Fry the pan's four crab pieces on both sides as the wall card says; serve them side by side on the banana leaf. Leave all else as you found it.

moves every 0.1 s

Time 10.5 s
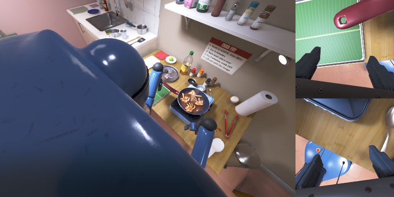C559 R585695294501599512599501483094e550650216 L521680389505599511537508408094e493649312 E559559

hold
R501497500 L498498499501502500500
R503492500501499499500 L495496499502504500500
R506484499502497497500 L490493497503509501500
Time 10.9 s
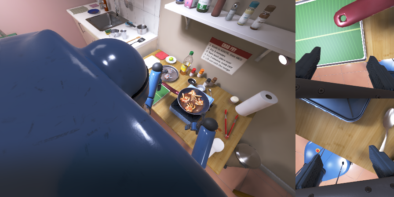C559 R586692294502599513599500484094e550650216 L520679389505599512533510406094e493650311 E559559

R510475498503496495500 L485489496504514502500
R514465499505494493500 L478485494506520504500
R518457499506493491500 L472482493509525505500
R522452498507492489500 L469481492510528506500
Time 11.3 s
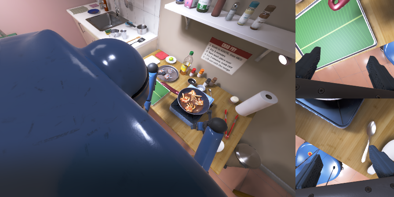C559 R593676294512597521599489493094e551650216 L509672386505597522500522402094e489651306 E559559

R524449498507490488500 L467480491510529508500
R526450498507490488500 L467481491510530510500
R526453499508490487500 L467483492509530512500
R524459499508490488500 L467485492509529514500
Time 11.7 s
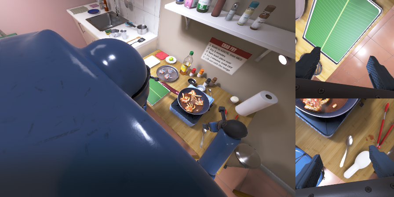C559 R604655293526590535595470506094e554649217 L495664383503594535454532417094e485653297 E559559

R521466499507491490500 L466487492509528515500
R516475499505494492500 L466489492509527516500
R510484499503496494500 L467490492508527518500
R505492500 L467492491507526519500
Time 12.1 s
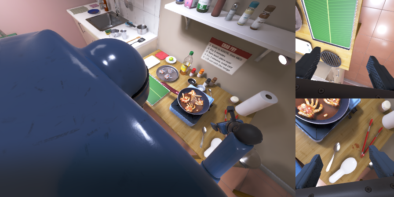C559 R610645293532584544591460512094e557648218 L480659379497588547418524449094e483654288 E559559

R502497500 L468493492506524519500
L473494493505521518500
L478496495504517515500
L484497496503512511500
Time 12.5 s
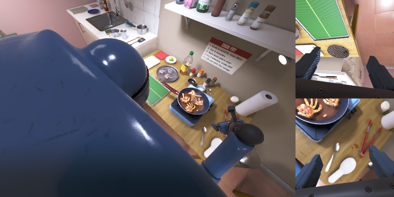C559 R610645293532584544591460512094e557648218 L469657376491583555403505476094e484654280 E559559

L489498497502508508500
L494499498
L498500500500501501500
hold
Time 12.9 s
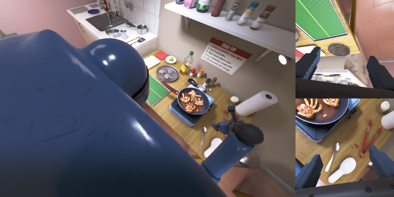C559 R610645293532584544591460512094e557648218 L466657376490582556402500482094e485654278 E559559

L500500500
hold
B501500503
B505499512
B510499525
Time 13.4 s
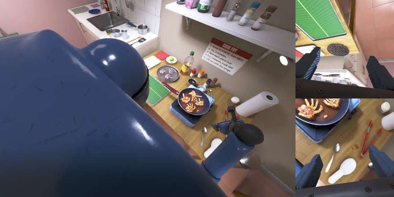C559 R610645294531584544591460513094e558648219 L466657375489582556402500481094e485654278 E559559

B515499537
R502501502500500500500 B519498547
B523498556
L501500501 B526498564
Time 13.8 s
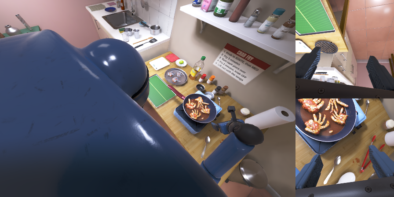C559 R611642301531584545590459514094e559646225 L465655380488582556402500479094e486652283 E559559

B528498569
B529498574
B530498576
B531498576
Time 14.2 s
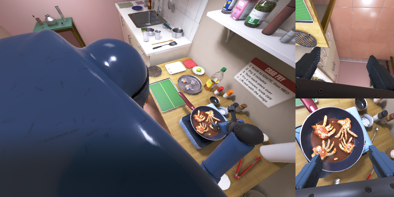C560 R607643294531584545590459514094e556646219 L462655374489582556402500480094e482652277 E559559

B530498573
B528499570
B525499563
B522498555
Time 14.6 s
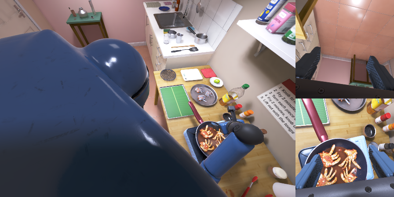C559 R612645296531584544590460514094e559648220 L466657376489582556402500480094e486654278 E559559

B518498547
B514499536
B510499524
B505499512
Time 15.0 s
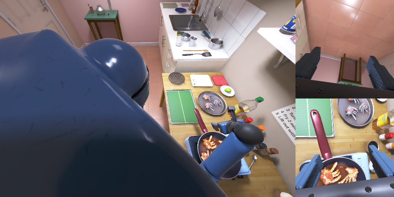C559 R607639296531584544591460513094e554642220 L462651377489582556402500481094e481648279 E559559

hold
hold
hold
hold
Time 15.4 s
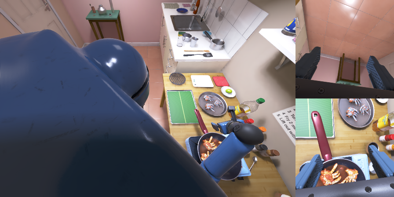C559 R607638295532584544591459512094e554642220 L463651377489582556402500481094e481648279 E559559

hold
hold
hold
hold
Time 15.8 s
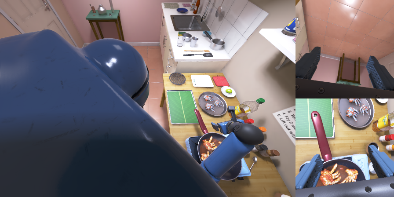C559 R607639295532584544591459512094e554642220 L463651377489582556402500481094e481648279 E559559

hold
R499500500
R500506500e500506500 L500506500e500506500
R500514500e500514500 L500514500e500514500
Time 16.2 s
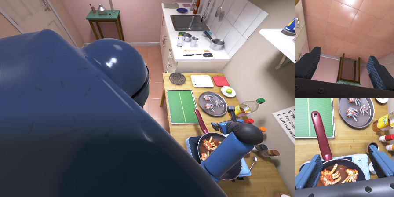C559 R607639295532584544591459512094e554643220 L463652377489582556402500481094e482648279 E559559

R500519500e500520500 L500519500e500520500
R500517500e501519501 L500517500e500519501
R500511500e501513501 L500512500e500513501
R500504500
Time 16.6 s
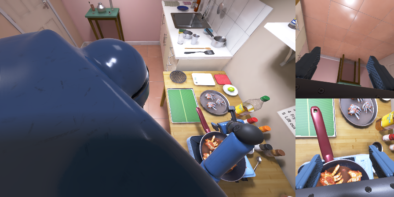C559 R611641295532584544591459512094e558644220 L467653377489582556402500481094e486650279 E559559

hold
hold
hold
hold
E496500
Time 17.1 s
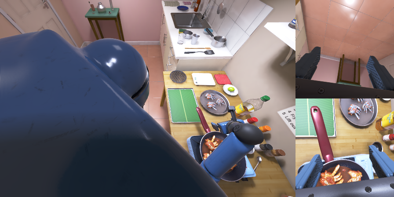C559 R611640295532584544591459512094e558644220 L467653377489582556402500481094e486649279 E559559

E478498
E449496
E416494
E386492
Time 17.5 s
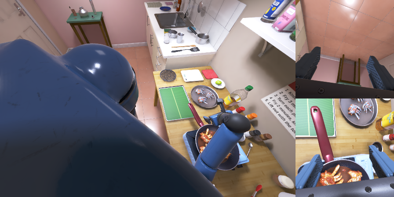C558 R603641309527584547589459522094e558644228 L450653374483582555404500470094e480650279 E549558

E365491
E353490
E352490
E362490
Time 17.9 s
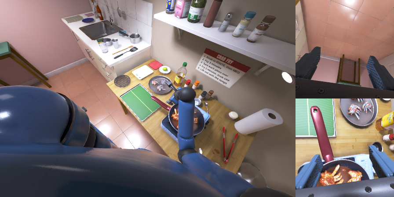C556 R544643350496584554561459568094e552647258 L380655319455582536437500422094e458652256 E514556

E383492
E414494
E449496
hold
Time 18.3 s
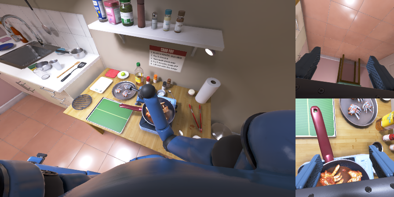C553 R485642359471584546522459589094e535645282 L355654256444582511481500402094e453651237 E490554

hold
hold
hold
hold
hold
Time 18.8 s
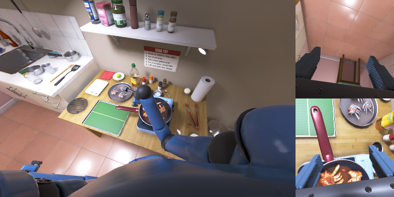C554 R475643354468584544517459590094e530646280 L351655244443582508486500401094e450652230 E488554

R503499502502498500460
R506498505505494500460
R511496510508489499460
R516495514512485498500
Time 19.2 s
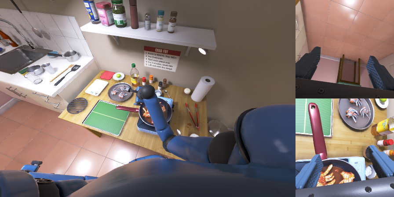C554 R479642358464580547506451587089e532647279 L351655244443582508486500401094e450652230 E488554

R521493519517480498500
R525492522520476497466
R528493523521474495500
R530494523522473493500
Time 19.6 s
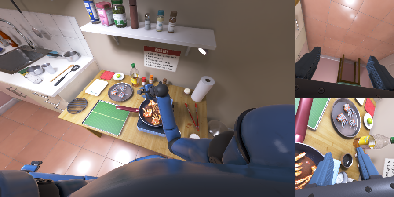C554 R490639367449568553473429565047e540649277 L351655244443582508486500401094e450652230 E488554

R530496522522472492500
R531500520521472491500
R533503519520472489500
R535506517519472487500
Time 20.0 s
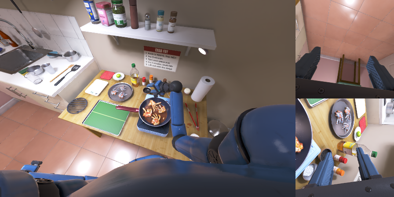C554 R504639376436560548443421522047e546649280 L351655244443582508486500401094e450652230 E488554

R537511515518471486500
R538517513516471485500
R539522510514471484500
R540526507512471483500
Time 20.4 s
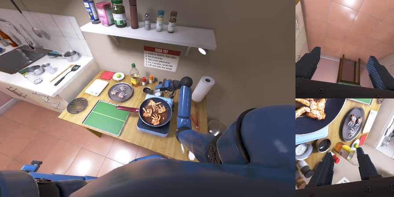C554 R521647381432565533427436476047e552645289 L351655244443582508486500401094e450652230 E488554

R542530505509471483500
R542534503507471483500
R542537500505471484500
R542539498503471485500
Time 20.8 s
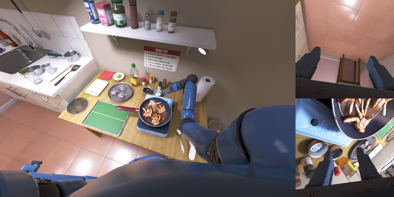C554 R540663382439579511434457439047e558640299 L351655244443582508486500401094e450652230 E488554

R541540496501472486500
R540540495499473487500
R538540495498473489500
R537538495498475490500
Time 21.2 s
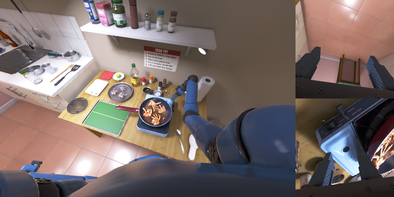C554 R557681380454588487458465416047e563632309 L351655244443582508486500401094e450652230 E488554

R531533495498479492500
R524526496499483494500
R517518498499488495500
R511511498499493497500
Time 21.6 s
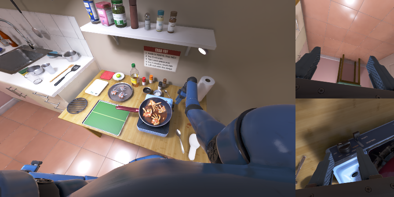C554 R567691378465590475475465410047e566625316 L351655244443582508486500401094e450652230 E488554

R505504499500496498500
R501501500
hold
hold
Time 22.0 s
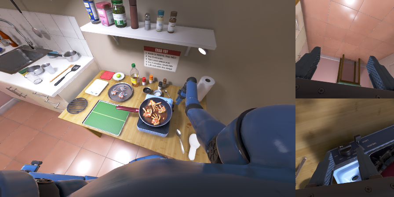C554 R568692378467591474477466409047e566624317 L351655244443582508486500401094e450652230 E488554

R497506499
R493513497
R490520496
R489523495
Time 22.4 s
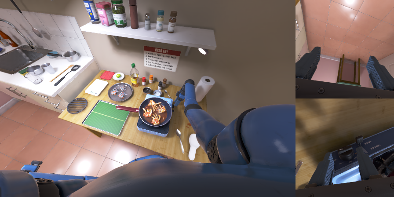C554 R565698377467591474477466409047e565625317 L351655244443582508486500401094e450652230 E488554

R491520495
R494515496
R496510497
R498506498
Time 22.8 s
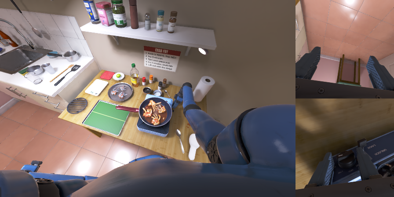C554 R562705375467591474477466409047e564626317 L351655244443582508486500401094e450652230 E488554

R499502499
hold
hold
R500500500500500500478
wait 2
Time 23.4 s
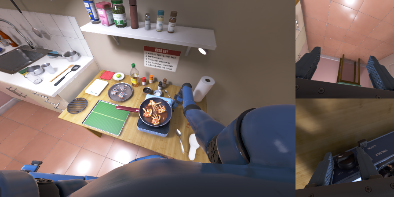C554 R562705375467591474477466409042e564626317 L351655244443582508486500401094e450652230 E488554

hold
hold
hold
hold
hold
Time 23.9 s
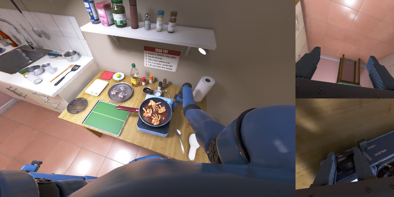C554 R562705375467591474477465409036e564625317 L351655244443582508486500401094e450652230 E488554

R500501501508501498500
R500501501515501496500
R500501501520501495500
R500501501523501494500
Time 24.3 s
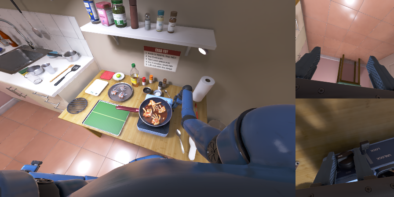C554 R562705375471595490476482405036e561636304 L351655244443582508486500401094e450652230 E488554

R500501501525501494500
R500501501526501493500
R500501501525501494500
R500501501522501494500
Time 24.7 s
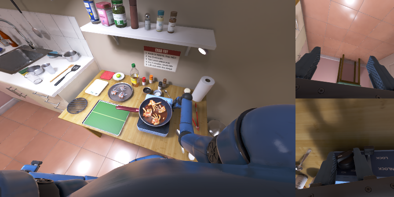C554 R562710376480594529476524406036e557652284 L353660243443582508487500401094e451657231 E488554

R500501501516501496500
hold
hold
R500501501501501500512
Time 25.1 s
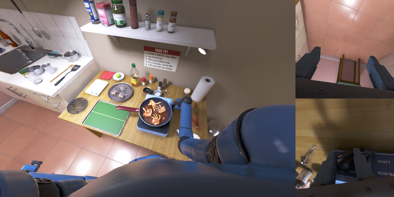C554 R562710376482591537477533408036e555655277 L353660244443582508487500401094e451657231 E488554

hold
hold
hold
R500500500499500500500
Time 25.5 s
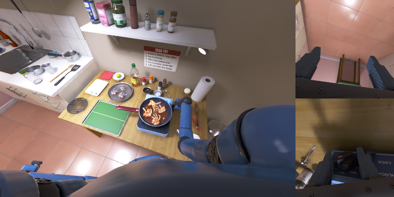C554 R562705376483591538476533409048e554650275 L351655244443582508486500401094e450652230 E488554

R500500500488500503500
R500500500477500506500
R501500500471500507500
R500500500471500507500
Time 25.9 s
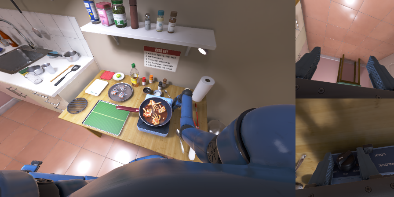C554 R562710376475597505475498403048e559649293 L353660244443582508487500401094e451657231 E488554

R500499500476500506500
R500498499481500505500
R500498498483500505500
R500498498487500503500
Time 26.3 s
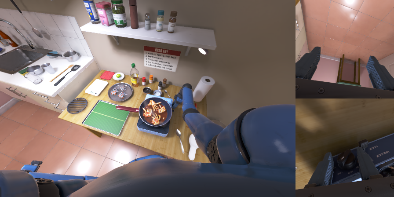C554 R562705375467592478476469408048e563630312 L351655244443582508486500401094e450652230 E488554

R500499499493500501500
hold
hold
hold
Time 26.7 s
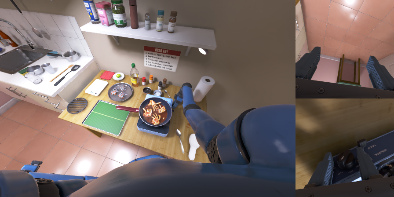C554 R562705375467591474476465409048e564625317 L351655244443582508486500401094e450652230 E488554

R500500499501500500478
hold
hold
R500500501501500500500
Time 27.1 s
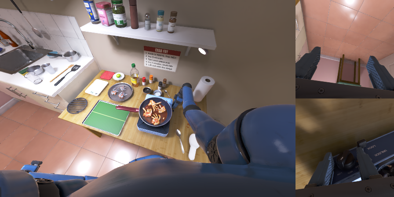C554 R562705375467591475476466409040e564626316 L351655244443582508486500401094e450652230 E488554

R500500501507500498500
R500500501513500496500
R500501501519500495500
R500501501523500494500
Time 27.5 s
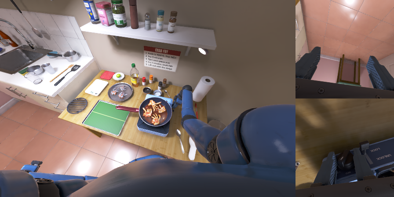C554 R562705375472596494475487404036e561636304 L351655244443582508486500401094e450652230 E488554

R500501501525500493500
R500501501526500493500
R500500501525500494500
R500500500523500494500
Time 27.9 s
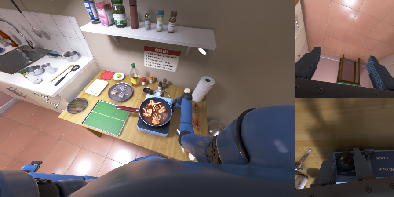C554 R562710376480594529476524406036e557652284 L353660243443582508487500401094e451657230 E488554

R500500500516500496500
R500500500507500498500
hold
hold
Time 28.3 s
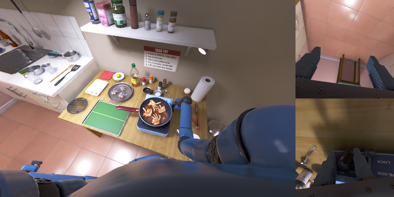C554 R562710376483591537477533408036e555655277 L352660243443582508487500401094e451657230 E488554

R500500500501500500512
hold
hold
R500500500499500500500
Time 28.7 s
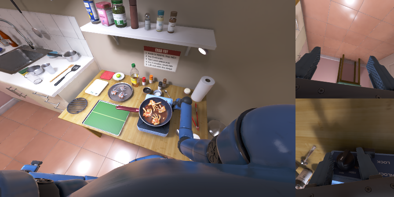C554 R562705375483591537476533409048e554650276 L351655244443582508486500401094e450652230 E488554

R500500500488500503500
R500501500477500506500
R501500500472500507500
R500500500471500507500
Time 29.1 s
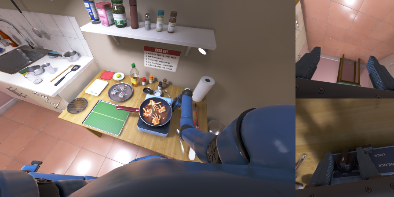C554 R562705376474597506475499403048e558644292 L351655244443582508486500401094e450652231 E488554

R500499500475500506500
R500498499480500505500
R500498498483500504500
R500498498487500503500
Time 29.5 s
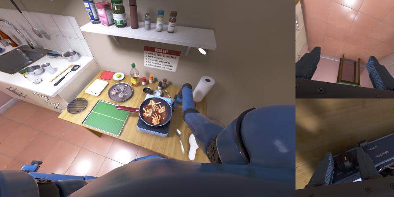C554 R562705375467592477476469408048e563630312 L351655244443582508486500401094e450652230 E488554

hold
hold
hold
hold
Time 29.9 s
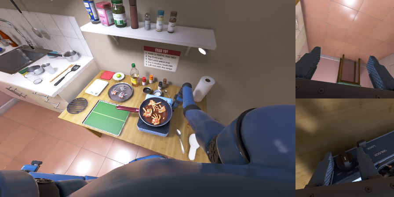C554 R562705375467591474476466409048e564626316 L351655244443582508486500401094e450652230 E488554

R500500500500500500478
hold
hold
R500500500501500500500
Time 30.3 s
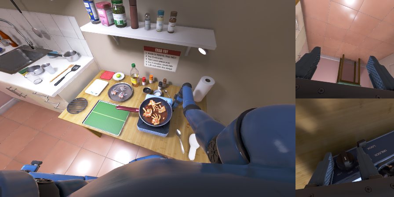C554 R562705375467591475476466409041e564626316 L351655244443582508486500401094e450652230 E488554

R500500500507500498500
R500500500514500497500
R500501500519500495500
R500501500523500494500
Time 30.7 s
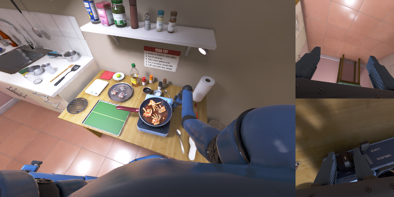C554 R562705375472596494475487404036e561636304 L351655244443582508486500401094e450652230 E488554

R500501500525500493500
R500501500525500493500
R500500500524500494500
R500500500522500494500
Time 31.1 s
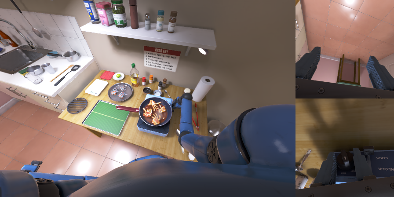C554 R562705376480594529475524406036e556647283 L351655244443582508486500401094e450652230 E488554

R500500500516500496500
R500500500508500498500
hold
hold
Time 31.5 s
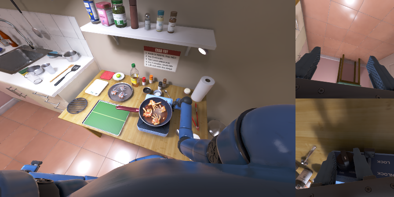C554 R563710376483591538476533409036e555655276 L353660243443582508487500401094e451657230 E488554

R500500500501500500512
hold
hold
R500500500499500500500
R500501500488500503500
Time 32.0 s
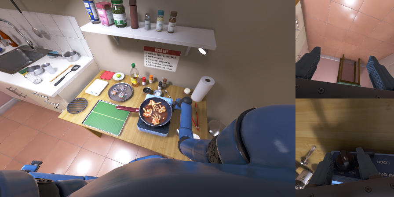C554 R562705375483591537476533409048e554650276 L351655244443582508486500401094e450652230 E488554

R500501500477500506500
R500500500472500507500
R500499500471500507500
R500498500475500506500
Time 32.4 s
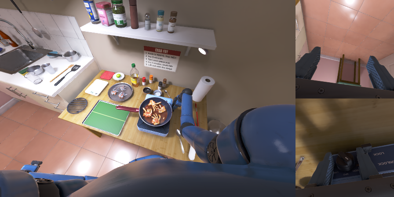C554 R562706375473596500474493404048e559640298 L351655244443582508486500401094e450652230 E488554

R500498499481499505500
R500499498483500505500
R500499498487500503500
R500499499494500501500
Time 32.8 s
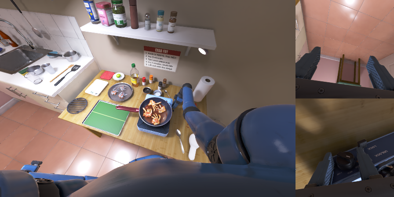C554 R562705375467591476476467409048e564627316 L351655244443582508486500401094e450652230 E488554

hold
R500500500500500500500
hold
hold
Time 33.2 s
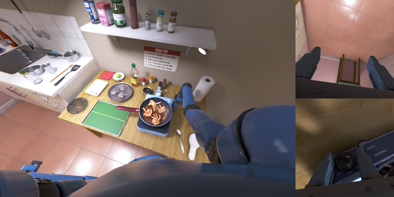C554 R562705375467591474476466409048e564626317 L351655244443582508486500401094e450652230 E488554

R500500500500500500478
hold
hold
R500500500501500500500
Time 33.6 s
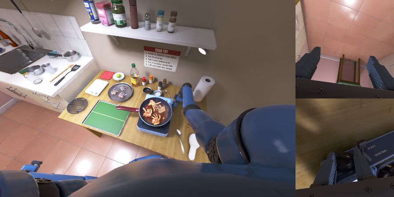C554 R562705375467591474476466409036e564626317 L351655244443582508486500401094e450652230 E488554

R500500500507500498500
R500500500514500496500
R500500500519500495500
R500500500521500495500
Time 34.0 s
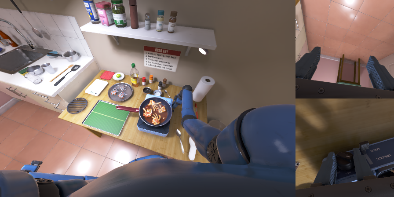C554 R562705375472596493475486404036e561636304 L351655244443582508486500401094e450652230 E488554

R500500500523500494500
R500500500524500494500
R500500500523500494500
R500500500522500494500
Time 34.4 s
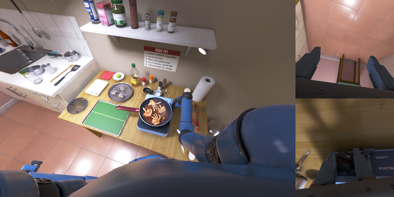C554 R562705375480595525475520405036e556647285 L351655244443582508486500401094e450652230 E488554

R500500500521500494500
R500499500520500495500
R500499500513500497500
hold
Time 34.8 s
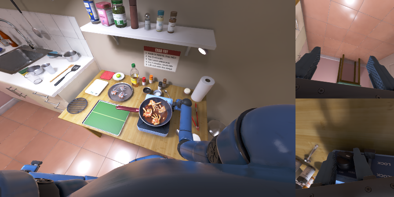C554 R563710376484589543476539411036e554656273 L352660243443582508487500401094e451657230 E488554

R500500500504499498500
hold
hold
hold
hold
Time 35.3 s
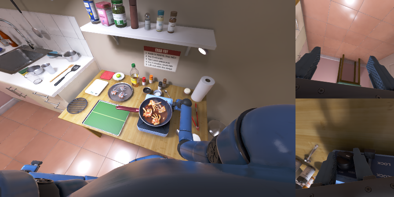C554 R562705375484589544476539411035e553650272 L351655244443582508486500401094e450652230 E488554

R500501501497499500500
R500501500489499502500
R500501500481499504500
R500501499478499506500
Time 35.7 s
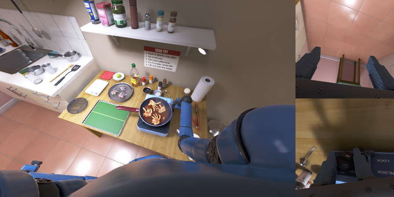C554 R561706378481593531475526407035e553650282 L350657246443582508486500401094e449654233 E488554

R500502499477499506500
R500502499476499506500
R500502499476499505500
R500502499477499505500
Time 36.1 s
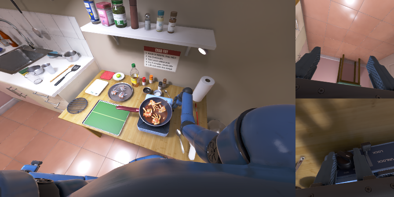C554 R561706378473596499474492404035e558641301 L350657246443582508486500401094e449654233 E488554

R500502498479499505500
R500502498482499505500
R499501498488499503500
hold
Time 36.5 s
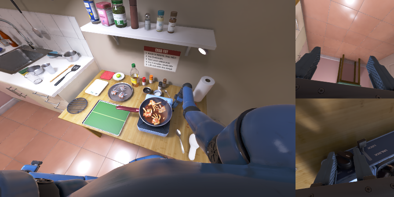C554 R563710376467591476476467409035e565632316 L353660244443582508487500401094e452657231 E488554

hold
hold
R500499500500500500500
hold
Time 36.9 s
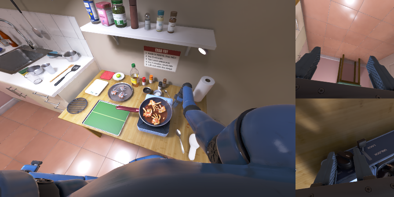C554 R562704375466591476475467409035e564627316 L351655244443582508486500401094e450652230 E488554

hold
hold
R500500499499500500513
R499501498499499500500
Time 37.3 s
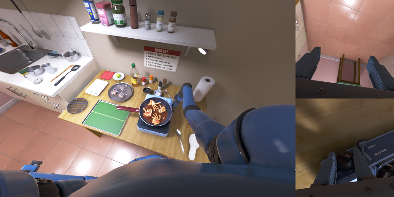C554 R562704375467591475475466409035e564626316 L351655244443582508486500401094e450652230 E488554

hold
R499502498500499500500
R500501500507499498500
R501500501514500497500
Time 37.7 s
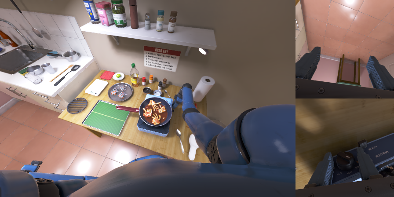C554 R562705375469593481476473407048e563629312 L351655244443582508486500401094e450652230 E488554

R500500499517500496500
R500499500519500495500
R500500500524500494500
R500500501527500493500
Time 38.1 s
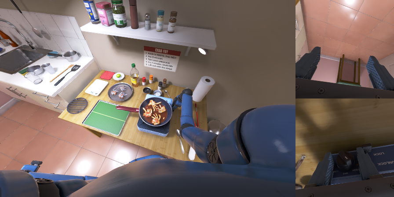C554 R562705375476596513475507403048e558643293 L351655244443582508486500401094e450652230 E488554

R500499500517500495500
R500499500506500499500
hold
hold
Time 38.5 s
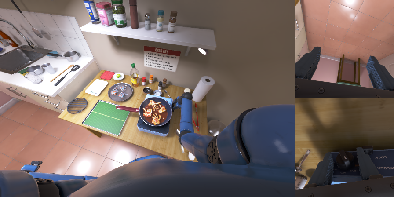C554 R563710376479595523476517405048e557652285 L353660244443582508487500401094e451657231 E488554

hold
R500500500500500500478
hold
hold
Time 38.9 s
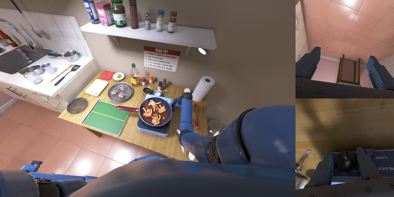C554 R562705375479595523475517405048e556647284 L351655244443582508486500401094e450652230 E488554

hold
R500500500498500500500
R500500499491500502500
R500500499482500505500
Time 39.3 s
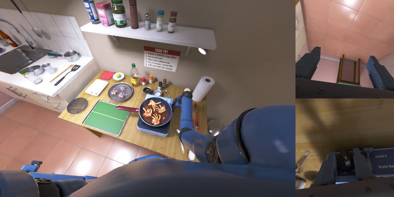C554 R563710376477596515475509403035e558651288 L352660243443582508487500401094e451657231 E488554

R500501499476500506500
R499501499475500506500
R500501499478500506500
R500501499481500505500
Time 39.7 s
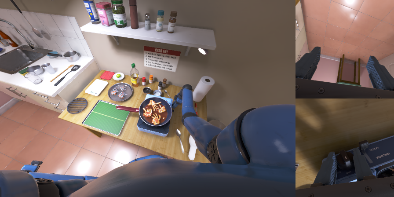C554 R562710376468593483476475406035e563639308 L352660243443582508487500401094e451657231 E488554

R500500499485500503500
R500500499492500502500
hold
L500499500
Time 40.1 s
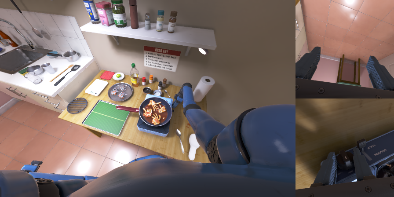C554 R562705375466590474476465409035e564625317 L351655244443582508486500401094e450652230 E488554

hold
R499500499499499500513
hold
hold
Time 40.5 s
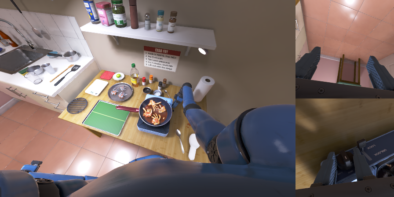C554 R562705375466590474476465409038e564625317 L351655244443582508486500401094e450652230 E488554

hold
hold
hold
hold
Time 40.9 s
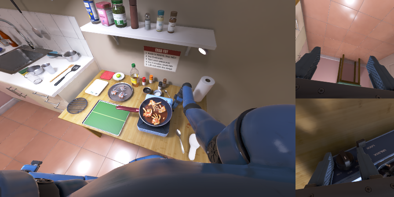C554 R562705375466590473477464410048e564625318 L351655244443582508486500401094e450652230 E488554

hold
hold
R501497500
R503494501
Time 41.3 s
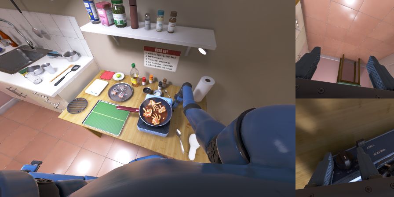C554 R562704375466590473477464409048e564625318 L351655244443582508486500401094e450652230 E488554

R505490503
R507486504501500500500
R510482504
R511480503
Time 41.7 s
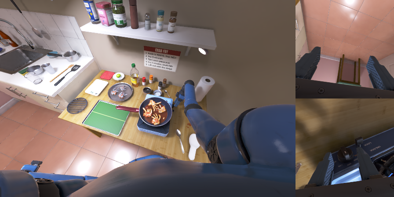C554 R566697377466591474477465409048e565625317 L351655244443582508486500401094e450652230 E488554

R511482503
R510485503
R508489502
R505493501
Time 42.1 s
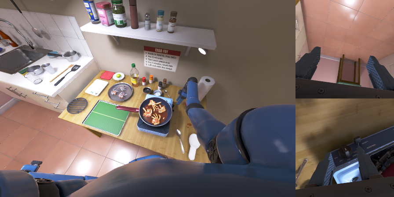C554 R569692378466590474477465409048e567624318 L351655244443582508486500401094e450652230 E488554

hold
hold
R500500500
hold
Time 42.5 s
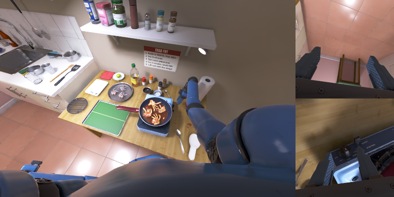C554 R570691378466590474477465409048e568623318 L351655244443582508486500401094e450652230 E488554

R500500500500501500540
R501499499499504500540
R502498498498507501540
R503497497495513502540
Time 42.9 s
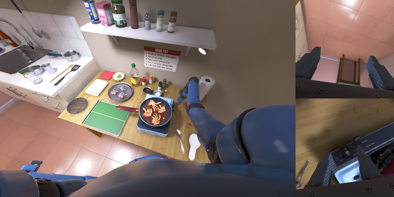C554 R570691377463589475470463412057e568624317 L351655244443582508486500401094e450652230 E488554

R504496496492519503540
R506495495490524504526
R506495494489527504500
R507494494489529504500
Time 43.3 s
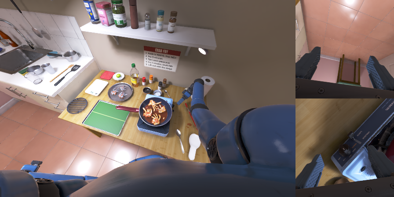C554 R573689375449583478443448436090e573623316 L351655244443582508486500401094e450652230 E488554

R507494495489529505500
R507495495489528505500
R507495496489528504500
R507496496489529504500
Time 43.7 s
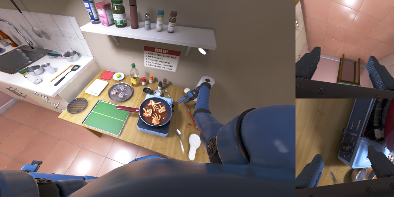C554 R576686374437577490427436475090e577627310 L351655244443582508486500401094e450652230 E488554

R508496496489529505500
R508496496489528505500
R508497496489528505500
R509498496489528504500
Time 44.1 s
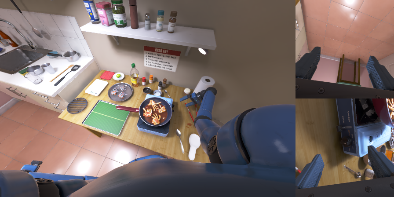C554 R580685372430572507430431518090e578633302 L351655244443582508486500401094e450652230 E488554

R509498496489528504500
R509498497489529505500
R509499497488529505500
R510500497489529505500
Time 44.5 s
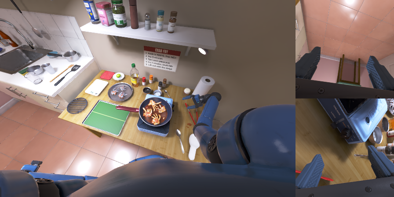C554 R584684370433570525452433557090e577639293 L351655244443582508486500401094e450652230 E488554

R511501496489529505500
R511501496489528504500
R511501496489528504500
R511503496489528505500
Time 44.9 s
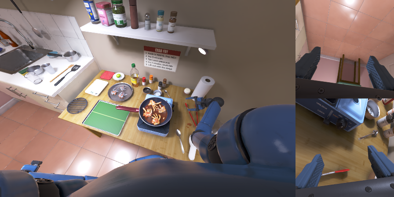C554 R589685369443571541487443581090e573644284 L351655244443582508486500401094e450652230 E488554

R511504496489529505500
R512504495489529504500
R512504495488529504500
R512504495489528505500
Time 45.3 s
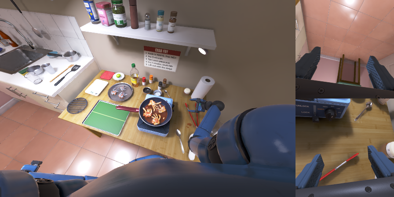C554 R594687367458576550528458587090e568647277 L351655244443582508486500401094e450652230 E488554

R512505494489528505500
R512506494489528504500
R511506494489529504500
R511507493489529504500
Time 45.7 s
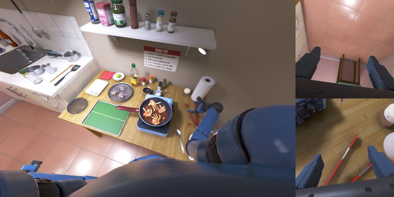C554 R599690364475582552566475571090e564649272 L351655244443582508486500401094e450652230 E488554

R512507493489528504500
R512507493489528505500
R512507492489529505500
R512508492488529504500
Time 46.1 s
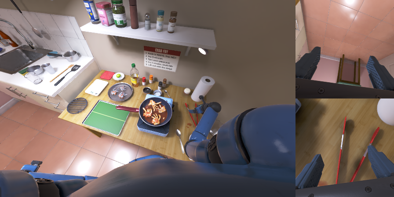C554 R605693360490589544591491539090e562650271 L351655244443582508486500401094e450652230 E488554

R511508492489528504500
R510507492490525504500
R508506493491522504500
R506504495494516502500
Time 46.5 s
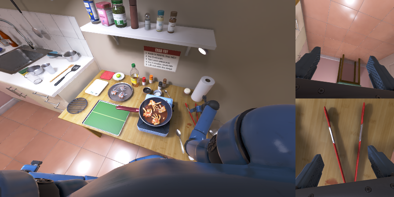C554 R609696357499594533600499505090e563649273 L351655244443582508486500401094e450652230 E488554

R504502497496510501500
R502501498
hold
R500500499500500500500
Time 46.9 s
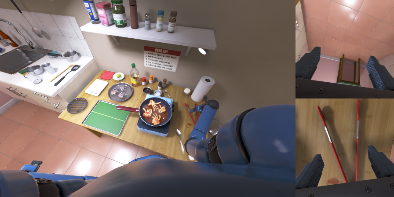C554 R609696357500595531600500499090e563649274 L351655244443582508486500401094e450652230 E488554

hold
R500500500
R500504500499500500500
R500509499
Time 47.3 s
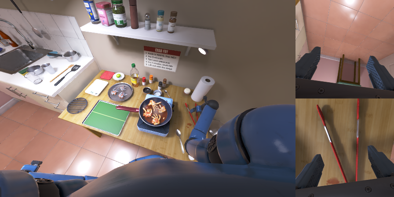C554 R609698356500595530600500499090e563649274 L351655244443582508486500401094e450652230 E488554

R500515497498500500500
R500520496496501500500
R500522497496501500500
R500521498496500500500
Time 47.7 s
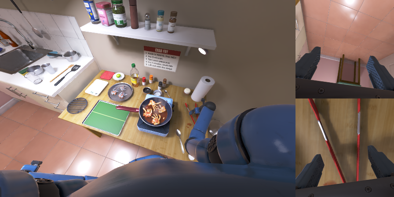C554 R610707355500597525600500498090e563649275 L351655244443582508486500401094e450652230 E488554

R500518499497500500500
R500516500497500500500
R500512500
R500507500499500500500
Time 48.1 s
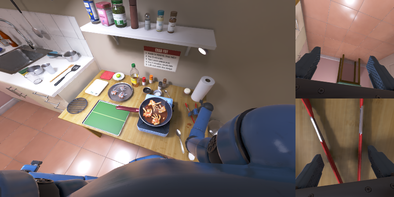C554 R609713355500598521600500498090e564648277 L351655244443582508486500401094e450652230 E488554

R500503499499500500500
hold
hold
hold
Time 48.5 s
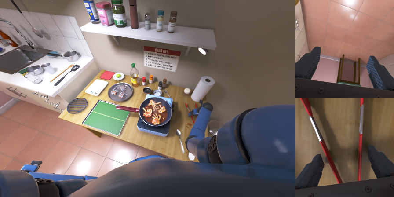C554 R610713355500598521600500498090e565648277 L351655244443582508486500401094e450652230 E488554

R500500500
R500502500
R500503500
R500503500
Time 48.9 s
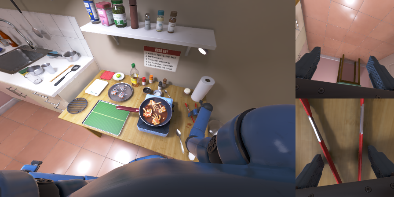C554 R610714355500598521600500498090e565648277 L351655244443582508486500401094e450652230 E488554

R500503500
R500503500
R500503500
R500503500
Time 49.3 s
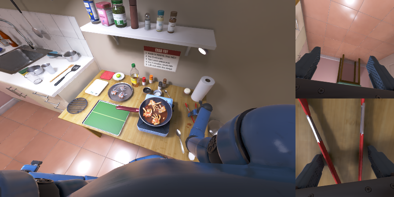C554 R610716355500598521600500498090e565648277 L351655244443582508486500401094e450652230 E488554

R500503500
hold
R500500500
hold
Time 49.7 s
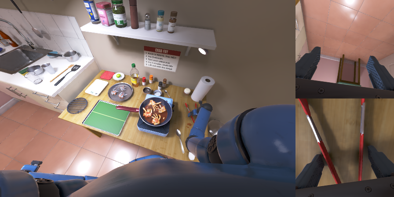C554 R610721356500598521600500499090e566653278 L353660244443582508487500401094e452657231 E488554

hold
hold
hold
hold
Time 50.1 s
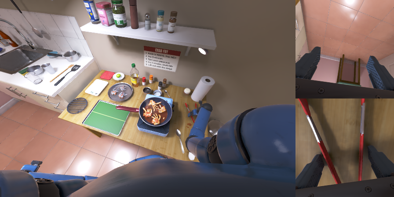C554 R610716355500598521600500498090e565648277 L351655244443582508486500401094e450652230 E488554

R500499500500500500460
R500498500500500500460
R500498500500500500460
hold
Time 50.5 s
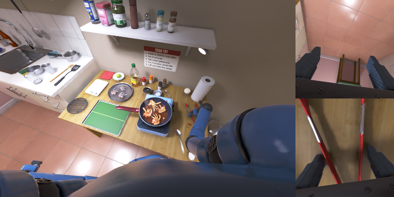C554 R609715355500598520600500498080e565648277 L351655244443582508486500401094e450652230 E488554

R500500500500500500460
R500500500500500500472
hold
hold
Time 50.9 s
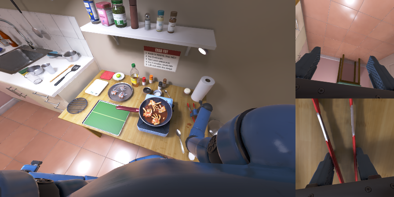C554 R609715355500598521600500498045e565648277 L351655244443582508486500401094e450652230 E488554

hold
R500499500504500500500
R500499500509500500500
R500498501514500500500
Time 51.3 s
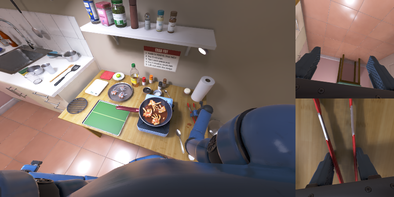C554 R609715355500596529600500498045e563649274 L351655244443582508486500401094e450652230 E488554

R500498501517500499500
R500497500518500499500
R500497501518500500500
R500498502518500500500
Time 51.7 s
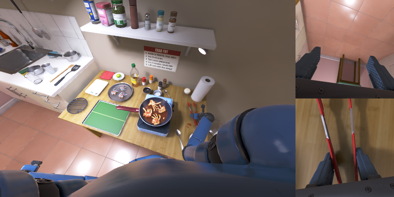C554 R610714356501584554600500498045e558651265 L351655244443582508486500401094e450652230 E488554

R500498502518500500500
R500498501519500500500
R500498501518500499500
R500498500514501499500
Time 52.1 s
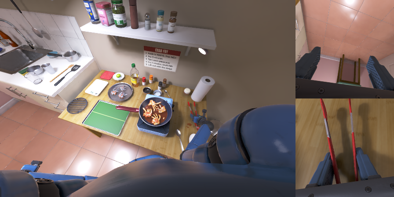C554 R609713356501567574600500498045e554652259 L351655244443582508486500401094e450652230 E488554

R501498500511501500500
R500500500506500500500
R500500500
hold
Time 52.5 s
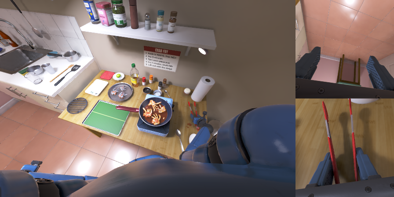C554 R610713356502562579600500498045e553652258 L351655244443582508486500401094e450652230 E488554

hold
R500493500
R500486500
R500479500
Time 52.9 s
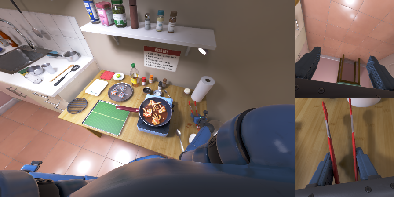C554 R610710356502562579600500498045e552652257 L351655244443582508486500401094e450652230 E488554

R499475500
R500477500
R500483500
R500491500
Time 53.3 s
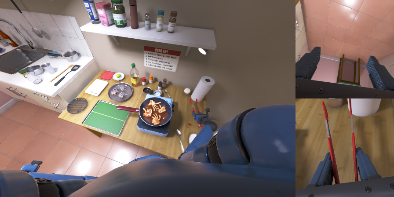C554 R610701356502562579600500498045e551652256 L351655244443582508486500401094e450652230 E488554

hold
hold
R500497500 L500498500
R500491500e500492500 L500492500e500492500
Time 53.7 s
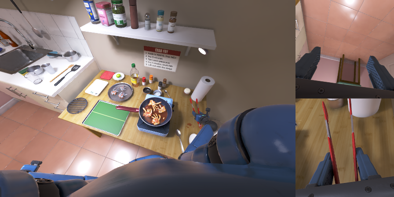C554 R609700356502562579600500498045e551652256 L351654244443582508486500401094e450652230 E488554

R500483499e500483500 L500483500e500483500
R500477499e500478500 L499477499e499479500
R500474499e499479499 L500474499e496479501
R500475500e500479500 L500476500e497480500
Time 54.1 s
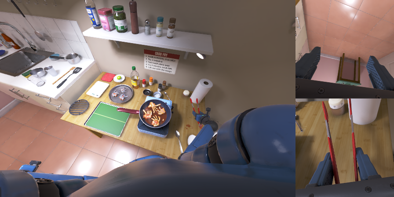C554 R614697361501562579600500498045e555651261 L356651248443582508487500401094e453651235 E488554

R500479500e500480500 L500480500e500480500
R500481500e500480500 L500481500e501480500
R500482500e500480500 L500482500e502480500
R500487500e501481501 L500488500e505480499
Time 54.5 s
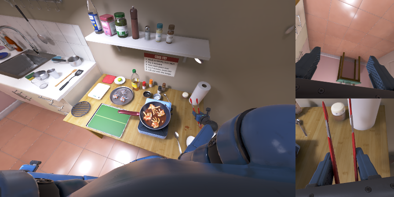C554 R612704361502562579600500498045e553658261 L353658249443582508486500401094e451658235 E488554

hold
L500499500
hold
hold
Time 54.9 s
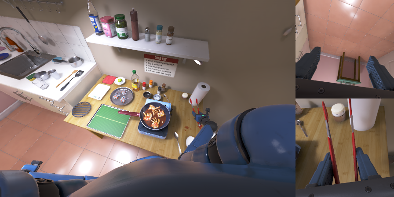C553 R610703359502562579600500498045e551654259 L352657247443582508487500401094e451654233 E488554

hold
B499499501
B495496506
B487491515
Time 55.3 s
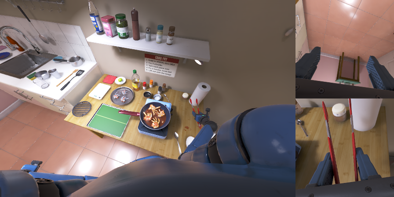C553 R610703359501562579600500499045e552654258 L352657245443582507487500401094e451654233 E488554

B479486524
B472481532
B466476538
B462473543
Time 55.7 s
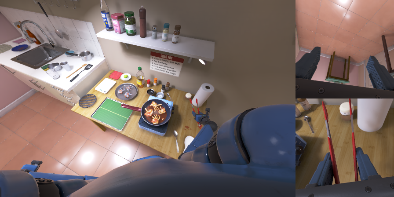C554 R613702359500562579600500500045e555653259 L356656242443582507488500401094e454653233 E488554

B461471546
L501499500 B461471547
B462472546
B464474543
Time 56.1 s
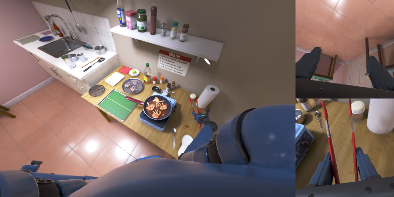C553 R605702361501562579600500498045e545653261 L347656247443582508487500401094e444653237 E488554

B468477538
B473481531
B480486523
B488491515
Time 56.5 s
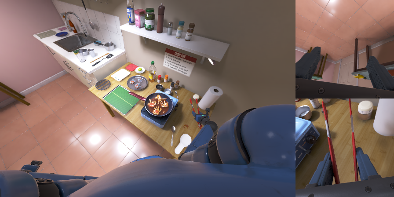C553 R610702360501561579600500498045e551654261 L352656247443582508487501401094e450654235 E488554

B495496507
hold
hold
hold
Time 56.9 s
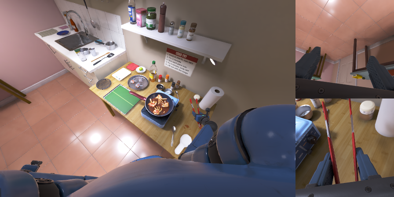C554 R610703360502562579600500498045e552654259 L352657248443582508486500401094e451654233 E488554

hold
hold
hold
hold
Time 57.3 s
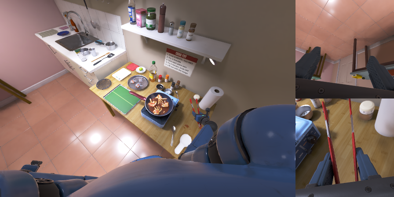C553 R610702360502562579600500498045e551654260 L352656248443582508486500401094e451654234 E488554

hold
hold
R499497497499497498500 L497501505500502500500
R498495493498494496500 L495501511500505500500
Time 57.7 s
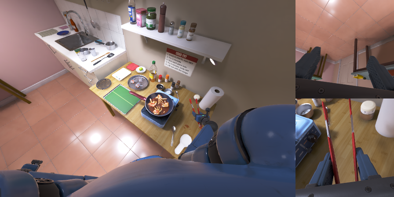C554 R610702359501563578600498501045e552654259 L352657249443582509484500401094e451654234 E488554

R497492488497489493500 L491502521500509500500
R496489484496484490500 L487503531500513500500
R493484481494478486500 L484504542500518500500
R490481479493473483500 L482505551500521500500
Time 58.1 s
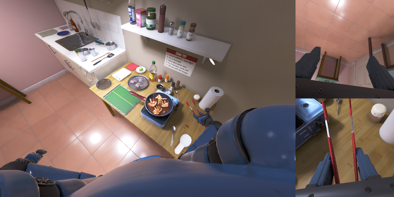C553 R607696352491569572594482529045e551654259 L345658265447582521462500407094e443654235 E488554

R487479479493471481500 L483504555500522500500
R484477481493471481500 L486502557501523500500
R480476484494470480500 L490500559501523500500
R476476488495469480500 L494499559500523500500
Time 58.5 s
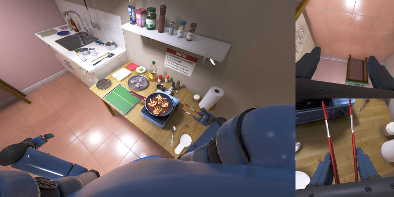C554 R600686344484580559563462568045e550654258 L340659290457582538434500425094e430653240 E488554

R471476491496470479500 L499497559500523500500
R466475494496470479500 L502496559501523500500
R461476497497471479500 L505495559501522500500
R457477498498472479500 L509494558501522500500
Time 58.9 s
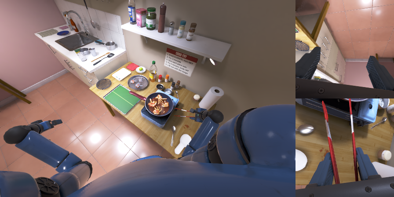C554 R585676341488587547513454588045e547654255 L341658316472582550412500452094e419649249 E488554

R453478499499473480500 L513493557500522500500
R451480500499474481500 L516492556500521500500
R449482501500475482500 L520490555501521500500
R448484501501476483500 L523489553501521500500
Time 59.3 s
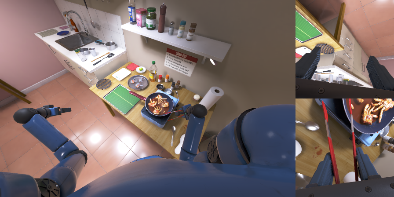C554 R563668341498590543465459584045e547653249 L349654341490582557402500482094e411643261 E488554

R448486501502478484500 L526489551500520500500
R447488501502480484500 L529488550500520500500
R446490500502481485500 L532487548500520500500
R446491500503482486500 L533487545500520500500
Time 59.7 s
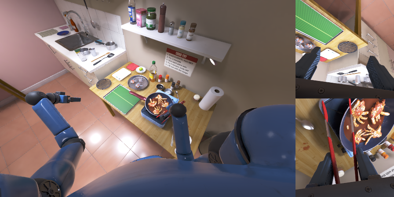C554 R540663341507588546432470567045e551653248 L362649363507582557401500513094e407636274 E488554

R446493499503482487500 L536486543501520499500
R445494498503483487500 L538485541501520499500
R444496497504484487500 L541485539500519500500
R445497496504484488500 L543484536500519500500
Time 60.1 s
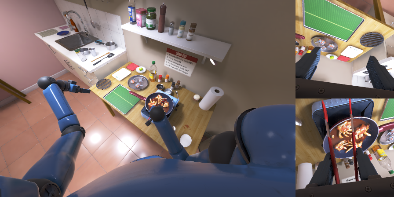C554 R515660340512583554413484546045e551654255 L380643381524582552409500542094e407627288 E488554

R446498496504485488500 L545483533500519500500
R449499495504486489500 L546483530501519500500
R457499495503488491500 L548483528501519500500
R466500496503491493500 L549482525500519500500
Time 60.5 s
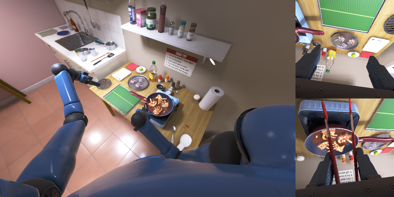C554 R495660338515578561404497527045e544654262 L401636394538582543425500567094e411617300 E488554

R476500497502493495500 L551481522500518500500
R486499498501496497500 L552481520500518500500
R494499499500498499500 L553481517500518500500
L553480514500518500500
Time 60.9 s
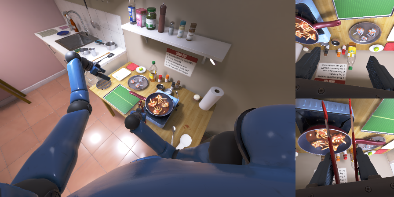C554 R489660338515576563402501522045e540653263 L424628402549582530447500585094e418605311 E488554

L552480511500518500500
L550481509501517500500
L543484506501514500500
L535487504500512500500
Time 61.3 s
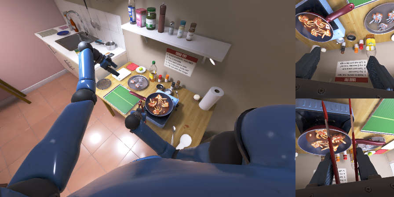C554 R489660338514577563402500522045e540653263 L444620406554582518469500595094e426593319 E488554

L524490503500508500500
L514493502500505499500
L506497500
hold
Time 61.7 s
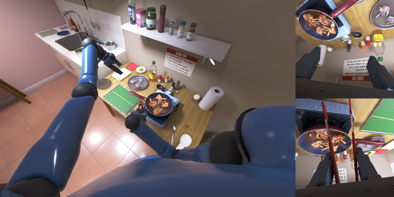C554 R489660338514577563402500522045e540653263 L450618407556582514475500597094e430587321 E488554

hold
hold
hold
hold
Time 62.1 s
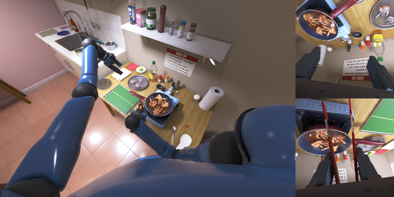C554 R489660338514577563402500522045e540653263 L450618407556582514475500597094e430587321 E488554

hold
hold
hold
hold
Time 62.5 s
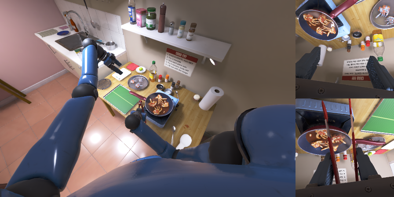C554 R489660338514577563402500522045e540653263 L449618407556582514475500597094e430587321 E488554

hold
hold
hold
hold
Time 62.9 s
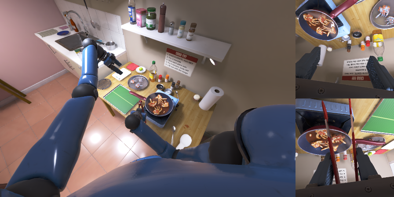C554 R489660338514577563402500522045e540653263 L450618407556582514475500597094e430587321 E488554

hold
hold
hold
hold
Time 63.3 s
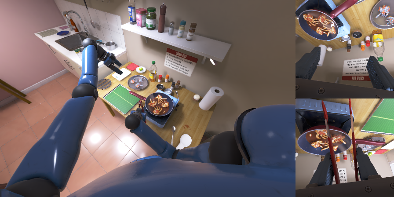C554 R489660338514577563402500522045e540653263 L450618407556582514475500597094e430587321 E488554

hold
hold
hold
hold
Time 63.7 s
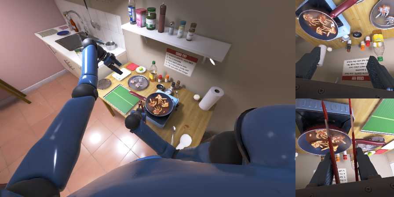C554 R489660338514577563402500522045e540653263 L450618407556582514475500597094e430587321 E488554

hold
hold
hold
hold
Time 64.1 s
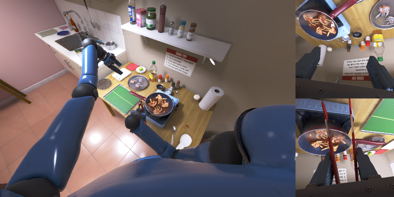C554 R489660338514577563402500522045e540653263 L450618407556582514475500597094e430587321 E488554

hold
hold
hold
hold
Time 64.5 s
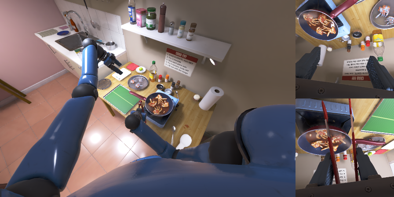C554 R489660338514577563402500522045e540653263 L450618407556582514475500597094e430587321 E488554

hold
hold
hold
hold
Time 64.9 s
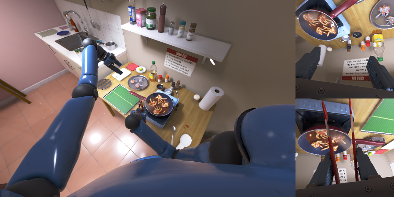C554 R489660338514577563402500522045e540653263 L450618407556582514475500597094e430587321 E488554

hold
hold
hold
hold
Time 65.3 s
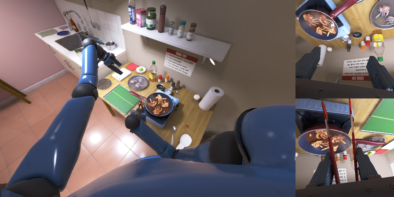C554 R489660338514577563402500522045e540653263 L450618407556582514475500597094e430587321 E488554

hold
hold
hold
hold
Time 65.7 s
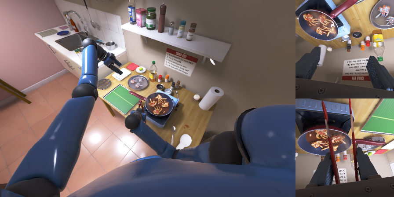C554 R489660338514577563402500522045e540653263 L450618407556582514475500597094e430587321 E488554

hold
hold
hold
hold
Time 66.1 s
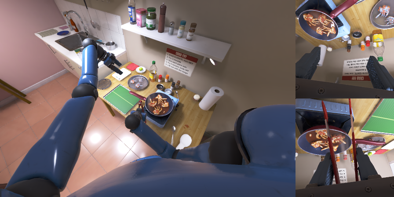C554 R489660338514577563402500522045e540653263 L450618407556582514475500597094e430587321 E488554

hold
hold
hold
hold
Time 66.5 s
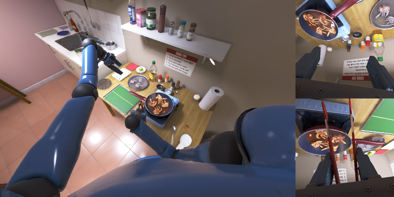C554 R489660338514577563402500522045e540653263 L450618407556582514475500597094e430587321 E488554

hold
hold
hold
hold
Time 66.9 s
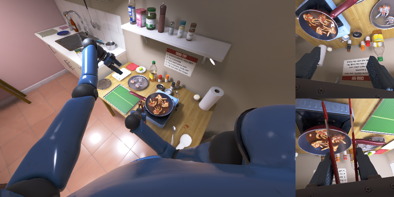C554 R489660338514577563402500522045e540653263 L450618407556582514475500597094e430587321 E488554

hold
hold
hold
hold
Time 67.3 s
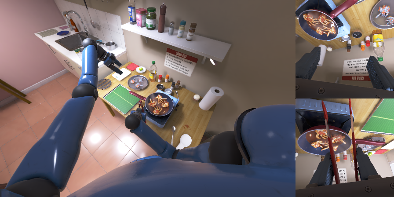C554 R489660338514577563402500522045e540653263 L450618407556582514475500597094e430587321 E488554

hold
hold
hold
hold
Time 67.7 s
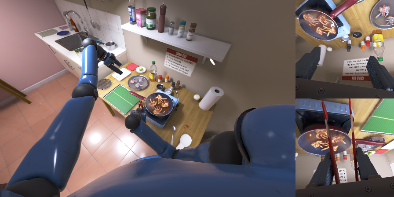C554 R489660338514577563402500522045e540653263 L450618407556582514475500597094e430587321 E488554

hold
hold
hold
hold
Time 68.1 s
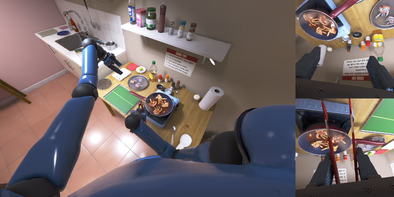C554 R489660338514577563402500522045e540653263 L450618407556582514475500597094e430587321 E488554

hold
hold
hold
hold
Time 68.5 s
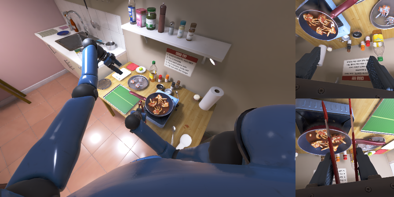C554 R489660338514577563402500522045e540653263 L450618407556582514475500597094e430587321 E488554

hold
hold
hold
hold
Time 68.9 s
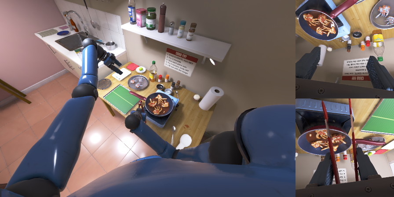C554 R489660338514577563402500522045e540653263 L450618407556582514475500597094e430587321 E488554

hold
hold
hold
hold
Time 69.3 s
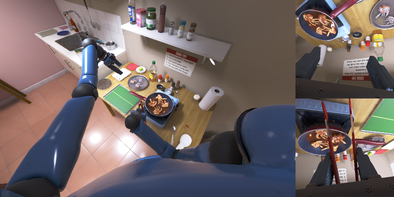C554 R489660338514577563402500522045e540653263 L450618407556582514475500597094e430587321 E488554

hold
hold
hold
hold
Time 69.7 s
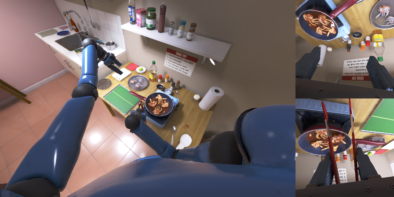C554 R489660338514577563402500522045e540653263 L450618407556582514475500597094e430587321 E488554

hold
hold
hold
hold
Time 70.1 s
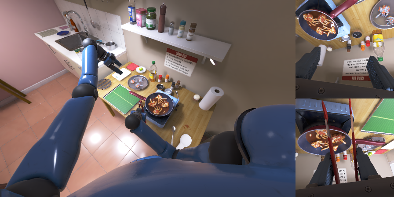C554 R489660338514577563402500522045e540653263 L450618407556582514475500597094e430587321 E488554

hold
hold
hold
hold
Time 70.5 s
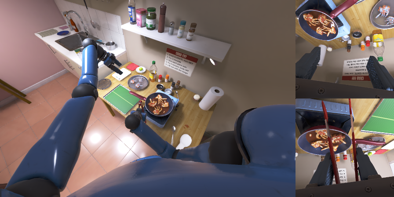C554 R489660338514577563402500522045e540653263 L450618407556582514475500597094e430587321 E488554

hold
hold
hold
hold
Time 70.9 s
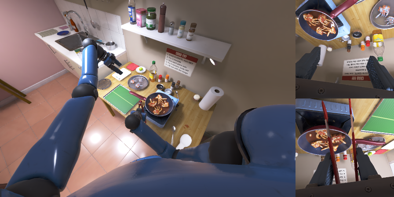C554 R489660338514577563402500522045e540653263 L450618407556582514475500597094e430587321 E488554

hold
hold
hold
hold
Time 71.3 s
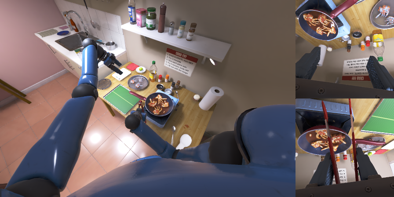C554 R489660338514577563402500522045e540653263 L450618407556582514475500597094e430587321 E488554

hold
hold
hold
hold
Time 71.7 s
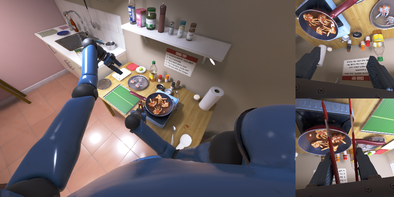C554 R489660338514577563402500522045e540653263 L450618407556582514475500597094e430587321 E488554

hold
hold
hold
hold
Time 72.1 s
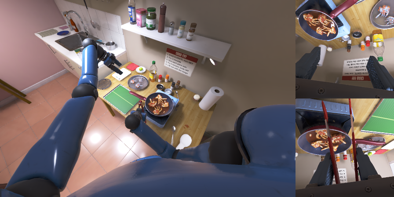C554 R489660338514577563402500522045e540653263 L450618407556582514475500597094e430587321 E488554

hold
hold
hold
hold
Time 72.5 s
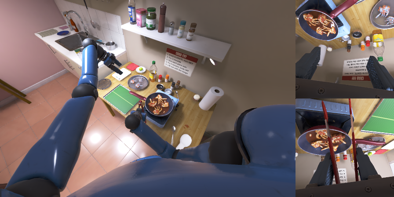C554 R489660338514577563402500522045e540653263 L450618407556582514475500597094e430587321 E488554

hold
hold
hold
hold
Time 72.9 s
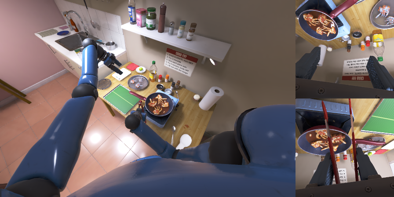C554 R489660338514577563402500522045e540653263 L450618407556582514475500597094e430587321 E488554

hold
hold
hold
hold
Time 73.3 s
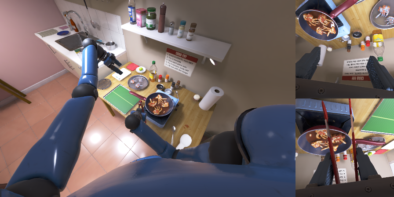C554 R489660338514577563402500522045e540653263 L450618407556582514475500597094e430587321 E488554

hold
hold
hold
hold
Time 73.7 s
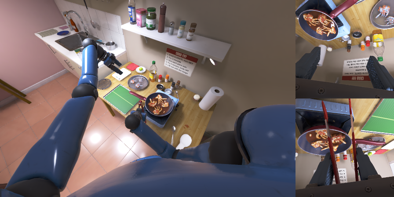C554 R489660338514577563402500522045e540653263 L450618407556582514475500597094e430587321 E488554

hold
hold
hold
hold
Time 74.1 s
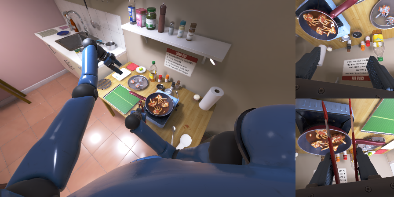C554 R489660338514577563402500522045e540653263 L450618407556582514475500597094e430587321 E488554

hold
hold
hold
hold
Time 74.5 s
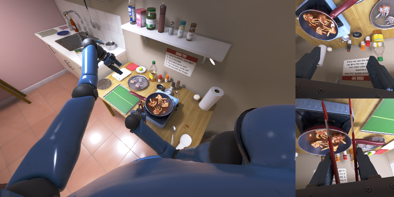C554 R489660338514577563402500522045e540653263 L450618407556582514475500597094e430587321 E488554

hold
hold
hold
hold
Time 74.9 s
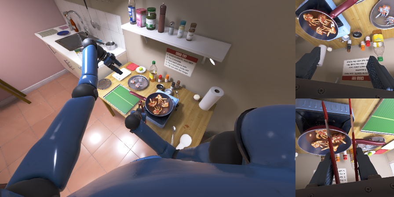C554 R489660338514577563402500522045e540653263 L450618407556582514475500597094e430587321 E488554

hold
hold
hold
hold
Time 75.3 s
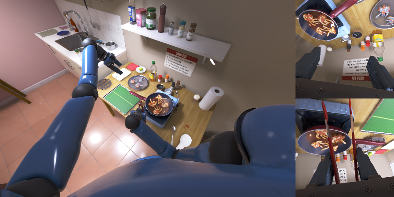C554 R489660338514577563402500522045e540653263 L450618407556582514475500597094e430587321 E488554

hold
hold
hold
hold
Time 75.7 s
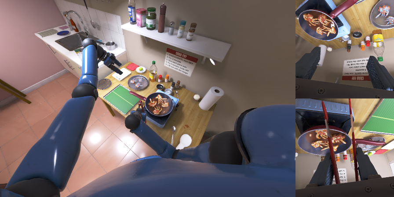C554 R489660338514577563402500522045e540653263 L450618407556582514475500597094e430587321 E488554

hold
hold
hold
hold
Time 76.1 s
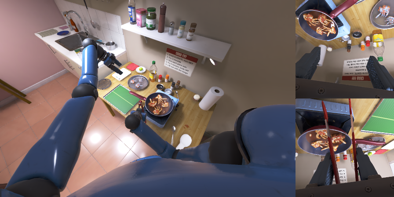C554 R489660338514577563402500522045e540653263 L450618407556582514475500597094e430587321 E488554

hold
hold
hold
hold
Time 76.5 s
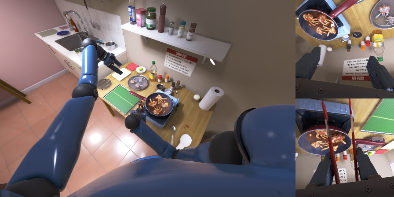C554 R489660338514577563402500522045e540653263 L450618407556582514475500597094e430587321 E488554

hold
hold
hold
hold
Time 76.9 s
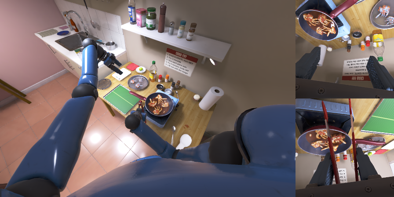C554 R489660338514577563402500522045e540653263 L450618407556582514475500597094e430587321 E488554

hold
hold
hold
hold
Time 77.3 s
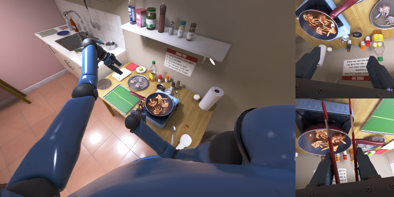C554 R489660338514577563402500522045e540653263 L450618407556582514475500597094e430587321 E488554

hold
hold
hold
hold
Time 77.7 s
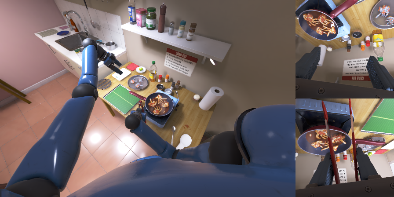C554 R489660338514577563402500522045e540653263 L450618407556582514475500597094e430587321 E488554

hold
hold
hold
hold
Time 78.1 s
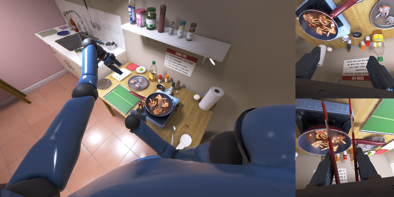C554 R489660338514577563402500522045e540653263 L450618407556582514475500597094e430587321 E488554

hold
hold
hold
hold
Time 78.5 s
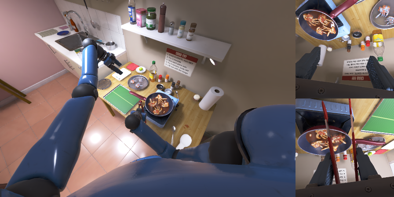C554 R489660338514577563402500522045e540653263 L450618407556582514475500597094e430587321 E488554

hold
hold
hold
hold
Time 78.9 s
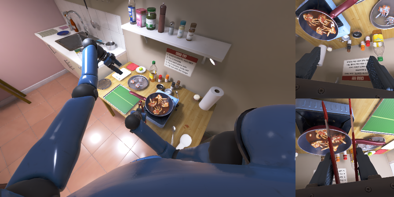C554 R489660338514577563402500522045e540653263 L450618407556582514475500597094e430587321 E488554

hold
hold
hold
hold
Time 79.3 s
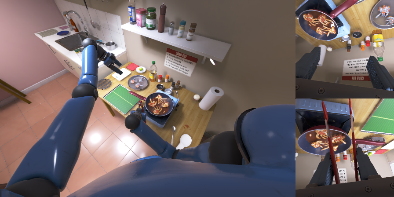C554 R489660338514577563402500522045e540653263 L450618407556582514475500597094e430587321 E488554

hold
hold
hold
hold
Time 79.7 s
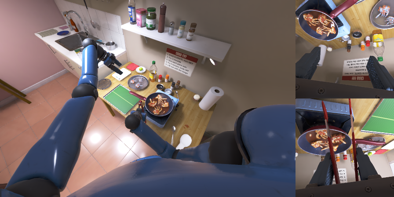C554 R489660338514577563402500522045e540653263 L450618407556582514475500597094e430587321 E488554

hold
hold
hold
hold
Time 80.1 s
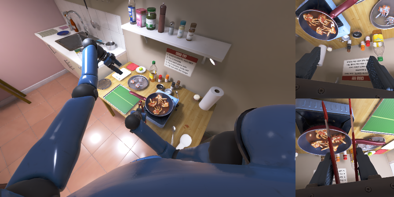C554 R489660338514577563402500522045e540653263 L450618407556582514475500597094e430587321 E488554

hold
hold
hold
hold
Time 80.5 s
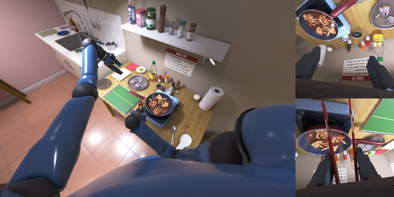C554 R489660338514577563402500522045e540653263 L450618407556582514475500597094e430587321 E488554

hold
hold
hold
hold
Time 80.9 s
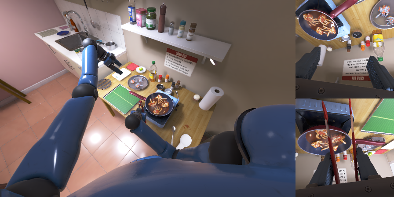C554 R489660338514577563402500522045e540653263 L450618407556582514475500597094e430587321 E488554

hold
hold
hold
hold
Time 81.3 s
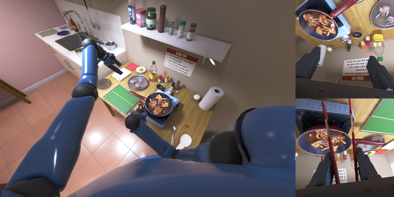C554 R489660338514577563402500522045e540653263 L450618407556582514475500597094e430587321 E488554

hold
hold
hold
hold
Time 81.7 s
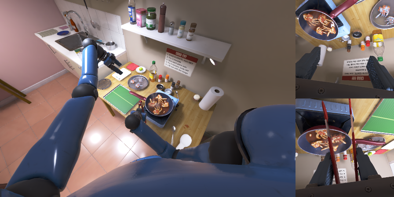C554 R489660338514577563402500522045e540653263 L450618407556582514475500597094e430587321 E488554

hold
hold
hold
hold
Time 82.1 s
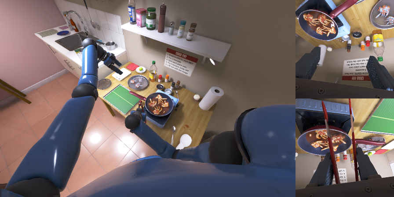C554 R489660338514577563402500522045e540653263 L450618407556582514475500597094e430587321 E488554

hold
hold
hold
hold
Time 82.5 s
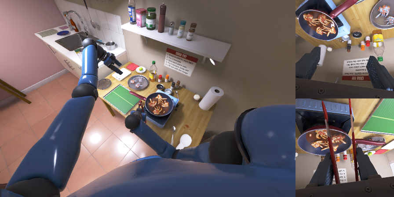C554 R489660338514577563402500522045e540653263 L450618407556582514475500597094e430587321 E488554

hold
hold
hold
hold
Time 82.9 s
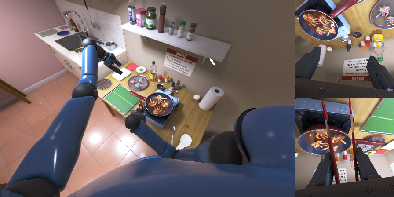C554 R489660338514577563402500522045e540653263 L450618407556582514475500597094e430587321 E488554

hold
hold
hold
hold
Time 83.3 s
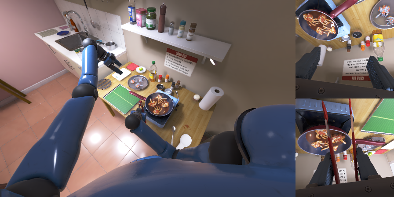C554 R489660338514577563402500522045e540653263 L450618407556582514475500597094e430587321 E488554

hold
hold
hold
hold
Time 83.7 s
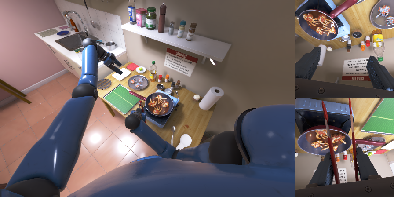C554 R489660338514577563402500522045e540653263 L450618407556582514475500597094e430587321 E488554

hold
hold
hold
hold
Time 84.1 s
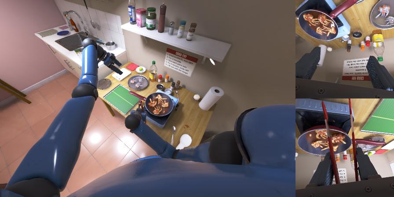C554 R489660338514577563402500522045e540653263 L450618407556582514475500597094e430587321 E488554

hold
hold
hold
hold
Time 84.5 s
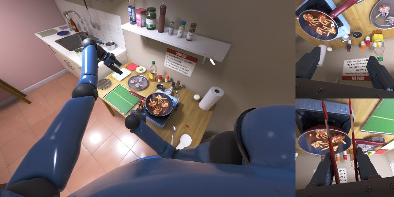C554 R489660338514577563402500522045e540653263 L450618407556582514475500597094e430587321 E488554

hold
hold
hold
hold
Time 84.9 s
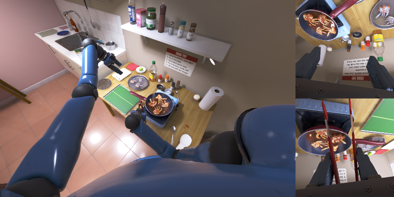C554 R489660338514577563402500522045e540653263 L450618407556582514475500597094e430587321 E488554

hold
hold
hold
hold
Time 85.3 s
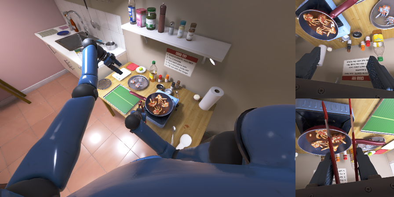C554 R489660338514577563402500522045e540653263 L450618407556582514475500597094e430587321 E488554

hold
hold
hold
hold
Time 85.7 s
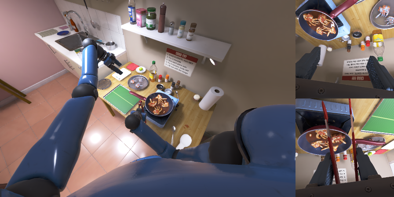C554 R489660338514577563402500522045e540653263 L450618407556582514475500597094e430587321 E488554

hold
hold
hold
hold
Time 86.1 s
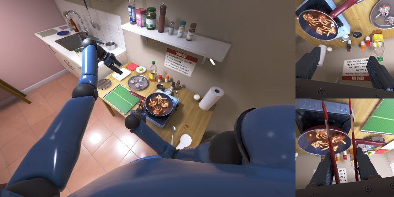C554 R489660338514577563402500522045e540653263 L450618407556582514475500597094e430587321 E488554

hold
hold
hold
hold
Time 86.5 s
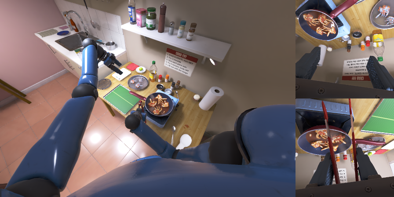C554 R489660338514577563402500522045e540653263 L450618407556582514475500597094e430587321 E488554

hold
hold
hold
hold
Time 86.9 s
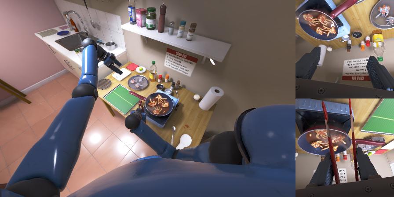C554 R489660338514577563402500522045e540653263 L450618407556582514475500597094e430587321 E488554

hold
hold
hold
hold
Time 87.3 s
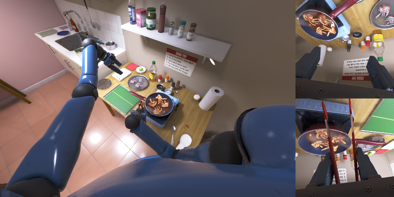C554 R489660338514577563402500522045e540653263 L450618407556582514475500597094e430587321 E488554

hold
hold
hold
hold
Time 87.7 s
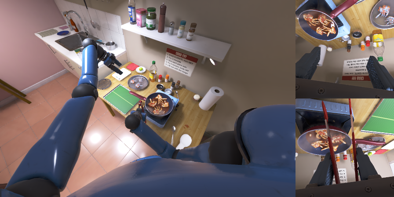C554 R489660338514577563402500522045e540653263 L450618407556582514475500597094e430587321 E488554

hold
hold
hold
hold
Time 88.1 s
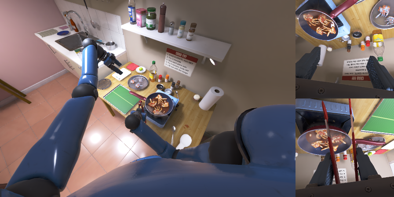C554 R489660338514577563402500522045e540653263 L450618407556582514475500597094e430587321 E488554

hold
hold
hold
hold
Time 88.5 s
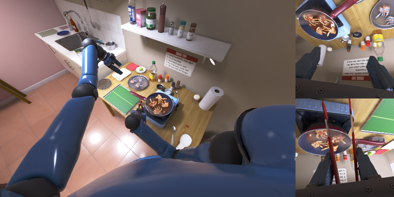C554 R489660338514577563402500522045e540653263 L450618407556582514475500597094e430587321 E488554

hold
hold
hold
hold
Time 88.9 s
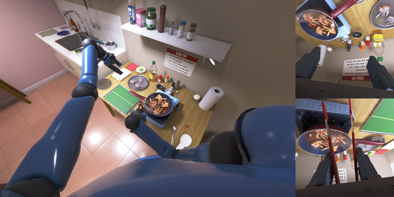C554 R489660338514577563402500522045e540653263 L450618407556582514475500597094e430587321 E488554

hold
hold
hold
hold
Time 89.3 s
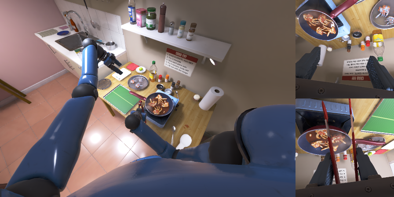C554 R489660338514577563402500522045e540653263 L450618407556582514475500597094e430587321 E488554

hold
hold
hold
hold
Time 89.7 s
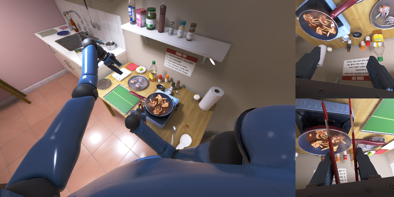C554 R489660338514577563402500522045e540653263 L450618407556582514475500597094e430587321 E488554

hold
hold
hold
hold
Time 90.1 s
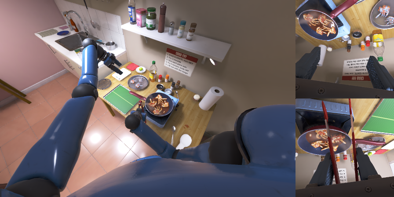C554 R489660338514577563402500522045e540653263 L450618407556582514475500597094e430587321 E488554

hold
hold
hold
hold
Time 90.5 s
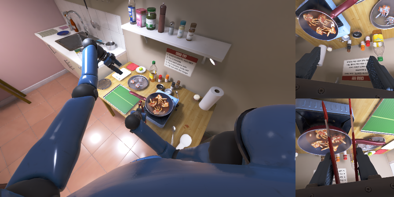C554 R489660338514577563402500522045e540653263 L450618407556582514475500597094e430587321 E488554

hold
hold
hold
hold
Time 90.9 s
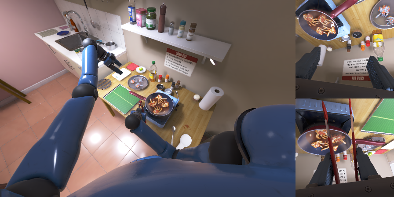C554 R489660338514577563402500522045e540653263 L450618407556582514475500597094e430587321 E488554

hold
hold
hold
hold
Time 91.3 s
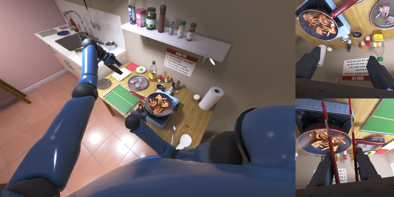C554 R489660338514577563402500522045e540653263 L450618407556582514475500597094e430587321 E488554

hold
hold
hold
hold
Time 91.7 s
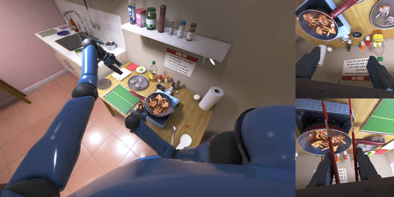C554 R489660338514577563402500522045e540653263 L450618407556582514475500597094e430587321 E488554

hold
hold
hold
hold
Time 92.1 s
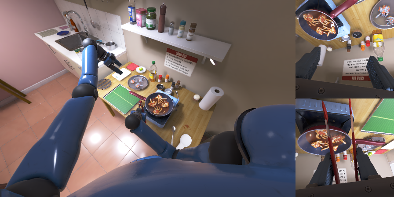C554 R489660338514577563402500522045e540653263 L450618407556582514475500597094e430587321 E488554

hold
hold
hold
hold
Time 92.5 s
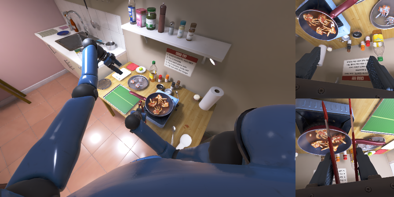C554 R489660338514577563402500522045e540653263 L450618407556582514475500597094e430587321 E488554

hold
hold
hold
hold
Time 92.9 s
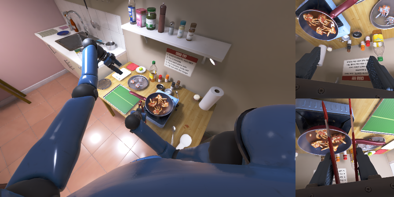C554 R489660338514577563402500522045e540653263 L450618407556582514475500597094e430587321 E488554

hold
hold
hold
hold
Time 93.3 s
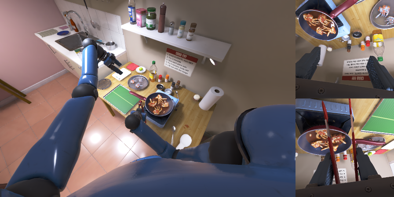C554 R489660338514577563402500522045e540653263 L450618407556582514475500597094e430587321 E488554

hold
hold
hold
hold
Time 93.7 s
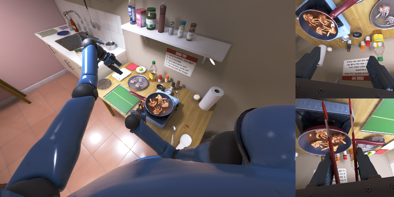C554 R489660338514577563402500522045e540653263 L450618407556582514475500597094e430587321 E488554

hold
hold
hold
hold
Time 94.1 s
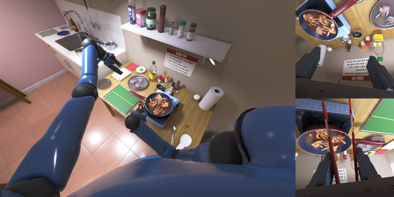C554 R489660338514577563402500522045e540653263 L450618407556582514475500597094e430587321 E488554

hold
hold
hold
hold
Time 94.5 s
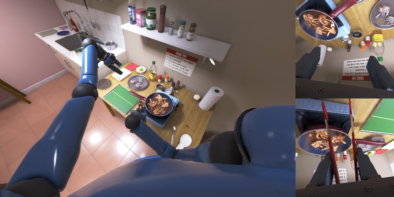C554 R489660338514577563402500522045e540653263 L450618407556582514475500597094e430587321 E488554

hold
hold
hold
hold
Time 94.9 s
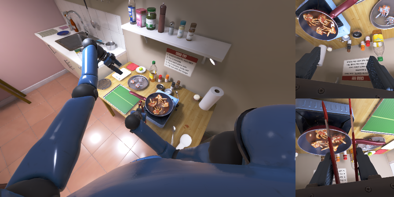C554 R489660338514577563402500522045e540653263 L450618407556582514475500597094e430587321 E488554

hold
hold
hold
hold
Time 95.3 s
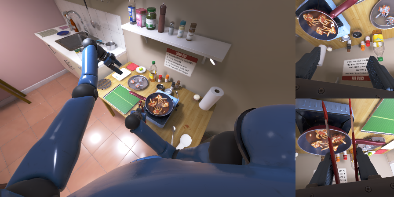C554 R489660338514577563402500522045e540653263 L450618407556582514475500597094e430587321 E488554

hold
hold
hold
hold
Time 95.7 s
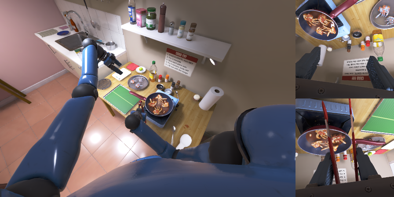C554 R489660338514577563402500522045e540653263 L450618407556582514475500597094e430587321 E488554

hold
hold
hold
hold
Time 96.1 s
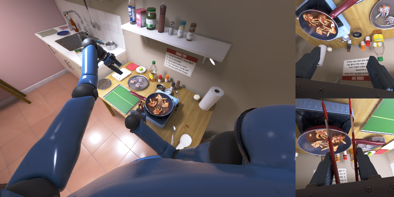C554 R489660338514577563402500522045e540653263 L450618407556582514475500597094e430587321 E488554

hold
hold
hold
hold
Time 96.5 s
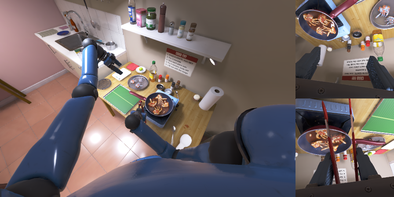C554 R489660338514577563402500522045e540653263 L450618407556582514475500597094e430587321 E488554

hold
hold
hold
hold
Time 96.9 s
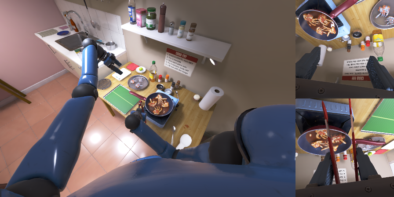C554 R489660338514577563402500522045e540653263 L450618407556582514475500597094e430587321 E488554

hold
hold
hold
hold
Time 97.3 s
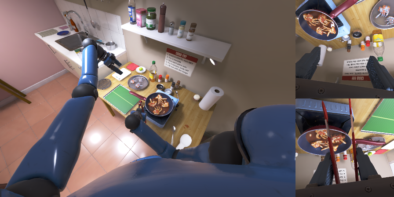C554 R489660338514577563402500522045e540653263 L450618407556582514475500597094e430587321 E488554

hold
hold
hold
hold
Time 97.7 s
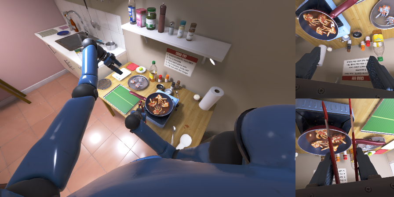C554 R489660338514577563402500522045e540653263 L450618407556582514475500597094e430587321 E488554

hold
hold
hold
hold
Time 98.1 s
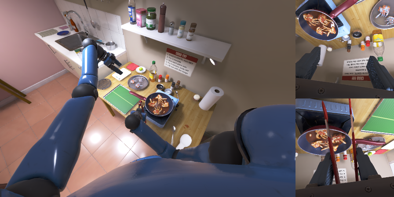C554 R489660338514577563402500522045e540653263 L450618407556582514475500597094e430587321 E488554

hold
hold
hold
hold
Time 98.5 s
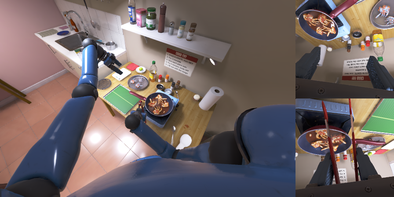C554 R489660338514577563402500522045e540653263 L450618407556582514475500597094e430587321 E488554

hold
hold
hold
hold
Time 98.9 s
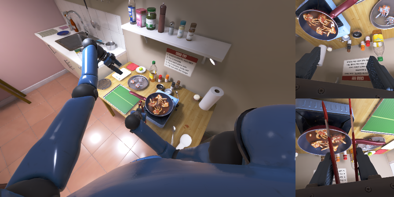C554 R489660338514577563402500522045e540653263 L450618407556582514475500597094e430587321 E488554

hold
hold
hold
hold
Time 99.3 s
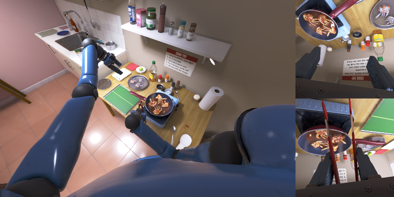C554 R489660338514577563402500522045e540653263 L450618407556582514475500597094e430587321 E488554

hold
hold
hold
hold
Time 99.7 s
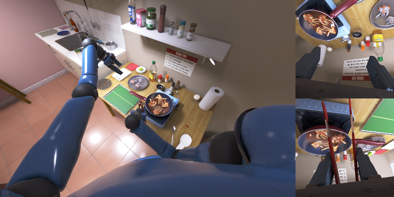C554 R489660338514577563402500522045e540653263 L450618407556582514475500597094e430587321 E488554

hold
hold
hold
hold
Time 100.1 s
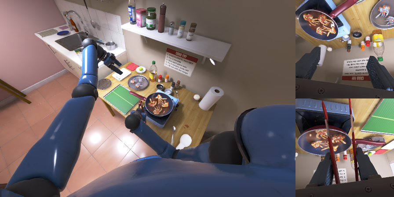C554 R489660338514577563402500522045e540653263 L450618407556582514475500597094e430587321 E488554

hold
hold
hold
hold
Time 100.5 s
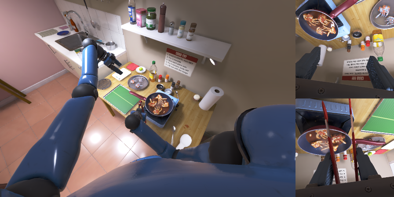C554 R489660338514577563402500522045e540653263 L450618407556582514475500597094e430587321 E488554

hold
hold
hold
hold
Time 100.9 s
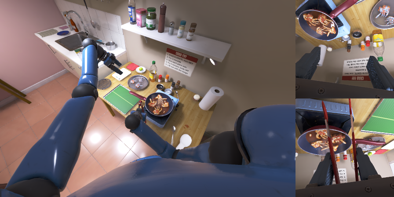C554 R489660338514577563402500522045e540653263 L450618407556582514475500597094e430587321 E488554

hold
hold
hold
hold
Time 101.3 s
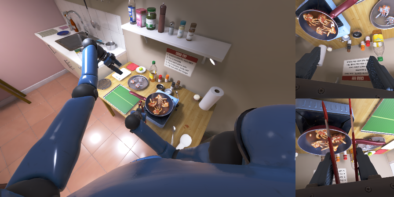C554 R489660338514577563402500522045e540653263 L450618407556582514475500597094e430587321 E488554

hold
hold
hold
hold
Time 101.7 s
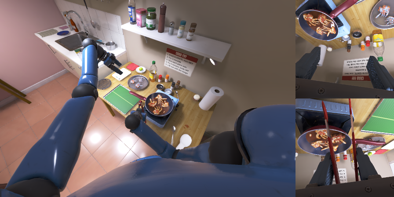C554 R489660338514577563402500522045e540653263 L450618407556582514475500597094e430587321 E488554

hold
hold
hold
hold
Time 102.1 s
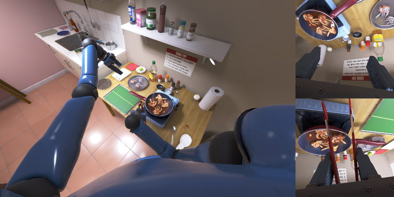C554 R489660338514577563402500522045e540653263 L450618407556582514475500597094e430587321 E488554

hold
hold
hold
hold
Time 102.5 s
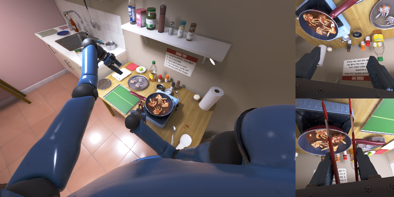C554 R489660338514577563402500522045e540653263 L450618407556582514475500597094e430587321 E488554

hold
hold
hold
hold
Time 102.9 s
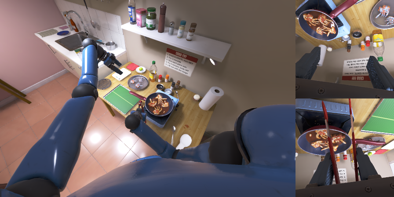C554 R489660338514577563402500522045e540653263 L450618407556582514475500597094e430587321 E488554

hold
hold
hold
hold
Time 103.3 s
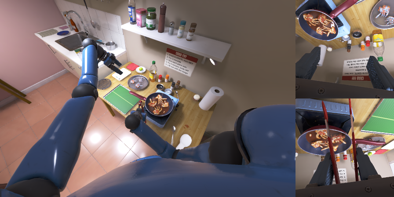C554 R489660338514577563402500522045e540653263 L450618407556582514475500597094e430587321 E488554

hold
hold
hold
hold
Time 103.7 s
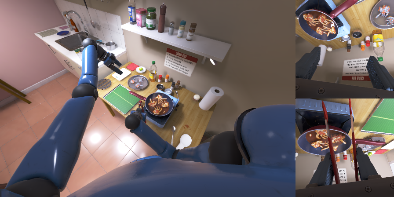C554 R489660338514577563402500522045e540653263 L450618407556582514475500597094e430587321 E488554

hold
hold
hold
hold
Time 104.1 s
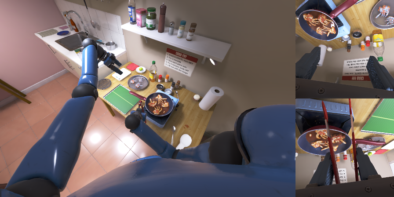C554 R489660338514577563402500522045e540653263 L450618407556582514475500597094e430587321 E488554

hold
hold
hold
hold
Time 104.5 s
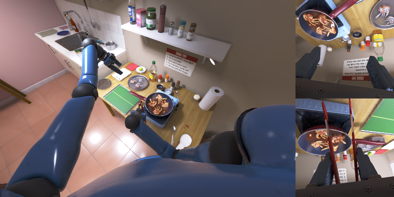C554 R489660338514577563402500522045e540653263 L450618407556582514475500597094e430587321 E488554

hold
hold
hold
hold
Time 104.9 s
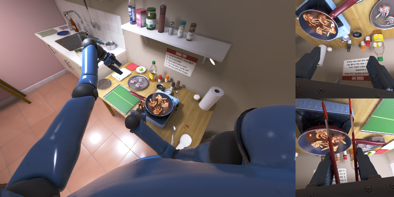C554 R489660338514577563402500522045e540653263 L450618407556582514475500597094e430587321 E488554

hold
hold
hold
hold
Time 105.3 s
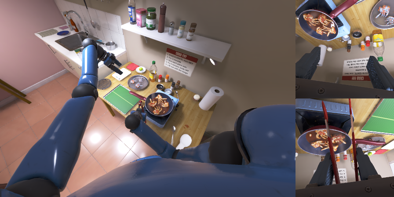C554 R489660338514577563402500522045e540653263 L450618407556582514475500597094e430587321 E488554

hold
hold
hold
hold
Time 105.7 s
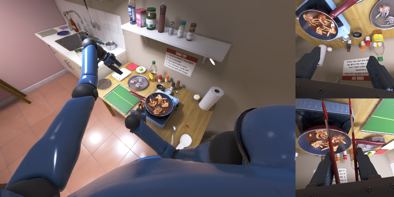C554 R489660338514577563402500522045e540653263 L450618407556582514475500597094e430587321 E488554

hold
hold
hold
hold
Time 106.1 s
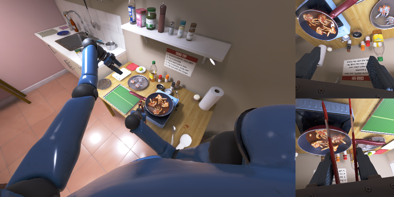C554 R489660338514577563402500522045e540653263 L450618407556582514475500597094e430587321 E488554

hold
hold
hold
hold
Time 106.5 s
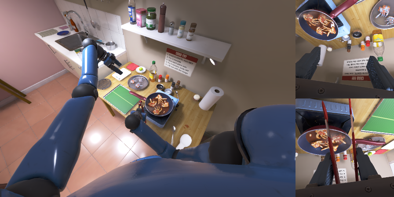C554 R489660338514577563402500522045e540653263 L450618407556582514475500597094e430587321 E488554

hold
hold
hold
hold
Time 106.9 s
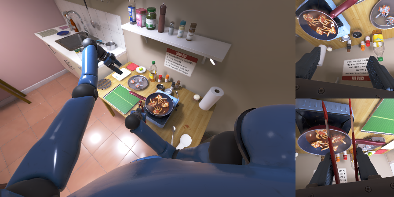C554 R489660338514577563402500522045e540653263 L450618407556582514475500597094e430587321 E488554

hold
hold
hold
hold
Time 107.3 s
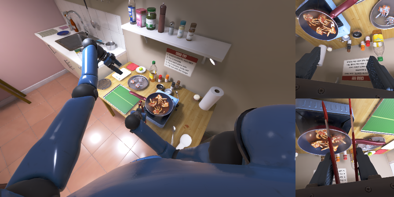C554 R489660338514577563402500522045e540653263 L450618407556582514475500597094e430587321 E488554

hold
hold
hold
hold
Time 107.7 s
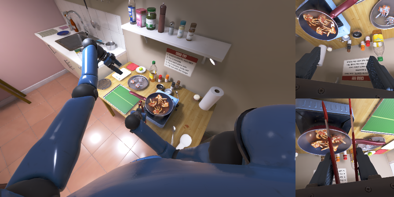C554 R489660338514577563402500522045e540653263 L450618407556582514475500597094e430587321 E488554

hold
hold
hold
hold
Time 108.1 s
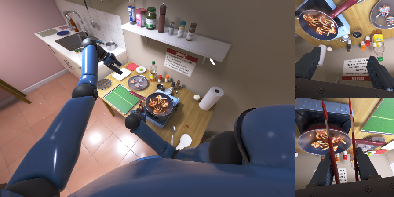C554 R489660338514577563402500522045e540653263 L450618407556582514475500597094e430587321 E488554

hold
hold
hold
hold
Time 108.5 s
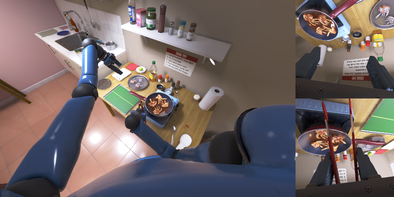C554 R489660338514577563402500522045e540653263 L450618407556582514475500597094e430587321 E488554

hold
hold
hold
hold
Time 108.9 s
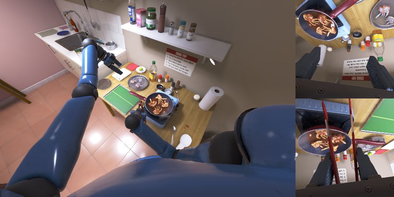C554 R489660338514577563402500522045e540653263 L450618407556582514475500597094e430587321 E488554

hold
hold
hold
hold
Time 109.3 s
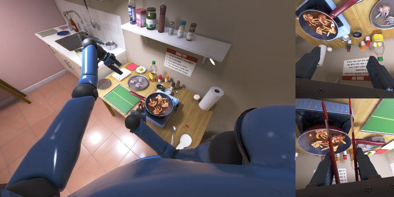C554 R489660338514577563402500522045e540653263 L450618407556582514475500597094e430587321 E488554

hold
hold
hold
hold
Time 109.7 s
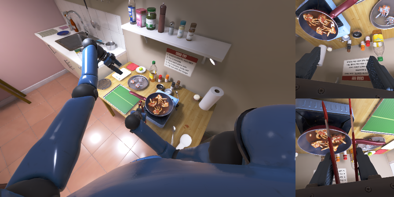C554 R489660338514577563402500522045e540653263 L450618407556582514475500597094e430587321 E488554

hold
hold
hold
hold
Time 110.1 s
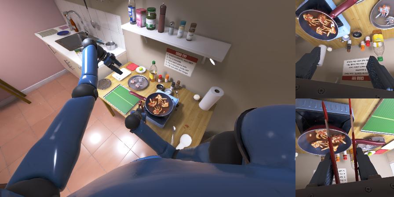C554 R489660338514577563402500522045e540653263 L450618407556582514475500597094e430587321 E488554

hold
hold
hold
hold
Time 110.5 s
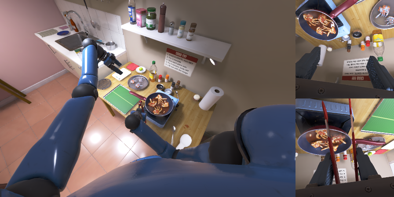C554 R489660338514577563402500522045e540653263 L450618407556582514475500597094e430587321 E488554

hold
hold
hold
hold
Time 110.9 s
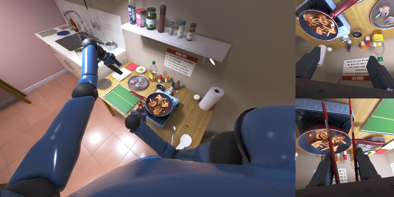C554 R489660338514577563402500522045e540653263 L450618407556582514475500597094e430587321 E488554

hold
hold
hold
hold
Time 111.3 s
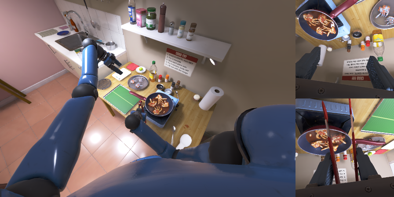C554 R489660338514577563402500522045e540653263 L450618407556582514475500597094e430587321 E488554

hold
hold
hold
hold
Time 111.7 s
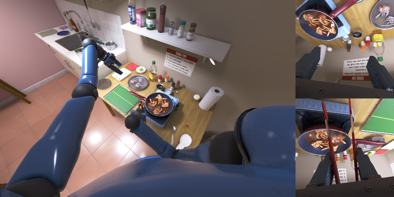C554 R489660338514577563402500522045e540653263 L450618407556582514475500597094e430587321 E488554

hold
hold
hold
hold
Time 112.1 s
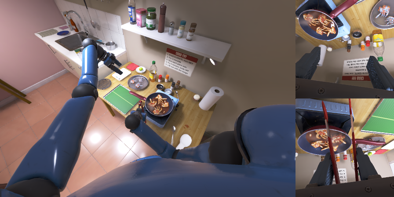C554 R489660338514577563402500522045e540653263 L450618407556582514475500597094e430587321 E488554

hold
hold
hold
hold
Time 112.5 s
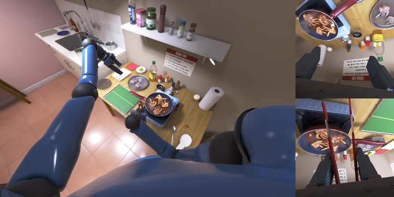C554 R489660338514577563402500522045e540653263 L450618407556582514475500597094e430587321 E488554

hold
hold
hold
hold
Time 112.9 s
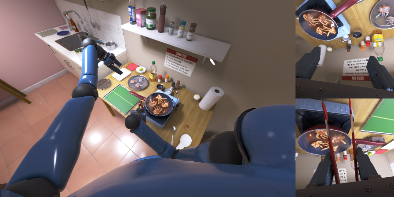C554 R489660338514577563402500522045e540653263 L450618407556582514475500597094e430587321 E488554

hold
hold
hold
hold
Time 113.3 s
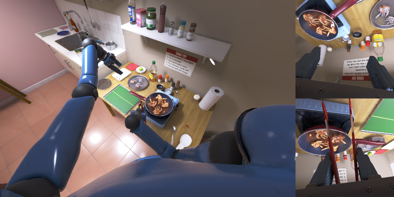C554 R489660338514577563402500522045e540653263 L450618407556582514475500597094e430587321 E488554

hold
hold
hold
hold
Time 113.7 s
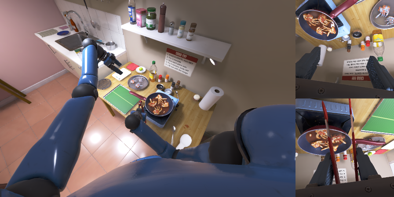C554 R489660338514577563402500522045e540653263 L450618407556582514475500597094e430587321 E488554

hold
hold
hold
hold
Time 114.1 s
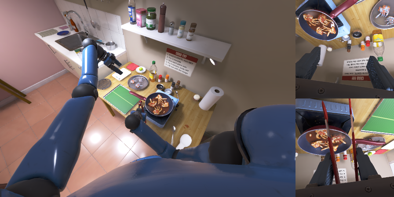C554 R489660338514577563402500522045e540653263 L450618407556582514475500597094e430587321 E488554

hold
hold
hold
hold
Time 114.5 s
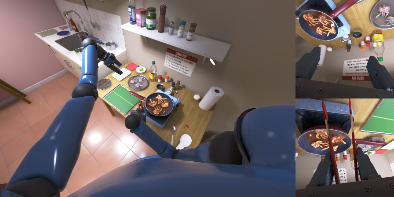C554 R489660338514577563402500522045e540653263 L450618407556582514475500597094e430587321 E488554

hold
hold
hold
hold
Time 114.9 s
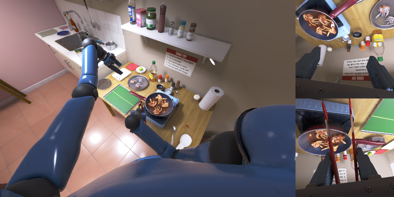C554 R489660338514577563402500522045e540653263 L450618407556582514475500597094e430587321 E488554

hold
hold
hold
hold
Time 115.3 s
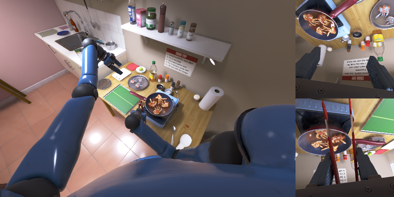C554 R489660338514577563402500522045e540653263 L450618407556582514475500597094e430587321 E488554

hold
hold
hold
hold
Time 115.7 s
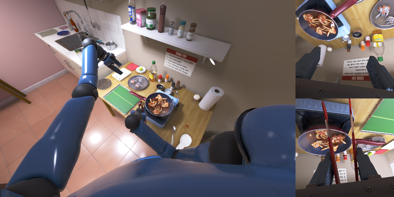C554 R489660338514577563402500522045e540653263 L450618407556582514475500597094e430587321 E488554

hold
hold
hold
hold
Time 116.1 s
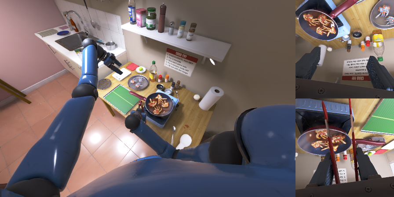C554 R489660338514577563402500522045e540653263 L450618407556582514475500597094e430587321 E488554

hold
hold
hold
hold
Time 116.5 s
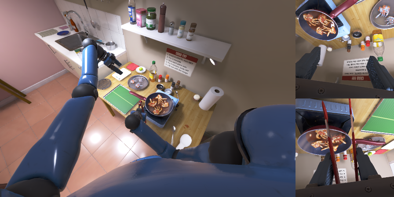C554 R489660338514577563402500522045e540653263 L450618407556582514475500597094e430587321 E488554

hold
hold
hold
hold
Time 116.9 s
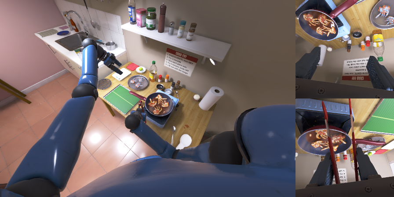C554 R489660338514577563402500522045e540653263 L450618407556582514475500597094e430587321 E488554

hold
hold
hold
hold
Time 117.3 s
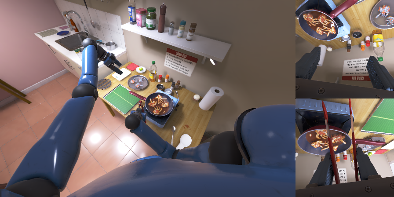C554 R489660338514577563402500522045e540653263 L450618407556582514475500597094e430587321 E488554

hold
hold
hold
hold
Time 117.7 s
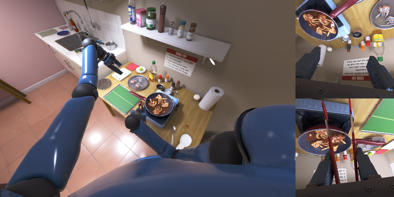C554 R489660338514577563402500522045e540653263 L450618407556582514475500597094e430587321 E488554

hold
hold
hold
hold
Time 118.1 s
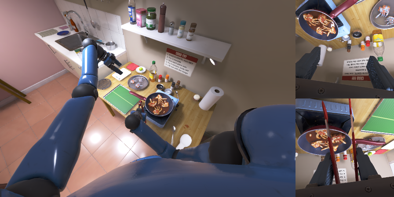C554 R489660338514577563402500522045e540653263 L450618407556582514475500597094e430587321 E488554

hold
hold
hold
hold
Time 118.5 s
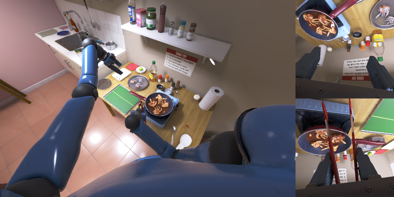C554 R489660338514577563402500522045e540653263 L450618407556582514475500597094e430587321 E488554

hold
hold
hold
hold
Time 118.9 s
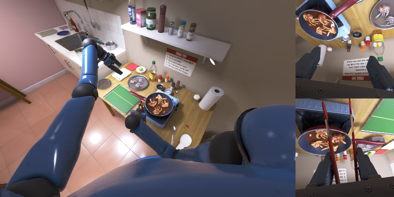C554 R489660338514577563402500522045e540653263 L450618407556582514475500597094e430587321 E488554

hold
hold
hold
hold
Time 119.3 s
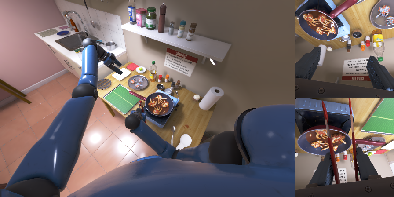C554 R489660338514577563402500522045e540653263 L450618407556582514475500597094e430587321 E488554

hold
hold
hold
hold
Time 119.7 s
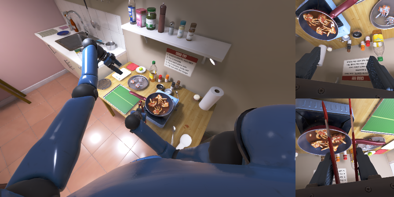C554 R489660338514577563402500522045e540653263 L450618407556582514475500597094e430587321 E488554

hold
hold
hold
hold
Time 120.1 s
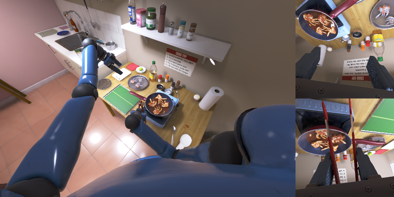C554 R489660338514577563402500522045e540653263 L450618407556582514475500597094e430587321 E488554

hold
hold
hold
hold
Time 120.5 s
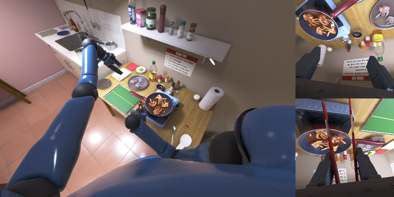C554 R489660338514577563402500522045e540653263 L450618407556582514475500597094e430587321 E488554

hold
hold
hold
hold
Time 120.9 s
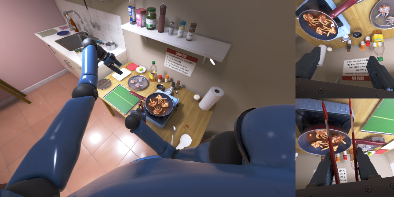C554 R489660338514577563402500522045e540653263 L450618407556582514475500597094e430587321 E488554

hold
hold
hold
hold
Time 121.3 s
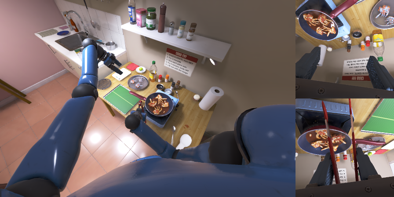C554 R489660338514577563402500522045e540653263 L450618407556582514475500597094e430587321 E488554

hold
hold
hold
hold
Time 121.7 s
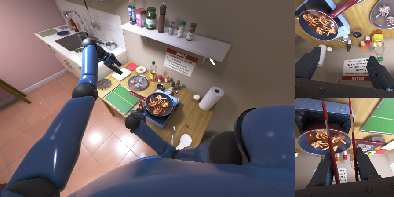C554 R489660338514577563402500522045e540653263 L450618407556582514475500597094e430587321 E488554

hold
hold
hold
hold
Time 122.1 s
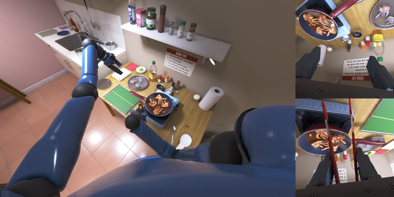C554 R489660338514577563402500522045e540653263 L450618407556582514475500597094e430587321 E488554

hold
hold
hold
hold
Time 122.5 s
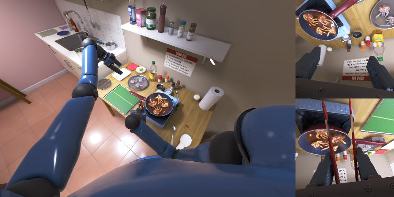C554 R489660338514577563402500522045e540653263 L450618407556582514475500597094e430587321 E488554

hold
hold
hold
hold
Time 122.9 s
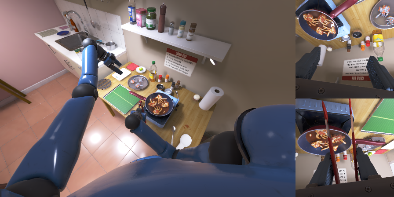C554 R489660338514577563402500522045e540653263 L450618407556582514475500597094e430587321 E488554

hold
hold
hold
hold
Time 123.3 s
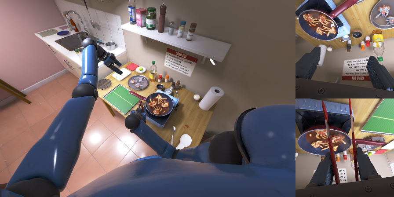C554 R489660338514577563402500522045e540653263 L450618407556582514475500597094e430587321 E488554

hold
hold
hold
hold
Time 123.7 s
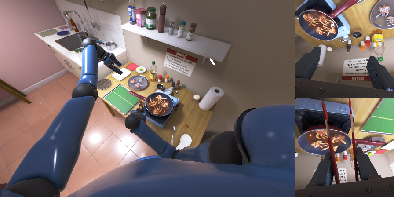C554 R489660338514577563402500522045e540653263 L450618407556582514475500597094e430587321 E488554

hold
hold
hold
hold
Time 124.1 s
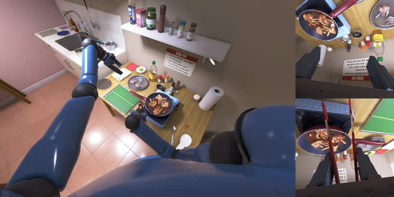C554 R489660338514577563402500522045e540653263 L450618407556582514475500597094e430587321 E488554

hold
hold
hold
hold
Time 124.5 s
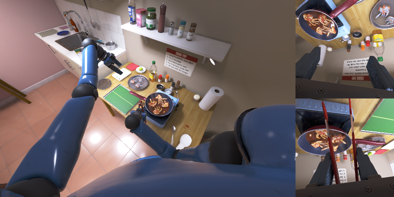C554 R489660338514577563402500522045e540653263 L450618407556582514475500597094e430587321 E488554

hold
hold
hold
hold
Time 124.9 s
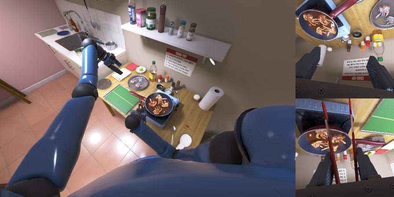C554 R489660338514577563402500522045e540653263 L450618407556582514475500597094e430587321 E488554

hold
hold
hold
hold
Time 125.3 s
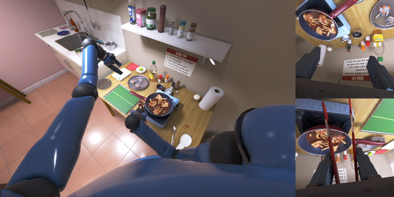C554 R489660338514577563402500522045e540653263 L450618407556582514475500597094e430587321 E488554

hold
hold
hold
hold
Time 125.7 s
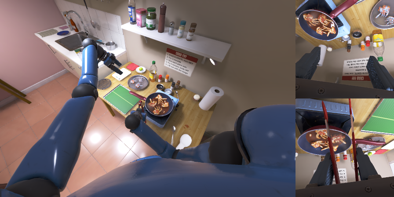C554 R489660338514577563402500522045e540653263 L450618407556582514475500597094e430587321 E488554

hold
hold
hold
hold
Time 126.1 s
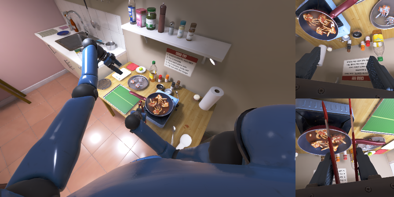C554 R489660338514577563402500522045e540653263 L450618407556582514475500597094e430587321 E488554

hold
hold
hold
hold
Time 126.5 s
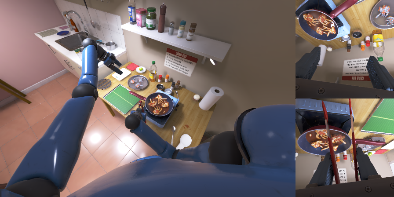C554 R489660338514577563402500522045e540653263 L450618407556582514475500597094e430587321 E488554

hold
hold
hold
hold
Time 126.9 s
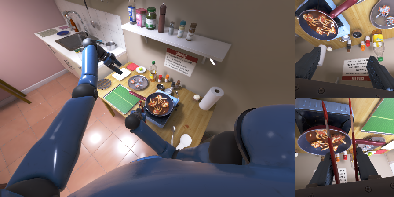C554 R489660338514577563402500522045e540653263 L450618407556582514475500597094e430587321 E488554

hold
hold
hold
hold
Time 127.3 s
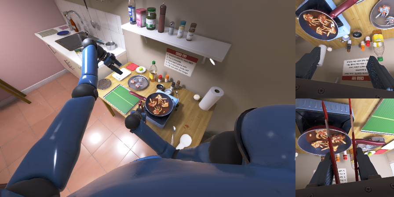C554 R489660338514577563402500522045e540653263 L450618407556582514475500597094e430587321 E488554

hold
hold
hold
hold
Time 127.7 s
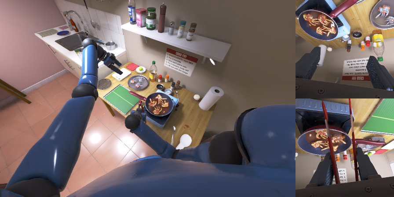C554 R489660338514577563402500522045e540653263 L450618407556582514475500597094e430587321 E488554

hold
hold
hold
hold
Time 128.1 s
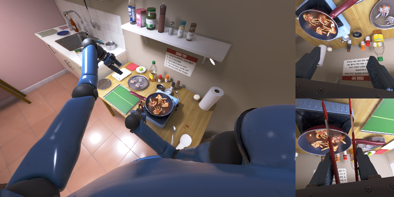C554 R489660338514577563402500522045e540653263 L450618407556582514475500597094e430587321 E488554

hold
hold
hold
hold
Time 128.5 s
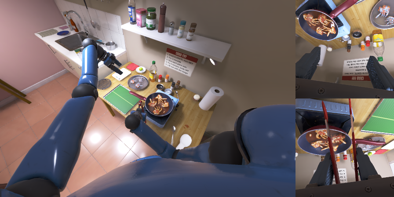C554 R489660338514577563402500522045e540653263 L450618407556582514475500597094e430587321 E488554

hold
hold
hold
hold
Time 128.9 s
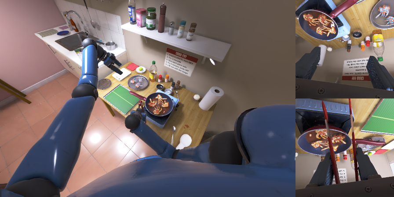C554 R489660338514577563402500522045e540653263 L450618407556582514475500597094e430587321 E488554

hold
hold
hold
hold
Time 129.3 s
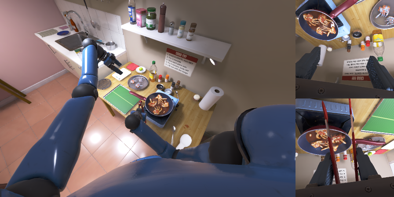C554 R489660338514577563402500522045e540653263 L450618407556582514475500597094e430587321 E488554

hold
hold
hold
hold
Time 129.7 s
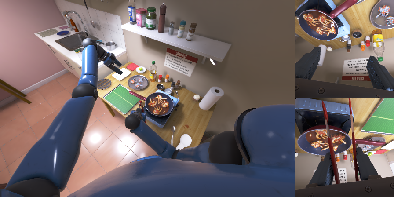C554 R489660338514577563402500522045e540653263 L450618407556582514475500597094e430587321 E488554

hold
hold
hold
hold
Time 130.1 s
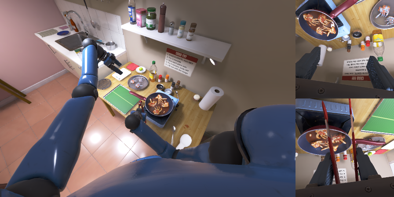C554 R489660338514577563402500522045e540653263 L450618407556582514475500597094e430587321 E488554

hold
hold
hold
hold
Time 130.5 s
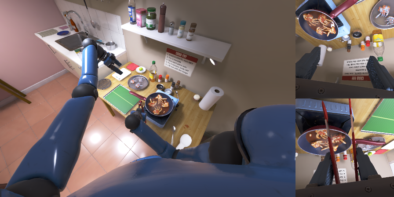C554 R489660338514577563402500522045e540653263 L450618407556582514475500597094e430587321 E488554

hold
hold
hold
hold
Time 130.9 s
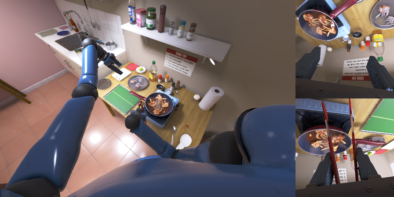C554 R489660338514577563402500522045e540653263 L450618407556582514475500597094e430587321 E488554

hold
hold
hold
hold
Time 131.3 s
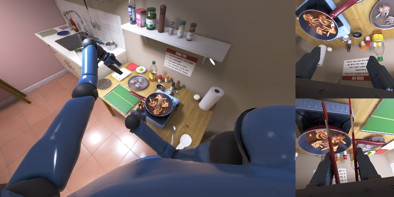C554 R489660338514577563402500522045e540653263 L450618407556582514475500597094e430587321 E488554

hold
hold
hold
hold
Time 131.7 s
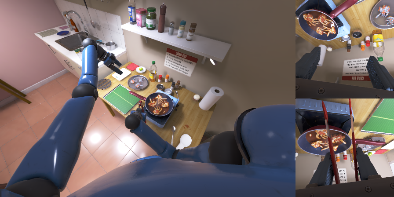C554 R489660338514577563402500522045e540653263 L450618407556582514475500597094e430587321 E488554

hold
hold
hold
hold
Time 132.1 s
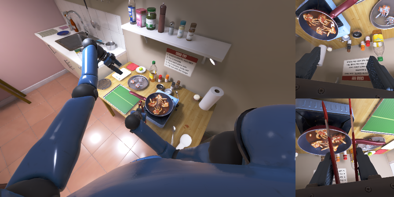C554 R489660338514577563402500522045e540653263 L450618407556582514475500597094e430587321 E488554

hold
hold
hold
hold
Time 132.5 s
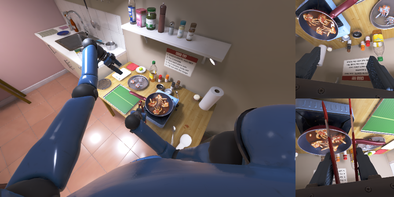C554 R489660338514577563402500522045e540653263 L450618407556582514475500597094e430587321 E488554

hold
hold
hold
hold
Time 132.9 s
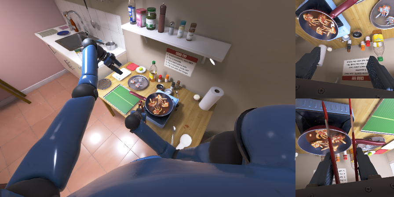C554 R489660338514577563402500522045e540653263 L450618407556582514475500597094e430587321 E488554

hold
hold
hold
hold
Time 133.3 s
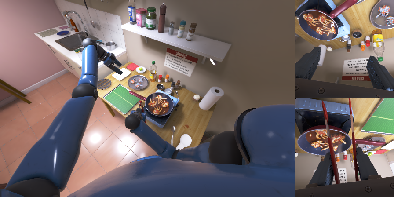C554 R489660338514577563402500522045e540653263 L450618407556582514475500597094e430587321 E488554

hold
hold
hold
hold
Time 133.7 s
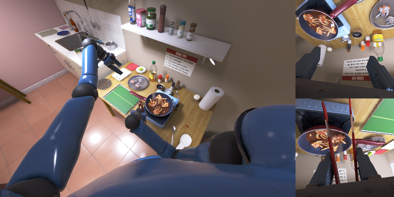C554 R489660338514577563402500522045e540653263 L450618407556582514475500597094e430587321 E488554

hold
hold
hold
hold
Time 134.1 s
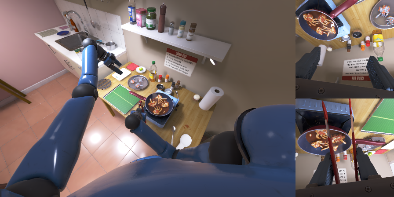C554 R489660338514577563402500522045e540653263 L450618407556582514475500597094e430587321 E488554

hold
hold
hold
hold
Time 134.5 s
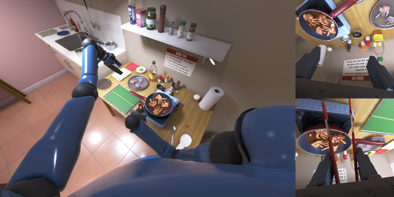C554 R489660338514577563402500522045e540653263 L450618407556582514475500597094e430587321 E488554

hold
hold
hold
hold
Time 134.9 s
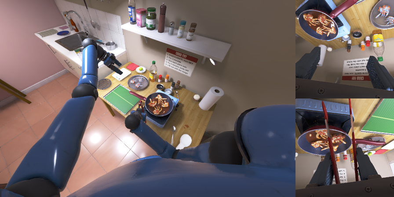C554 R489660338514577563402500522045e540653263 L450618407556582514475500597094e430587321 E488554

hold
hold
hold
hold
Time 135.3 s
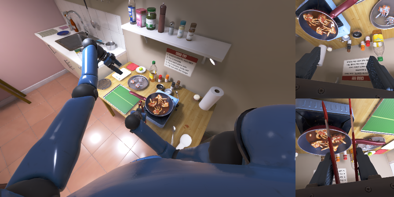C554 R489660338514577563402500522045e540653263 L450618407556582514475500597094e430587321 E488554

hold
hold
hold
hold
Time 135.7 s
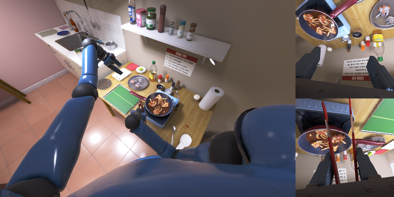C554 R489660338514577563402500522045e540653263 L450618407556582514475500597094e430587321 E488554

hold
hold
hold
hold
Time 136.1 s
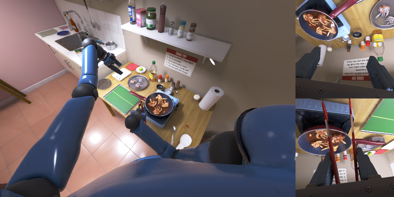C554 R489660338514577563402500522045e540653263 L450618407556582514475500597094e430587321 E488554

hold
hold
hold
hold
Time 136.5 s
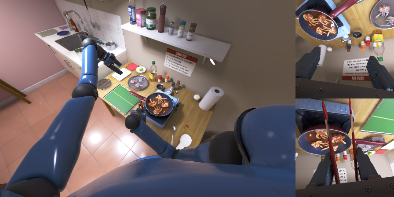C554 R489660338514577563402500522045e540653263 L450618407556582514475500597094e430587321 E488554

hold
hold
hold
hold
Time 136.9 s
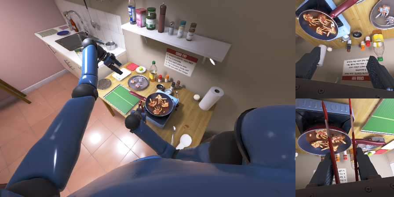C554 R489660338514577563402500522045e540653263 L450618407556582514475500597094e430587321 E488554

hold
hold
hold
hold
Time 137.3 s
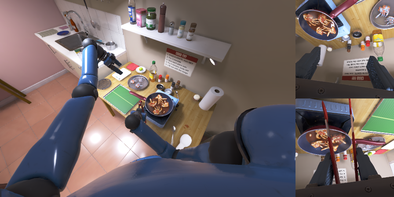C554 R489660338514577563402500522045e540653263 L450618407556582514475500597094e430587321 E488554

hold
hold
hold
hold
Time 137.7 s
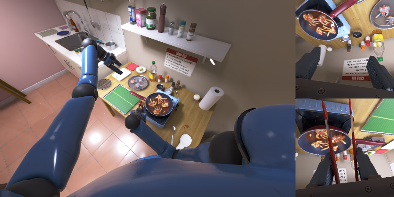C554 R489660338514577563402500522045e540653263 L450618407556582514475500597094e430587321 E488554

hold
hold
hold
hold
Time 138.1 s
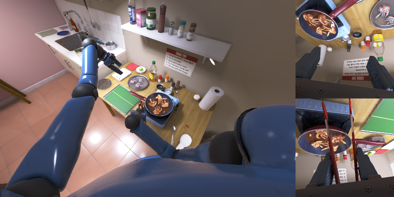C554 R489660338514577563402500522045e540653263 L450618407556582514475500597094e430587321 E488554

hold
hold
hold
hold
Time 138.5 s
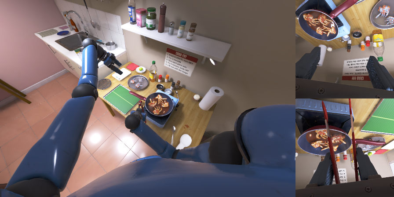C554 R489660338514577563402500522045e540653263 L450618407556582514475500597094e430587321 E488554

hold
hold
hold
hold
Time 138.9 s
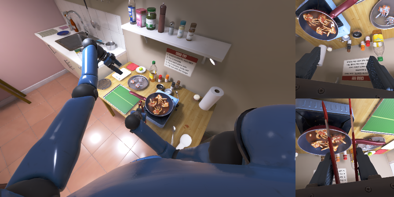C554 R489660338514577563402500522045e540653263 L450618407556582514475500597094e430587321 E488554

hold
hold
hold
hold
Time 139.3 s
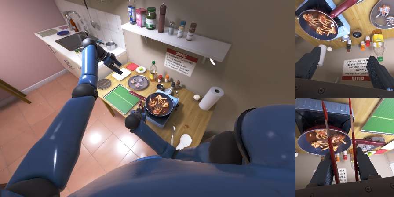C554 R489660338514577563402500522045e540653263 L450618407556582514475500597094e430587321 E488554

hold
hold
hold
hold
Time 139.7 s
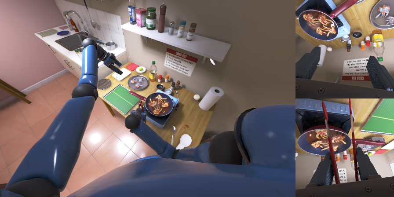C554 R489660338514577563402500522045e540653263 L450618407556582514475500597094e430587321 E488554

hold
hold
hold
hold
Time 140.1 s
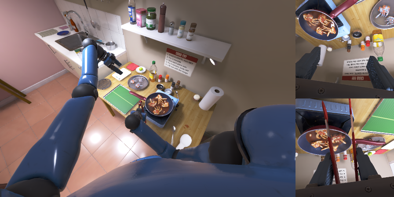C554 R489660338514577563402500522045e540653263 L450618407556582514475500597094e430587321 E488554

hold
hold
hold
hold
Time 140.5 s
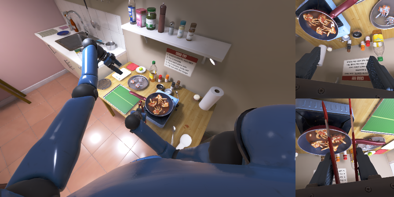C554 R489660338514577563402500522045e540653263 L450618407556582514475500597094e430587321 E488554

hold
hold
hold
hold
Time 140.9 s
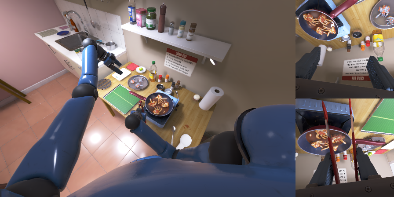C554 R489660338514577563402500522045e540653263 L450618407556582514475500597094e430587321 E488554

hold
hold
hold
hold
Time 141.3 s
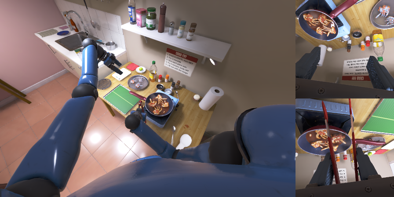C554 R489660338514577563402500522045e540653263 L450618407556582514475500597094e430587321 E488554

hold
hold
hold
hold
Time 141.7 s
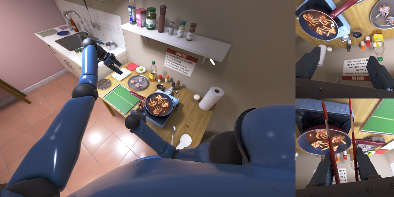C554 R489660338514577563402500522045e540653263 L450618407556582514475500597094e430587321 E488554

hold
hold
hold
hold
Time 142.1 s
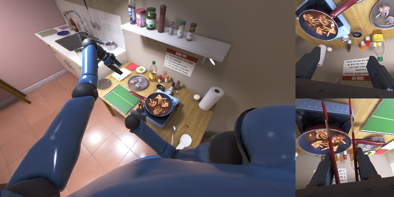C554 R489660338514577563402500522045e540653263 L450618407556582514475500597094e430587321 E488554

hold
hold
hold
hold
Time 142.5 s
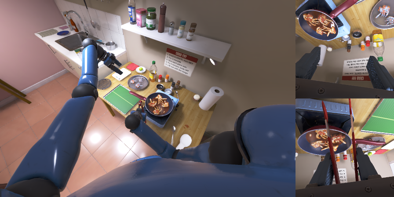C554 R489660338514577563402500522045e540653263 L450618407556582514475500597094e430587321 E488554

hold
hold
hold
hold
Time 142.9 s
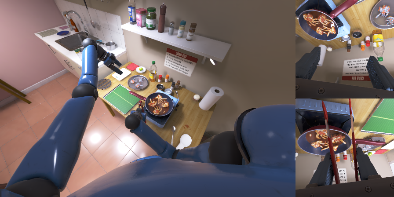C554 R489660338514577563402500522045e540653263 L450618407556582514475500597094e430587321 E488554

hold
hold
hold
hold
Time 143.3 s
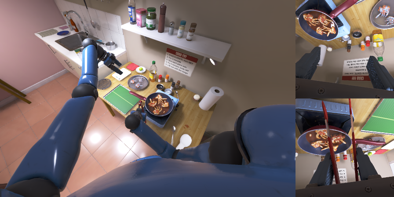C554 R489660338514577563402500522045e540653263 L450618407556582514475500597094e430587321 E488554

hold
hold
hold
hold
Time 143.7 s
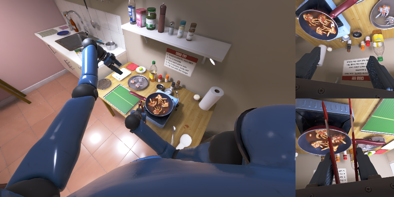C554 R489660338514577563402500522045e540653263 L450618407556582514475500597094e430587321 E488554

hold
hold
hold
hold
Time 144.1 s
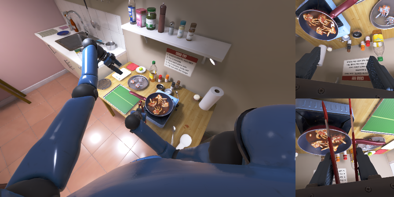C554 R489660338514577563402500522045e540653263 L450618407556582514475500597094e430587321 E488554

hold
hold
hold
hold
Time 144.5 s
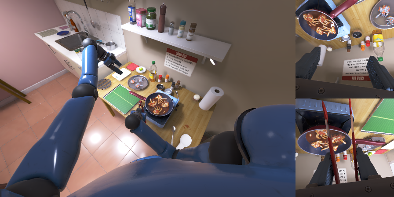C554 R489660338514577563402500522045e540653263 L450618407556582514475500597094e430587321 E488554

hold
hold
hold
hold
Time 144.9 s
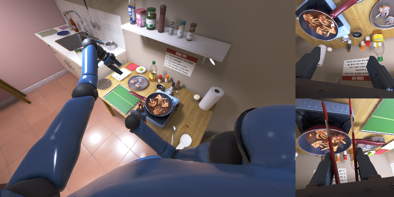C554 R489660338514577563402500522045e540653263 L450618407556582514475500597094e430587321 E488554

hold
hold
hold
hold
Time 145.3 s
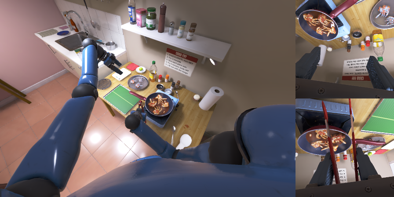C554 R489660338514577563402500522045e540653263 L450618407556582514475500597094e430587321 E488554

hold
hold
hold
hold
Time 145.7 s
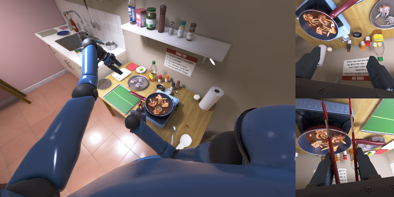C554 R489660338514577563402500522045e540653263 L450618407556582514475500597094e430587321 E488554

hold
hold
hold
hold
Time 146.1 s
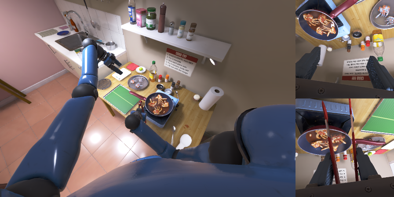C554 R489660338514577563402500522045e540653263 L450618407556582514475500597094e430587321 E488554

hold
hold
hold
hold
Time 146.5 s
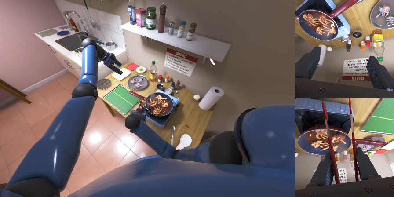C554 R489660338514577563402500522045e540653263 L450618407556582514475500597094e430587321 E488554

hold
hold
hold
hold
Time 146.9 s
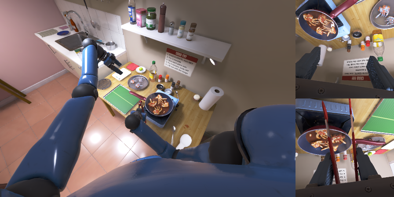C554 R489660338514577563402500522045e540653263 L450618407556582514475500597094e430587321 E488554

hold
hold
hold
hold
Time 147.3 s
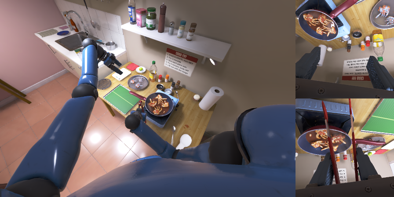C554 R489660338514577563402500522045e540653263 L450618407556582514475500597094e430587321 E488554

hold
hold
hold
hold
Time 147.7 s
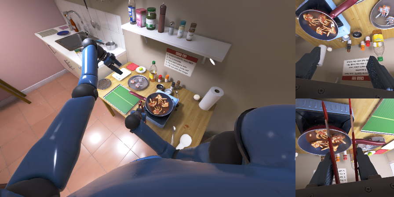C554 R489660338514577563402500522045e540653263 L450618407556582514475500597094e430587321 E488554

hold
hold
hold
hold
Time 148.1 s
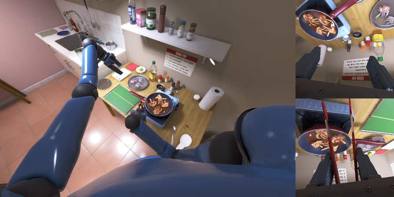C554 R489660338514577563402500522045e540653263 L450618407556582514475500597094e430587321 E488554

hold
hold
hold
hold
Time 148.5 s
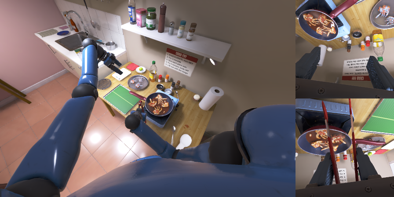C554 R489660338514577563402500522045e540653263 L450618407556582514475500597094e430587321 E488554

hold
hold
hold
hold
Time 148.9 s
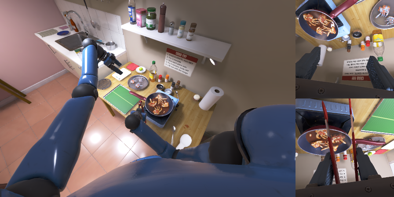C554 R489660338514577563402500522045e540653263 L450618407556582514475500597094e430587321 E488554

hold
hold
hold
hold
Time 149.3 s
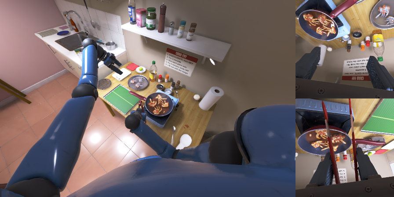C554 R489660338514577563402500522045e540653263 L450618407556582514475500597094e430587321 E488554

hold
hold
hold
hold
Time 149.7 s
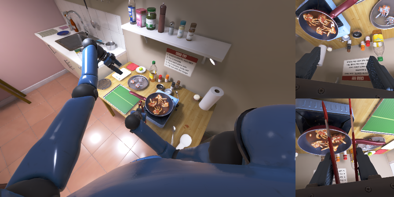C554 R489660338514577563402500522045e540653263 L450618407556582514475500597094e430587321 E488554

hold
hold
hold
hold
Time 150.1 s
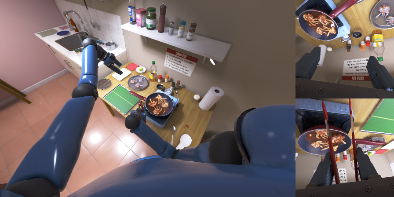C554 R489660338514577563402500522045e540653263 L450618407556582514475500597094e430587321 E488554

hold
hold
hold
hold
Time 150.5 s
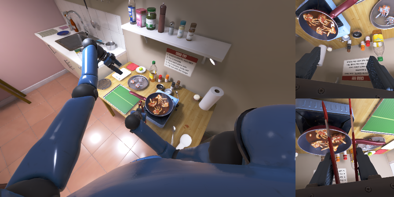C554 R489660338514577563402500522045e540653263 L450618407556582514475500597094e430587321 E488554

hold
hold
hold
hold
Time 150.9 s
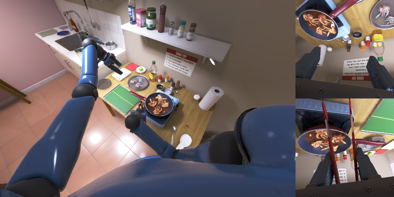C554 R489660338514577563402500522045e540653263 L450618407556582514475500597094e430587321 E488554

hold
hold
hold
hold
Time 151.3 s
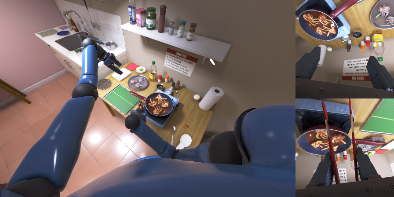C554 R489660338514577563402500522045e540653263 L450618407556582514475500597094e430587321 E488554

hold
hold
hold
hold
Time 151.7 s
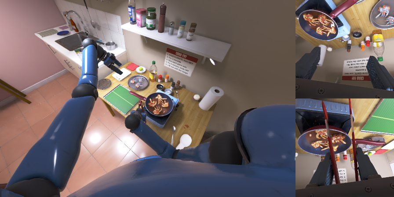C554 R489660338514577563402500522045e540653263 L450618407556582514475500597094e430587321 E488554

hold
hold
hold
hold
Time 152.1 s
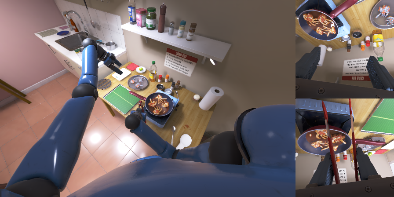C554 R489660338514577563402500522045e540653263 L450618407556582514475500597094e430587321 E488554

hold
hold
hold
hold
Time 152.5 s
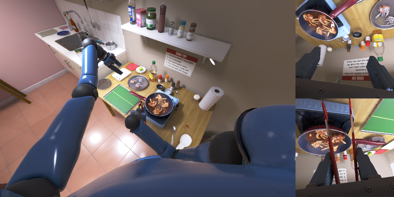C554 R489660338514577563402500522045e540653263 L450618407556582514475500597094e430587321 E488554

hold
hold
hold
hold
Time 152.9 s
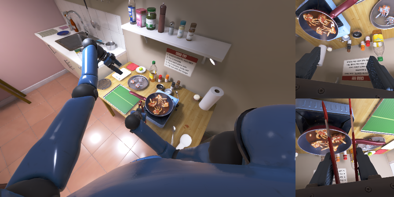C554 R489660338514577563402500522045e540653263 L450618407556582514475500597094e430587321 E488554

hold
hold
hold
hold
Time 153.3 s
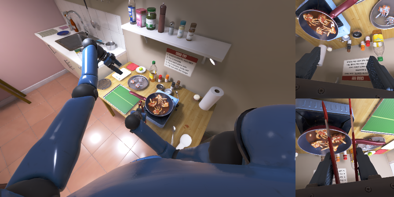C554 R489660338514577563402500522045e540653263 L450618407556582514475500597094e430587321 E488554

hold
hold
hold
hold
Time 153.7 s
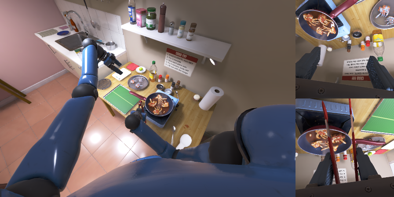C554 R489660338514577563402500522045e540653263 L450618407556582514475500597094e430587321 E488554

hold
hold
hold
hold
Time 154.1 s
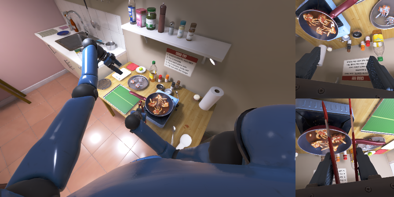C554 R489660338514577563402500522045e540653263 L450618407556582514475500597094e430587321 E488554

hold
hold
hold
hold
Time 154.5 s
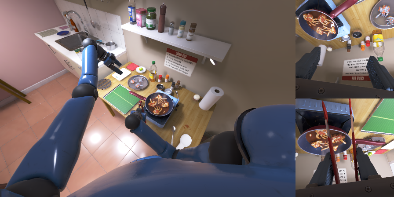C554 R489660338514577563402500522045e540653263 L450618407556582514475500597094e430587321 E488554

hold
hold
hold
hold
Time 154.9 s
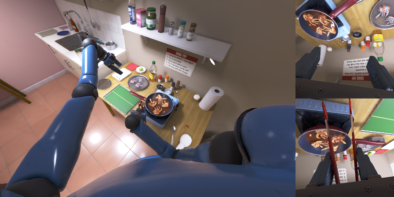C554 R489660338514577563402500522045e540653263 L450618407556582514475500597094e430587321 E488554

hold
hold
hold
hold
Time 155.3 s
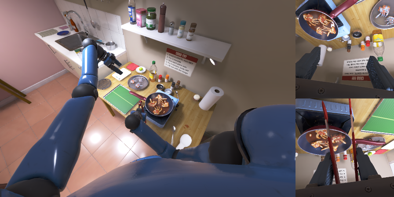C554 R489660338514577563402500522045e540653263 L450618407556582514475500597094e430587321 E488554

hold
hold
hold
hold
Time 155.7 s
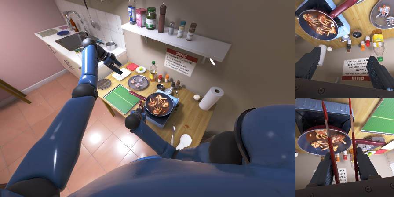C554 R489660338514577563402500522045e540653263 L450618407556582514475500597094e430587321 E488554

hold
hold
hold
hold
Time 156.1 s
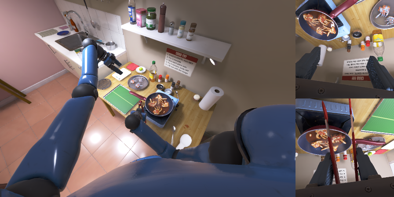C554 R489660338514577563402500522045e540653263 L450618407556582514475500597094e430587321 E488554

hold
hold
hold
hold
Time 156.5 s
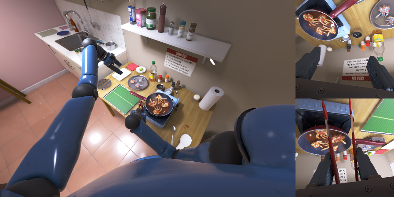C554 R489660338514577563402500522045e540653263 L450618407556582514475500597094e430587321 E488554

hold
hold
hold
hold
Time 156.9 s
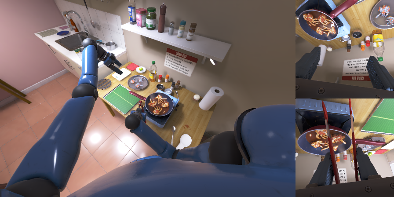C554 R489660338514577563402500522045e540653263 L450618407556582514475500597094e430587321 E488554

hold
hold
hold
hold
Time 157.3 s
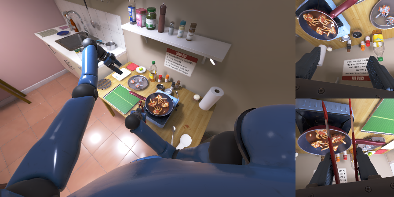C554 R489660338514577563402500522045e540653263 L450618407556582514475500597094e430587321 E488554

hold
hold
hold
hold
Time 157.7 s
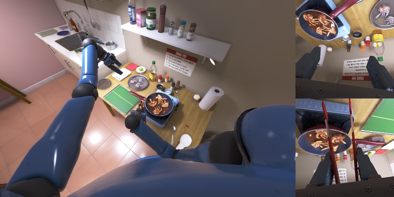C554 R489660338514577563402500522045e540653263 L450618407556582514475500597094e430587321 E488554

hold
hold
hold
hold
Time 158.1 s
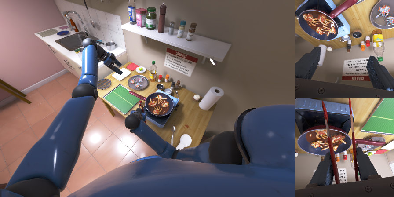C554 R489660338514577563402500522045e540653263 L450618407556582514475500597094e430587321 E488554

hold
hold
hold
hold
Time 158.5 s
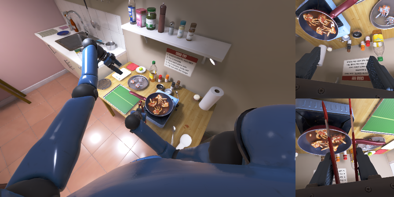C554 R489660338514577563402500522045e540653263 L450618407556582514475500597094e430587321 E488554

hold
hold
hold
hold
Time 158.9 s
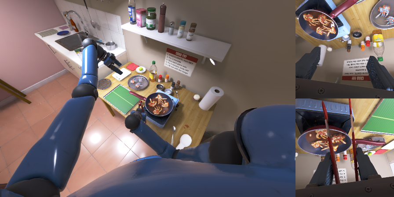C554 R489660338514577563402500522045e540653263 L450618407556582514475500597094e430587321 E488554

hold
hold
hold
hold
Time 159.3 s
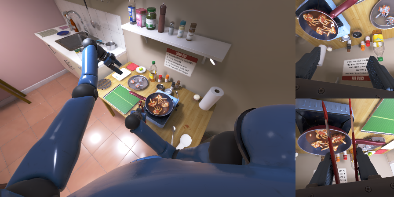C554 R489660338514577563402500522045e540653263 L450618407556582514475500597094e430587321 E488554

hold
hold
hold
hold
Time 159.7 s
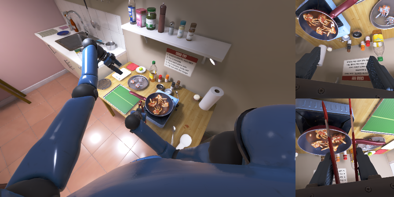C554 R489660338514577563402500522045e540653263 L450618407556582514475500597094e430587321 E488554

hold
hold
hold
hold
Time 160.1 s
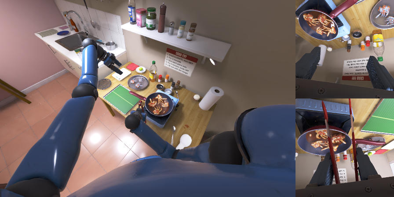C554 R489660338514577563402500522045e540653263 L450618407556582514475500597094e430587321 E488554

hold
hold
hold
hold
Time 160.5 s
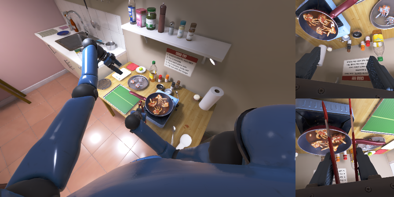C554 R489660338514577563402500522045e540653263 L450618407556582514475500597094e430587321 E488554

hold
hold
hold
hold
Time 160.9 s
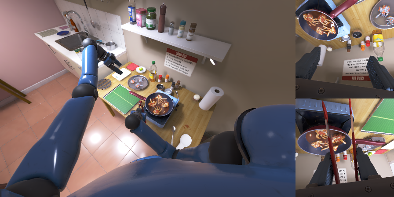C554 R489660338514577563402500522045e540653263 L450618407556582514475500597094e430587321 E488554

hold
hold
hold
hold
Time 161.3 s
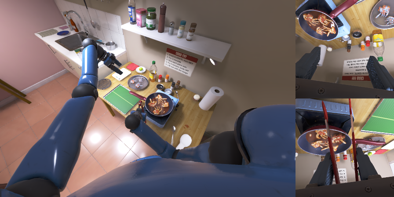C554 R489660338514577563402500522045e540653263 L450618407556582514475500597094e430587321 E488554

hold
hold
hold
hold
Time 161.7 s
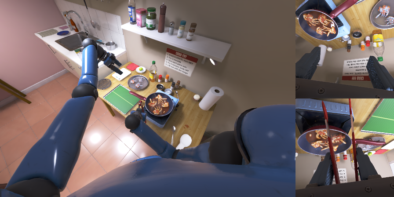C554 R489660338514577563402500522045e540653263 L450618407556582514475500597094e430587321 E488554

hold
hold
hold
hold
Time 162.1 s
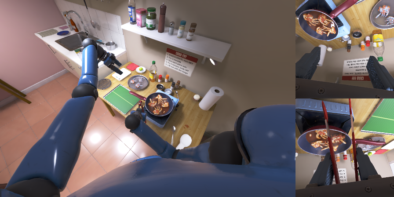C554 R489660338514577563402500522045e540653263 L450618407556582514475500597094e430587321 E488554

hold
hold
hold
hold
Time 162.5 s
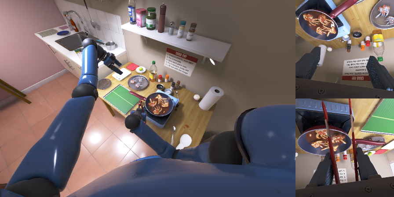C554 R489660338514577563402500522045e540653263 L450618407556582514475500597094e430587321 E488554

hold
hold
hold
hold
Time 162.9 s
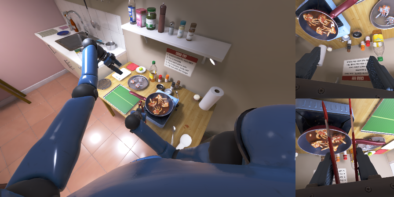C554 R489660338514577563402500522045e540653263 L450618407556582514475500597094e430587321 E488554

hold
hold
hold
hold
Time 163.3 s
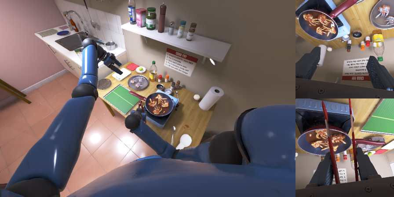C554 R489660338514577563402500522045e540653263 L450618407556582514475500597094e430587321 E488554

hold
hold
hold
hold
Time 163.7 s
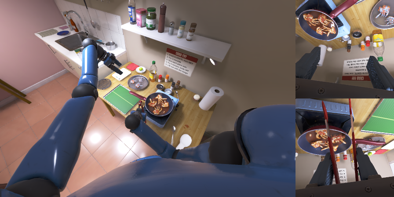C554 R489660338514577563402500522045e540653263 L450618407556582514475500597094e430587321 E488554

hold
hold
hold
hold
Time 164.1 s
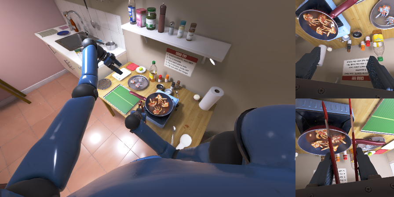C554 R489660338514577563402500522045e540653263 L450618407556582514475500597094e430587321 E488554

hold
hold
hold
hold
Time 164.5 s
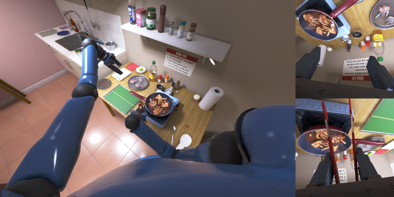C554 R489660338514577563402500522045e540653263 L450618407556582514475500597094e430587321 E488554

hold
hold
hold
hold
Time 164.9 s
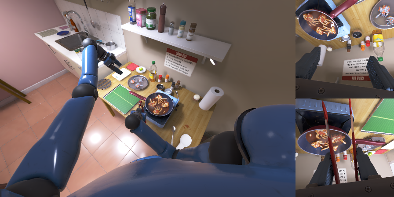C554 R489660338514577563402500522045e540653263 L450618407556582514475500597094e430587321 E488554

hold
hold
hold
hold
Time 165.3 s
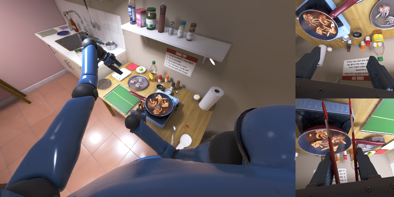C554 R489660338514577563402500522045e540653263 L450618407556582514475500597094e430587321 E488554

hold
hold
hold
hold
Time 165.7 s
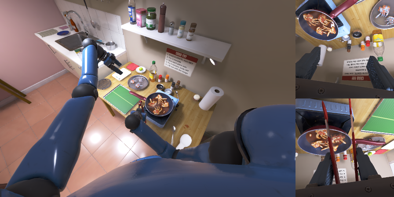C554 R489660338514577563402500522045e540653263 L450618407556582514475500597094e430587321 E488554

hold
hold
hold
hold
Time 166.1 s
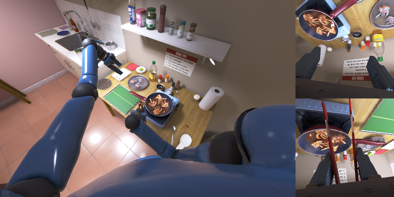C554 R489660338514577563402500522045e540653263 L450618407556582514475500597094e430587321 E488554

hold
hold
hold
hold
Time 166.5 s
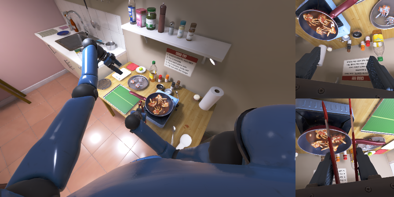C554 R489660338514577563402500522045e540653263 L450618407556582514475500597094e430587321 E488554

hold
hold
hold
hold
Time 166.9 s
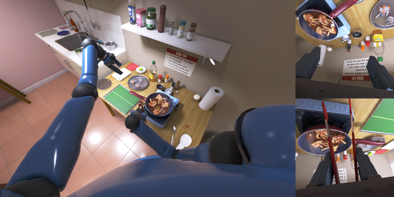C554 R489660338514577563402500522045e540653263 L450618407556582514475500597094e430587321 E488554

hold
hold
hold
hold
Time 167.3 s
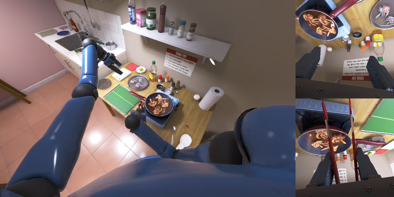C554 R489660338514577563402500522045e540653263 L450618407556582514475500597094e430587321 E488554

hold
hold
hold
hold
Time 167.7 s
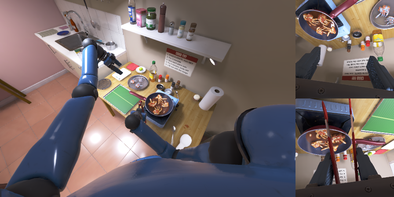C554 R489660338514577563402500522045e540653263 L450618407556582514475500597094e430587321 E488554

hold
hold
hold
hold
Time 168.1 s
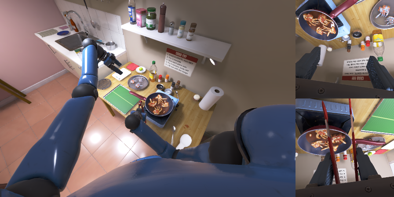C554 R489660338514577563402500522045e540653263 L450618407556582514475500597094e430587321 E488554

hold
hold
hold
hold
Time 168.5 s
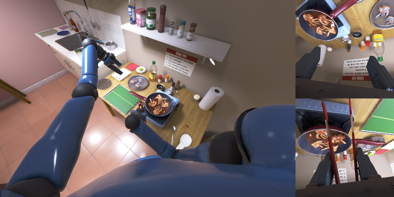C554 R489660338514577563402500522045e540653263 L450618407556582514475500597094e430587321 E488554

hold
hold
hold
hold
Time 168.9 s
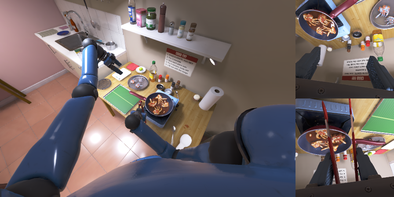C554 R489660338514577563402500522045e540653263 L450618407556582514475500597094e430587321 E488554

hold
hold
hold
hold
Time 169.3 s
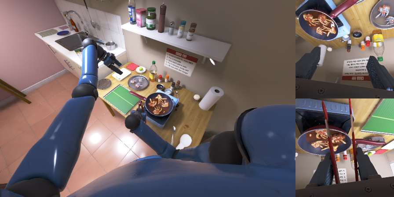C554 R489660338514577563402500522045e540653263 L450618407556582514475500597094e430587321 E488554

hold
hold
hold
hold
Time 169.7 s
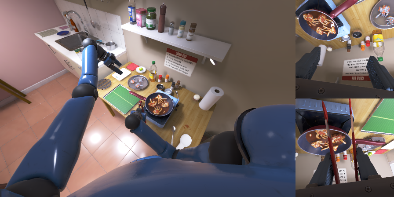C554 R489660338514577563402500522045e540653263 L450618407556582514475500597094e430587321 E488554

hold
hold
hold
hold
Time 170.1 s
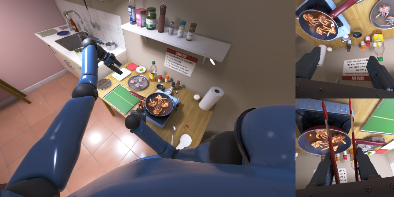C554 R489660338514577563402500522045e540653263 L450618407556582514475500597094e430587321 E488554

hold
hold
hold
hold
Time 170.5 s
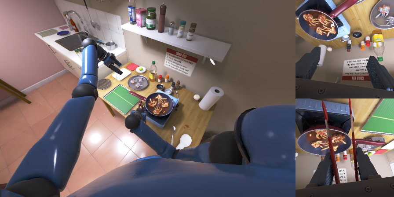C554 R489660338514577563402500522045e540653263 L450618407556582514475500597094e430587321 E488554

hold
hold
hold
hold
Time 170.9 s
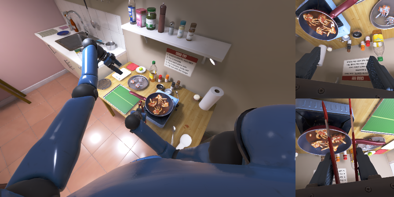C554 R489660338514577563402500522045e540653263 L450618407556582514475500597094e430587321 E488554

hold
hold
hold
hold
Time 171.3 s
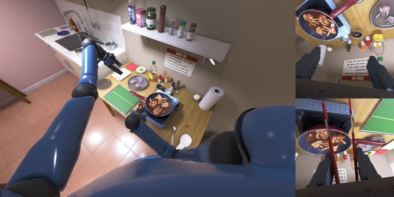C554 R489660338514577563402500522045e540653263 L450618407556582514475500597094e430587321 E488554

hold
hold
hold
hold
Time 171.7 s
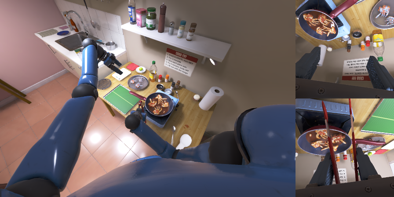C554 R489660338514577563402500522045e540653263 L450618407556582514475500597094e430587321 E488554

hold
hold
hold
hold
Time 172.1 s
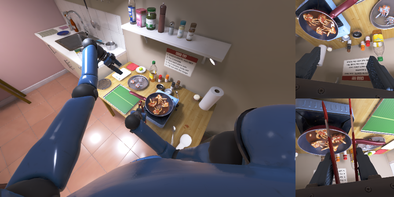C554 R489660338514577563402500522045e540653263 L450618407556582514475500597094e430587321 E488554

hold
hold
hold
hold
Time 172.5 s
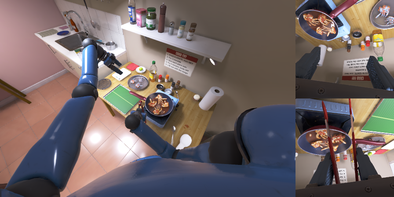C554 R489660338514577563402500522045e540653263 L450618407556582514475500597094e430587321 E488554

hold
hold
hold
hold
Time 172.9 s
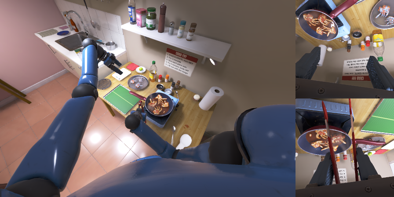C554 R489660338514577563402500522045e540653263 L450618407556582514475500597094e430587321 E488554

hold
hold
hold
hold
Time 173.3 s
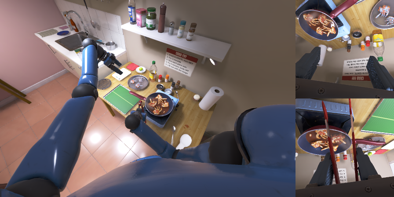C554 R489660338514577563402500522045e540653263 L450618407556582514475500597094e430587321 E488554

hold
hold
hold
hold
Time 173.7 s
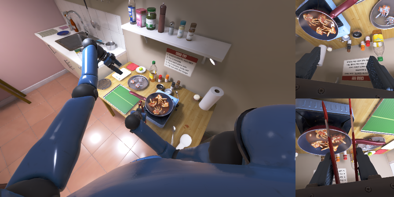C554 R489660338514577563402500522045e540653263 L450618407556582514475500597094e430587321 E488554

hold
hold
hold
hold
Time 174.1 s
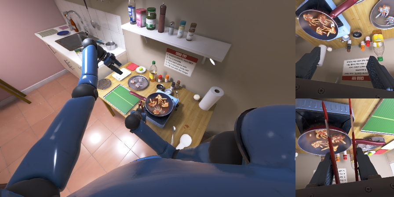C554 R489660338514577563402500522045e540653263 L450618407556582514475500597094e430587321 E488554

hold
hold
hold
hold
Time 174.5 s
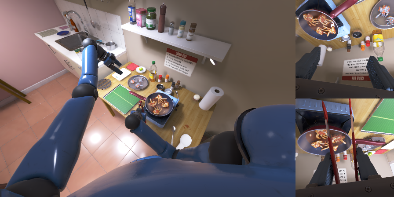C554 R489660338514577563402500522045e540653263 L450618407556582514475500597094e430587321 E488554

hold
hold
hold
hold
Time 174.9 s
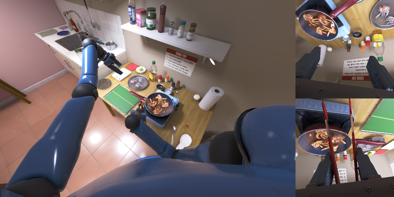C554 R489660338514577563402500522045e540653263 L450618407556582514475500597094e430587321 E488554

hold
hold
hold
hold
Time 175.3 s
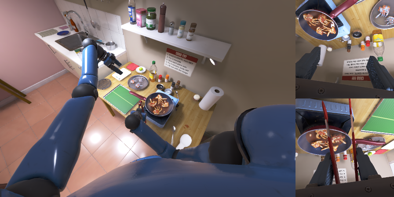C554 R489660338514577563402500522045e540653263 L450618407556582514475500597094e430587321 E488554

hold
hold
hold
hold
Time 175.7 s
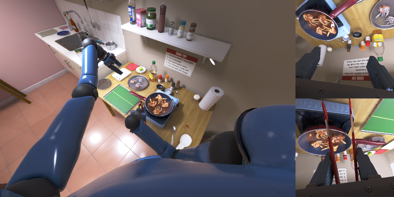C554 R489660338514577563402500522045e540653263 L450618407556582514475500597094e430587321 E488554

hold
hold
hold
hold
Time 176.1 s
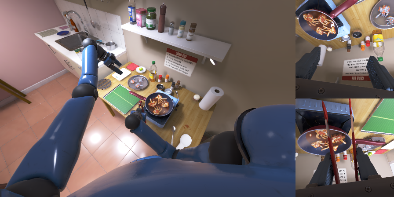C554 R489660338514577563402500522045e540653263 L450618407556582514475500597094e430587321 E488554

hold
hold
hold
hold
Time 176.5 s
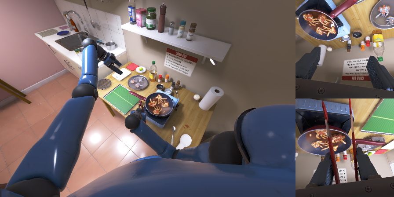C554 R489660338514577563402500522045e540653263 L450618407556582514475500597094e430587321 E488554

hold
hold
hold
hold
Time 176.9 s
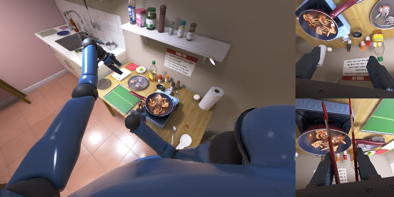C554 R489660338514577563402500522045e540653263 L450618407556582514475500597094e430587321 E488554

hold
hold
hold
hold
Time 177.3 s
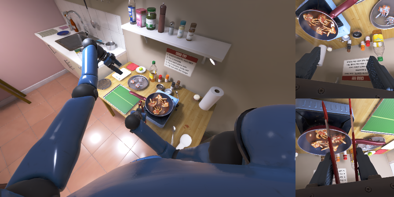C554 R489660338514577563402500522045e540653263 L450618407556582514475500597094e430587321 E488554

hold
hold
hold
hold
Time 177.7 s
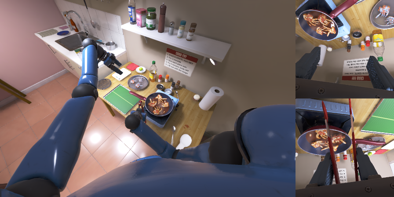C554 R489660338514577563402500522045e540653263 L450618407556582514475500597094e430587321 E488554

hold
hold
hold
hold
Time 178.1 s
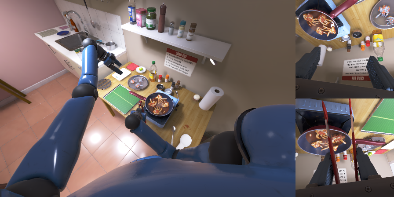C554 R489660338514577563402500522045e540653263 L450618407556582514475500597094e430587321 E488554

hold
hold
hold
hold
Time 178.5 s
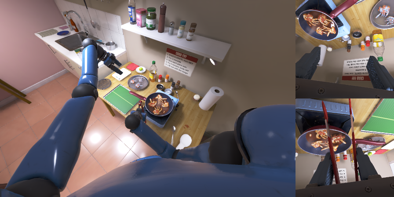C554 R489660338514577563402500522045e540653263 L450618407556582514475500597094e430587321 E488554

hold
hold
hold
hold
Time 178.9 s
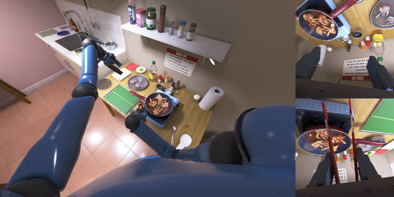C554 R489660338514577563402500522045e540653263 L450618407556582514475500597094e430587321 E488554

hold
hold
hold
hold
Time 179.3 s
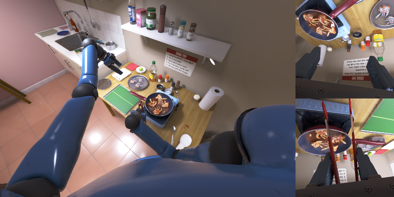C554 R489660338514577563402500522045e540653263 L450618407556582514475500597094e430587321 E488554

hold
hold
hold
hold
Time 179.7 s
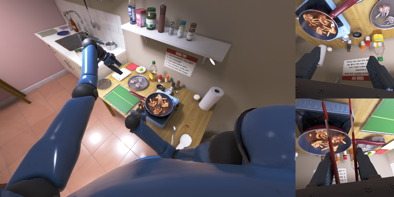C554 R489660338514577563402500522045e540653263 L450618407556582514475500597094e430587321 E488554

hold
hold
hold
hold
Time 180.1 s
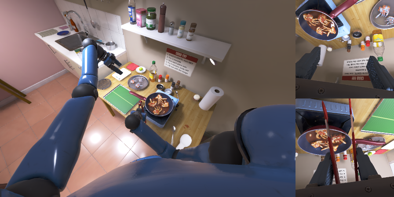C554 R489660338514577563402500522045e540653263 L450618407556582514475500597094e430587321 E488554

hold
hold
hold
hold
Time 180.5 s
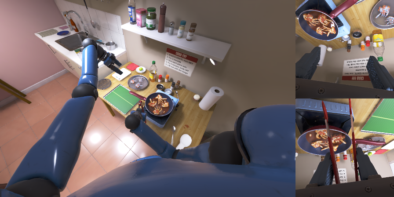C554 R489660338514577563402500522045e540653263 L450618407556582514475500597094e430587321 E488554

hold
hold
hold
hold
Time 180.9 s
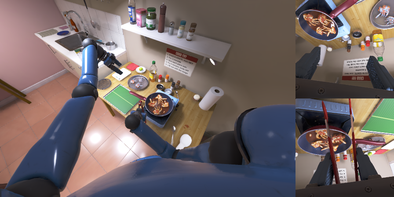C554 R489660338514577563402500522045e540653263 L450618407556582514475500597094e430587321 E488554

hold
hold
hold
hold
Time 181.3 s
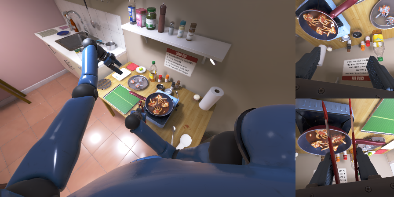C554 R489660338514577563402500522045e540653263 L450618407556582514475500597094e430587321 E488554

hold
hold
hold
hold
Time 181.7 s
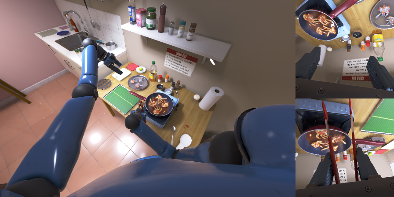C554 R489660338514577563402500522045e540653263 L450618407556582514475500597094e430587321 E488554

hold
hold
hold
hold
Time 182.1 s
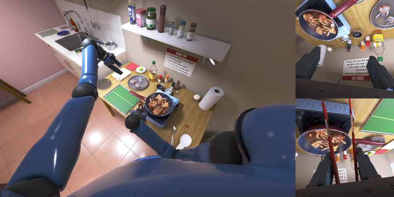C554 R489660338514577563402500522045e540653263 L450618407556582514475500597094e430587321 E488554

hold
hold
hold
hold
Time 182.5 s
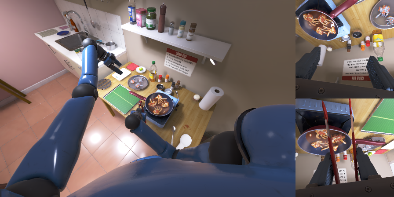C554 R489660338514577563402500522045e540653263 L450618407556582514475500597094e430587321 E488554

hold
hold
hold
hold
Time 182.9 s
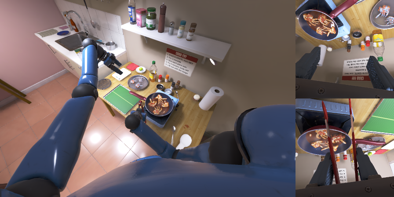C554 R489660338514577563402500522045e540653263 L450618407556582514475500597094e430587321 E488554

hold
hold
hold
hold
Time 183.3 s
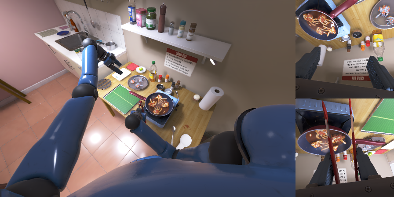C554 R489660338514577563402500522045e540653263 L450618407556582514475500597094e430587321 E488554

hold
hold
hold
hold
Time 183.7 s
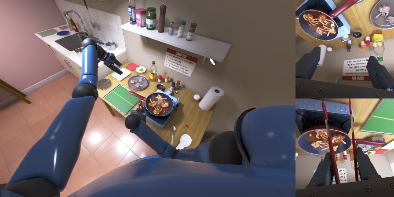C554 R489660338514577563402500522045e540653263 L450618407556582514475500597094e430587321 E488554

hold
hold
hold
hold
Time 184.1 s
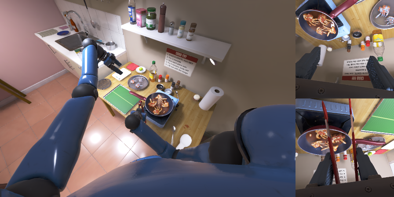C554 R489660338514577563402500522045e540653263 L450618407556582514475500597094e430587321 E488554

hold
hold
hold
hold
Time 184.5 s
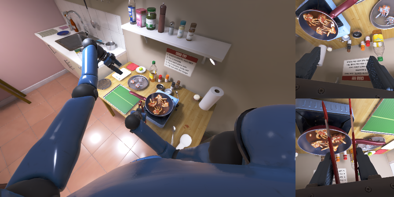C554 R489660338514577563402500522045e540653263 L450618407556582514475500597094e430587321 E488554

hold
hold
hold
hold
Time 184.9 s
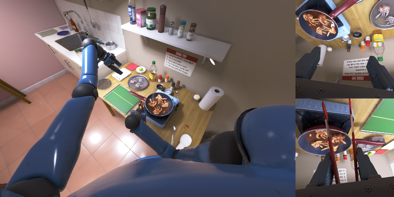C554 R489660338514577563402500522045e540653263 L450618407556582514475500597094e430587321 E488554

hold
hold
hold
hold
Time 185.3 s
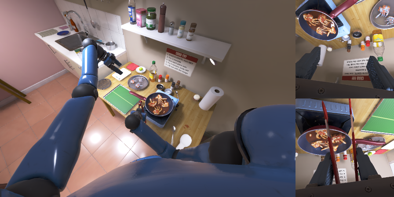C554 R489660338514577563402500522045e540653263 L450618407556582514475500597094e430587321 E488554

hold
hold
hold
hold
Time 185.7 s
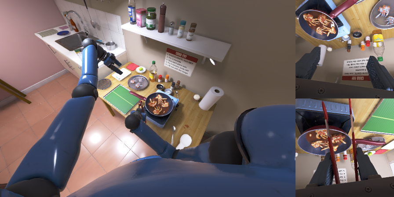C554 R489660338514577563402500522045e540653263 L450618407556582514475500597094e430587321 E488554

hold
hold
hold
hold
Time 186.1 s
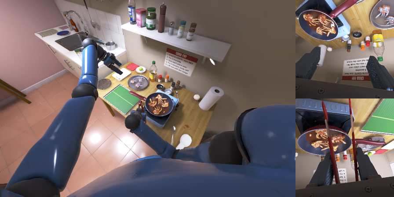C554 R489660338514577563402500522045e540653263 L450618407556582514475500597094e430587321 E488554

hold
hold
hold
hold
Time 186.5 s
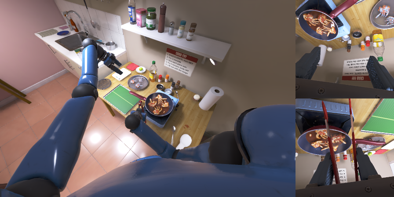C554 R489660338514577563402500522045e540653263 L450618407556582514475500597094e430587321 E488554

hold
hold
hold
hold
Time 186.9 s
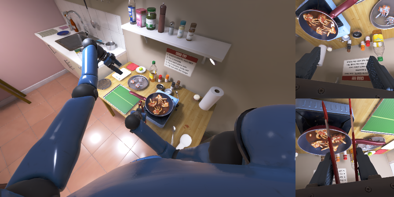C554 R489660338514577563402500522045e540653263 L450618407556582514475500597094e430587321 E488554

hold
hold
hold
hold
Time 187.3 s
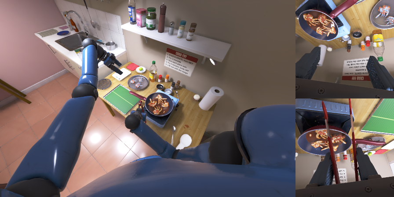C554 R489660338514577563402500522045e540653263 L450618407556582514475500597094e430587321 E488554

hold
hold
hold
hold
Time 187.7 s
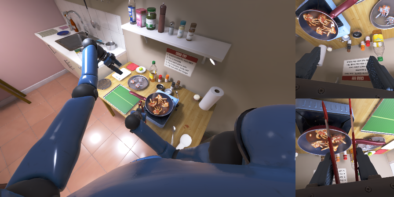C554 R489660338514577563402500522045e540653263 L450618407556582514475500597094e430587321 E488554

hold
hold
hold
hold
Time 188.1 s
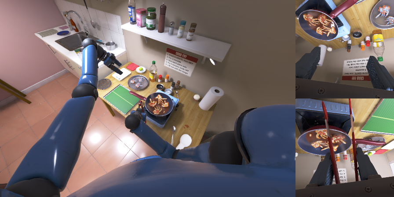C554 R489660338514577563402500522045e540653263 L450618407556582514475500597094e430587321 E488554

hold
hold
hold
hold
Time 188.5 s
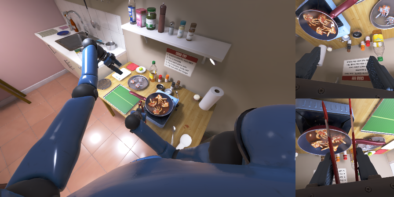C554 R489660338514577563402500522045e540653263 L450618407556582514475500597094e430587321 E488554

hold
hold
hold
hold
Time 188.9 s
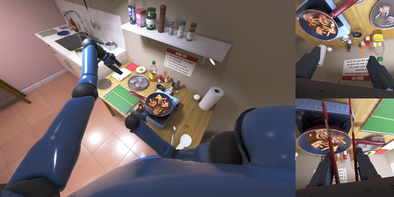C554 R489660338514577563402500522045e540653263 L450618407556582514475500597094e430587321 E488554

hold
hold
hold
hold
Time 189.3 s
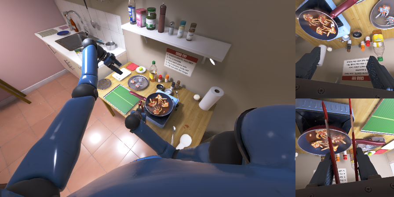C554 R489660338514577563402500522045e540653263 L450618407556582514475500597094e430587321 E488554

hold
hold
hold
hold
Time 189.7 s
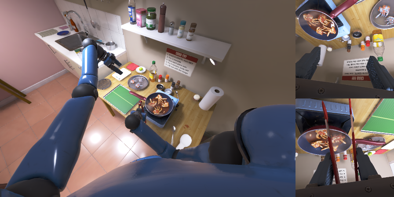C554 R489660338514577563402500522045e540653263 L450618407556582514475500597094e430587321 E488554

hold
hold
hold
hold
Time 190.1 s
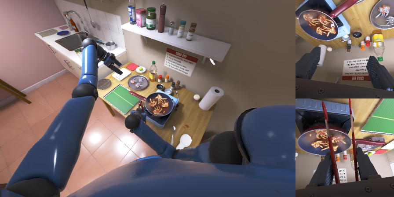C554 R489660338514577563402500522045e540653263 L450618407556582514475500597094e430587321 E488554

hold
hold
hold
hold
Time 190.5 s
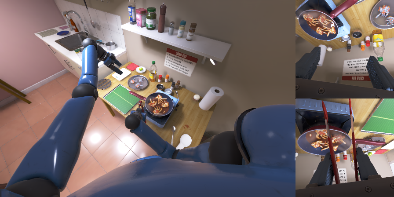C554 R489660338514577563402500522045e540653263 L450618407556582514475500597094e430587321 E488554

hold
hold
hold
hold
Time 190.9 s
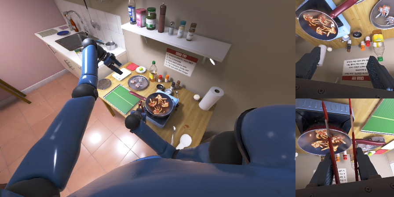C554 R489660338514577563402500522045e540653263 L450618407556582514475500597094e430587321 E488554

hold
hold
hold
hold
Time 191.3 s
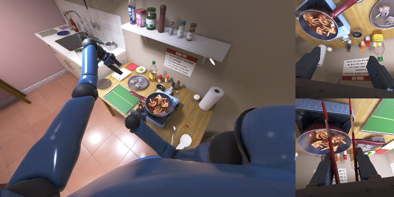C554 R489660338514577563402500522045e540653263 L450618407556582514475500597094e430587321 E488554

hold
hold
hold
hold
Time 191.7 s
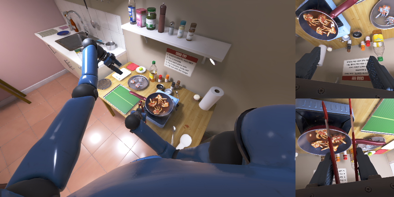C554 R489660338514577563402500522045e540653263 L450618407556582514475500597094e430587321 E488554

hold
hold
hold
hold
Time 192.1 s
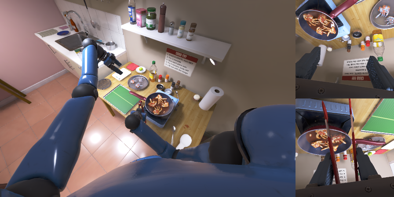C554 R489660338514577563402500522045e540653263 L450618407556582514475500597094e430587321 E488554

hold
hold
hold
hold
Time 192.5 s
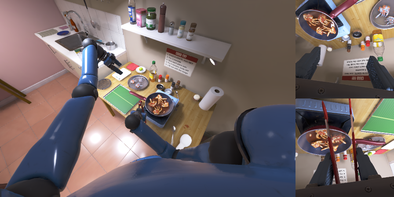C554 R489660338514577563402500522045e540653263 L450618407556582514475500597094e430587321 E488554

hold
hold
hold
hold
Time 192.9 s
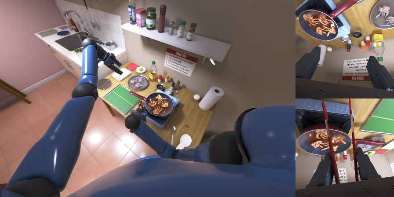C554 R489660338514577563402500522045e540653263 L450618407556582514475500597094e430587321 E488554

hold
hold
hold
hold
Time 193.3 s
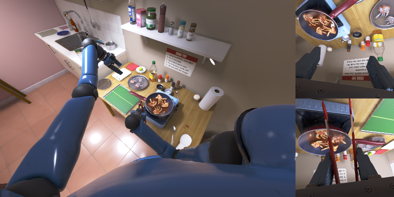C554 R489660338514577563402500522045e540653263 L450618407556582514475500597094e430587321 E488554

hold
hold
hold
hold
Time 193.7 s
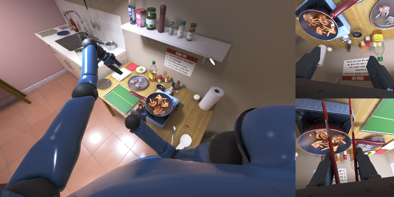C554 R489660338514577563402500522045e540653263 L450618407556582514475500597094e430587321 E488554

hold
hold
hold
hold
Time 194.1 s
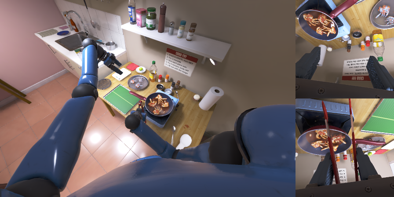C554 R489660338514577563402500522045e540653263 L450618407556582514475500597094e430587321 E488554

hold
hold
hold
hold
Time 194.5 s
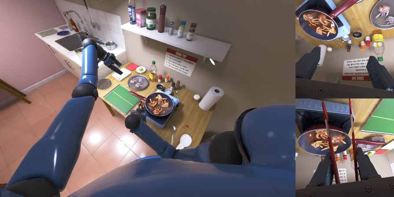C554 R489660338514577563402500522045e540653263 L450618407556582514475500597094e430587321 E488554

hold
hold
hold
hold
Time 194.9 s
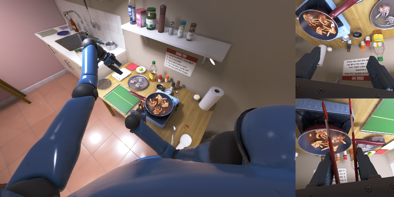C554 R489660338514577563402500522045e540653263 L450618407556582514475500597094e430587321 E488554

hold
hold
hold
hold
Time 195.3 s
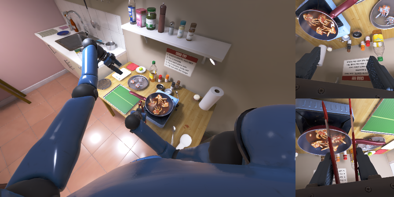C554 R489660338514577563402500522045e540653263 L450618407556582514475500597094e430587321 E488554

hold
hold
hold
hold
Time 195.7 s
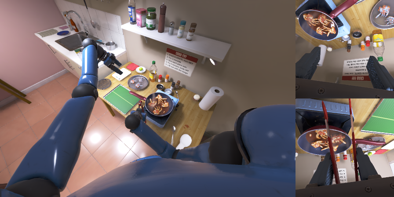C554 R489660338514577563402500522045e540653263 L450618407556582514475500597094e430587321 E488554

hold
hold
hold
hold
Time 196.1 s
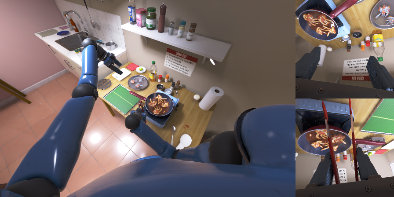C554 R489660338514577563402500522045e540653263 L450618407556582514475500597094e430587321 E488554

hold
hold
hold
hold
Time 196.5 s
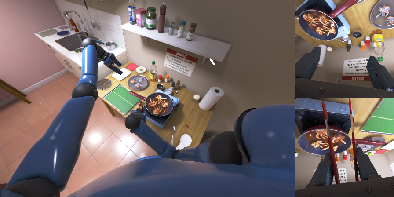C554 R489660338514577563402500522045e540653263 L450618407556582514475500597094e430587321 E488554

hold
hold
hold
hold
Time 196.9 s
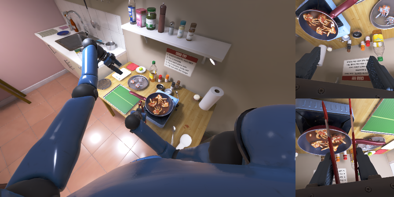C554 R489660338514577563402500522045e540653263 L450618407556582514475500597094e430587321 E488554

hold
hold
hold
hold
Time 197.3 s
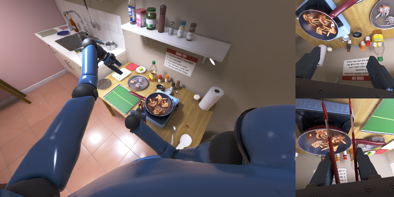C554 R489660338514577563402500522045e540653263 L450618407556582514475500597094e430587321 E488554

hold
hold
hold
hold
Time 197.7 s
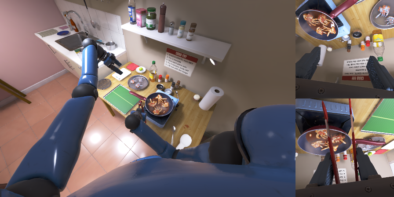C554 R489660338514577563402500522045e540653263 L450618407556582514475500597094e430587321 E488554

hold
hold
hold
hold
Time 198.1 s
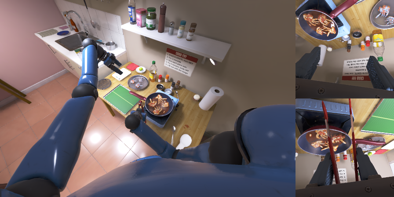C554 R489660338514577563402500522045e540653263 L450618407556582514475500597094e430587321 E488554

hold
hold
hold
hold
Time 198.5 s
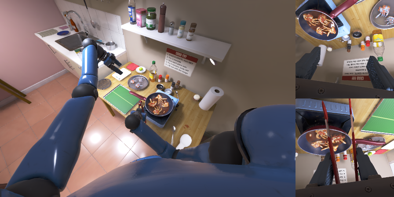C554 R489660338514577563402500522045e540653263 L450618407556582514475500597094e430587321 E488554

hold
hold
hold
hold
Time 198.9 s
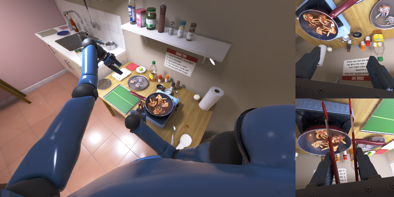C554 R489660338514577563402500522045e540653263 L450618407556582514475500597094e430587321 E488554

hold
hold
hold
hold
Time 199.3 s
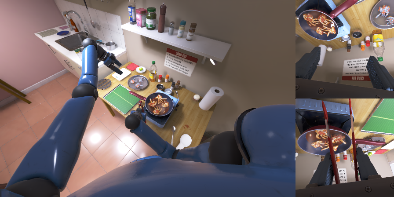C554 R489660338514577563402500522045e540653263 L450618407556582514475500597094e430587321 E488554

hold
hold
hold
hold
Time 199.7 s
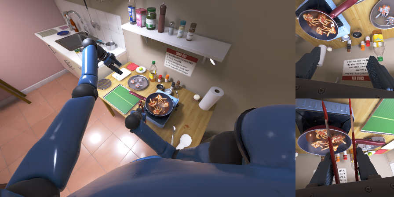C554 R489660338514577563402500522045e540653263 L450618407556582514475500597094e430587321 E488554

hold
hold
hold
hold
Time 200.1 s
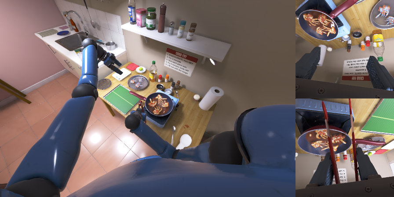C554 R489660338514577563402500522045e540653263 L450618407556582514475500597094e430587321 E488554

hold
hold
hold
hold
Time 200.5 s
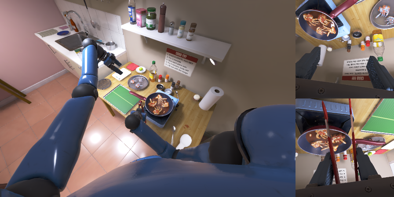C554 R489660338514577563402500522045e540653263 L450618407556582514475500597094e430587321 E488554

hold
hold
hold
hold
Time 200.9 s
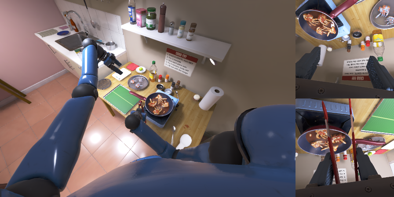C554 R489660338514577563402500522045e540653263 L450618407556582514475500597094e430587321 E488554

hold
hold
hold
hold
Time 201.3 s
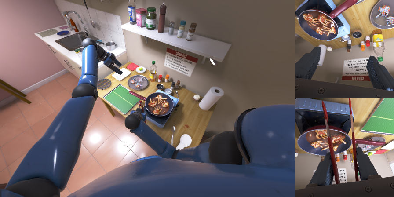C554 R489660338514577563402500522045e540653263 L450618407556582514475500597094e430587321 E488554

hold
hold
hold
hold
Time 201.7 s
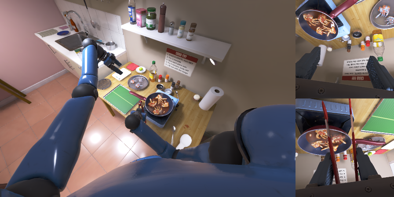C554 R489660338514577563402500522045e540653263 L450618407556582514475500597094e430587321 E488554

hold
hold
hold
hold
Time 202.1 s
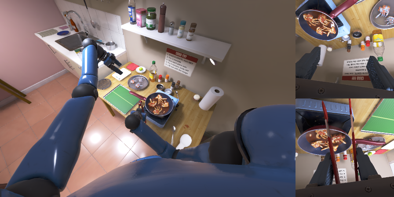C554 R489660338514577563402500522045e540653263 L450618407556582514475500597094e430587321 E488554

hold
hold
hold
hold
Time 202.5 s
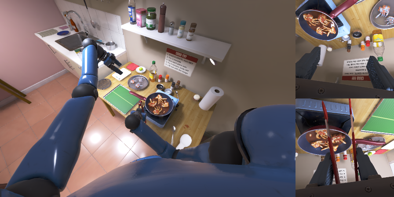C554 R489660338514577563402500522045e540653263 L450618407556582514475500597094e430587321 E488554

hold
hold
hold
hold
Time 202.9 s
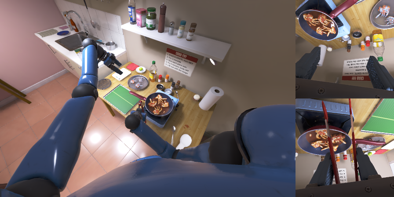C554 R489660338514577563402500522045e540653263 L450618407556582514475500597094e430587321 E488554

hold
hold
hold
hold
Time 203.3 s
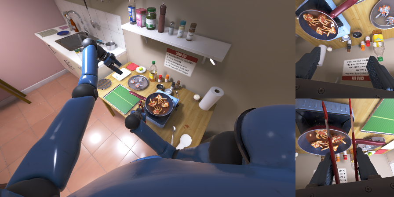C554 R489660338514577563402500522045e540653263 L450618407556582514475500597094e430587321 E488554

hold
hold
hold
hold
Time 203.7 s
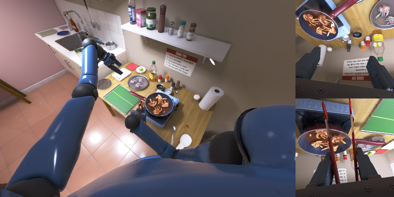C554 R489660338514577563402500522045e540653263 L450618407556582514475500597094e430587321 E488554

hold
hold
hold
hold
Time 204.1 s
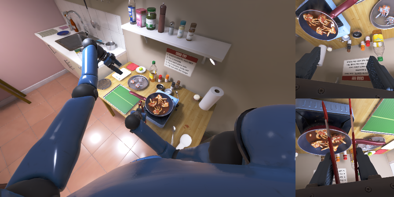C554 R489660338514577563402500522045e540653263 L450618407556582514475500597094e430587321 E488554

hold
hold
hold
hold
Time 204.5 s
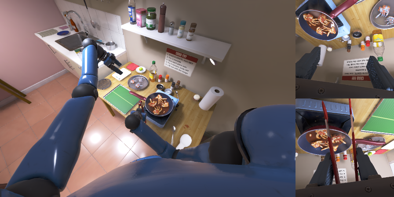C554 R489660338514577563402500522045e540653263 L450618407556582514475500597094e430587321 E488554

hold
hold
hold
hold
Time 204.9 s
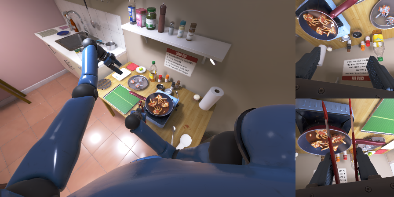C554 R489660338514577563402500522045e540653263 L450618407556582514475500597094e430587321 E488554

hold
hold
hold
hold
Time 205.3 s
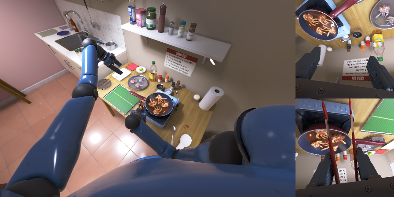C554 R489660338514577563402500522045e540653263 L450618407556582514475500597094e430587321 E488554

hold
hold
hold
hold
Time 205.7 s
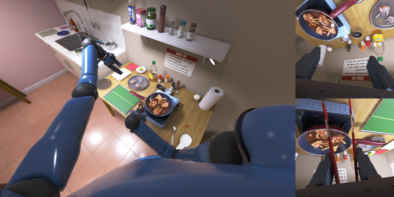C554 R489660338514577563402500522045e540653263 L450618407556582514475500597094e430587321 E488554

hold
hold
hold
hold
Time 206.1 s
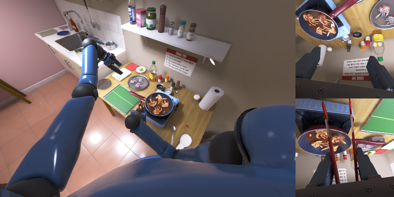C554 R489660338514577563402500522045e540653263 L450618407556582514475500597094e430587321 E488554

hold
hold
hold
hold
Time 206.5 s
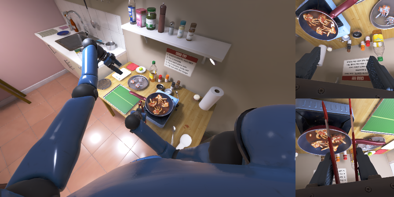C554 R489660338514577563402500522045e540653263 L450618407556582514475500597094e430587321 E488554

hold
hold
hold
hold
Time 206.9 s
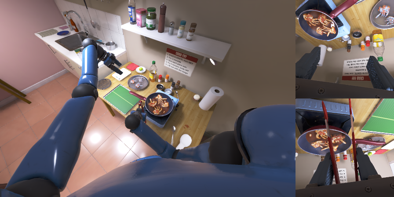C554 R489660338514577563402500522045e540653263 L450618407556582514475500597094e430587321 E488554

hold
hold
hold
hold
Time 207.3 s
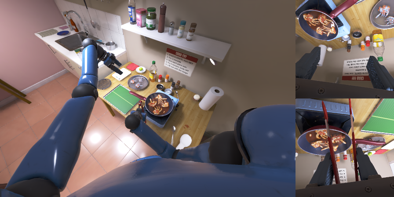C554 R489660338514577563402500522045e540653263 L450618407556582514475500597094e430587321 E488554

hold
hold
hold
hold
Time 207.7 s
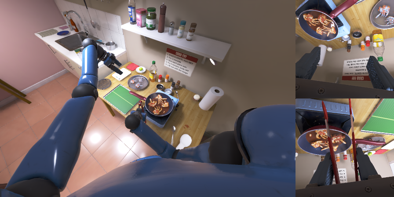C554 R489660338514577563402500522045e540653263 L450618407556582514475500597094e430587321 E488554

hold
hold
hold
hold
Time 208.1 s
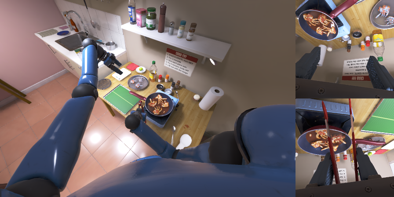C554 R489660338514577563402500522045e540653263 L450618407556582514475500597094e430587321 E488554

hold
hold
hold
hold
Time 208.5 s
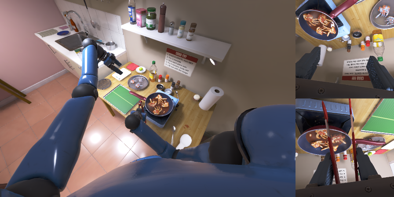C554 R489660338514577563402500522045e540653263 L450618407556582514475500597094e430587321 E488554

hold
hold
hold
hold
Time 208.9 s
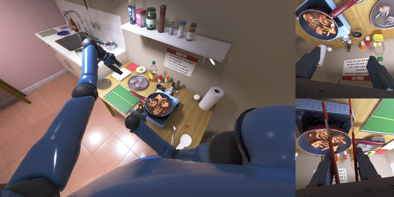C554 R489660338514577563402500522045e540653263 L450618407556582514475500597094e430587321 E488554

hold
hold
hold
hold
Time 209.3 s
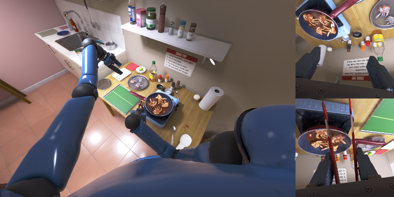C554 R489660338514577563402500522045e540653263 L450618407556582514475500597094e430587321 E488554

hold
hold
hold
hold
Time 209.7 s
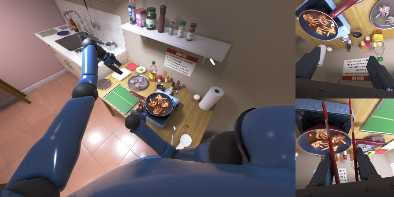C554 R489660338514577563402500522045e540653263 L450618407556582514475500597094e430587321 E488554

hold
hold
hold
hold
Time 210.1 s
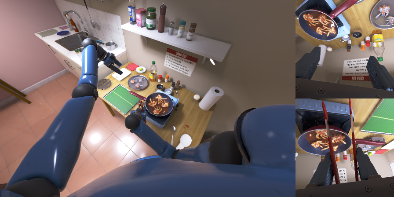C554 R489660338514577563402500522045e540653263 L450618407556582514475500597094e430587321 E488554

hold
hold
hold
hold
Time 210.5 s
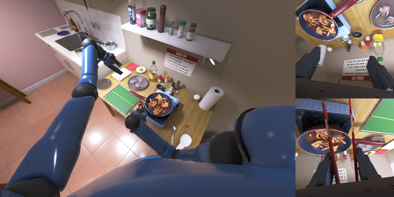C554 R489660338514577563402500522045e540653263 L450618407556582514475500597094e430587321 E488554

hold
hold
hold
hold
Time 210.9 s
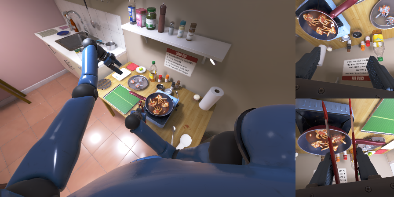C554 R489660338514577563402500522045e540653263 L450618407556582514475500597094e430587321 E488554

hold
hold
hold
hold
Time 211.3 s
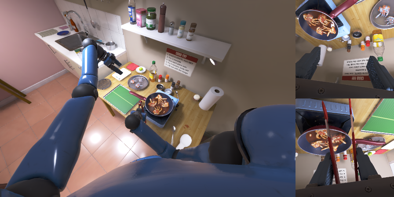C554 R489660338514577563402500522045e540653263 L450618407556582514475500597094e430587321 E488554

hold
hold
hold
hold
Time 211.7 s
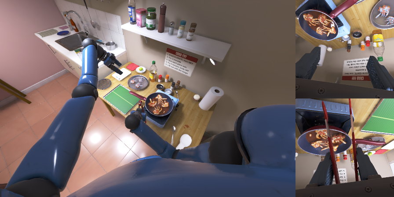C554 R489660338514577563402500522045e540653263 L450618407556582514475500597094e430587321 E488554

hold
hold
hold
hold
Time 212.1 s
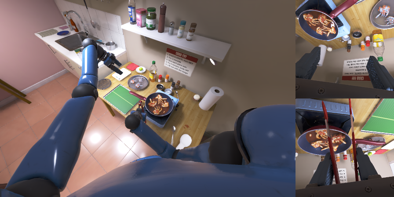C554 R489660338514577563402500522045e540653263 L450618407556582514475500597094e430587321 E488554

hold
hold
hold
hold
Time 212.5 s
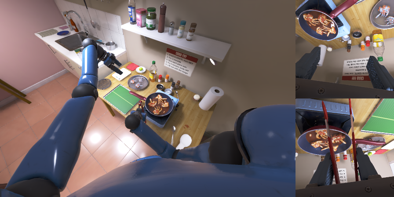C554 R489660338514577563402500522045e540653263 L450618407556582514475500597094e430587321 E488554

hold
hold
hold
hold
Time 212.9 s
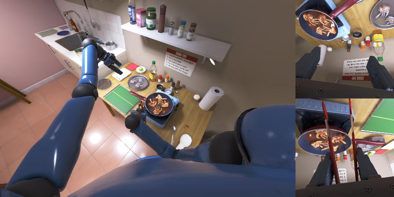C554 R489660338514577563402500522045e540653263 L450618407556582514475500597094e430587321 E488554

hold
hold
hold
R503496501503502499500
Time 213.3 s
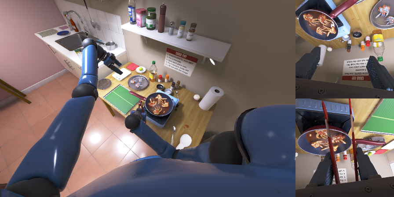C554 R490660338515576563403500522045e540653263 L450618407556582514475500597094e430587321 E488554

R508491503507503498500
R515487506512506495500
R522485510518509492500
R528488514523512490500
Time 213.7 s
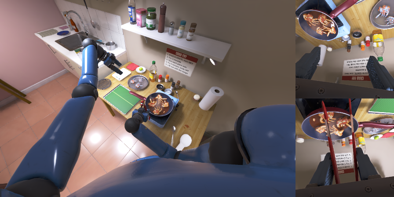C554 R497655342529559576406503533045e543654261 L450618407556582514475500597094e430587321 E488554

R531494516526514489500
R528501515525513490500
R523507513522511491500
R516509509516508493500
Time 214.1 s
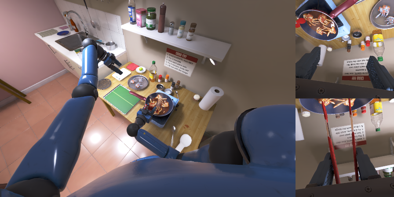C554 R509656348550525583414502551045e547654259 L449618407556582514475500597094e430587321 E488554

R510507506510505496500
R504503503
hold
R500500499500500500500
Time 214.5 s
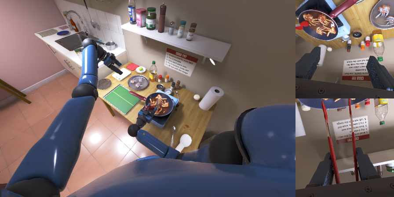C554 R510657349553519583416500554045e547654259 L450618407556582514475500597094e430587321 E488554

hold
R500500499500500500516
R500501500
R500503500500501500500
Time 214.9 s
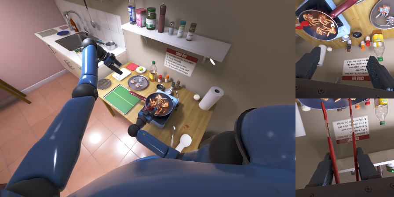C554 R510658349553519583416500554055e547654259 L449618407556582514475500597094e430587321 E488554

R499505500
R499507500500501500500
R499509501500502500497
R499510501
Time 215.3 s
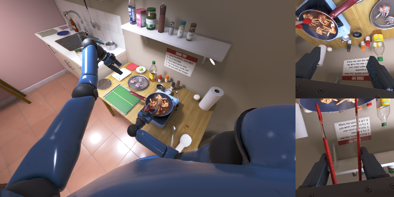C554 R510662350555519581417500556061e546654260 L450618407556582514475500597094e430587321 E488554

R500513501500501500509
R501517501
R501517501
R501515501
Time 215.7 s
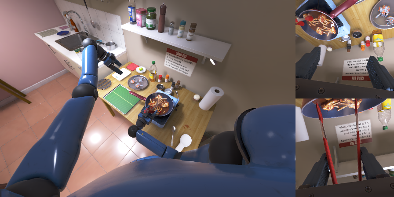C554 R510669350555518581417500556061e545654260 L450618407556582514475500597094e430587321 E488554

R501512500
R500508500
hold
R500500500
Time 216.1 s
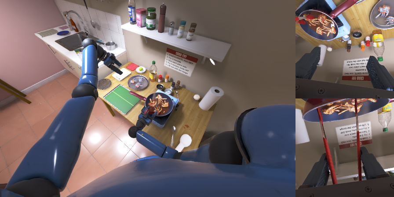C554 R510672350555519581417500556061e545654260 L449618407556582514475500597094e430587321 E488554

hold
hold
hold
hold
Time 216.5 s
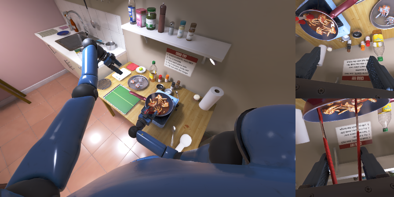C554 R510672350555519581417500556061e545654260 L450618407556582514475500597094e430587321 E488554

R500499499
hold
R500499499
hold
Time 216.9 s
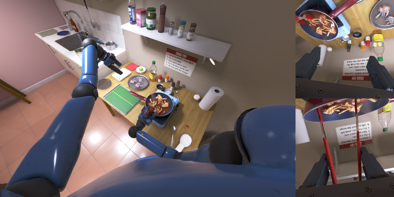C554 R510672350555519581417500556061e545654260 L450618407556582514475500597094e430587321 E488554

hold
R500499500500500500490
R500499500500500500490
R500499500500500500490
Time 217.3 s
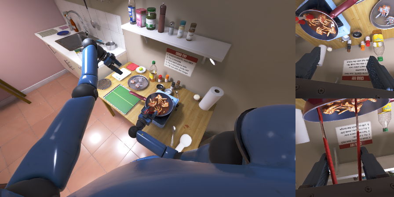C554 R510671350555519581417500556061e545654260 L450618407556582514475500597094e430587321 E488554

hold
hold
R500500499500500500493
hold
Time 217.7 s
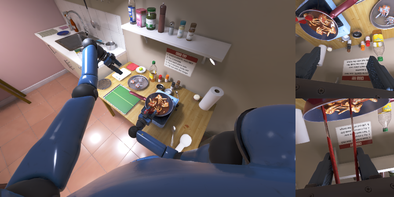C554 R510671350555519581417500556047e545654260 L450618407556582514475500597094e430587321 E488554

hold
hold
hold
R501500501500500500496
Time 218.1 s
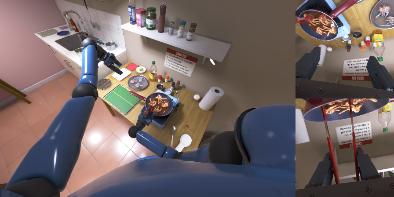C554 R510671350555519581417500556047e545654260 L450618407556582514475500597094e430587321 E488554

R502501503500500500509
R502502506
R503503508499500500490
R503504510
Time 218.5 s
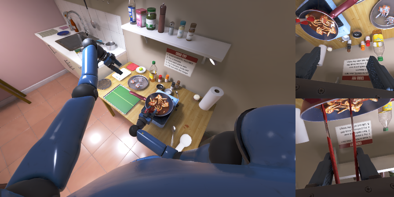C553 R511672353556518581417500556047e545654261 L450618407556582514475500597094e430587322 E488554

R504505510
R503503508499499501509
R502503504499499501500
R501503502499500501490
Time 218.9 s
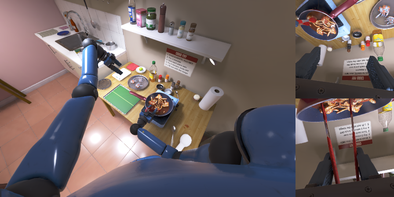C553 R512672355555518581417500556047e544654262 L450618407556582514475500597094e430587322 E488554

R501503502
hold
R501502502499499501508
hold
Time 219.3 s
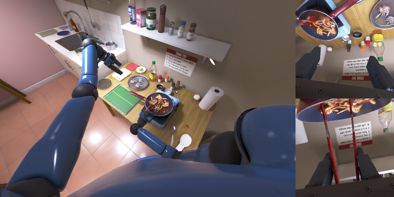C553 R512672355555518581417501556047e544654262 L450618407556582514475500597094e430587322 E488554

hold
hold
hold
R500500501500500500500
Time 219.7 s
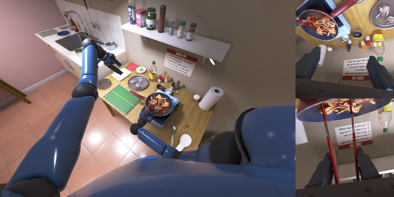C553 R512673356555518581417500556048e544654262 L449618407556582514475500597094e430587322 E488554

hold
hold
hold
R500500500500500500500
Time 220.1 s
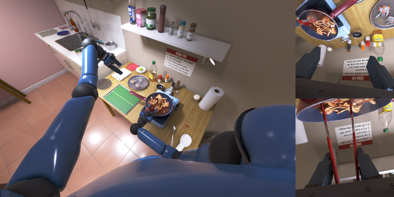C554 R512672355555518581417501556048e544654261 L450618407556582514475500597094e430587321 E488554

hold
hold
hold
R500500500500500500510
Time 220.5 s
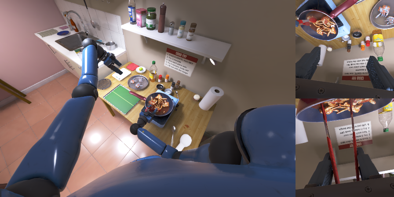C554 R512672355556518581417501556048e544654261 L450618407556582514475500597094e430587321 E488554

R500501500500500500506
R501502500499500501500
R501503500
hold
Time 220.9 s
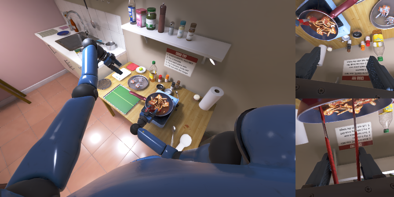C553 R512673355556519581417501556054e544654262 L450618407556582514475500597094e430587322 E488554

hold
hold
hold
R500500499
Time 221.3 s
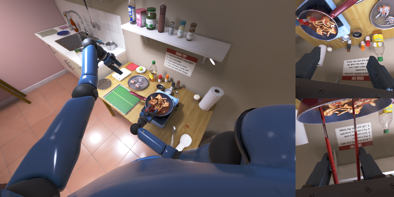C554 R512673355555519581417501556054e544654261 L449618407556582514475500597094e430587321 E488554

R500502500
R500503500
R500502500
R500502500
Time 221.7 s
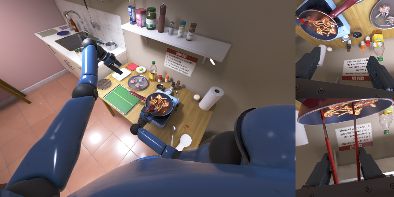C554 R512675355555519581417501556054e544654261 L450618407556582514475500597094e430587321 E488554

R500502500
R500502499
hold
hold
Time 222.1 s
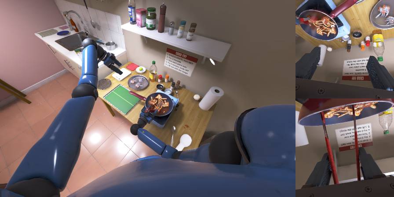C554 R512676355555519581417501556054e544654261 L450618407556582514475500597094e430587321 E488554

R500500500
hold
hold
R500499500500499500496
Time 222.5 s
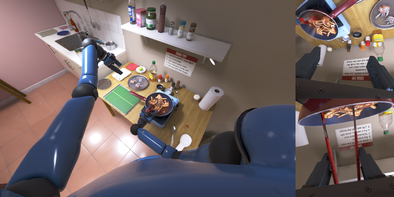C554 R512676355555519581417501556054e544654261 L450618407556582514475500597094e430587321 E488554

hold
hold
R500500499
R500500499500501500496
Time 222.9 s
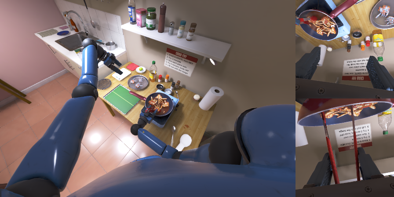C554 R512676355555519581417501556050e544654261 L450618407556582514475500597094e430587321 E488554

hold
R500499500500500500496
hold
hold
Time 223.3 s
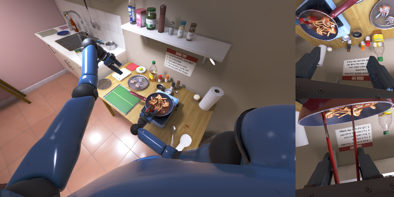C554 R512676355555520581417501556050e544654261 L450618407556582514475500597094e430587321 E488554

hold
R499495500500499498500
R498489501498497496500
R494483504495493492500
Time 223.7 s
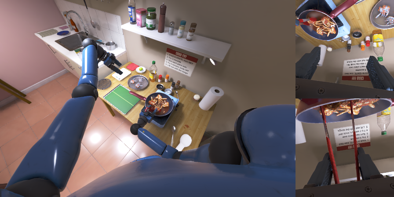C554 R511673356553520582416506553050e545654261 L449618407556582514475500597094e430587321 E488554

R491479506492490488500
R488478507488486482500
R485481508485482478500
R483486507483480476500
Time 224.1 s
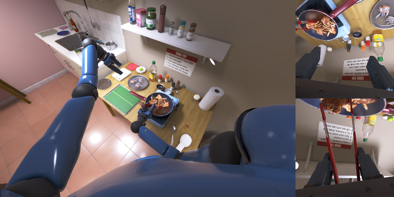C554 R506664359539524589412539528050e546654260 L450618407556582514475500597094e430587321 E488554

R483490506483480476500
R484495504483480475500
R485501502483480475500
R486506500482480475500
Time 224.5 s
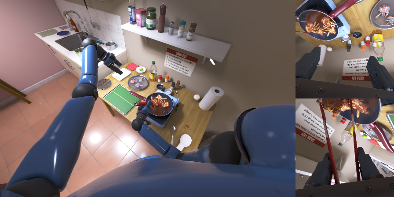C554 R499664361523537590431571489050e547654259 L450618407556582514475500597094e430587321 E488554

R487509498482480475500
R489512496482479475500
R492515495483480475500
R495516493483480475500
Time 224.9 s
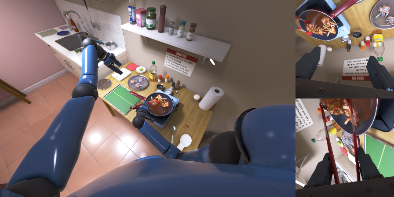C554 R494670359514554583470582452050e547654260 L450618407556582514475500597094e430587321 E488554

R496516491482480475500
R498515489482480475500
R500514489482480475500
R503514488482480475500
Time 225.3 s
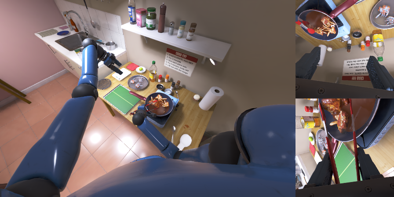C554 R494677355513571570518567428050e544654262 L449618407556582514475500597094e430587321 E488554

R506513487483480475500
R508512487483480475500
R510512487482480475500
R512512487482480475500
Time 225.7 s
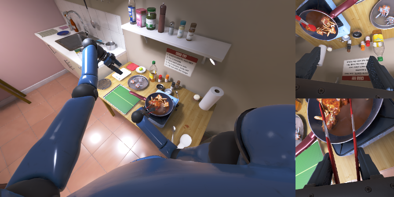C554 R498683349523581554560532427050e542653264 L450618407556582514475500597094e430587321 E488554

R513511487483481476500
R513510489485483478500
R512510491487485481500
R509509493491489486500
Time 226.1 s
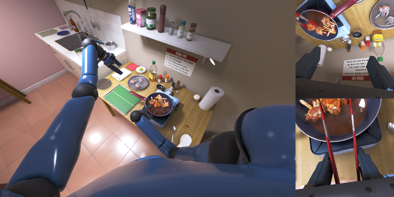C554 R503688345536583543581495442050e540653266 L450618407556582514475500597094e430587321 E488554

R506508496494493491500
R503507498
R501504499499499498500
hold
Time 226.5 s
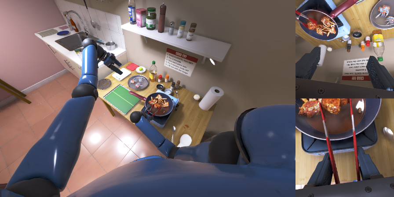C554 R504690344540582541583487446050e540653266 L450618407556582514475500597094e430587321 E488554

R500500500
hold
hold
R500499499500500500510
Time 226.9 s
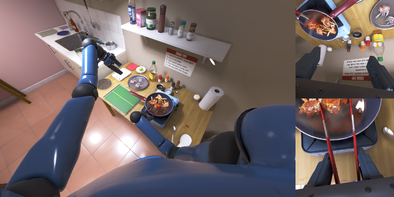C554 R504691344540582541583487446050e540653266 L450618407556582514475500597094e430587321 E488554

R500499499500500500507
R500499500
R500499500501500500500
hold
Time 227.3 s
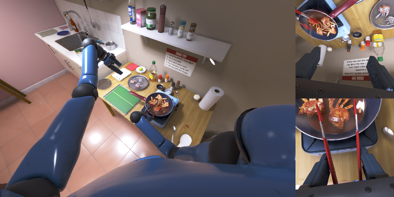C554 R504691344539582541583487446057e540653266 L449618407556582514475500597094e430587321 E488554

hold
R500499500500500500497
hold
hold
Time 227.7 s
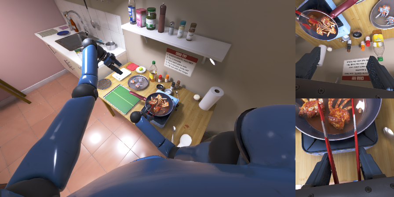C554 R504690344539582541583487446055e540653266 L450618407556582514475500597094e430587321 E488554

hold
R499496500501501501490
R497492501503503504490
R494488505507506509496
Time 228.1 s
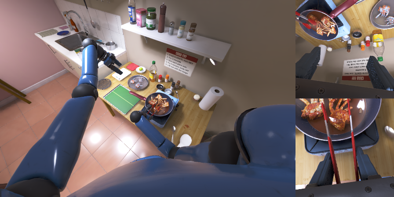C554 R503688345537583543582493443045e540653266 L450618407556582514475500597094e430587321 E488554

R491486509511509513500
R487487512515513518500
R485488514518517522500
R485488516520518525500
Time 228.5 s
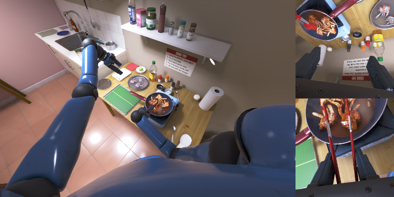C554 R497683351524580556564530429042e541653265 L449618407556582514475500597094e430587321 E488554

R488490513516514519500
R495495506507506509500
hold
hold
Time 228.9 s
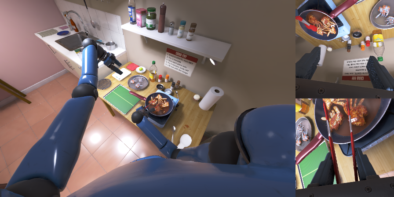C554 R495681353519576562553545428042e542653264 L450618407556582514475500597094e430587321 E488554

R498498502502502503500
R496496505506505507500
R493491510512511514500
R490486514517516521500
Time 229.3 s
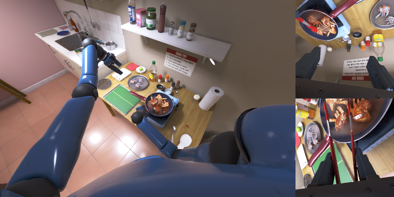C554 R493678357515570569535562430042e542653264 L450618407556582514475500597094e430587321 E488554

R490483516520518524500
R492483517521518525500
R494483516521518525500
R496483515520518525500
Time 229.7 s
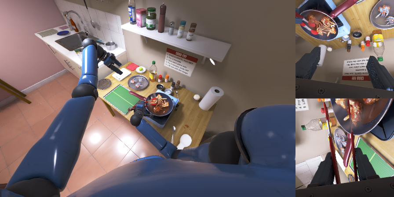C554 R490671364513551585489586450042e543653263 L450618407556582514475500597094e430587321 E488554

R497482514520518526500
R499483513520518526500
R501484511520519525500
R503484509520519525500
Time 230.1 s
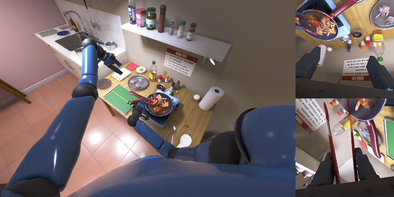C554 R490664370523531592447583486042e539653266 L449618407556582514475500597094e430587321 E488554

R504486508521518525500
R506487507521518526500
R507489505520518526500
R509491503520519525500
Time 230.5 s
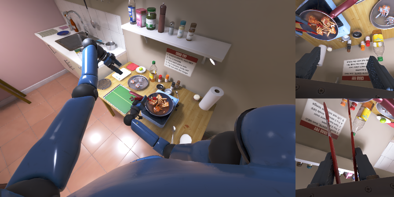C554 R492659373540514591421555527042e533652270 L450618407556582514475500597094e430587321 E488554

R509493501520519525500
R509495500520518525500
R508496499518516523500
R508498498515514519500
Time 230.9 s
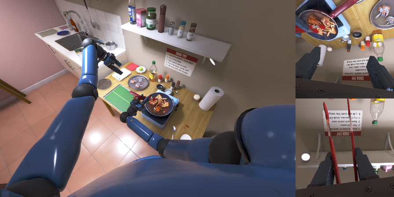C554 R496657373559507580420514558042e525649276 L450618407556582514475500597094e430587321 E488554

R506499498511510514500
R504499498507506509500
R502499499503503504500
hold
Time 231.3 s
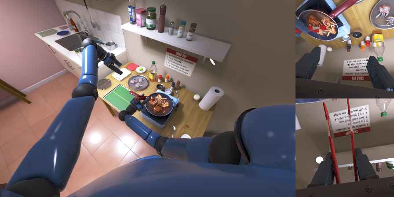C554 R497657372565507576424499565042e522647279 L450618407556582514475500597094e430587321 E488554

hold
R500501500500500500519
R500504501
R501506501499501500500
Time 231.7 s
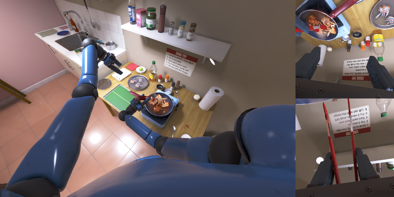C554 R498658373565507576424499565052e522647279 L450618407556582514475500597094e430587321 E488554

R501507501
R500508502500501501500
R500510502500501501497
R501513501
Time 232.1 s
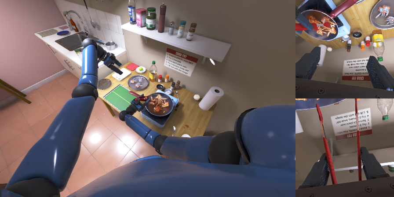C554 R498663373566508574425499567062e521646280 L449618407556582514475500597094e430587321 E488554

R502517501
R502518501500500500509
R501517501
R501512501
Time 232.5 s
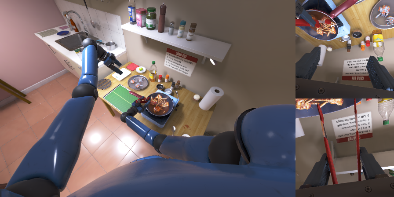C554 R498671374566508574425499567060e520645282 L450618407556582514475500597094e430587321 E488554

R501507501
R500504500
hold
hold
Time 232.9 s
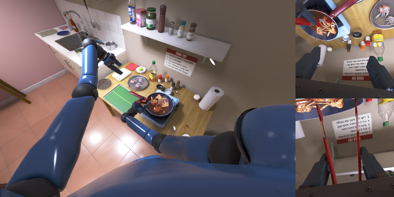C554 R499672374566508574425499567061e519645282 L450618407556582514475500597094e430587321 E488554

hold
hold
hold
R500499500500500500490
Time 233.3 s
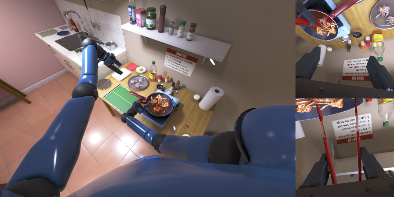C554 R498672374566508574425499567061e519645282 L450618407556582514475500597094e430587321 E488554

hold
hold
hold
R500499499500500500497
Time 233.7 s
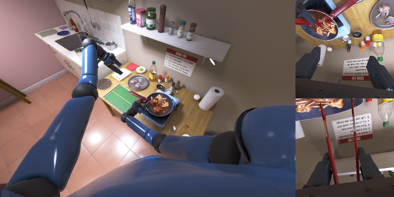C554 R498672374566508574425499567049e519645282 L450618407556582514475500597094e430587321 E488554

hold
hold
hold
hold
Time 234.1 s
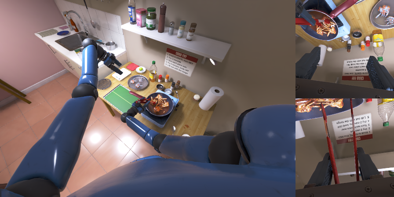C554 R498672374566509574425499567049e519645282 L450618407556582514475500597094e430587321 E488554

hold
R502500499
R504501498
R507503498
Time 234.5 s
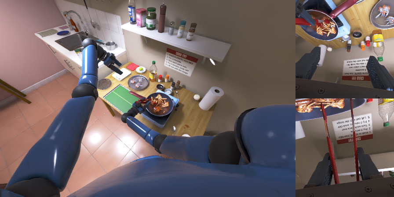C554 R500672374566509574425499567049e520646281 L450618407556582514475500597094e430587321 E488554

R508504497
R508504497
R506503498
hold
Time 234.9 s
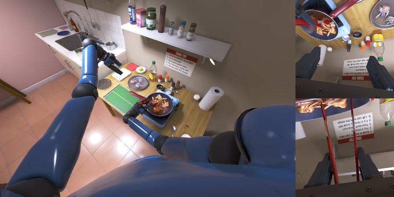C553 R502673373566507575425498566050e522647280 L450618407556582514475500597094e430587322 E488554

hold
R501502500
hold
hold
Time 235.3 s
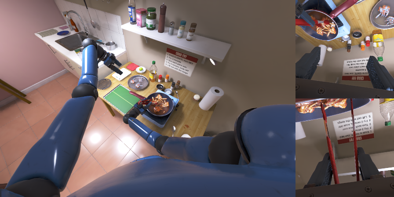C554 R502674373566507575425498566050e523647280 L450618407556582514475500597094e430587321 E488554

R501501499498500500508
hold
R501502500
hold
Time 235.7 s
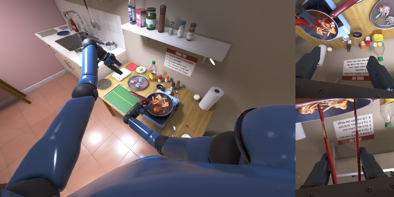C554 R502674373566508575425499566058e523647280 L450618407556582514475500597094e430587321 E488554

hold
R500500500
R500501499
R500502499
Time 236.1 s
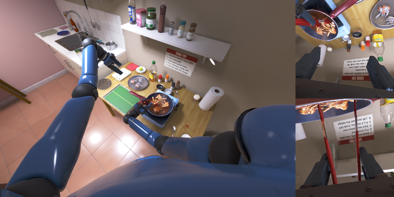C554 R502675373566508575425499566058e523647280 L450618407556582514475500597094e430587321 E488554

R500502499
R500503500
R500503500
R500503500
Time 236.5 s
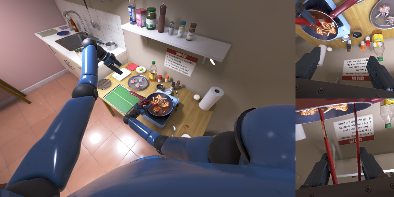C554 R502676373566508575425499566058e522647280 L450618407556582514475500597094e430587321 E488554

R500502500
R500502500
R500502500
R500502500
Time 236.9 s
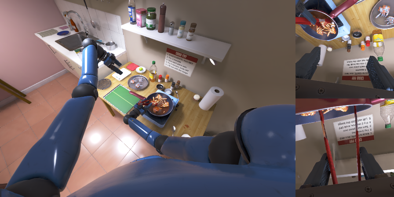C554 R502676373566508575425499566058e522646281 L450618407556582514475500597094e430587321 E488554

hold
hold
hold
R500501500500500501496
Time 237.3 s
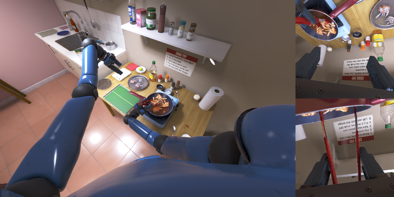C554 R502677373566507575425499566058e522646281 L450618407556582514475500597094e430587321 E488554

hold
R500500500499500501500
R500500500
hold
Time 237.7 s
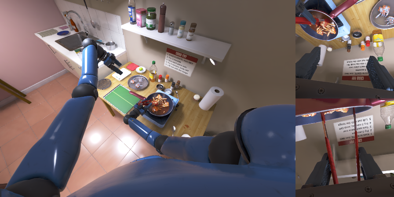C554 R502677373566508575425499566055e522646281 L450618407556582514475500597094e430587321 E488554

R500500500500500500496
hold
R500500499500500501496
hold
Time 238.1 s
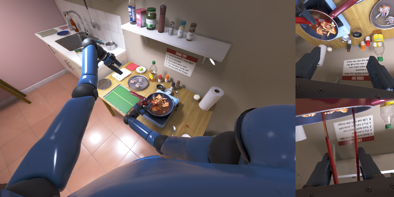C554 R502677373566508575425499566052e522646281 L450618407556582514475500597094e430587321 E488554

R500500500500500500496
hold
hold
hold
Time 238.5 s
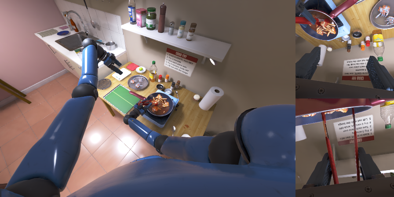C554 R502677373566508575425499566052e522646281 L450618407556582514475500597094e430587321 E488554

hold
hold
hold
hold
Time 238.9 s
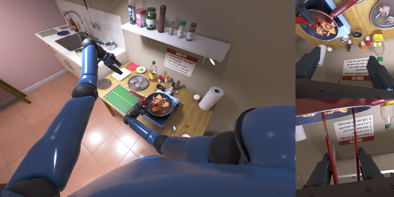C554 R502677373566508575425499566052e522646281 L450618407556582514475500597094e430587321 E488554

R501494501500501502500
R503487501499502504500
R508477501499504510500
R514469502500507516500
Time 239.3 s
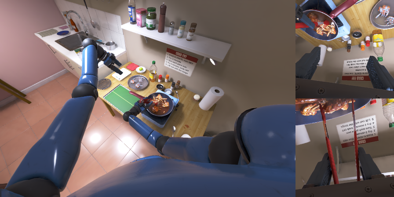C554 R505670373568517571429492570052e524647280 L450618407556582514475500597094e430587321 E488554

R521465502499511523500
R526467502498514529500
R528474502498515532500
R530483501498515533500
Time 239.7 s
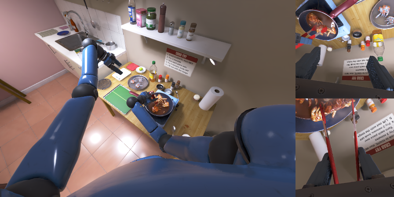C554 R516658375565551556454468583052e527648282 L449618407556582514475500597094e430587321 E488554

R530493498498516534500
R529501496498516534500
R528508494498516534500
R526514493498516533500
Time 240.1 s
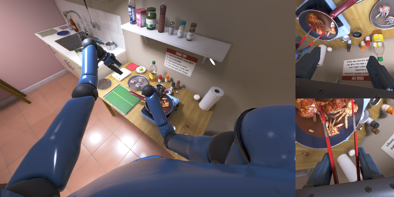C554 R529660373541582540496457590052e535648285 L450618407556582514475500597094e430587321 E488554

R522518491498515533500
R519521489498515534500
R515524488498515534500
R511527487497515534500
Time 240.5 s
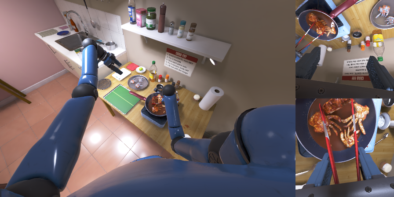C554 R537670368502595532537470588052e545651280 L449618407556582514475500597094e430587321 E488554

R507530486497515534500
R503532486498515533500
R500531487498513530500
R498529488498511526500
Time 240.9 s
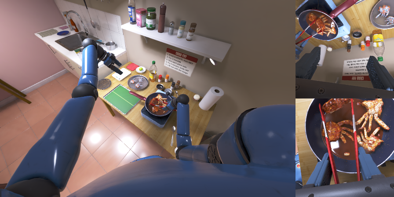C554 R538684362464588532563498577052e550653268 L449618407556582514475500597094e429587321 E488554

R498524492499508518500
R498518495499504510500
R498511497500502505500
R499507498
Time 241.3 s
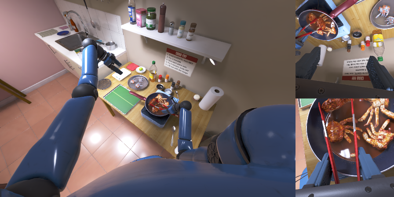C554 R537691361453581534568508573052e551654263 L449618407556582514475500597094e430587321 E488554

hold
hold
hold
R499500500499499500510
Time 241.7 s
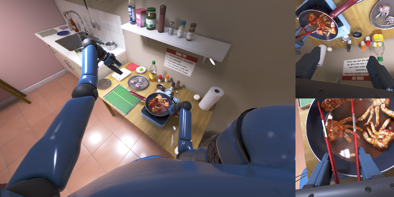C554 R537692361453582534568508573052e551654262 L449618407556582514475500597094e430587321 E488554

R500500500499499500507
R500500500500500500500
hold
R499499499
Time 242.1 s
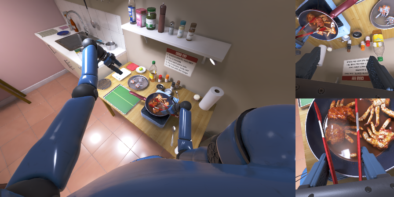C554 R537692361453582534568509573062e551654263 L449618407556582514475500597094e430587321 E488554

hold
R500499499500500500495
hold
hold
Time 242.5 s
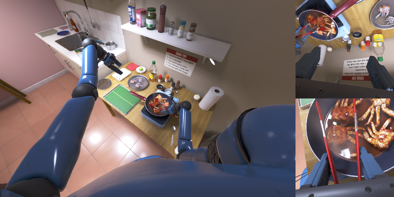C554 R537692361453582534568509573058e551654263 L450618407556582514475500597094e430587321 E488554

hold
hold
hold
R502496501501499499490
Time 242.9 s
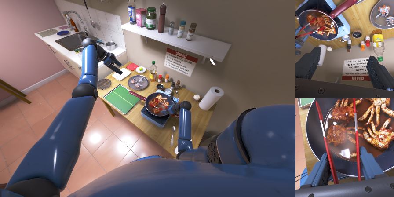C554 R537692361453582534568509573058e551654263 L449618407556582514475500597094e430587321 E488554

R504492502504497498490
R508490506509493496490
R513490509514489494490
R518491514519485492492
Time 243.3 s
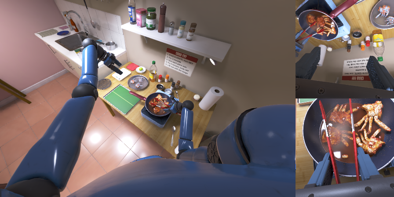C554 R542688364455579541558491581049e551654263 L450618407556582514475500597094e430587321 E488554

R521492517524482489500
R521493519526480488500
R520493519527479487500
R519490520528480487500
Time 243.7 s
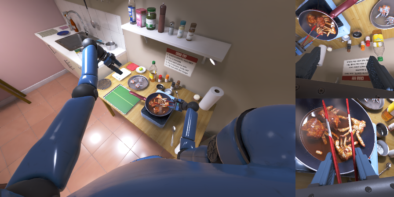C554 R551685372453568556526450583041e552654264 L449618407556582514475500597094e430587321 E488554

R518488521527480487500
R513490516521484490500
R505495507
hold
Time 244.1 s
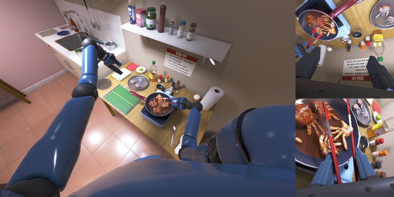C554 R555682378449559563505430571041e554653267 L449618407556582514475500597094e429587321 E488554

hold
R504494505509493496500
R508488511518486491500
R511484514523483489500
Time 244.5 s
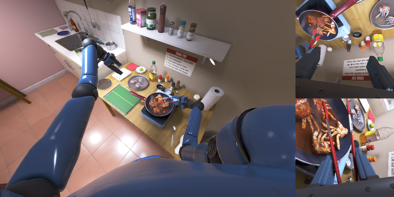C553 R557678381446553565490419557041e555653270 L450618407556582514475500597094e430587322 E488554

R510483515526481488500
R508482515527479487500
R505482513527479487500
R504482510527479487500
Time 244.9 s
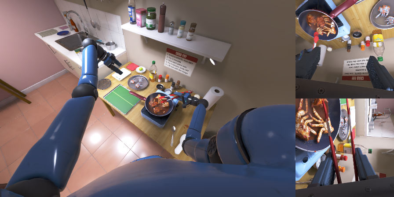C554 R560671387433537565461409513041e560651278 L449618407556582514475500597094e429587321 E488554

R502482507527479487500
R501481505527479488500
R500483503527480488500
R499484500527480487500
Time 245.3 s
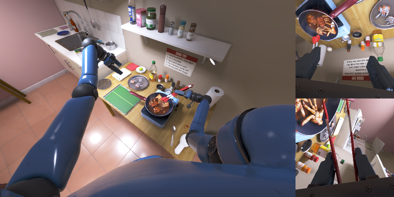C554 R561663389420527554449423463041e567647287 L450618407556582514475500597094e430587321 E488554

R499486497527479487500
R498487494527479487500
R498489491527479487500
R498492489527479487500
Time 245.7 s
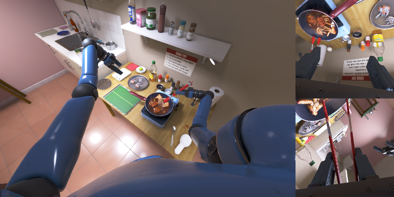C554 R560658386411525537455457421041e571643295 L449618407556582514475500597094e430587321 E488554

R499493488526480488500
R499495488523482489500
R499497488520484491500
R499499491514489493500
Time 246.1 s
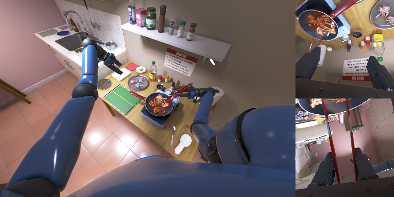C554 R559657381407529522474492404041e574640299 L449618407556582514475500597094e430587321 E488554

R500499494509493496500
R500498497505496498500
hold
hold
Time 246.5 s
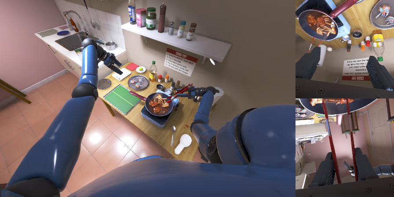C554 R560657380407531520479499402041e574640300 L450618407556582514475500597094e430587321 E488554

hold
R500502500500500500514
R500504499500498500500
R500506499500497500500
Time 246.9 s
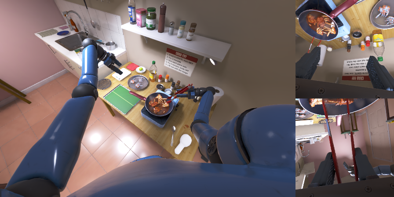C554 R560658380406531518481499402042e574639300 L449618407556582514475500597094e430587321 E488554

R500507499500496500500
R500508500500496500500
R500510500501496499500
R499514499
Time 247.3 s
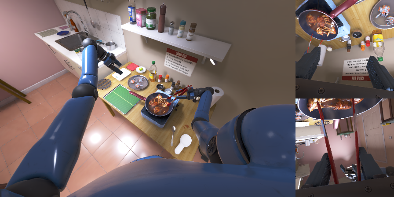C554 R559663380406531513487500401056e576637303 L449618407556582514475500597094e430587321 E488554

R498517499500499500500
R498517500
R499515500
R499512500
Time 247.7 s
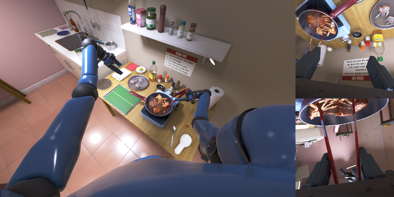C554 R559670380406531512487500401056e576636305 L449618407556582514475500597094e430587321 E488554

R499508500
R500504500
hold
hold
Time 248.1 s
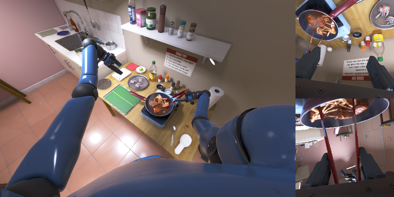C554 R559672380406531512487500401056e576636305 L449618407556582514475500597094e430587321 E488554

hold
R500499499
R500499499500500500490
R500499499500500500490
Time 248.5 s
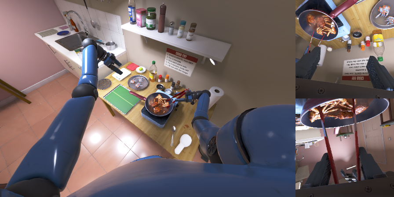C554 R559672380406531512487500401055e576636305 L449618407556582514475500597094e430587321 E488554

R500499500500500500490
R500499500500500500490
hold
hold
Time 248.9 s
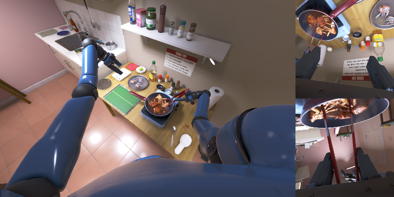C554 R559672380406531512487500401044e576636305 L449618407556582514475500597094e430587321 E488554

R500500499
hold
hold
R500500500500500500495
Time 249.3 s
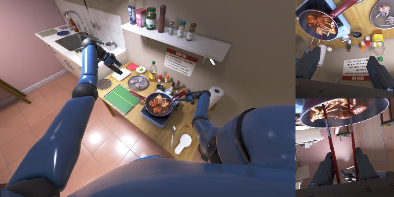C554 R559672380406531512487500401043e576636305 L449618407556582514475500597094e430587321 E488554

hold
hold
R499500498
R498501496
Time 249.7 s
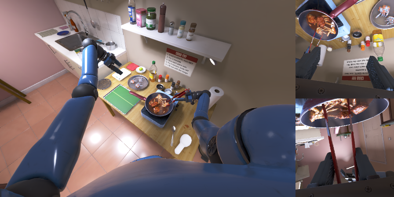C554 R559671380406531513487500401043e576636305 L449618407556582514475500597094e430587321 E488554

R497502493
R497502491
R497503491
R498503494
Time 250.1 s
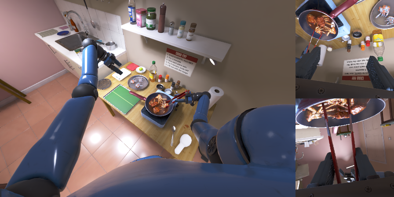C554 R558672377405530513486501401043e575639302 L450618407556582514475500597094e430587322 E488554

R499503496
R499503498
hold
hold
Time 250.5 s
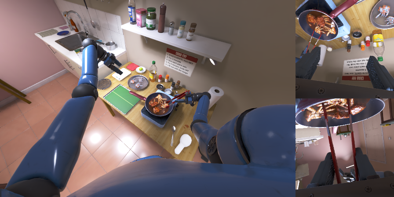C554 R558672377405530513486501401043e574639301 L450618407556582514475500597094e430587321 E488554

R500500500500500500500
hold
hold
hold
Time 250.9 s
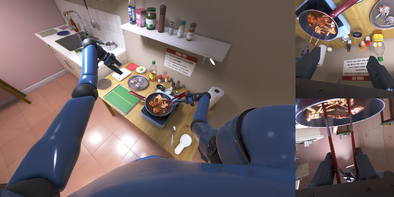C554 R558672377405529513486501401043e574639301 L449618407556582514475500597094e430587321 E488554

R499500499500500499510
R499502499499499499505
R499503499498499499500
R499504498
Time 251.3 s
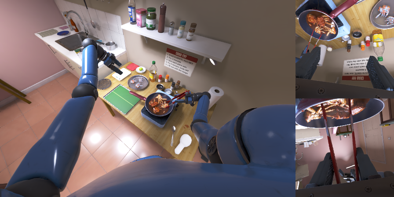C554 R558672377405530513487500401048e575639301 L450618407556582514475500597094e430587321 E488554

hold
R500499500500500499497
hold
hold
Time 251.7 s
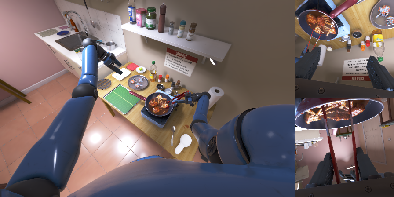C554 R557673376406531512487500401046e574639301 L449618407556582514475500597094e430587321 E488554

hold
R500501500
R500502500
hold
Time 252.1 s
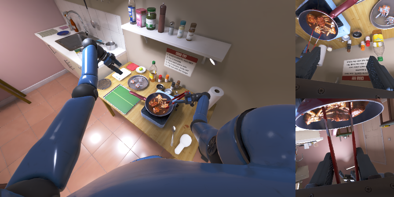C554 R557673377406531512487500401046e574639301 L450618407556582514475500597094e430587321 E488554

R500501499
R500501499
hold
hold
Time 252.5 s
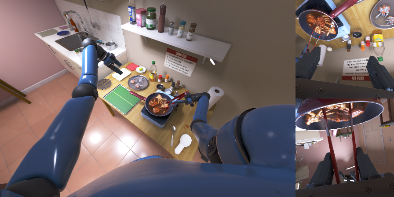C554 R557674377406531513487500401046e574639301 L449618407556582514475500597094e430587321 E488554

R500500500500500500496
hold
hold
R500500500500500500496
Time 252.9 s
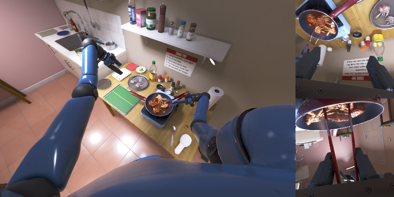C554 R558674377406531513487500401043e574639301 L449618407556582514475500597094e430587321 E488554

hold
R500499499500500500496
hold
R500500500
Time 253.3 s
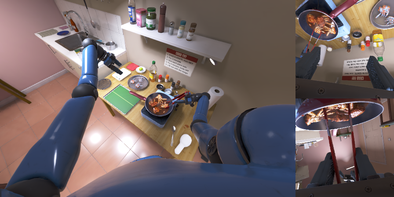C554 R558674376406531513487500401043e574639301 L449618407556582514475500597094e430587321 E488554

hold
hold
R500494501498501500500
R501489503495503502500
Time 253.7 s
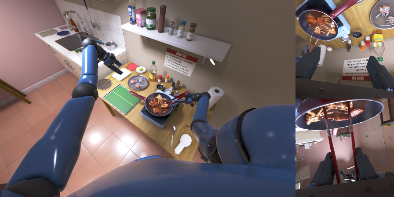C554 R558672377406531513486498401043e574639301 L449618407556582514475500597094e430587321 E488554

R504484506490507505500
R508480510485512508500
R511482513479518511500
R513486514474521513500
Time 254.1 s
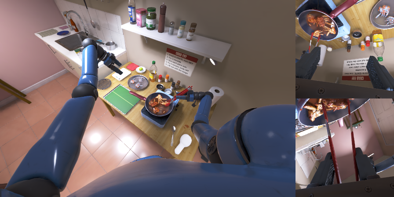C554 R561665382406523526468469411043e575639300 L450618407556582514475500597094e430587321 E488554

R514493513472522514500
R514498512472523514500
R514504508472523514500
R513509505472522513500
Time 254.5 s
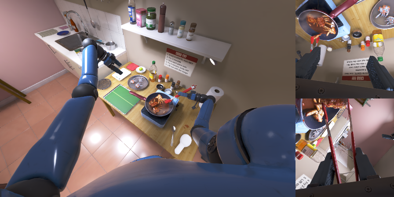C554 R568666386415520548454429447043e574643294 L449618407556582514475500597094e429587321 E488554

R513513501472522514500
R512516498472523514500
R510518494471522514500
R509519491471522514500
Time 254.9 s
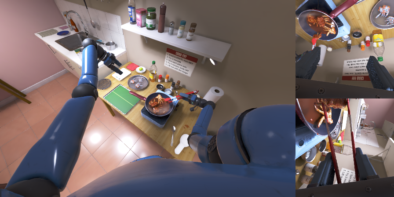C554 R573673385429529564462408499043e569648284 L449618407556582514475500597094e430587321 E488554

R507519488472522514500
R505518486472523514506
R502516483472523514500
R500514481472522514500
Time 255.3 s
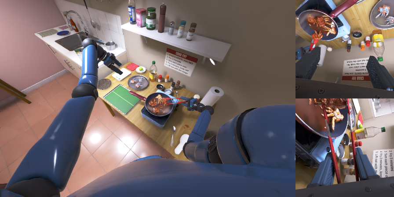C554 R574681379445545571489413547043e561652273 L449618407556582514475500597094e430587321 E488554

R497513480472522514500
R495512478471522515500
R492511477471522515500
R491509478472522514500
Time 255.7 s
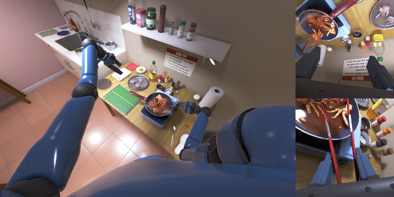C554 R572686369457564564527442577043e555653265 L450618407556582514475500597094e430587321 E488554

R488508478472522514500
R486507478472522515500
R486507480474521514500
R487507483476519512500
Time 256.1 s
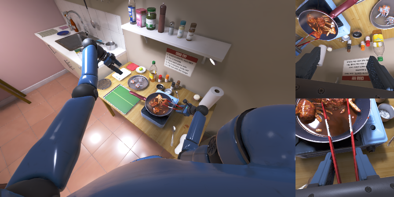C554 R566690360461579547561483578043e552654262 L450618407556582514475500597094e430587321 E488554

R489507488482514509500
R492507492488509507500
R496506496493505504500
R498504498497502502500
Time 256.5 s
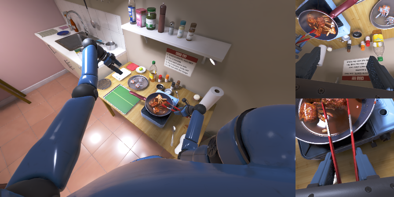C554 R563693357460583539571501571042e552654263 L450618407556582514475500597094e430587321 E488554

hold
hold
hold
R500500500500500500510
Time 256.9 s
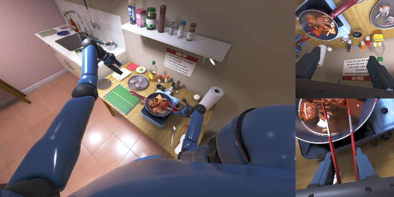C554 R563694357459583539571502570042e552654263 L449618407556582514475500597094e430587321 E488554

R500500500500500500507
hold
hold
hold
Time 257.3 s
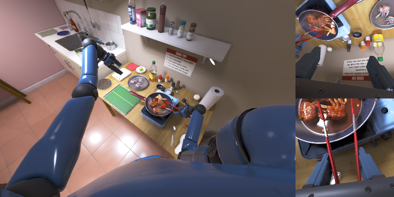C554 R563694357459583539571502570053e552654263 L449618407556582514475500597094e430587321 E488554

hold
R500499500500500500495
hold
hold
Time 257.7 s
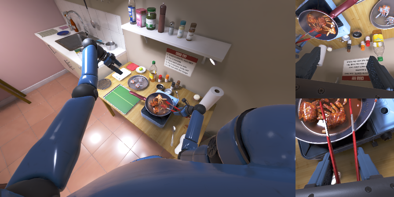C554 R563694357459583538571502570049e552654263 L450618407556582514475500597094e430587321 E488554

hold
R501497498
R503493496501500499500
R505488498503497498500
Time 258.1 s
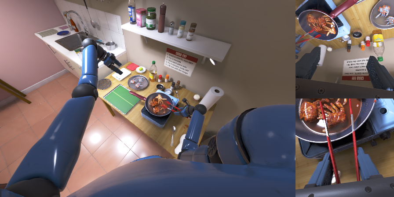C554 R564692356460583539571501571049e552654263 L449618407556582514475500597094e430587321 E488554

R506483501505493496500
R506480508509487491500
R505480515512482487500
R502481521515478485500
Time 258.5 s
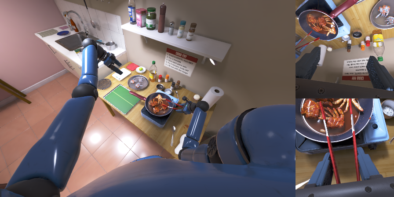C554 R566684361464583543552480583049e554653265 L449618407556582514475500597094e430587321 E488554

R500483524517475483500
R496482525518474482500
R493481525518473482500
R491480524518473482500
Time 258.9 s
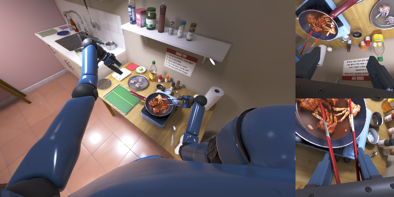C554 R564676372467580551506448585049e555653271 L449618407556582514475500597094e430587321 E488554

R488479522518474483500
R485478521518474483500
R482479520518474482500
R479480518518474482500
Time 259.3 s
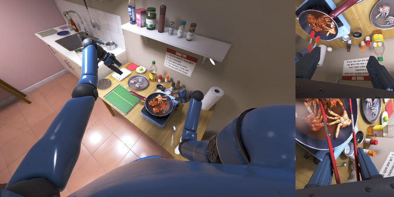C554 R557667382466574558459433562049e555652276 L449618407556582514475500597094e430587321 E488554

R476480516518474483500
R473481513518473483500
R471482509518473482500
R470484506518474482500
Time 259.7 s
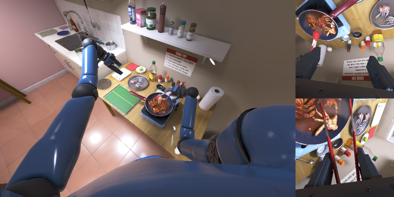C554 R545659387461568562423438519049e554651278 L450618407556582514475500597094e430587321 E488554

R469486504518474483500
R468488501518473483500
R467490498518473482500
R467493494518474482500
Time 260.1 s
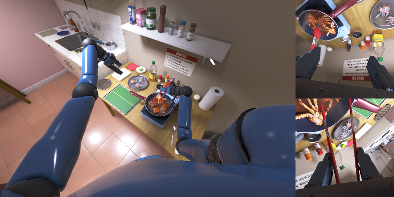C554 R531655387453562563412463471049e552651279 L450618407556582514475500597094e430587321 E488554

R467496492518474483500
R471498491516476485500
R476499491513480487500
R484500493509486491500
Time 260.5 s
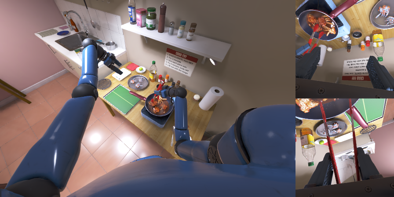C554 R519654384446560560422492438049e550652276 L450618407556582514475500597094e430587321 E488554

R490500495506491494500
hold
R499499499
R500499499500500500500
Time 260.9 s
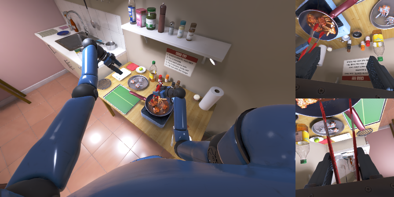C554 R517654383445560559425498433049e550652276 L450618407556582514475500597094e430587321 E488554

hold
hold
R501501500500500500512
R501503500500499500500
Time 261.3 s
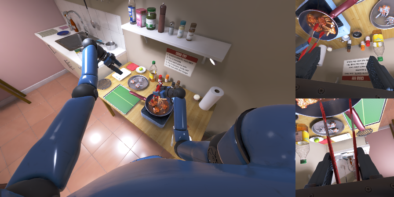C554 R517655383445560559426498433049e550652276 L450618407556582514475500597094e430587321 E488554

R502505500
R502506500500498500500
R502507500
R502507500500498500500
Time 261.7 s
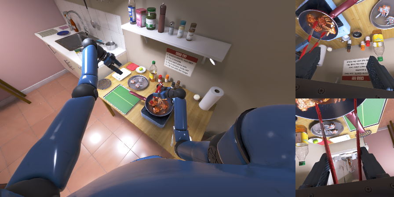C554 R518657383444560557427498431061e550652275 L449618407556582514475500597094e430587321 E488554

R501509499
R501511499500499500500
R500514500
R500517500
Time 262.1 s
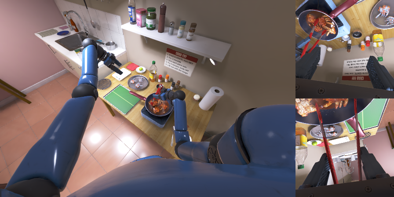C554 R518664383443560556429498430061e550652274 L449618407556582514475500597094e430587321 E488554

R500516500
R500514500
R500509500
R500506499
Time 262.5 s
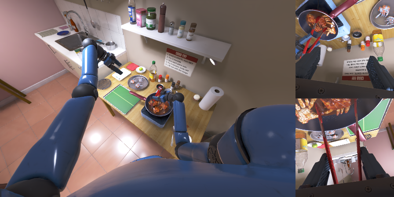C554 R518669384443560556429498430061e550653273 L449618407556582514475500597094e430587321 E488554

hold
hold
hold
R500499500500500500496
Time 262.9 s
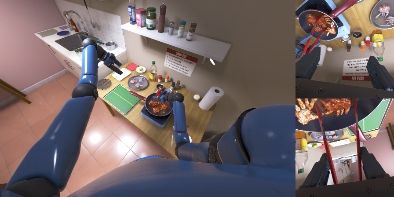C554 R518670383443560556428498430061e550653273 L450618407556582514475500597094e430587321 E488554

hold
hold
hold
R500499499500500500496
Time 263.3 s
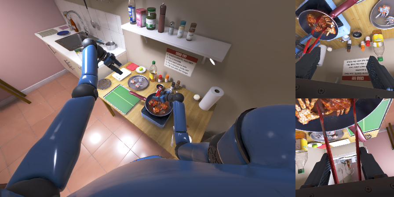C554 R518670384443560556428498430054e550653273 L450618407556582514475500597094e430587321 E488554

hold
R500500499500500500496
hold
hold
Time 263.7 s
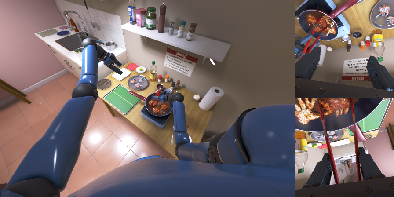C554 R518670383443560556428498430053e550653273 L450618407556582514475500597094e430587321 E488554

hold
R500500500500500500496
hold
hold
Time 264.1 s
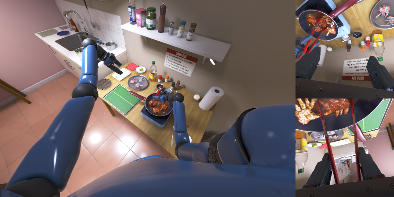C554 R518670384443560556428498430053e550653273 L450618407556582514475500597094e430587321 E488554

R501498498502500502500
R502497496504499504500
R504496492507498507500
R505496489510497510500
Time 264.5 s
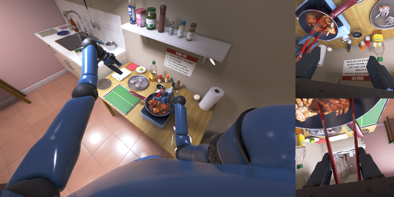C554 R519669381437551559430498428053e550653269 L450618407556582514475500597094e430587321 E488554

R504500489511496510500
R502504491510496509500
R500508495506497506500
R499510498
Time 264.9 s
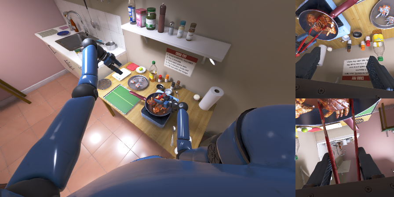C553 R520671378430536561434499425052e550654263 L449618407556582514475500597094e429587322 E488554

R499507499
R499506499500500500500
R498506500
R498504500
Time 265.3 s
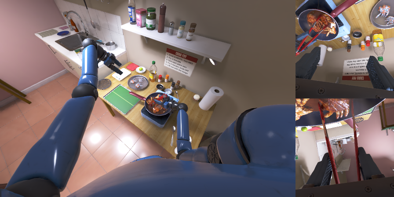C553 R520672378430534562434499425052e550654263 L449618407556582514475500597094e429587322 E488554

hold
hold
R500500500500500500500
hold
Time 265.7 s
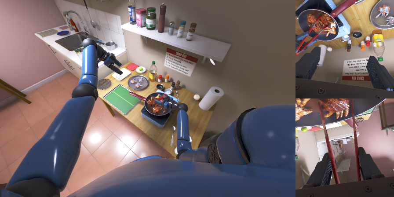C554 R520672378430534562434499425052e550654262 L449618407556582514475500597094e430587321 E488554

hold
hold
hold
R498501501500500500510
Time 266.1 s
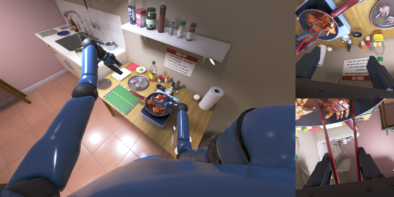C553 R520672378430534562434499425052e550654262 L449618407556582514475500597094e429587322 E488554

R499501501500500500507
hold
hold
hold
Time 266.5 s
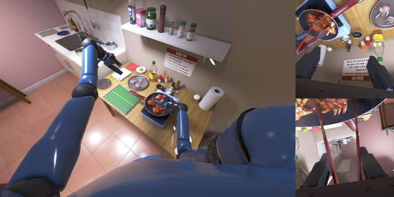C554 R520673378430535562434499425060e550654262 L449618407556582514475500597094e430587321 E488554

R500499500500500500497
hold
R500499499
hold
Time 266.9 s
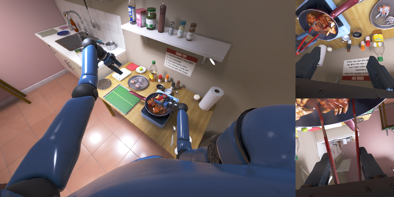C554 R520673378430535562434499425057e550654262 L450618407556582514475500597094e430587321 E488554

hold
hold
R499494499499499499500
R499487499499500499500
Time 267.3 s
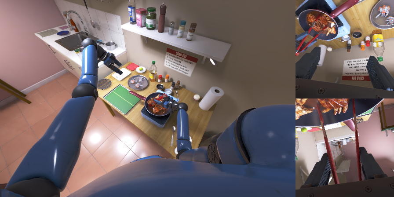C554 R520671378430536561434499425057e550654262 L450618407556582514475500597094e430587321 E488554

R500477502499503500500
R502469505498507500500
R505465511497514499500
R507467517496521498500
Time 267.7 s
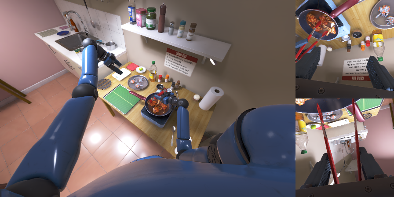C554 R521658382441540570423497437057e550654263 L449618407556582514475500597094e430587321 E488554

R509475523495526497500
R511485527495530497500
R512494526495530498500
R511499523495526498500
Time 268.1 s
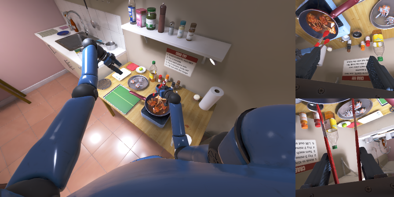C554 R526653393476548585403497475057e549653268 L450618407556582514475500597094e430587321 E488554

R508502517496519499500
R505503511498512499500
R503502505499506499500
R501500500500502500500
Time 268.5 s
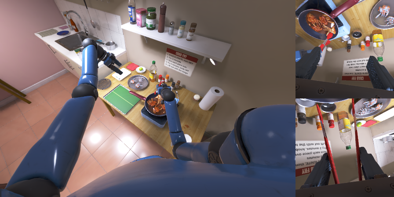C554 R528654397491550586400498490057e547652273 L450618407556582514475500597094e430587321 E488554

hold
hold
hold
hold
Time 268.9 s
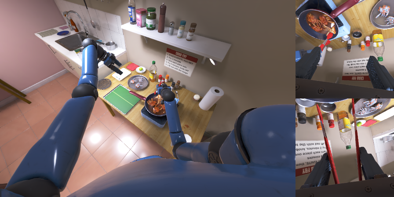C554 R528654397491550586400498490057e547653273 L449618407556582514475500597094e430587321 E488554

R500507501499500500500
R500515501
R499520501499500501500
R499522500499500501500
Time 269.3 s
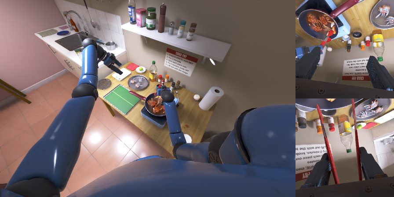C554 R528661398490551585401497490057e547653272 L450618407556582514475500597094e430587321 E488554

R500521500
R500518500
R500513500
R500508500
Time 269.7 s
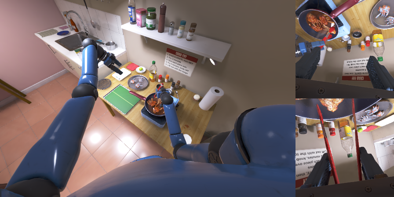C554 R528668398490552585401497490057e547653271 L449618407556582514475500597094e430587321 E488554

R500504500
hold
hold
hold
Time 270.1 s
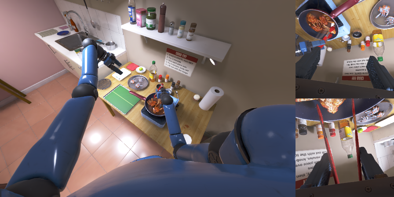C554 R528669398490552585401497490057e547653271 L450618407556582514475500597094e430587321 E488554

hold
hold
R500498499
hold
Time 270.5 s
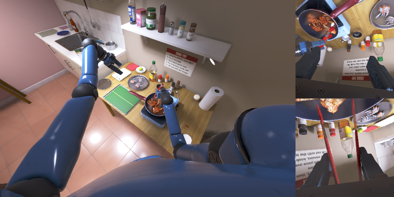C554 R528668398490552585401497490057e547653271 L450618407556582514475500597094e430587321 E488554

hold
hold
R500499499500500500490
hold
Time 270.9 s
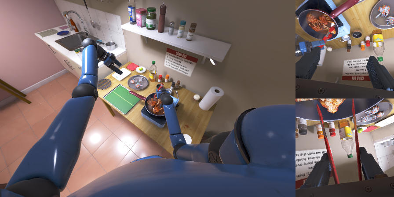C554 R528668398490552585401497490057e547653271 L450618407556582514475500597094e430587321 E488554

hold
hold
R500500500500500500497
hold
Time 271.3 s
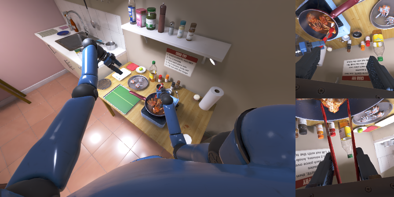C554 R528668398490552585401497490046e547653271 L449618407556582514475500597094e430587321 E488554

hold
hold
hold
R499501499
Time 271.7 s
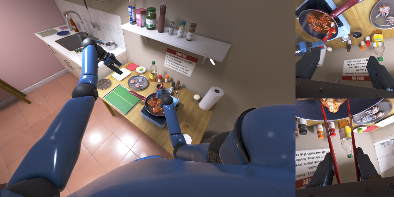C554 R528668398490552585400497490046e547653271 L450618407556582514475500597094e430587321 E488554

R499502498
R498503497
R497504497
R497505497
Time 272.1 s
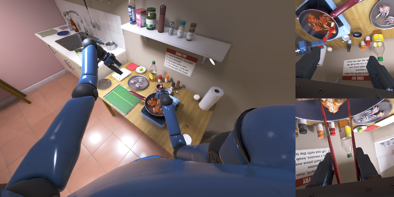C553 R527669397491551586400498491046e547653270 L449618407556582514475500597094e430587322 E488554

R498506497
hold
hold
R499505499
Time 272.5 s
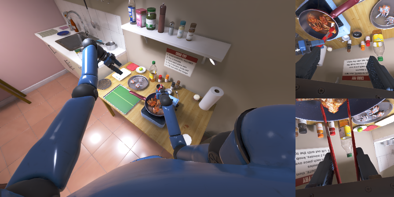C553 R527669397491550586400499491046e547653269 L449618407556582514475500597094e430587322 E488554

hold
R500500501500500500500
hold
hold
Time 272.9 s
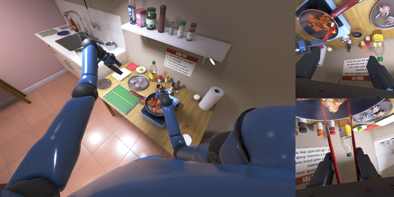C554 R527669397491549586400499491046e547653269 L449618407556582514475500597094e430587321 E488554

hold
hold
R500500500500500500500
hold
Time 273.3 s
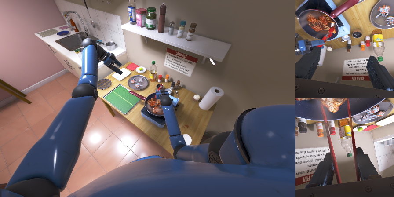C554 R527669397492550586400499491046e547653269 L449618407556582514475500597094e430587321 E488554

hold
hold
R500500500500500500508
R500503499498500501500
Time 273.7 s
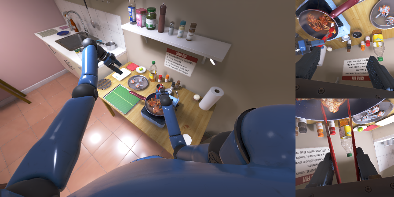C554 R527669397492550586400499491046e547653269 L450618407556582514475500597094e430587321 E488554

R499506498497500502500
hold
R500501500499500501500
R500500500
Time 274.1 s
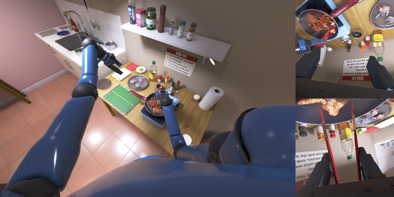C554 R526670396491552585400497491054e547653269 L449618407556582514475500597094e430587321 E488554

hold
R500501499
R500502499
R500502499
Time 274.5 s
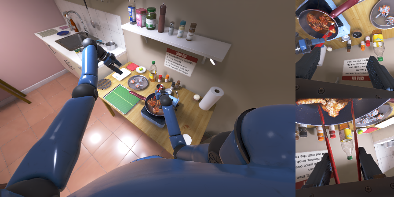C554 R526671397491552585400497491055e547653269 L450618407556582514475500597094e430587321 E488554

R500502500
R500502500
R500502500
hold
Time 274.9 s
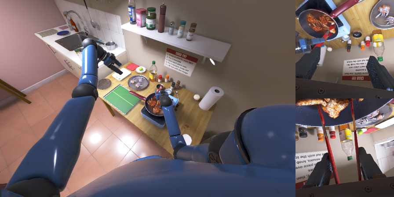C554 R527672397491552585400497491055e547653269 L450618407556582514475500597094e430587321 E488554

R500500499
hold
hold
hold
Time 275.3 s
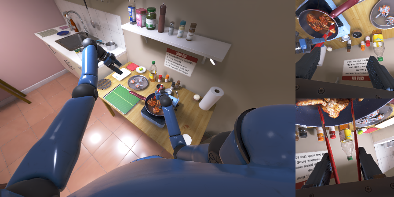C554 R527672397491552585400497491055e547653269 L449618407556582514475500597094e430587321 E488554

hold
R499501499
hold
hold
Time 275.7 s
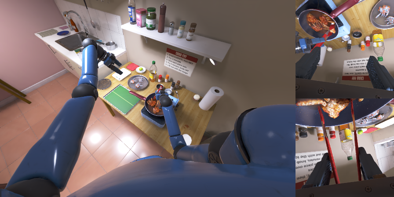C554 R526672397491551585400497491055e547653269 L449618407556582514475500597094e430587321 E488554

hold
R500501500499500501496
hold
hold
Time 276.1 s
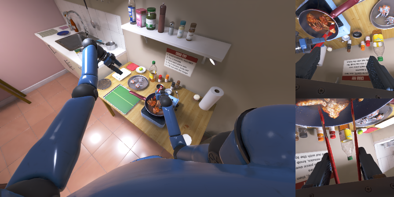C554 R526672397491552585400497491055e547653269 L449618407556582514475500597094e430587321 E488554

hold
R500500500499500500496
hold
R500500500500500500496
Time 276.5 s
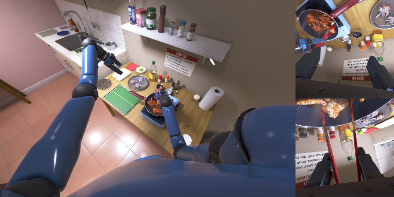C554 R526672397490552585400497491051e547653269 L450618407556582514475500597094e430587321 E488554

hold
hold
R501494500499501501500
R503488500499504503500
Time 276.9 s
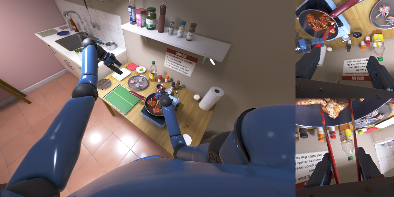C554 R527671396491552585400496492051e547653269 L449618407556582514475500597094e430587321 E488554

R506478500499509507500
R510472499498515511500
R515471497496522515500
R518475495496527519500
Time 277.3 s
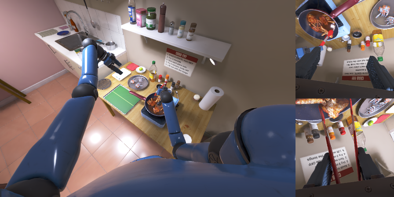C554 R532660395503556583405477519051e547653272 L449618407556582514475500597094e430587321 E488554

R519481494496530521500
R520488493495530521500
R519494491494530521500
R518499489495531521500
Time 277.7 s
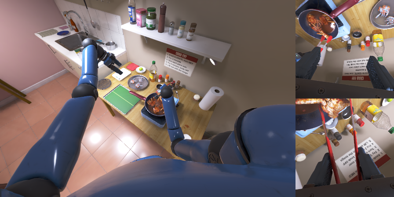C554 R540656392520566572435454560051e545651278 L450618407556582514475500597094e430587321 E488554

R516503486495531521500
R514506484495531522500
R513507483495531522500
R510508483495530521500
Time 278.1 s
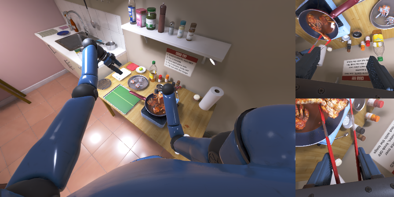C554 R547659385526579556487446583051e545650282 L450618407556582514475500597094e430587321 E488554

R507510482495530521500
R506510481495530521500
R503510481495530522500
R501511481495530522500
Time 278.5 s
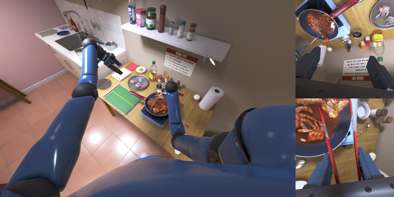C554 R549664377520590538542457580051e546650285 L450618407556582514475500597094e430587321 E488554

R498513480494530522500
R496515480494531521500
R494518482495530521500
R492521484495529521500
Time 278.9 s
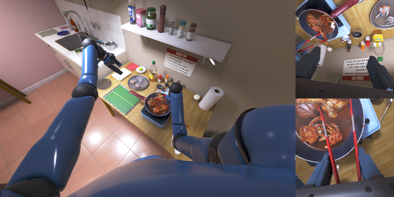C554 R546672369503597525583484553051e548650283 L449618407556582514475500597094e430587321 E488554

R492522486496525518500
R493521489497520514500
R496518493498514510500
R497515496499508506500
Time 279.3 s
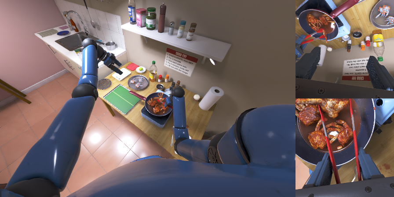C554 R544681365491597521596503529051e549652278 L449618407556582514475500597094e430587321 E488554

R498509498
R499505499500501501500
hold
hold
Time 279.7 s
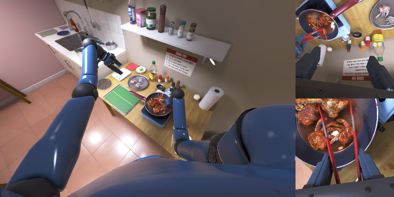C554 R543683365489597520596505527051e550652277 L450618407556582514475500597094e430587321 E488554

hold
hold
R500499500500500500510
R500500500500500500506
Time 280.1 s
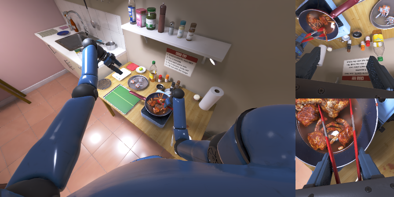C554 R543683365489597520596505527051e550652277 L449618407556582514475500597094e430587321 E488554

hold
hold
hold
hold
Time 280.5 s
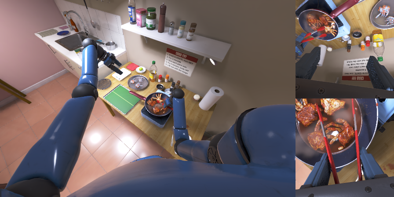C554 R543683365489597520596505527058e550652277 L450618407556582514475500597094e430587321 E488554

hold
hold
hold
R501493500501500500490
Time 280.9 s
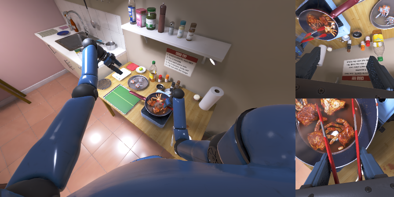C554 R544683365489597520596505527058e550652277 L449618407556582514475500597094e430587321 E488554

R501487500501499499490
R503483501501494495490
R505481503503489492500
R507483505505483488490
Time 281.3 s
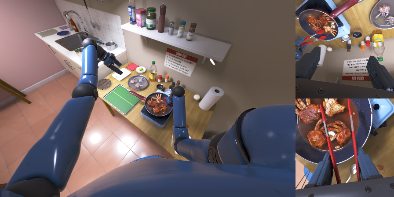C554 R545676366495597523592495538042e549651279 L449618407556582514475500597094e430587321 E488554

R509487507506477483500
R510491509507474480500
R511493510507473479500
R509493510507472479500
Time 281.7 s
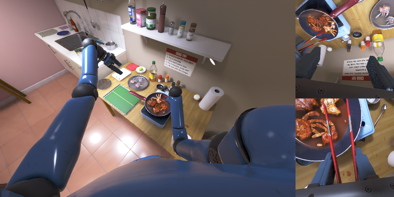C554 R550672370513593534564466568042e548652278 L450618407556582514475500597094e430587321 E488554

R507493511508471479500
R505492512508471479500
R503490513508472479500
R501490513507472479500
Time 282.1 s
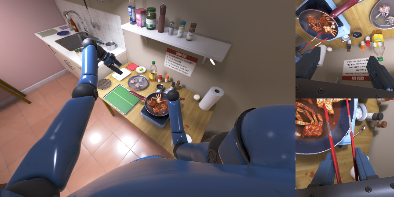C554 R552669376523582553516444581042e548653273 L450618407556582514475500597094e430587321 E488554

R499489512507472479500
R497489512508472478500
R495489512508471479500
R493490510508471479500
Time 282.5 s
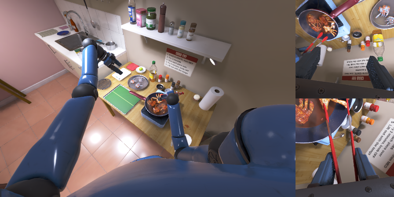C554 R550664381520568571462439569042e548653267 L450618407556582514475500597094e430587321 E488554

R492490509508472479500
R490490507507472479500
R488491506507472479500
R486492505508471479500
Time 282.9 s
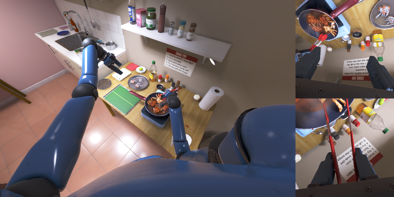C554 R545660385506555583420452537042e549654261 L449618407556582514475500597094e430587321 E488554

R486493504508471479500
R486493502508472479500
R485495500507472479500
R486497499507474480500
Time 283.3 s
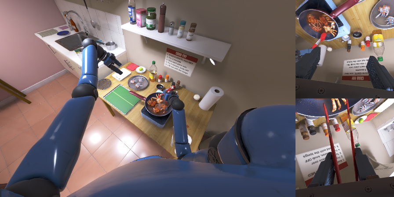C554 R539658385485546587402479494042e550654258 L450618407556582514475500597094e430587321 E488554

R488497498506478484500
R491498498504485488500
R495499499503491492500
R498500499501495497500
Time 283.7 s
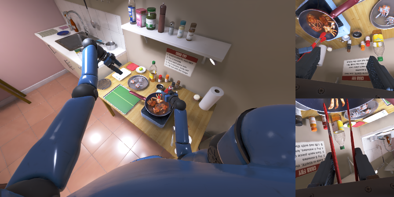C554 R536658385475545586404496474042e550654258 L449618407556582514475500597094e430587321 E488554

hold
R500499499500500500500
hold
R500500500500500500518
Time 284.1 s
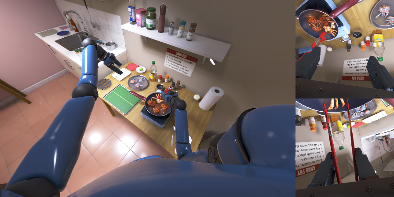C554 R536658385474545586404495473042e550654258 L449618407556582514475500597094e430587321 E488554

R500501500
R500503499500499499500
R500506499
R500508499500499499500
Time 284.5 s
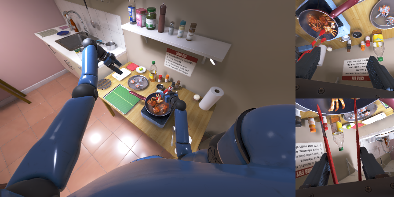C554 R536660385473545585404496472060e550654258 L450618407556582514475500597094e430587321 E488554

R500509499500498499497
R500509499501498499500
R500513499
R500517500500500499500
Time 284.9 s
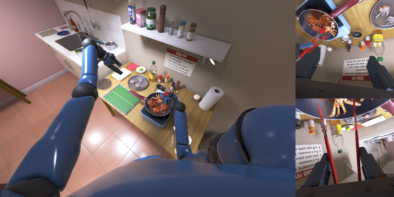C554 R535666385472545585405498470058e550654256 L449618407556582514475500597094e430587321 E488554

R499518501
R499516501
R500512500
R500508500
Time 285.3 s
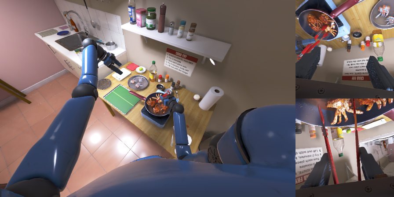C554 R535672385473545585405498470058e550654256 L450618407556582514475500597094e430587321 E488554

R500504499500500500503
hold
hold
hold
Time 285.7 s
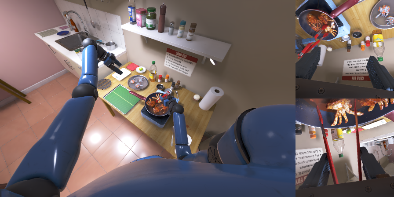C554 R535673385473545585405499470061e550654256 L449618407556582514475500597094e430587321 E488554

R500499500500500500497
hold
hold
hold
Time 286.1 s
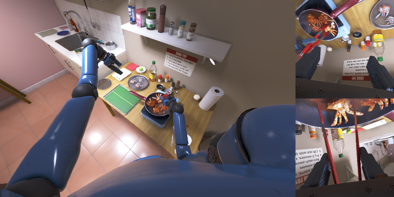C554 R535673385473545585405498470058e550654256 L449618407556582514475500597094e430587321 E488554

hold
R500500499500500500496
hold
R500500500500500500496
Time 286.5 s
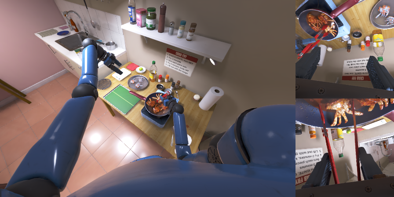C554 R535673385473545585405498470052e550654256 L450618407556582514475500597094e430587321 E488554

hold
R500500500500500500496
hold
R500500500500500500496
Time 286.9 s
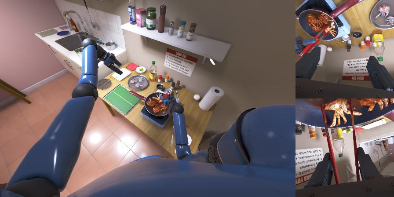C554 R535673385473545585405498470049e550654256 L450618407556582514475500597094e430587321 E488554

hold
R500500500500500500496
hold
hold
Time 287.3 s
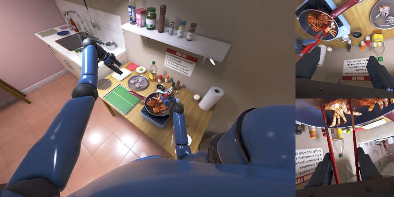C554 R535673385473545585405498470049e550654256 L450618407556582514475500597094e430587321 E488554

R499495500500499499500
R497488500499497497500
R492480502499493492500
R487475502499489486500
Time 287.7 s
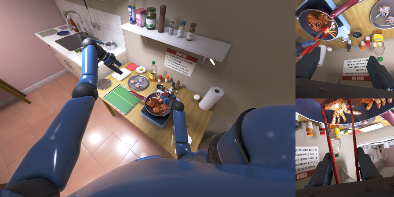C554 R533667385471549582407506463049e550654258 L449618407556582514475500597094e430587321 E488554

R481473501498484480500
R477473501497480476500
R475478500497478474500
R476485499497478473500
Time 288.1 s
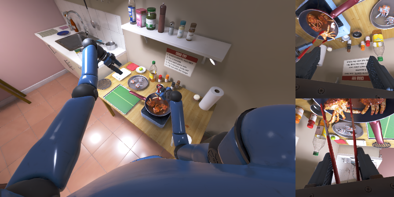C554 R523657386469565570431535437048e549653271 L449618407556582514475500597094e430587321 E488554

R477492496497478472500
R479499494496477472500
R481506492496477472500
R483512490497478473500
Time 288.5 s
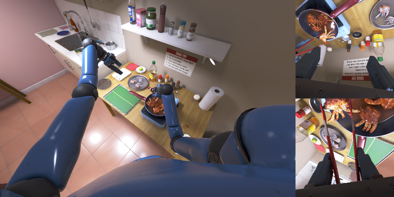C554 R514658383479580556476552418048e544650282 L450618407556582514475500597094e430587321 E488554

R486516488497478473500
R489517487496477472500
R492518486496477472500
R495519486496478473500
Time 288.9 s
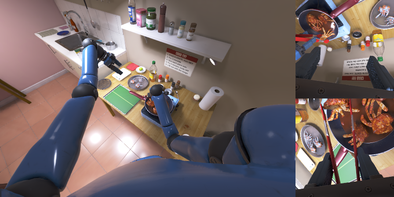C554 R510666377498588547527546415048e539649283 L450618407556582514475500597094e430587321 E488554

R499520485496478472500
R503520485497478472500
R506520484497478473500
R508520485496478473500
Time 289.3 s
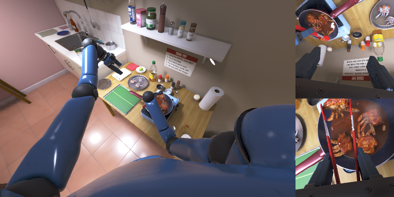C554 R511676371520587545568521430048e537650279 L450618407556582514475500597094e430587321 E488554

R509520487497481476500
R509518490498485480500
R507515493498489486500
R504512496499493492500
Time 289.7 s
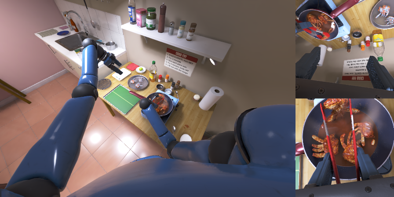C554 R515683367533581548584498446048e538652274 L449618407556582514475500597094e430587321 E488554

R502509498499497496500
R501506499
R500502500500500500500
hold
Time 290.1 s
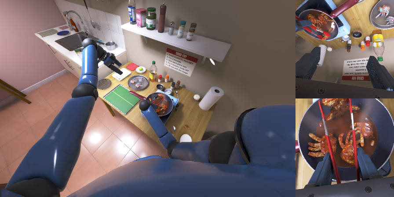C554 R515686367534581548585496448048e539652273 L450618407556582514475500597094e430587321 E488554

hold
hold
R500500500500500500510
R500500500500500500507
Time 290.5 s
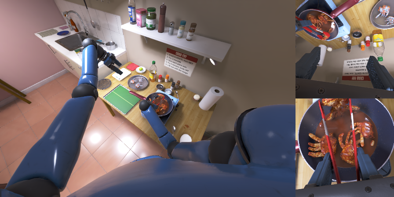C554 R515686367534581548585496447048e539652273 L450618407556582514475500597094e430587321 E488554

hold
hold
hold
R500499500500500500497
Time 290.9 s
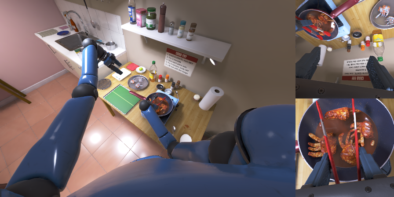C554 R515686367534581548585496447054e539652273 L450618407556582514475500597094e430587321 E488554

hold
hold
hold
hold
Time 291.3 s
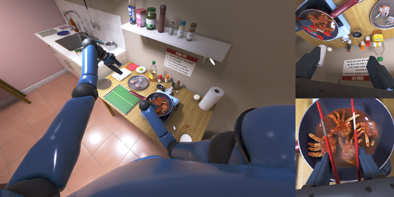C554 R515686367534581548585496447054e539652273 L450618407556582514475500597094e430587321 E488554

hold
R500494499500500500490
R499489498500500500490
R494485494500500500490
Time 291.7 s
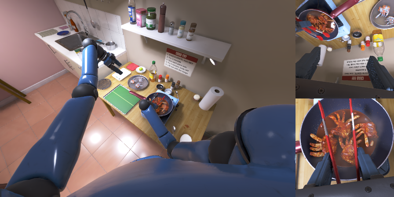C554 R514683366534581548585496447045e539652274 L450618407556582514475500597094e430587321 E488554

R489482489500500500490
R481480483
R474480477
R468483472
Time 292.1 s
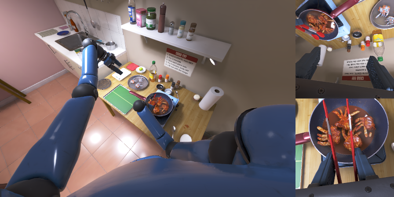C554 R505674358534581548585496448041e536651273 L449618407556582514475500597094e430587321 E488554

R468489472
R480495482
R494498495
hold
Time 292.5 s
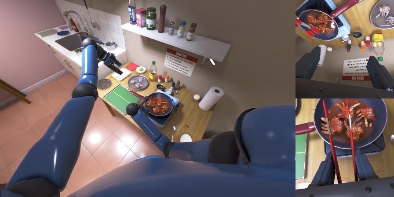C553 R498672352534581548585496447041e534651273 L450618407556582514475500597094e430587322 E488554

hold
hold
hold
hold
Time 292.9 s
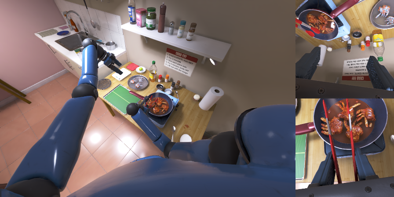C554 R498672352534581548585496447041e533651273 L449618407556582514475500597094e430587321 E488554

R489496489
R479494481
R481494483
R488497489
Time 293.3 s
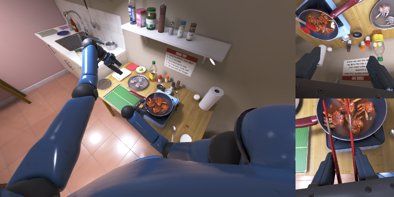C554 R491671346534581548585496447041e531651272 L449618407556582514475500597094e430587321 E488554

R495498495
hold
hold
hold
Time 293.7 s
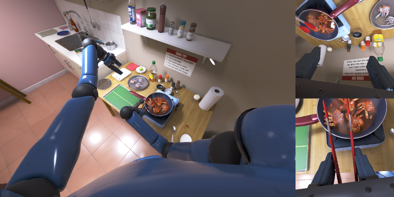C554 R490670346534581548585496447041e530651272 L450618407556582514475500597094e430587321 E488554

hold
L494501499501498501500
L487503498502495503500
L476506495502491506500
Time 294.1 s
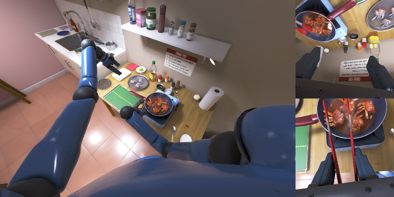C554 R490670346534581548585496447041e530651272 L446619406552583519470497595094e429591320 E488554

L467508492503487509500
L458512486505483512500
L453515479506481513500
L454517471505481512500
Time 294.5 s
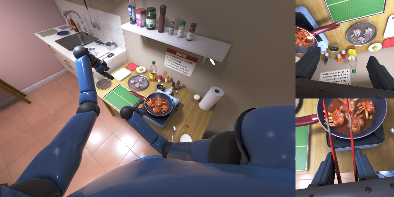C554 R490670346534581548585496447041e530651272 L427625399530588536448484584094e426609311 E488554

L459518465505483512500
R500499499 L464519459504484511500
L468520454503485510500
L471520452503487510500
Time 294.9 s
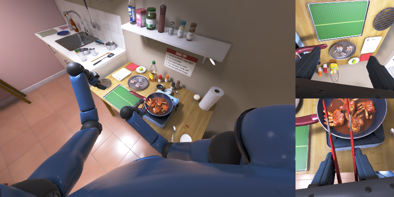C554 R490670346534581548585496447041e530651272 L411633381506588546433469568094e426628295 E488554

L474519451503488509500
L477519450503489508500
L479518451503490507500
L482515458502491506500
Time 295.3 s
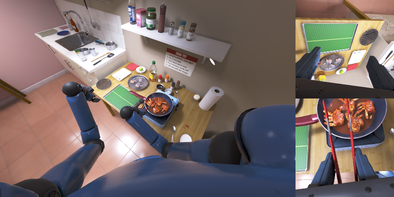C554 R490670346534581548585496447041e530651272 L401641359488585550427458554094e429643276 E488554

L486513466501493505500
L491509477501495504500
R500500500 L495506486501497502500
L497503494500498501500
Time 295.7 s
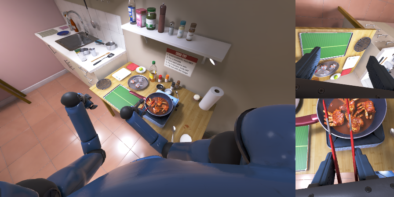C554 R490670346534581548585496447041e530651272 L397645350480584551426453548094e432648265 E488554

hold
hold
hold
hold
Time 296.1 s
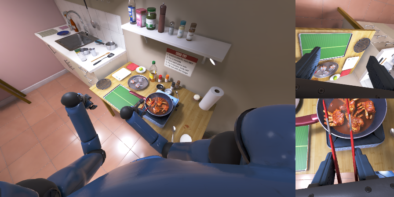C554 R490670345534581548585496447041e530651272 L397645350480584550426453548094e432648265 E488554

B500500499
B501501496
B501501493
B501501491
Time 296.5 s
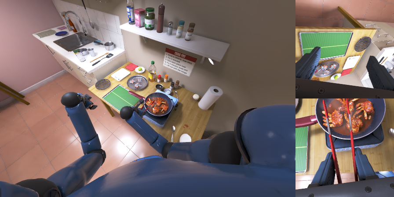C553 R491670346534581548585496447041e530651272 L397645351480584550426453548094e432648265 E488554

B502502489
B502502487
B502502485
B502502485
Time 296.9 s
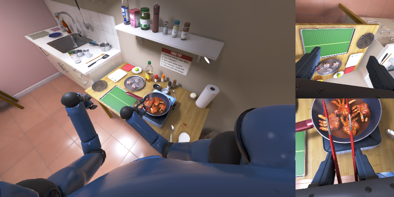C554 R491670346534581548585496447041e530651272 L398645351480584551426453549094e432648265 E488554

B503503484
B503503483
B503503483
B502502485
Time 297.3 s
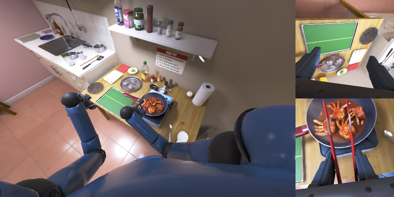C554 R493668345534581548585496447041e533648272 L400643350480584550426453548094e435646264 E488554

B502502486
B502502487
B502502489
B501501491
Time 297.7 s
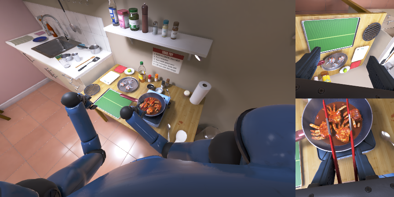C554 R490671343534581548585496447041e530651269 L397646348480584550426453548094e432649262 E488554

B501501494
B500501496
hold
B500500498
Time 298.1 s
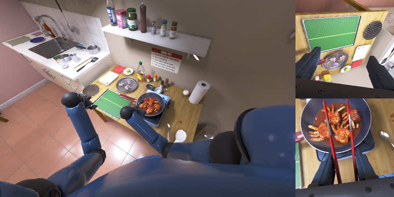C554 R490671342534581548585496448041e530651269 L397646347480584550426453548094e432649261 E488554

B501500496
B502501493
B502502491
L500500500 B502502489
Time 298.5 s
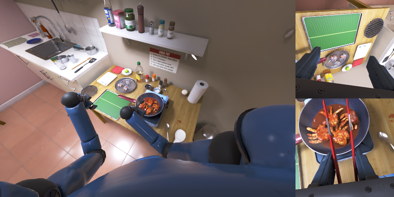C554 R490671343534581548585496447041e530651269 L397646348480584550426453548094e432649262 E488554

B502502487
B502502485
B502502484
B502503484
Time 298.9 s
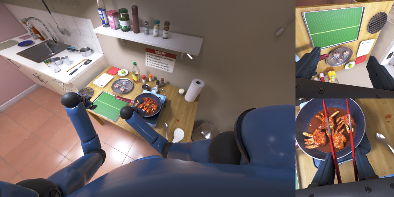C554 R491671343534581548585496447041e530651269 L398646348480584551426453548094e432649262 E488554

B503503484
B503503483
B502502484
B502502486
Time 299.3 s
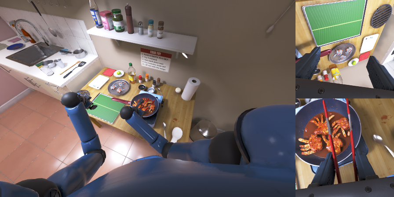C554 R491671343534581548585496447041e530651269 L398646348480584550426453548094e432649261 E488554

B502502488
B502502489
B501501492
B501501494
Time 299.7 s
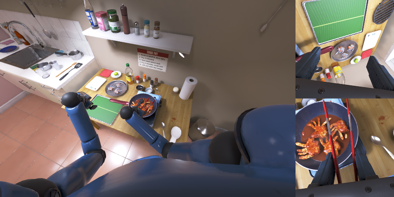C554 R488674342533581548585496448041e528654269 L395649346480584550425453548094e430652260 E488554

hold
B500500498
B500500498
B501501495
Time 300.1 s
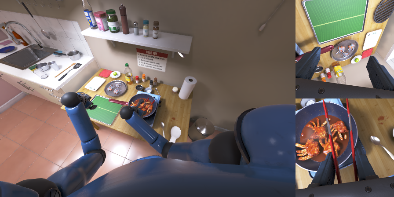C554 R488674342533581548585496448041e529654269 L395649346480584550425453548094e430652260 E488554

B501501493
B501501490
B502502488
B503503486
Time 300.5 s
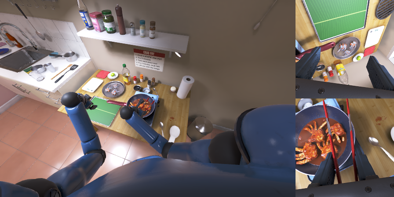C554 R488674342534581548585496448041e528654269 L395648346480584550426453548094e430652260 E488554

B503502485
B502502485
B502502484
B502503483
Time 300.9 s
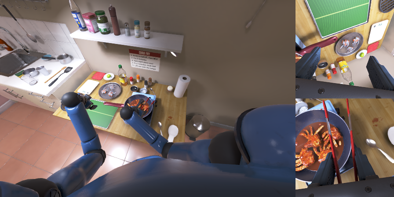C554 R493675341534581547584496447041e532656267 L400650347480584551426453549094e434653260 E488554

B503503484
B503503485
B502502486
B501502488
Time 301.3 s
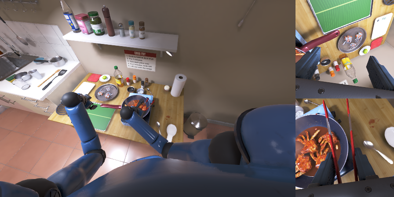C554 R490671343535581547584496446041e529651269 L397645349481584551426453549094e431648262 E488554

B501501490
B502501492
B501501494
hold
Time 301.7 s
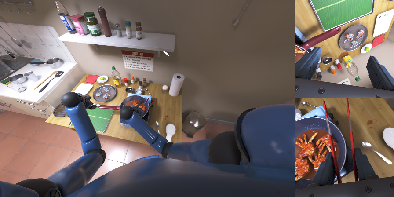C554 R490670343534581547584496446041e529651269 L397645348480584551426453549094e430648263 E488554

B500500499
B501500498
B501501495
B501501492
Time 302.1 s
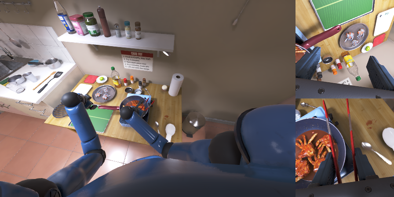C554 R490670343534581547584496446041e529651269 L397645349481584551426453549094e431648263 E488554

B501502490
B502502488
B502502486
B503502485
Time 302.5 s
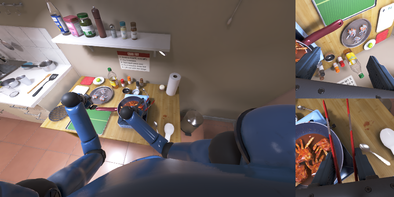C554 R490670343535581547584496446041e529651269 L397645349481584551427453549094e431648263 E488554

B503503484
B503503483
B502502484
B502502484
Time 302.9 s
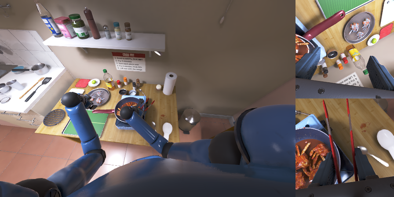C554 R491671343535581547584496446041e529651269 L397645349481584551426453549094e431648262 E488554

B502502485
B502502486
B502502488
B502502490
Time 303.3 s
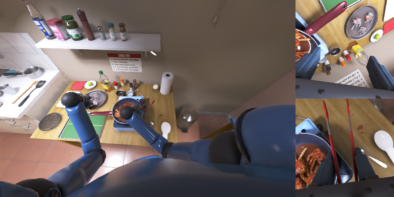C554 R487675344534581548585496447041e526656271 L394650349480584550426453548094e428653263 E488554

B501501492
B501501495
hold
B500500499
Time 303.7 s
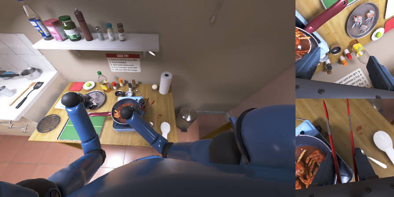C554 R487675344534581548585496447041e526656271 L393650349480584550426453548094e428653263 E488554

B500500497
B501501494
B501502492
B501502490
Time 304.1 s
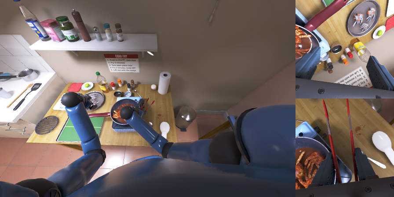C554 R487675344534581548585496447041e526656271 L394650349480584550426453548094e428653264 E488554

B502502488
B503502486
B503502485
B502502484
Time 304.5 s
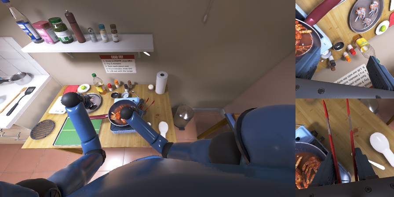C554 R487675344534581548585496447041e527656271 L394650350480584551426453549094e428653263 E488554

B502502484
B502503484
B503503484
B503502484
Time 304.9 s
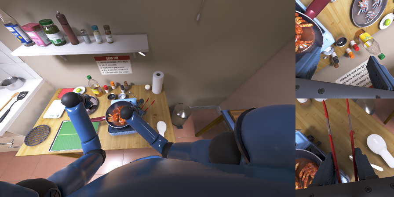C554 R492670343534581548585496447041e532650270 L399645347480584550426453548094e434648262 E488554

B502502486
B501502488
B502502489
B502501491
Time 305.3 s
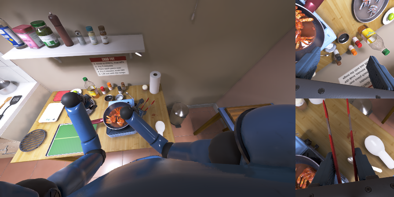C554 R492670343534581548585496448041e532650269 L399645347480584550426453548094e434648261 E488554

B501501494
hold
B500500499
B500500497
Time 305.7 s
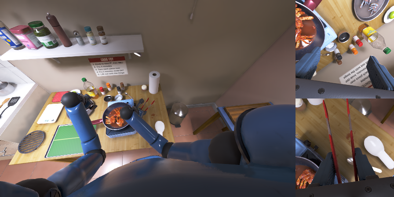C554 R492670343534581548585496448041e532650269 L399645347480584550425453548094e434648261 E488554

B501501494
B502502490
B502502488
B502502486
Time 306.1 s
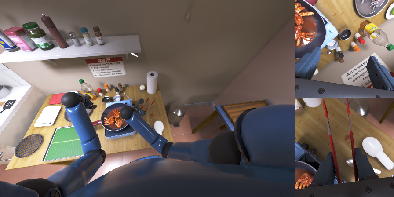C554 R492670343534581548585496448041e532650270 L399645347480584550426453548094e434648262 E488554

B502502485
B503503484
B502503485
B502502487
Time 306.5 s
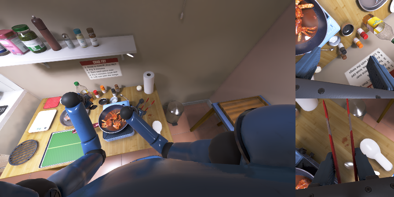C554 R489670342534581548585496447041e529650268 L396644347480584550426453548094e431647261 E488554

B502501489
B501501492
B500501495
B500501497
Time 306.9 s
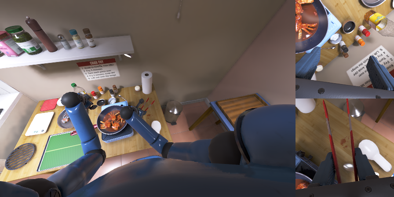C554 R489670342534581548585496447041e529650268 L396644346480584550426453548094e431647260 E488554

B500502492
B500504483
B500506471
B500508461
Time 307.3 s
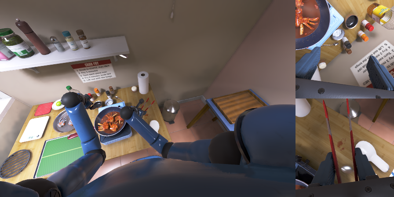C554 R493670343534581548584496447041e532650270 L400645348480584551426453549094e434648262 E488554

B499510452
B499512445
B499514437
B499515431
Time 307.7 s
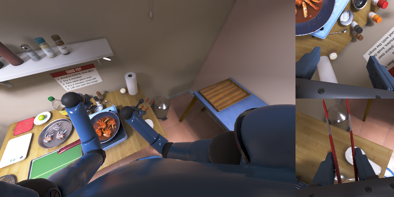C554 R494670342535581547584496446041e532650269 L401645349481584551427453550094e434648261 E488554

B499516427
B500517424
B500517422
B500517421
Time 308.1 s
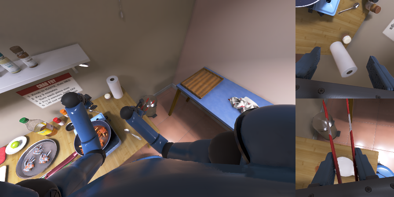C554 R493670343535581547584496446041e531650270 L400644349481584551427453550094e433647262 E488554

B499516423
B499516426
B499515431
B500514435
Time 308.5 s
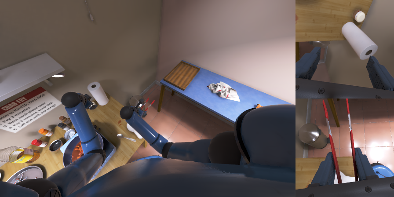C554 R492671341535581547584496446041e529651268 L399646348481584551427453550094e431649261 E488554

B500513442
B499511450
B499509459
B500507469
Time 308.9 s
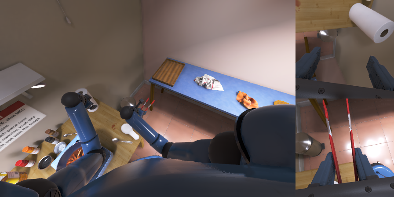C554 R491671341534581548585496447041e530651268 L398646347480584550426453549094e432649260 E488554

B500504479
B499502489
hold
hold
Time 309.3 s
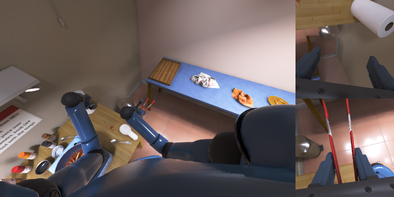C554 R486669347533581548585496448041e526650273 L393644351480584550426453548094e428647265 E488554

hold
hold
hold
R500501500 L500500500
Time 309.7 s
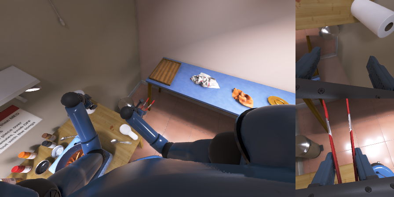C554 R486670347534581548585496448041e526650273 L393644351480584550426453548094e428647266 E488554

R500505500e500505500 L500505500e500505500
R500512499e500513500 L500513499e500513500
R500519499e500519500 L500520499e500520499
R500524500e501521499 L500525500e501522498
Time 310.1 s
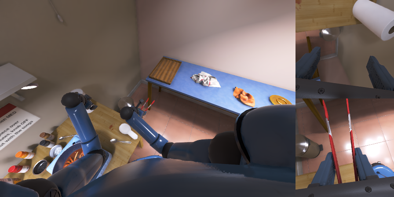C554 R492674343533581548586496448041e533652270 L398648346479584550425453547094e434650261 E488554

R500524500e501521499 L500525501e501522498
R500521500e500521500 L500521500e500521500
R500520500e500521500 L501519499e500521500
R500519500e500521500 L501519499e500520501
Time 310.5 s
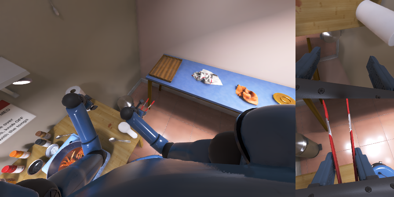C553 R495672347533581548585496448041e536650274 L402647351480584550425453548094e438647265 E488554

R501514499e499520501 L500515500e499519503
Re498512501 L500506500e498511504
R500500500
hold
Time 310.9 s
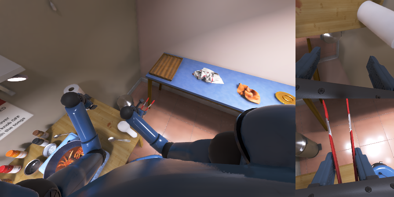C554 R493671344534581548585496448041e533652271 L400646349480584550426453548094e435649264 E488554

hold
hold
hold
hold
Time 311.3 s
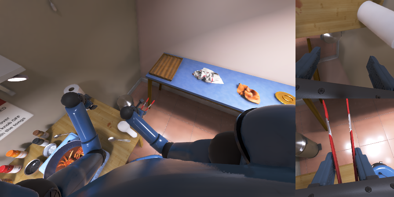C553 R491668344533581548585496448041e531648271 L397643348479584550425453547094e433646263 E488554

hold
hold
hold
hold
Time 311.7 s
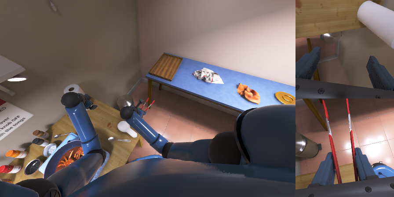C553 R491668344533581548585496448041e531648271 L398643348479584550425453547094e433646263 E488554

hold
hold
hold
hold
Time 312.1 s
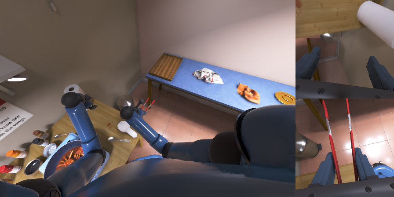C553 R491668344533581548585496448041e531648271 L397643348479584550425453547094e433646263 E488554

hold
hold
hold
hold
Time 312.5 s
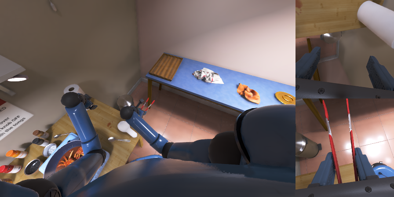C553 R491668344533581548585496448041e531648271 L397643348479584550425453547094e433646263 E488554

hold
hold
hold
hold
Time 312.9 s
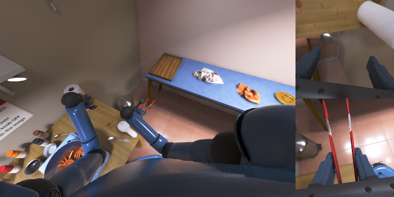C553 R491668344533581548585496448041e531648271 L398643348479584550425453547094e433646263 E488554

hold
hold
hold
hold
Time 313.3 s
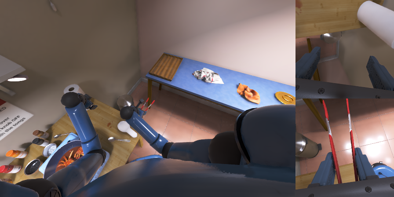C553 R491668344533581548585496448041e531648271 L397643348479584550425453547094e433646263 E488554

hold
hold
hold
hold
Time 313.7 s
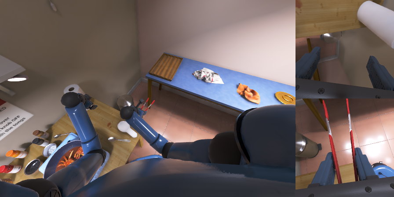C553 R491668344533581548585496448041e531648271 L397643348479584550425453547094e433646263 E488554

hold
hold
hold
hold
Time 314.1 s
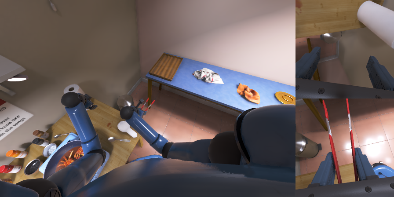C553 R491668344533581548585496448041e531648271 L397643348479584550425453547094e433646263 E488554

hold
hold
hold
hold
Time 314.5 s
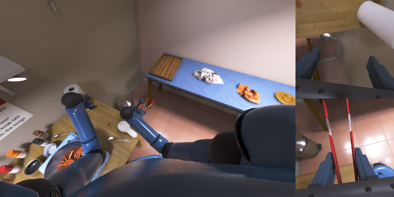C553 R491668344533581548585496448041e531648271 L397643348479584550425453547094e433646263 E488554

hold
hold
hold
hold
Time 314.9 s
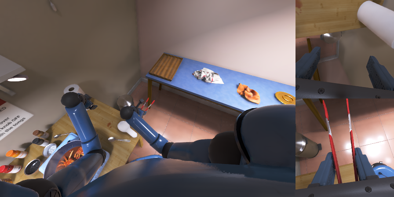C553 R491668344533581548585496448041e531648271 L397643348479584550425453547094e433646263 E488554

hold
hold
hold
hold
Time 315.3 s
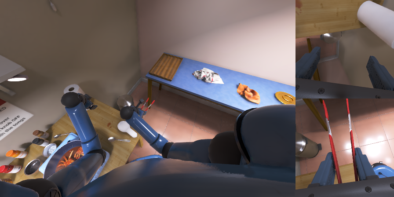C553 R491668344533581548585496448041e531648271 L397643348479584550425453547094e433646263 E488554

hold
hold
hold
hold
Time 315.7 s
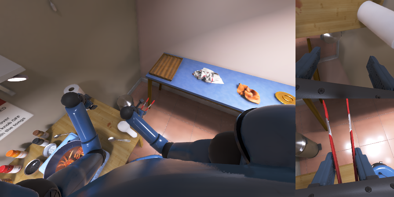C553 R491668344533581548585496448041e531648271 L397643348479584550425453547094e433646263 E488554

hold
hold
hold
hold
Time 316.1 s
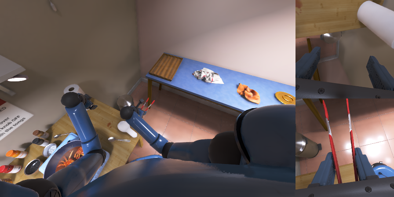C553 R491668344533581548585496448041e531648271 L397643348479584550425453547094e433646263 E488554

hold
hold
hold
hold
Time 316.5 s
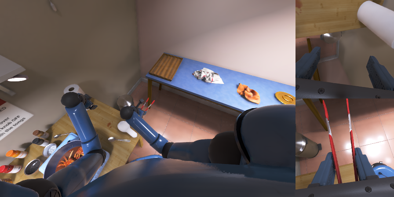C553 R491668344533581548585496448041e531648271 L397643348479584550425453547094e433646263 E488554

hold
hold
hold
hold
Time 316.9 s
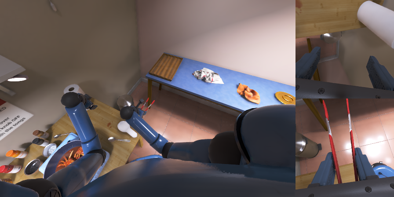C553 R491668344533581548585496448041e531648271 L397643348479584550425453547094e433646263 E488554

hold
hold
hold
hold
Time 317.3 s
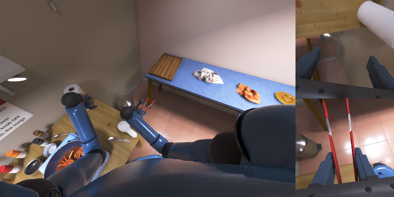C553 R491668344533581548585496448041e531648271 L397643348479584550425453547094e433646263 E488554

hold
hold
hold
hold
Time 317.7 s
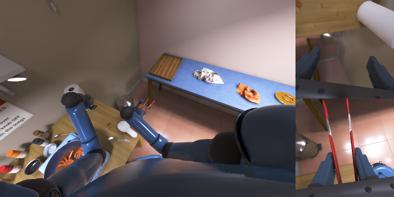C553 R491668344533581548585496448041e531648271 L397643348479584550425453547094e433646263 E488554

hold
hold
hold
hold
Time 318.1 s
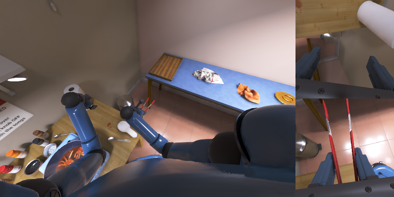C553 R491668344533581548585496448041e531648271 L397643348479584550425453547094e433646263 E488554

hold
hold
hold
hold
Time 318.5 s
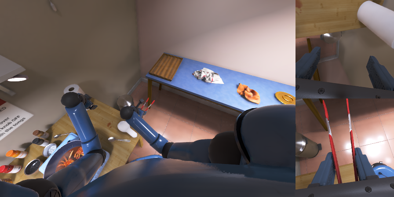C553 R491668344533581548585496448041e531648271 L397643348479584550425453547094e433646263 E488554

hold
hold
hold
hold
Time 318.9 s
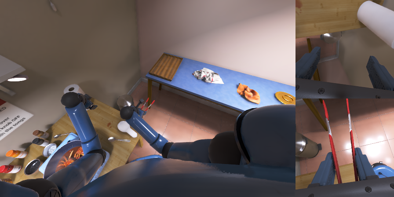C553 R491668344533581548585496448041e531648271 L397643348479584550425453547094e433646263 E488554

hold
hold
hold
hold
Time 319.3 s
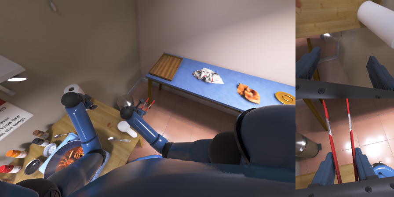C553 R491668344533581548585496448041e531648271 L397643348479584550425453547094e433646263 E488554

hold
hold
hold
hold
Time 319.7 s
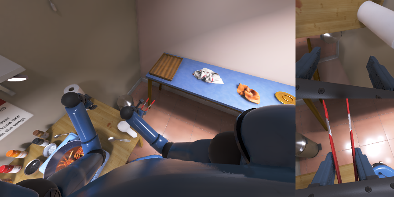C553 R491668344533581548585496448041e531648271 L397643348479584550425453547094e433646263 E488554

hold
hold
hold
hold
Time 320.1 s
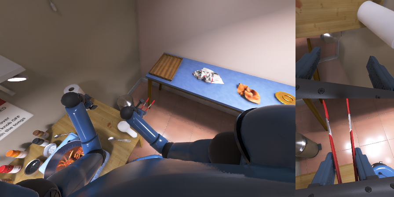C553 R491668344533581548585496448041e531648271 L397643348479584550425453547094e433646263 E488554

hold
hold
hold
hold
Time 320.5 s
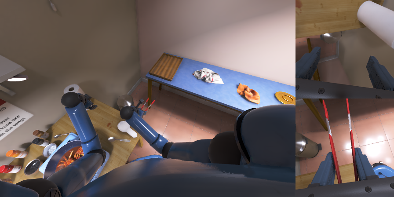C553 R491668344533581548585496448041e531648271 L397643348479584550425453547094e433646263 E488554

hold
hold
hold
hold
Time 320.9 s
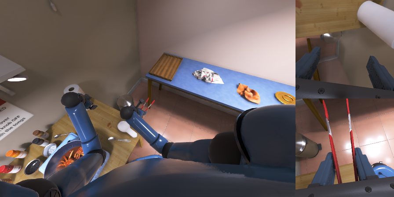C553 R491668344533581548585496448041e531648271 L397643348479584550425453547094e433646263 E488554

hold
hold
hold
hold
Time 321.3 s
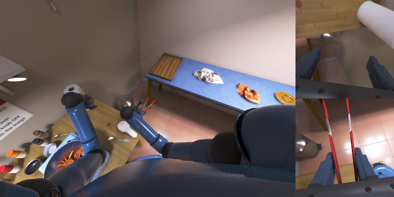C553 R491668344533581548585496448041e531648271 L397643348479584550425453547094e433646263 E488554

hold
hold
hold
hold
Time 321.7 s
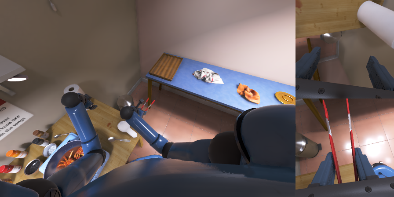C553 R491668344533581548585496448041e531648271 L397643348479584550425453547094e433646263 E488554

hold
hold
hold
hold
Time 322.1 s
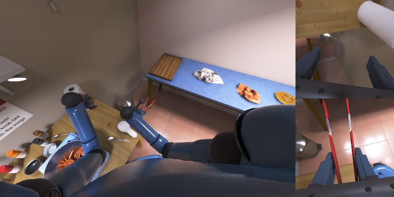C553 R491668344533581548585496448041e531648271 L397643348479584550425453547094e433646263 E488554

hold
hold
hold
hold
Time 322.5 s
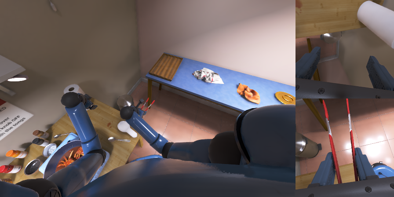C553 R491668344533581548585496448041e531648271 L397643348479584550425453547094e433646263 E488554

hold
hold
hold
hold
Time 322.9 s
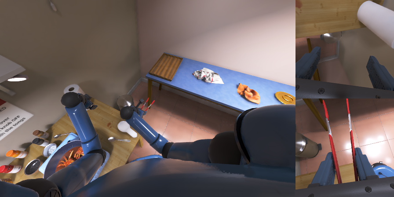C553 R491668344533581548585496448041e531648271 L397643348479584550425453547094e433646263 E488554

hold
hold
hold
hold
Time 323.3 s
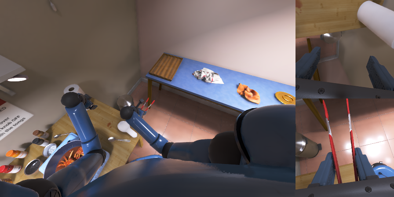C553 R491668344533581548585496448041e531648271 L397643348479584550425453547094e433646263 E488554

hold
hold
hold
hold
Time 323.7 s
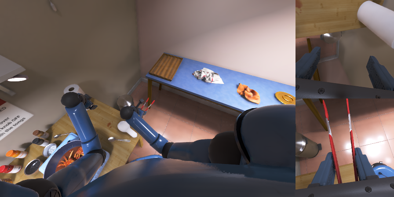C553 R491668344533581548585496448041e531648271 L397643348479584550425453547094e433646263 E488554

hold
hold
hold
hold
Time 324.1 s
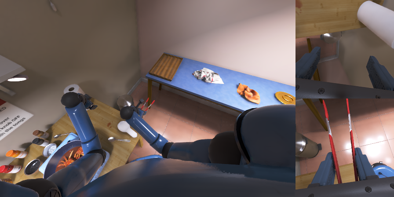C553 R491668344533581548585496448041e531648271 L397643348479584550425453547094e433646263 E488554

hold
hold
hold
hold
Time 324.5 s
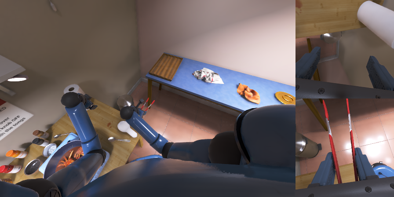C553 R491668344533581548585496448041e531648271 L397643348479584550425453547094e433646263 E488554

hold
hold
hold
hold
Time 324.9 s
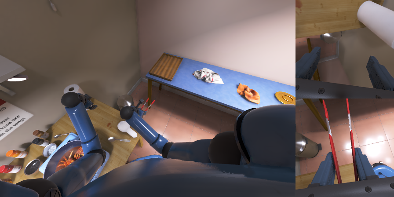C553 R491668344533581548585496448041e531648271 L397643348479584550425453547094e433646263 E488554

hold
hold
hold
hold
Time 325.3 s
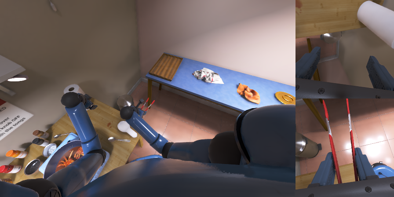C553 R491668344533581548585496448041e531648271 L397643348479584550425453547094e433646263 E488554

hold
hold
hold
hold
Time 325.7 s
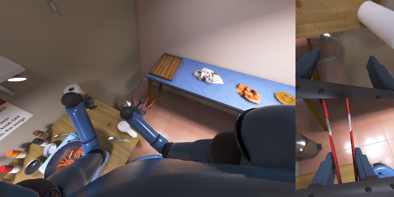C553 R491668344533581548585496448041e531648271 L397643348479584550425453547094e433646263 E488554

hold
hold
hold
hold
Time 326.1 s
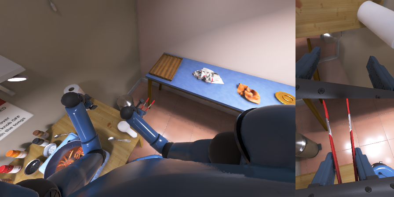C553 R491668344533581548585496448041e531648271 L397643348479584550425453547094e433646263 E488554

hold
hold
hold
hold
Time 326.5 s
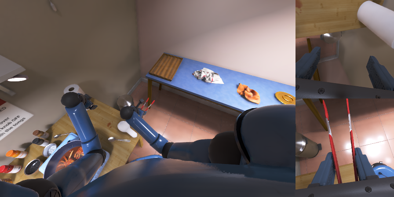C553 R491668344533581548585496448041e531648271 L397643348479584550425453547094e433646263 E488554

hold
hold
hold
hold
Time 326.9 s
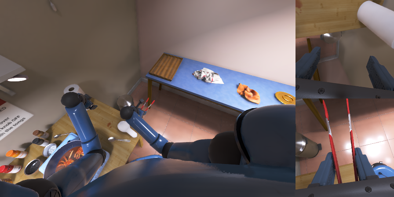C553 R491668344533581548585496448041e531648271 L397643348479584550425453547094e433646263 E488554

hold
hold
hold
hold
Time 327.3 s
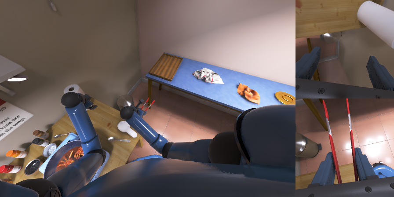C553 R491668344533581548585496448041e531648271 L397643348479584550425453547094e433646263 E488554

hold
hold
hold
hold
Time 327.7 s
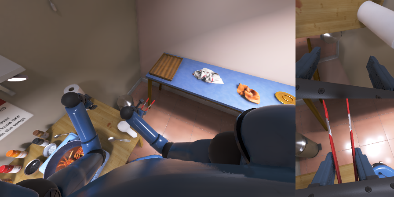C553 R491668344533581548585496448041e531648271 L397643348479584550425453547094e433646263 E488554

hold
hold
hold
hold
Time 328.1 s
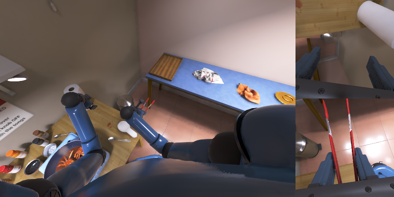C553 R491668344533581548585496448041e531648271 L397643348479584550425453547094e433646263 E488554

hold
hold
hold
hold
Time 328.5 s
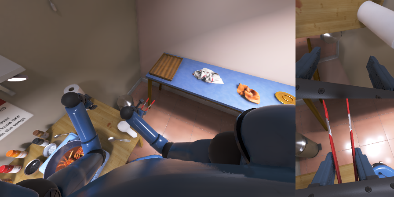C553 R491668344533581548585496448041e531648271 L397643348479584550425453547094e433646263 E488554

hold
hold
hold
hold
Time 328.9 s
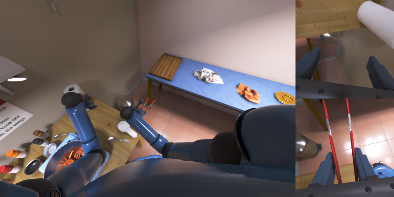C553 R491668344533581548585496448041e531648271 L397643348479584550425453547094e433646263 E488554

hold
hold
hold
hold
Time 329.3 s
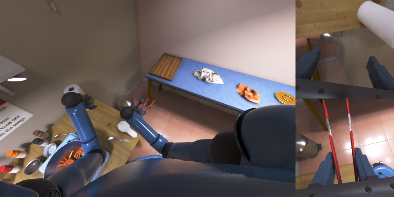C553 R491668344533581548585496448041e531648271 L397643348479584550425453547094e433646263 E488554

hold
hold
hold
hold
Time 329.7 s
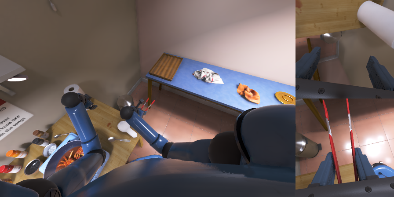C553 R491668344533581548585496448041e531648271 L397643348479584550425453547094e433646263 E488554

hold
hold
hold
hold
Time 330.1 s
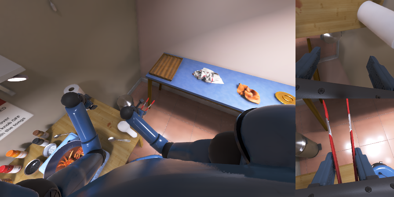C553 R491668344533581548585496448041e531648271 L397643348479584550425453547094e433646263 E488554

hold
hold
hold
hold
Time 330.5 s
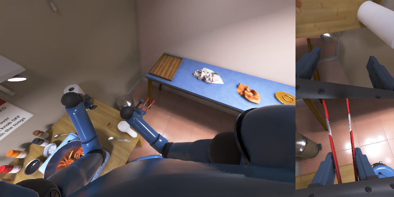C553 R491668344533581548585496448041e531648271 L397643348479584550425453547094e433646263 E488554

hold
hold
hold
hold
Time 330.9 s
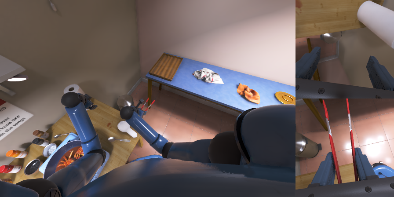C553 R491668344533581548585496448041e531648271 L397643348479584550425453547094e433646263 E488554

hold
hold
hold
hold
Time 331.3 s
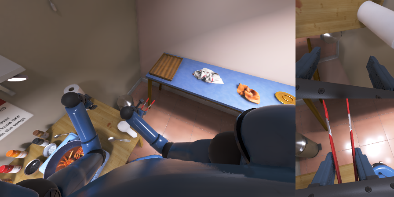C553 R491668344533581548585496448041e531648271 L397643348479584550425453547094e433646263 E488554

hold
hold
hold
hold
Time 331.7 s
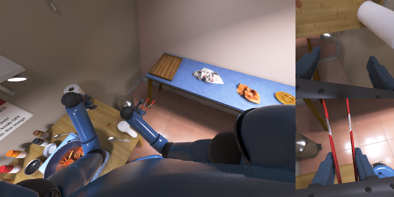C553 R491668344533581548585496448041e531648271 L397643348479584550425453547094e433646263 E488554

hold
hold
hold
hold
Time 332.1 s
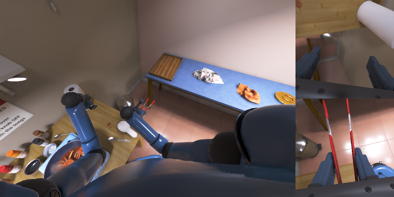C553 R491668344533581548585496448041e531648271 L397643348479584550425453547094e433646263 E488554

hold
hold
hold
hold
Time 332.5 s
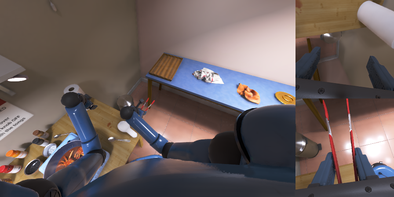C553 R491668344533581548585496448041e531648271 L397643348479584550425453547094e433646263 E488554

hold
hold
hold
hold
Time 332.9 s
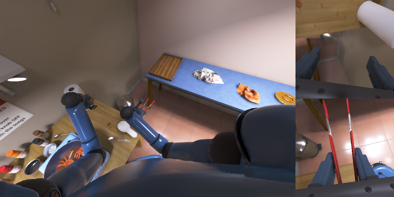C553 R491668344533581548585496448041e531648271 L397643348479584550425453547094e433646263 E488554

hold
hold
hold
hold
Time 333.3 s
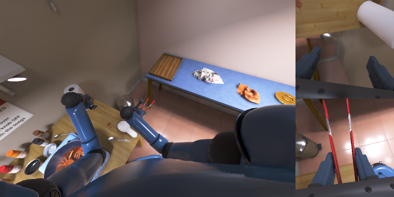C553 R491668344533581548585496448041e531648271 L397643348479584550425453547094e433646263 E488554

hold
hold
hold
hold
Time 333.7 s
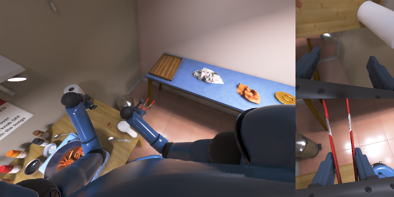C553 R491668344533581548585496448041e531648271 L397643348479584550425453547094e433646263 E488554

hold
hold
hold
hold
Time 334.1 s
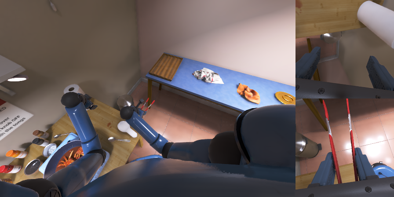C553 R491668344533581548585496448041e531648271 L397643348479584550425453547094e433646263 E488554

hold
hold
hold
hold
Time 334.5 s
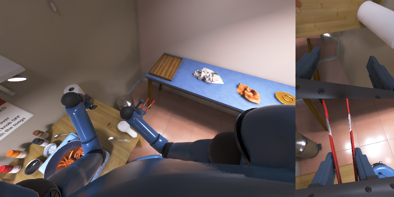C553 R491668344533581548585496448041e531648271 L397643348479584550425453547094e433646263 E488554

hold
hold
hold
hold
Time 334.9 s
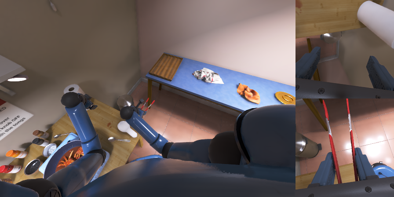C553 R491668344533581548585496448041e531648271 L397643348479584550425453547094e433646263 E488554

hold
hold
hold
hold
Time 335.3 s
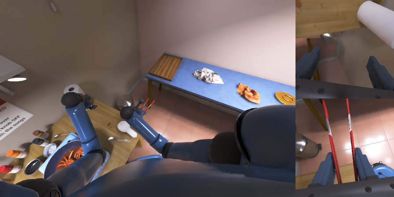C553 R491668344533581548585496448041e531648271 L397643348479584550425453547094e433646263 E488554

hold
hold
hold
hold
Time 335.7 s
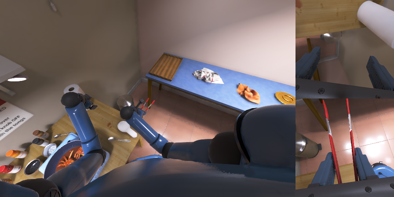C553 R491668344533581548585496448041e531648271 L397643348479584550425453547094e433646263 E488554

hold
hold
hold
hold
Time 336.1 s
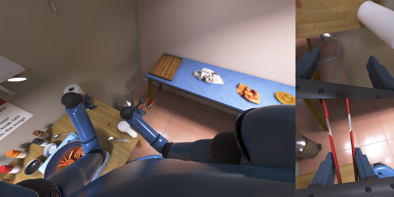C553 R491668344533581548585496448041e531648271 L397643348479584550425453547094e433646263 E488554

hold
hold
hold
hold
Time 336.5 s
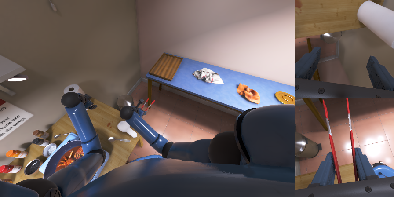C553 R491668344533581548585496448041e531648271 L397643348479584550425453547094e433646263 E488554

hold
hold
hold
hold
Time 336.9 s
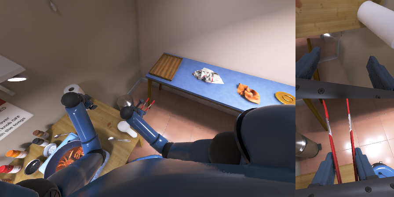C553 R491668344533581548585496448041e531648271 L397643348479584550425453547094e433646263 E488554

hold
hold
hold
hold
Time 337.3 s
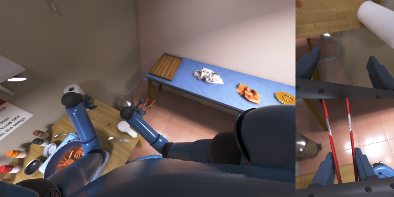C553 R491668344533581548585496448041e531648271 L397643348479584550425453547094e433646263 E488554

hold
hold
hold
hold
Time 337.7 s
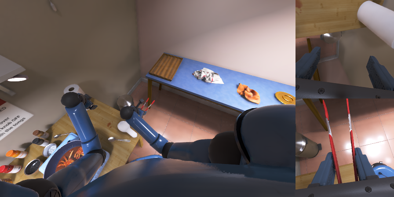C553 R491668344533581548585496448041e531648271 L397643348479584550425453547094e433646263 E488554

hold
hold
hold
hold
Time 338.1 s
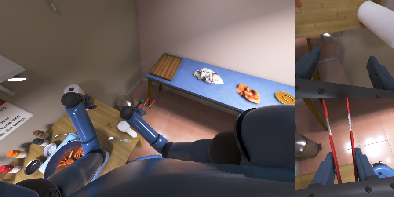C553 R491668344533581548585496448041e531648271 L397643348479584550425453547094e433646263 E488554

hold
hold
hold
hold
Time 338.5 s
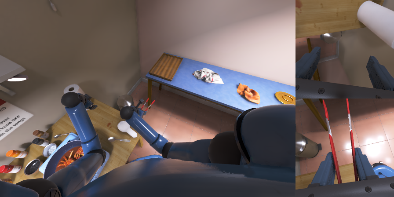C553 R491668344533581548585496448041e531648271 L397643348479584550425453547094e433646263 E488554

hold
hold
hold
hold
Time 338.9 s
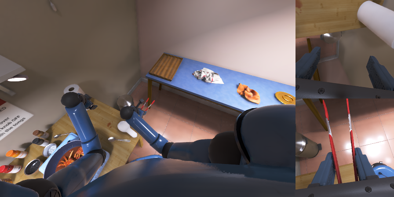C553 R491668344533581548585496448041e531648271 L397643348479584550425453547094e433646263 E488554

hold
hold
hold
hold
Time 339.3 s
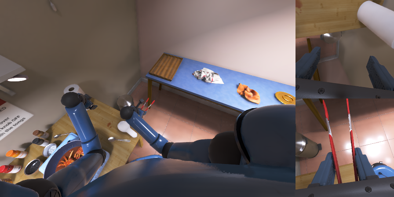C553 R491668344533581548585496448041e531648271 L397643348479584550425453547094e433646263 E488554

hold
hold
hold
hold
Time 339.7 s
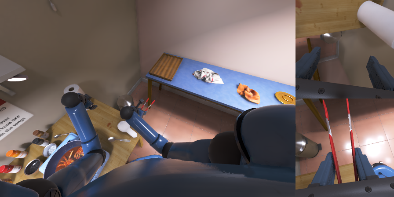C553 R491668344533581548585496448041e531648271 L397643348479584550425453547094e433646263 E488554

hold
hold
hold
hold
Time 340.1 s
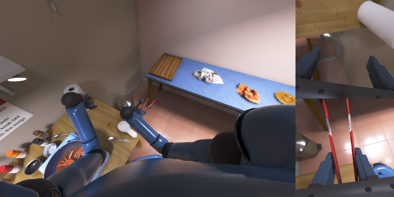C553 R491668344533581548585496448041e531648271 L397643348479584550425453547094e433646263 E488554

hold
hold
hold
hold
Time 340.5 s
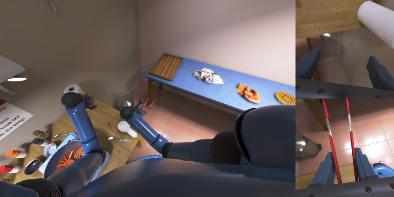C553 R491668344533581548585496448041e531648271 L397643348479584550425453547094e433646263 E488554

hold
hold
hold
hold
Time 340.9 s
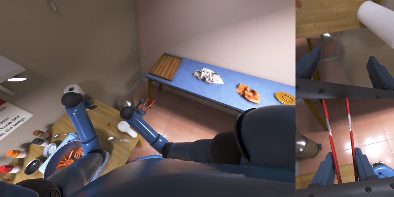C553 R491668344533581548585496448041e531648271 L397643348479584550425453547094e433646263 E488554

hold
hold
hold
hold
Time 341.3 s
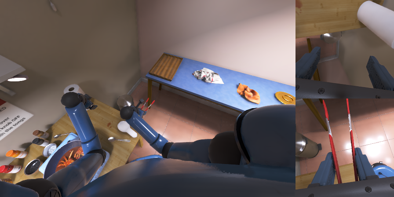C553 R491668344533581548585496448041e531648271 L397643348479584550425453547094e433646263 E488554

hold
hold
hold
hold
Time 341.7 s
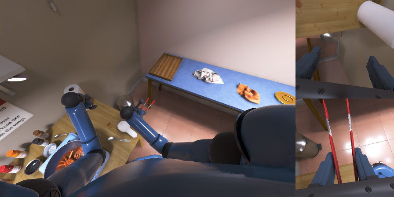C553 R491668344533581548585496448041e531648271 L397643348479584550425453547094e433646263 E488554

hold
hold
hold
hold
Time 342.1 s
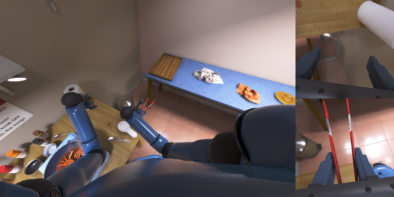C553 R491668344533581548585496448041e531648271 L397643348479584550425453547094e433646263 E488554

hold
hold
hold
hold
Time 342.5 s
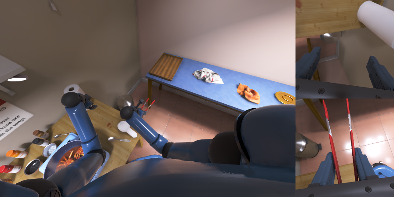C553 R491668344533581548585496448041e531648271 L397643348479584550425453547094e433646263 E488554

hold
hold
hold
hold
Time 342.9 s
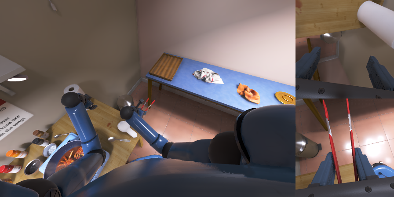C553 R491668344533581548585496448041e531648271 L397643348479584550425453547094e433646263 E488554

hold
hold
hold
hold
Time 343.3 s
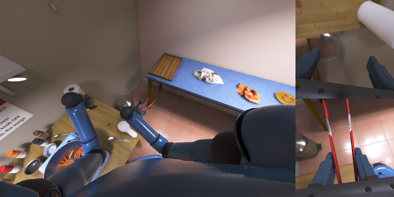C553 R491668344533581548585496448041e531648271 L397643348479584550425453547094e433646263 E488554

hold
hold
hold
hold
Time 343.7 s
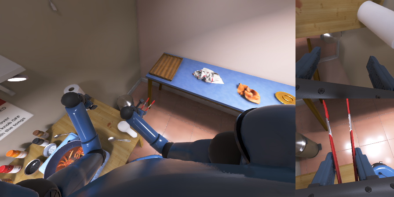C553 R491668344533581548585496448041e531648271 L397643348479584550425453547094e433646263 E488554

hold
hold
hold
hold
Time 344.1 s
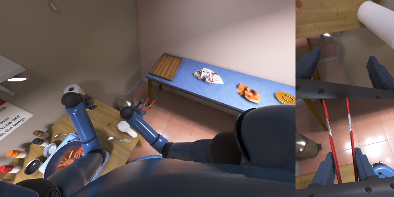C553 R491668344533581548585496448041e531648271 L397643348479584550425453547094e433646263 E488554

hold
hold
hold
hold
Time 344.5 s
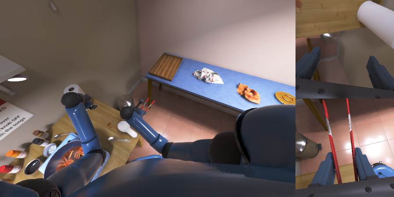C553 R491668344533581548585496448041e531648271 L397643348479584550425453547094e433646263 E488554

hold
hold
hold
hold
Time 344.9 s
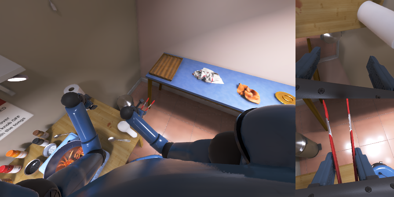C553 R491668344533581548585496448041e531648271 L397643348479584550425453547094e433646263 E488554

hold
hold
hold
hold
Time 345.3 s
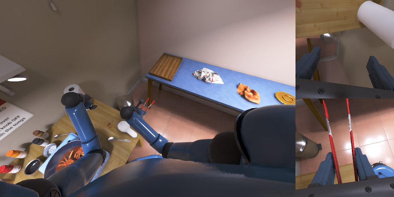C553 R491668344533581548585496448041e531648271 L397643348479584550425453547094e433646263 E488554

hold
hold
hold
hold
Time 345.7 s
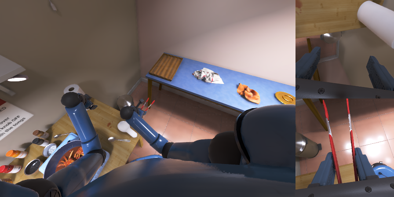C553 R491668344533581548585496448041e531648271 L397643348479584550425453547094e433646263 E488554

hold
hold
hold
hold
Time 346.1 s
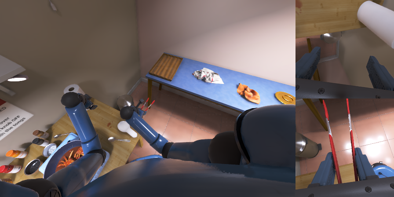C553 R491668344533581548585496448041e531648271 L397643348479584550425453547094e433646263 E488554

hold
hold
hold
hold
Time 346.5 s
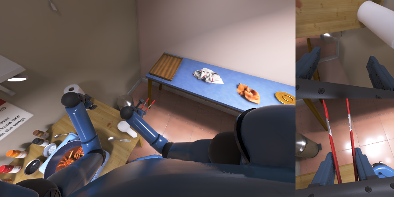C553 R491668344533581548585496448041e531648271 L397643348479584550425453547094e433646263 E488554

hold
hold
hold
hold
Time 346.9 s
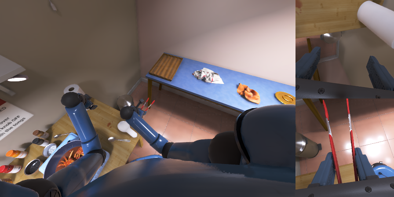C553 R491668344533581548585496448041e531648271 L397643348479584550425453547094e433646263 E488554

hold
hold
hold
hold
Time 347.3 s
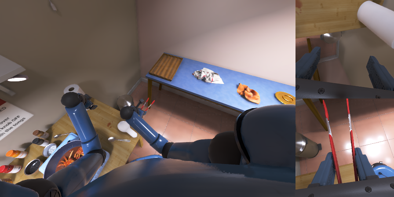C553 R491668344533581548585496448041e531648271 L397643348479584550425453547094e433646263 E488554

hold
hold
hold
hold
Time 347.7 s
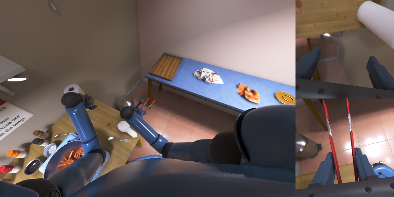C553 R491668344533581548585496448041e531648271 L397643348479584550425453547094e433646263 E488554

hold
hold
hold
hold
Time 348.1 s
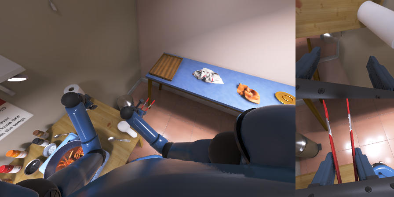C553 R491668344533581548585496448041e531648271 L397643348479584550425453547094e433646263 E488554

hold
hold
hold
hold
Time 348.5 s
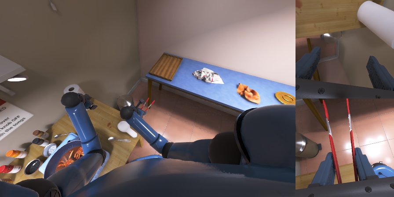C553 R491668344533581548585496448041e531648271 L397643348479584550425453547094e433646263 E488554

hold
hold
hold
hold
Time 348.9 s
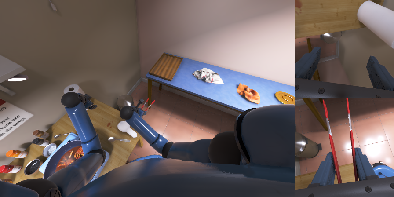C553 R491668344533581548585496448041e531648271 L397643348479584550425453547094e433646263 E488554

hold
hold
hold
hold
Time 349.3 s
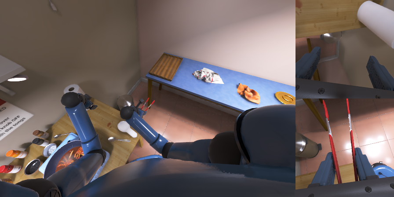C553 R491668344533581548585496448041e531648271 L397643348479584550425453547094e433646263 E488554

hold
hold
hold
hold
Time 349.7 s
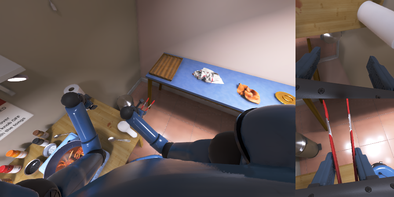C553 R491668344533581548585496448041e531648271 L397643348479584550425453547094e433646263 E488554

hold
hold
hold
hold
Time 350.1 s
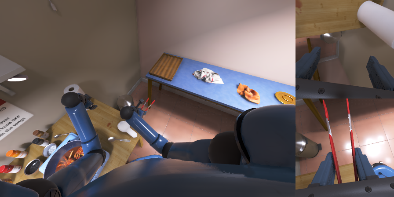C553 R491668344533581548585496448041e531648271 L397643348479584550425453547094e433646263 E488554

hold
hold
hold
hold
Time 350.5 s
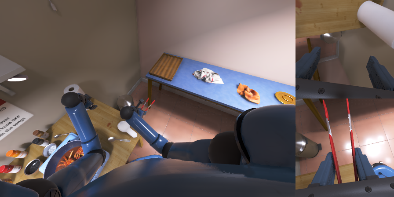C553 R491668344533581548585496448041e531648271 L397643348479584550425453547094e433646263 E488554

hold
hold
hold
hold
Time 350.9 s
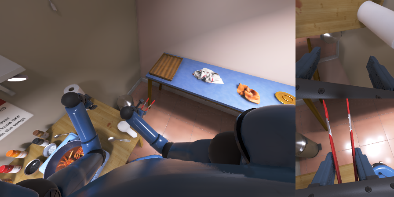C553 R491668344533581548585496448041e531648271 L397643348479584550425453547094e433646263 E488554

hold
hold
hold
hold
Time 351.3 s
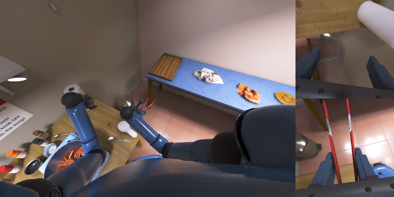C553 R491668344533581548585496448041e531648271 L397643348479584550425453547094e433646263 E488554

hold
hold
hold
hold
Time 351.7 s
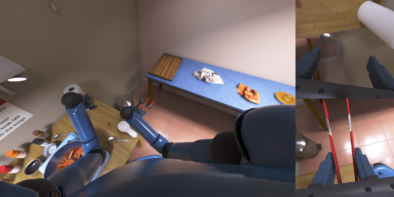C553 R491668344533581548585496448041e531648271 L397643348479584550425453547094e433646263 E488554

hold
hold
hold
hold
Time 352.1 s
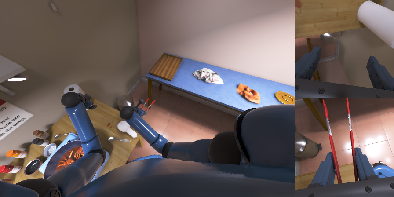C553 R491668344533581548585496448041e531648271 L397643348479584550425453547094e433646263 E488554

hold
hold
hold
hold
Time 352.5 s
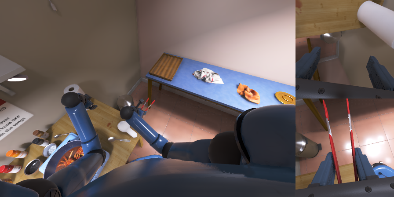C553 R491668344533581548585496448041e531648271 L397643348479584550425453547094e433646263 E488554

hold
hold
hold
hold
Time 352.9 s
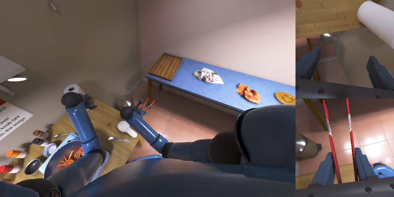C553 R491668344533581548585496448041e531648271 L397643348479584550425453547094e433646263 E488554

hold
hold
hold
hold
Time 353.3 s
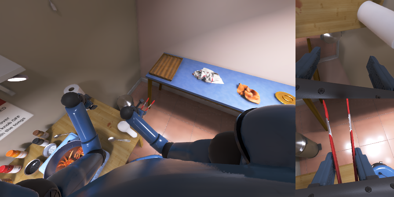C553 R491668344533581548585496448041e531648271 L397643348479584550425453547094e433646263 E488554

hold
hold
hold
hold
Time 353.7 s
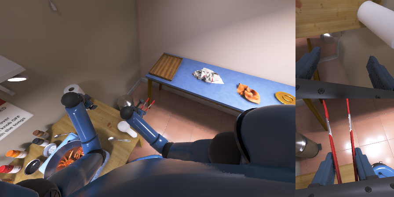C553 R491668344533581548585496448041e531648271 L397643348479584550425453547094e433646263 E488554

hold
hold
hold
hold
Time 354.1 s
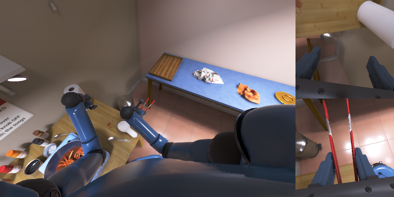C553 R491668344533581548585496448041e531648271 L397643348479584550425453547094e433646263 E488554

hold
hold
hold
hold
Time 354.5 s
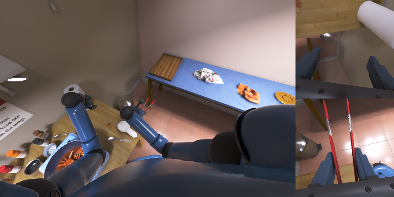C553 R491668344533581548585496448041e531648271 L397643348479584550425453547094e433646263 E488554

hold
hold
hold
hold
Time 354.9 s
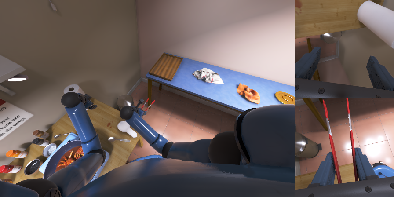C553 R491668344533581548585496448041e531648271 L397643348479584550425453547094e433646263 E488554

hold
hold
hold
hold
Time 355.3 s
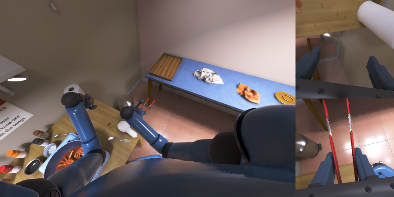C553 R491668344533581548585496448041e531648271 L397643348479584550425453547094e433646263 E488554

hold
hold
hold
hold
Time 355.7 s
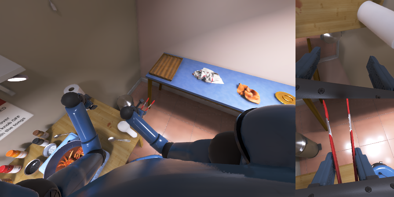C553 R491668344533581548585496448041e531648271 L397643348479584550425453547094e433646263 E488554

hold
hold
hold
hold
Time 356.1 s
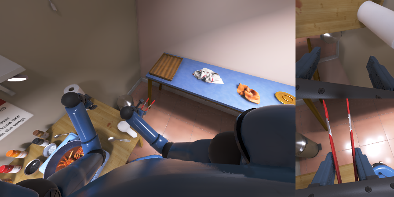C553 R491668344533581548585496448041e531648271 L397643348479584550425453547094e433646263 E488554

hold
hold
hold
hold
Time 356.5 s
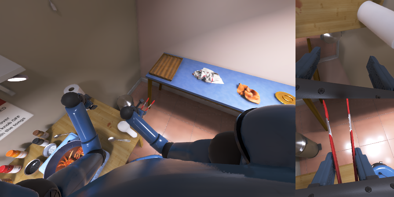C553 R491668344533581548585496448041e531648271 L397643348479584550425453547094e433646263 E488554

hold
hold
hold
hold
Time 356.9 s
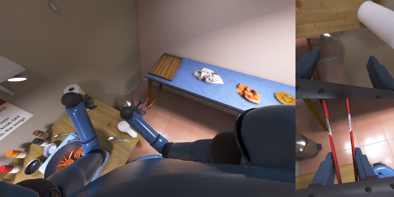C553 R491668344533581548585496448041e531648271 L397643348479584550425453547094e433646263 E488554

hold
hold
hold
hold
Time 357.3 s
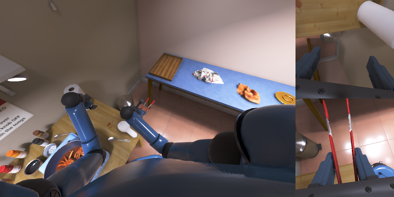C553 R491668344533581548585496448041e531648271 L397643348479584550425453547094e433646263 E488554

hold
hold
hold
hold
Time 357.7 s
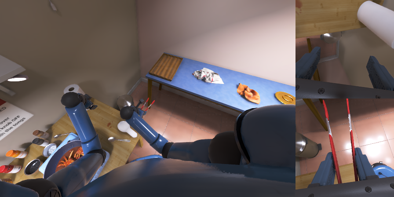C553 R491668344533581548585496448041e531648271 L397643348479584550425453547094e433646263 E488554

hold
hold
hold
hold
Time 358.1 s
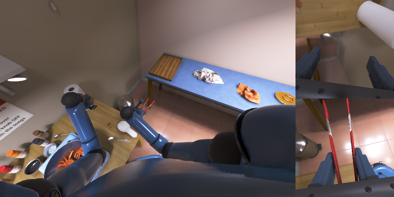C553 R491668344533581548585496448041e531648271 L397643348479584550425453547094e433646263 E488554

hold
hold
hold
hold
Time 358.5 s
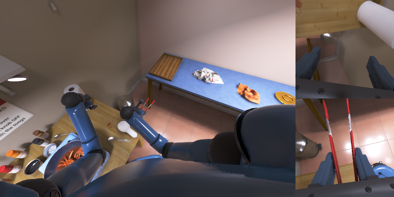C553 R491668344533581548585496448041e531648271 L397643348479584550425453547094e433646263 E488554

hold
hold
hold
hold
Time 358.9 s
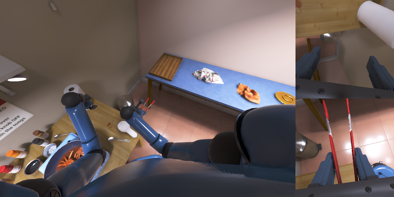C553 R491668344533581548585496448041e531648271 L397643348479584550425453547094e433646263 E488554

hold
hold
hold
hold
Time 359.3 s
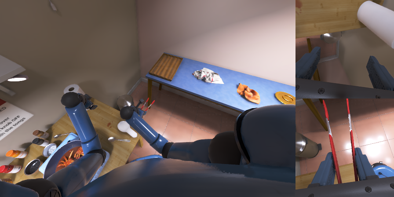C553 R491668344533581548585496448041e531648271 L397643348479584550425453547094e433646263 E488554

hold
hold
hold
hold
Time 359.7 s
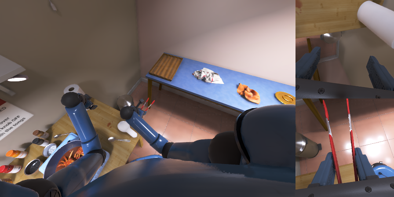C553 R491668344533581548585496448041e531648271 L397643348479584550425453547094e433646263 E488554

hold
hold
hold
hold
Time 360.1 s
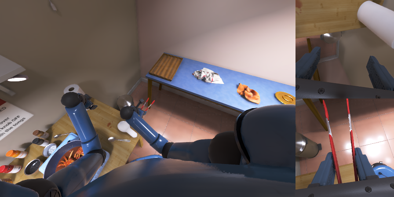C553 R491668344533581548585496448041e531648271 L397643348479584550425453547094e433646263 E488554

hold
hold
hold
hold
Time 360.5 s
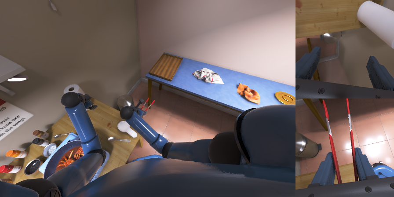C553 R491668344533581548585496448041e531648271 L397643348479584550425453547094e433646263 E488554

hold
hold
hold
hold
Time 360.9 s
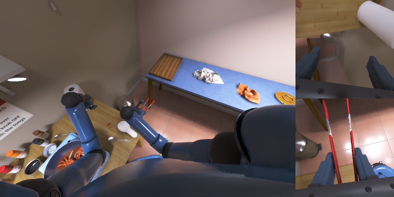C553 R491668344533581548585496448041e531648271 L397643348479584550425453547094e433646263 E488554

hold
hold
hold
hold
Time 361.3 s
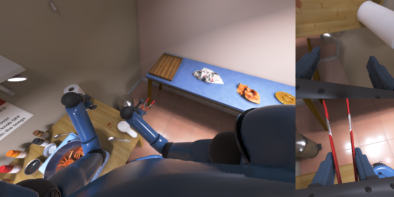C553 R491668344533581548585496448041e531648271 L397643348479584550425453547094e433646263 E488554

hold
hold
hold
hold
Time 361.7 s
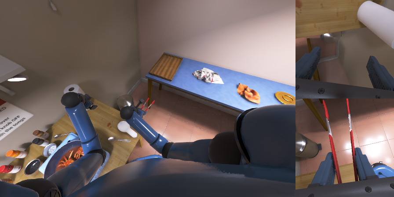C553 R491668344533581548585496448041e531648271 L397643348479584550425453547094e433646263 E488554

hold
hold
hold
hold
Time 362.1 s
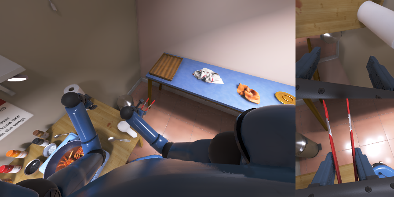C553 R491668344533581548585496448041e531648271 L397643348479584550425453547094e433646263 E488554

hold
hold
hold
hold
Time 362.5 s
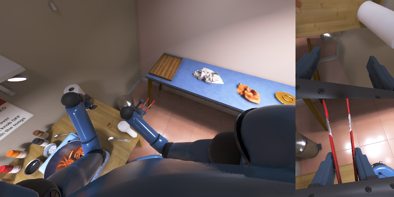C553 R491668344533581548585496448041e531648271 L397643348479584550425453547094e433646263 E488554

hold
hold
hold
hold
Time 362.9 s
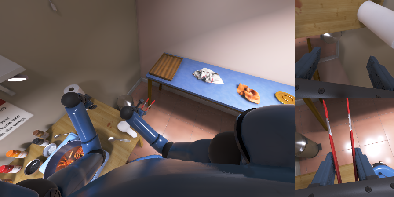C553 R491668344533581548585496448041e531648271 L397643348479584550425453547094e433646263 E488554

hold
hold
hold
hold
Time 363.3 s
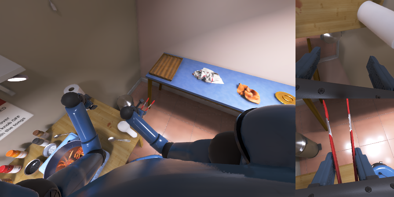C553 R491668344533581548585496448041e531648271 L397643348479584550425453547094e433646263 E488554

hold
hold
hold
hold
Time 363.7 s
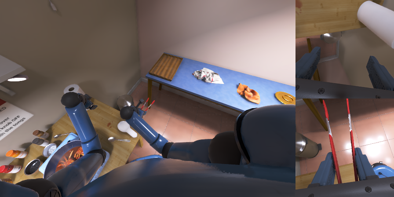C553 R491668344533581548585496448041e531648271 L397643348479584550425453547094e433646263 E488554

hold
hold
hold
hold
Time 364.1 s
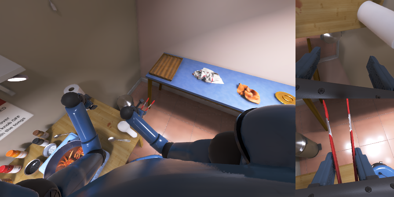C553 R491668344533581548585496448041e531648271 L397643348479584550425453547094e433646263 E488554

hold
hold
hold
hold
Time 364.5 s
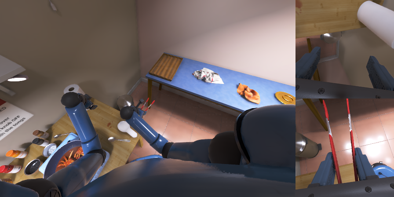C553 R491668344533581548585496448041e531648271 L397643348479584550425453547094e433646263 E488554

hold
hold
hold
hold
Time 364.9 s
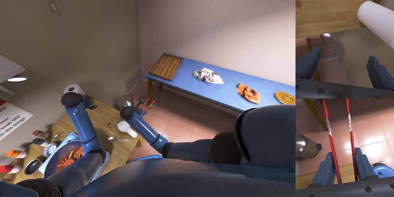C553 R491668344533581548585496448041e531648271 L397643348479584550425453547094e433646263 E488554

hold
hold
hold
hold
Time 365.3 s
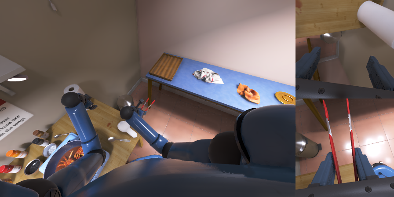C553 R491668344533581548585496448041e531648271 L397643348479584550425453547094e433646263 E488554

hold
hold
hold
hold
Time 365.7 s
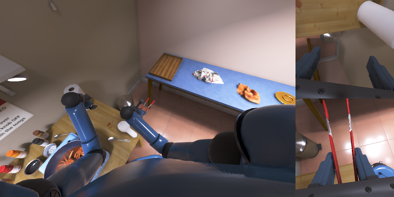C553 R491668344533581548585496448041e531648271 L397643348479584550425453547094e433646263 E488554

hold
hold
hold
hold
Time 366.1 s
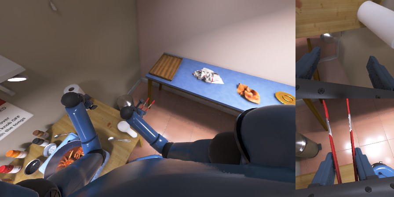C553 R491668344533581548585496448041e531648271 L397643348479584550425453547094e433646263 E488554

hold
hold
hold
hold
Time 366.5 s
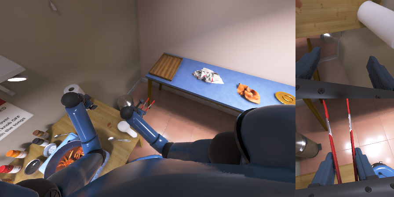C553 R491668344533581548585496448041e531648271 L397643348479584550425453547094e433646263 E488554

hold
hold
hold
hold
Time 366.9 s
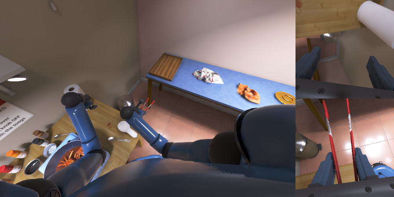C553 R491668344533581548585496448041e531648271 L397643348479584550425453547094e433646263 E488554

hold
hold
hold
hold
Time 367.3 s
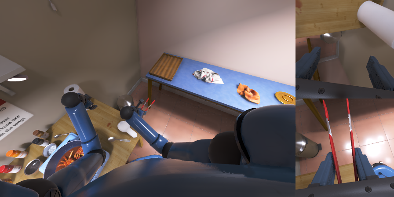C553 R491668344533581548585496448041e531648271 L397643348479584550425453547094e433646263 E488554

hold
hold
hold
hold
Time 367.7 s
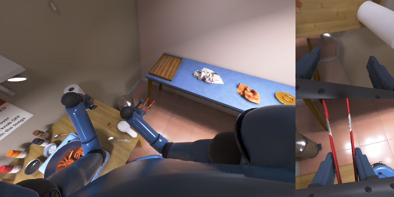C553 R491668344533581548585496448041e531648271 L397643348479584550425453547094e433646263 E488554

hold
hold
hold
hold
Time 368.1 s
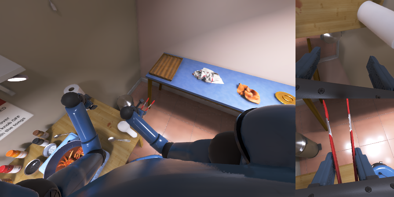C553 R491668344533581548585496448041e531648271 L397643348479584550425453547094e433646263 E488554

hold
hold
hold
hold
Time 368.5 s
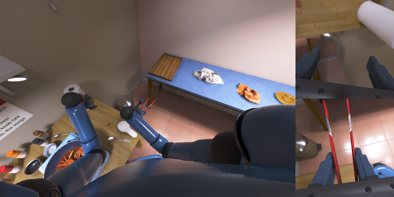C553 R491668344533581548585496448041e531648271 L397643348479584550425453547094e433646263 E488554

hold
hold
hold
hold
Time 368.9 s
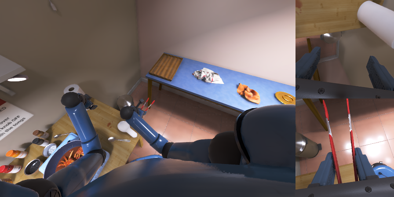C553 R491668344533581548585496448041e531648271 L397643348479584550425453547094e433646263 E488554

hold
hold
hold
hold
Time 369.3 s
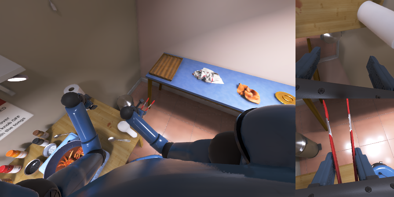C553 R491668344533581548585496448041e531648271 L397643348479584550425453547094e433646263 E488554

hold
hold
hold
hold
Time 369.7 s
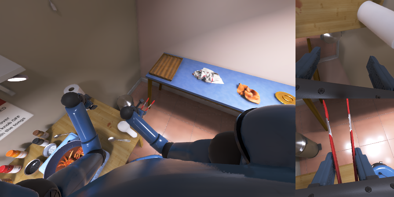C553 R491668344533581548585496448041e531648271 L397643348479584550425453547094e433646263 E488554

hold
hold
hold
hold
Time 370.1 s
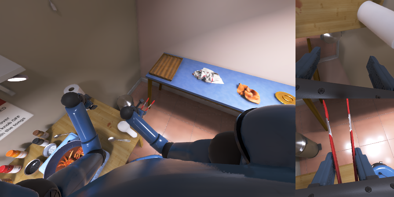C553 R491668344533581548585496448041e531648271 L397643348479584550425453547094e433646263 E488554

hold
hold
hold
hold
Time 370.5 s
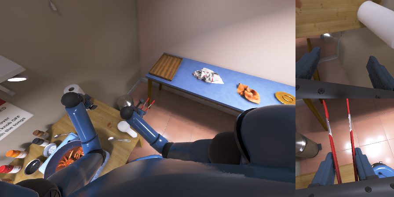C553 R491668344533581548585496448041e531648271 L397643348479584550425453547094e433646263 E488554

hold
hold
hold
hold
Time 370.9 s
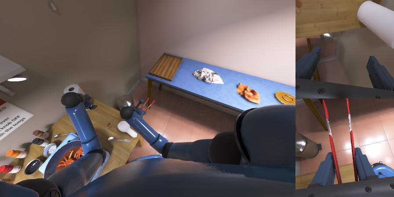C553 R491668344533581548585496448041e531648271 L397643348479584550425453547094e433646263 E488554

hold
hold
hold
hold
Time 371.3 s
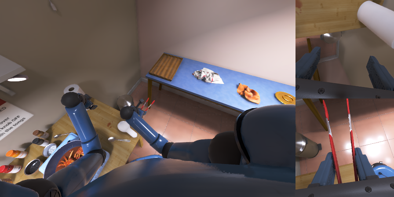C553 R491668344533581548585496448041e531648271 L397643348479584550425453547094e433646263 E488554

hold
hold
hold
hold
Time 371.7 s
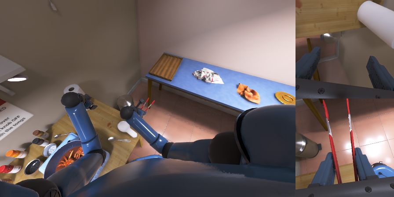C553 R491668344533581548585496448041e531648271 L397643348479584550425453547094e433646263 E488554

hold
hold
hold
hold
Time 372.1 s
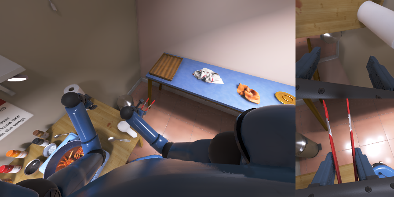C553 R491668344533581548585496448041e531648271 L397643348479584550425453547094e433646263 E488554

hold
hold
hold
hold
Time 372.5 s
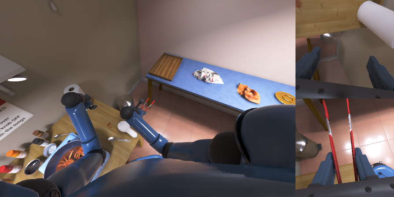C553 R491668344533581548585496448041e531648271 L397643348479584550425453547094e433646263 E488554

hold
hold
hold
hold
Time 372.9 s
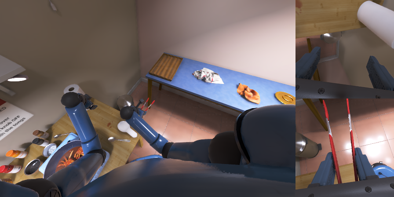C553 R491668344533581548585496448041e531648271 L397643348479584550425453547094e433646263 E488554

hold
hold
hold
hold
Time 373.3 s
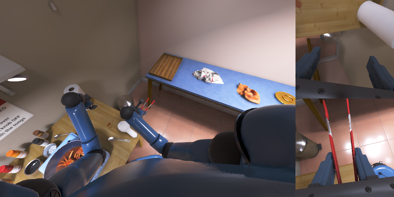C553 R491668344533581548585496448041e531648271 L397643348479584550425453547094e433646263 E488554

hold
hold
hold
hold
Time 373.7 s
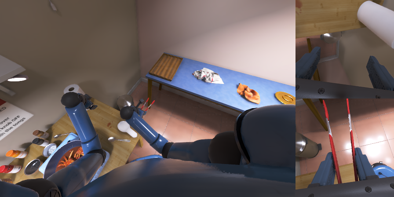C553 R491668344533581548585496448041e531648271 L397643348479584550425453547094e433646263 E488554

hold
hold
hold
hold
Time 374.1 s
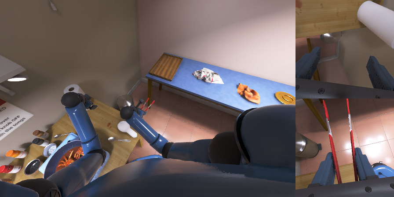C553 R491668344533581548585496448041e531648271 L397643348479584550425453547094e433646263 E488554

hold
hold
hold
hold
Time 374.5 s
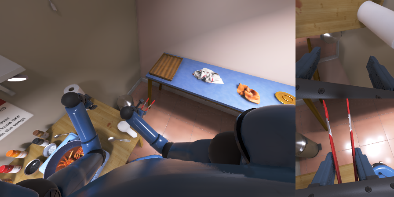C553 R491668344533581548585496448041e531648271 L397643348479584550425453547094e433646263 E488554

hold
hold
hold
hold
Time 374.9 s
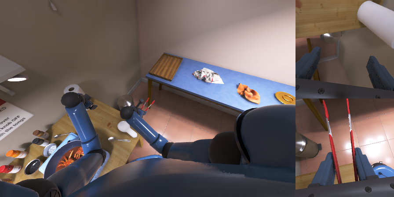C553 R491668344533581548585496448041e531648271 L397643348479584550425453547094e433646263 E488554

hold
hold
hold
hold
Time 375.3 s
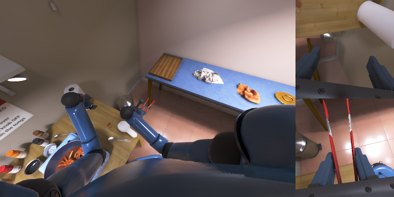C553 R491668344533581548585496448041e531648271 L397643348479584550425453547094e433646263 E488554

hold
hold
hold
hold
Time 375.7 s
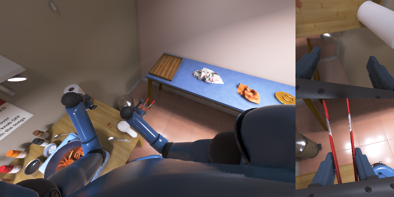C553 R491668344533581548585496448041e531648271 L397643348479584550425453547094e433646263 E488554

hold
hold
hold
hold
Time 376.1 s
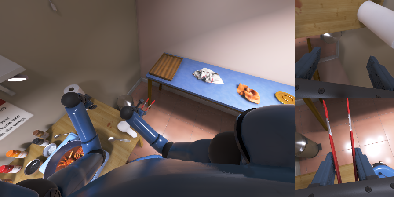C553 R491668344533581548585496448041e531648271 L397643348479584550425453547094e433646263 E488554

hold
hold
hold
hold
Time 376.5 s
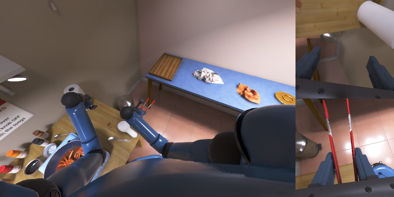C553 R491668344533581548585496448041e531648271 L397643348479584550425453547094e433646263 E488554

hold
hold
hold
hold
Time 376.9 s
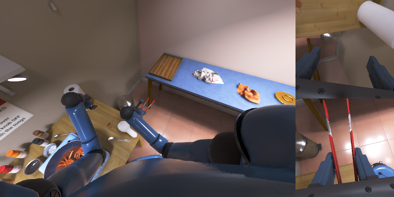C553 R491668344533581548585496448041e531648271 L397643348479584550425453547094e433646263 E488554

hold
hold
hold
hold
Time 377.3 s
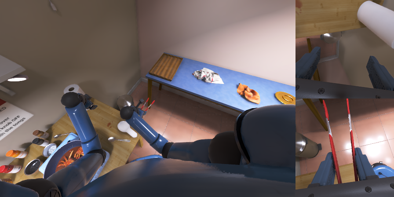C553 R491668344533581548585496448041e531648271 L397643348479584550425453547094e433646263 E488554

hold
hold
hold
hold
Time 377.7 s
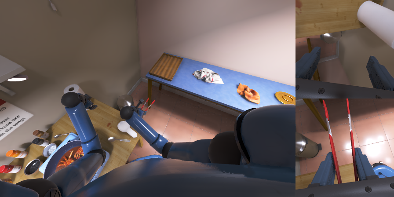C553 R491668344533581548585496448041e531648271 L397643348479584550425453547094e433646263 E488554

hold
hold
hold
hold
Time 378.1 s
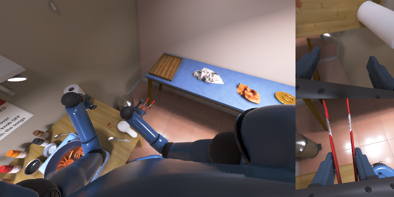C553 R491668344533581548585496448041e531648271 L397643348479584550425453547094e433646263 E488554

hold
hold
hold
hold
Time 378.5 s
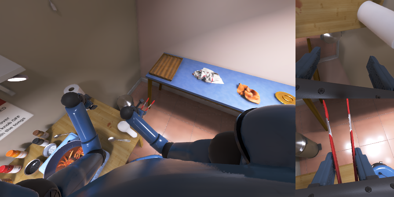C553 R491668344533581548585496448041e531648271 L397643348479584550425453547094e433646263 E488554

hold
hold
hold
hold
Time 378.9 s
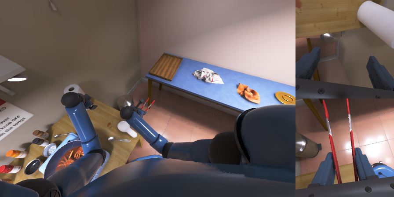C553 R491668344533581548585496448041e531648271 L397643348479584550425453547094e433646263 E488554

hold
hold
hold
hold
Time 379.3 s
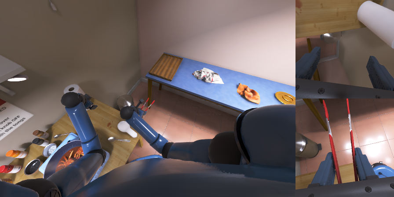C553 R491668344533581548585496448041e531648271 L397643348479584550425453547094e433646263 E488554

hold
hold
hold
hold
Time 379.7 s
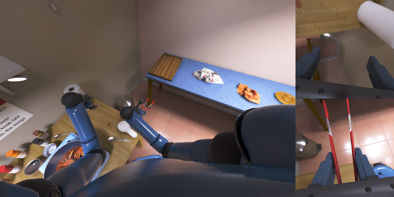C553 R491668344533581548585496448041e531648271 L397643348479584550425453547094e433646263 E488554

hold
hold
hold
hold
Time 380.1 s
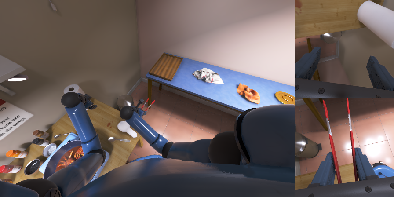C553 R491668344533581548585496448041e531648271 L397643348479584550425453547094e433646263 E488554

hold
hold
hold
hold
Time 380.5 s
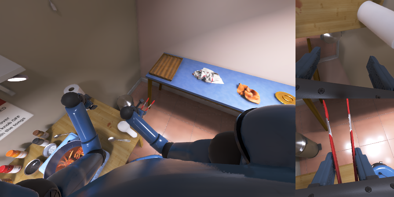C553 R491668344533581548585496448041e531648271 L397643348479584550425453547094e433646263 E488554

hold
hold
hold
hold
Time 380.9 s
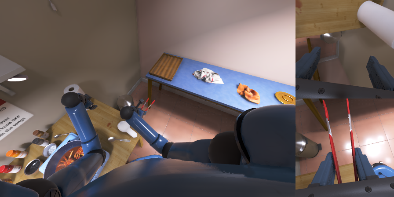C553 R491668344533581548585496448041e531648271 L397643348479584550425453547094e433646263 E488554

hold
hold
hold
hold
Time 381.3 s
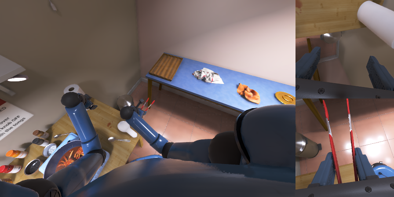C553 R491668344533581548585496448041e531648271 L397643348479584550425453547094e433646263 E488554

hold
hold
hold
hold
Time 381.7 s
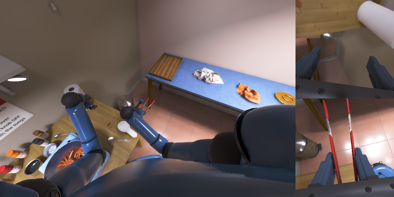C553 R491668344533581548585496448041e531648271 L397643348479584550425453547094e433646263 E488554

hold
hold
hold
hold
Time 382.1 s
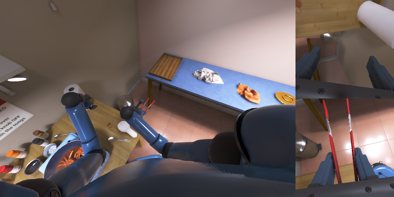C553 R491668344533581548585496448041e531648271 L397643348479584550425453547094e433646263 E488554

hold
hold
hold
hold
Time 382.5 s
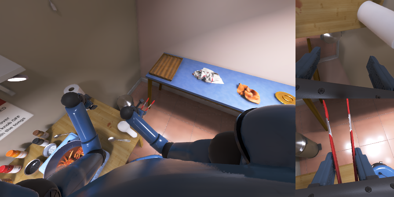C553 R491668344533581548585496448041e531648271 L397643348479584550425453547094e433646263 E488554

hold
hold
hold
hold
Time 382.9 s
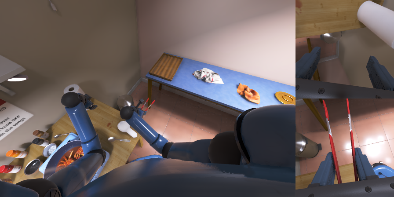C553 R491668344533581548585496448041e531648271 L397643348479584550425453547094e433646263 E488554

hold
hold
hold
hold
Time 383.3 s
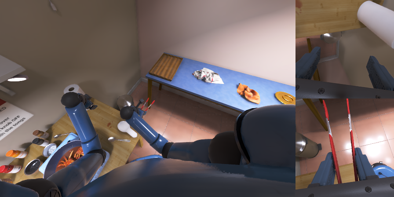C553 R491668344533581548585496448041e531648271 L397643348479584550425453547094e433646263 E488554

hold
hold
hold
hold
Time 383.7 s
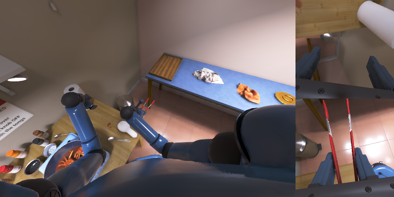C553 R491668344533581548585496448041e531648271 L397643348479584550425453547094e433646263 E488554

hold
hold
hold
hold
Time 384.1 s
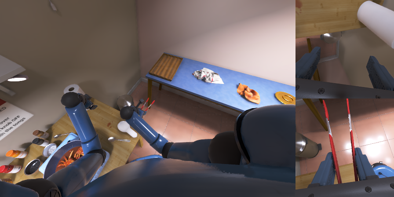C553 R491668344533581548585496448041e531648271 L397643348479584550425453547094e433646263 E488554

hold
hold
hold
hold
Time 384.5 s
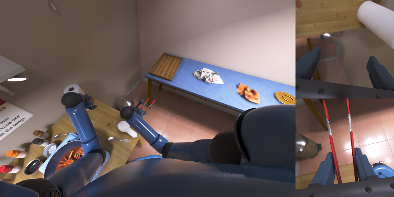C553 R491668344533581548585496448041e531648271 L397643348479584550425453547094e433646263 E488554

hold
hold
hold
hold
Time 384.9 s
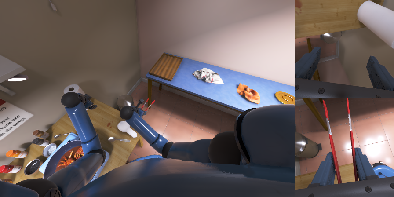C553 R491668344533581548585496448041e531648271 L397643348479584550425453547094e433646263 E488554

hold
hold
hold
hold
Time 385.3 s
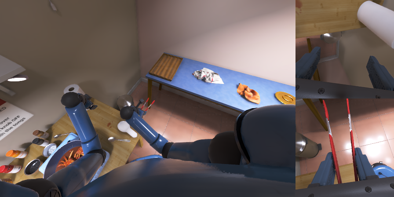C553 R491668344533581548585496448041e531648271 L397643348479584550425453547094e433646263 E488554

hold
hold
hold
hold
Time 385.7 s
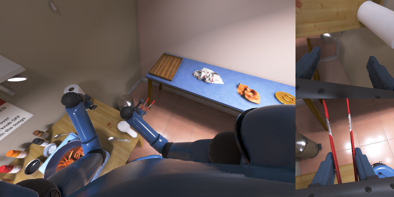C553 R491668344533581548585496448041e531648271 L397643348479584550425453547094e433646263 E488554

hold
hold
hold
hold
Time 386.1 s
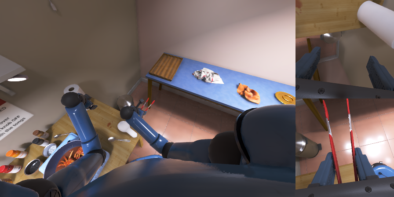C553 R491668344533581548585496448041e531648271 L397643348479584550425453547094e433646263 E488554

hold
hold
hold
hold
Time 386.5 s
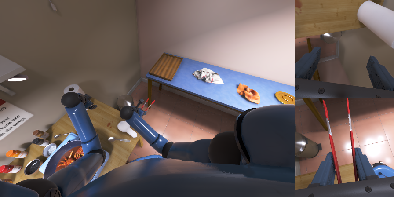C553 R491668344533581548585496448041e531648271 L397643348479584550425453547094e433646263 E488554

hold
hold
hold
hold
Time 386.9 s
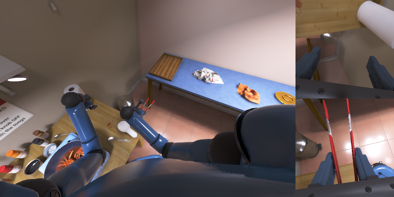C553 R491668344533581548585496448041e531648271 L397643348479584550425453547094e433646263 E488554

hold
hold
hold
hold
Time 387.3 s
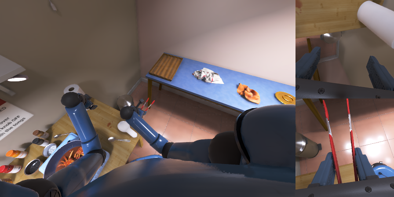C553 R491668344533581548585496448041e531648271 L397643348479584550425453547094e433646263 E488554

hold
hold
hold
hold
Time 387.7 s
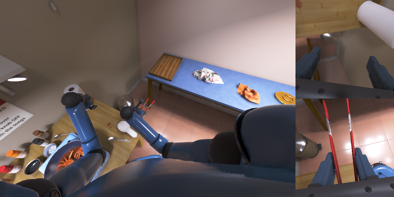C553 R491668344533581548585496448041e531648271 L397643348479584550425453547094e433646263 E488554

hold
hold
hold
hold
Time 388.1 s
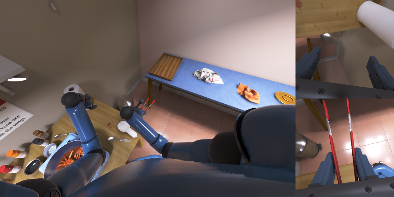C553 R491668344533581548585496448041e531648271 L397643348479584550425453547094e433646263 E488554

hold
hold
hold
hold
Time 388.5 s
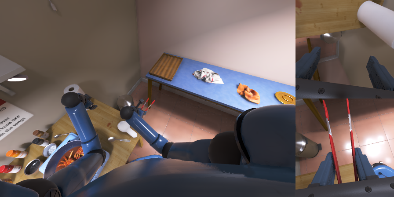C553 R491668344533581548585496448041e531648271 L397643348479584550425453547094e433646263 E488554

hold
hold
hold
hold
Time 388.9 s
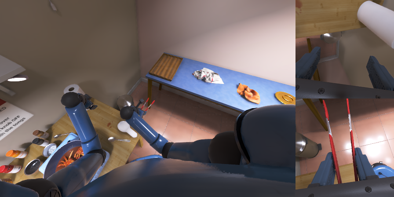C553 R491668344533581548585496448041e531648271 L397643348479584550425453547094e433646263 E488554

hold
hold
hold
hold
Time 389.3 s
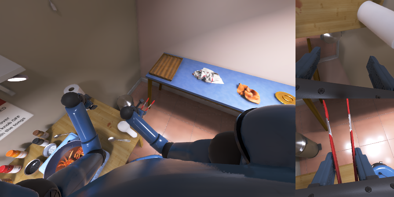C553 R491668344533581548585496448041e531648271 L397643348479584550425453547094e433646263 E488554

hold
hold
hold
hold
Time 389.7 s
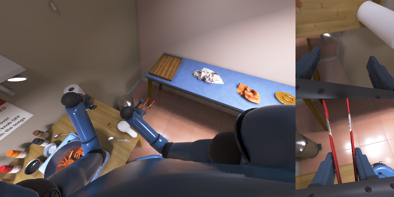C553 R491668344533581548585496448041e531648271 L397643348479584550425453547094e433646263 E488554

hold
hold
hold
hold
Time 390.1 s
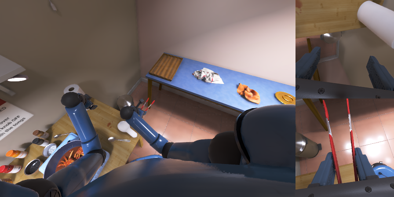C553 R491668344533581548585496448041e531648271 L397643348479584550425453547094e433646263 E488554

hold
hold
hold
hold
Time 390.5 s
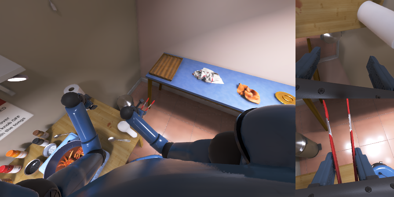C553 R491668344533581548585496448041e531648271 L397643348479584550425453547094e433646263 E488554

hold
hold
hold
hold
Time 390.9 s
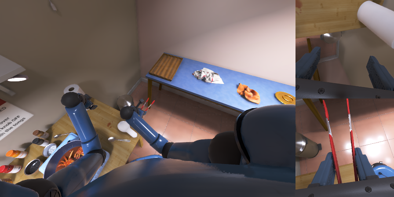C553 R491668344533581548585496448041e531648271 L397643348479584550425453547094e433646263 E488554

hold
hold
hold
hold
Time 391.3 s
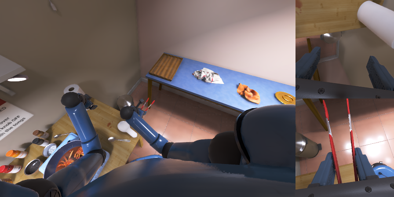C553 R491668344533581548585496448041e531648271 L397643348479584550425453547094e433646263 E488554

hold
hold
hold
hold
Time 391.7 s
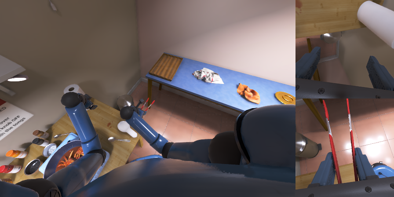C553 R491668344533581548585496448041e531648271 L397643348479584550425453547094e433646263 E488554

hold
hold
hold
hold
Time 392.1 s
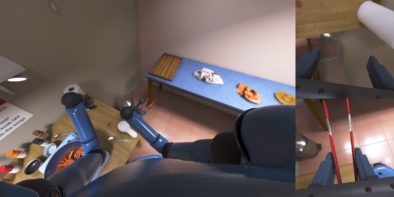C553 R491668344533581548585496448041e531648271 L397643348479584550425453547094e433646263 E488554

hold
hold
hold
hold
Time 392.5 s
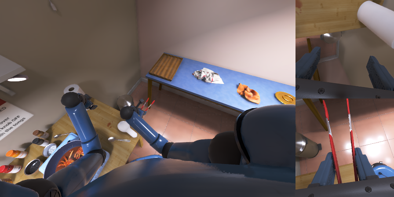C553 R491668344533581548585496448041e531648271 L397643348479584550425453547094e433646263 E488554

hold
hold
hold
hold
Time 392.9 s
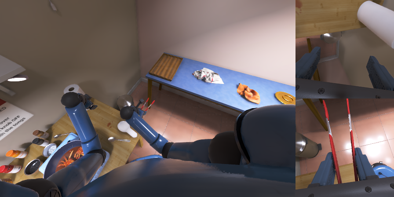C553 R491668344533581548585496448041e531648271 L397643348479584550425453547094e433646263 E488554

hold
hold
hold
hold
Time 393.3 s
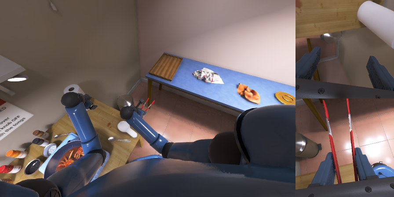C553 R491668344533581548585496448041e531648271 L397643348479584550425453547094e433646263 E488554

hold
hold
hold
hold
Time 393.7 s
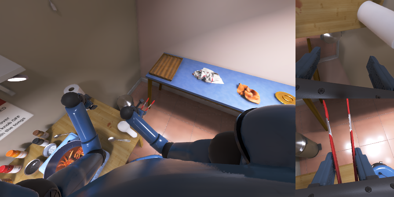C553 R491668344533581548585496448041e531648271 L397643348479584550425453547094e433646263 E488554

hold
hold
hold
hold
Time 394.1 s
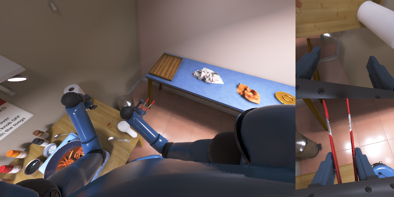C553 R491668344533581548585496448041e531648271 L397643348479584550425453547094e433646263 E488554

hold
hold
hold
hold
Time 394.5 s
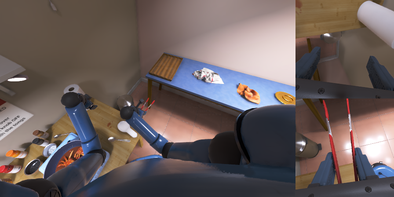C553 R491668344533581548585496448041e531648271 L397643348479584550425453547094e433646263 E488554

hold
hold
hold
hold
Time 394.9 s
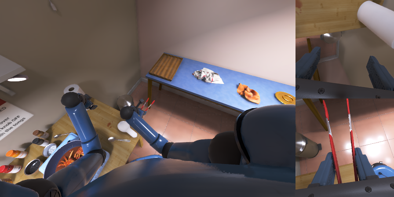C553 R491668344533581548585496448041e531648271 L397643348479584550425453547094e433646263 E488554

hold
hold
hold
hold
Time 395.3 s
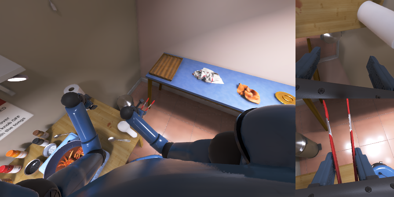C553 R491668344533581548585496448041e531648271 L397643348479584550425453547094e433646263 E488554

hold
hold
hold
hold
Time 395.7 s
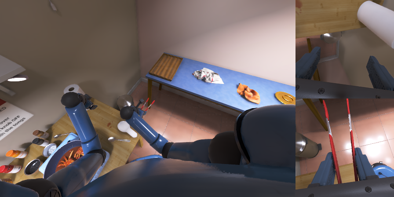C553 R491668344533581548585496448041e531648271 L397643348479584550425453547094e433646263 E488554

hold
hold
hold
hold
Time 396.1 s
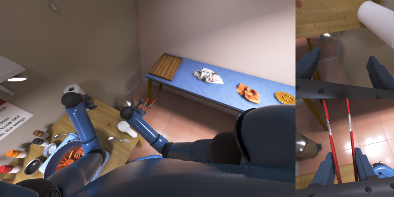C553 R491668344533581548585496448041e531648271 L397643348479584550425453547094e433646263 E488554

hold
hold
hold
hold
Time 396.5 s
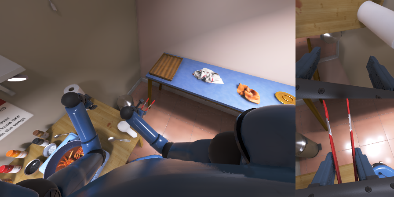C553 R491668344533581548585496448041e531648271 L397643348479584550425453547094e433646263 E488554

hold
hold
hold
hold
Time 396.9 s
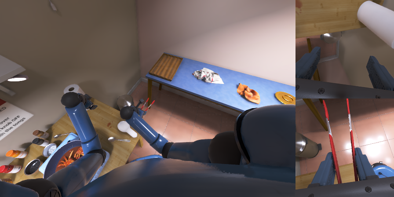C553 R491668344533581548585496448041e531648271 L397643348479584550425453547094e433646263 E488554

hold
hold
hold
hold
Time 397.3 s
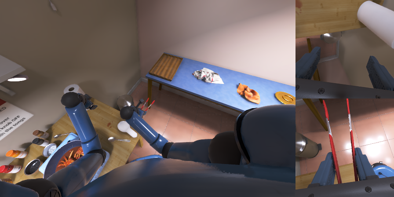C553 R491668344533581548585496448041e531648271 L397643348479584550425453547094e433646263 E488554

hold
hold
hold
hold
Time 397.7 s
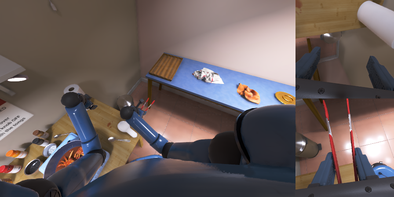C553 R491668344533581548585496448041e531648271 L397643348479584550425453547094e433646263 E488554

hold
hold
hold
hold
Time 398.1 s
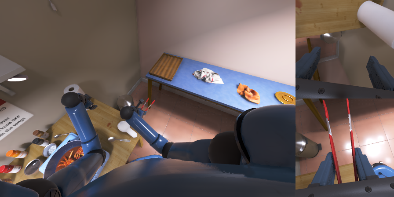C553 R491668344533581548585496448041e531648271 L397643348479584550425453547094e433646263 E488554

hold
hold
hold
hold
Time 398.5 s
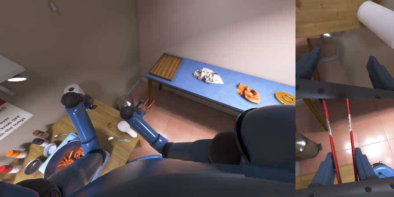C553 R491668344533581548585496448041e531648271 L397643348479584550425453547094e433646263 E488554

hold
hold
hold
hold
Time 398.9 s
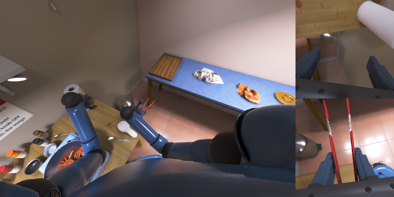C553 R491668344533581548585496448041e531648271 L397643348479584550425453547094e433646263 E488554

hold
hold
hold
hold
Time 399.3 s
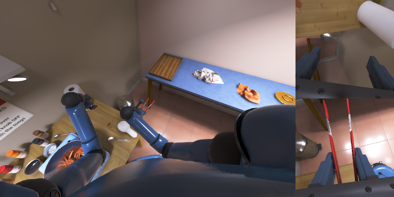C553 R491668344533581548585496448041e531648271 L397643348479584550425453547094e433646263 E488554

hold
hold
hold
hold
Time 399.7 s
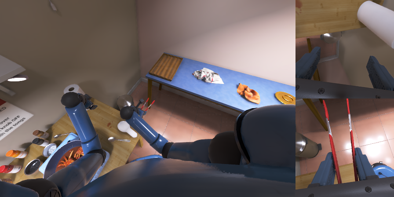C553 R491668344533581548585496448041e531648271 L397643348479584550425453547094e433646263 E488554

hold
hold
hold
hold
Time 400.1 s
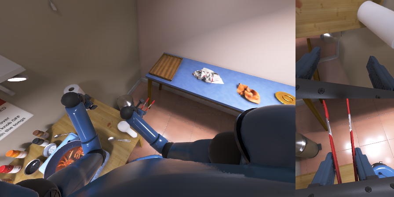C553 R491668344533581548585496448041e531648271 L397643348479584550425453547094e433646263 E488554

hold
hold
hold
hold
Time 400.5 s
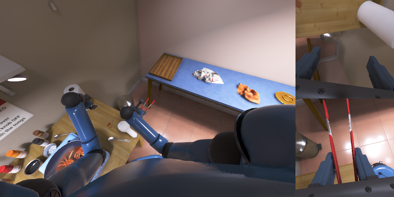C553 R491668344533581548585496448041e531648271 L397643348479584550425453547094e433646263 E488554

hold
hold
hold
hold
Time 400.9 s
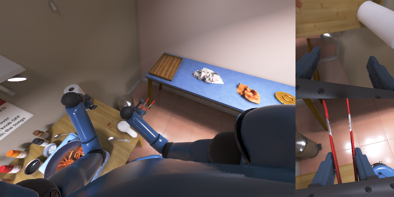C553 R491668344533581548585496448041e531648271 L397643348479584550425453547094e433646263 E488554

hold
hold
hold
hold
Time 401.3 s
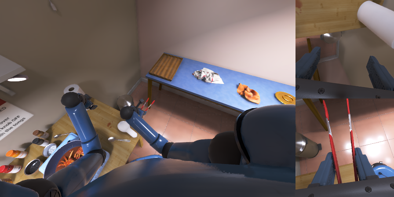C553 R491668344533581548585496448041e531648271 L397643348479584550425453547094e433646263 E488554

hold
hold
hold
hold
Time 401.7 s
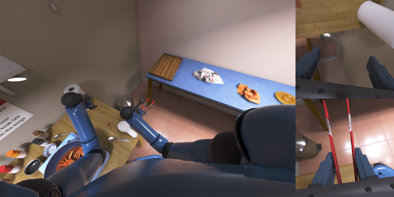C553 R491668344533581548585496448041e531648271 L397643348479584550425453547094e433646263 E488554

hold
hold
hold
hold
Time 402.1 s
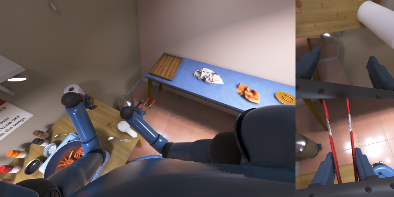C553 R491668344533581548585496448041e531648271 L397643348479584550425453547094e433646263 E488554

hold
hold
hold
hold
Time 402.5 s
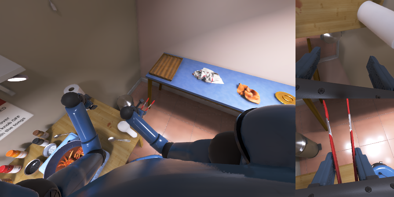C553 R491668344533581548585496448041e531648271 L397643348479584550425453547094e433646263 E488554

hold
hold
hold
hold
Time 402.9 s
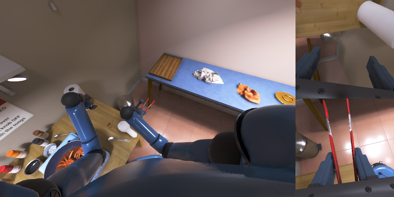C553 R491668344533581548585496448041e531648271 L397643348479584550425453547094e433646263 E488554

hold
hold
hold
hold
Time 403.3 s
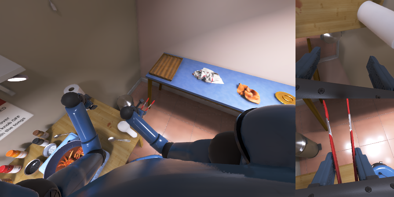C553 R491668344533581548585496448041e531648271 L397643348479584550425453547094e433646263 E488554

hold
hold
hold
hold
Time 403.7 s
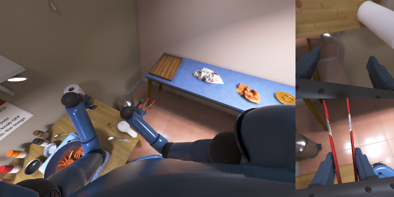C553 R491668344533581548585496448041e531648271 L397643348479584550425453547094e433646263 E488554

hold
hold
hold
hold
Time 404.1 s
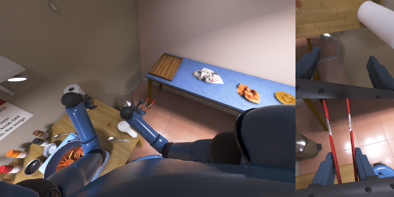C553 R491668344533581548585496448041e531648271 L397643348479584550425453547094e433646263 E488554

hold
hold
hold
hold
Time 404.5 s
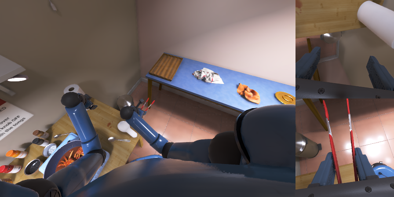C553 R491668344533581548585496448041e531648271 L397643348479584550425453547094e433646263 E488554

hold
hold
hold
hold
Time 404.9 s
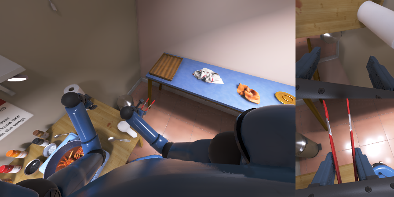C553 R491668344533581548585496448041e531648271 L397643348479584550425453547094e433646263 E488554

hold
hold
hold
hold
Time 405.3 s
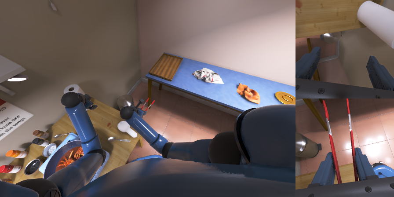C553 R491668344533581548585496448041e531648271 L397643348479584550425453547094e433646263 E488554

hold
hold
hold
hold
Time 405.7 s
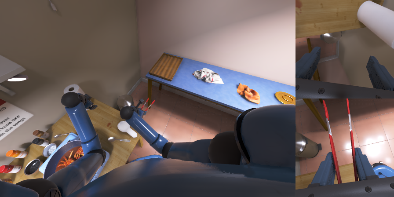C553 R491668344533581548585496448041e531648271 L397643348479584550425453547094e433646263 E488554

hold
hold
hold
hold
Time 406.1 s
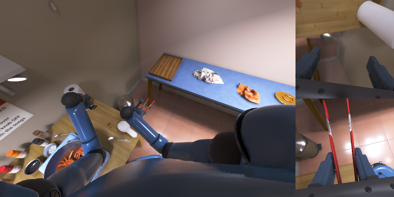C553 R491668344533581548585496448041e531648271 L397643348479584550425453547094e433646263 E488554

hold
L498500498502496499460
L496500497504491498460
L494501494507483496460
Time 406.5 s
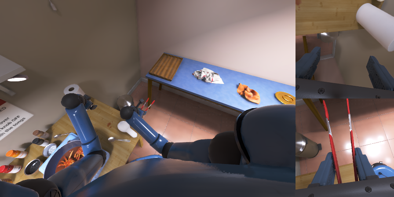C553 R491668344533581548585496448041e531648271 L396643347476582552420453538094e433646261 E488554

L492502492510476493500
L490503490513471492460
L488503488514467492500
L487505487514466491500
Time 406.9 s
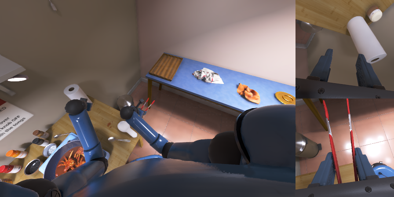C553 R491668344533581548585496448041e531648271 L392644342462576553408462489048e437649254 E488554

L487506487514466491500
L488508487514465491500
L488510487515465491500
L488513486515465491500
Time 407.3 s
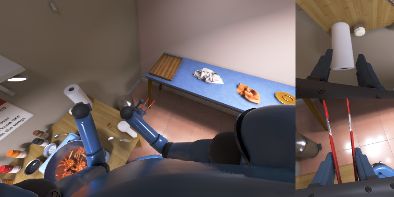C553 R491668344533581548585496448041e531648271 L386648336446571544425482437048e440650248 E488554

L488514486515466491500
L489516485515466491500
L489519485515465490500
L489522485514465490500
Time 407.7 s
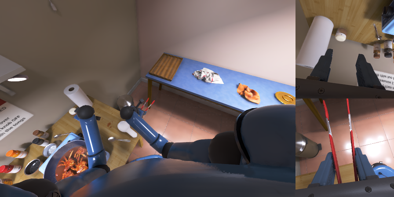C553 R491668344533581548585496448041e531648271 L381656330436571529467508406048e441651245 E488554

L490523485514465491500
L490525485515465491500
L490528485515465491500
L491530485515466491500
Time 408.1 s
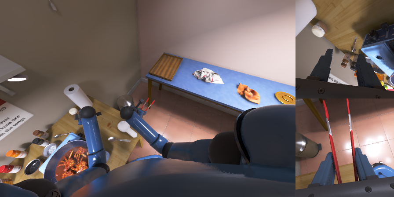C553 R491668344533581548585496448041e531648271 L376668323436576511521531407048e441651246 E488554

L492531485515466491500
L492532485514465491500
L493533486514466491500
L494532487514469491500
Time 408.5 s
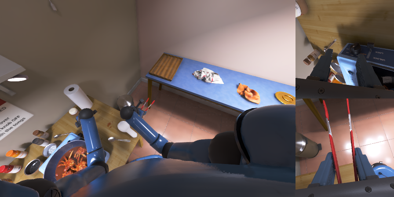C553 R491668344533581548585496448041e531648271 L373683317445583497567542438048e439650248 E488554

L495528489512473492500
L496519493508480495500
L497511496505488497500
L499505498503495499500
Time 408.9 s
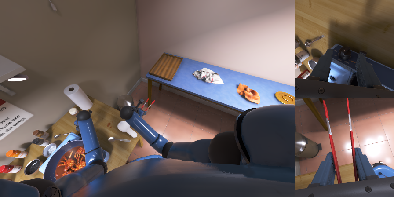C553 R491668344533581548585496448041e531648271 L371691314452588493583542463048e437650249 E488554

L500501499501498500500
hold
hold
L496506497
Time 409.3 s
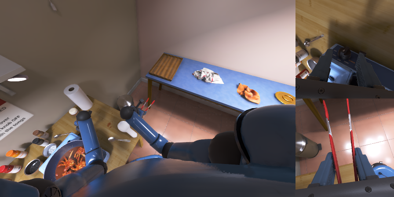C553 R491668344533581548585496448041e531648271 L371691314452587493583542464048e437650249 E488554

L491513494
L487520492
L485523492
L487520494
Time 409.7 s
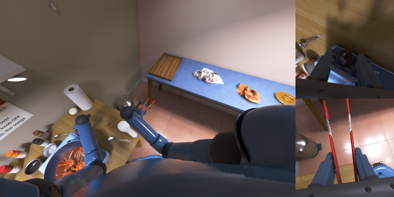C553 R491668344533581548585496448041e531648271 L365700311452588492583542464048e436650248 E488554

L491514497
L495509499
L497506499
hold
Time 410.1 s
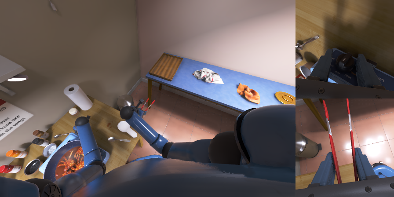C553 R491668344533581548585496448041e531648271 L363704310452588493583542464048e435650248 E488554

hold
hold
hold
L500500500500500500477
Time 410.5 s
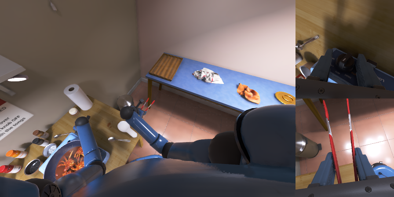C553 R491668344533581548585496448041e531648271 L363704310452587493583542464048e435650248 E488554

hold
hold
hold
hold
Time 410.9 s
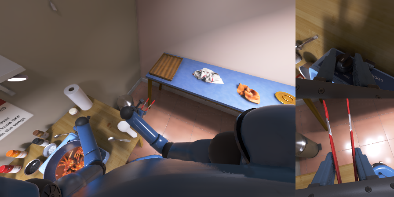C553 R491668344533581548585496448041e531648271 L363704310452588492583542464035e435650248 E488554

hold
hold
hold
L500498500497500493500
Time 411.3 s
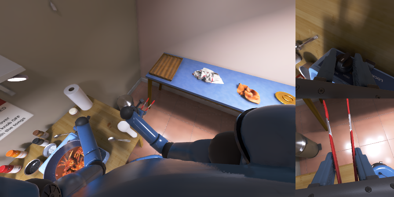C553 R491668344533581548585496448041e531648271 L363704310453588492584541463035e435650248 E488554

L500498500494500486500
L500498500492500482500
L501498500491500480500
L501498500490500479500
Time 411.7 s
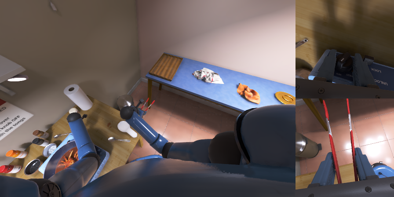C553 R491668344533581548585496448041e531648271 L363704310478596481591513460035e427647257 E488554

L501498500490500478500
L501498500490500478500
L501498500491501479500
L501498500491501480500
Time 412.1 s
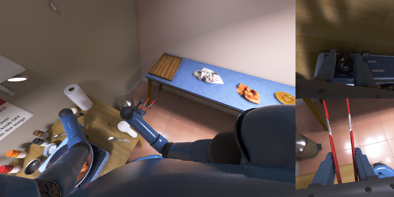C553 R491668344533581548585496448041e531648271 L364704310508595469590480461035e414638268 E488554

L501498500492501483500
L501498500495500489500
hold
hold
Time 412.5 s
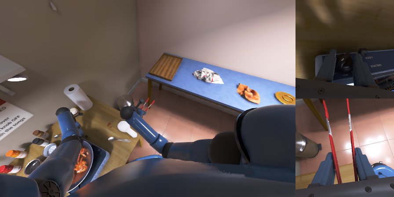C553 R491668344533581548585496448041e531648271 L364704310519591463586466462035e406631275 E488554

hold
L501498500500500499512
hold
hold
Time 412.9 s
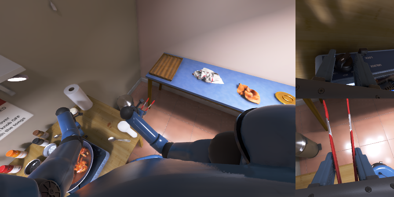C553 R491668344533581548585496448041e531648271 L364704310520591463586466462045e406631275 E488554

hold
hold
hold
L499501500502500505500
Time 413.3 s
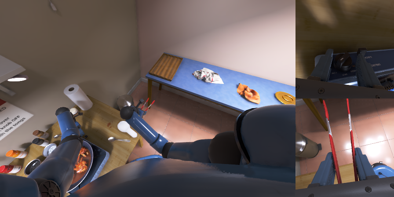C553 R491668344533581548585496448041e531648271 L364704310519591464586467462047e405630275 E488554

L499501500506500514500
L500500500509500520500
L501499499510500523500
L500499499510500524500
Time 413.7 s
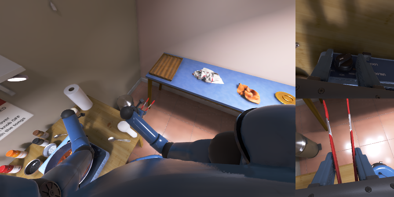C553 R491668344533581548585496448041e531648271 L364704310490597476592500460047e419642264 E488554

L499500499510500524500
L499500500509500521500
L500500501506500512500
hold
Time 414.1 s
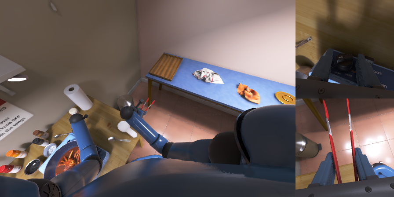C553 R491668344533581548585496448041e531648271 L363704310467593487589526462047e430648254 E488554

hold
L500500500499501500478
hold
L500500499500500500500
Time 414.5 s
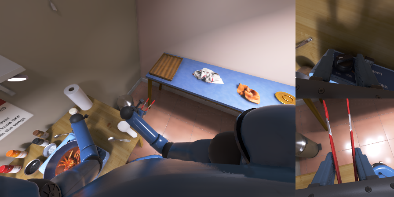C553 R491668344533581548585496448041e531648271 L364704310466593486588526461037e430648254 E488554

hold
hold
L500500499497500494500
L500500499494499485500
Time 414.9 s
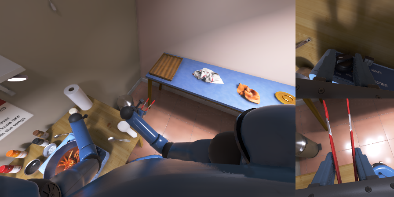C553 R491668344533581548585496448041e531648271 L363704310472595484590520460036e429647255 E488554

L500500499491499479500
L501500499489499476500
L501500499488500475500
L501500499488500475500
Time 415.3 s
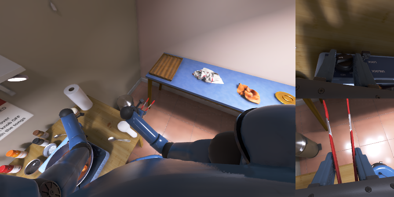C553 R491668344533581548585496448041e531648271 L363704310506595469590481460036e415639267 E488554

L501500499490500479500
L501500499493500485500
L501500499495500488500
L501500499495500489500
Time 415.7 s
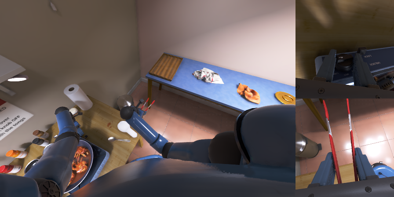C553 R491668344533581548585496448041e531648271 L364704310526588460583459463036e402626278 E488554

L501499499496500492500
hold
L501499498499499498500
hold
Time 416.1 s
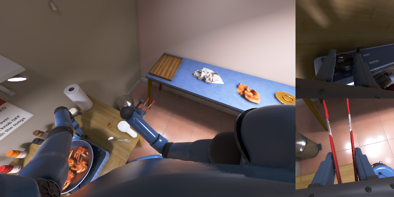C553 R491668344533581548585496448041e531648271 L364704310530586459581454464036e397619283 E488554

hold
L502499499499500499512
hold
hold
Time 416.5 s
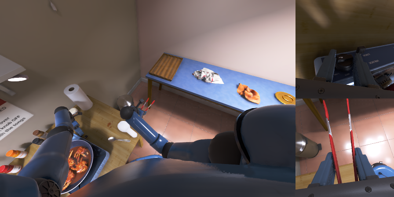C553 R491668344533581548585496448041e531648271 L364704310530586458581454464043e397619283 E488554

hold
L500499499
hold
hold
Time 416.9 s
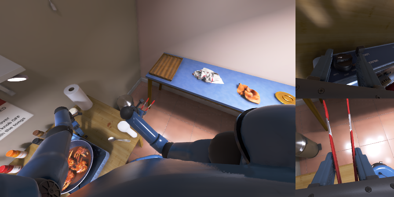C553 R491668344533581548585496448041e531648271 L364704310531585458581453464048e396618283 E488554

hold
L499497501
L498494503501500501500
L498490505501500502500
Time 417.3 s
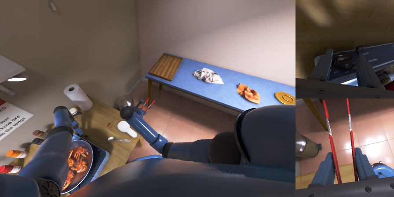C553 R491668344533581548585496448041e531648271 L363702311530586459581454464048e397619283 E488554

L498487507501500503500
L496482510501500503500
L496481512
L497482513
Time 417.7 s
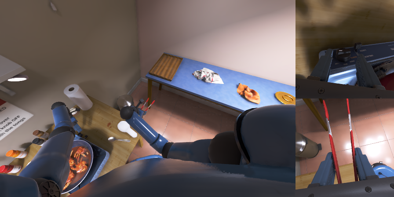C553 R491668344533581548585496448041e531648271 L361695316527587460583457463048e398620283 E488554

L498486511
L498490508
L499493505
hold
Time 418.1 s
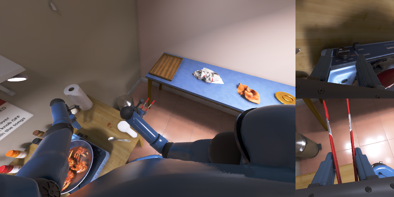C553 R491668344533581548585496448041e531648271 L361691319527587460583457463048e397616286 E488554

hold
hold
hold
R498497503500500502500 L497496502502500502500
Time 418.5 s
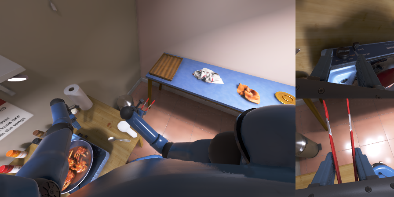C553 R491668344533581548585496448041e531648271 L361691319527588460583458463048e397616286 E488554

R496493507500501504500 L494491504503501503500
R493486512500502508500 L490485507505502505500
R490480516500503513500 L485479511508504507500
R488474517500504519500 L480471514512505510500
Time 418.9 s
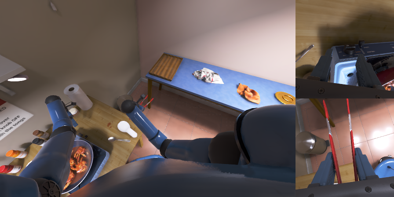C553 R487661350521586547583509445041e529647275 L355683323517593468584470456048e399620283 E488554

R489469515500504523500 L478464515515506513500
R494468506500505526500 L479458513517508515500
R499470495500506528500 L483455508518509517500
R505476484500506527500 L490456501519509517500
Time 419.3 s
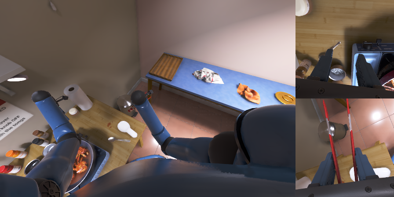C553 R485648351489588546568540439041e531647278 L347665327491599494581503442048e404628277 E488554

R510481476501505524500 L497459495520509517500
R511487472501504520500 L504461488519509517500
R511491473500503515500 L510464482519508517500
R509494480500502510500 L513471481516507514500
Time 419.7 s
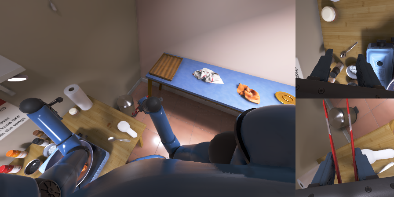C553 R489643340468582547551557435041e542650268 L349648322468591524568540439048e413640264 E488554

R506497487500501506500 L513478483512506511500
R502499494500500503500 L510486487509504508500
L507492492506502505500
L503496497
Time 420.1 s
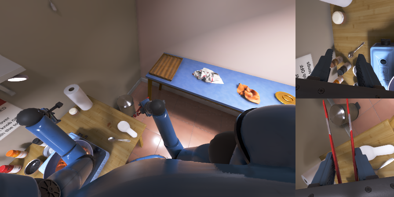C553 R490643337465581547548559435041e545651264 L353642317460584537560554441048e421646255 E488554

L501499499500501500500
hold
L500500500500500500500
hold
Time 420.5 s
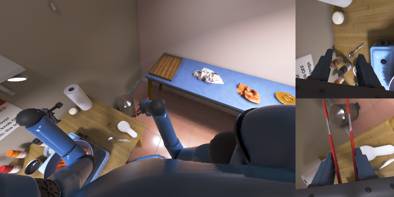C553 R490643337465581547548559435041e545651264 L354642317460584537559554441048e421646255 E488554

hold
B498501502
B497501503
B496502505
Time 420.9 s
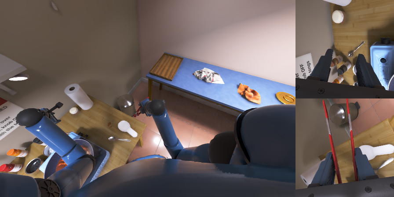C554 R492646338465581547548559435041e547655264 L355646318460584537559554440048e423649255 E488554

B495502506
B493503507
B492503508
B492503509
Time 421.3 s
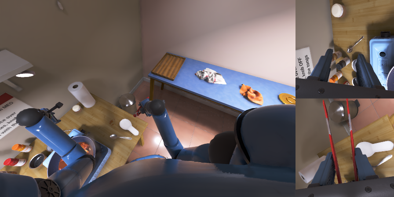C554 R489645336465581547548559435041e544654262 L352645316460584537559554440048e420648254 E488554

B492504509
B491504510
B490504510
B490504511
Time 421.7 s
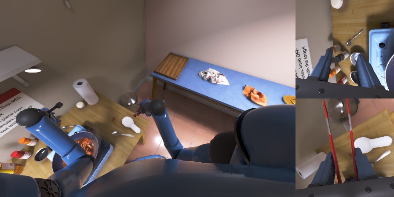C555 R486645338465581547548559435041e541653265 L350644318460584537559554440048e418648257 E488554

B491504510
B492504510
B492503509
B492503509
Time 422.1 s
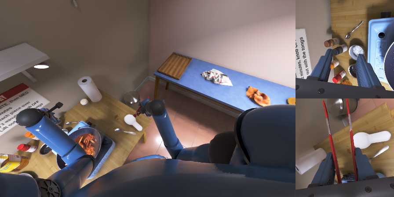C554 R491646335465581547548559435041e545654262 L354645315460584537559554440048e422649254 E488554

B493503508
B494503507
B495502505
B496502504
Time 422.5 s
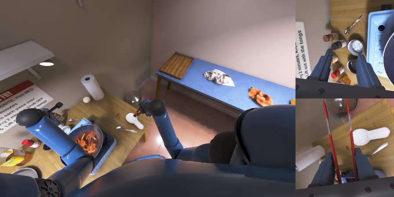C554 R489645336465581547548559435041e544653263 L352644315460584537559554441048e420648254 E488554

B497501503
hold
hold
B499501501
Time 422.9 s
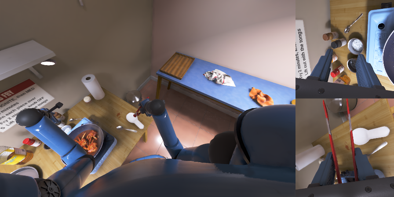C554 R489645336465581547548559435041e544653263 L352644316460584537559554441048e420648254 E488554

B497502503
B496502505
B495502506
B494503507
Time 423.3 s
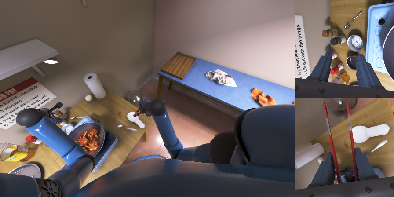C554 R488648336465581547548559435041e543656263 L352648316460584537559554441048e420651255 E488554

B492503508
B492503509
B491503509
B491504510
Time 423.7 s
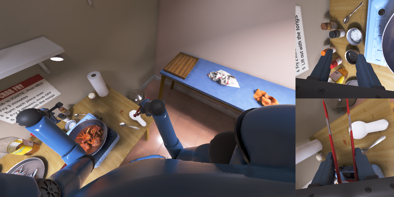C554 R489644338465581547548559435041e543652264 L352643318460584537559554440048e419647256 E488554

B491504510
B491504510
B491504510
B491504510
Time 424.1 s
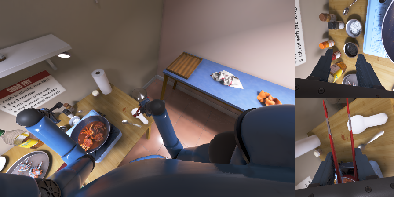C554 R492648340465581547548559435041e547656267 L355647320460584537559554441048e423651258 E488554

B491504510
B492503509
B493503508
B494503506
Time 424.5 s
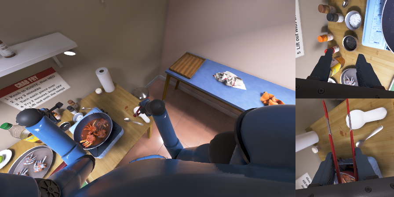C555 R491648333465581547548559435041e545656260 L354647314460584537559554440048e422651252 E488554

B495502505
B497501504
B498501503
hold
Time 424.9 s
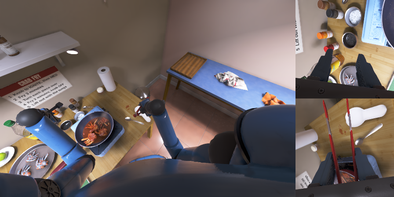C554 R483646338465581547548559435041e538654264 L347645318460584537559554440048e414648256 E488554

hold
B498501501
B497501503
B495502505
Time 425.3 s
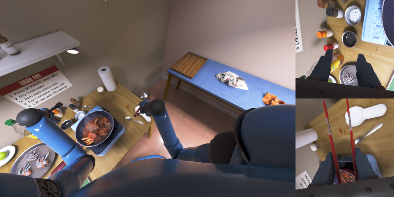C554 R492646337465581547548559435041e547654263 L355645316460584537559554440048e423648254 E488554

B494502507
B493503507
B493503508
B492504509
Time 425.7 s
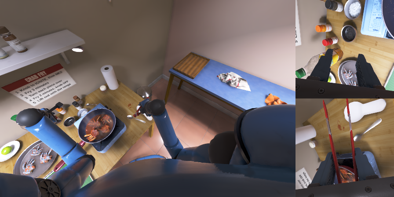C554 R489645336466581548548559435041e543653263 L352644317460584537559554440048e420648255 E488554

B491504510
B491504510
B491504510
B491504510
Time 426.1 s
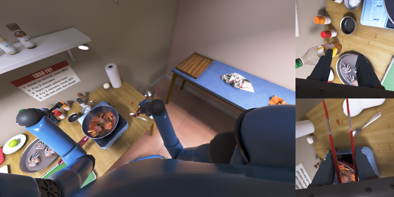C554 R490647336465581547548559435041e545655263 L353646316460584537559554440048e421649254 E488554

B491504510
B491503510
B492503509
B492503508
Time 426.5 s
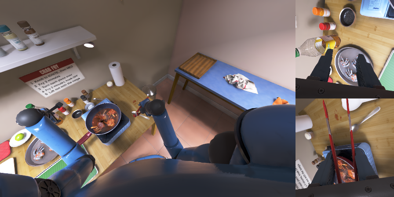C554 R489645335465581547548559435041e544653262 L353644315460584537559554441048e421648253 E488554

B493503507
B494503507
B496502505
B497501504
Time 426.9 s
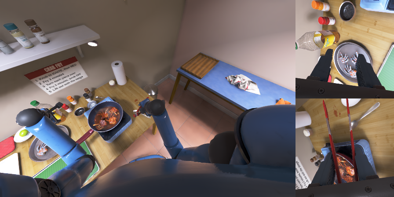C554 R489643338466581548548559435041e543651264 L352642319460584537559554440048e419646256 E488554

B498501502
hold
B499500501
B498500502
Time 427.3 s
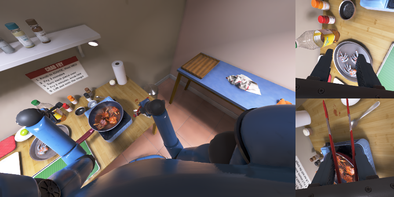C554 R489643338465581548548559435041e543651264 L352642319460584537559554440048e419646256 E488554

B497501504
B496503505
B494503506
B493503507
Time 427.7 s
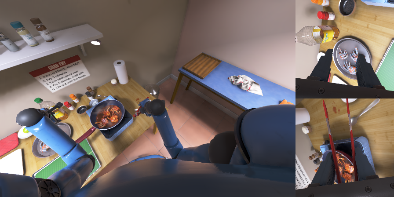C554 R491644335466581548548559435041e545652261 L354643316460584537559554440048e421647253 E488554

B492503509
B492504509
B491504509
B491504510
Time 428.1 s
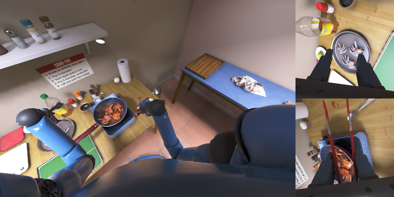C553 R491646335465581547548559435041e546655262 L354646315460584537559554440048e422649254 E488554

B491504511
B491504511
B491503510
B491503509
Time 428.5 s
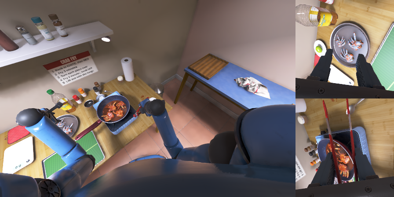C554 R493646342465581547548559435041e548654268 L356646322460584537559554440048e424649260 E488554

B491504509
B492504508
B494503507
B495502506
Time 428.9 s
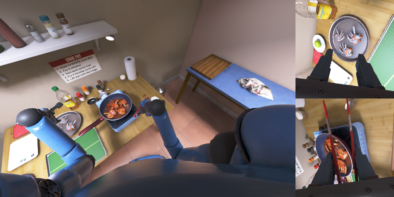C554 R491646336465581547548559435041e546654262 L355645316460584537559554440048e422649254 E488554

B496502505
B497501504
hold
hold
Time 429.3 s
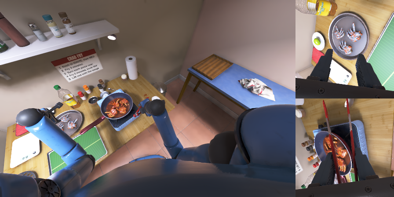C554 R491646337465581547548559435041e545654264 L354645317460584537559554441048e421648255 E488554

B499501501
hold
B499500501
B499500501
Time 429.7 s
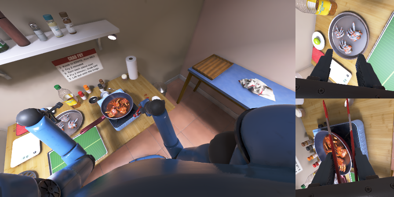C554 R490646337465581547548559435041e545654263 L354645317460584537559554441048e422648255 E488554

B498502502
B497503503
B496504505
B496505507
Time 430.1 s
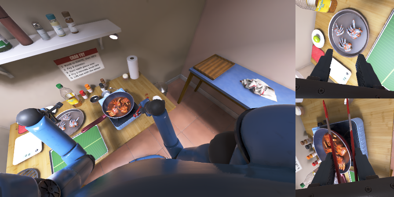C554 R490646337465581547548559435041e545654263 L353645316460584537559554441048e421648254 E488554

B495506508
B494506508
B494507509
B494507510
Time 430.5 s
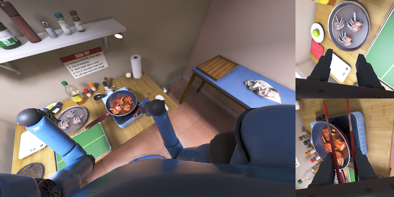C555 R496646336465581547548559435041e551654262 L359645316460584537559554440048e427649254 E488554

B493508510
B493508510
B493507509
B494507509
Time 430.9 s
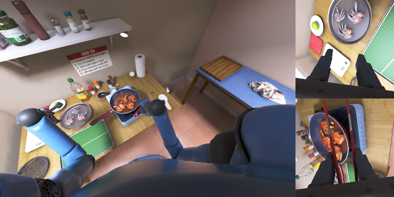C554 R491643337465581547548559435041e546651263 L354642317460584537559554440048e422645255 E488554

B494507509
B495506508
B495505507
B496504506
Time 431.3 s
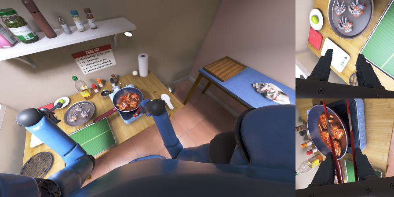C554 R490645336465581547548559435041e545653262 L354644316460584537559554440048e421648254 E488554

B497503504
B498502503
hold
hold
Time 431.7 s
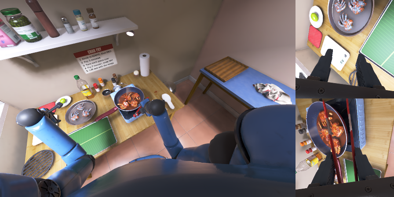C553 R491645336465581548548559435041e545653262 L354644317460584537559554440048e421648254 E488554

B499501501
B498503503
B497504505
B496504506
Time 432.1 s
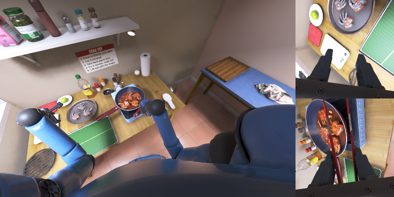C553 R489643338465581547549559436041e544652264 L352643316460584536560554441048e420646255 E488554

B495505507
B494506508
B494507508
B494507509
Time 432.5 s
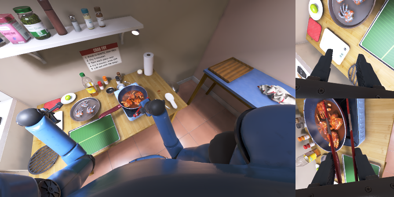C555 R490647335466581548547559434041e543655260 L353646317461584538558554439048e419650254 E488554

B494507510
B493508510
B493508510
B493507509
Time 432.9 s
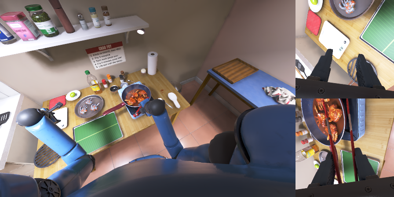C554 R490644336465581547548559435041e545653263 L353644317460584537559554440048e421647255 E488554

B494507509
B494506508
B495506508
B496505507
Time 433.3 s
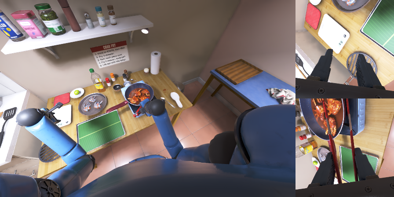C555 R491648333465581547548559435041e546656260 L354647313460584537559554441048e422651251 E488554

B497504505
B497503504
hold
hold
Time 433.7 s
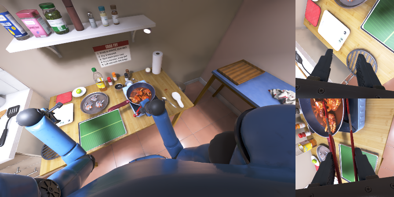C554 R491646336465581547548559435041e545654263 L354646316460584537559554440048e422649254 E488554

B499500501
B498501502
B498503503
B497504505
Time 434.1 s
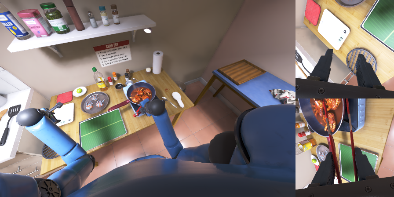C554 R490646336465581547548559435041e544654262 L353645316460584537559554440048e421649254 E488554

B496505506
B495506507
B494506508
B494506509
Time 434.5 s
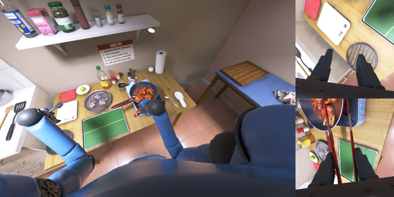C554 R490646338465581547548559435041e544654264 L353646318460584537559554440048e421649256 E488554

B494507509
B493508510
B493508510
B493507510
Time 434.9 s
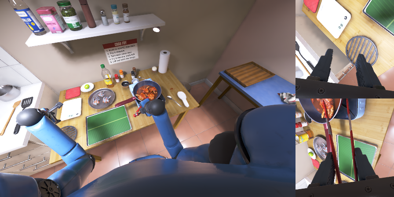C554 R491646336465581547549559435041e547654263 L355645315460584537560554441048e423648254 E488554

B494507510
B494507509
B494506508
B495506507
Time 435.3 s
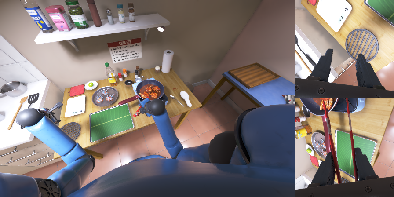C554 R491645337465581547549559435041e546653264 L354644317460584537559554441048e422647255 E488554

B496505507
B496504506
B497503504
B498502502
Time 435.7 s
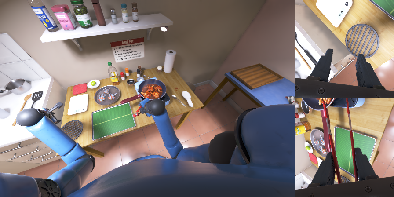C554 R493646337465581547548559435041e548654264 L356645317460584537559554440048e424649255 E488554

hold
B500500501
B499501502
B498503503
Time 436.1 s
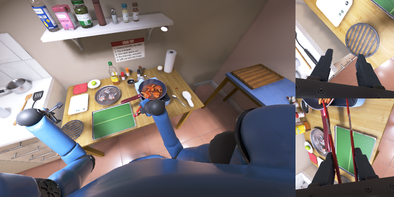C554 R493646337465581547548559435041e547654263 L356645317460584537559554440048e424649255 E488554

B497504504
B496505506
B495505508
B494506508
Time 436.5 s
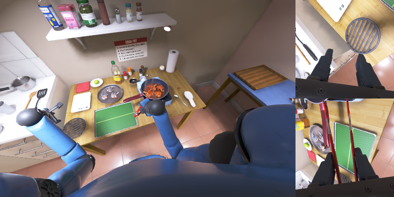C553 R491644335465581547548559435041e546653262 L354644316460584537559554440048e422647254 E488554

B494507508
B493507509
B493507510
B493507510
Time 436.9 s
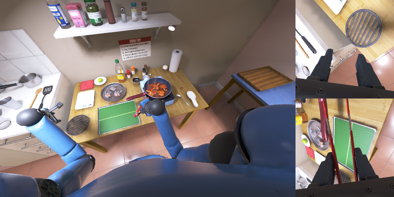C554 R489645336465581547548559435041e543653262 L352644316460584537559554440048e420647254 E488554

B494508510
B494508510
B494507509
B494506508
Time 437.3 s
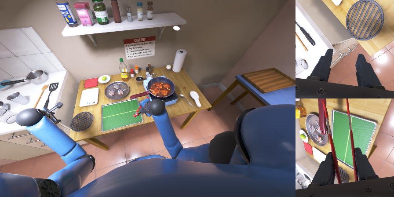C554 R495646337465581547548559435041e551654264 L359646317460584537559554441048e427649255 E488554

B495506508
B495505507
B496504505
B497503504
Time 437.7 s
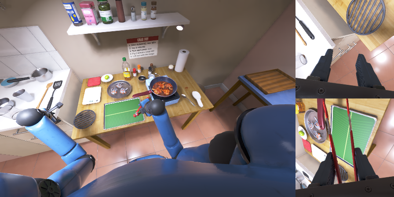C553 R487647337466581548547559434041e540655262 L349646320461584538558554439048e416650256 E488554

hold
hold
B499501502
B497503504
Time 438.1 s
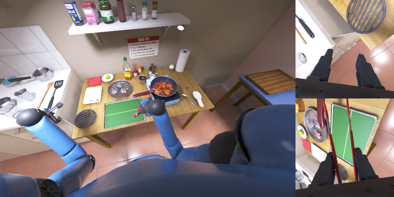C553 R487647337466581548547559434041e540655262 L349646319461584537558554439048e416650256 E488554

B495505506
B495506508
B495506508
B495505507
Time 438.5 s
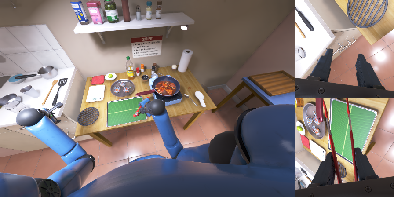C554 R490645338465581547549559436041e546654265 L353645317460584537560554441048e422648256 E488554

B497504504
hold
hold
hold
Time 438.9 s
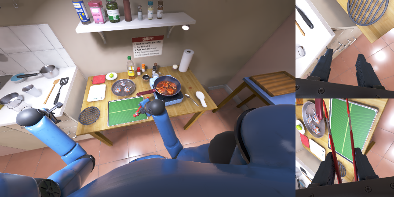C554 R491645338465581547549559435041e545654265 L354645317460584537560554441048e422648255 E488554

hold
hold
hold
R499497503501504502500
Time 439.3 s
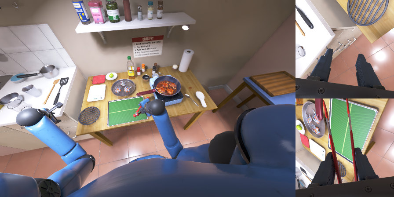C554 R490645338465581547548559435041e545654265 L354645317460584537560554441048e422648255 E488554

R500493510502509505500
R500488518504516509500
R500483525506523512500
R501479531507529515500
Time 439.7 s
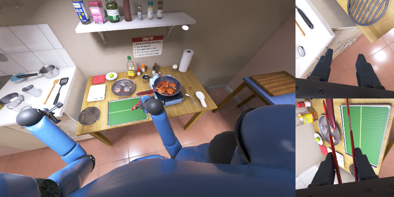C554 R490639347469572562519569430041e544653266 L354645317460584537560554441048e422648255 E488554

R502477535508532517500
R505477538509533518500
R508477539509533518500
R511479540508533518500
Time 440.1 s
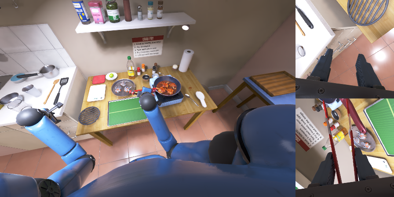C554 R493630364488557581466574442041e538652272 L354645317460584537560554441048e422648255 E488554

R513482540508533518500
R517485540509534518500
R520488539509534518500
R522492537509533518500
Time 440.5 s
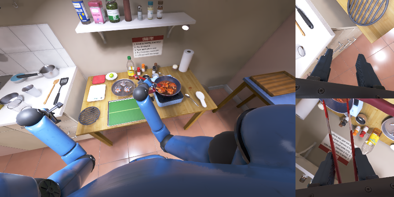C554 R500624382517547587425563480041e530648282 L354645317460584537560554441048e422648255 E488554

R525495536508533518500
R528499535508534518500
R530503533508534518500
R532508530508533518500
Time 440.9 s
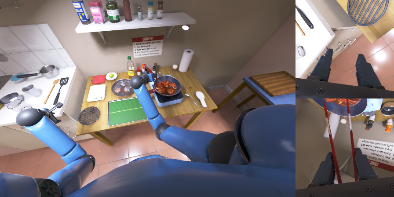C554 R512624397546546576413540529041e524641295 L354645317460584537560554441048e422648255 E488554

R534512528508533518500
R535515525508534518500
R534517522508533517500
R531518518507530516500
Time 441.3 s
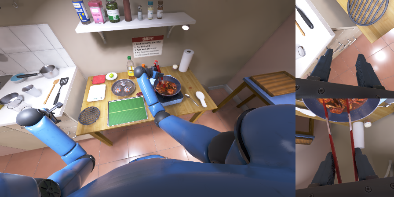C554 R527632408566553553432512572041e522632310 L354645317460584537560554441048e422648255 E488554

R527517514506526514500
R520512510505518510500
R512507505503511507500
R505503502501505504500
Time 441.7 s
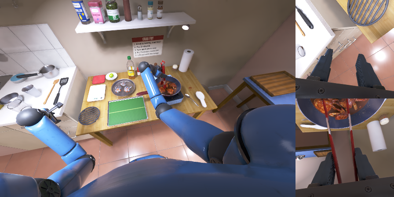C554 R534637412569561539451499587041e524625318 L354645317460584537560554441048e422648255 E488554

R501500500
hold
hold
hold
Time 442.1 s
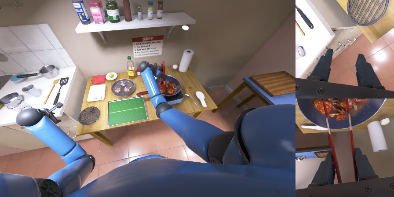C554 R534637412569561539451499587041e524624319 L354645317460584537560554441048e422648255 E488554

R500501500501500500518
R500503499
R500505499
R500506500
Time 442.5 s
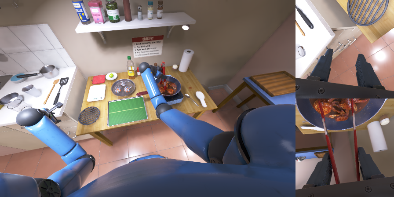C554 R534639412569561539451499587059e524625319 L354645317460584537560554441048e422648255 E488554

R501508500500499500500
R501509499
R501511499
R501513500
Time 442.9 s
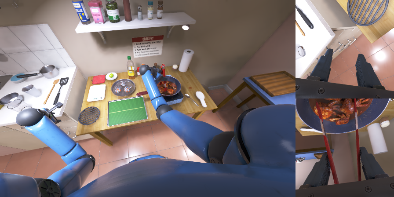C554 R535644412569561540451499587059e525626317 L354645317460584537560554441048e422648255 E488554

R501515500
R500516500
R500515500
R500513499
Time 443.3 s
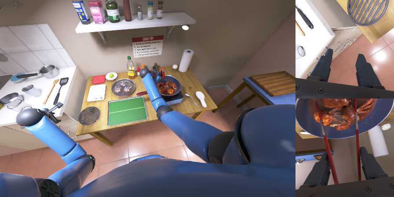C554 R535650412569561540451499587059e526627317 L354645317460584537560554441048e422648255 E488554

R500509499
R500505500
R500502500
hold
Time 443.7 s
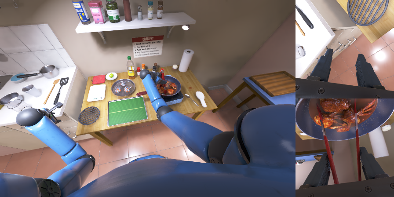C554 R535652413569560540451498587059e526628316 L354645317460584537560554441048e422648255 E488554

hold
hold
R501501500499500500495
hold
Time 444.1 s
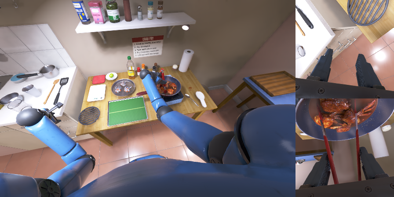C554 R535652413569560540451499587059e526628317 L354645317460584537560554441048e422648255 E488554

hold
R500501499
R500502499500500500495
hold
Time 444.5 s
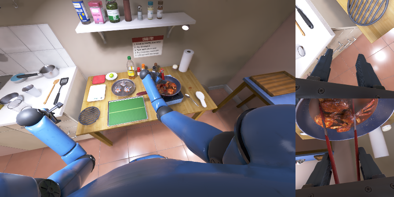C554 R535652413569560540451499587053e526628316 L354645317460584537560554441048e422648255 E488554

R500502500500500500495
hold
hold
hold
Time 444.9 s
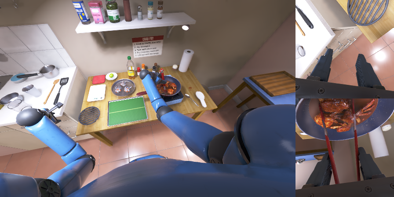C554 R535652413569560540451499587053e526628317 L354645317460584537560554441048e422648256 E488554

R501497500
R501492500
R500482500500499501500
R499473500500498500500
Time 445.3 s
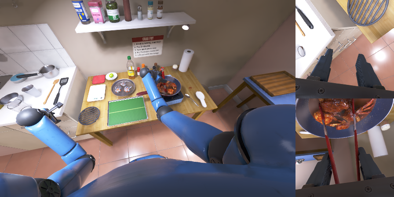C554 R537647409569561539451499587053e526627313 L354645317460584537559554440048e421648253 E488554

R497467498500496500500
R495466497500494500500
R495473497500494500500
R497481498501495499500
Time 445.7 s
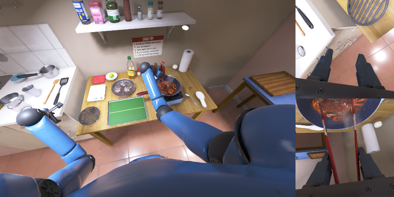C554 R533635412564561546443499582053e525627317 L354645317460584537560554441048e422648255 E488554

R499490499
R500496500500499500500
hold
hold
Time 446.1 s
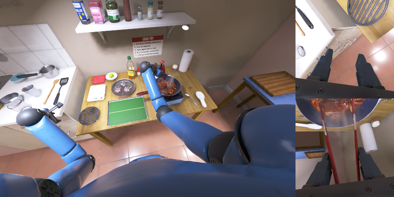C554 R533633412564561547441499581053e525628316 L354645317460584537560554441048e422648255 E488554

R492494497500497500500
R482488495500493500500
R469480491500488499500
R457475488500482499505
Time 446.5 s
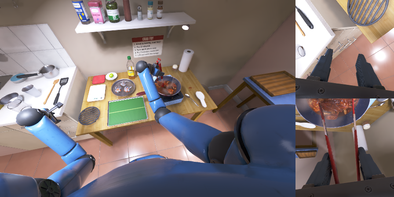C554 R523627409557561556430499572053e522628314 L354645317460584536560554441048e422648255 E488554

R448479486500477500500
R443486484501474500500
R440493483501472500500
R439498483500471500500
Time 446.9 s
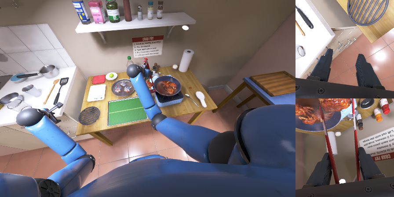C554 R497622402530560574408499539053e518632306 L354645317460584537560554441048e422648255 E488554

R438500482500471500500
R438500480500471500500
R439501480500473500500
R440506480500476500500
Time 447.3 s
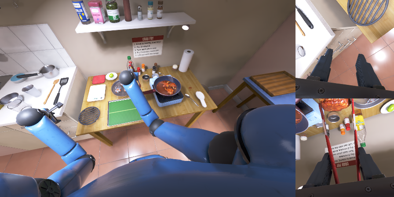C554 R470622393498560580400499497053e514635299 L354645317460584537560554441048e422648255 E488554

R445516482500481500500
R451527484500487500500
R455536487500492501500
R458542489500495501500
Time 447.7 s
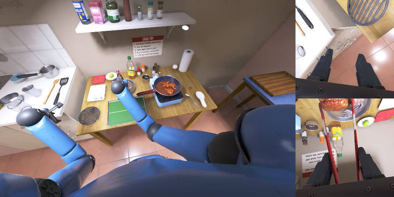C554 R449635386483560578402499480053e512637294 L354645317460584537560554441048e422648255 E488554

R460545489500496500500
R460545489499496500500
R460545489499496500500
R461544490500496500500
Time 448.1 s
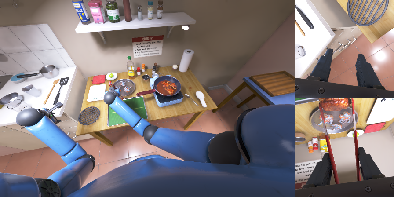C554 R431655381478561576404499473053e507636290 L354645317460584537560554441048e422648255 E488554

R465543493500497500500
R471540497500498500500
R482535502
R491530507499499501500
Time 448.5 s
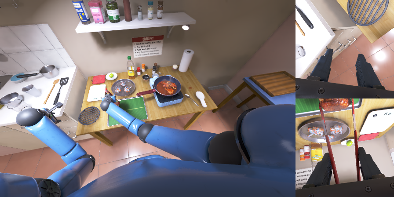C554 R420672381476560576404499471053e501631291 L354645317460584537560554441048e422648255 E488554

R497523508
R500518507500500500500
R501512504
R501506501
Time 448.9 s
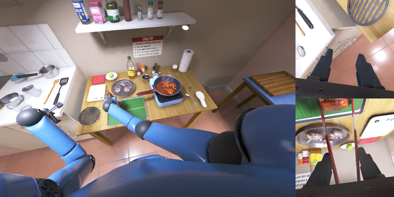C554 R419679383476561576405499470053e498627294 L354645317460584537560554441048e422648255 E488554

R501502500
hold
hold
hold
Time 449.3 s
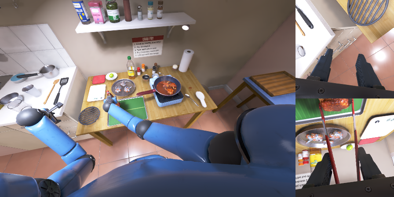C554 R419679383476561576405499470053e498627294 L354645317460584537560554441048e422648255 E488554

hold
hold
R500499501
hold
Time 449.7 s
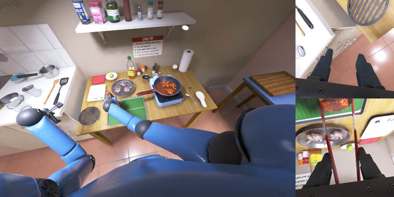C554 R419679383476561576404499470053e498627294 L354645317460584537560554441048e422648255 E488554

R501499500
hold
hold
R500500500500500500510
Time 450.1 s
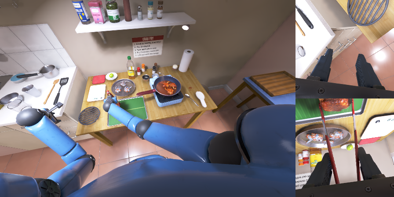C554 R419679383476561576405499470053e498627294 L354645317460584537560554441048e422648255 E488554

R500500500500500500506
hold
hold
hold
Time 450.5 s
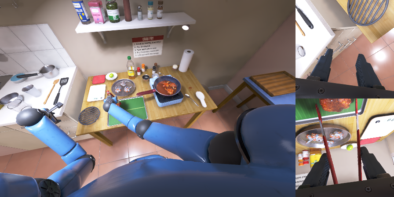C554 R419680384476561576405499470059e498627294 L354645317460584537560554441048e422648255 E488554

hold
hold
hold
hold
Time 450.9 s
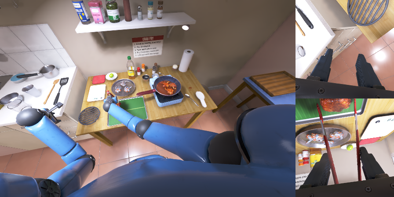C554 R419680384476561576405499470059e498627294 L354645317460584537560554441048e422648255 E488554

hold
R500498499
hold
R500499499
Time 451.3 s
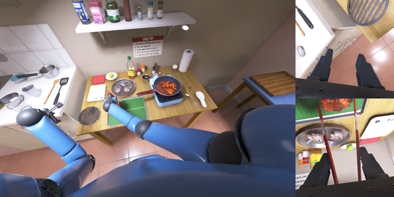C554 R419679383476561576404499470059e498627294 L354645317460584537560554441048e422648255 E488554

hold
hold
R500492500
R500484500
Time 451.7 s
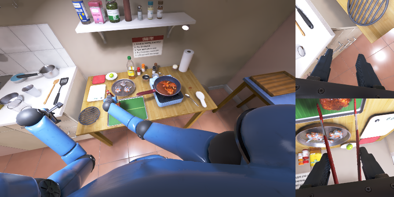C554 R419677383476561576405499470059e498627294 L354645317460584537560554441048e422648255 E488554

R500471500
R500458499
R500447499
R501443500
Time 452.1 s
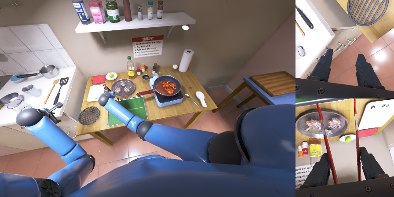C554 R419658383476561576405499470059e499629293 L354645317460584537560554441048e422648255 E488554

R505442501
R511446502
R521454504500499500500
R533462506500498500500
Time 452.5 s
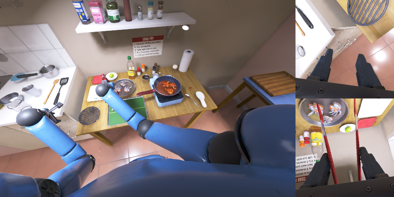C554 R429636385475561575405499470059e502628295 L356644318460584537559554440048e424648256 E488554

R545470508500497500500
R553476510500497500500
R556480510501497500500
R558482510501497500500
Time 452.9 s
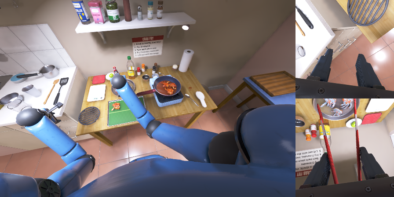C554 R448626388471561574407499464059e510634297 L354645317460584537560554441048e422648255 E488554

R558485510500497500500
R558486510500497499500
R558489510500497499500
R559492510500497500500
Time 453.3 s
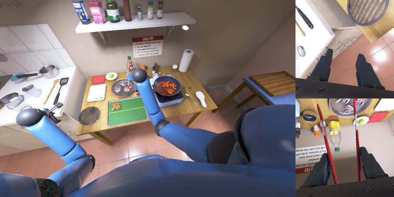C554 R474620392467561572409499459059e523638300 L354645317460584537560554441048e422648255 E488554

R560496510500497500500
R560498510500497500500
R559501510500497500500
R558504509501496500500
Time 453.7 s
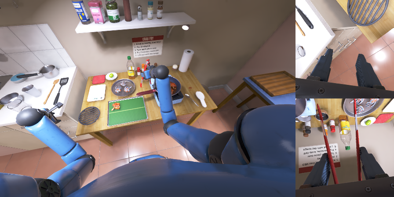C554 R500620397463561570411499454059e536641302 L354645317460584537560554441048e422648255 E488554

R558508509500496500500
R558510509500497500500
R557512509500497499500
R556515509500497499500
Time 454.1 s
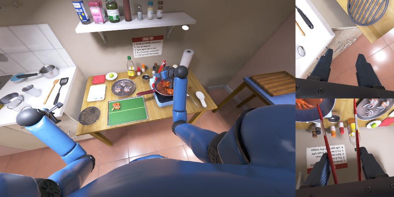C554 R525625401459561568414499449059e549643302 L354645317460584537560554441048e422648255 E488554

R556518509500497500500
R555519509500497500500
R550517507
R542514506500498500500
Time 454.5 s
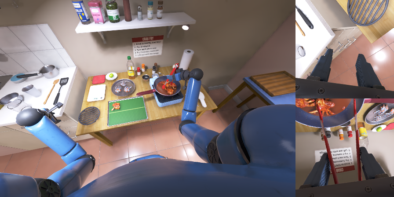C554 R548634405456561566416499445059e559642301 L354645317460584537560554441048e422648255 E488554

R529510504
R518506503500499499500
R508502501
hold
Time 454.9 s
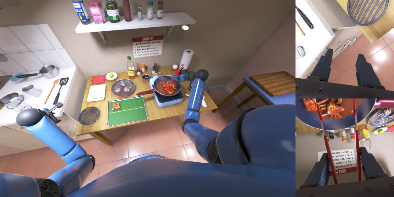C554 R555636406455561565417500444059e563641302 L354645317460584537560554441048e422648255 E488554

hold
hold
R500506500
R500513500499500500500
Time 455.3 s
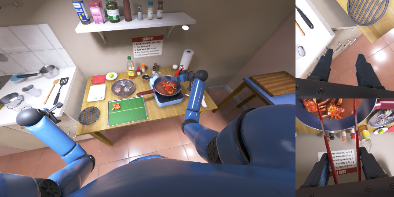C554 R555638406456562565417499444059e563642302 L354645317460584537560554441048e422648255 E488554

R500518500499499500500
R500520500499499499500
R500520500
R499519500
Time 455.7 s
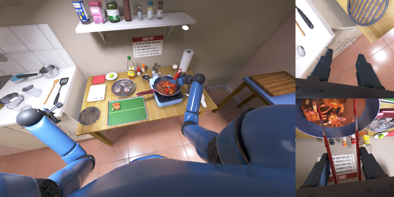C554 R555647407455563564418499443059e562643299 L354645317460584537560554441048e422648255 E488554

R499515500
R500512499
R500509499
R500506499
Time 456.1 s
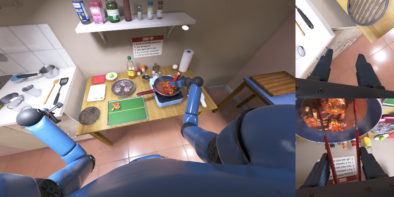C554 R555652407455563564418499443059e562644297 L354645317460584537560554441048e422648255 E488554

R500502500
hold
hold
R500501500500500500495
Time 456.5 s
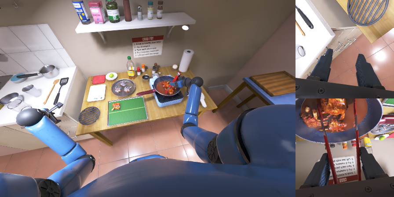C554 R555652407455563564418499443059e562644297 L354645317460584537560554441048e422648255 E488554

hold
hold
R500500500499500500505
R500501500499500500505
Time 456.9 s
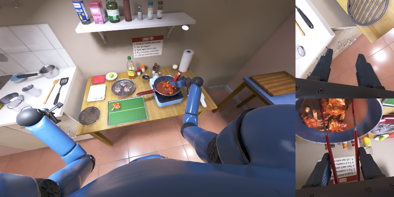C554 R555652407456563564418499443051e562644297 L354645317460584537560554441048e422648255 E488554

R500501500500500500505
R500501500500500500505
hold
R500501500500500500505
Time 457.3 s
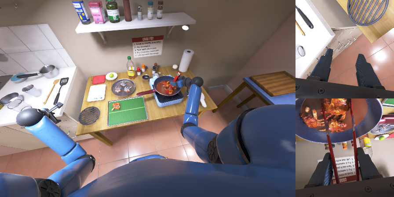C554 R555652407455563564418499443049e562644297 L354645317460584537560554441048e422648255 E488554

hold
hold
R499500500500496500500
R498499500499490500500
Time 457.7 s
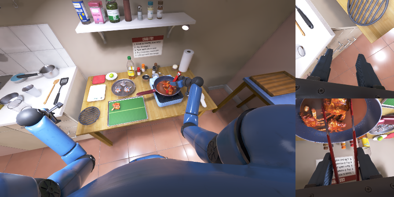C554 R554652407453562562420500440048e562644298 L354645317460584537560554441048e422648255 E488554

R497497500499483500505
R496493499500477500500
R496489498500476500500
R497485498500478500500
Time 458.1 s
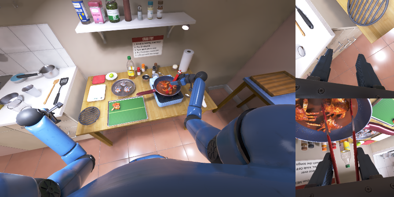C554 R555649402436563543443499418048e567638303 L354645317460584537559554440048e421648254 E488554

R498477498501485500500
R498469498501493500500
R496461497
R494458497500501500500
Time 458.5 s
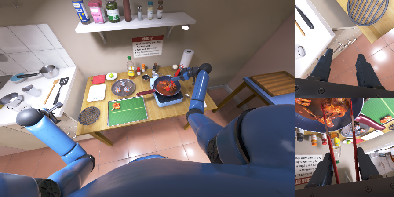C554 R551635405431563536453499412048e569632314 L354645317460584537560554441048e422648255 E488554

R494465497
R495477498500501501500
R498488499
hold
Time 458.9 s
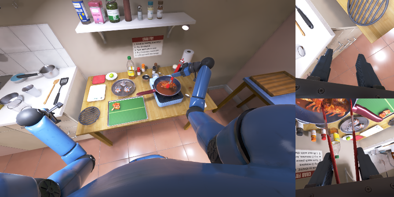C554 R550627405432563537452499412048e569630317 L354645317460584537560554441048e422648255 E488554

hold
hold
hold
R493495496500501500500
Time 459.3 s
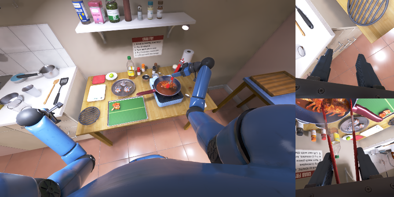C554 R550627404432563537451499413048e569630317 L354645317460584537560554441048e422648255 E488554

R484489492500502500500
R472482486501503500500
R461477481501504500500
R454479478500505500500
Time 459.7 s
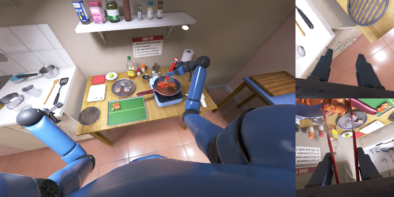C554 R536619398434563541447500416048e563633314 L354645317460584536560554441048e421648255 E488554

R451484476500506500500
R449490475500506501500
R447496475500506501500
R447499476500507500500
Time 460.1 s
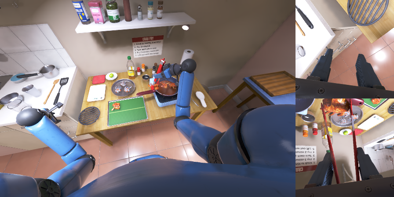C554 R513616387439563548438499421048e552639308 L354645317460584536560554441048e422648255 E488554

R446499476500507500500
R446499478500506501500
R445500480500506501500
R445501482500505501500
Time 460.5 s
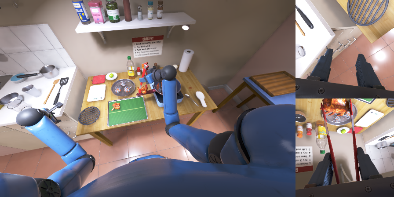C554 R489616378444563554430499428048e539642301 L354645317460584537560554441048e422648255 E488554

R445503482500505500500
R449511482500504500500
R452521481500503500500
R455529481
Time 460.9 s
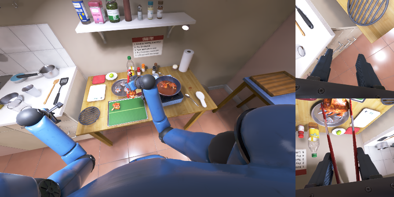C554 R467623369447563557426499432048e529644292 L354645317460584536560554441048e422648255 E488554

R457534481500501501500
R458537482
R458537482
R458537482500501500500
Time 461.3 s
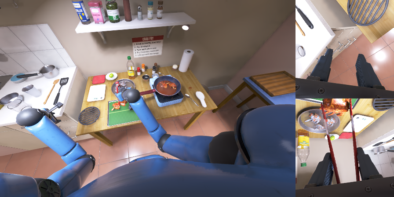C554 R448639361448563558425499433048e526647282 L354645317460584537560554441048e422648255 E488554

R458537482
R458537482
R460537482
R467536483499501500500
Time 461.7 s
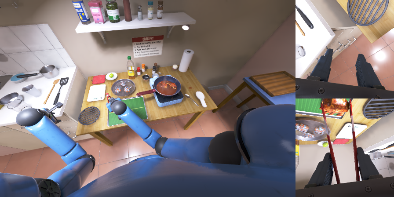C554 R430656353448563558425499434048e523647277 L354645317460584537560554441048e422648255 E488554

R476535484
R490532486
R502530489
R508527491
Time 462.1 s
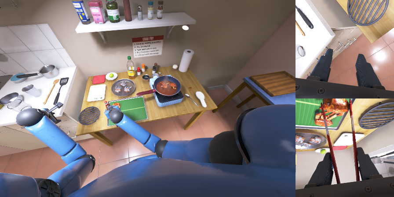C554 R429669348449563559424499435048e526648273 L356644318460584537559554440048e424648256 E488554

R507524492
R505520494
R504516497
R503511498
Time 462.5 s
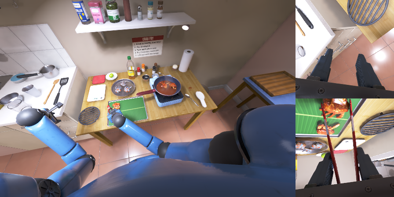C554 R428678345449563558424499435048e527650271 L354645317460584537560554441048e422648255 E488554

R502506499500500500505
hold
R500500500
hold
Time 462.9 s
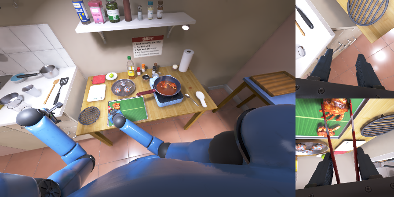C554 R428680345449563558424499435048e527650271 L354645317460584537560554441048e422648255 E488554

hold
hold
hold
R500499500500500500510
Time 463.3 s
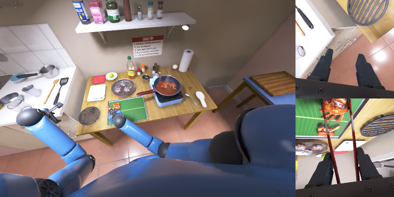C554 R428679345449563558424499435048e527650271 L354645317460584537560554441048e422648255 E488554

R500499500500500500507
hold
hold
hold
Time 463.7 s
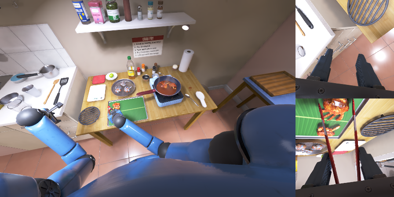C554 R428679345449563558424499435055e527650271 L354645317460584537560554441048e422648255 E488554

hold
hold
hold
R501492499
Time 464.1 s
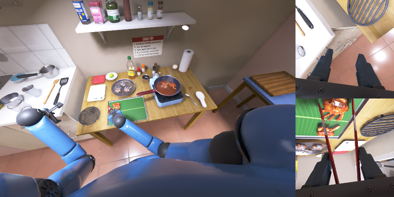C554 R428679345449563558424499435055e527650271 L354645317460584537560554441048e422648255 E488554

R501483499
R500470500
R500458500
R500447500
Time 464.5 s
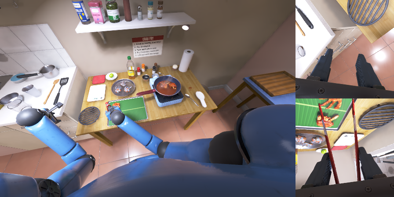C554 R429664345449563558424499435055e526649272 L354645317460584537560554441048e422648255 E488554

R500442500
R504442504500501500500
R509447508
R518455515498502499500
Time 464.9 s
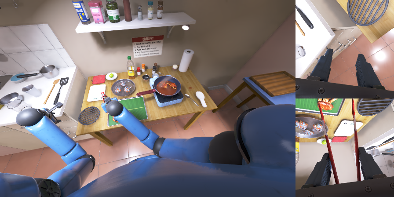C554 R431640348449564558424499435055e519646277 L354645317460584537560554441048e422648255 E488554

R528463523497504499500
R537471531497505499500
R543476536497505498500
R546480537496506498500
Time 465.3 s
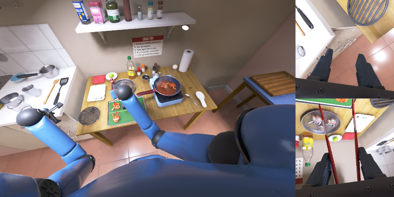C554 R448628362455568558419497441055e518643286 L354645317460584537560554441048e422648255 E488554

R546482537496506498500
R546484538496506498500
R546486538496506498500
R546489538496506498500
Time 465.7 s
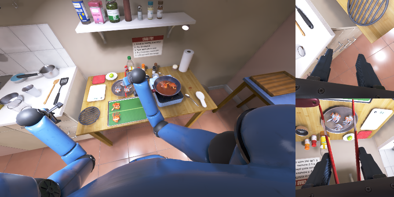C554 R468622379462573557414496449055e521638299 L354645317460584537560554441048e422648255 E488554

R547492538496506498500
R548496538496505498500
R548499538496506498500
R548502538496506498500
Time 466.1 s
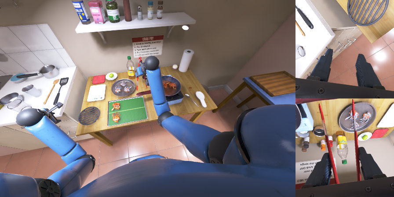C554 R489621396469578555410495456055e527633311 L354645317460584537560554441048e422648255 E488554

R547505538496506498500
R548508538496506498500
R547511537496506499500
R546514536496506499500
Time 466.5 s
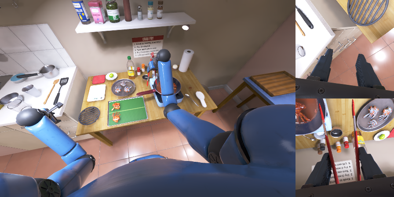C554 R510625413476582552407495465055e536627320 L354645317460584537560554441048e422648255 E488554

R546515536496505498500
R546517536497505498500
R545519535497506498500
R540518531497505498500
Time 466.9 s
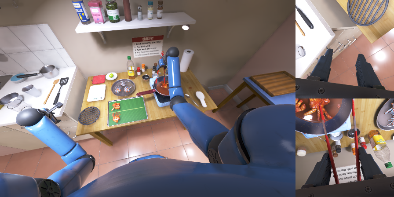C554 R530633429482586548404495473055e545620328 L354645317460584537560554441048e422648255 E488554

R534515527497504498500
R524511519498503499500
R514506511499502499500
R506502505
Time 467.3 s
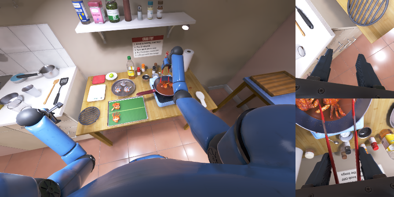C554 R539638436485587546403496476055e549613333 L354645317460584537560554441048e422648255 E488554

hold
hold
hold
hold
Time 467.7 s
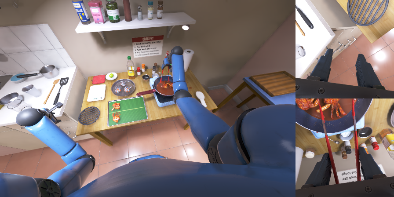C554 R539638437485587546403496476055e549612334 L354645317460584537560554441048e422648255 E488554

hold
R499501499500500500504
R499503499
R499505499500501500500
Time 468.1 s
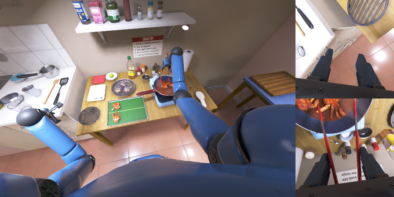C554 R539639437485587546403496476060e549613333 L354645317460584537560554441048e422648255 E488554

R500507499
R499508499500501500497
R499508499
R499510499500500500509
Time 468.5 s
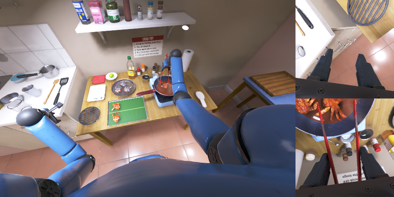C554 R539643436486587547403496478057e549614333 L354645317460584537560554441048e422648255 E488554

R500513499
R500515499
R500516499
R500516499
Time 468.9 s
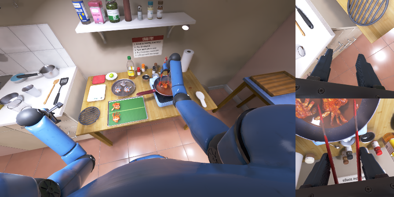C554 R539650436486587546403496477059e549616331 L354645317460584537560554441048e422648255 E488554

R500513498
R500509499
R500505499
R500502499
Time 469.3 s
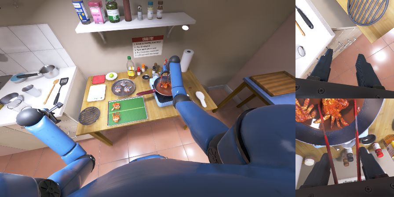C554 R539654436486587547403497477059e549618330 L354645317460584537560554441048e422648255 E488554

hold
hold
hold
R500502500500500500495
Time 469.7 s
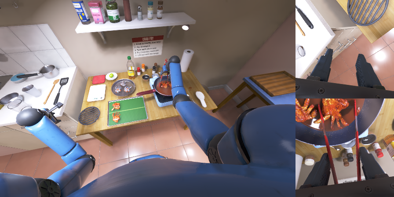C554 R539654436486587547403497477059e549618330 L354645317460584537560554441048e422648255 E488554

hold
hold
hold
hold
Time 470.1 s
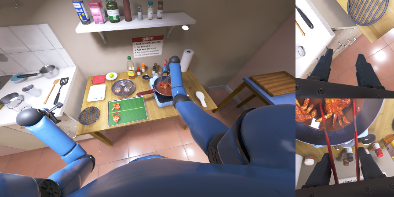C554 R539653436486587547403497477055e549618330 L354645317460584537560554441048e422648255 E488554

R500502500499500500495
hold
R500502499499500500495
hold
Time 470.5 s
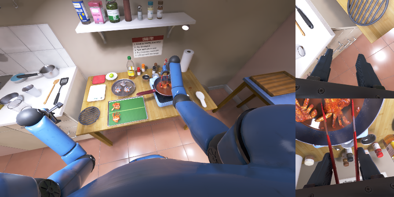C554 R539653436486587547403497477051e549618330 L354645317460584537560554441048e422648255 E488554

R500502499500500500495
hold
hold
hold
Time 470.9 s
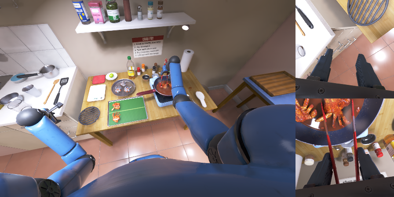C554 R538653436486587547403497477050e549618330 L354645317460584537560554441048e422648256 E488554

R500498500
R500493500
R500483500
R500474499
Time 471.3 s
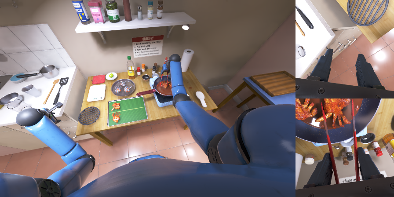C554 R541649432487587547402496479050e550617327 L354645317460584537559554440048e421648253 E488554

R499465499
R497460498500499500500
R496458498500497500500
R495460498500497500500
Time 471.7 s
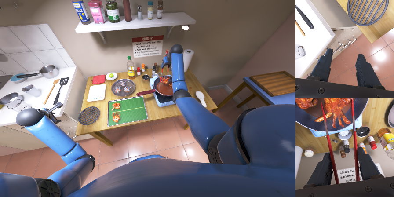C554 R537632435485587546403497475050e549612334 L354645317460584537560554441048e422648255 E488554

R496469499500498500500
R498480499
R500490499500499500500
hold
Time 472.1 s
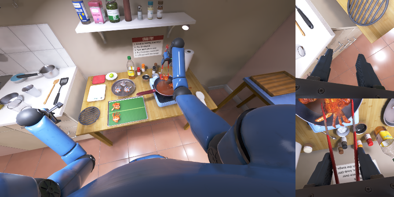C554 R536625435484587546404497473050e548608336 L354645317460584537560554441048e422648255 E488554

hold
hold
hold
R493493496500499500500
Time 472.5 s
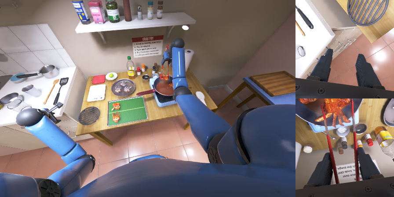C554 R536625435484587546404497473050e548608336 L354645317460584537560554441048e422648255 E488554

R484486492500497500500
R471478486500494500505
R460474481500491500500
R452479477500490500500
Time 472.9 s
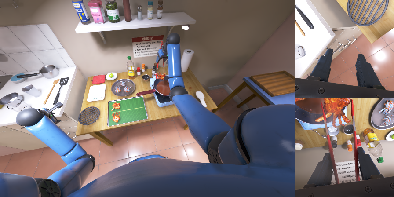C554 R522616428479587544407497463050e543608336 L354645317460584537560554441048e422648255 E488554

R447487474500490500500
R445494473500490500500
R444498473500490500500
R444500473500490501500
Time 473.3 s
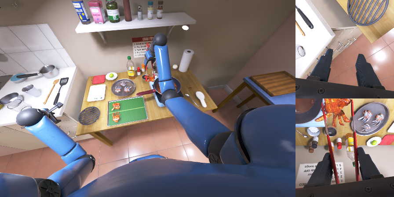C554 R498614416473587541414497449050e532611332 L354645317460584536560554441048e422648255 E488554

R443500474499490501500
R443499476499491500500
R441498478500492500500
R441499479500492500500
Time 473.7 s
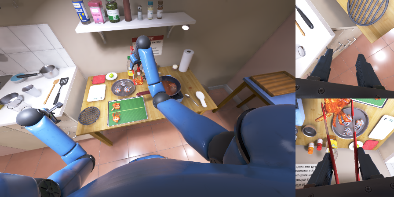C554 R472614406468588536421496438050e519611328 L354645317460584537560554441048e422648255 E488554

R443501480500492500500
R447506481500492500500
R454515484500493501500
R466532489500495501500
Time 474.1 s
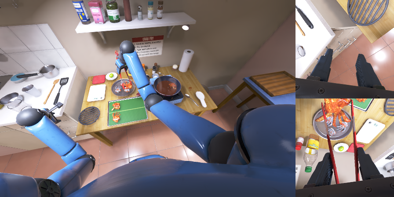C554 R450619398464587532429496430050e509609323 L354645317460584537560554441048e422648255 E488554

R477547493500497500500
R484555496500497500500
R486558496
R487558496500498500500
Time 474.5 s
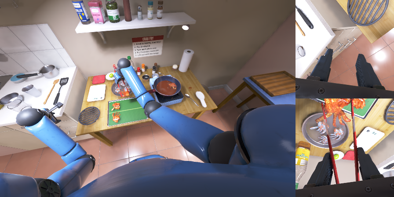C554 R442643396463588531431496428050e508617317 L354645317460584537560554441048e422648255 E488554

R489555496500498500500
R495549494
R502543491500499500500
R507536490
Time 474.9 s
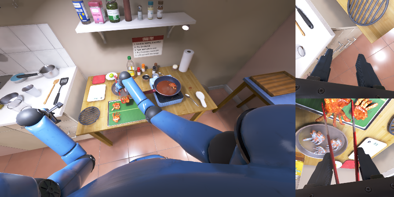C554 R440664393462588530433496426050e510622313 L354645317460584537560554441048e422648255 E488554

R509530490
R509526492
R508524493
R505520494
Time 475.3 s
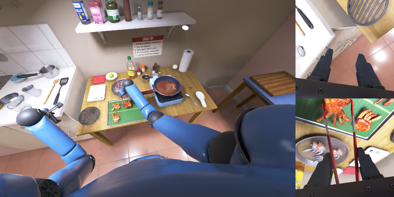C554 R443676390462588530433496426050e513628308 L354645317460584537560554441048e422648255 E488554

R503516496
R502511497
R502507498
hold
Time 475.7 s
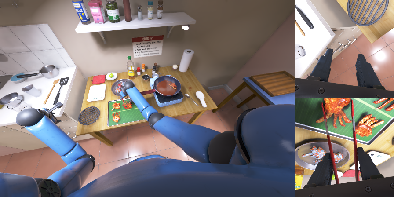C554 R444681389462588530433496426050e514630307 L354645317460584537560554441048e422648255 E488554

hold
hold
R500499500500500500510
R500499500500500500507
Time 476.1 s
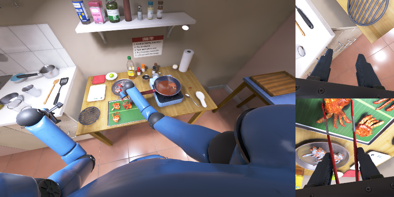C554 R444681389462588530433496426050e514630307 L354645317460584537560554441048e422648255 E488554

hold
hold
hold
R500499500500500500497
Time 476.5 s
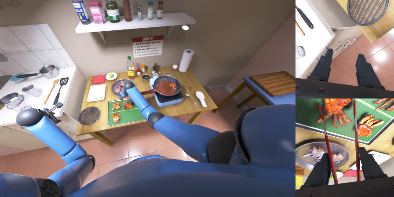C554 R444681389462588530433496426055e514630307 L354645317460584537560554441048e422648255 E488554

hold
hold
hold
hold
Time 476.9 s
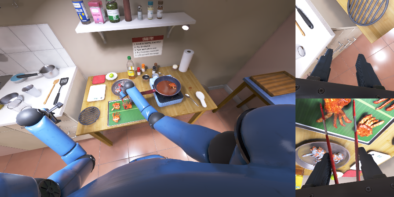C554 R444681389462588530433496426055e514630307 L354645317460584537560554441048e422648255 E488554

hold
R501492499
R501483499
R500469500
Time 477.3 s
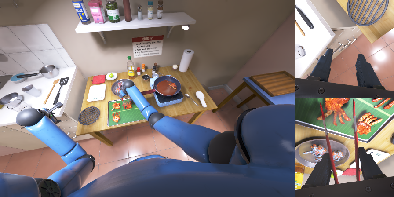C554 R444676389462588530433496426055e514630307 L354645317460584537560554441048e422648255 E488554

R500456500
R500445500
R501441500
R506441502501503500500
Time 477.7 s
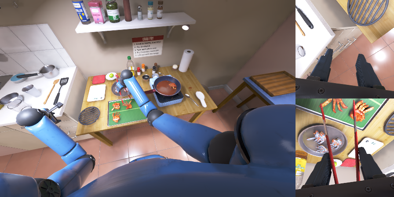C554 R445652389462587531433497426055e512627310 L354645317460584537560554441048e422648255 E488554

R514445505502506500500
R527453509503511500500
R539462513503516499500
R550469517504521499500
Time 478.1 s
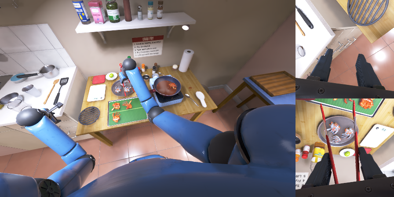C554 R458633394470586541419500441055e513624313 L354645317460584537560554441048e422648255 E488554

R557473520506524499500
R560477520506525498500
R560479520506526498500
R561482520506526498500
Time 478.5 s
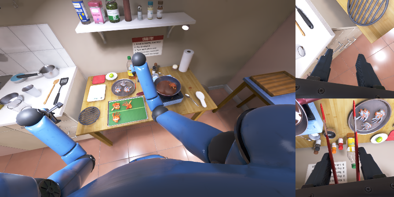C554 R484623403490582557403506475055e518625315 L354645317460584537560554441048e422648255 E488554

R563486520506527498500
R565490521507528498500
R565494521507528498500
R565500520507528498500
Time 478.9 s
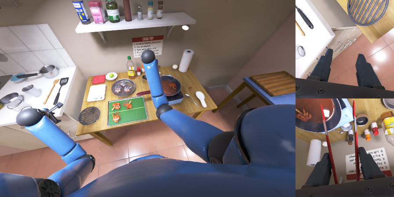C554 R512619412517576563402508517055e525626318 L354645317460584537560554441048e422648255 E488554

R564504519507529498500
R563510519507529498500
R562513519507528498500
R561517519507527498500
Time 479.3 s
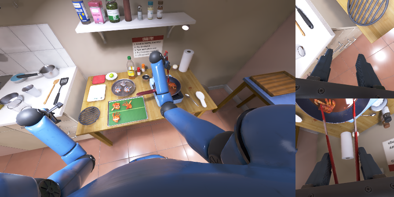C554 R539624421545569556418506557055e531625321 L354645317460584537560554441048e422648255 E488554

R558520519506527498500
R553520517506524498500
R545518514505521498500
R532514509504515499500
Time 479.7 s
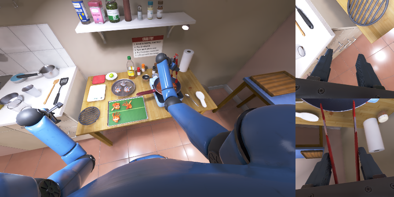C554 R561632428564564543443503582055e537620327 L354645317460584537560554441048e422648255 E488554

R519508506503509500500
R508504502501504500500
R502500500
hold
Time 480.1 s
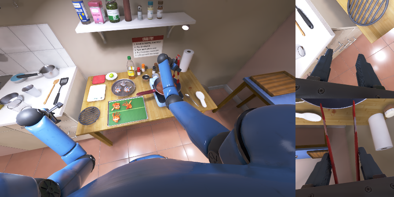C554 R564634429566563540448501585055e538617329 L354645317460584537560554441048e422648255 E488554

hold
hold
R500505500500499499500
R500510500500498499500
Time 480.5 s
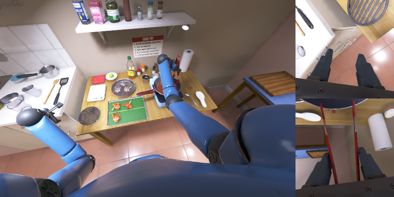C554 R564636429566563541447502585055e538618329 L354645317460584537560554441048e422648255 E488554

R500516500500497499500
R501519500500497499500
R501519500
R500517500500499500500
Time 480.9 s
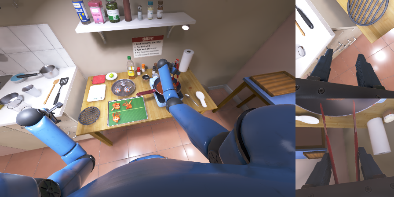C554 R564644429566562543444502583055e539621327 L354645317460584537560554441048e422648255 E488554

R500515499
R500512499
R500508500
R500505500
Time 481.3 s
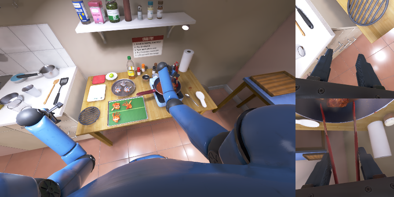C554 R564649429565562543444502583055e539622326 L354645317460584537560554441048e422648255 E488554

hold
R500500499
hold
hold
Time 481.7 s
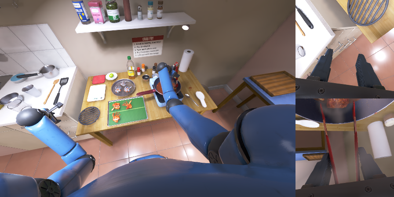C554 R564649429565562543444502583055e539622326 L354645317460584537560554441048e422648255 E488554

R500499500500500500490
R500499500500500500490
R500499500500500500490
R500499499500500500490
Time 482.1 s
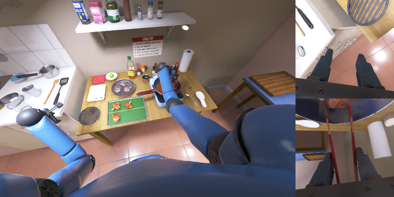C554 R564649429565563543444502583044e539622326 L354645317460584537560554441048e422648255 E488554

R500499499500500500490
hold
hold
hold
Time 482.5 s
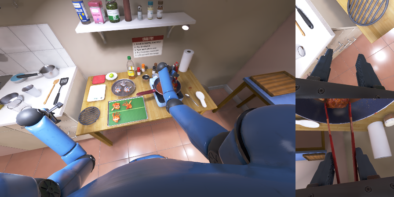C554 R564649429565563543444502583043e539622326 L354645317460584537560554441048e422648255 E488554

R499499500500500500504
R497499501
R494500502
R492501502
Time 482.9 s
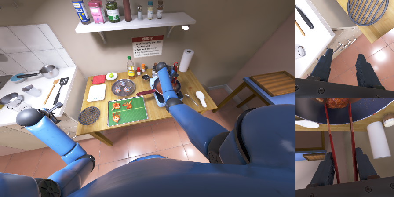C554 R563649430565562543444502583043e539621326 L354645317460584537560554441048e422648255 E488554

R490501502
R488502503
R489502503
R491503503
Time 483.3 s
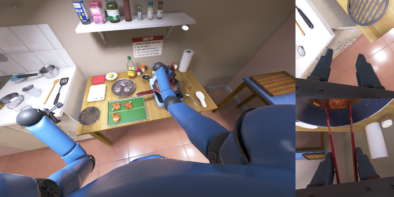C554 R558650431566562543444503583043e536619328 L354645317460584537560554441048e422648256 E488554

R494503502500500501500
R496503502
hold
hold
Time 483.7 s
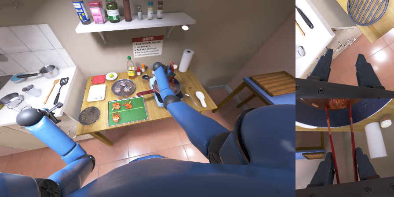C554 R557650432567561543444503583043e535617329 L354645317460584537560554441048e422648256 E488554

R499503500
hold
R500500501500500500500
hold
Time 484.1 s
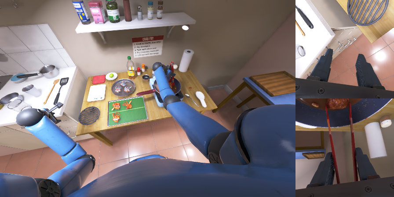C554 R557650432567561543444503583043e535617329 L354645317460584537560554441048e422648256 E488554

hold
hold
hold
R500501500500500501510
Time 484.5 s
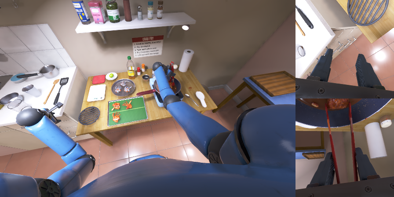C554 R557650432567561543444503583043e535617329 L354645317460584537560554441048e422648255 E488554

R500502500500500501503
R499504500500499502500
R499505500
R500505500
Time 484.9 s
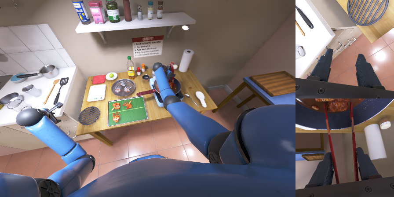C554 R557651432565562543443502582047e535618329 L354645317460584537560554441048e422648255 E488554

R501501501
R500501500
R500501499
hold
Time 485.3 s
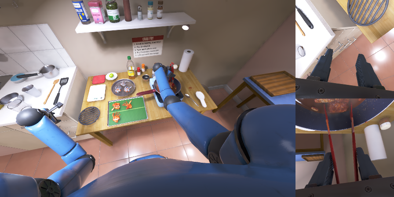C554 R557652432565562543443502582047e535618328 L354645317460584537560554441048e422648255 E488554

R500500499
R500500500
hold
hold
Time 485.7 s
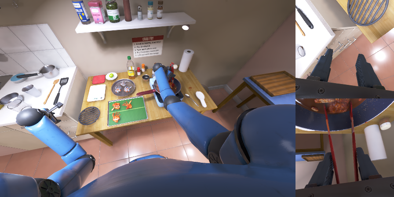C554 R557652432565562543443502582047e535618328 L354645317460584537560554441048e422648255 E488554

R500500499500500500495
hold
hold
R500500500500500500505
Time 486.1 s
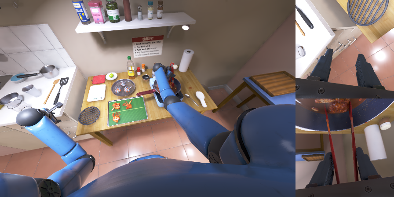C554 R557652432565562543443502582045e535618328 L354645317460584537560554441048e422648255 E488554

R500500500500500500505
hold
hold
R500496500500500500505
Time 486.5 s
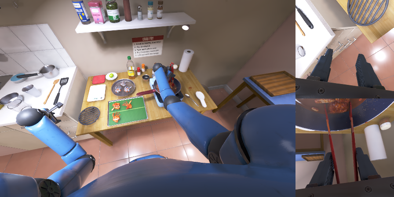C554 R557652432565562543443502582045e535618328 L354645317460584537560554441048e422648255 E488554

R500490500
R500481499
R499474498500499500500
R497468497500497500500
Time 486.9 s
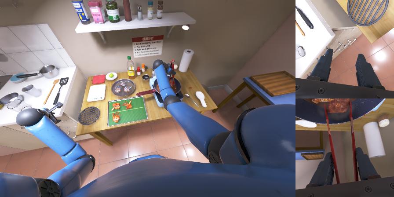C554 R556644431565563544442503582045e535618328 L354645317460584537560554441048e422648255 E488554

R495466496501496500500
R496473496501496500500
R497481497500497499500
R499490499
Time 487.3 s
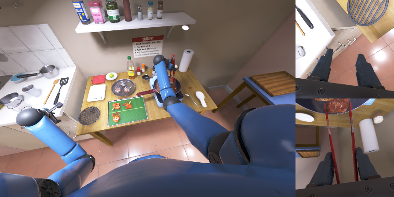C554 R555633430562562547438503578045e535619327 L354645317460584537560554441048e422648255 E488554

hold
R500499500
hold
R499498498
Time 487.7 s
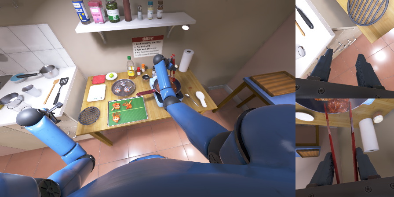C554 R555633430562562547438503579045e535619327 L354645317460584537560554441048e422648255 E488554

R493494495500498500500
R486489490500495500500
R475481482500492500500
R464476475500490500500
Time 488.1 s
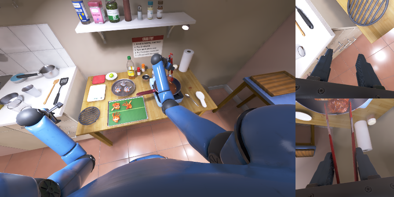C554 R546627424557563553431502572045e533622324 L354645317460584536560554441048e422648255 E488554

R456478470500489500505
R453485468500488500500
R451493467500488500500
R450498466500488500500
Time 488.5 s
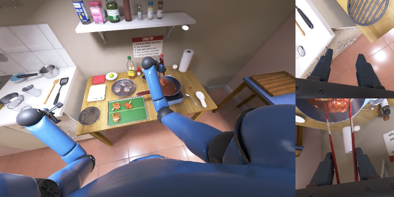C554 R526622410547563562419502559044e526629315 L354645317460584537560554441048e422648255 E488554

R449500466500487500500
R448500465500487500500
R449499464500488500500
R449499464500489499500
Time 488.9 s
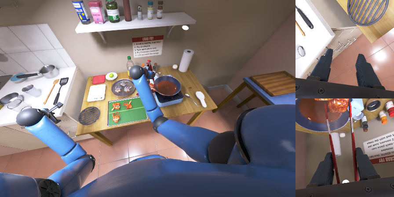C554 R503622394534562570409502542044e520635304 L354645317460584536560554441048e422648255 E488554

R449500464500489500500
R449500464500489500500
R450500464500489500500
R450501464500490500500
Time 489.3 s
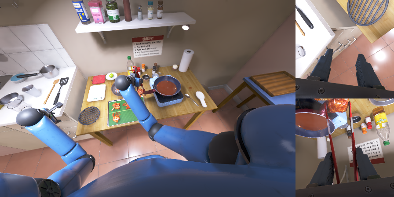C554 R481622378522562575404502527044e513637294 L354645317460584537560554441048e422648255 E488554

R453505465500491500500
R457512468500491500500
R464526473500493500500
R472539479500495500500
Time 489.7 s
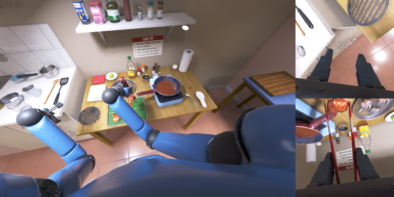C554 R464630365514562577401503516044e510639285 L354645317460584537560554441048e422648255 E488554

R477548483500496500500
R480553484500496501500
R480555484500496501500
R481554485500496500505
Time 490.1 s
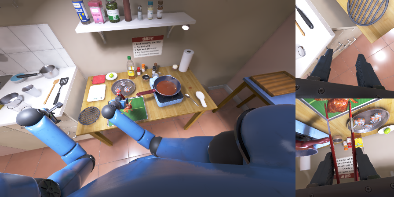C554 R454654358509562578401502510044e515644277 L354645317460584537560554441048e422648255 E488554

R485550490
R489545496499498500500
R495537502
R501530506
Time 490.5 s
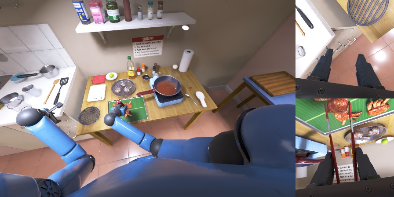C554 R451673358507562578400502508044e517645275 L354645317460584537560554441048e422648255 E488554

R503522507
R502516505
R501510503
R501505501
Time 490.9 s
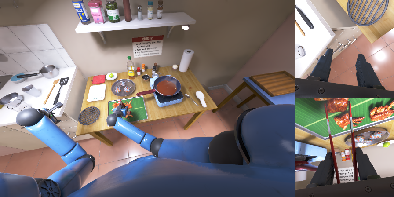C554 R451679360507562578400502508044e517646276 L354645317460584537560554441048e422648255 E488554

R501504500
hold
hold
hold
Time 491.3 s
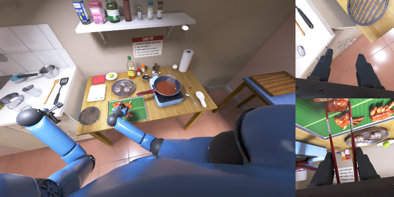C554 R451679360507562578400502508044e517646276 L354645317460584537560554441048e422648256 E488554

R500500500500500500500
hold
hold
hold
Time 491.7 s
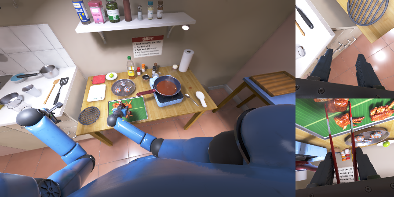C554 R451679360507562578400502508044e517646276 L354645317460584537560554441048e422648255 E488554

hold
hold
hold
hold
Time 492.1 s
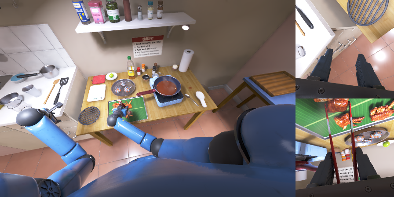C554 R451679360507562578400502508044e517646276 L354645317460584537560554441048e422648255 E488554

R500499500500500500510
R500500500500500500507
hold
hold
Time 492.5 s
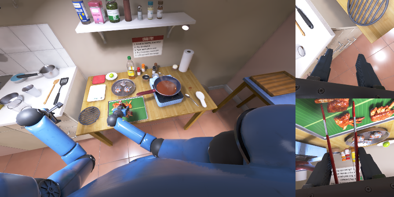C554 R451679360507562578400502508052e517646276 L354645317460584537560554441048e422648255 E488554

R500499500
hold
hold
R500493500
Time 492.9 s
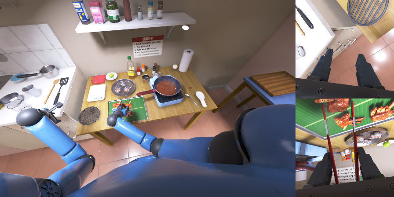C554 R451679360507562578400502508052e517646276 L354645317460584537560554441048e422648255 E488554

R501486500499500500500
R501477500
R500469500
R500472499
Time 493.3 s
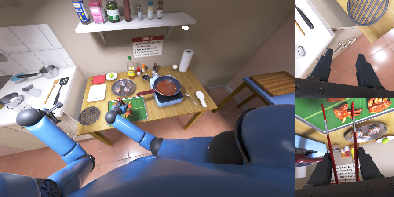C554 R451668360507563578400502508052e516645276 L354645317460584537560554441048e422648255 E488554

R500481499
R500490500
hold
hold
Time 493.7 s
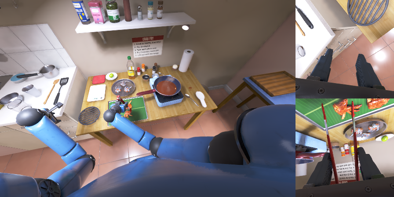C554 R451665360507563578400502508052e516645277 L354645317460584537560554441048e422648255 E488554

hold
R500493499
R500485499
R500473500
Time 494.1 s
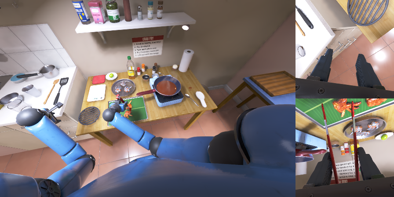C554 R451661359507563578400502508052e515644277 L354645317460584537560554441048e422648255 E488554

R500463500
R500458500
R501460500
R501469500
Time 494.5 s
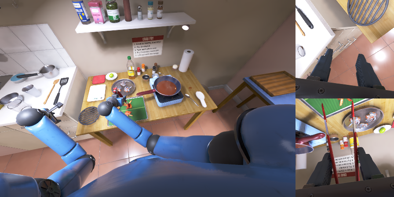C554 R451643360507563578400502507052e511642279 L354645317460584537560554441048e422648255 E488554

R500480500
R500491500
hold
hold
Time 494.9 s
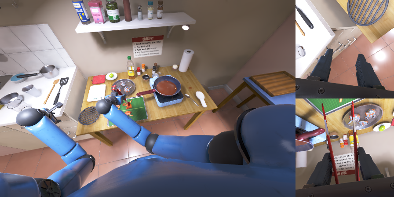C554 R451640360507563578400502508052e509641280 L354645317460584537560554441048e422648255 E488554

hold
hold
R500500499
hold
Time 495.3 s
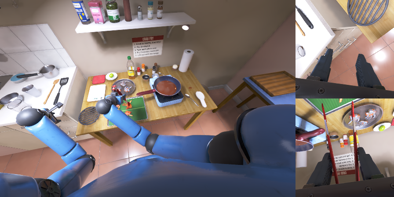C554 R451640360507563578400502508052e509641280 L354645317460584537560554441048e422648255 E488554

hold
hold
B501499501
B505495505
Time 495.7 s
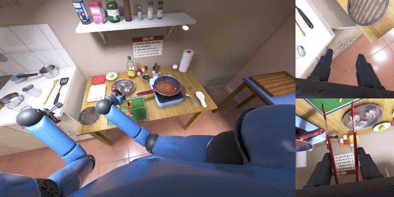C554 R451640360507563578400502507052e509641280 L354645317460584537560554441048e422648255 E488554

B511488510
B516482515
B521477519
B526473523
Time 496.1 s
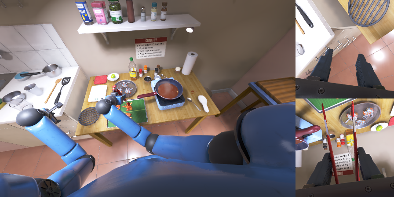C554 R451643360507562578400502507052e508644279 L354648317460584537560554441048e421651255 E488554

B530469526
B532466530
B534463532
B536462533
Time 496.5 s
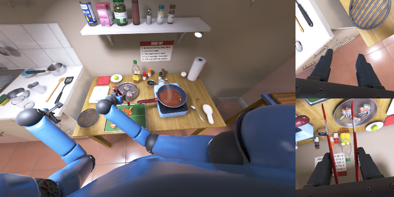C553 R451641362507563578400502508052e508641280 L354645320460584537560554441048e421649257 E488554

B537461533
B537462534
B536463533
B534465531
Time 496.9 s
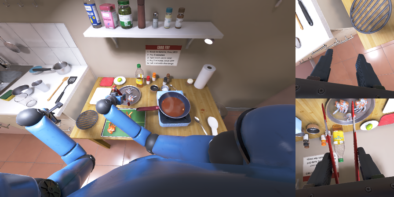C554 R452640358507563578400502507052e509641276 L354645314459584536560554441048e421648251 E488554

B531467528
B527471525
B523475522
B518480518
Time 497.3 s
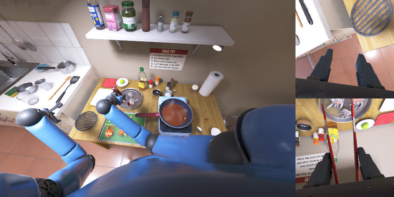C554 R452639359507563578400502508052e508640278 L354644317460584537559554441048e421647253 E488554

B513486513
B508491507
hold
hold
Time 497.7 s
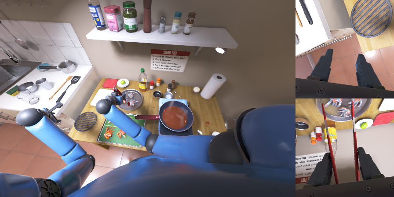C554 R451639357508563577400502509052e508639277 L353644316460584537559554440048e420647253 E488554

R501498498500500500490 B500500500
R506498500501501502500
R515498503501503504500
R528498506502506507500
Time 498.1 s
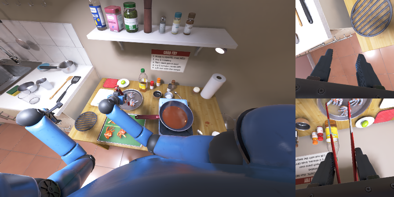C553 R456639359507562578401498511042e511641279 L354644316460584537560554441048e422647254 E488554

R539496508502508510500
R548495508503510513500
R554494508504511514500
R557495508504511515500
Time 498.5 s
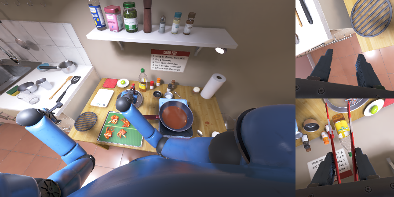C553 R477637363506560580406477525042e523647276 L353644316460584537560554441048e422647254 E488554

R557496508504511515500
R557498508503511515500
R556500508503511516500
R556501507503511516500
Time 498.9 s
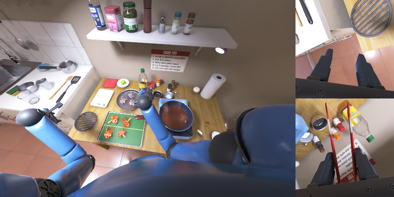C553 R502637367505558581420454538042e537651271 L353644316460584537560554441048e421647254 E488554

R556502506503511516500
R556504505503511516500
R556506505503511517500
R556507505503511517500
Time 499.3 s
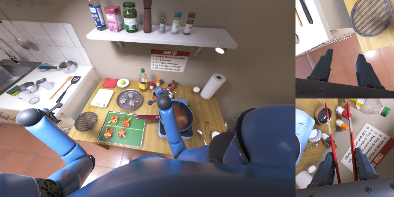C553 R527639370503556583441434547042e548653262 L353644316460584537560554441048e421647254 E488554

R556509504502511517500
R555511503502511518500
R554513503501511518500
R554515503501510518500
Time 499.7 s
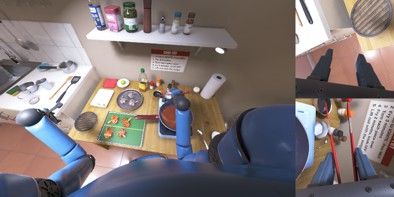C553 R551644372501555583470421553042e551653255 L353644316460584537560554441048e421647254 E488554

R555517502501511519500
R554519501500511519500
R553520500500511519500
R552521499499511519500
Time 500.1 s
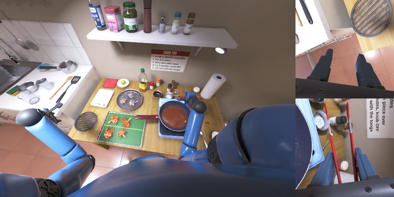C553 R575653372498555583504417555043e550653254 L353644316460584537560554441048e421647254 E488554

R551523499499511520500
R550525498499512520500
R550527497498512520500
R549527496497512521500
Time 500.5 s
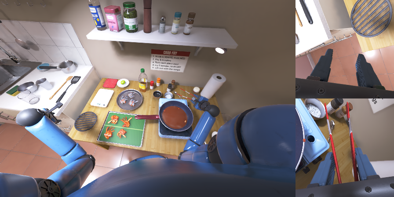C553 R597665372495556583539425554043e554653260 L353644316460584537560554441048e421647254 E488554

R548528494496513522500
R548530493496514522500
R547530493496514522500
R547531492495514522500
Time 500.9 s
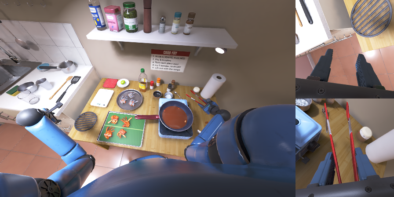C553 R618678369491559580571448546043e563652267 L353644316460584537560554441048e421647254 E488554

R547531492494515522500
R547531491494517523500
R545530491494517523500
R541527492494516521500
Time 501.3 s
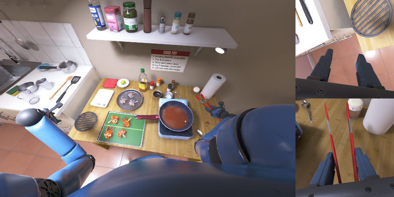C553 R638692366489563577594481529043e577647274 L353644316460584537560554441048e421647254 E488554

R536523493494514518500
R526516494496511513500
R516509496497507508500
R506504498498503504500
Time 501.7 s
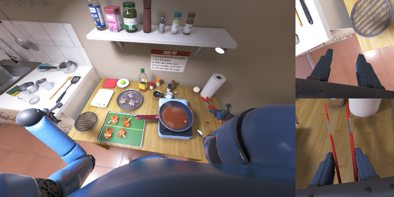C553 R648698364488565575599500516043e588642279 L353644316460584537560554441048e421647254 E488554

hold
hold
R500499500
R500500500
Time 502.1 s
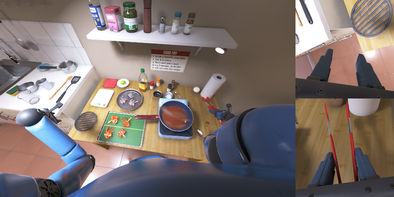C553 R649698364488566575599500516043e589641279 L353644316460584537560554441048e422647254 E488554

R500504500
R500508500
R500515500499500500500
R500522499497500499500
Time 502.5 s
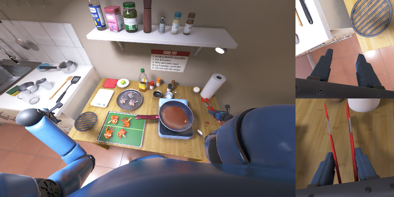C553 R649704364488567574599500516043e590641280 L353644316460584537560554441048e421647254 E488554

R500525499495500499500
R500523499493500499500
R500517500489500498500
R499511499486500498500
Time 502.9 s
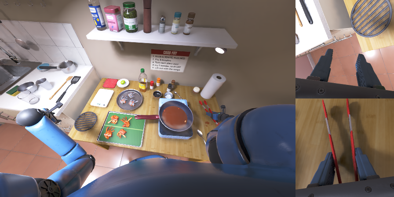C553 R648713364490576564599500516042e593638284 L353644316460584537560554441048e421647254 E488554

R501505498483500497500
R500502498481500497500
R500500499481501497500
R500499499482500497500
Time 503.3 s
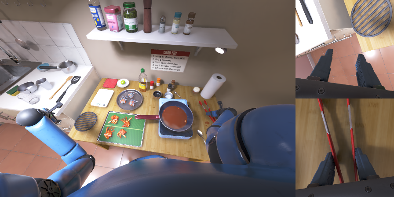C553 R649714363494591541599500515042e594635290 L353644316460584537560554441048e422647254 E488554

R500499499483500498500
R500499499485500498500
R500499499490500499500
R500499500494500499500
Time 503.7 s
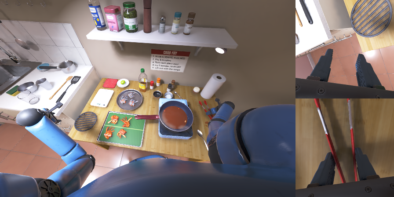C553 R649714362496597523599500515042e596629298 L353644316460584537560554441048e421647254 E488554

hold
R500499500499500500500
R500499499
hold
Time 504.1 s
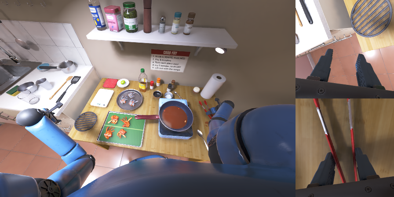C553 R649714363497598521599500515042e596628299 L353644316460584537560554441048e421647254 E488554

R500500500500500500540
R500500500500500500540
R500499500500500500540
R500499500500500500540
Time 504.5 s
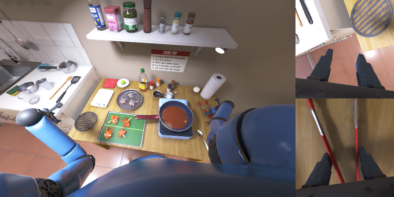C553 R649714363497598520599500515063e596628299 L353644316460584537560554441048e421647254 E488554

R500499500500500500531
hold
hold
hold
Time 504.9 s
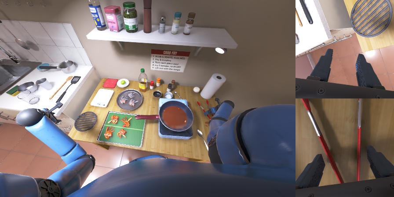C553 R649714363497598520599500515086e597628299 L353644316460584537560554441048e421647254 E488554

hold
hold
R500497500
R500494500
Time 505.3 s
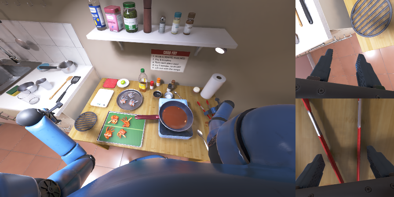C553 R649713363497598521599500515086e596628299 L353644316460584537560554441048e421647254 E488554

R499489500501500500500
R499483500502500500500
R500475499504500501500
R501468498507500501500
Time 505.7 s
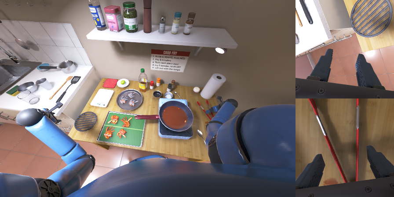C553 R649704363496597525599500515086e594632295 L353644316460584537560554441048e421647254 E488554

R501464495510500501500
R501462490512500502500
R502466486512499502500
R503472485510499502500
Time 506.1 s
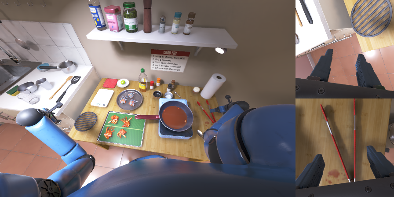C553 R649689358494591541599499516086e590639286 L353644316460584537560554441048e422647254 E488554

R502481488508500502500
R501488493505500501500
R501494497
hold
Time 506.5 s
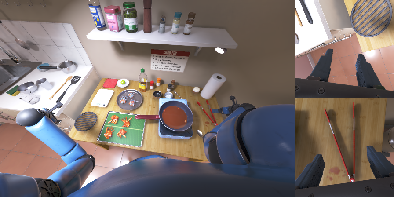C553 R650684355493588547599500516086e589641283 L353644316460584537560554441048e421647254 E488554

R500500500
hold
hold
hold
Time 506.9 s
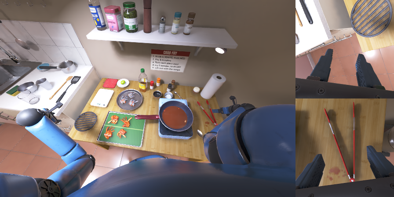C553 R650684355493588546599500516086e589641283 L353644316460584537560554441048e421647254 E488554

hold
hold
hold
hold
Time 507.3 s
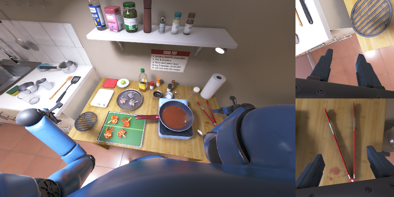C553 R650685355493588546599500516086e589641282 L353644316460584537560554441048e421647254 E488554

hold
hold
hold
hold
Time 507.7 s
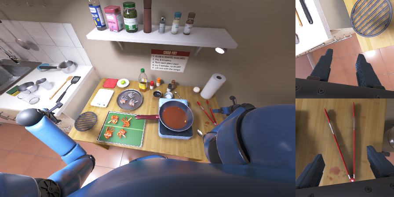C553 R650684355493588546599500516086e589641283 L353644316460584537560554441048e421647254 E488554

hold
hold
hold
hold
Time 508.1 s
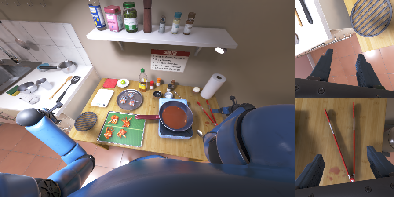C553 R650684355493588546599500516086e589641283 L353644316460584537560554441048e421647254 E488554

done
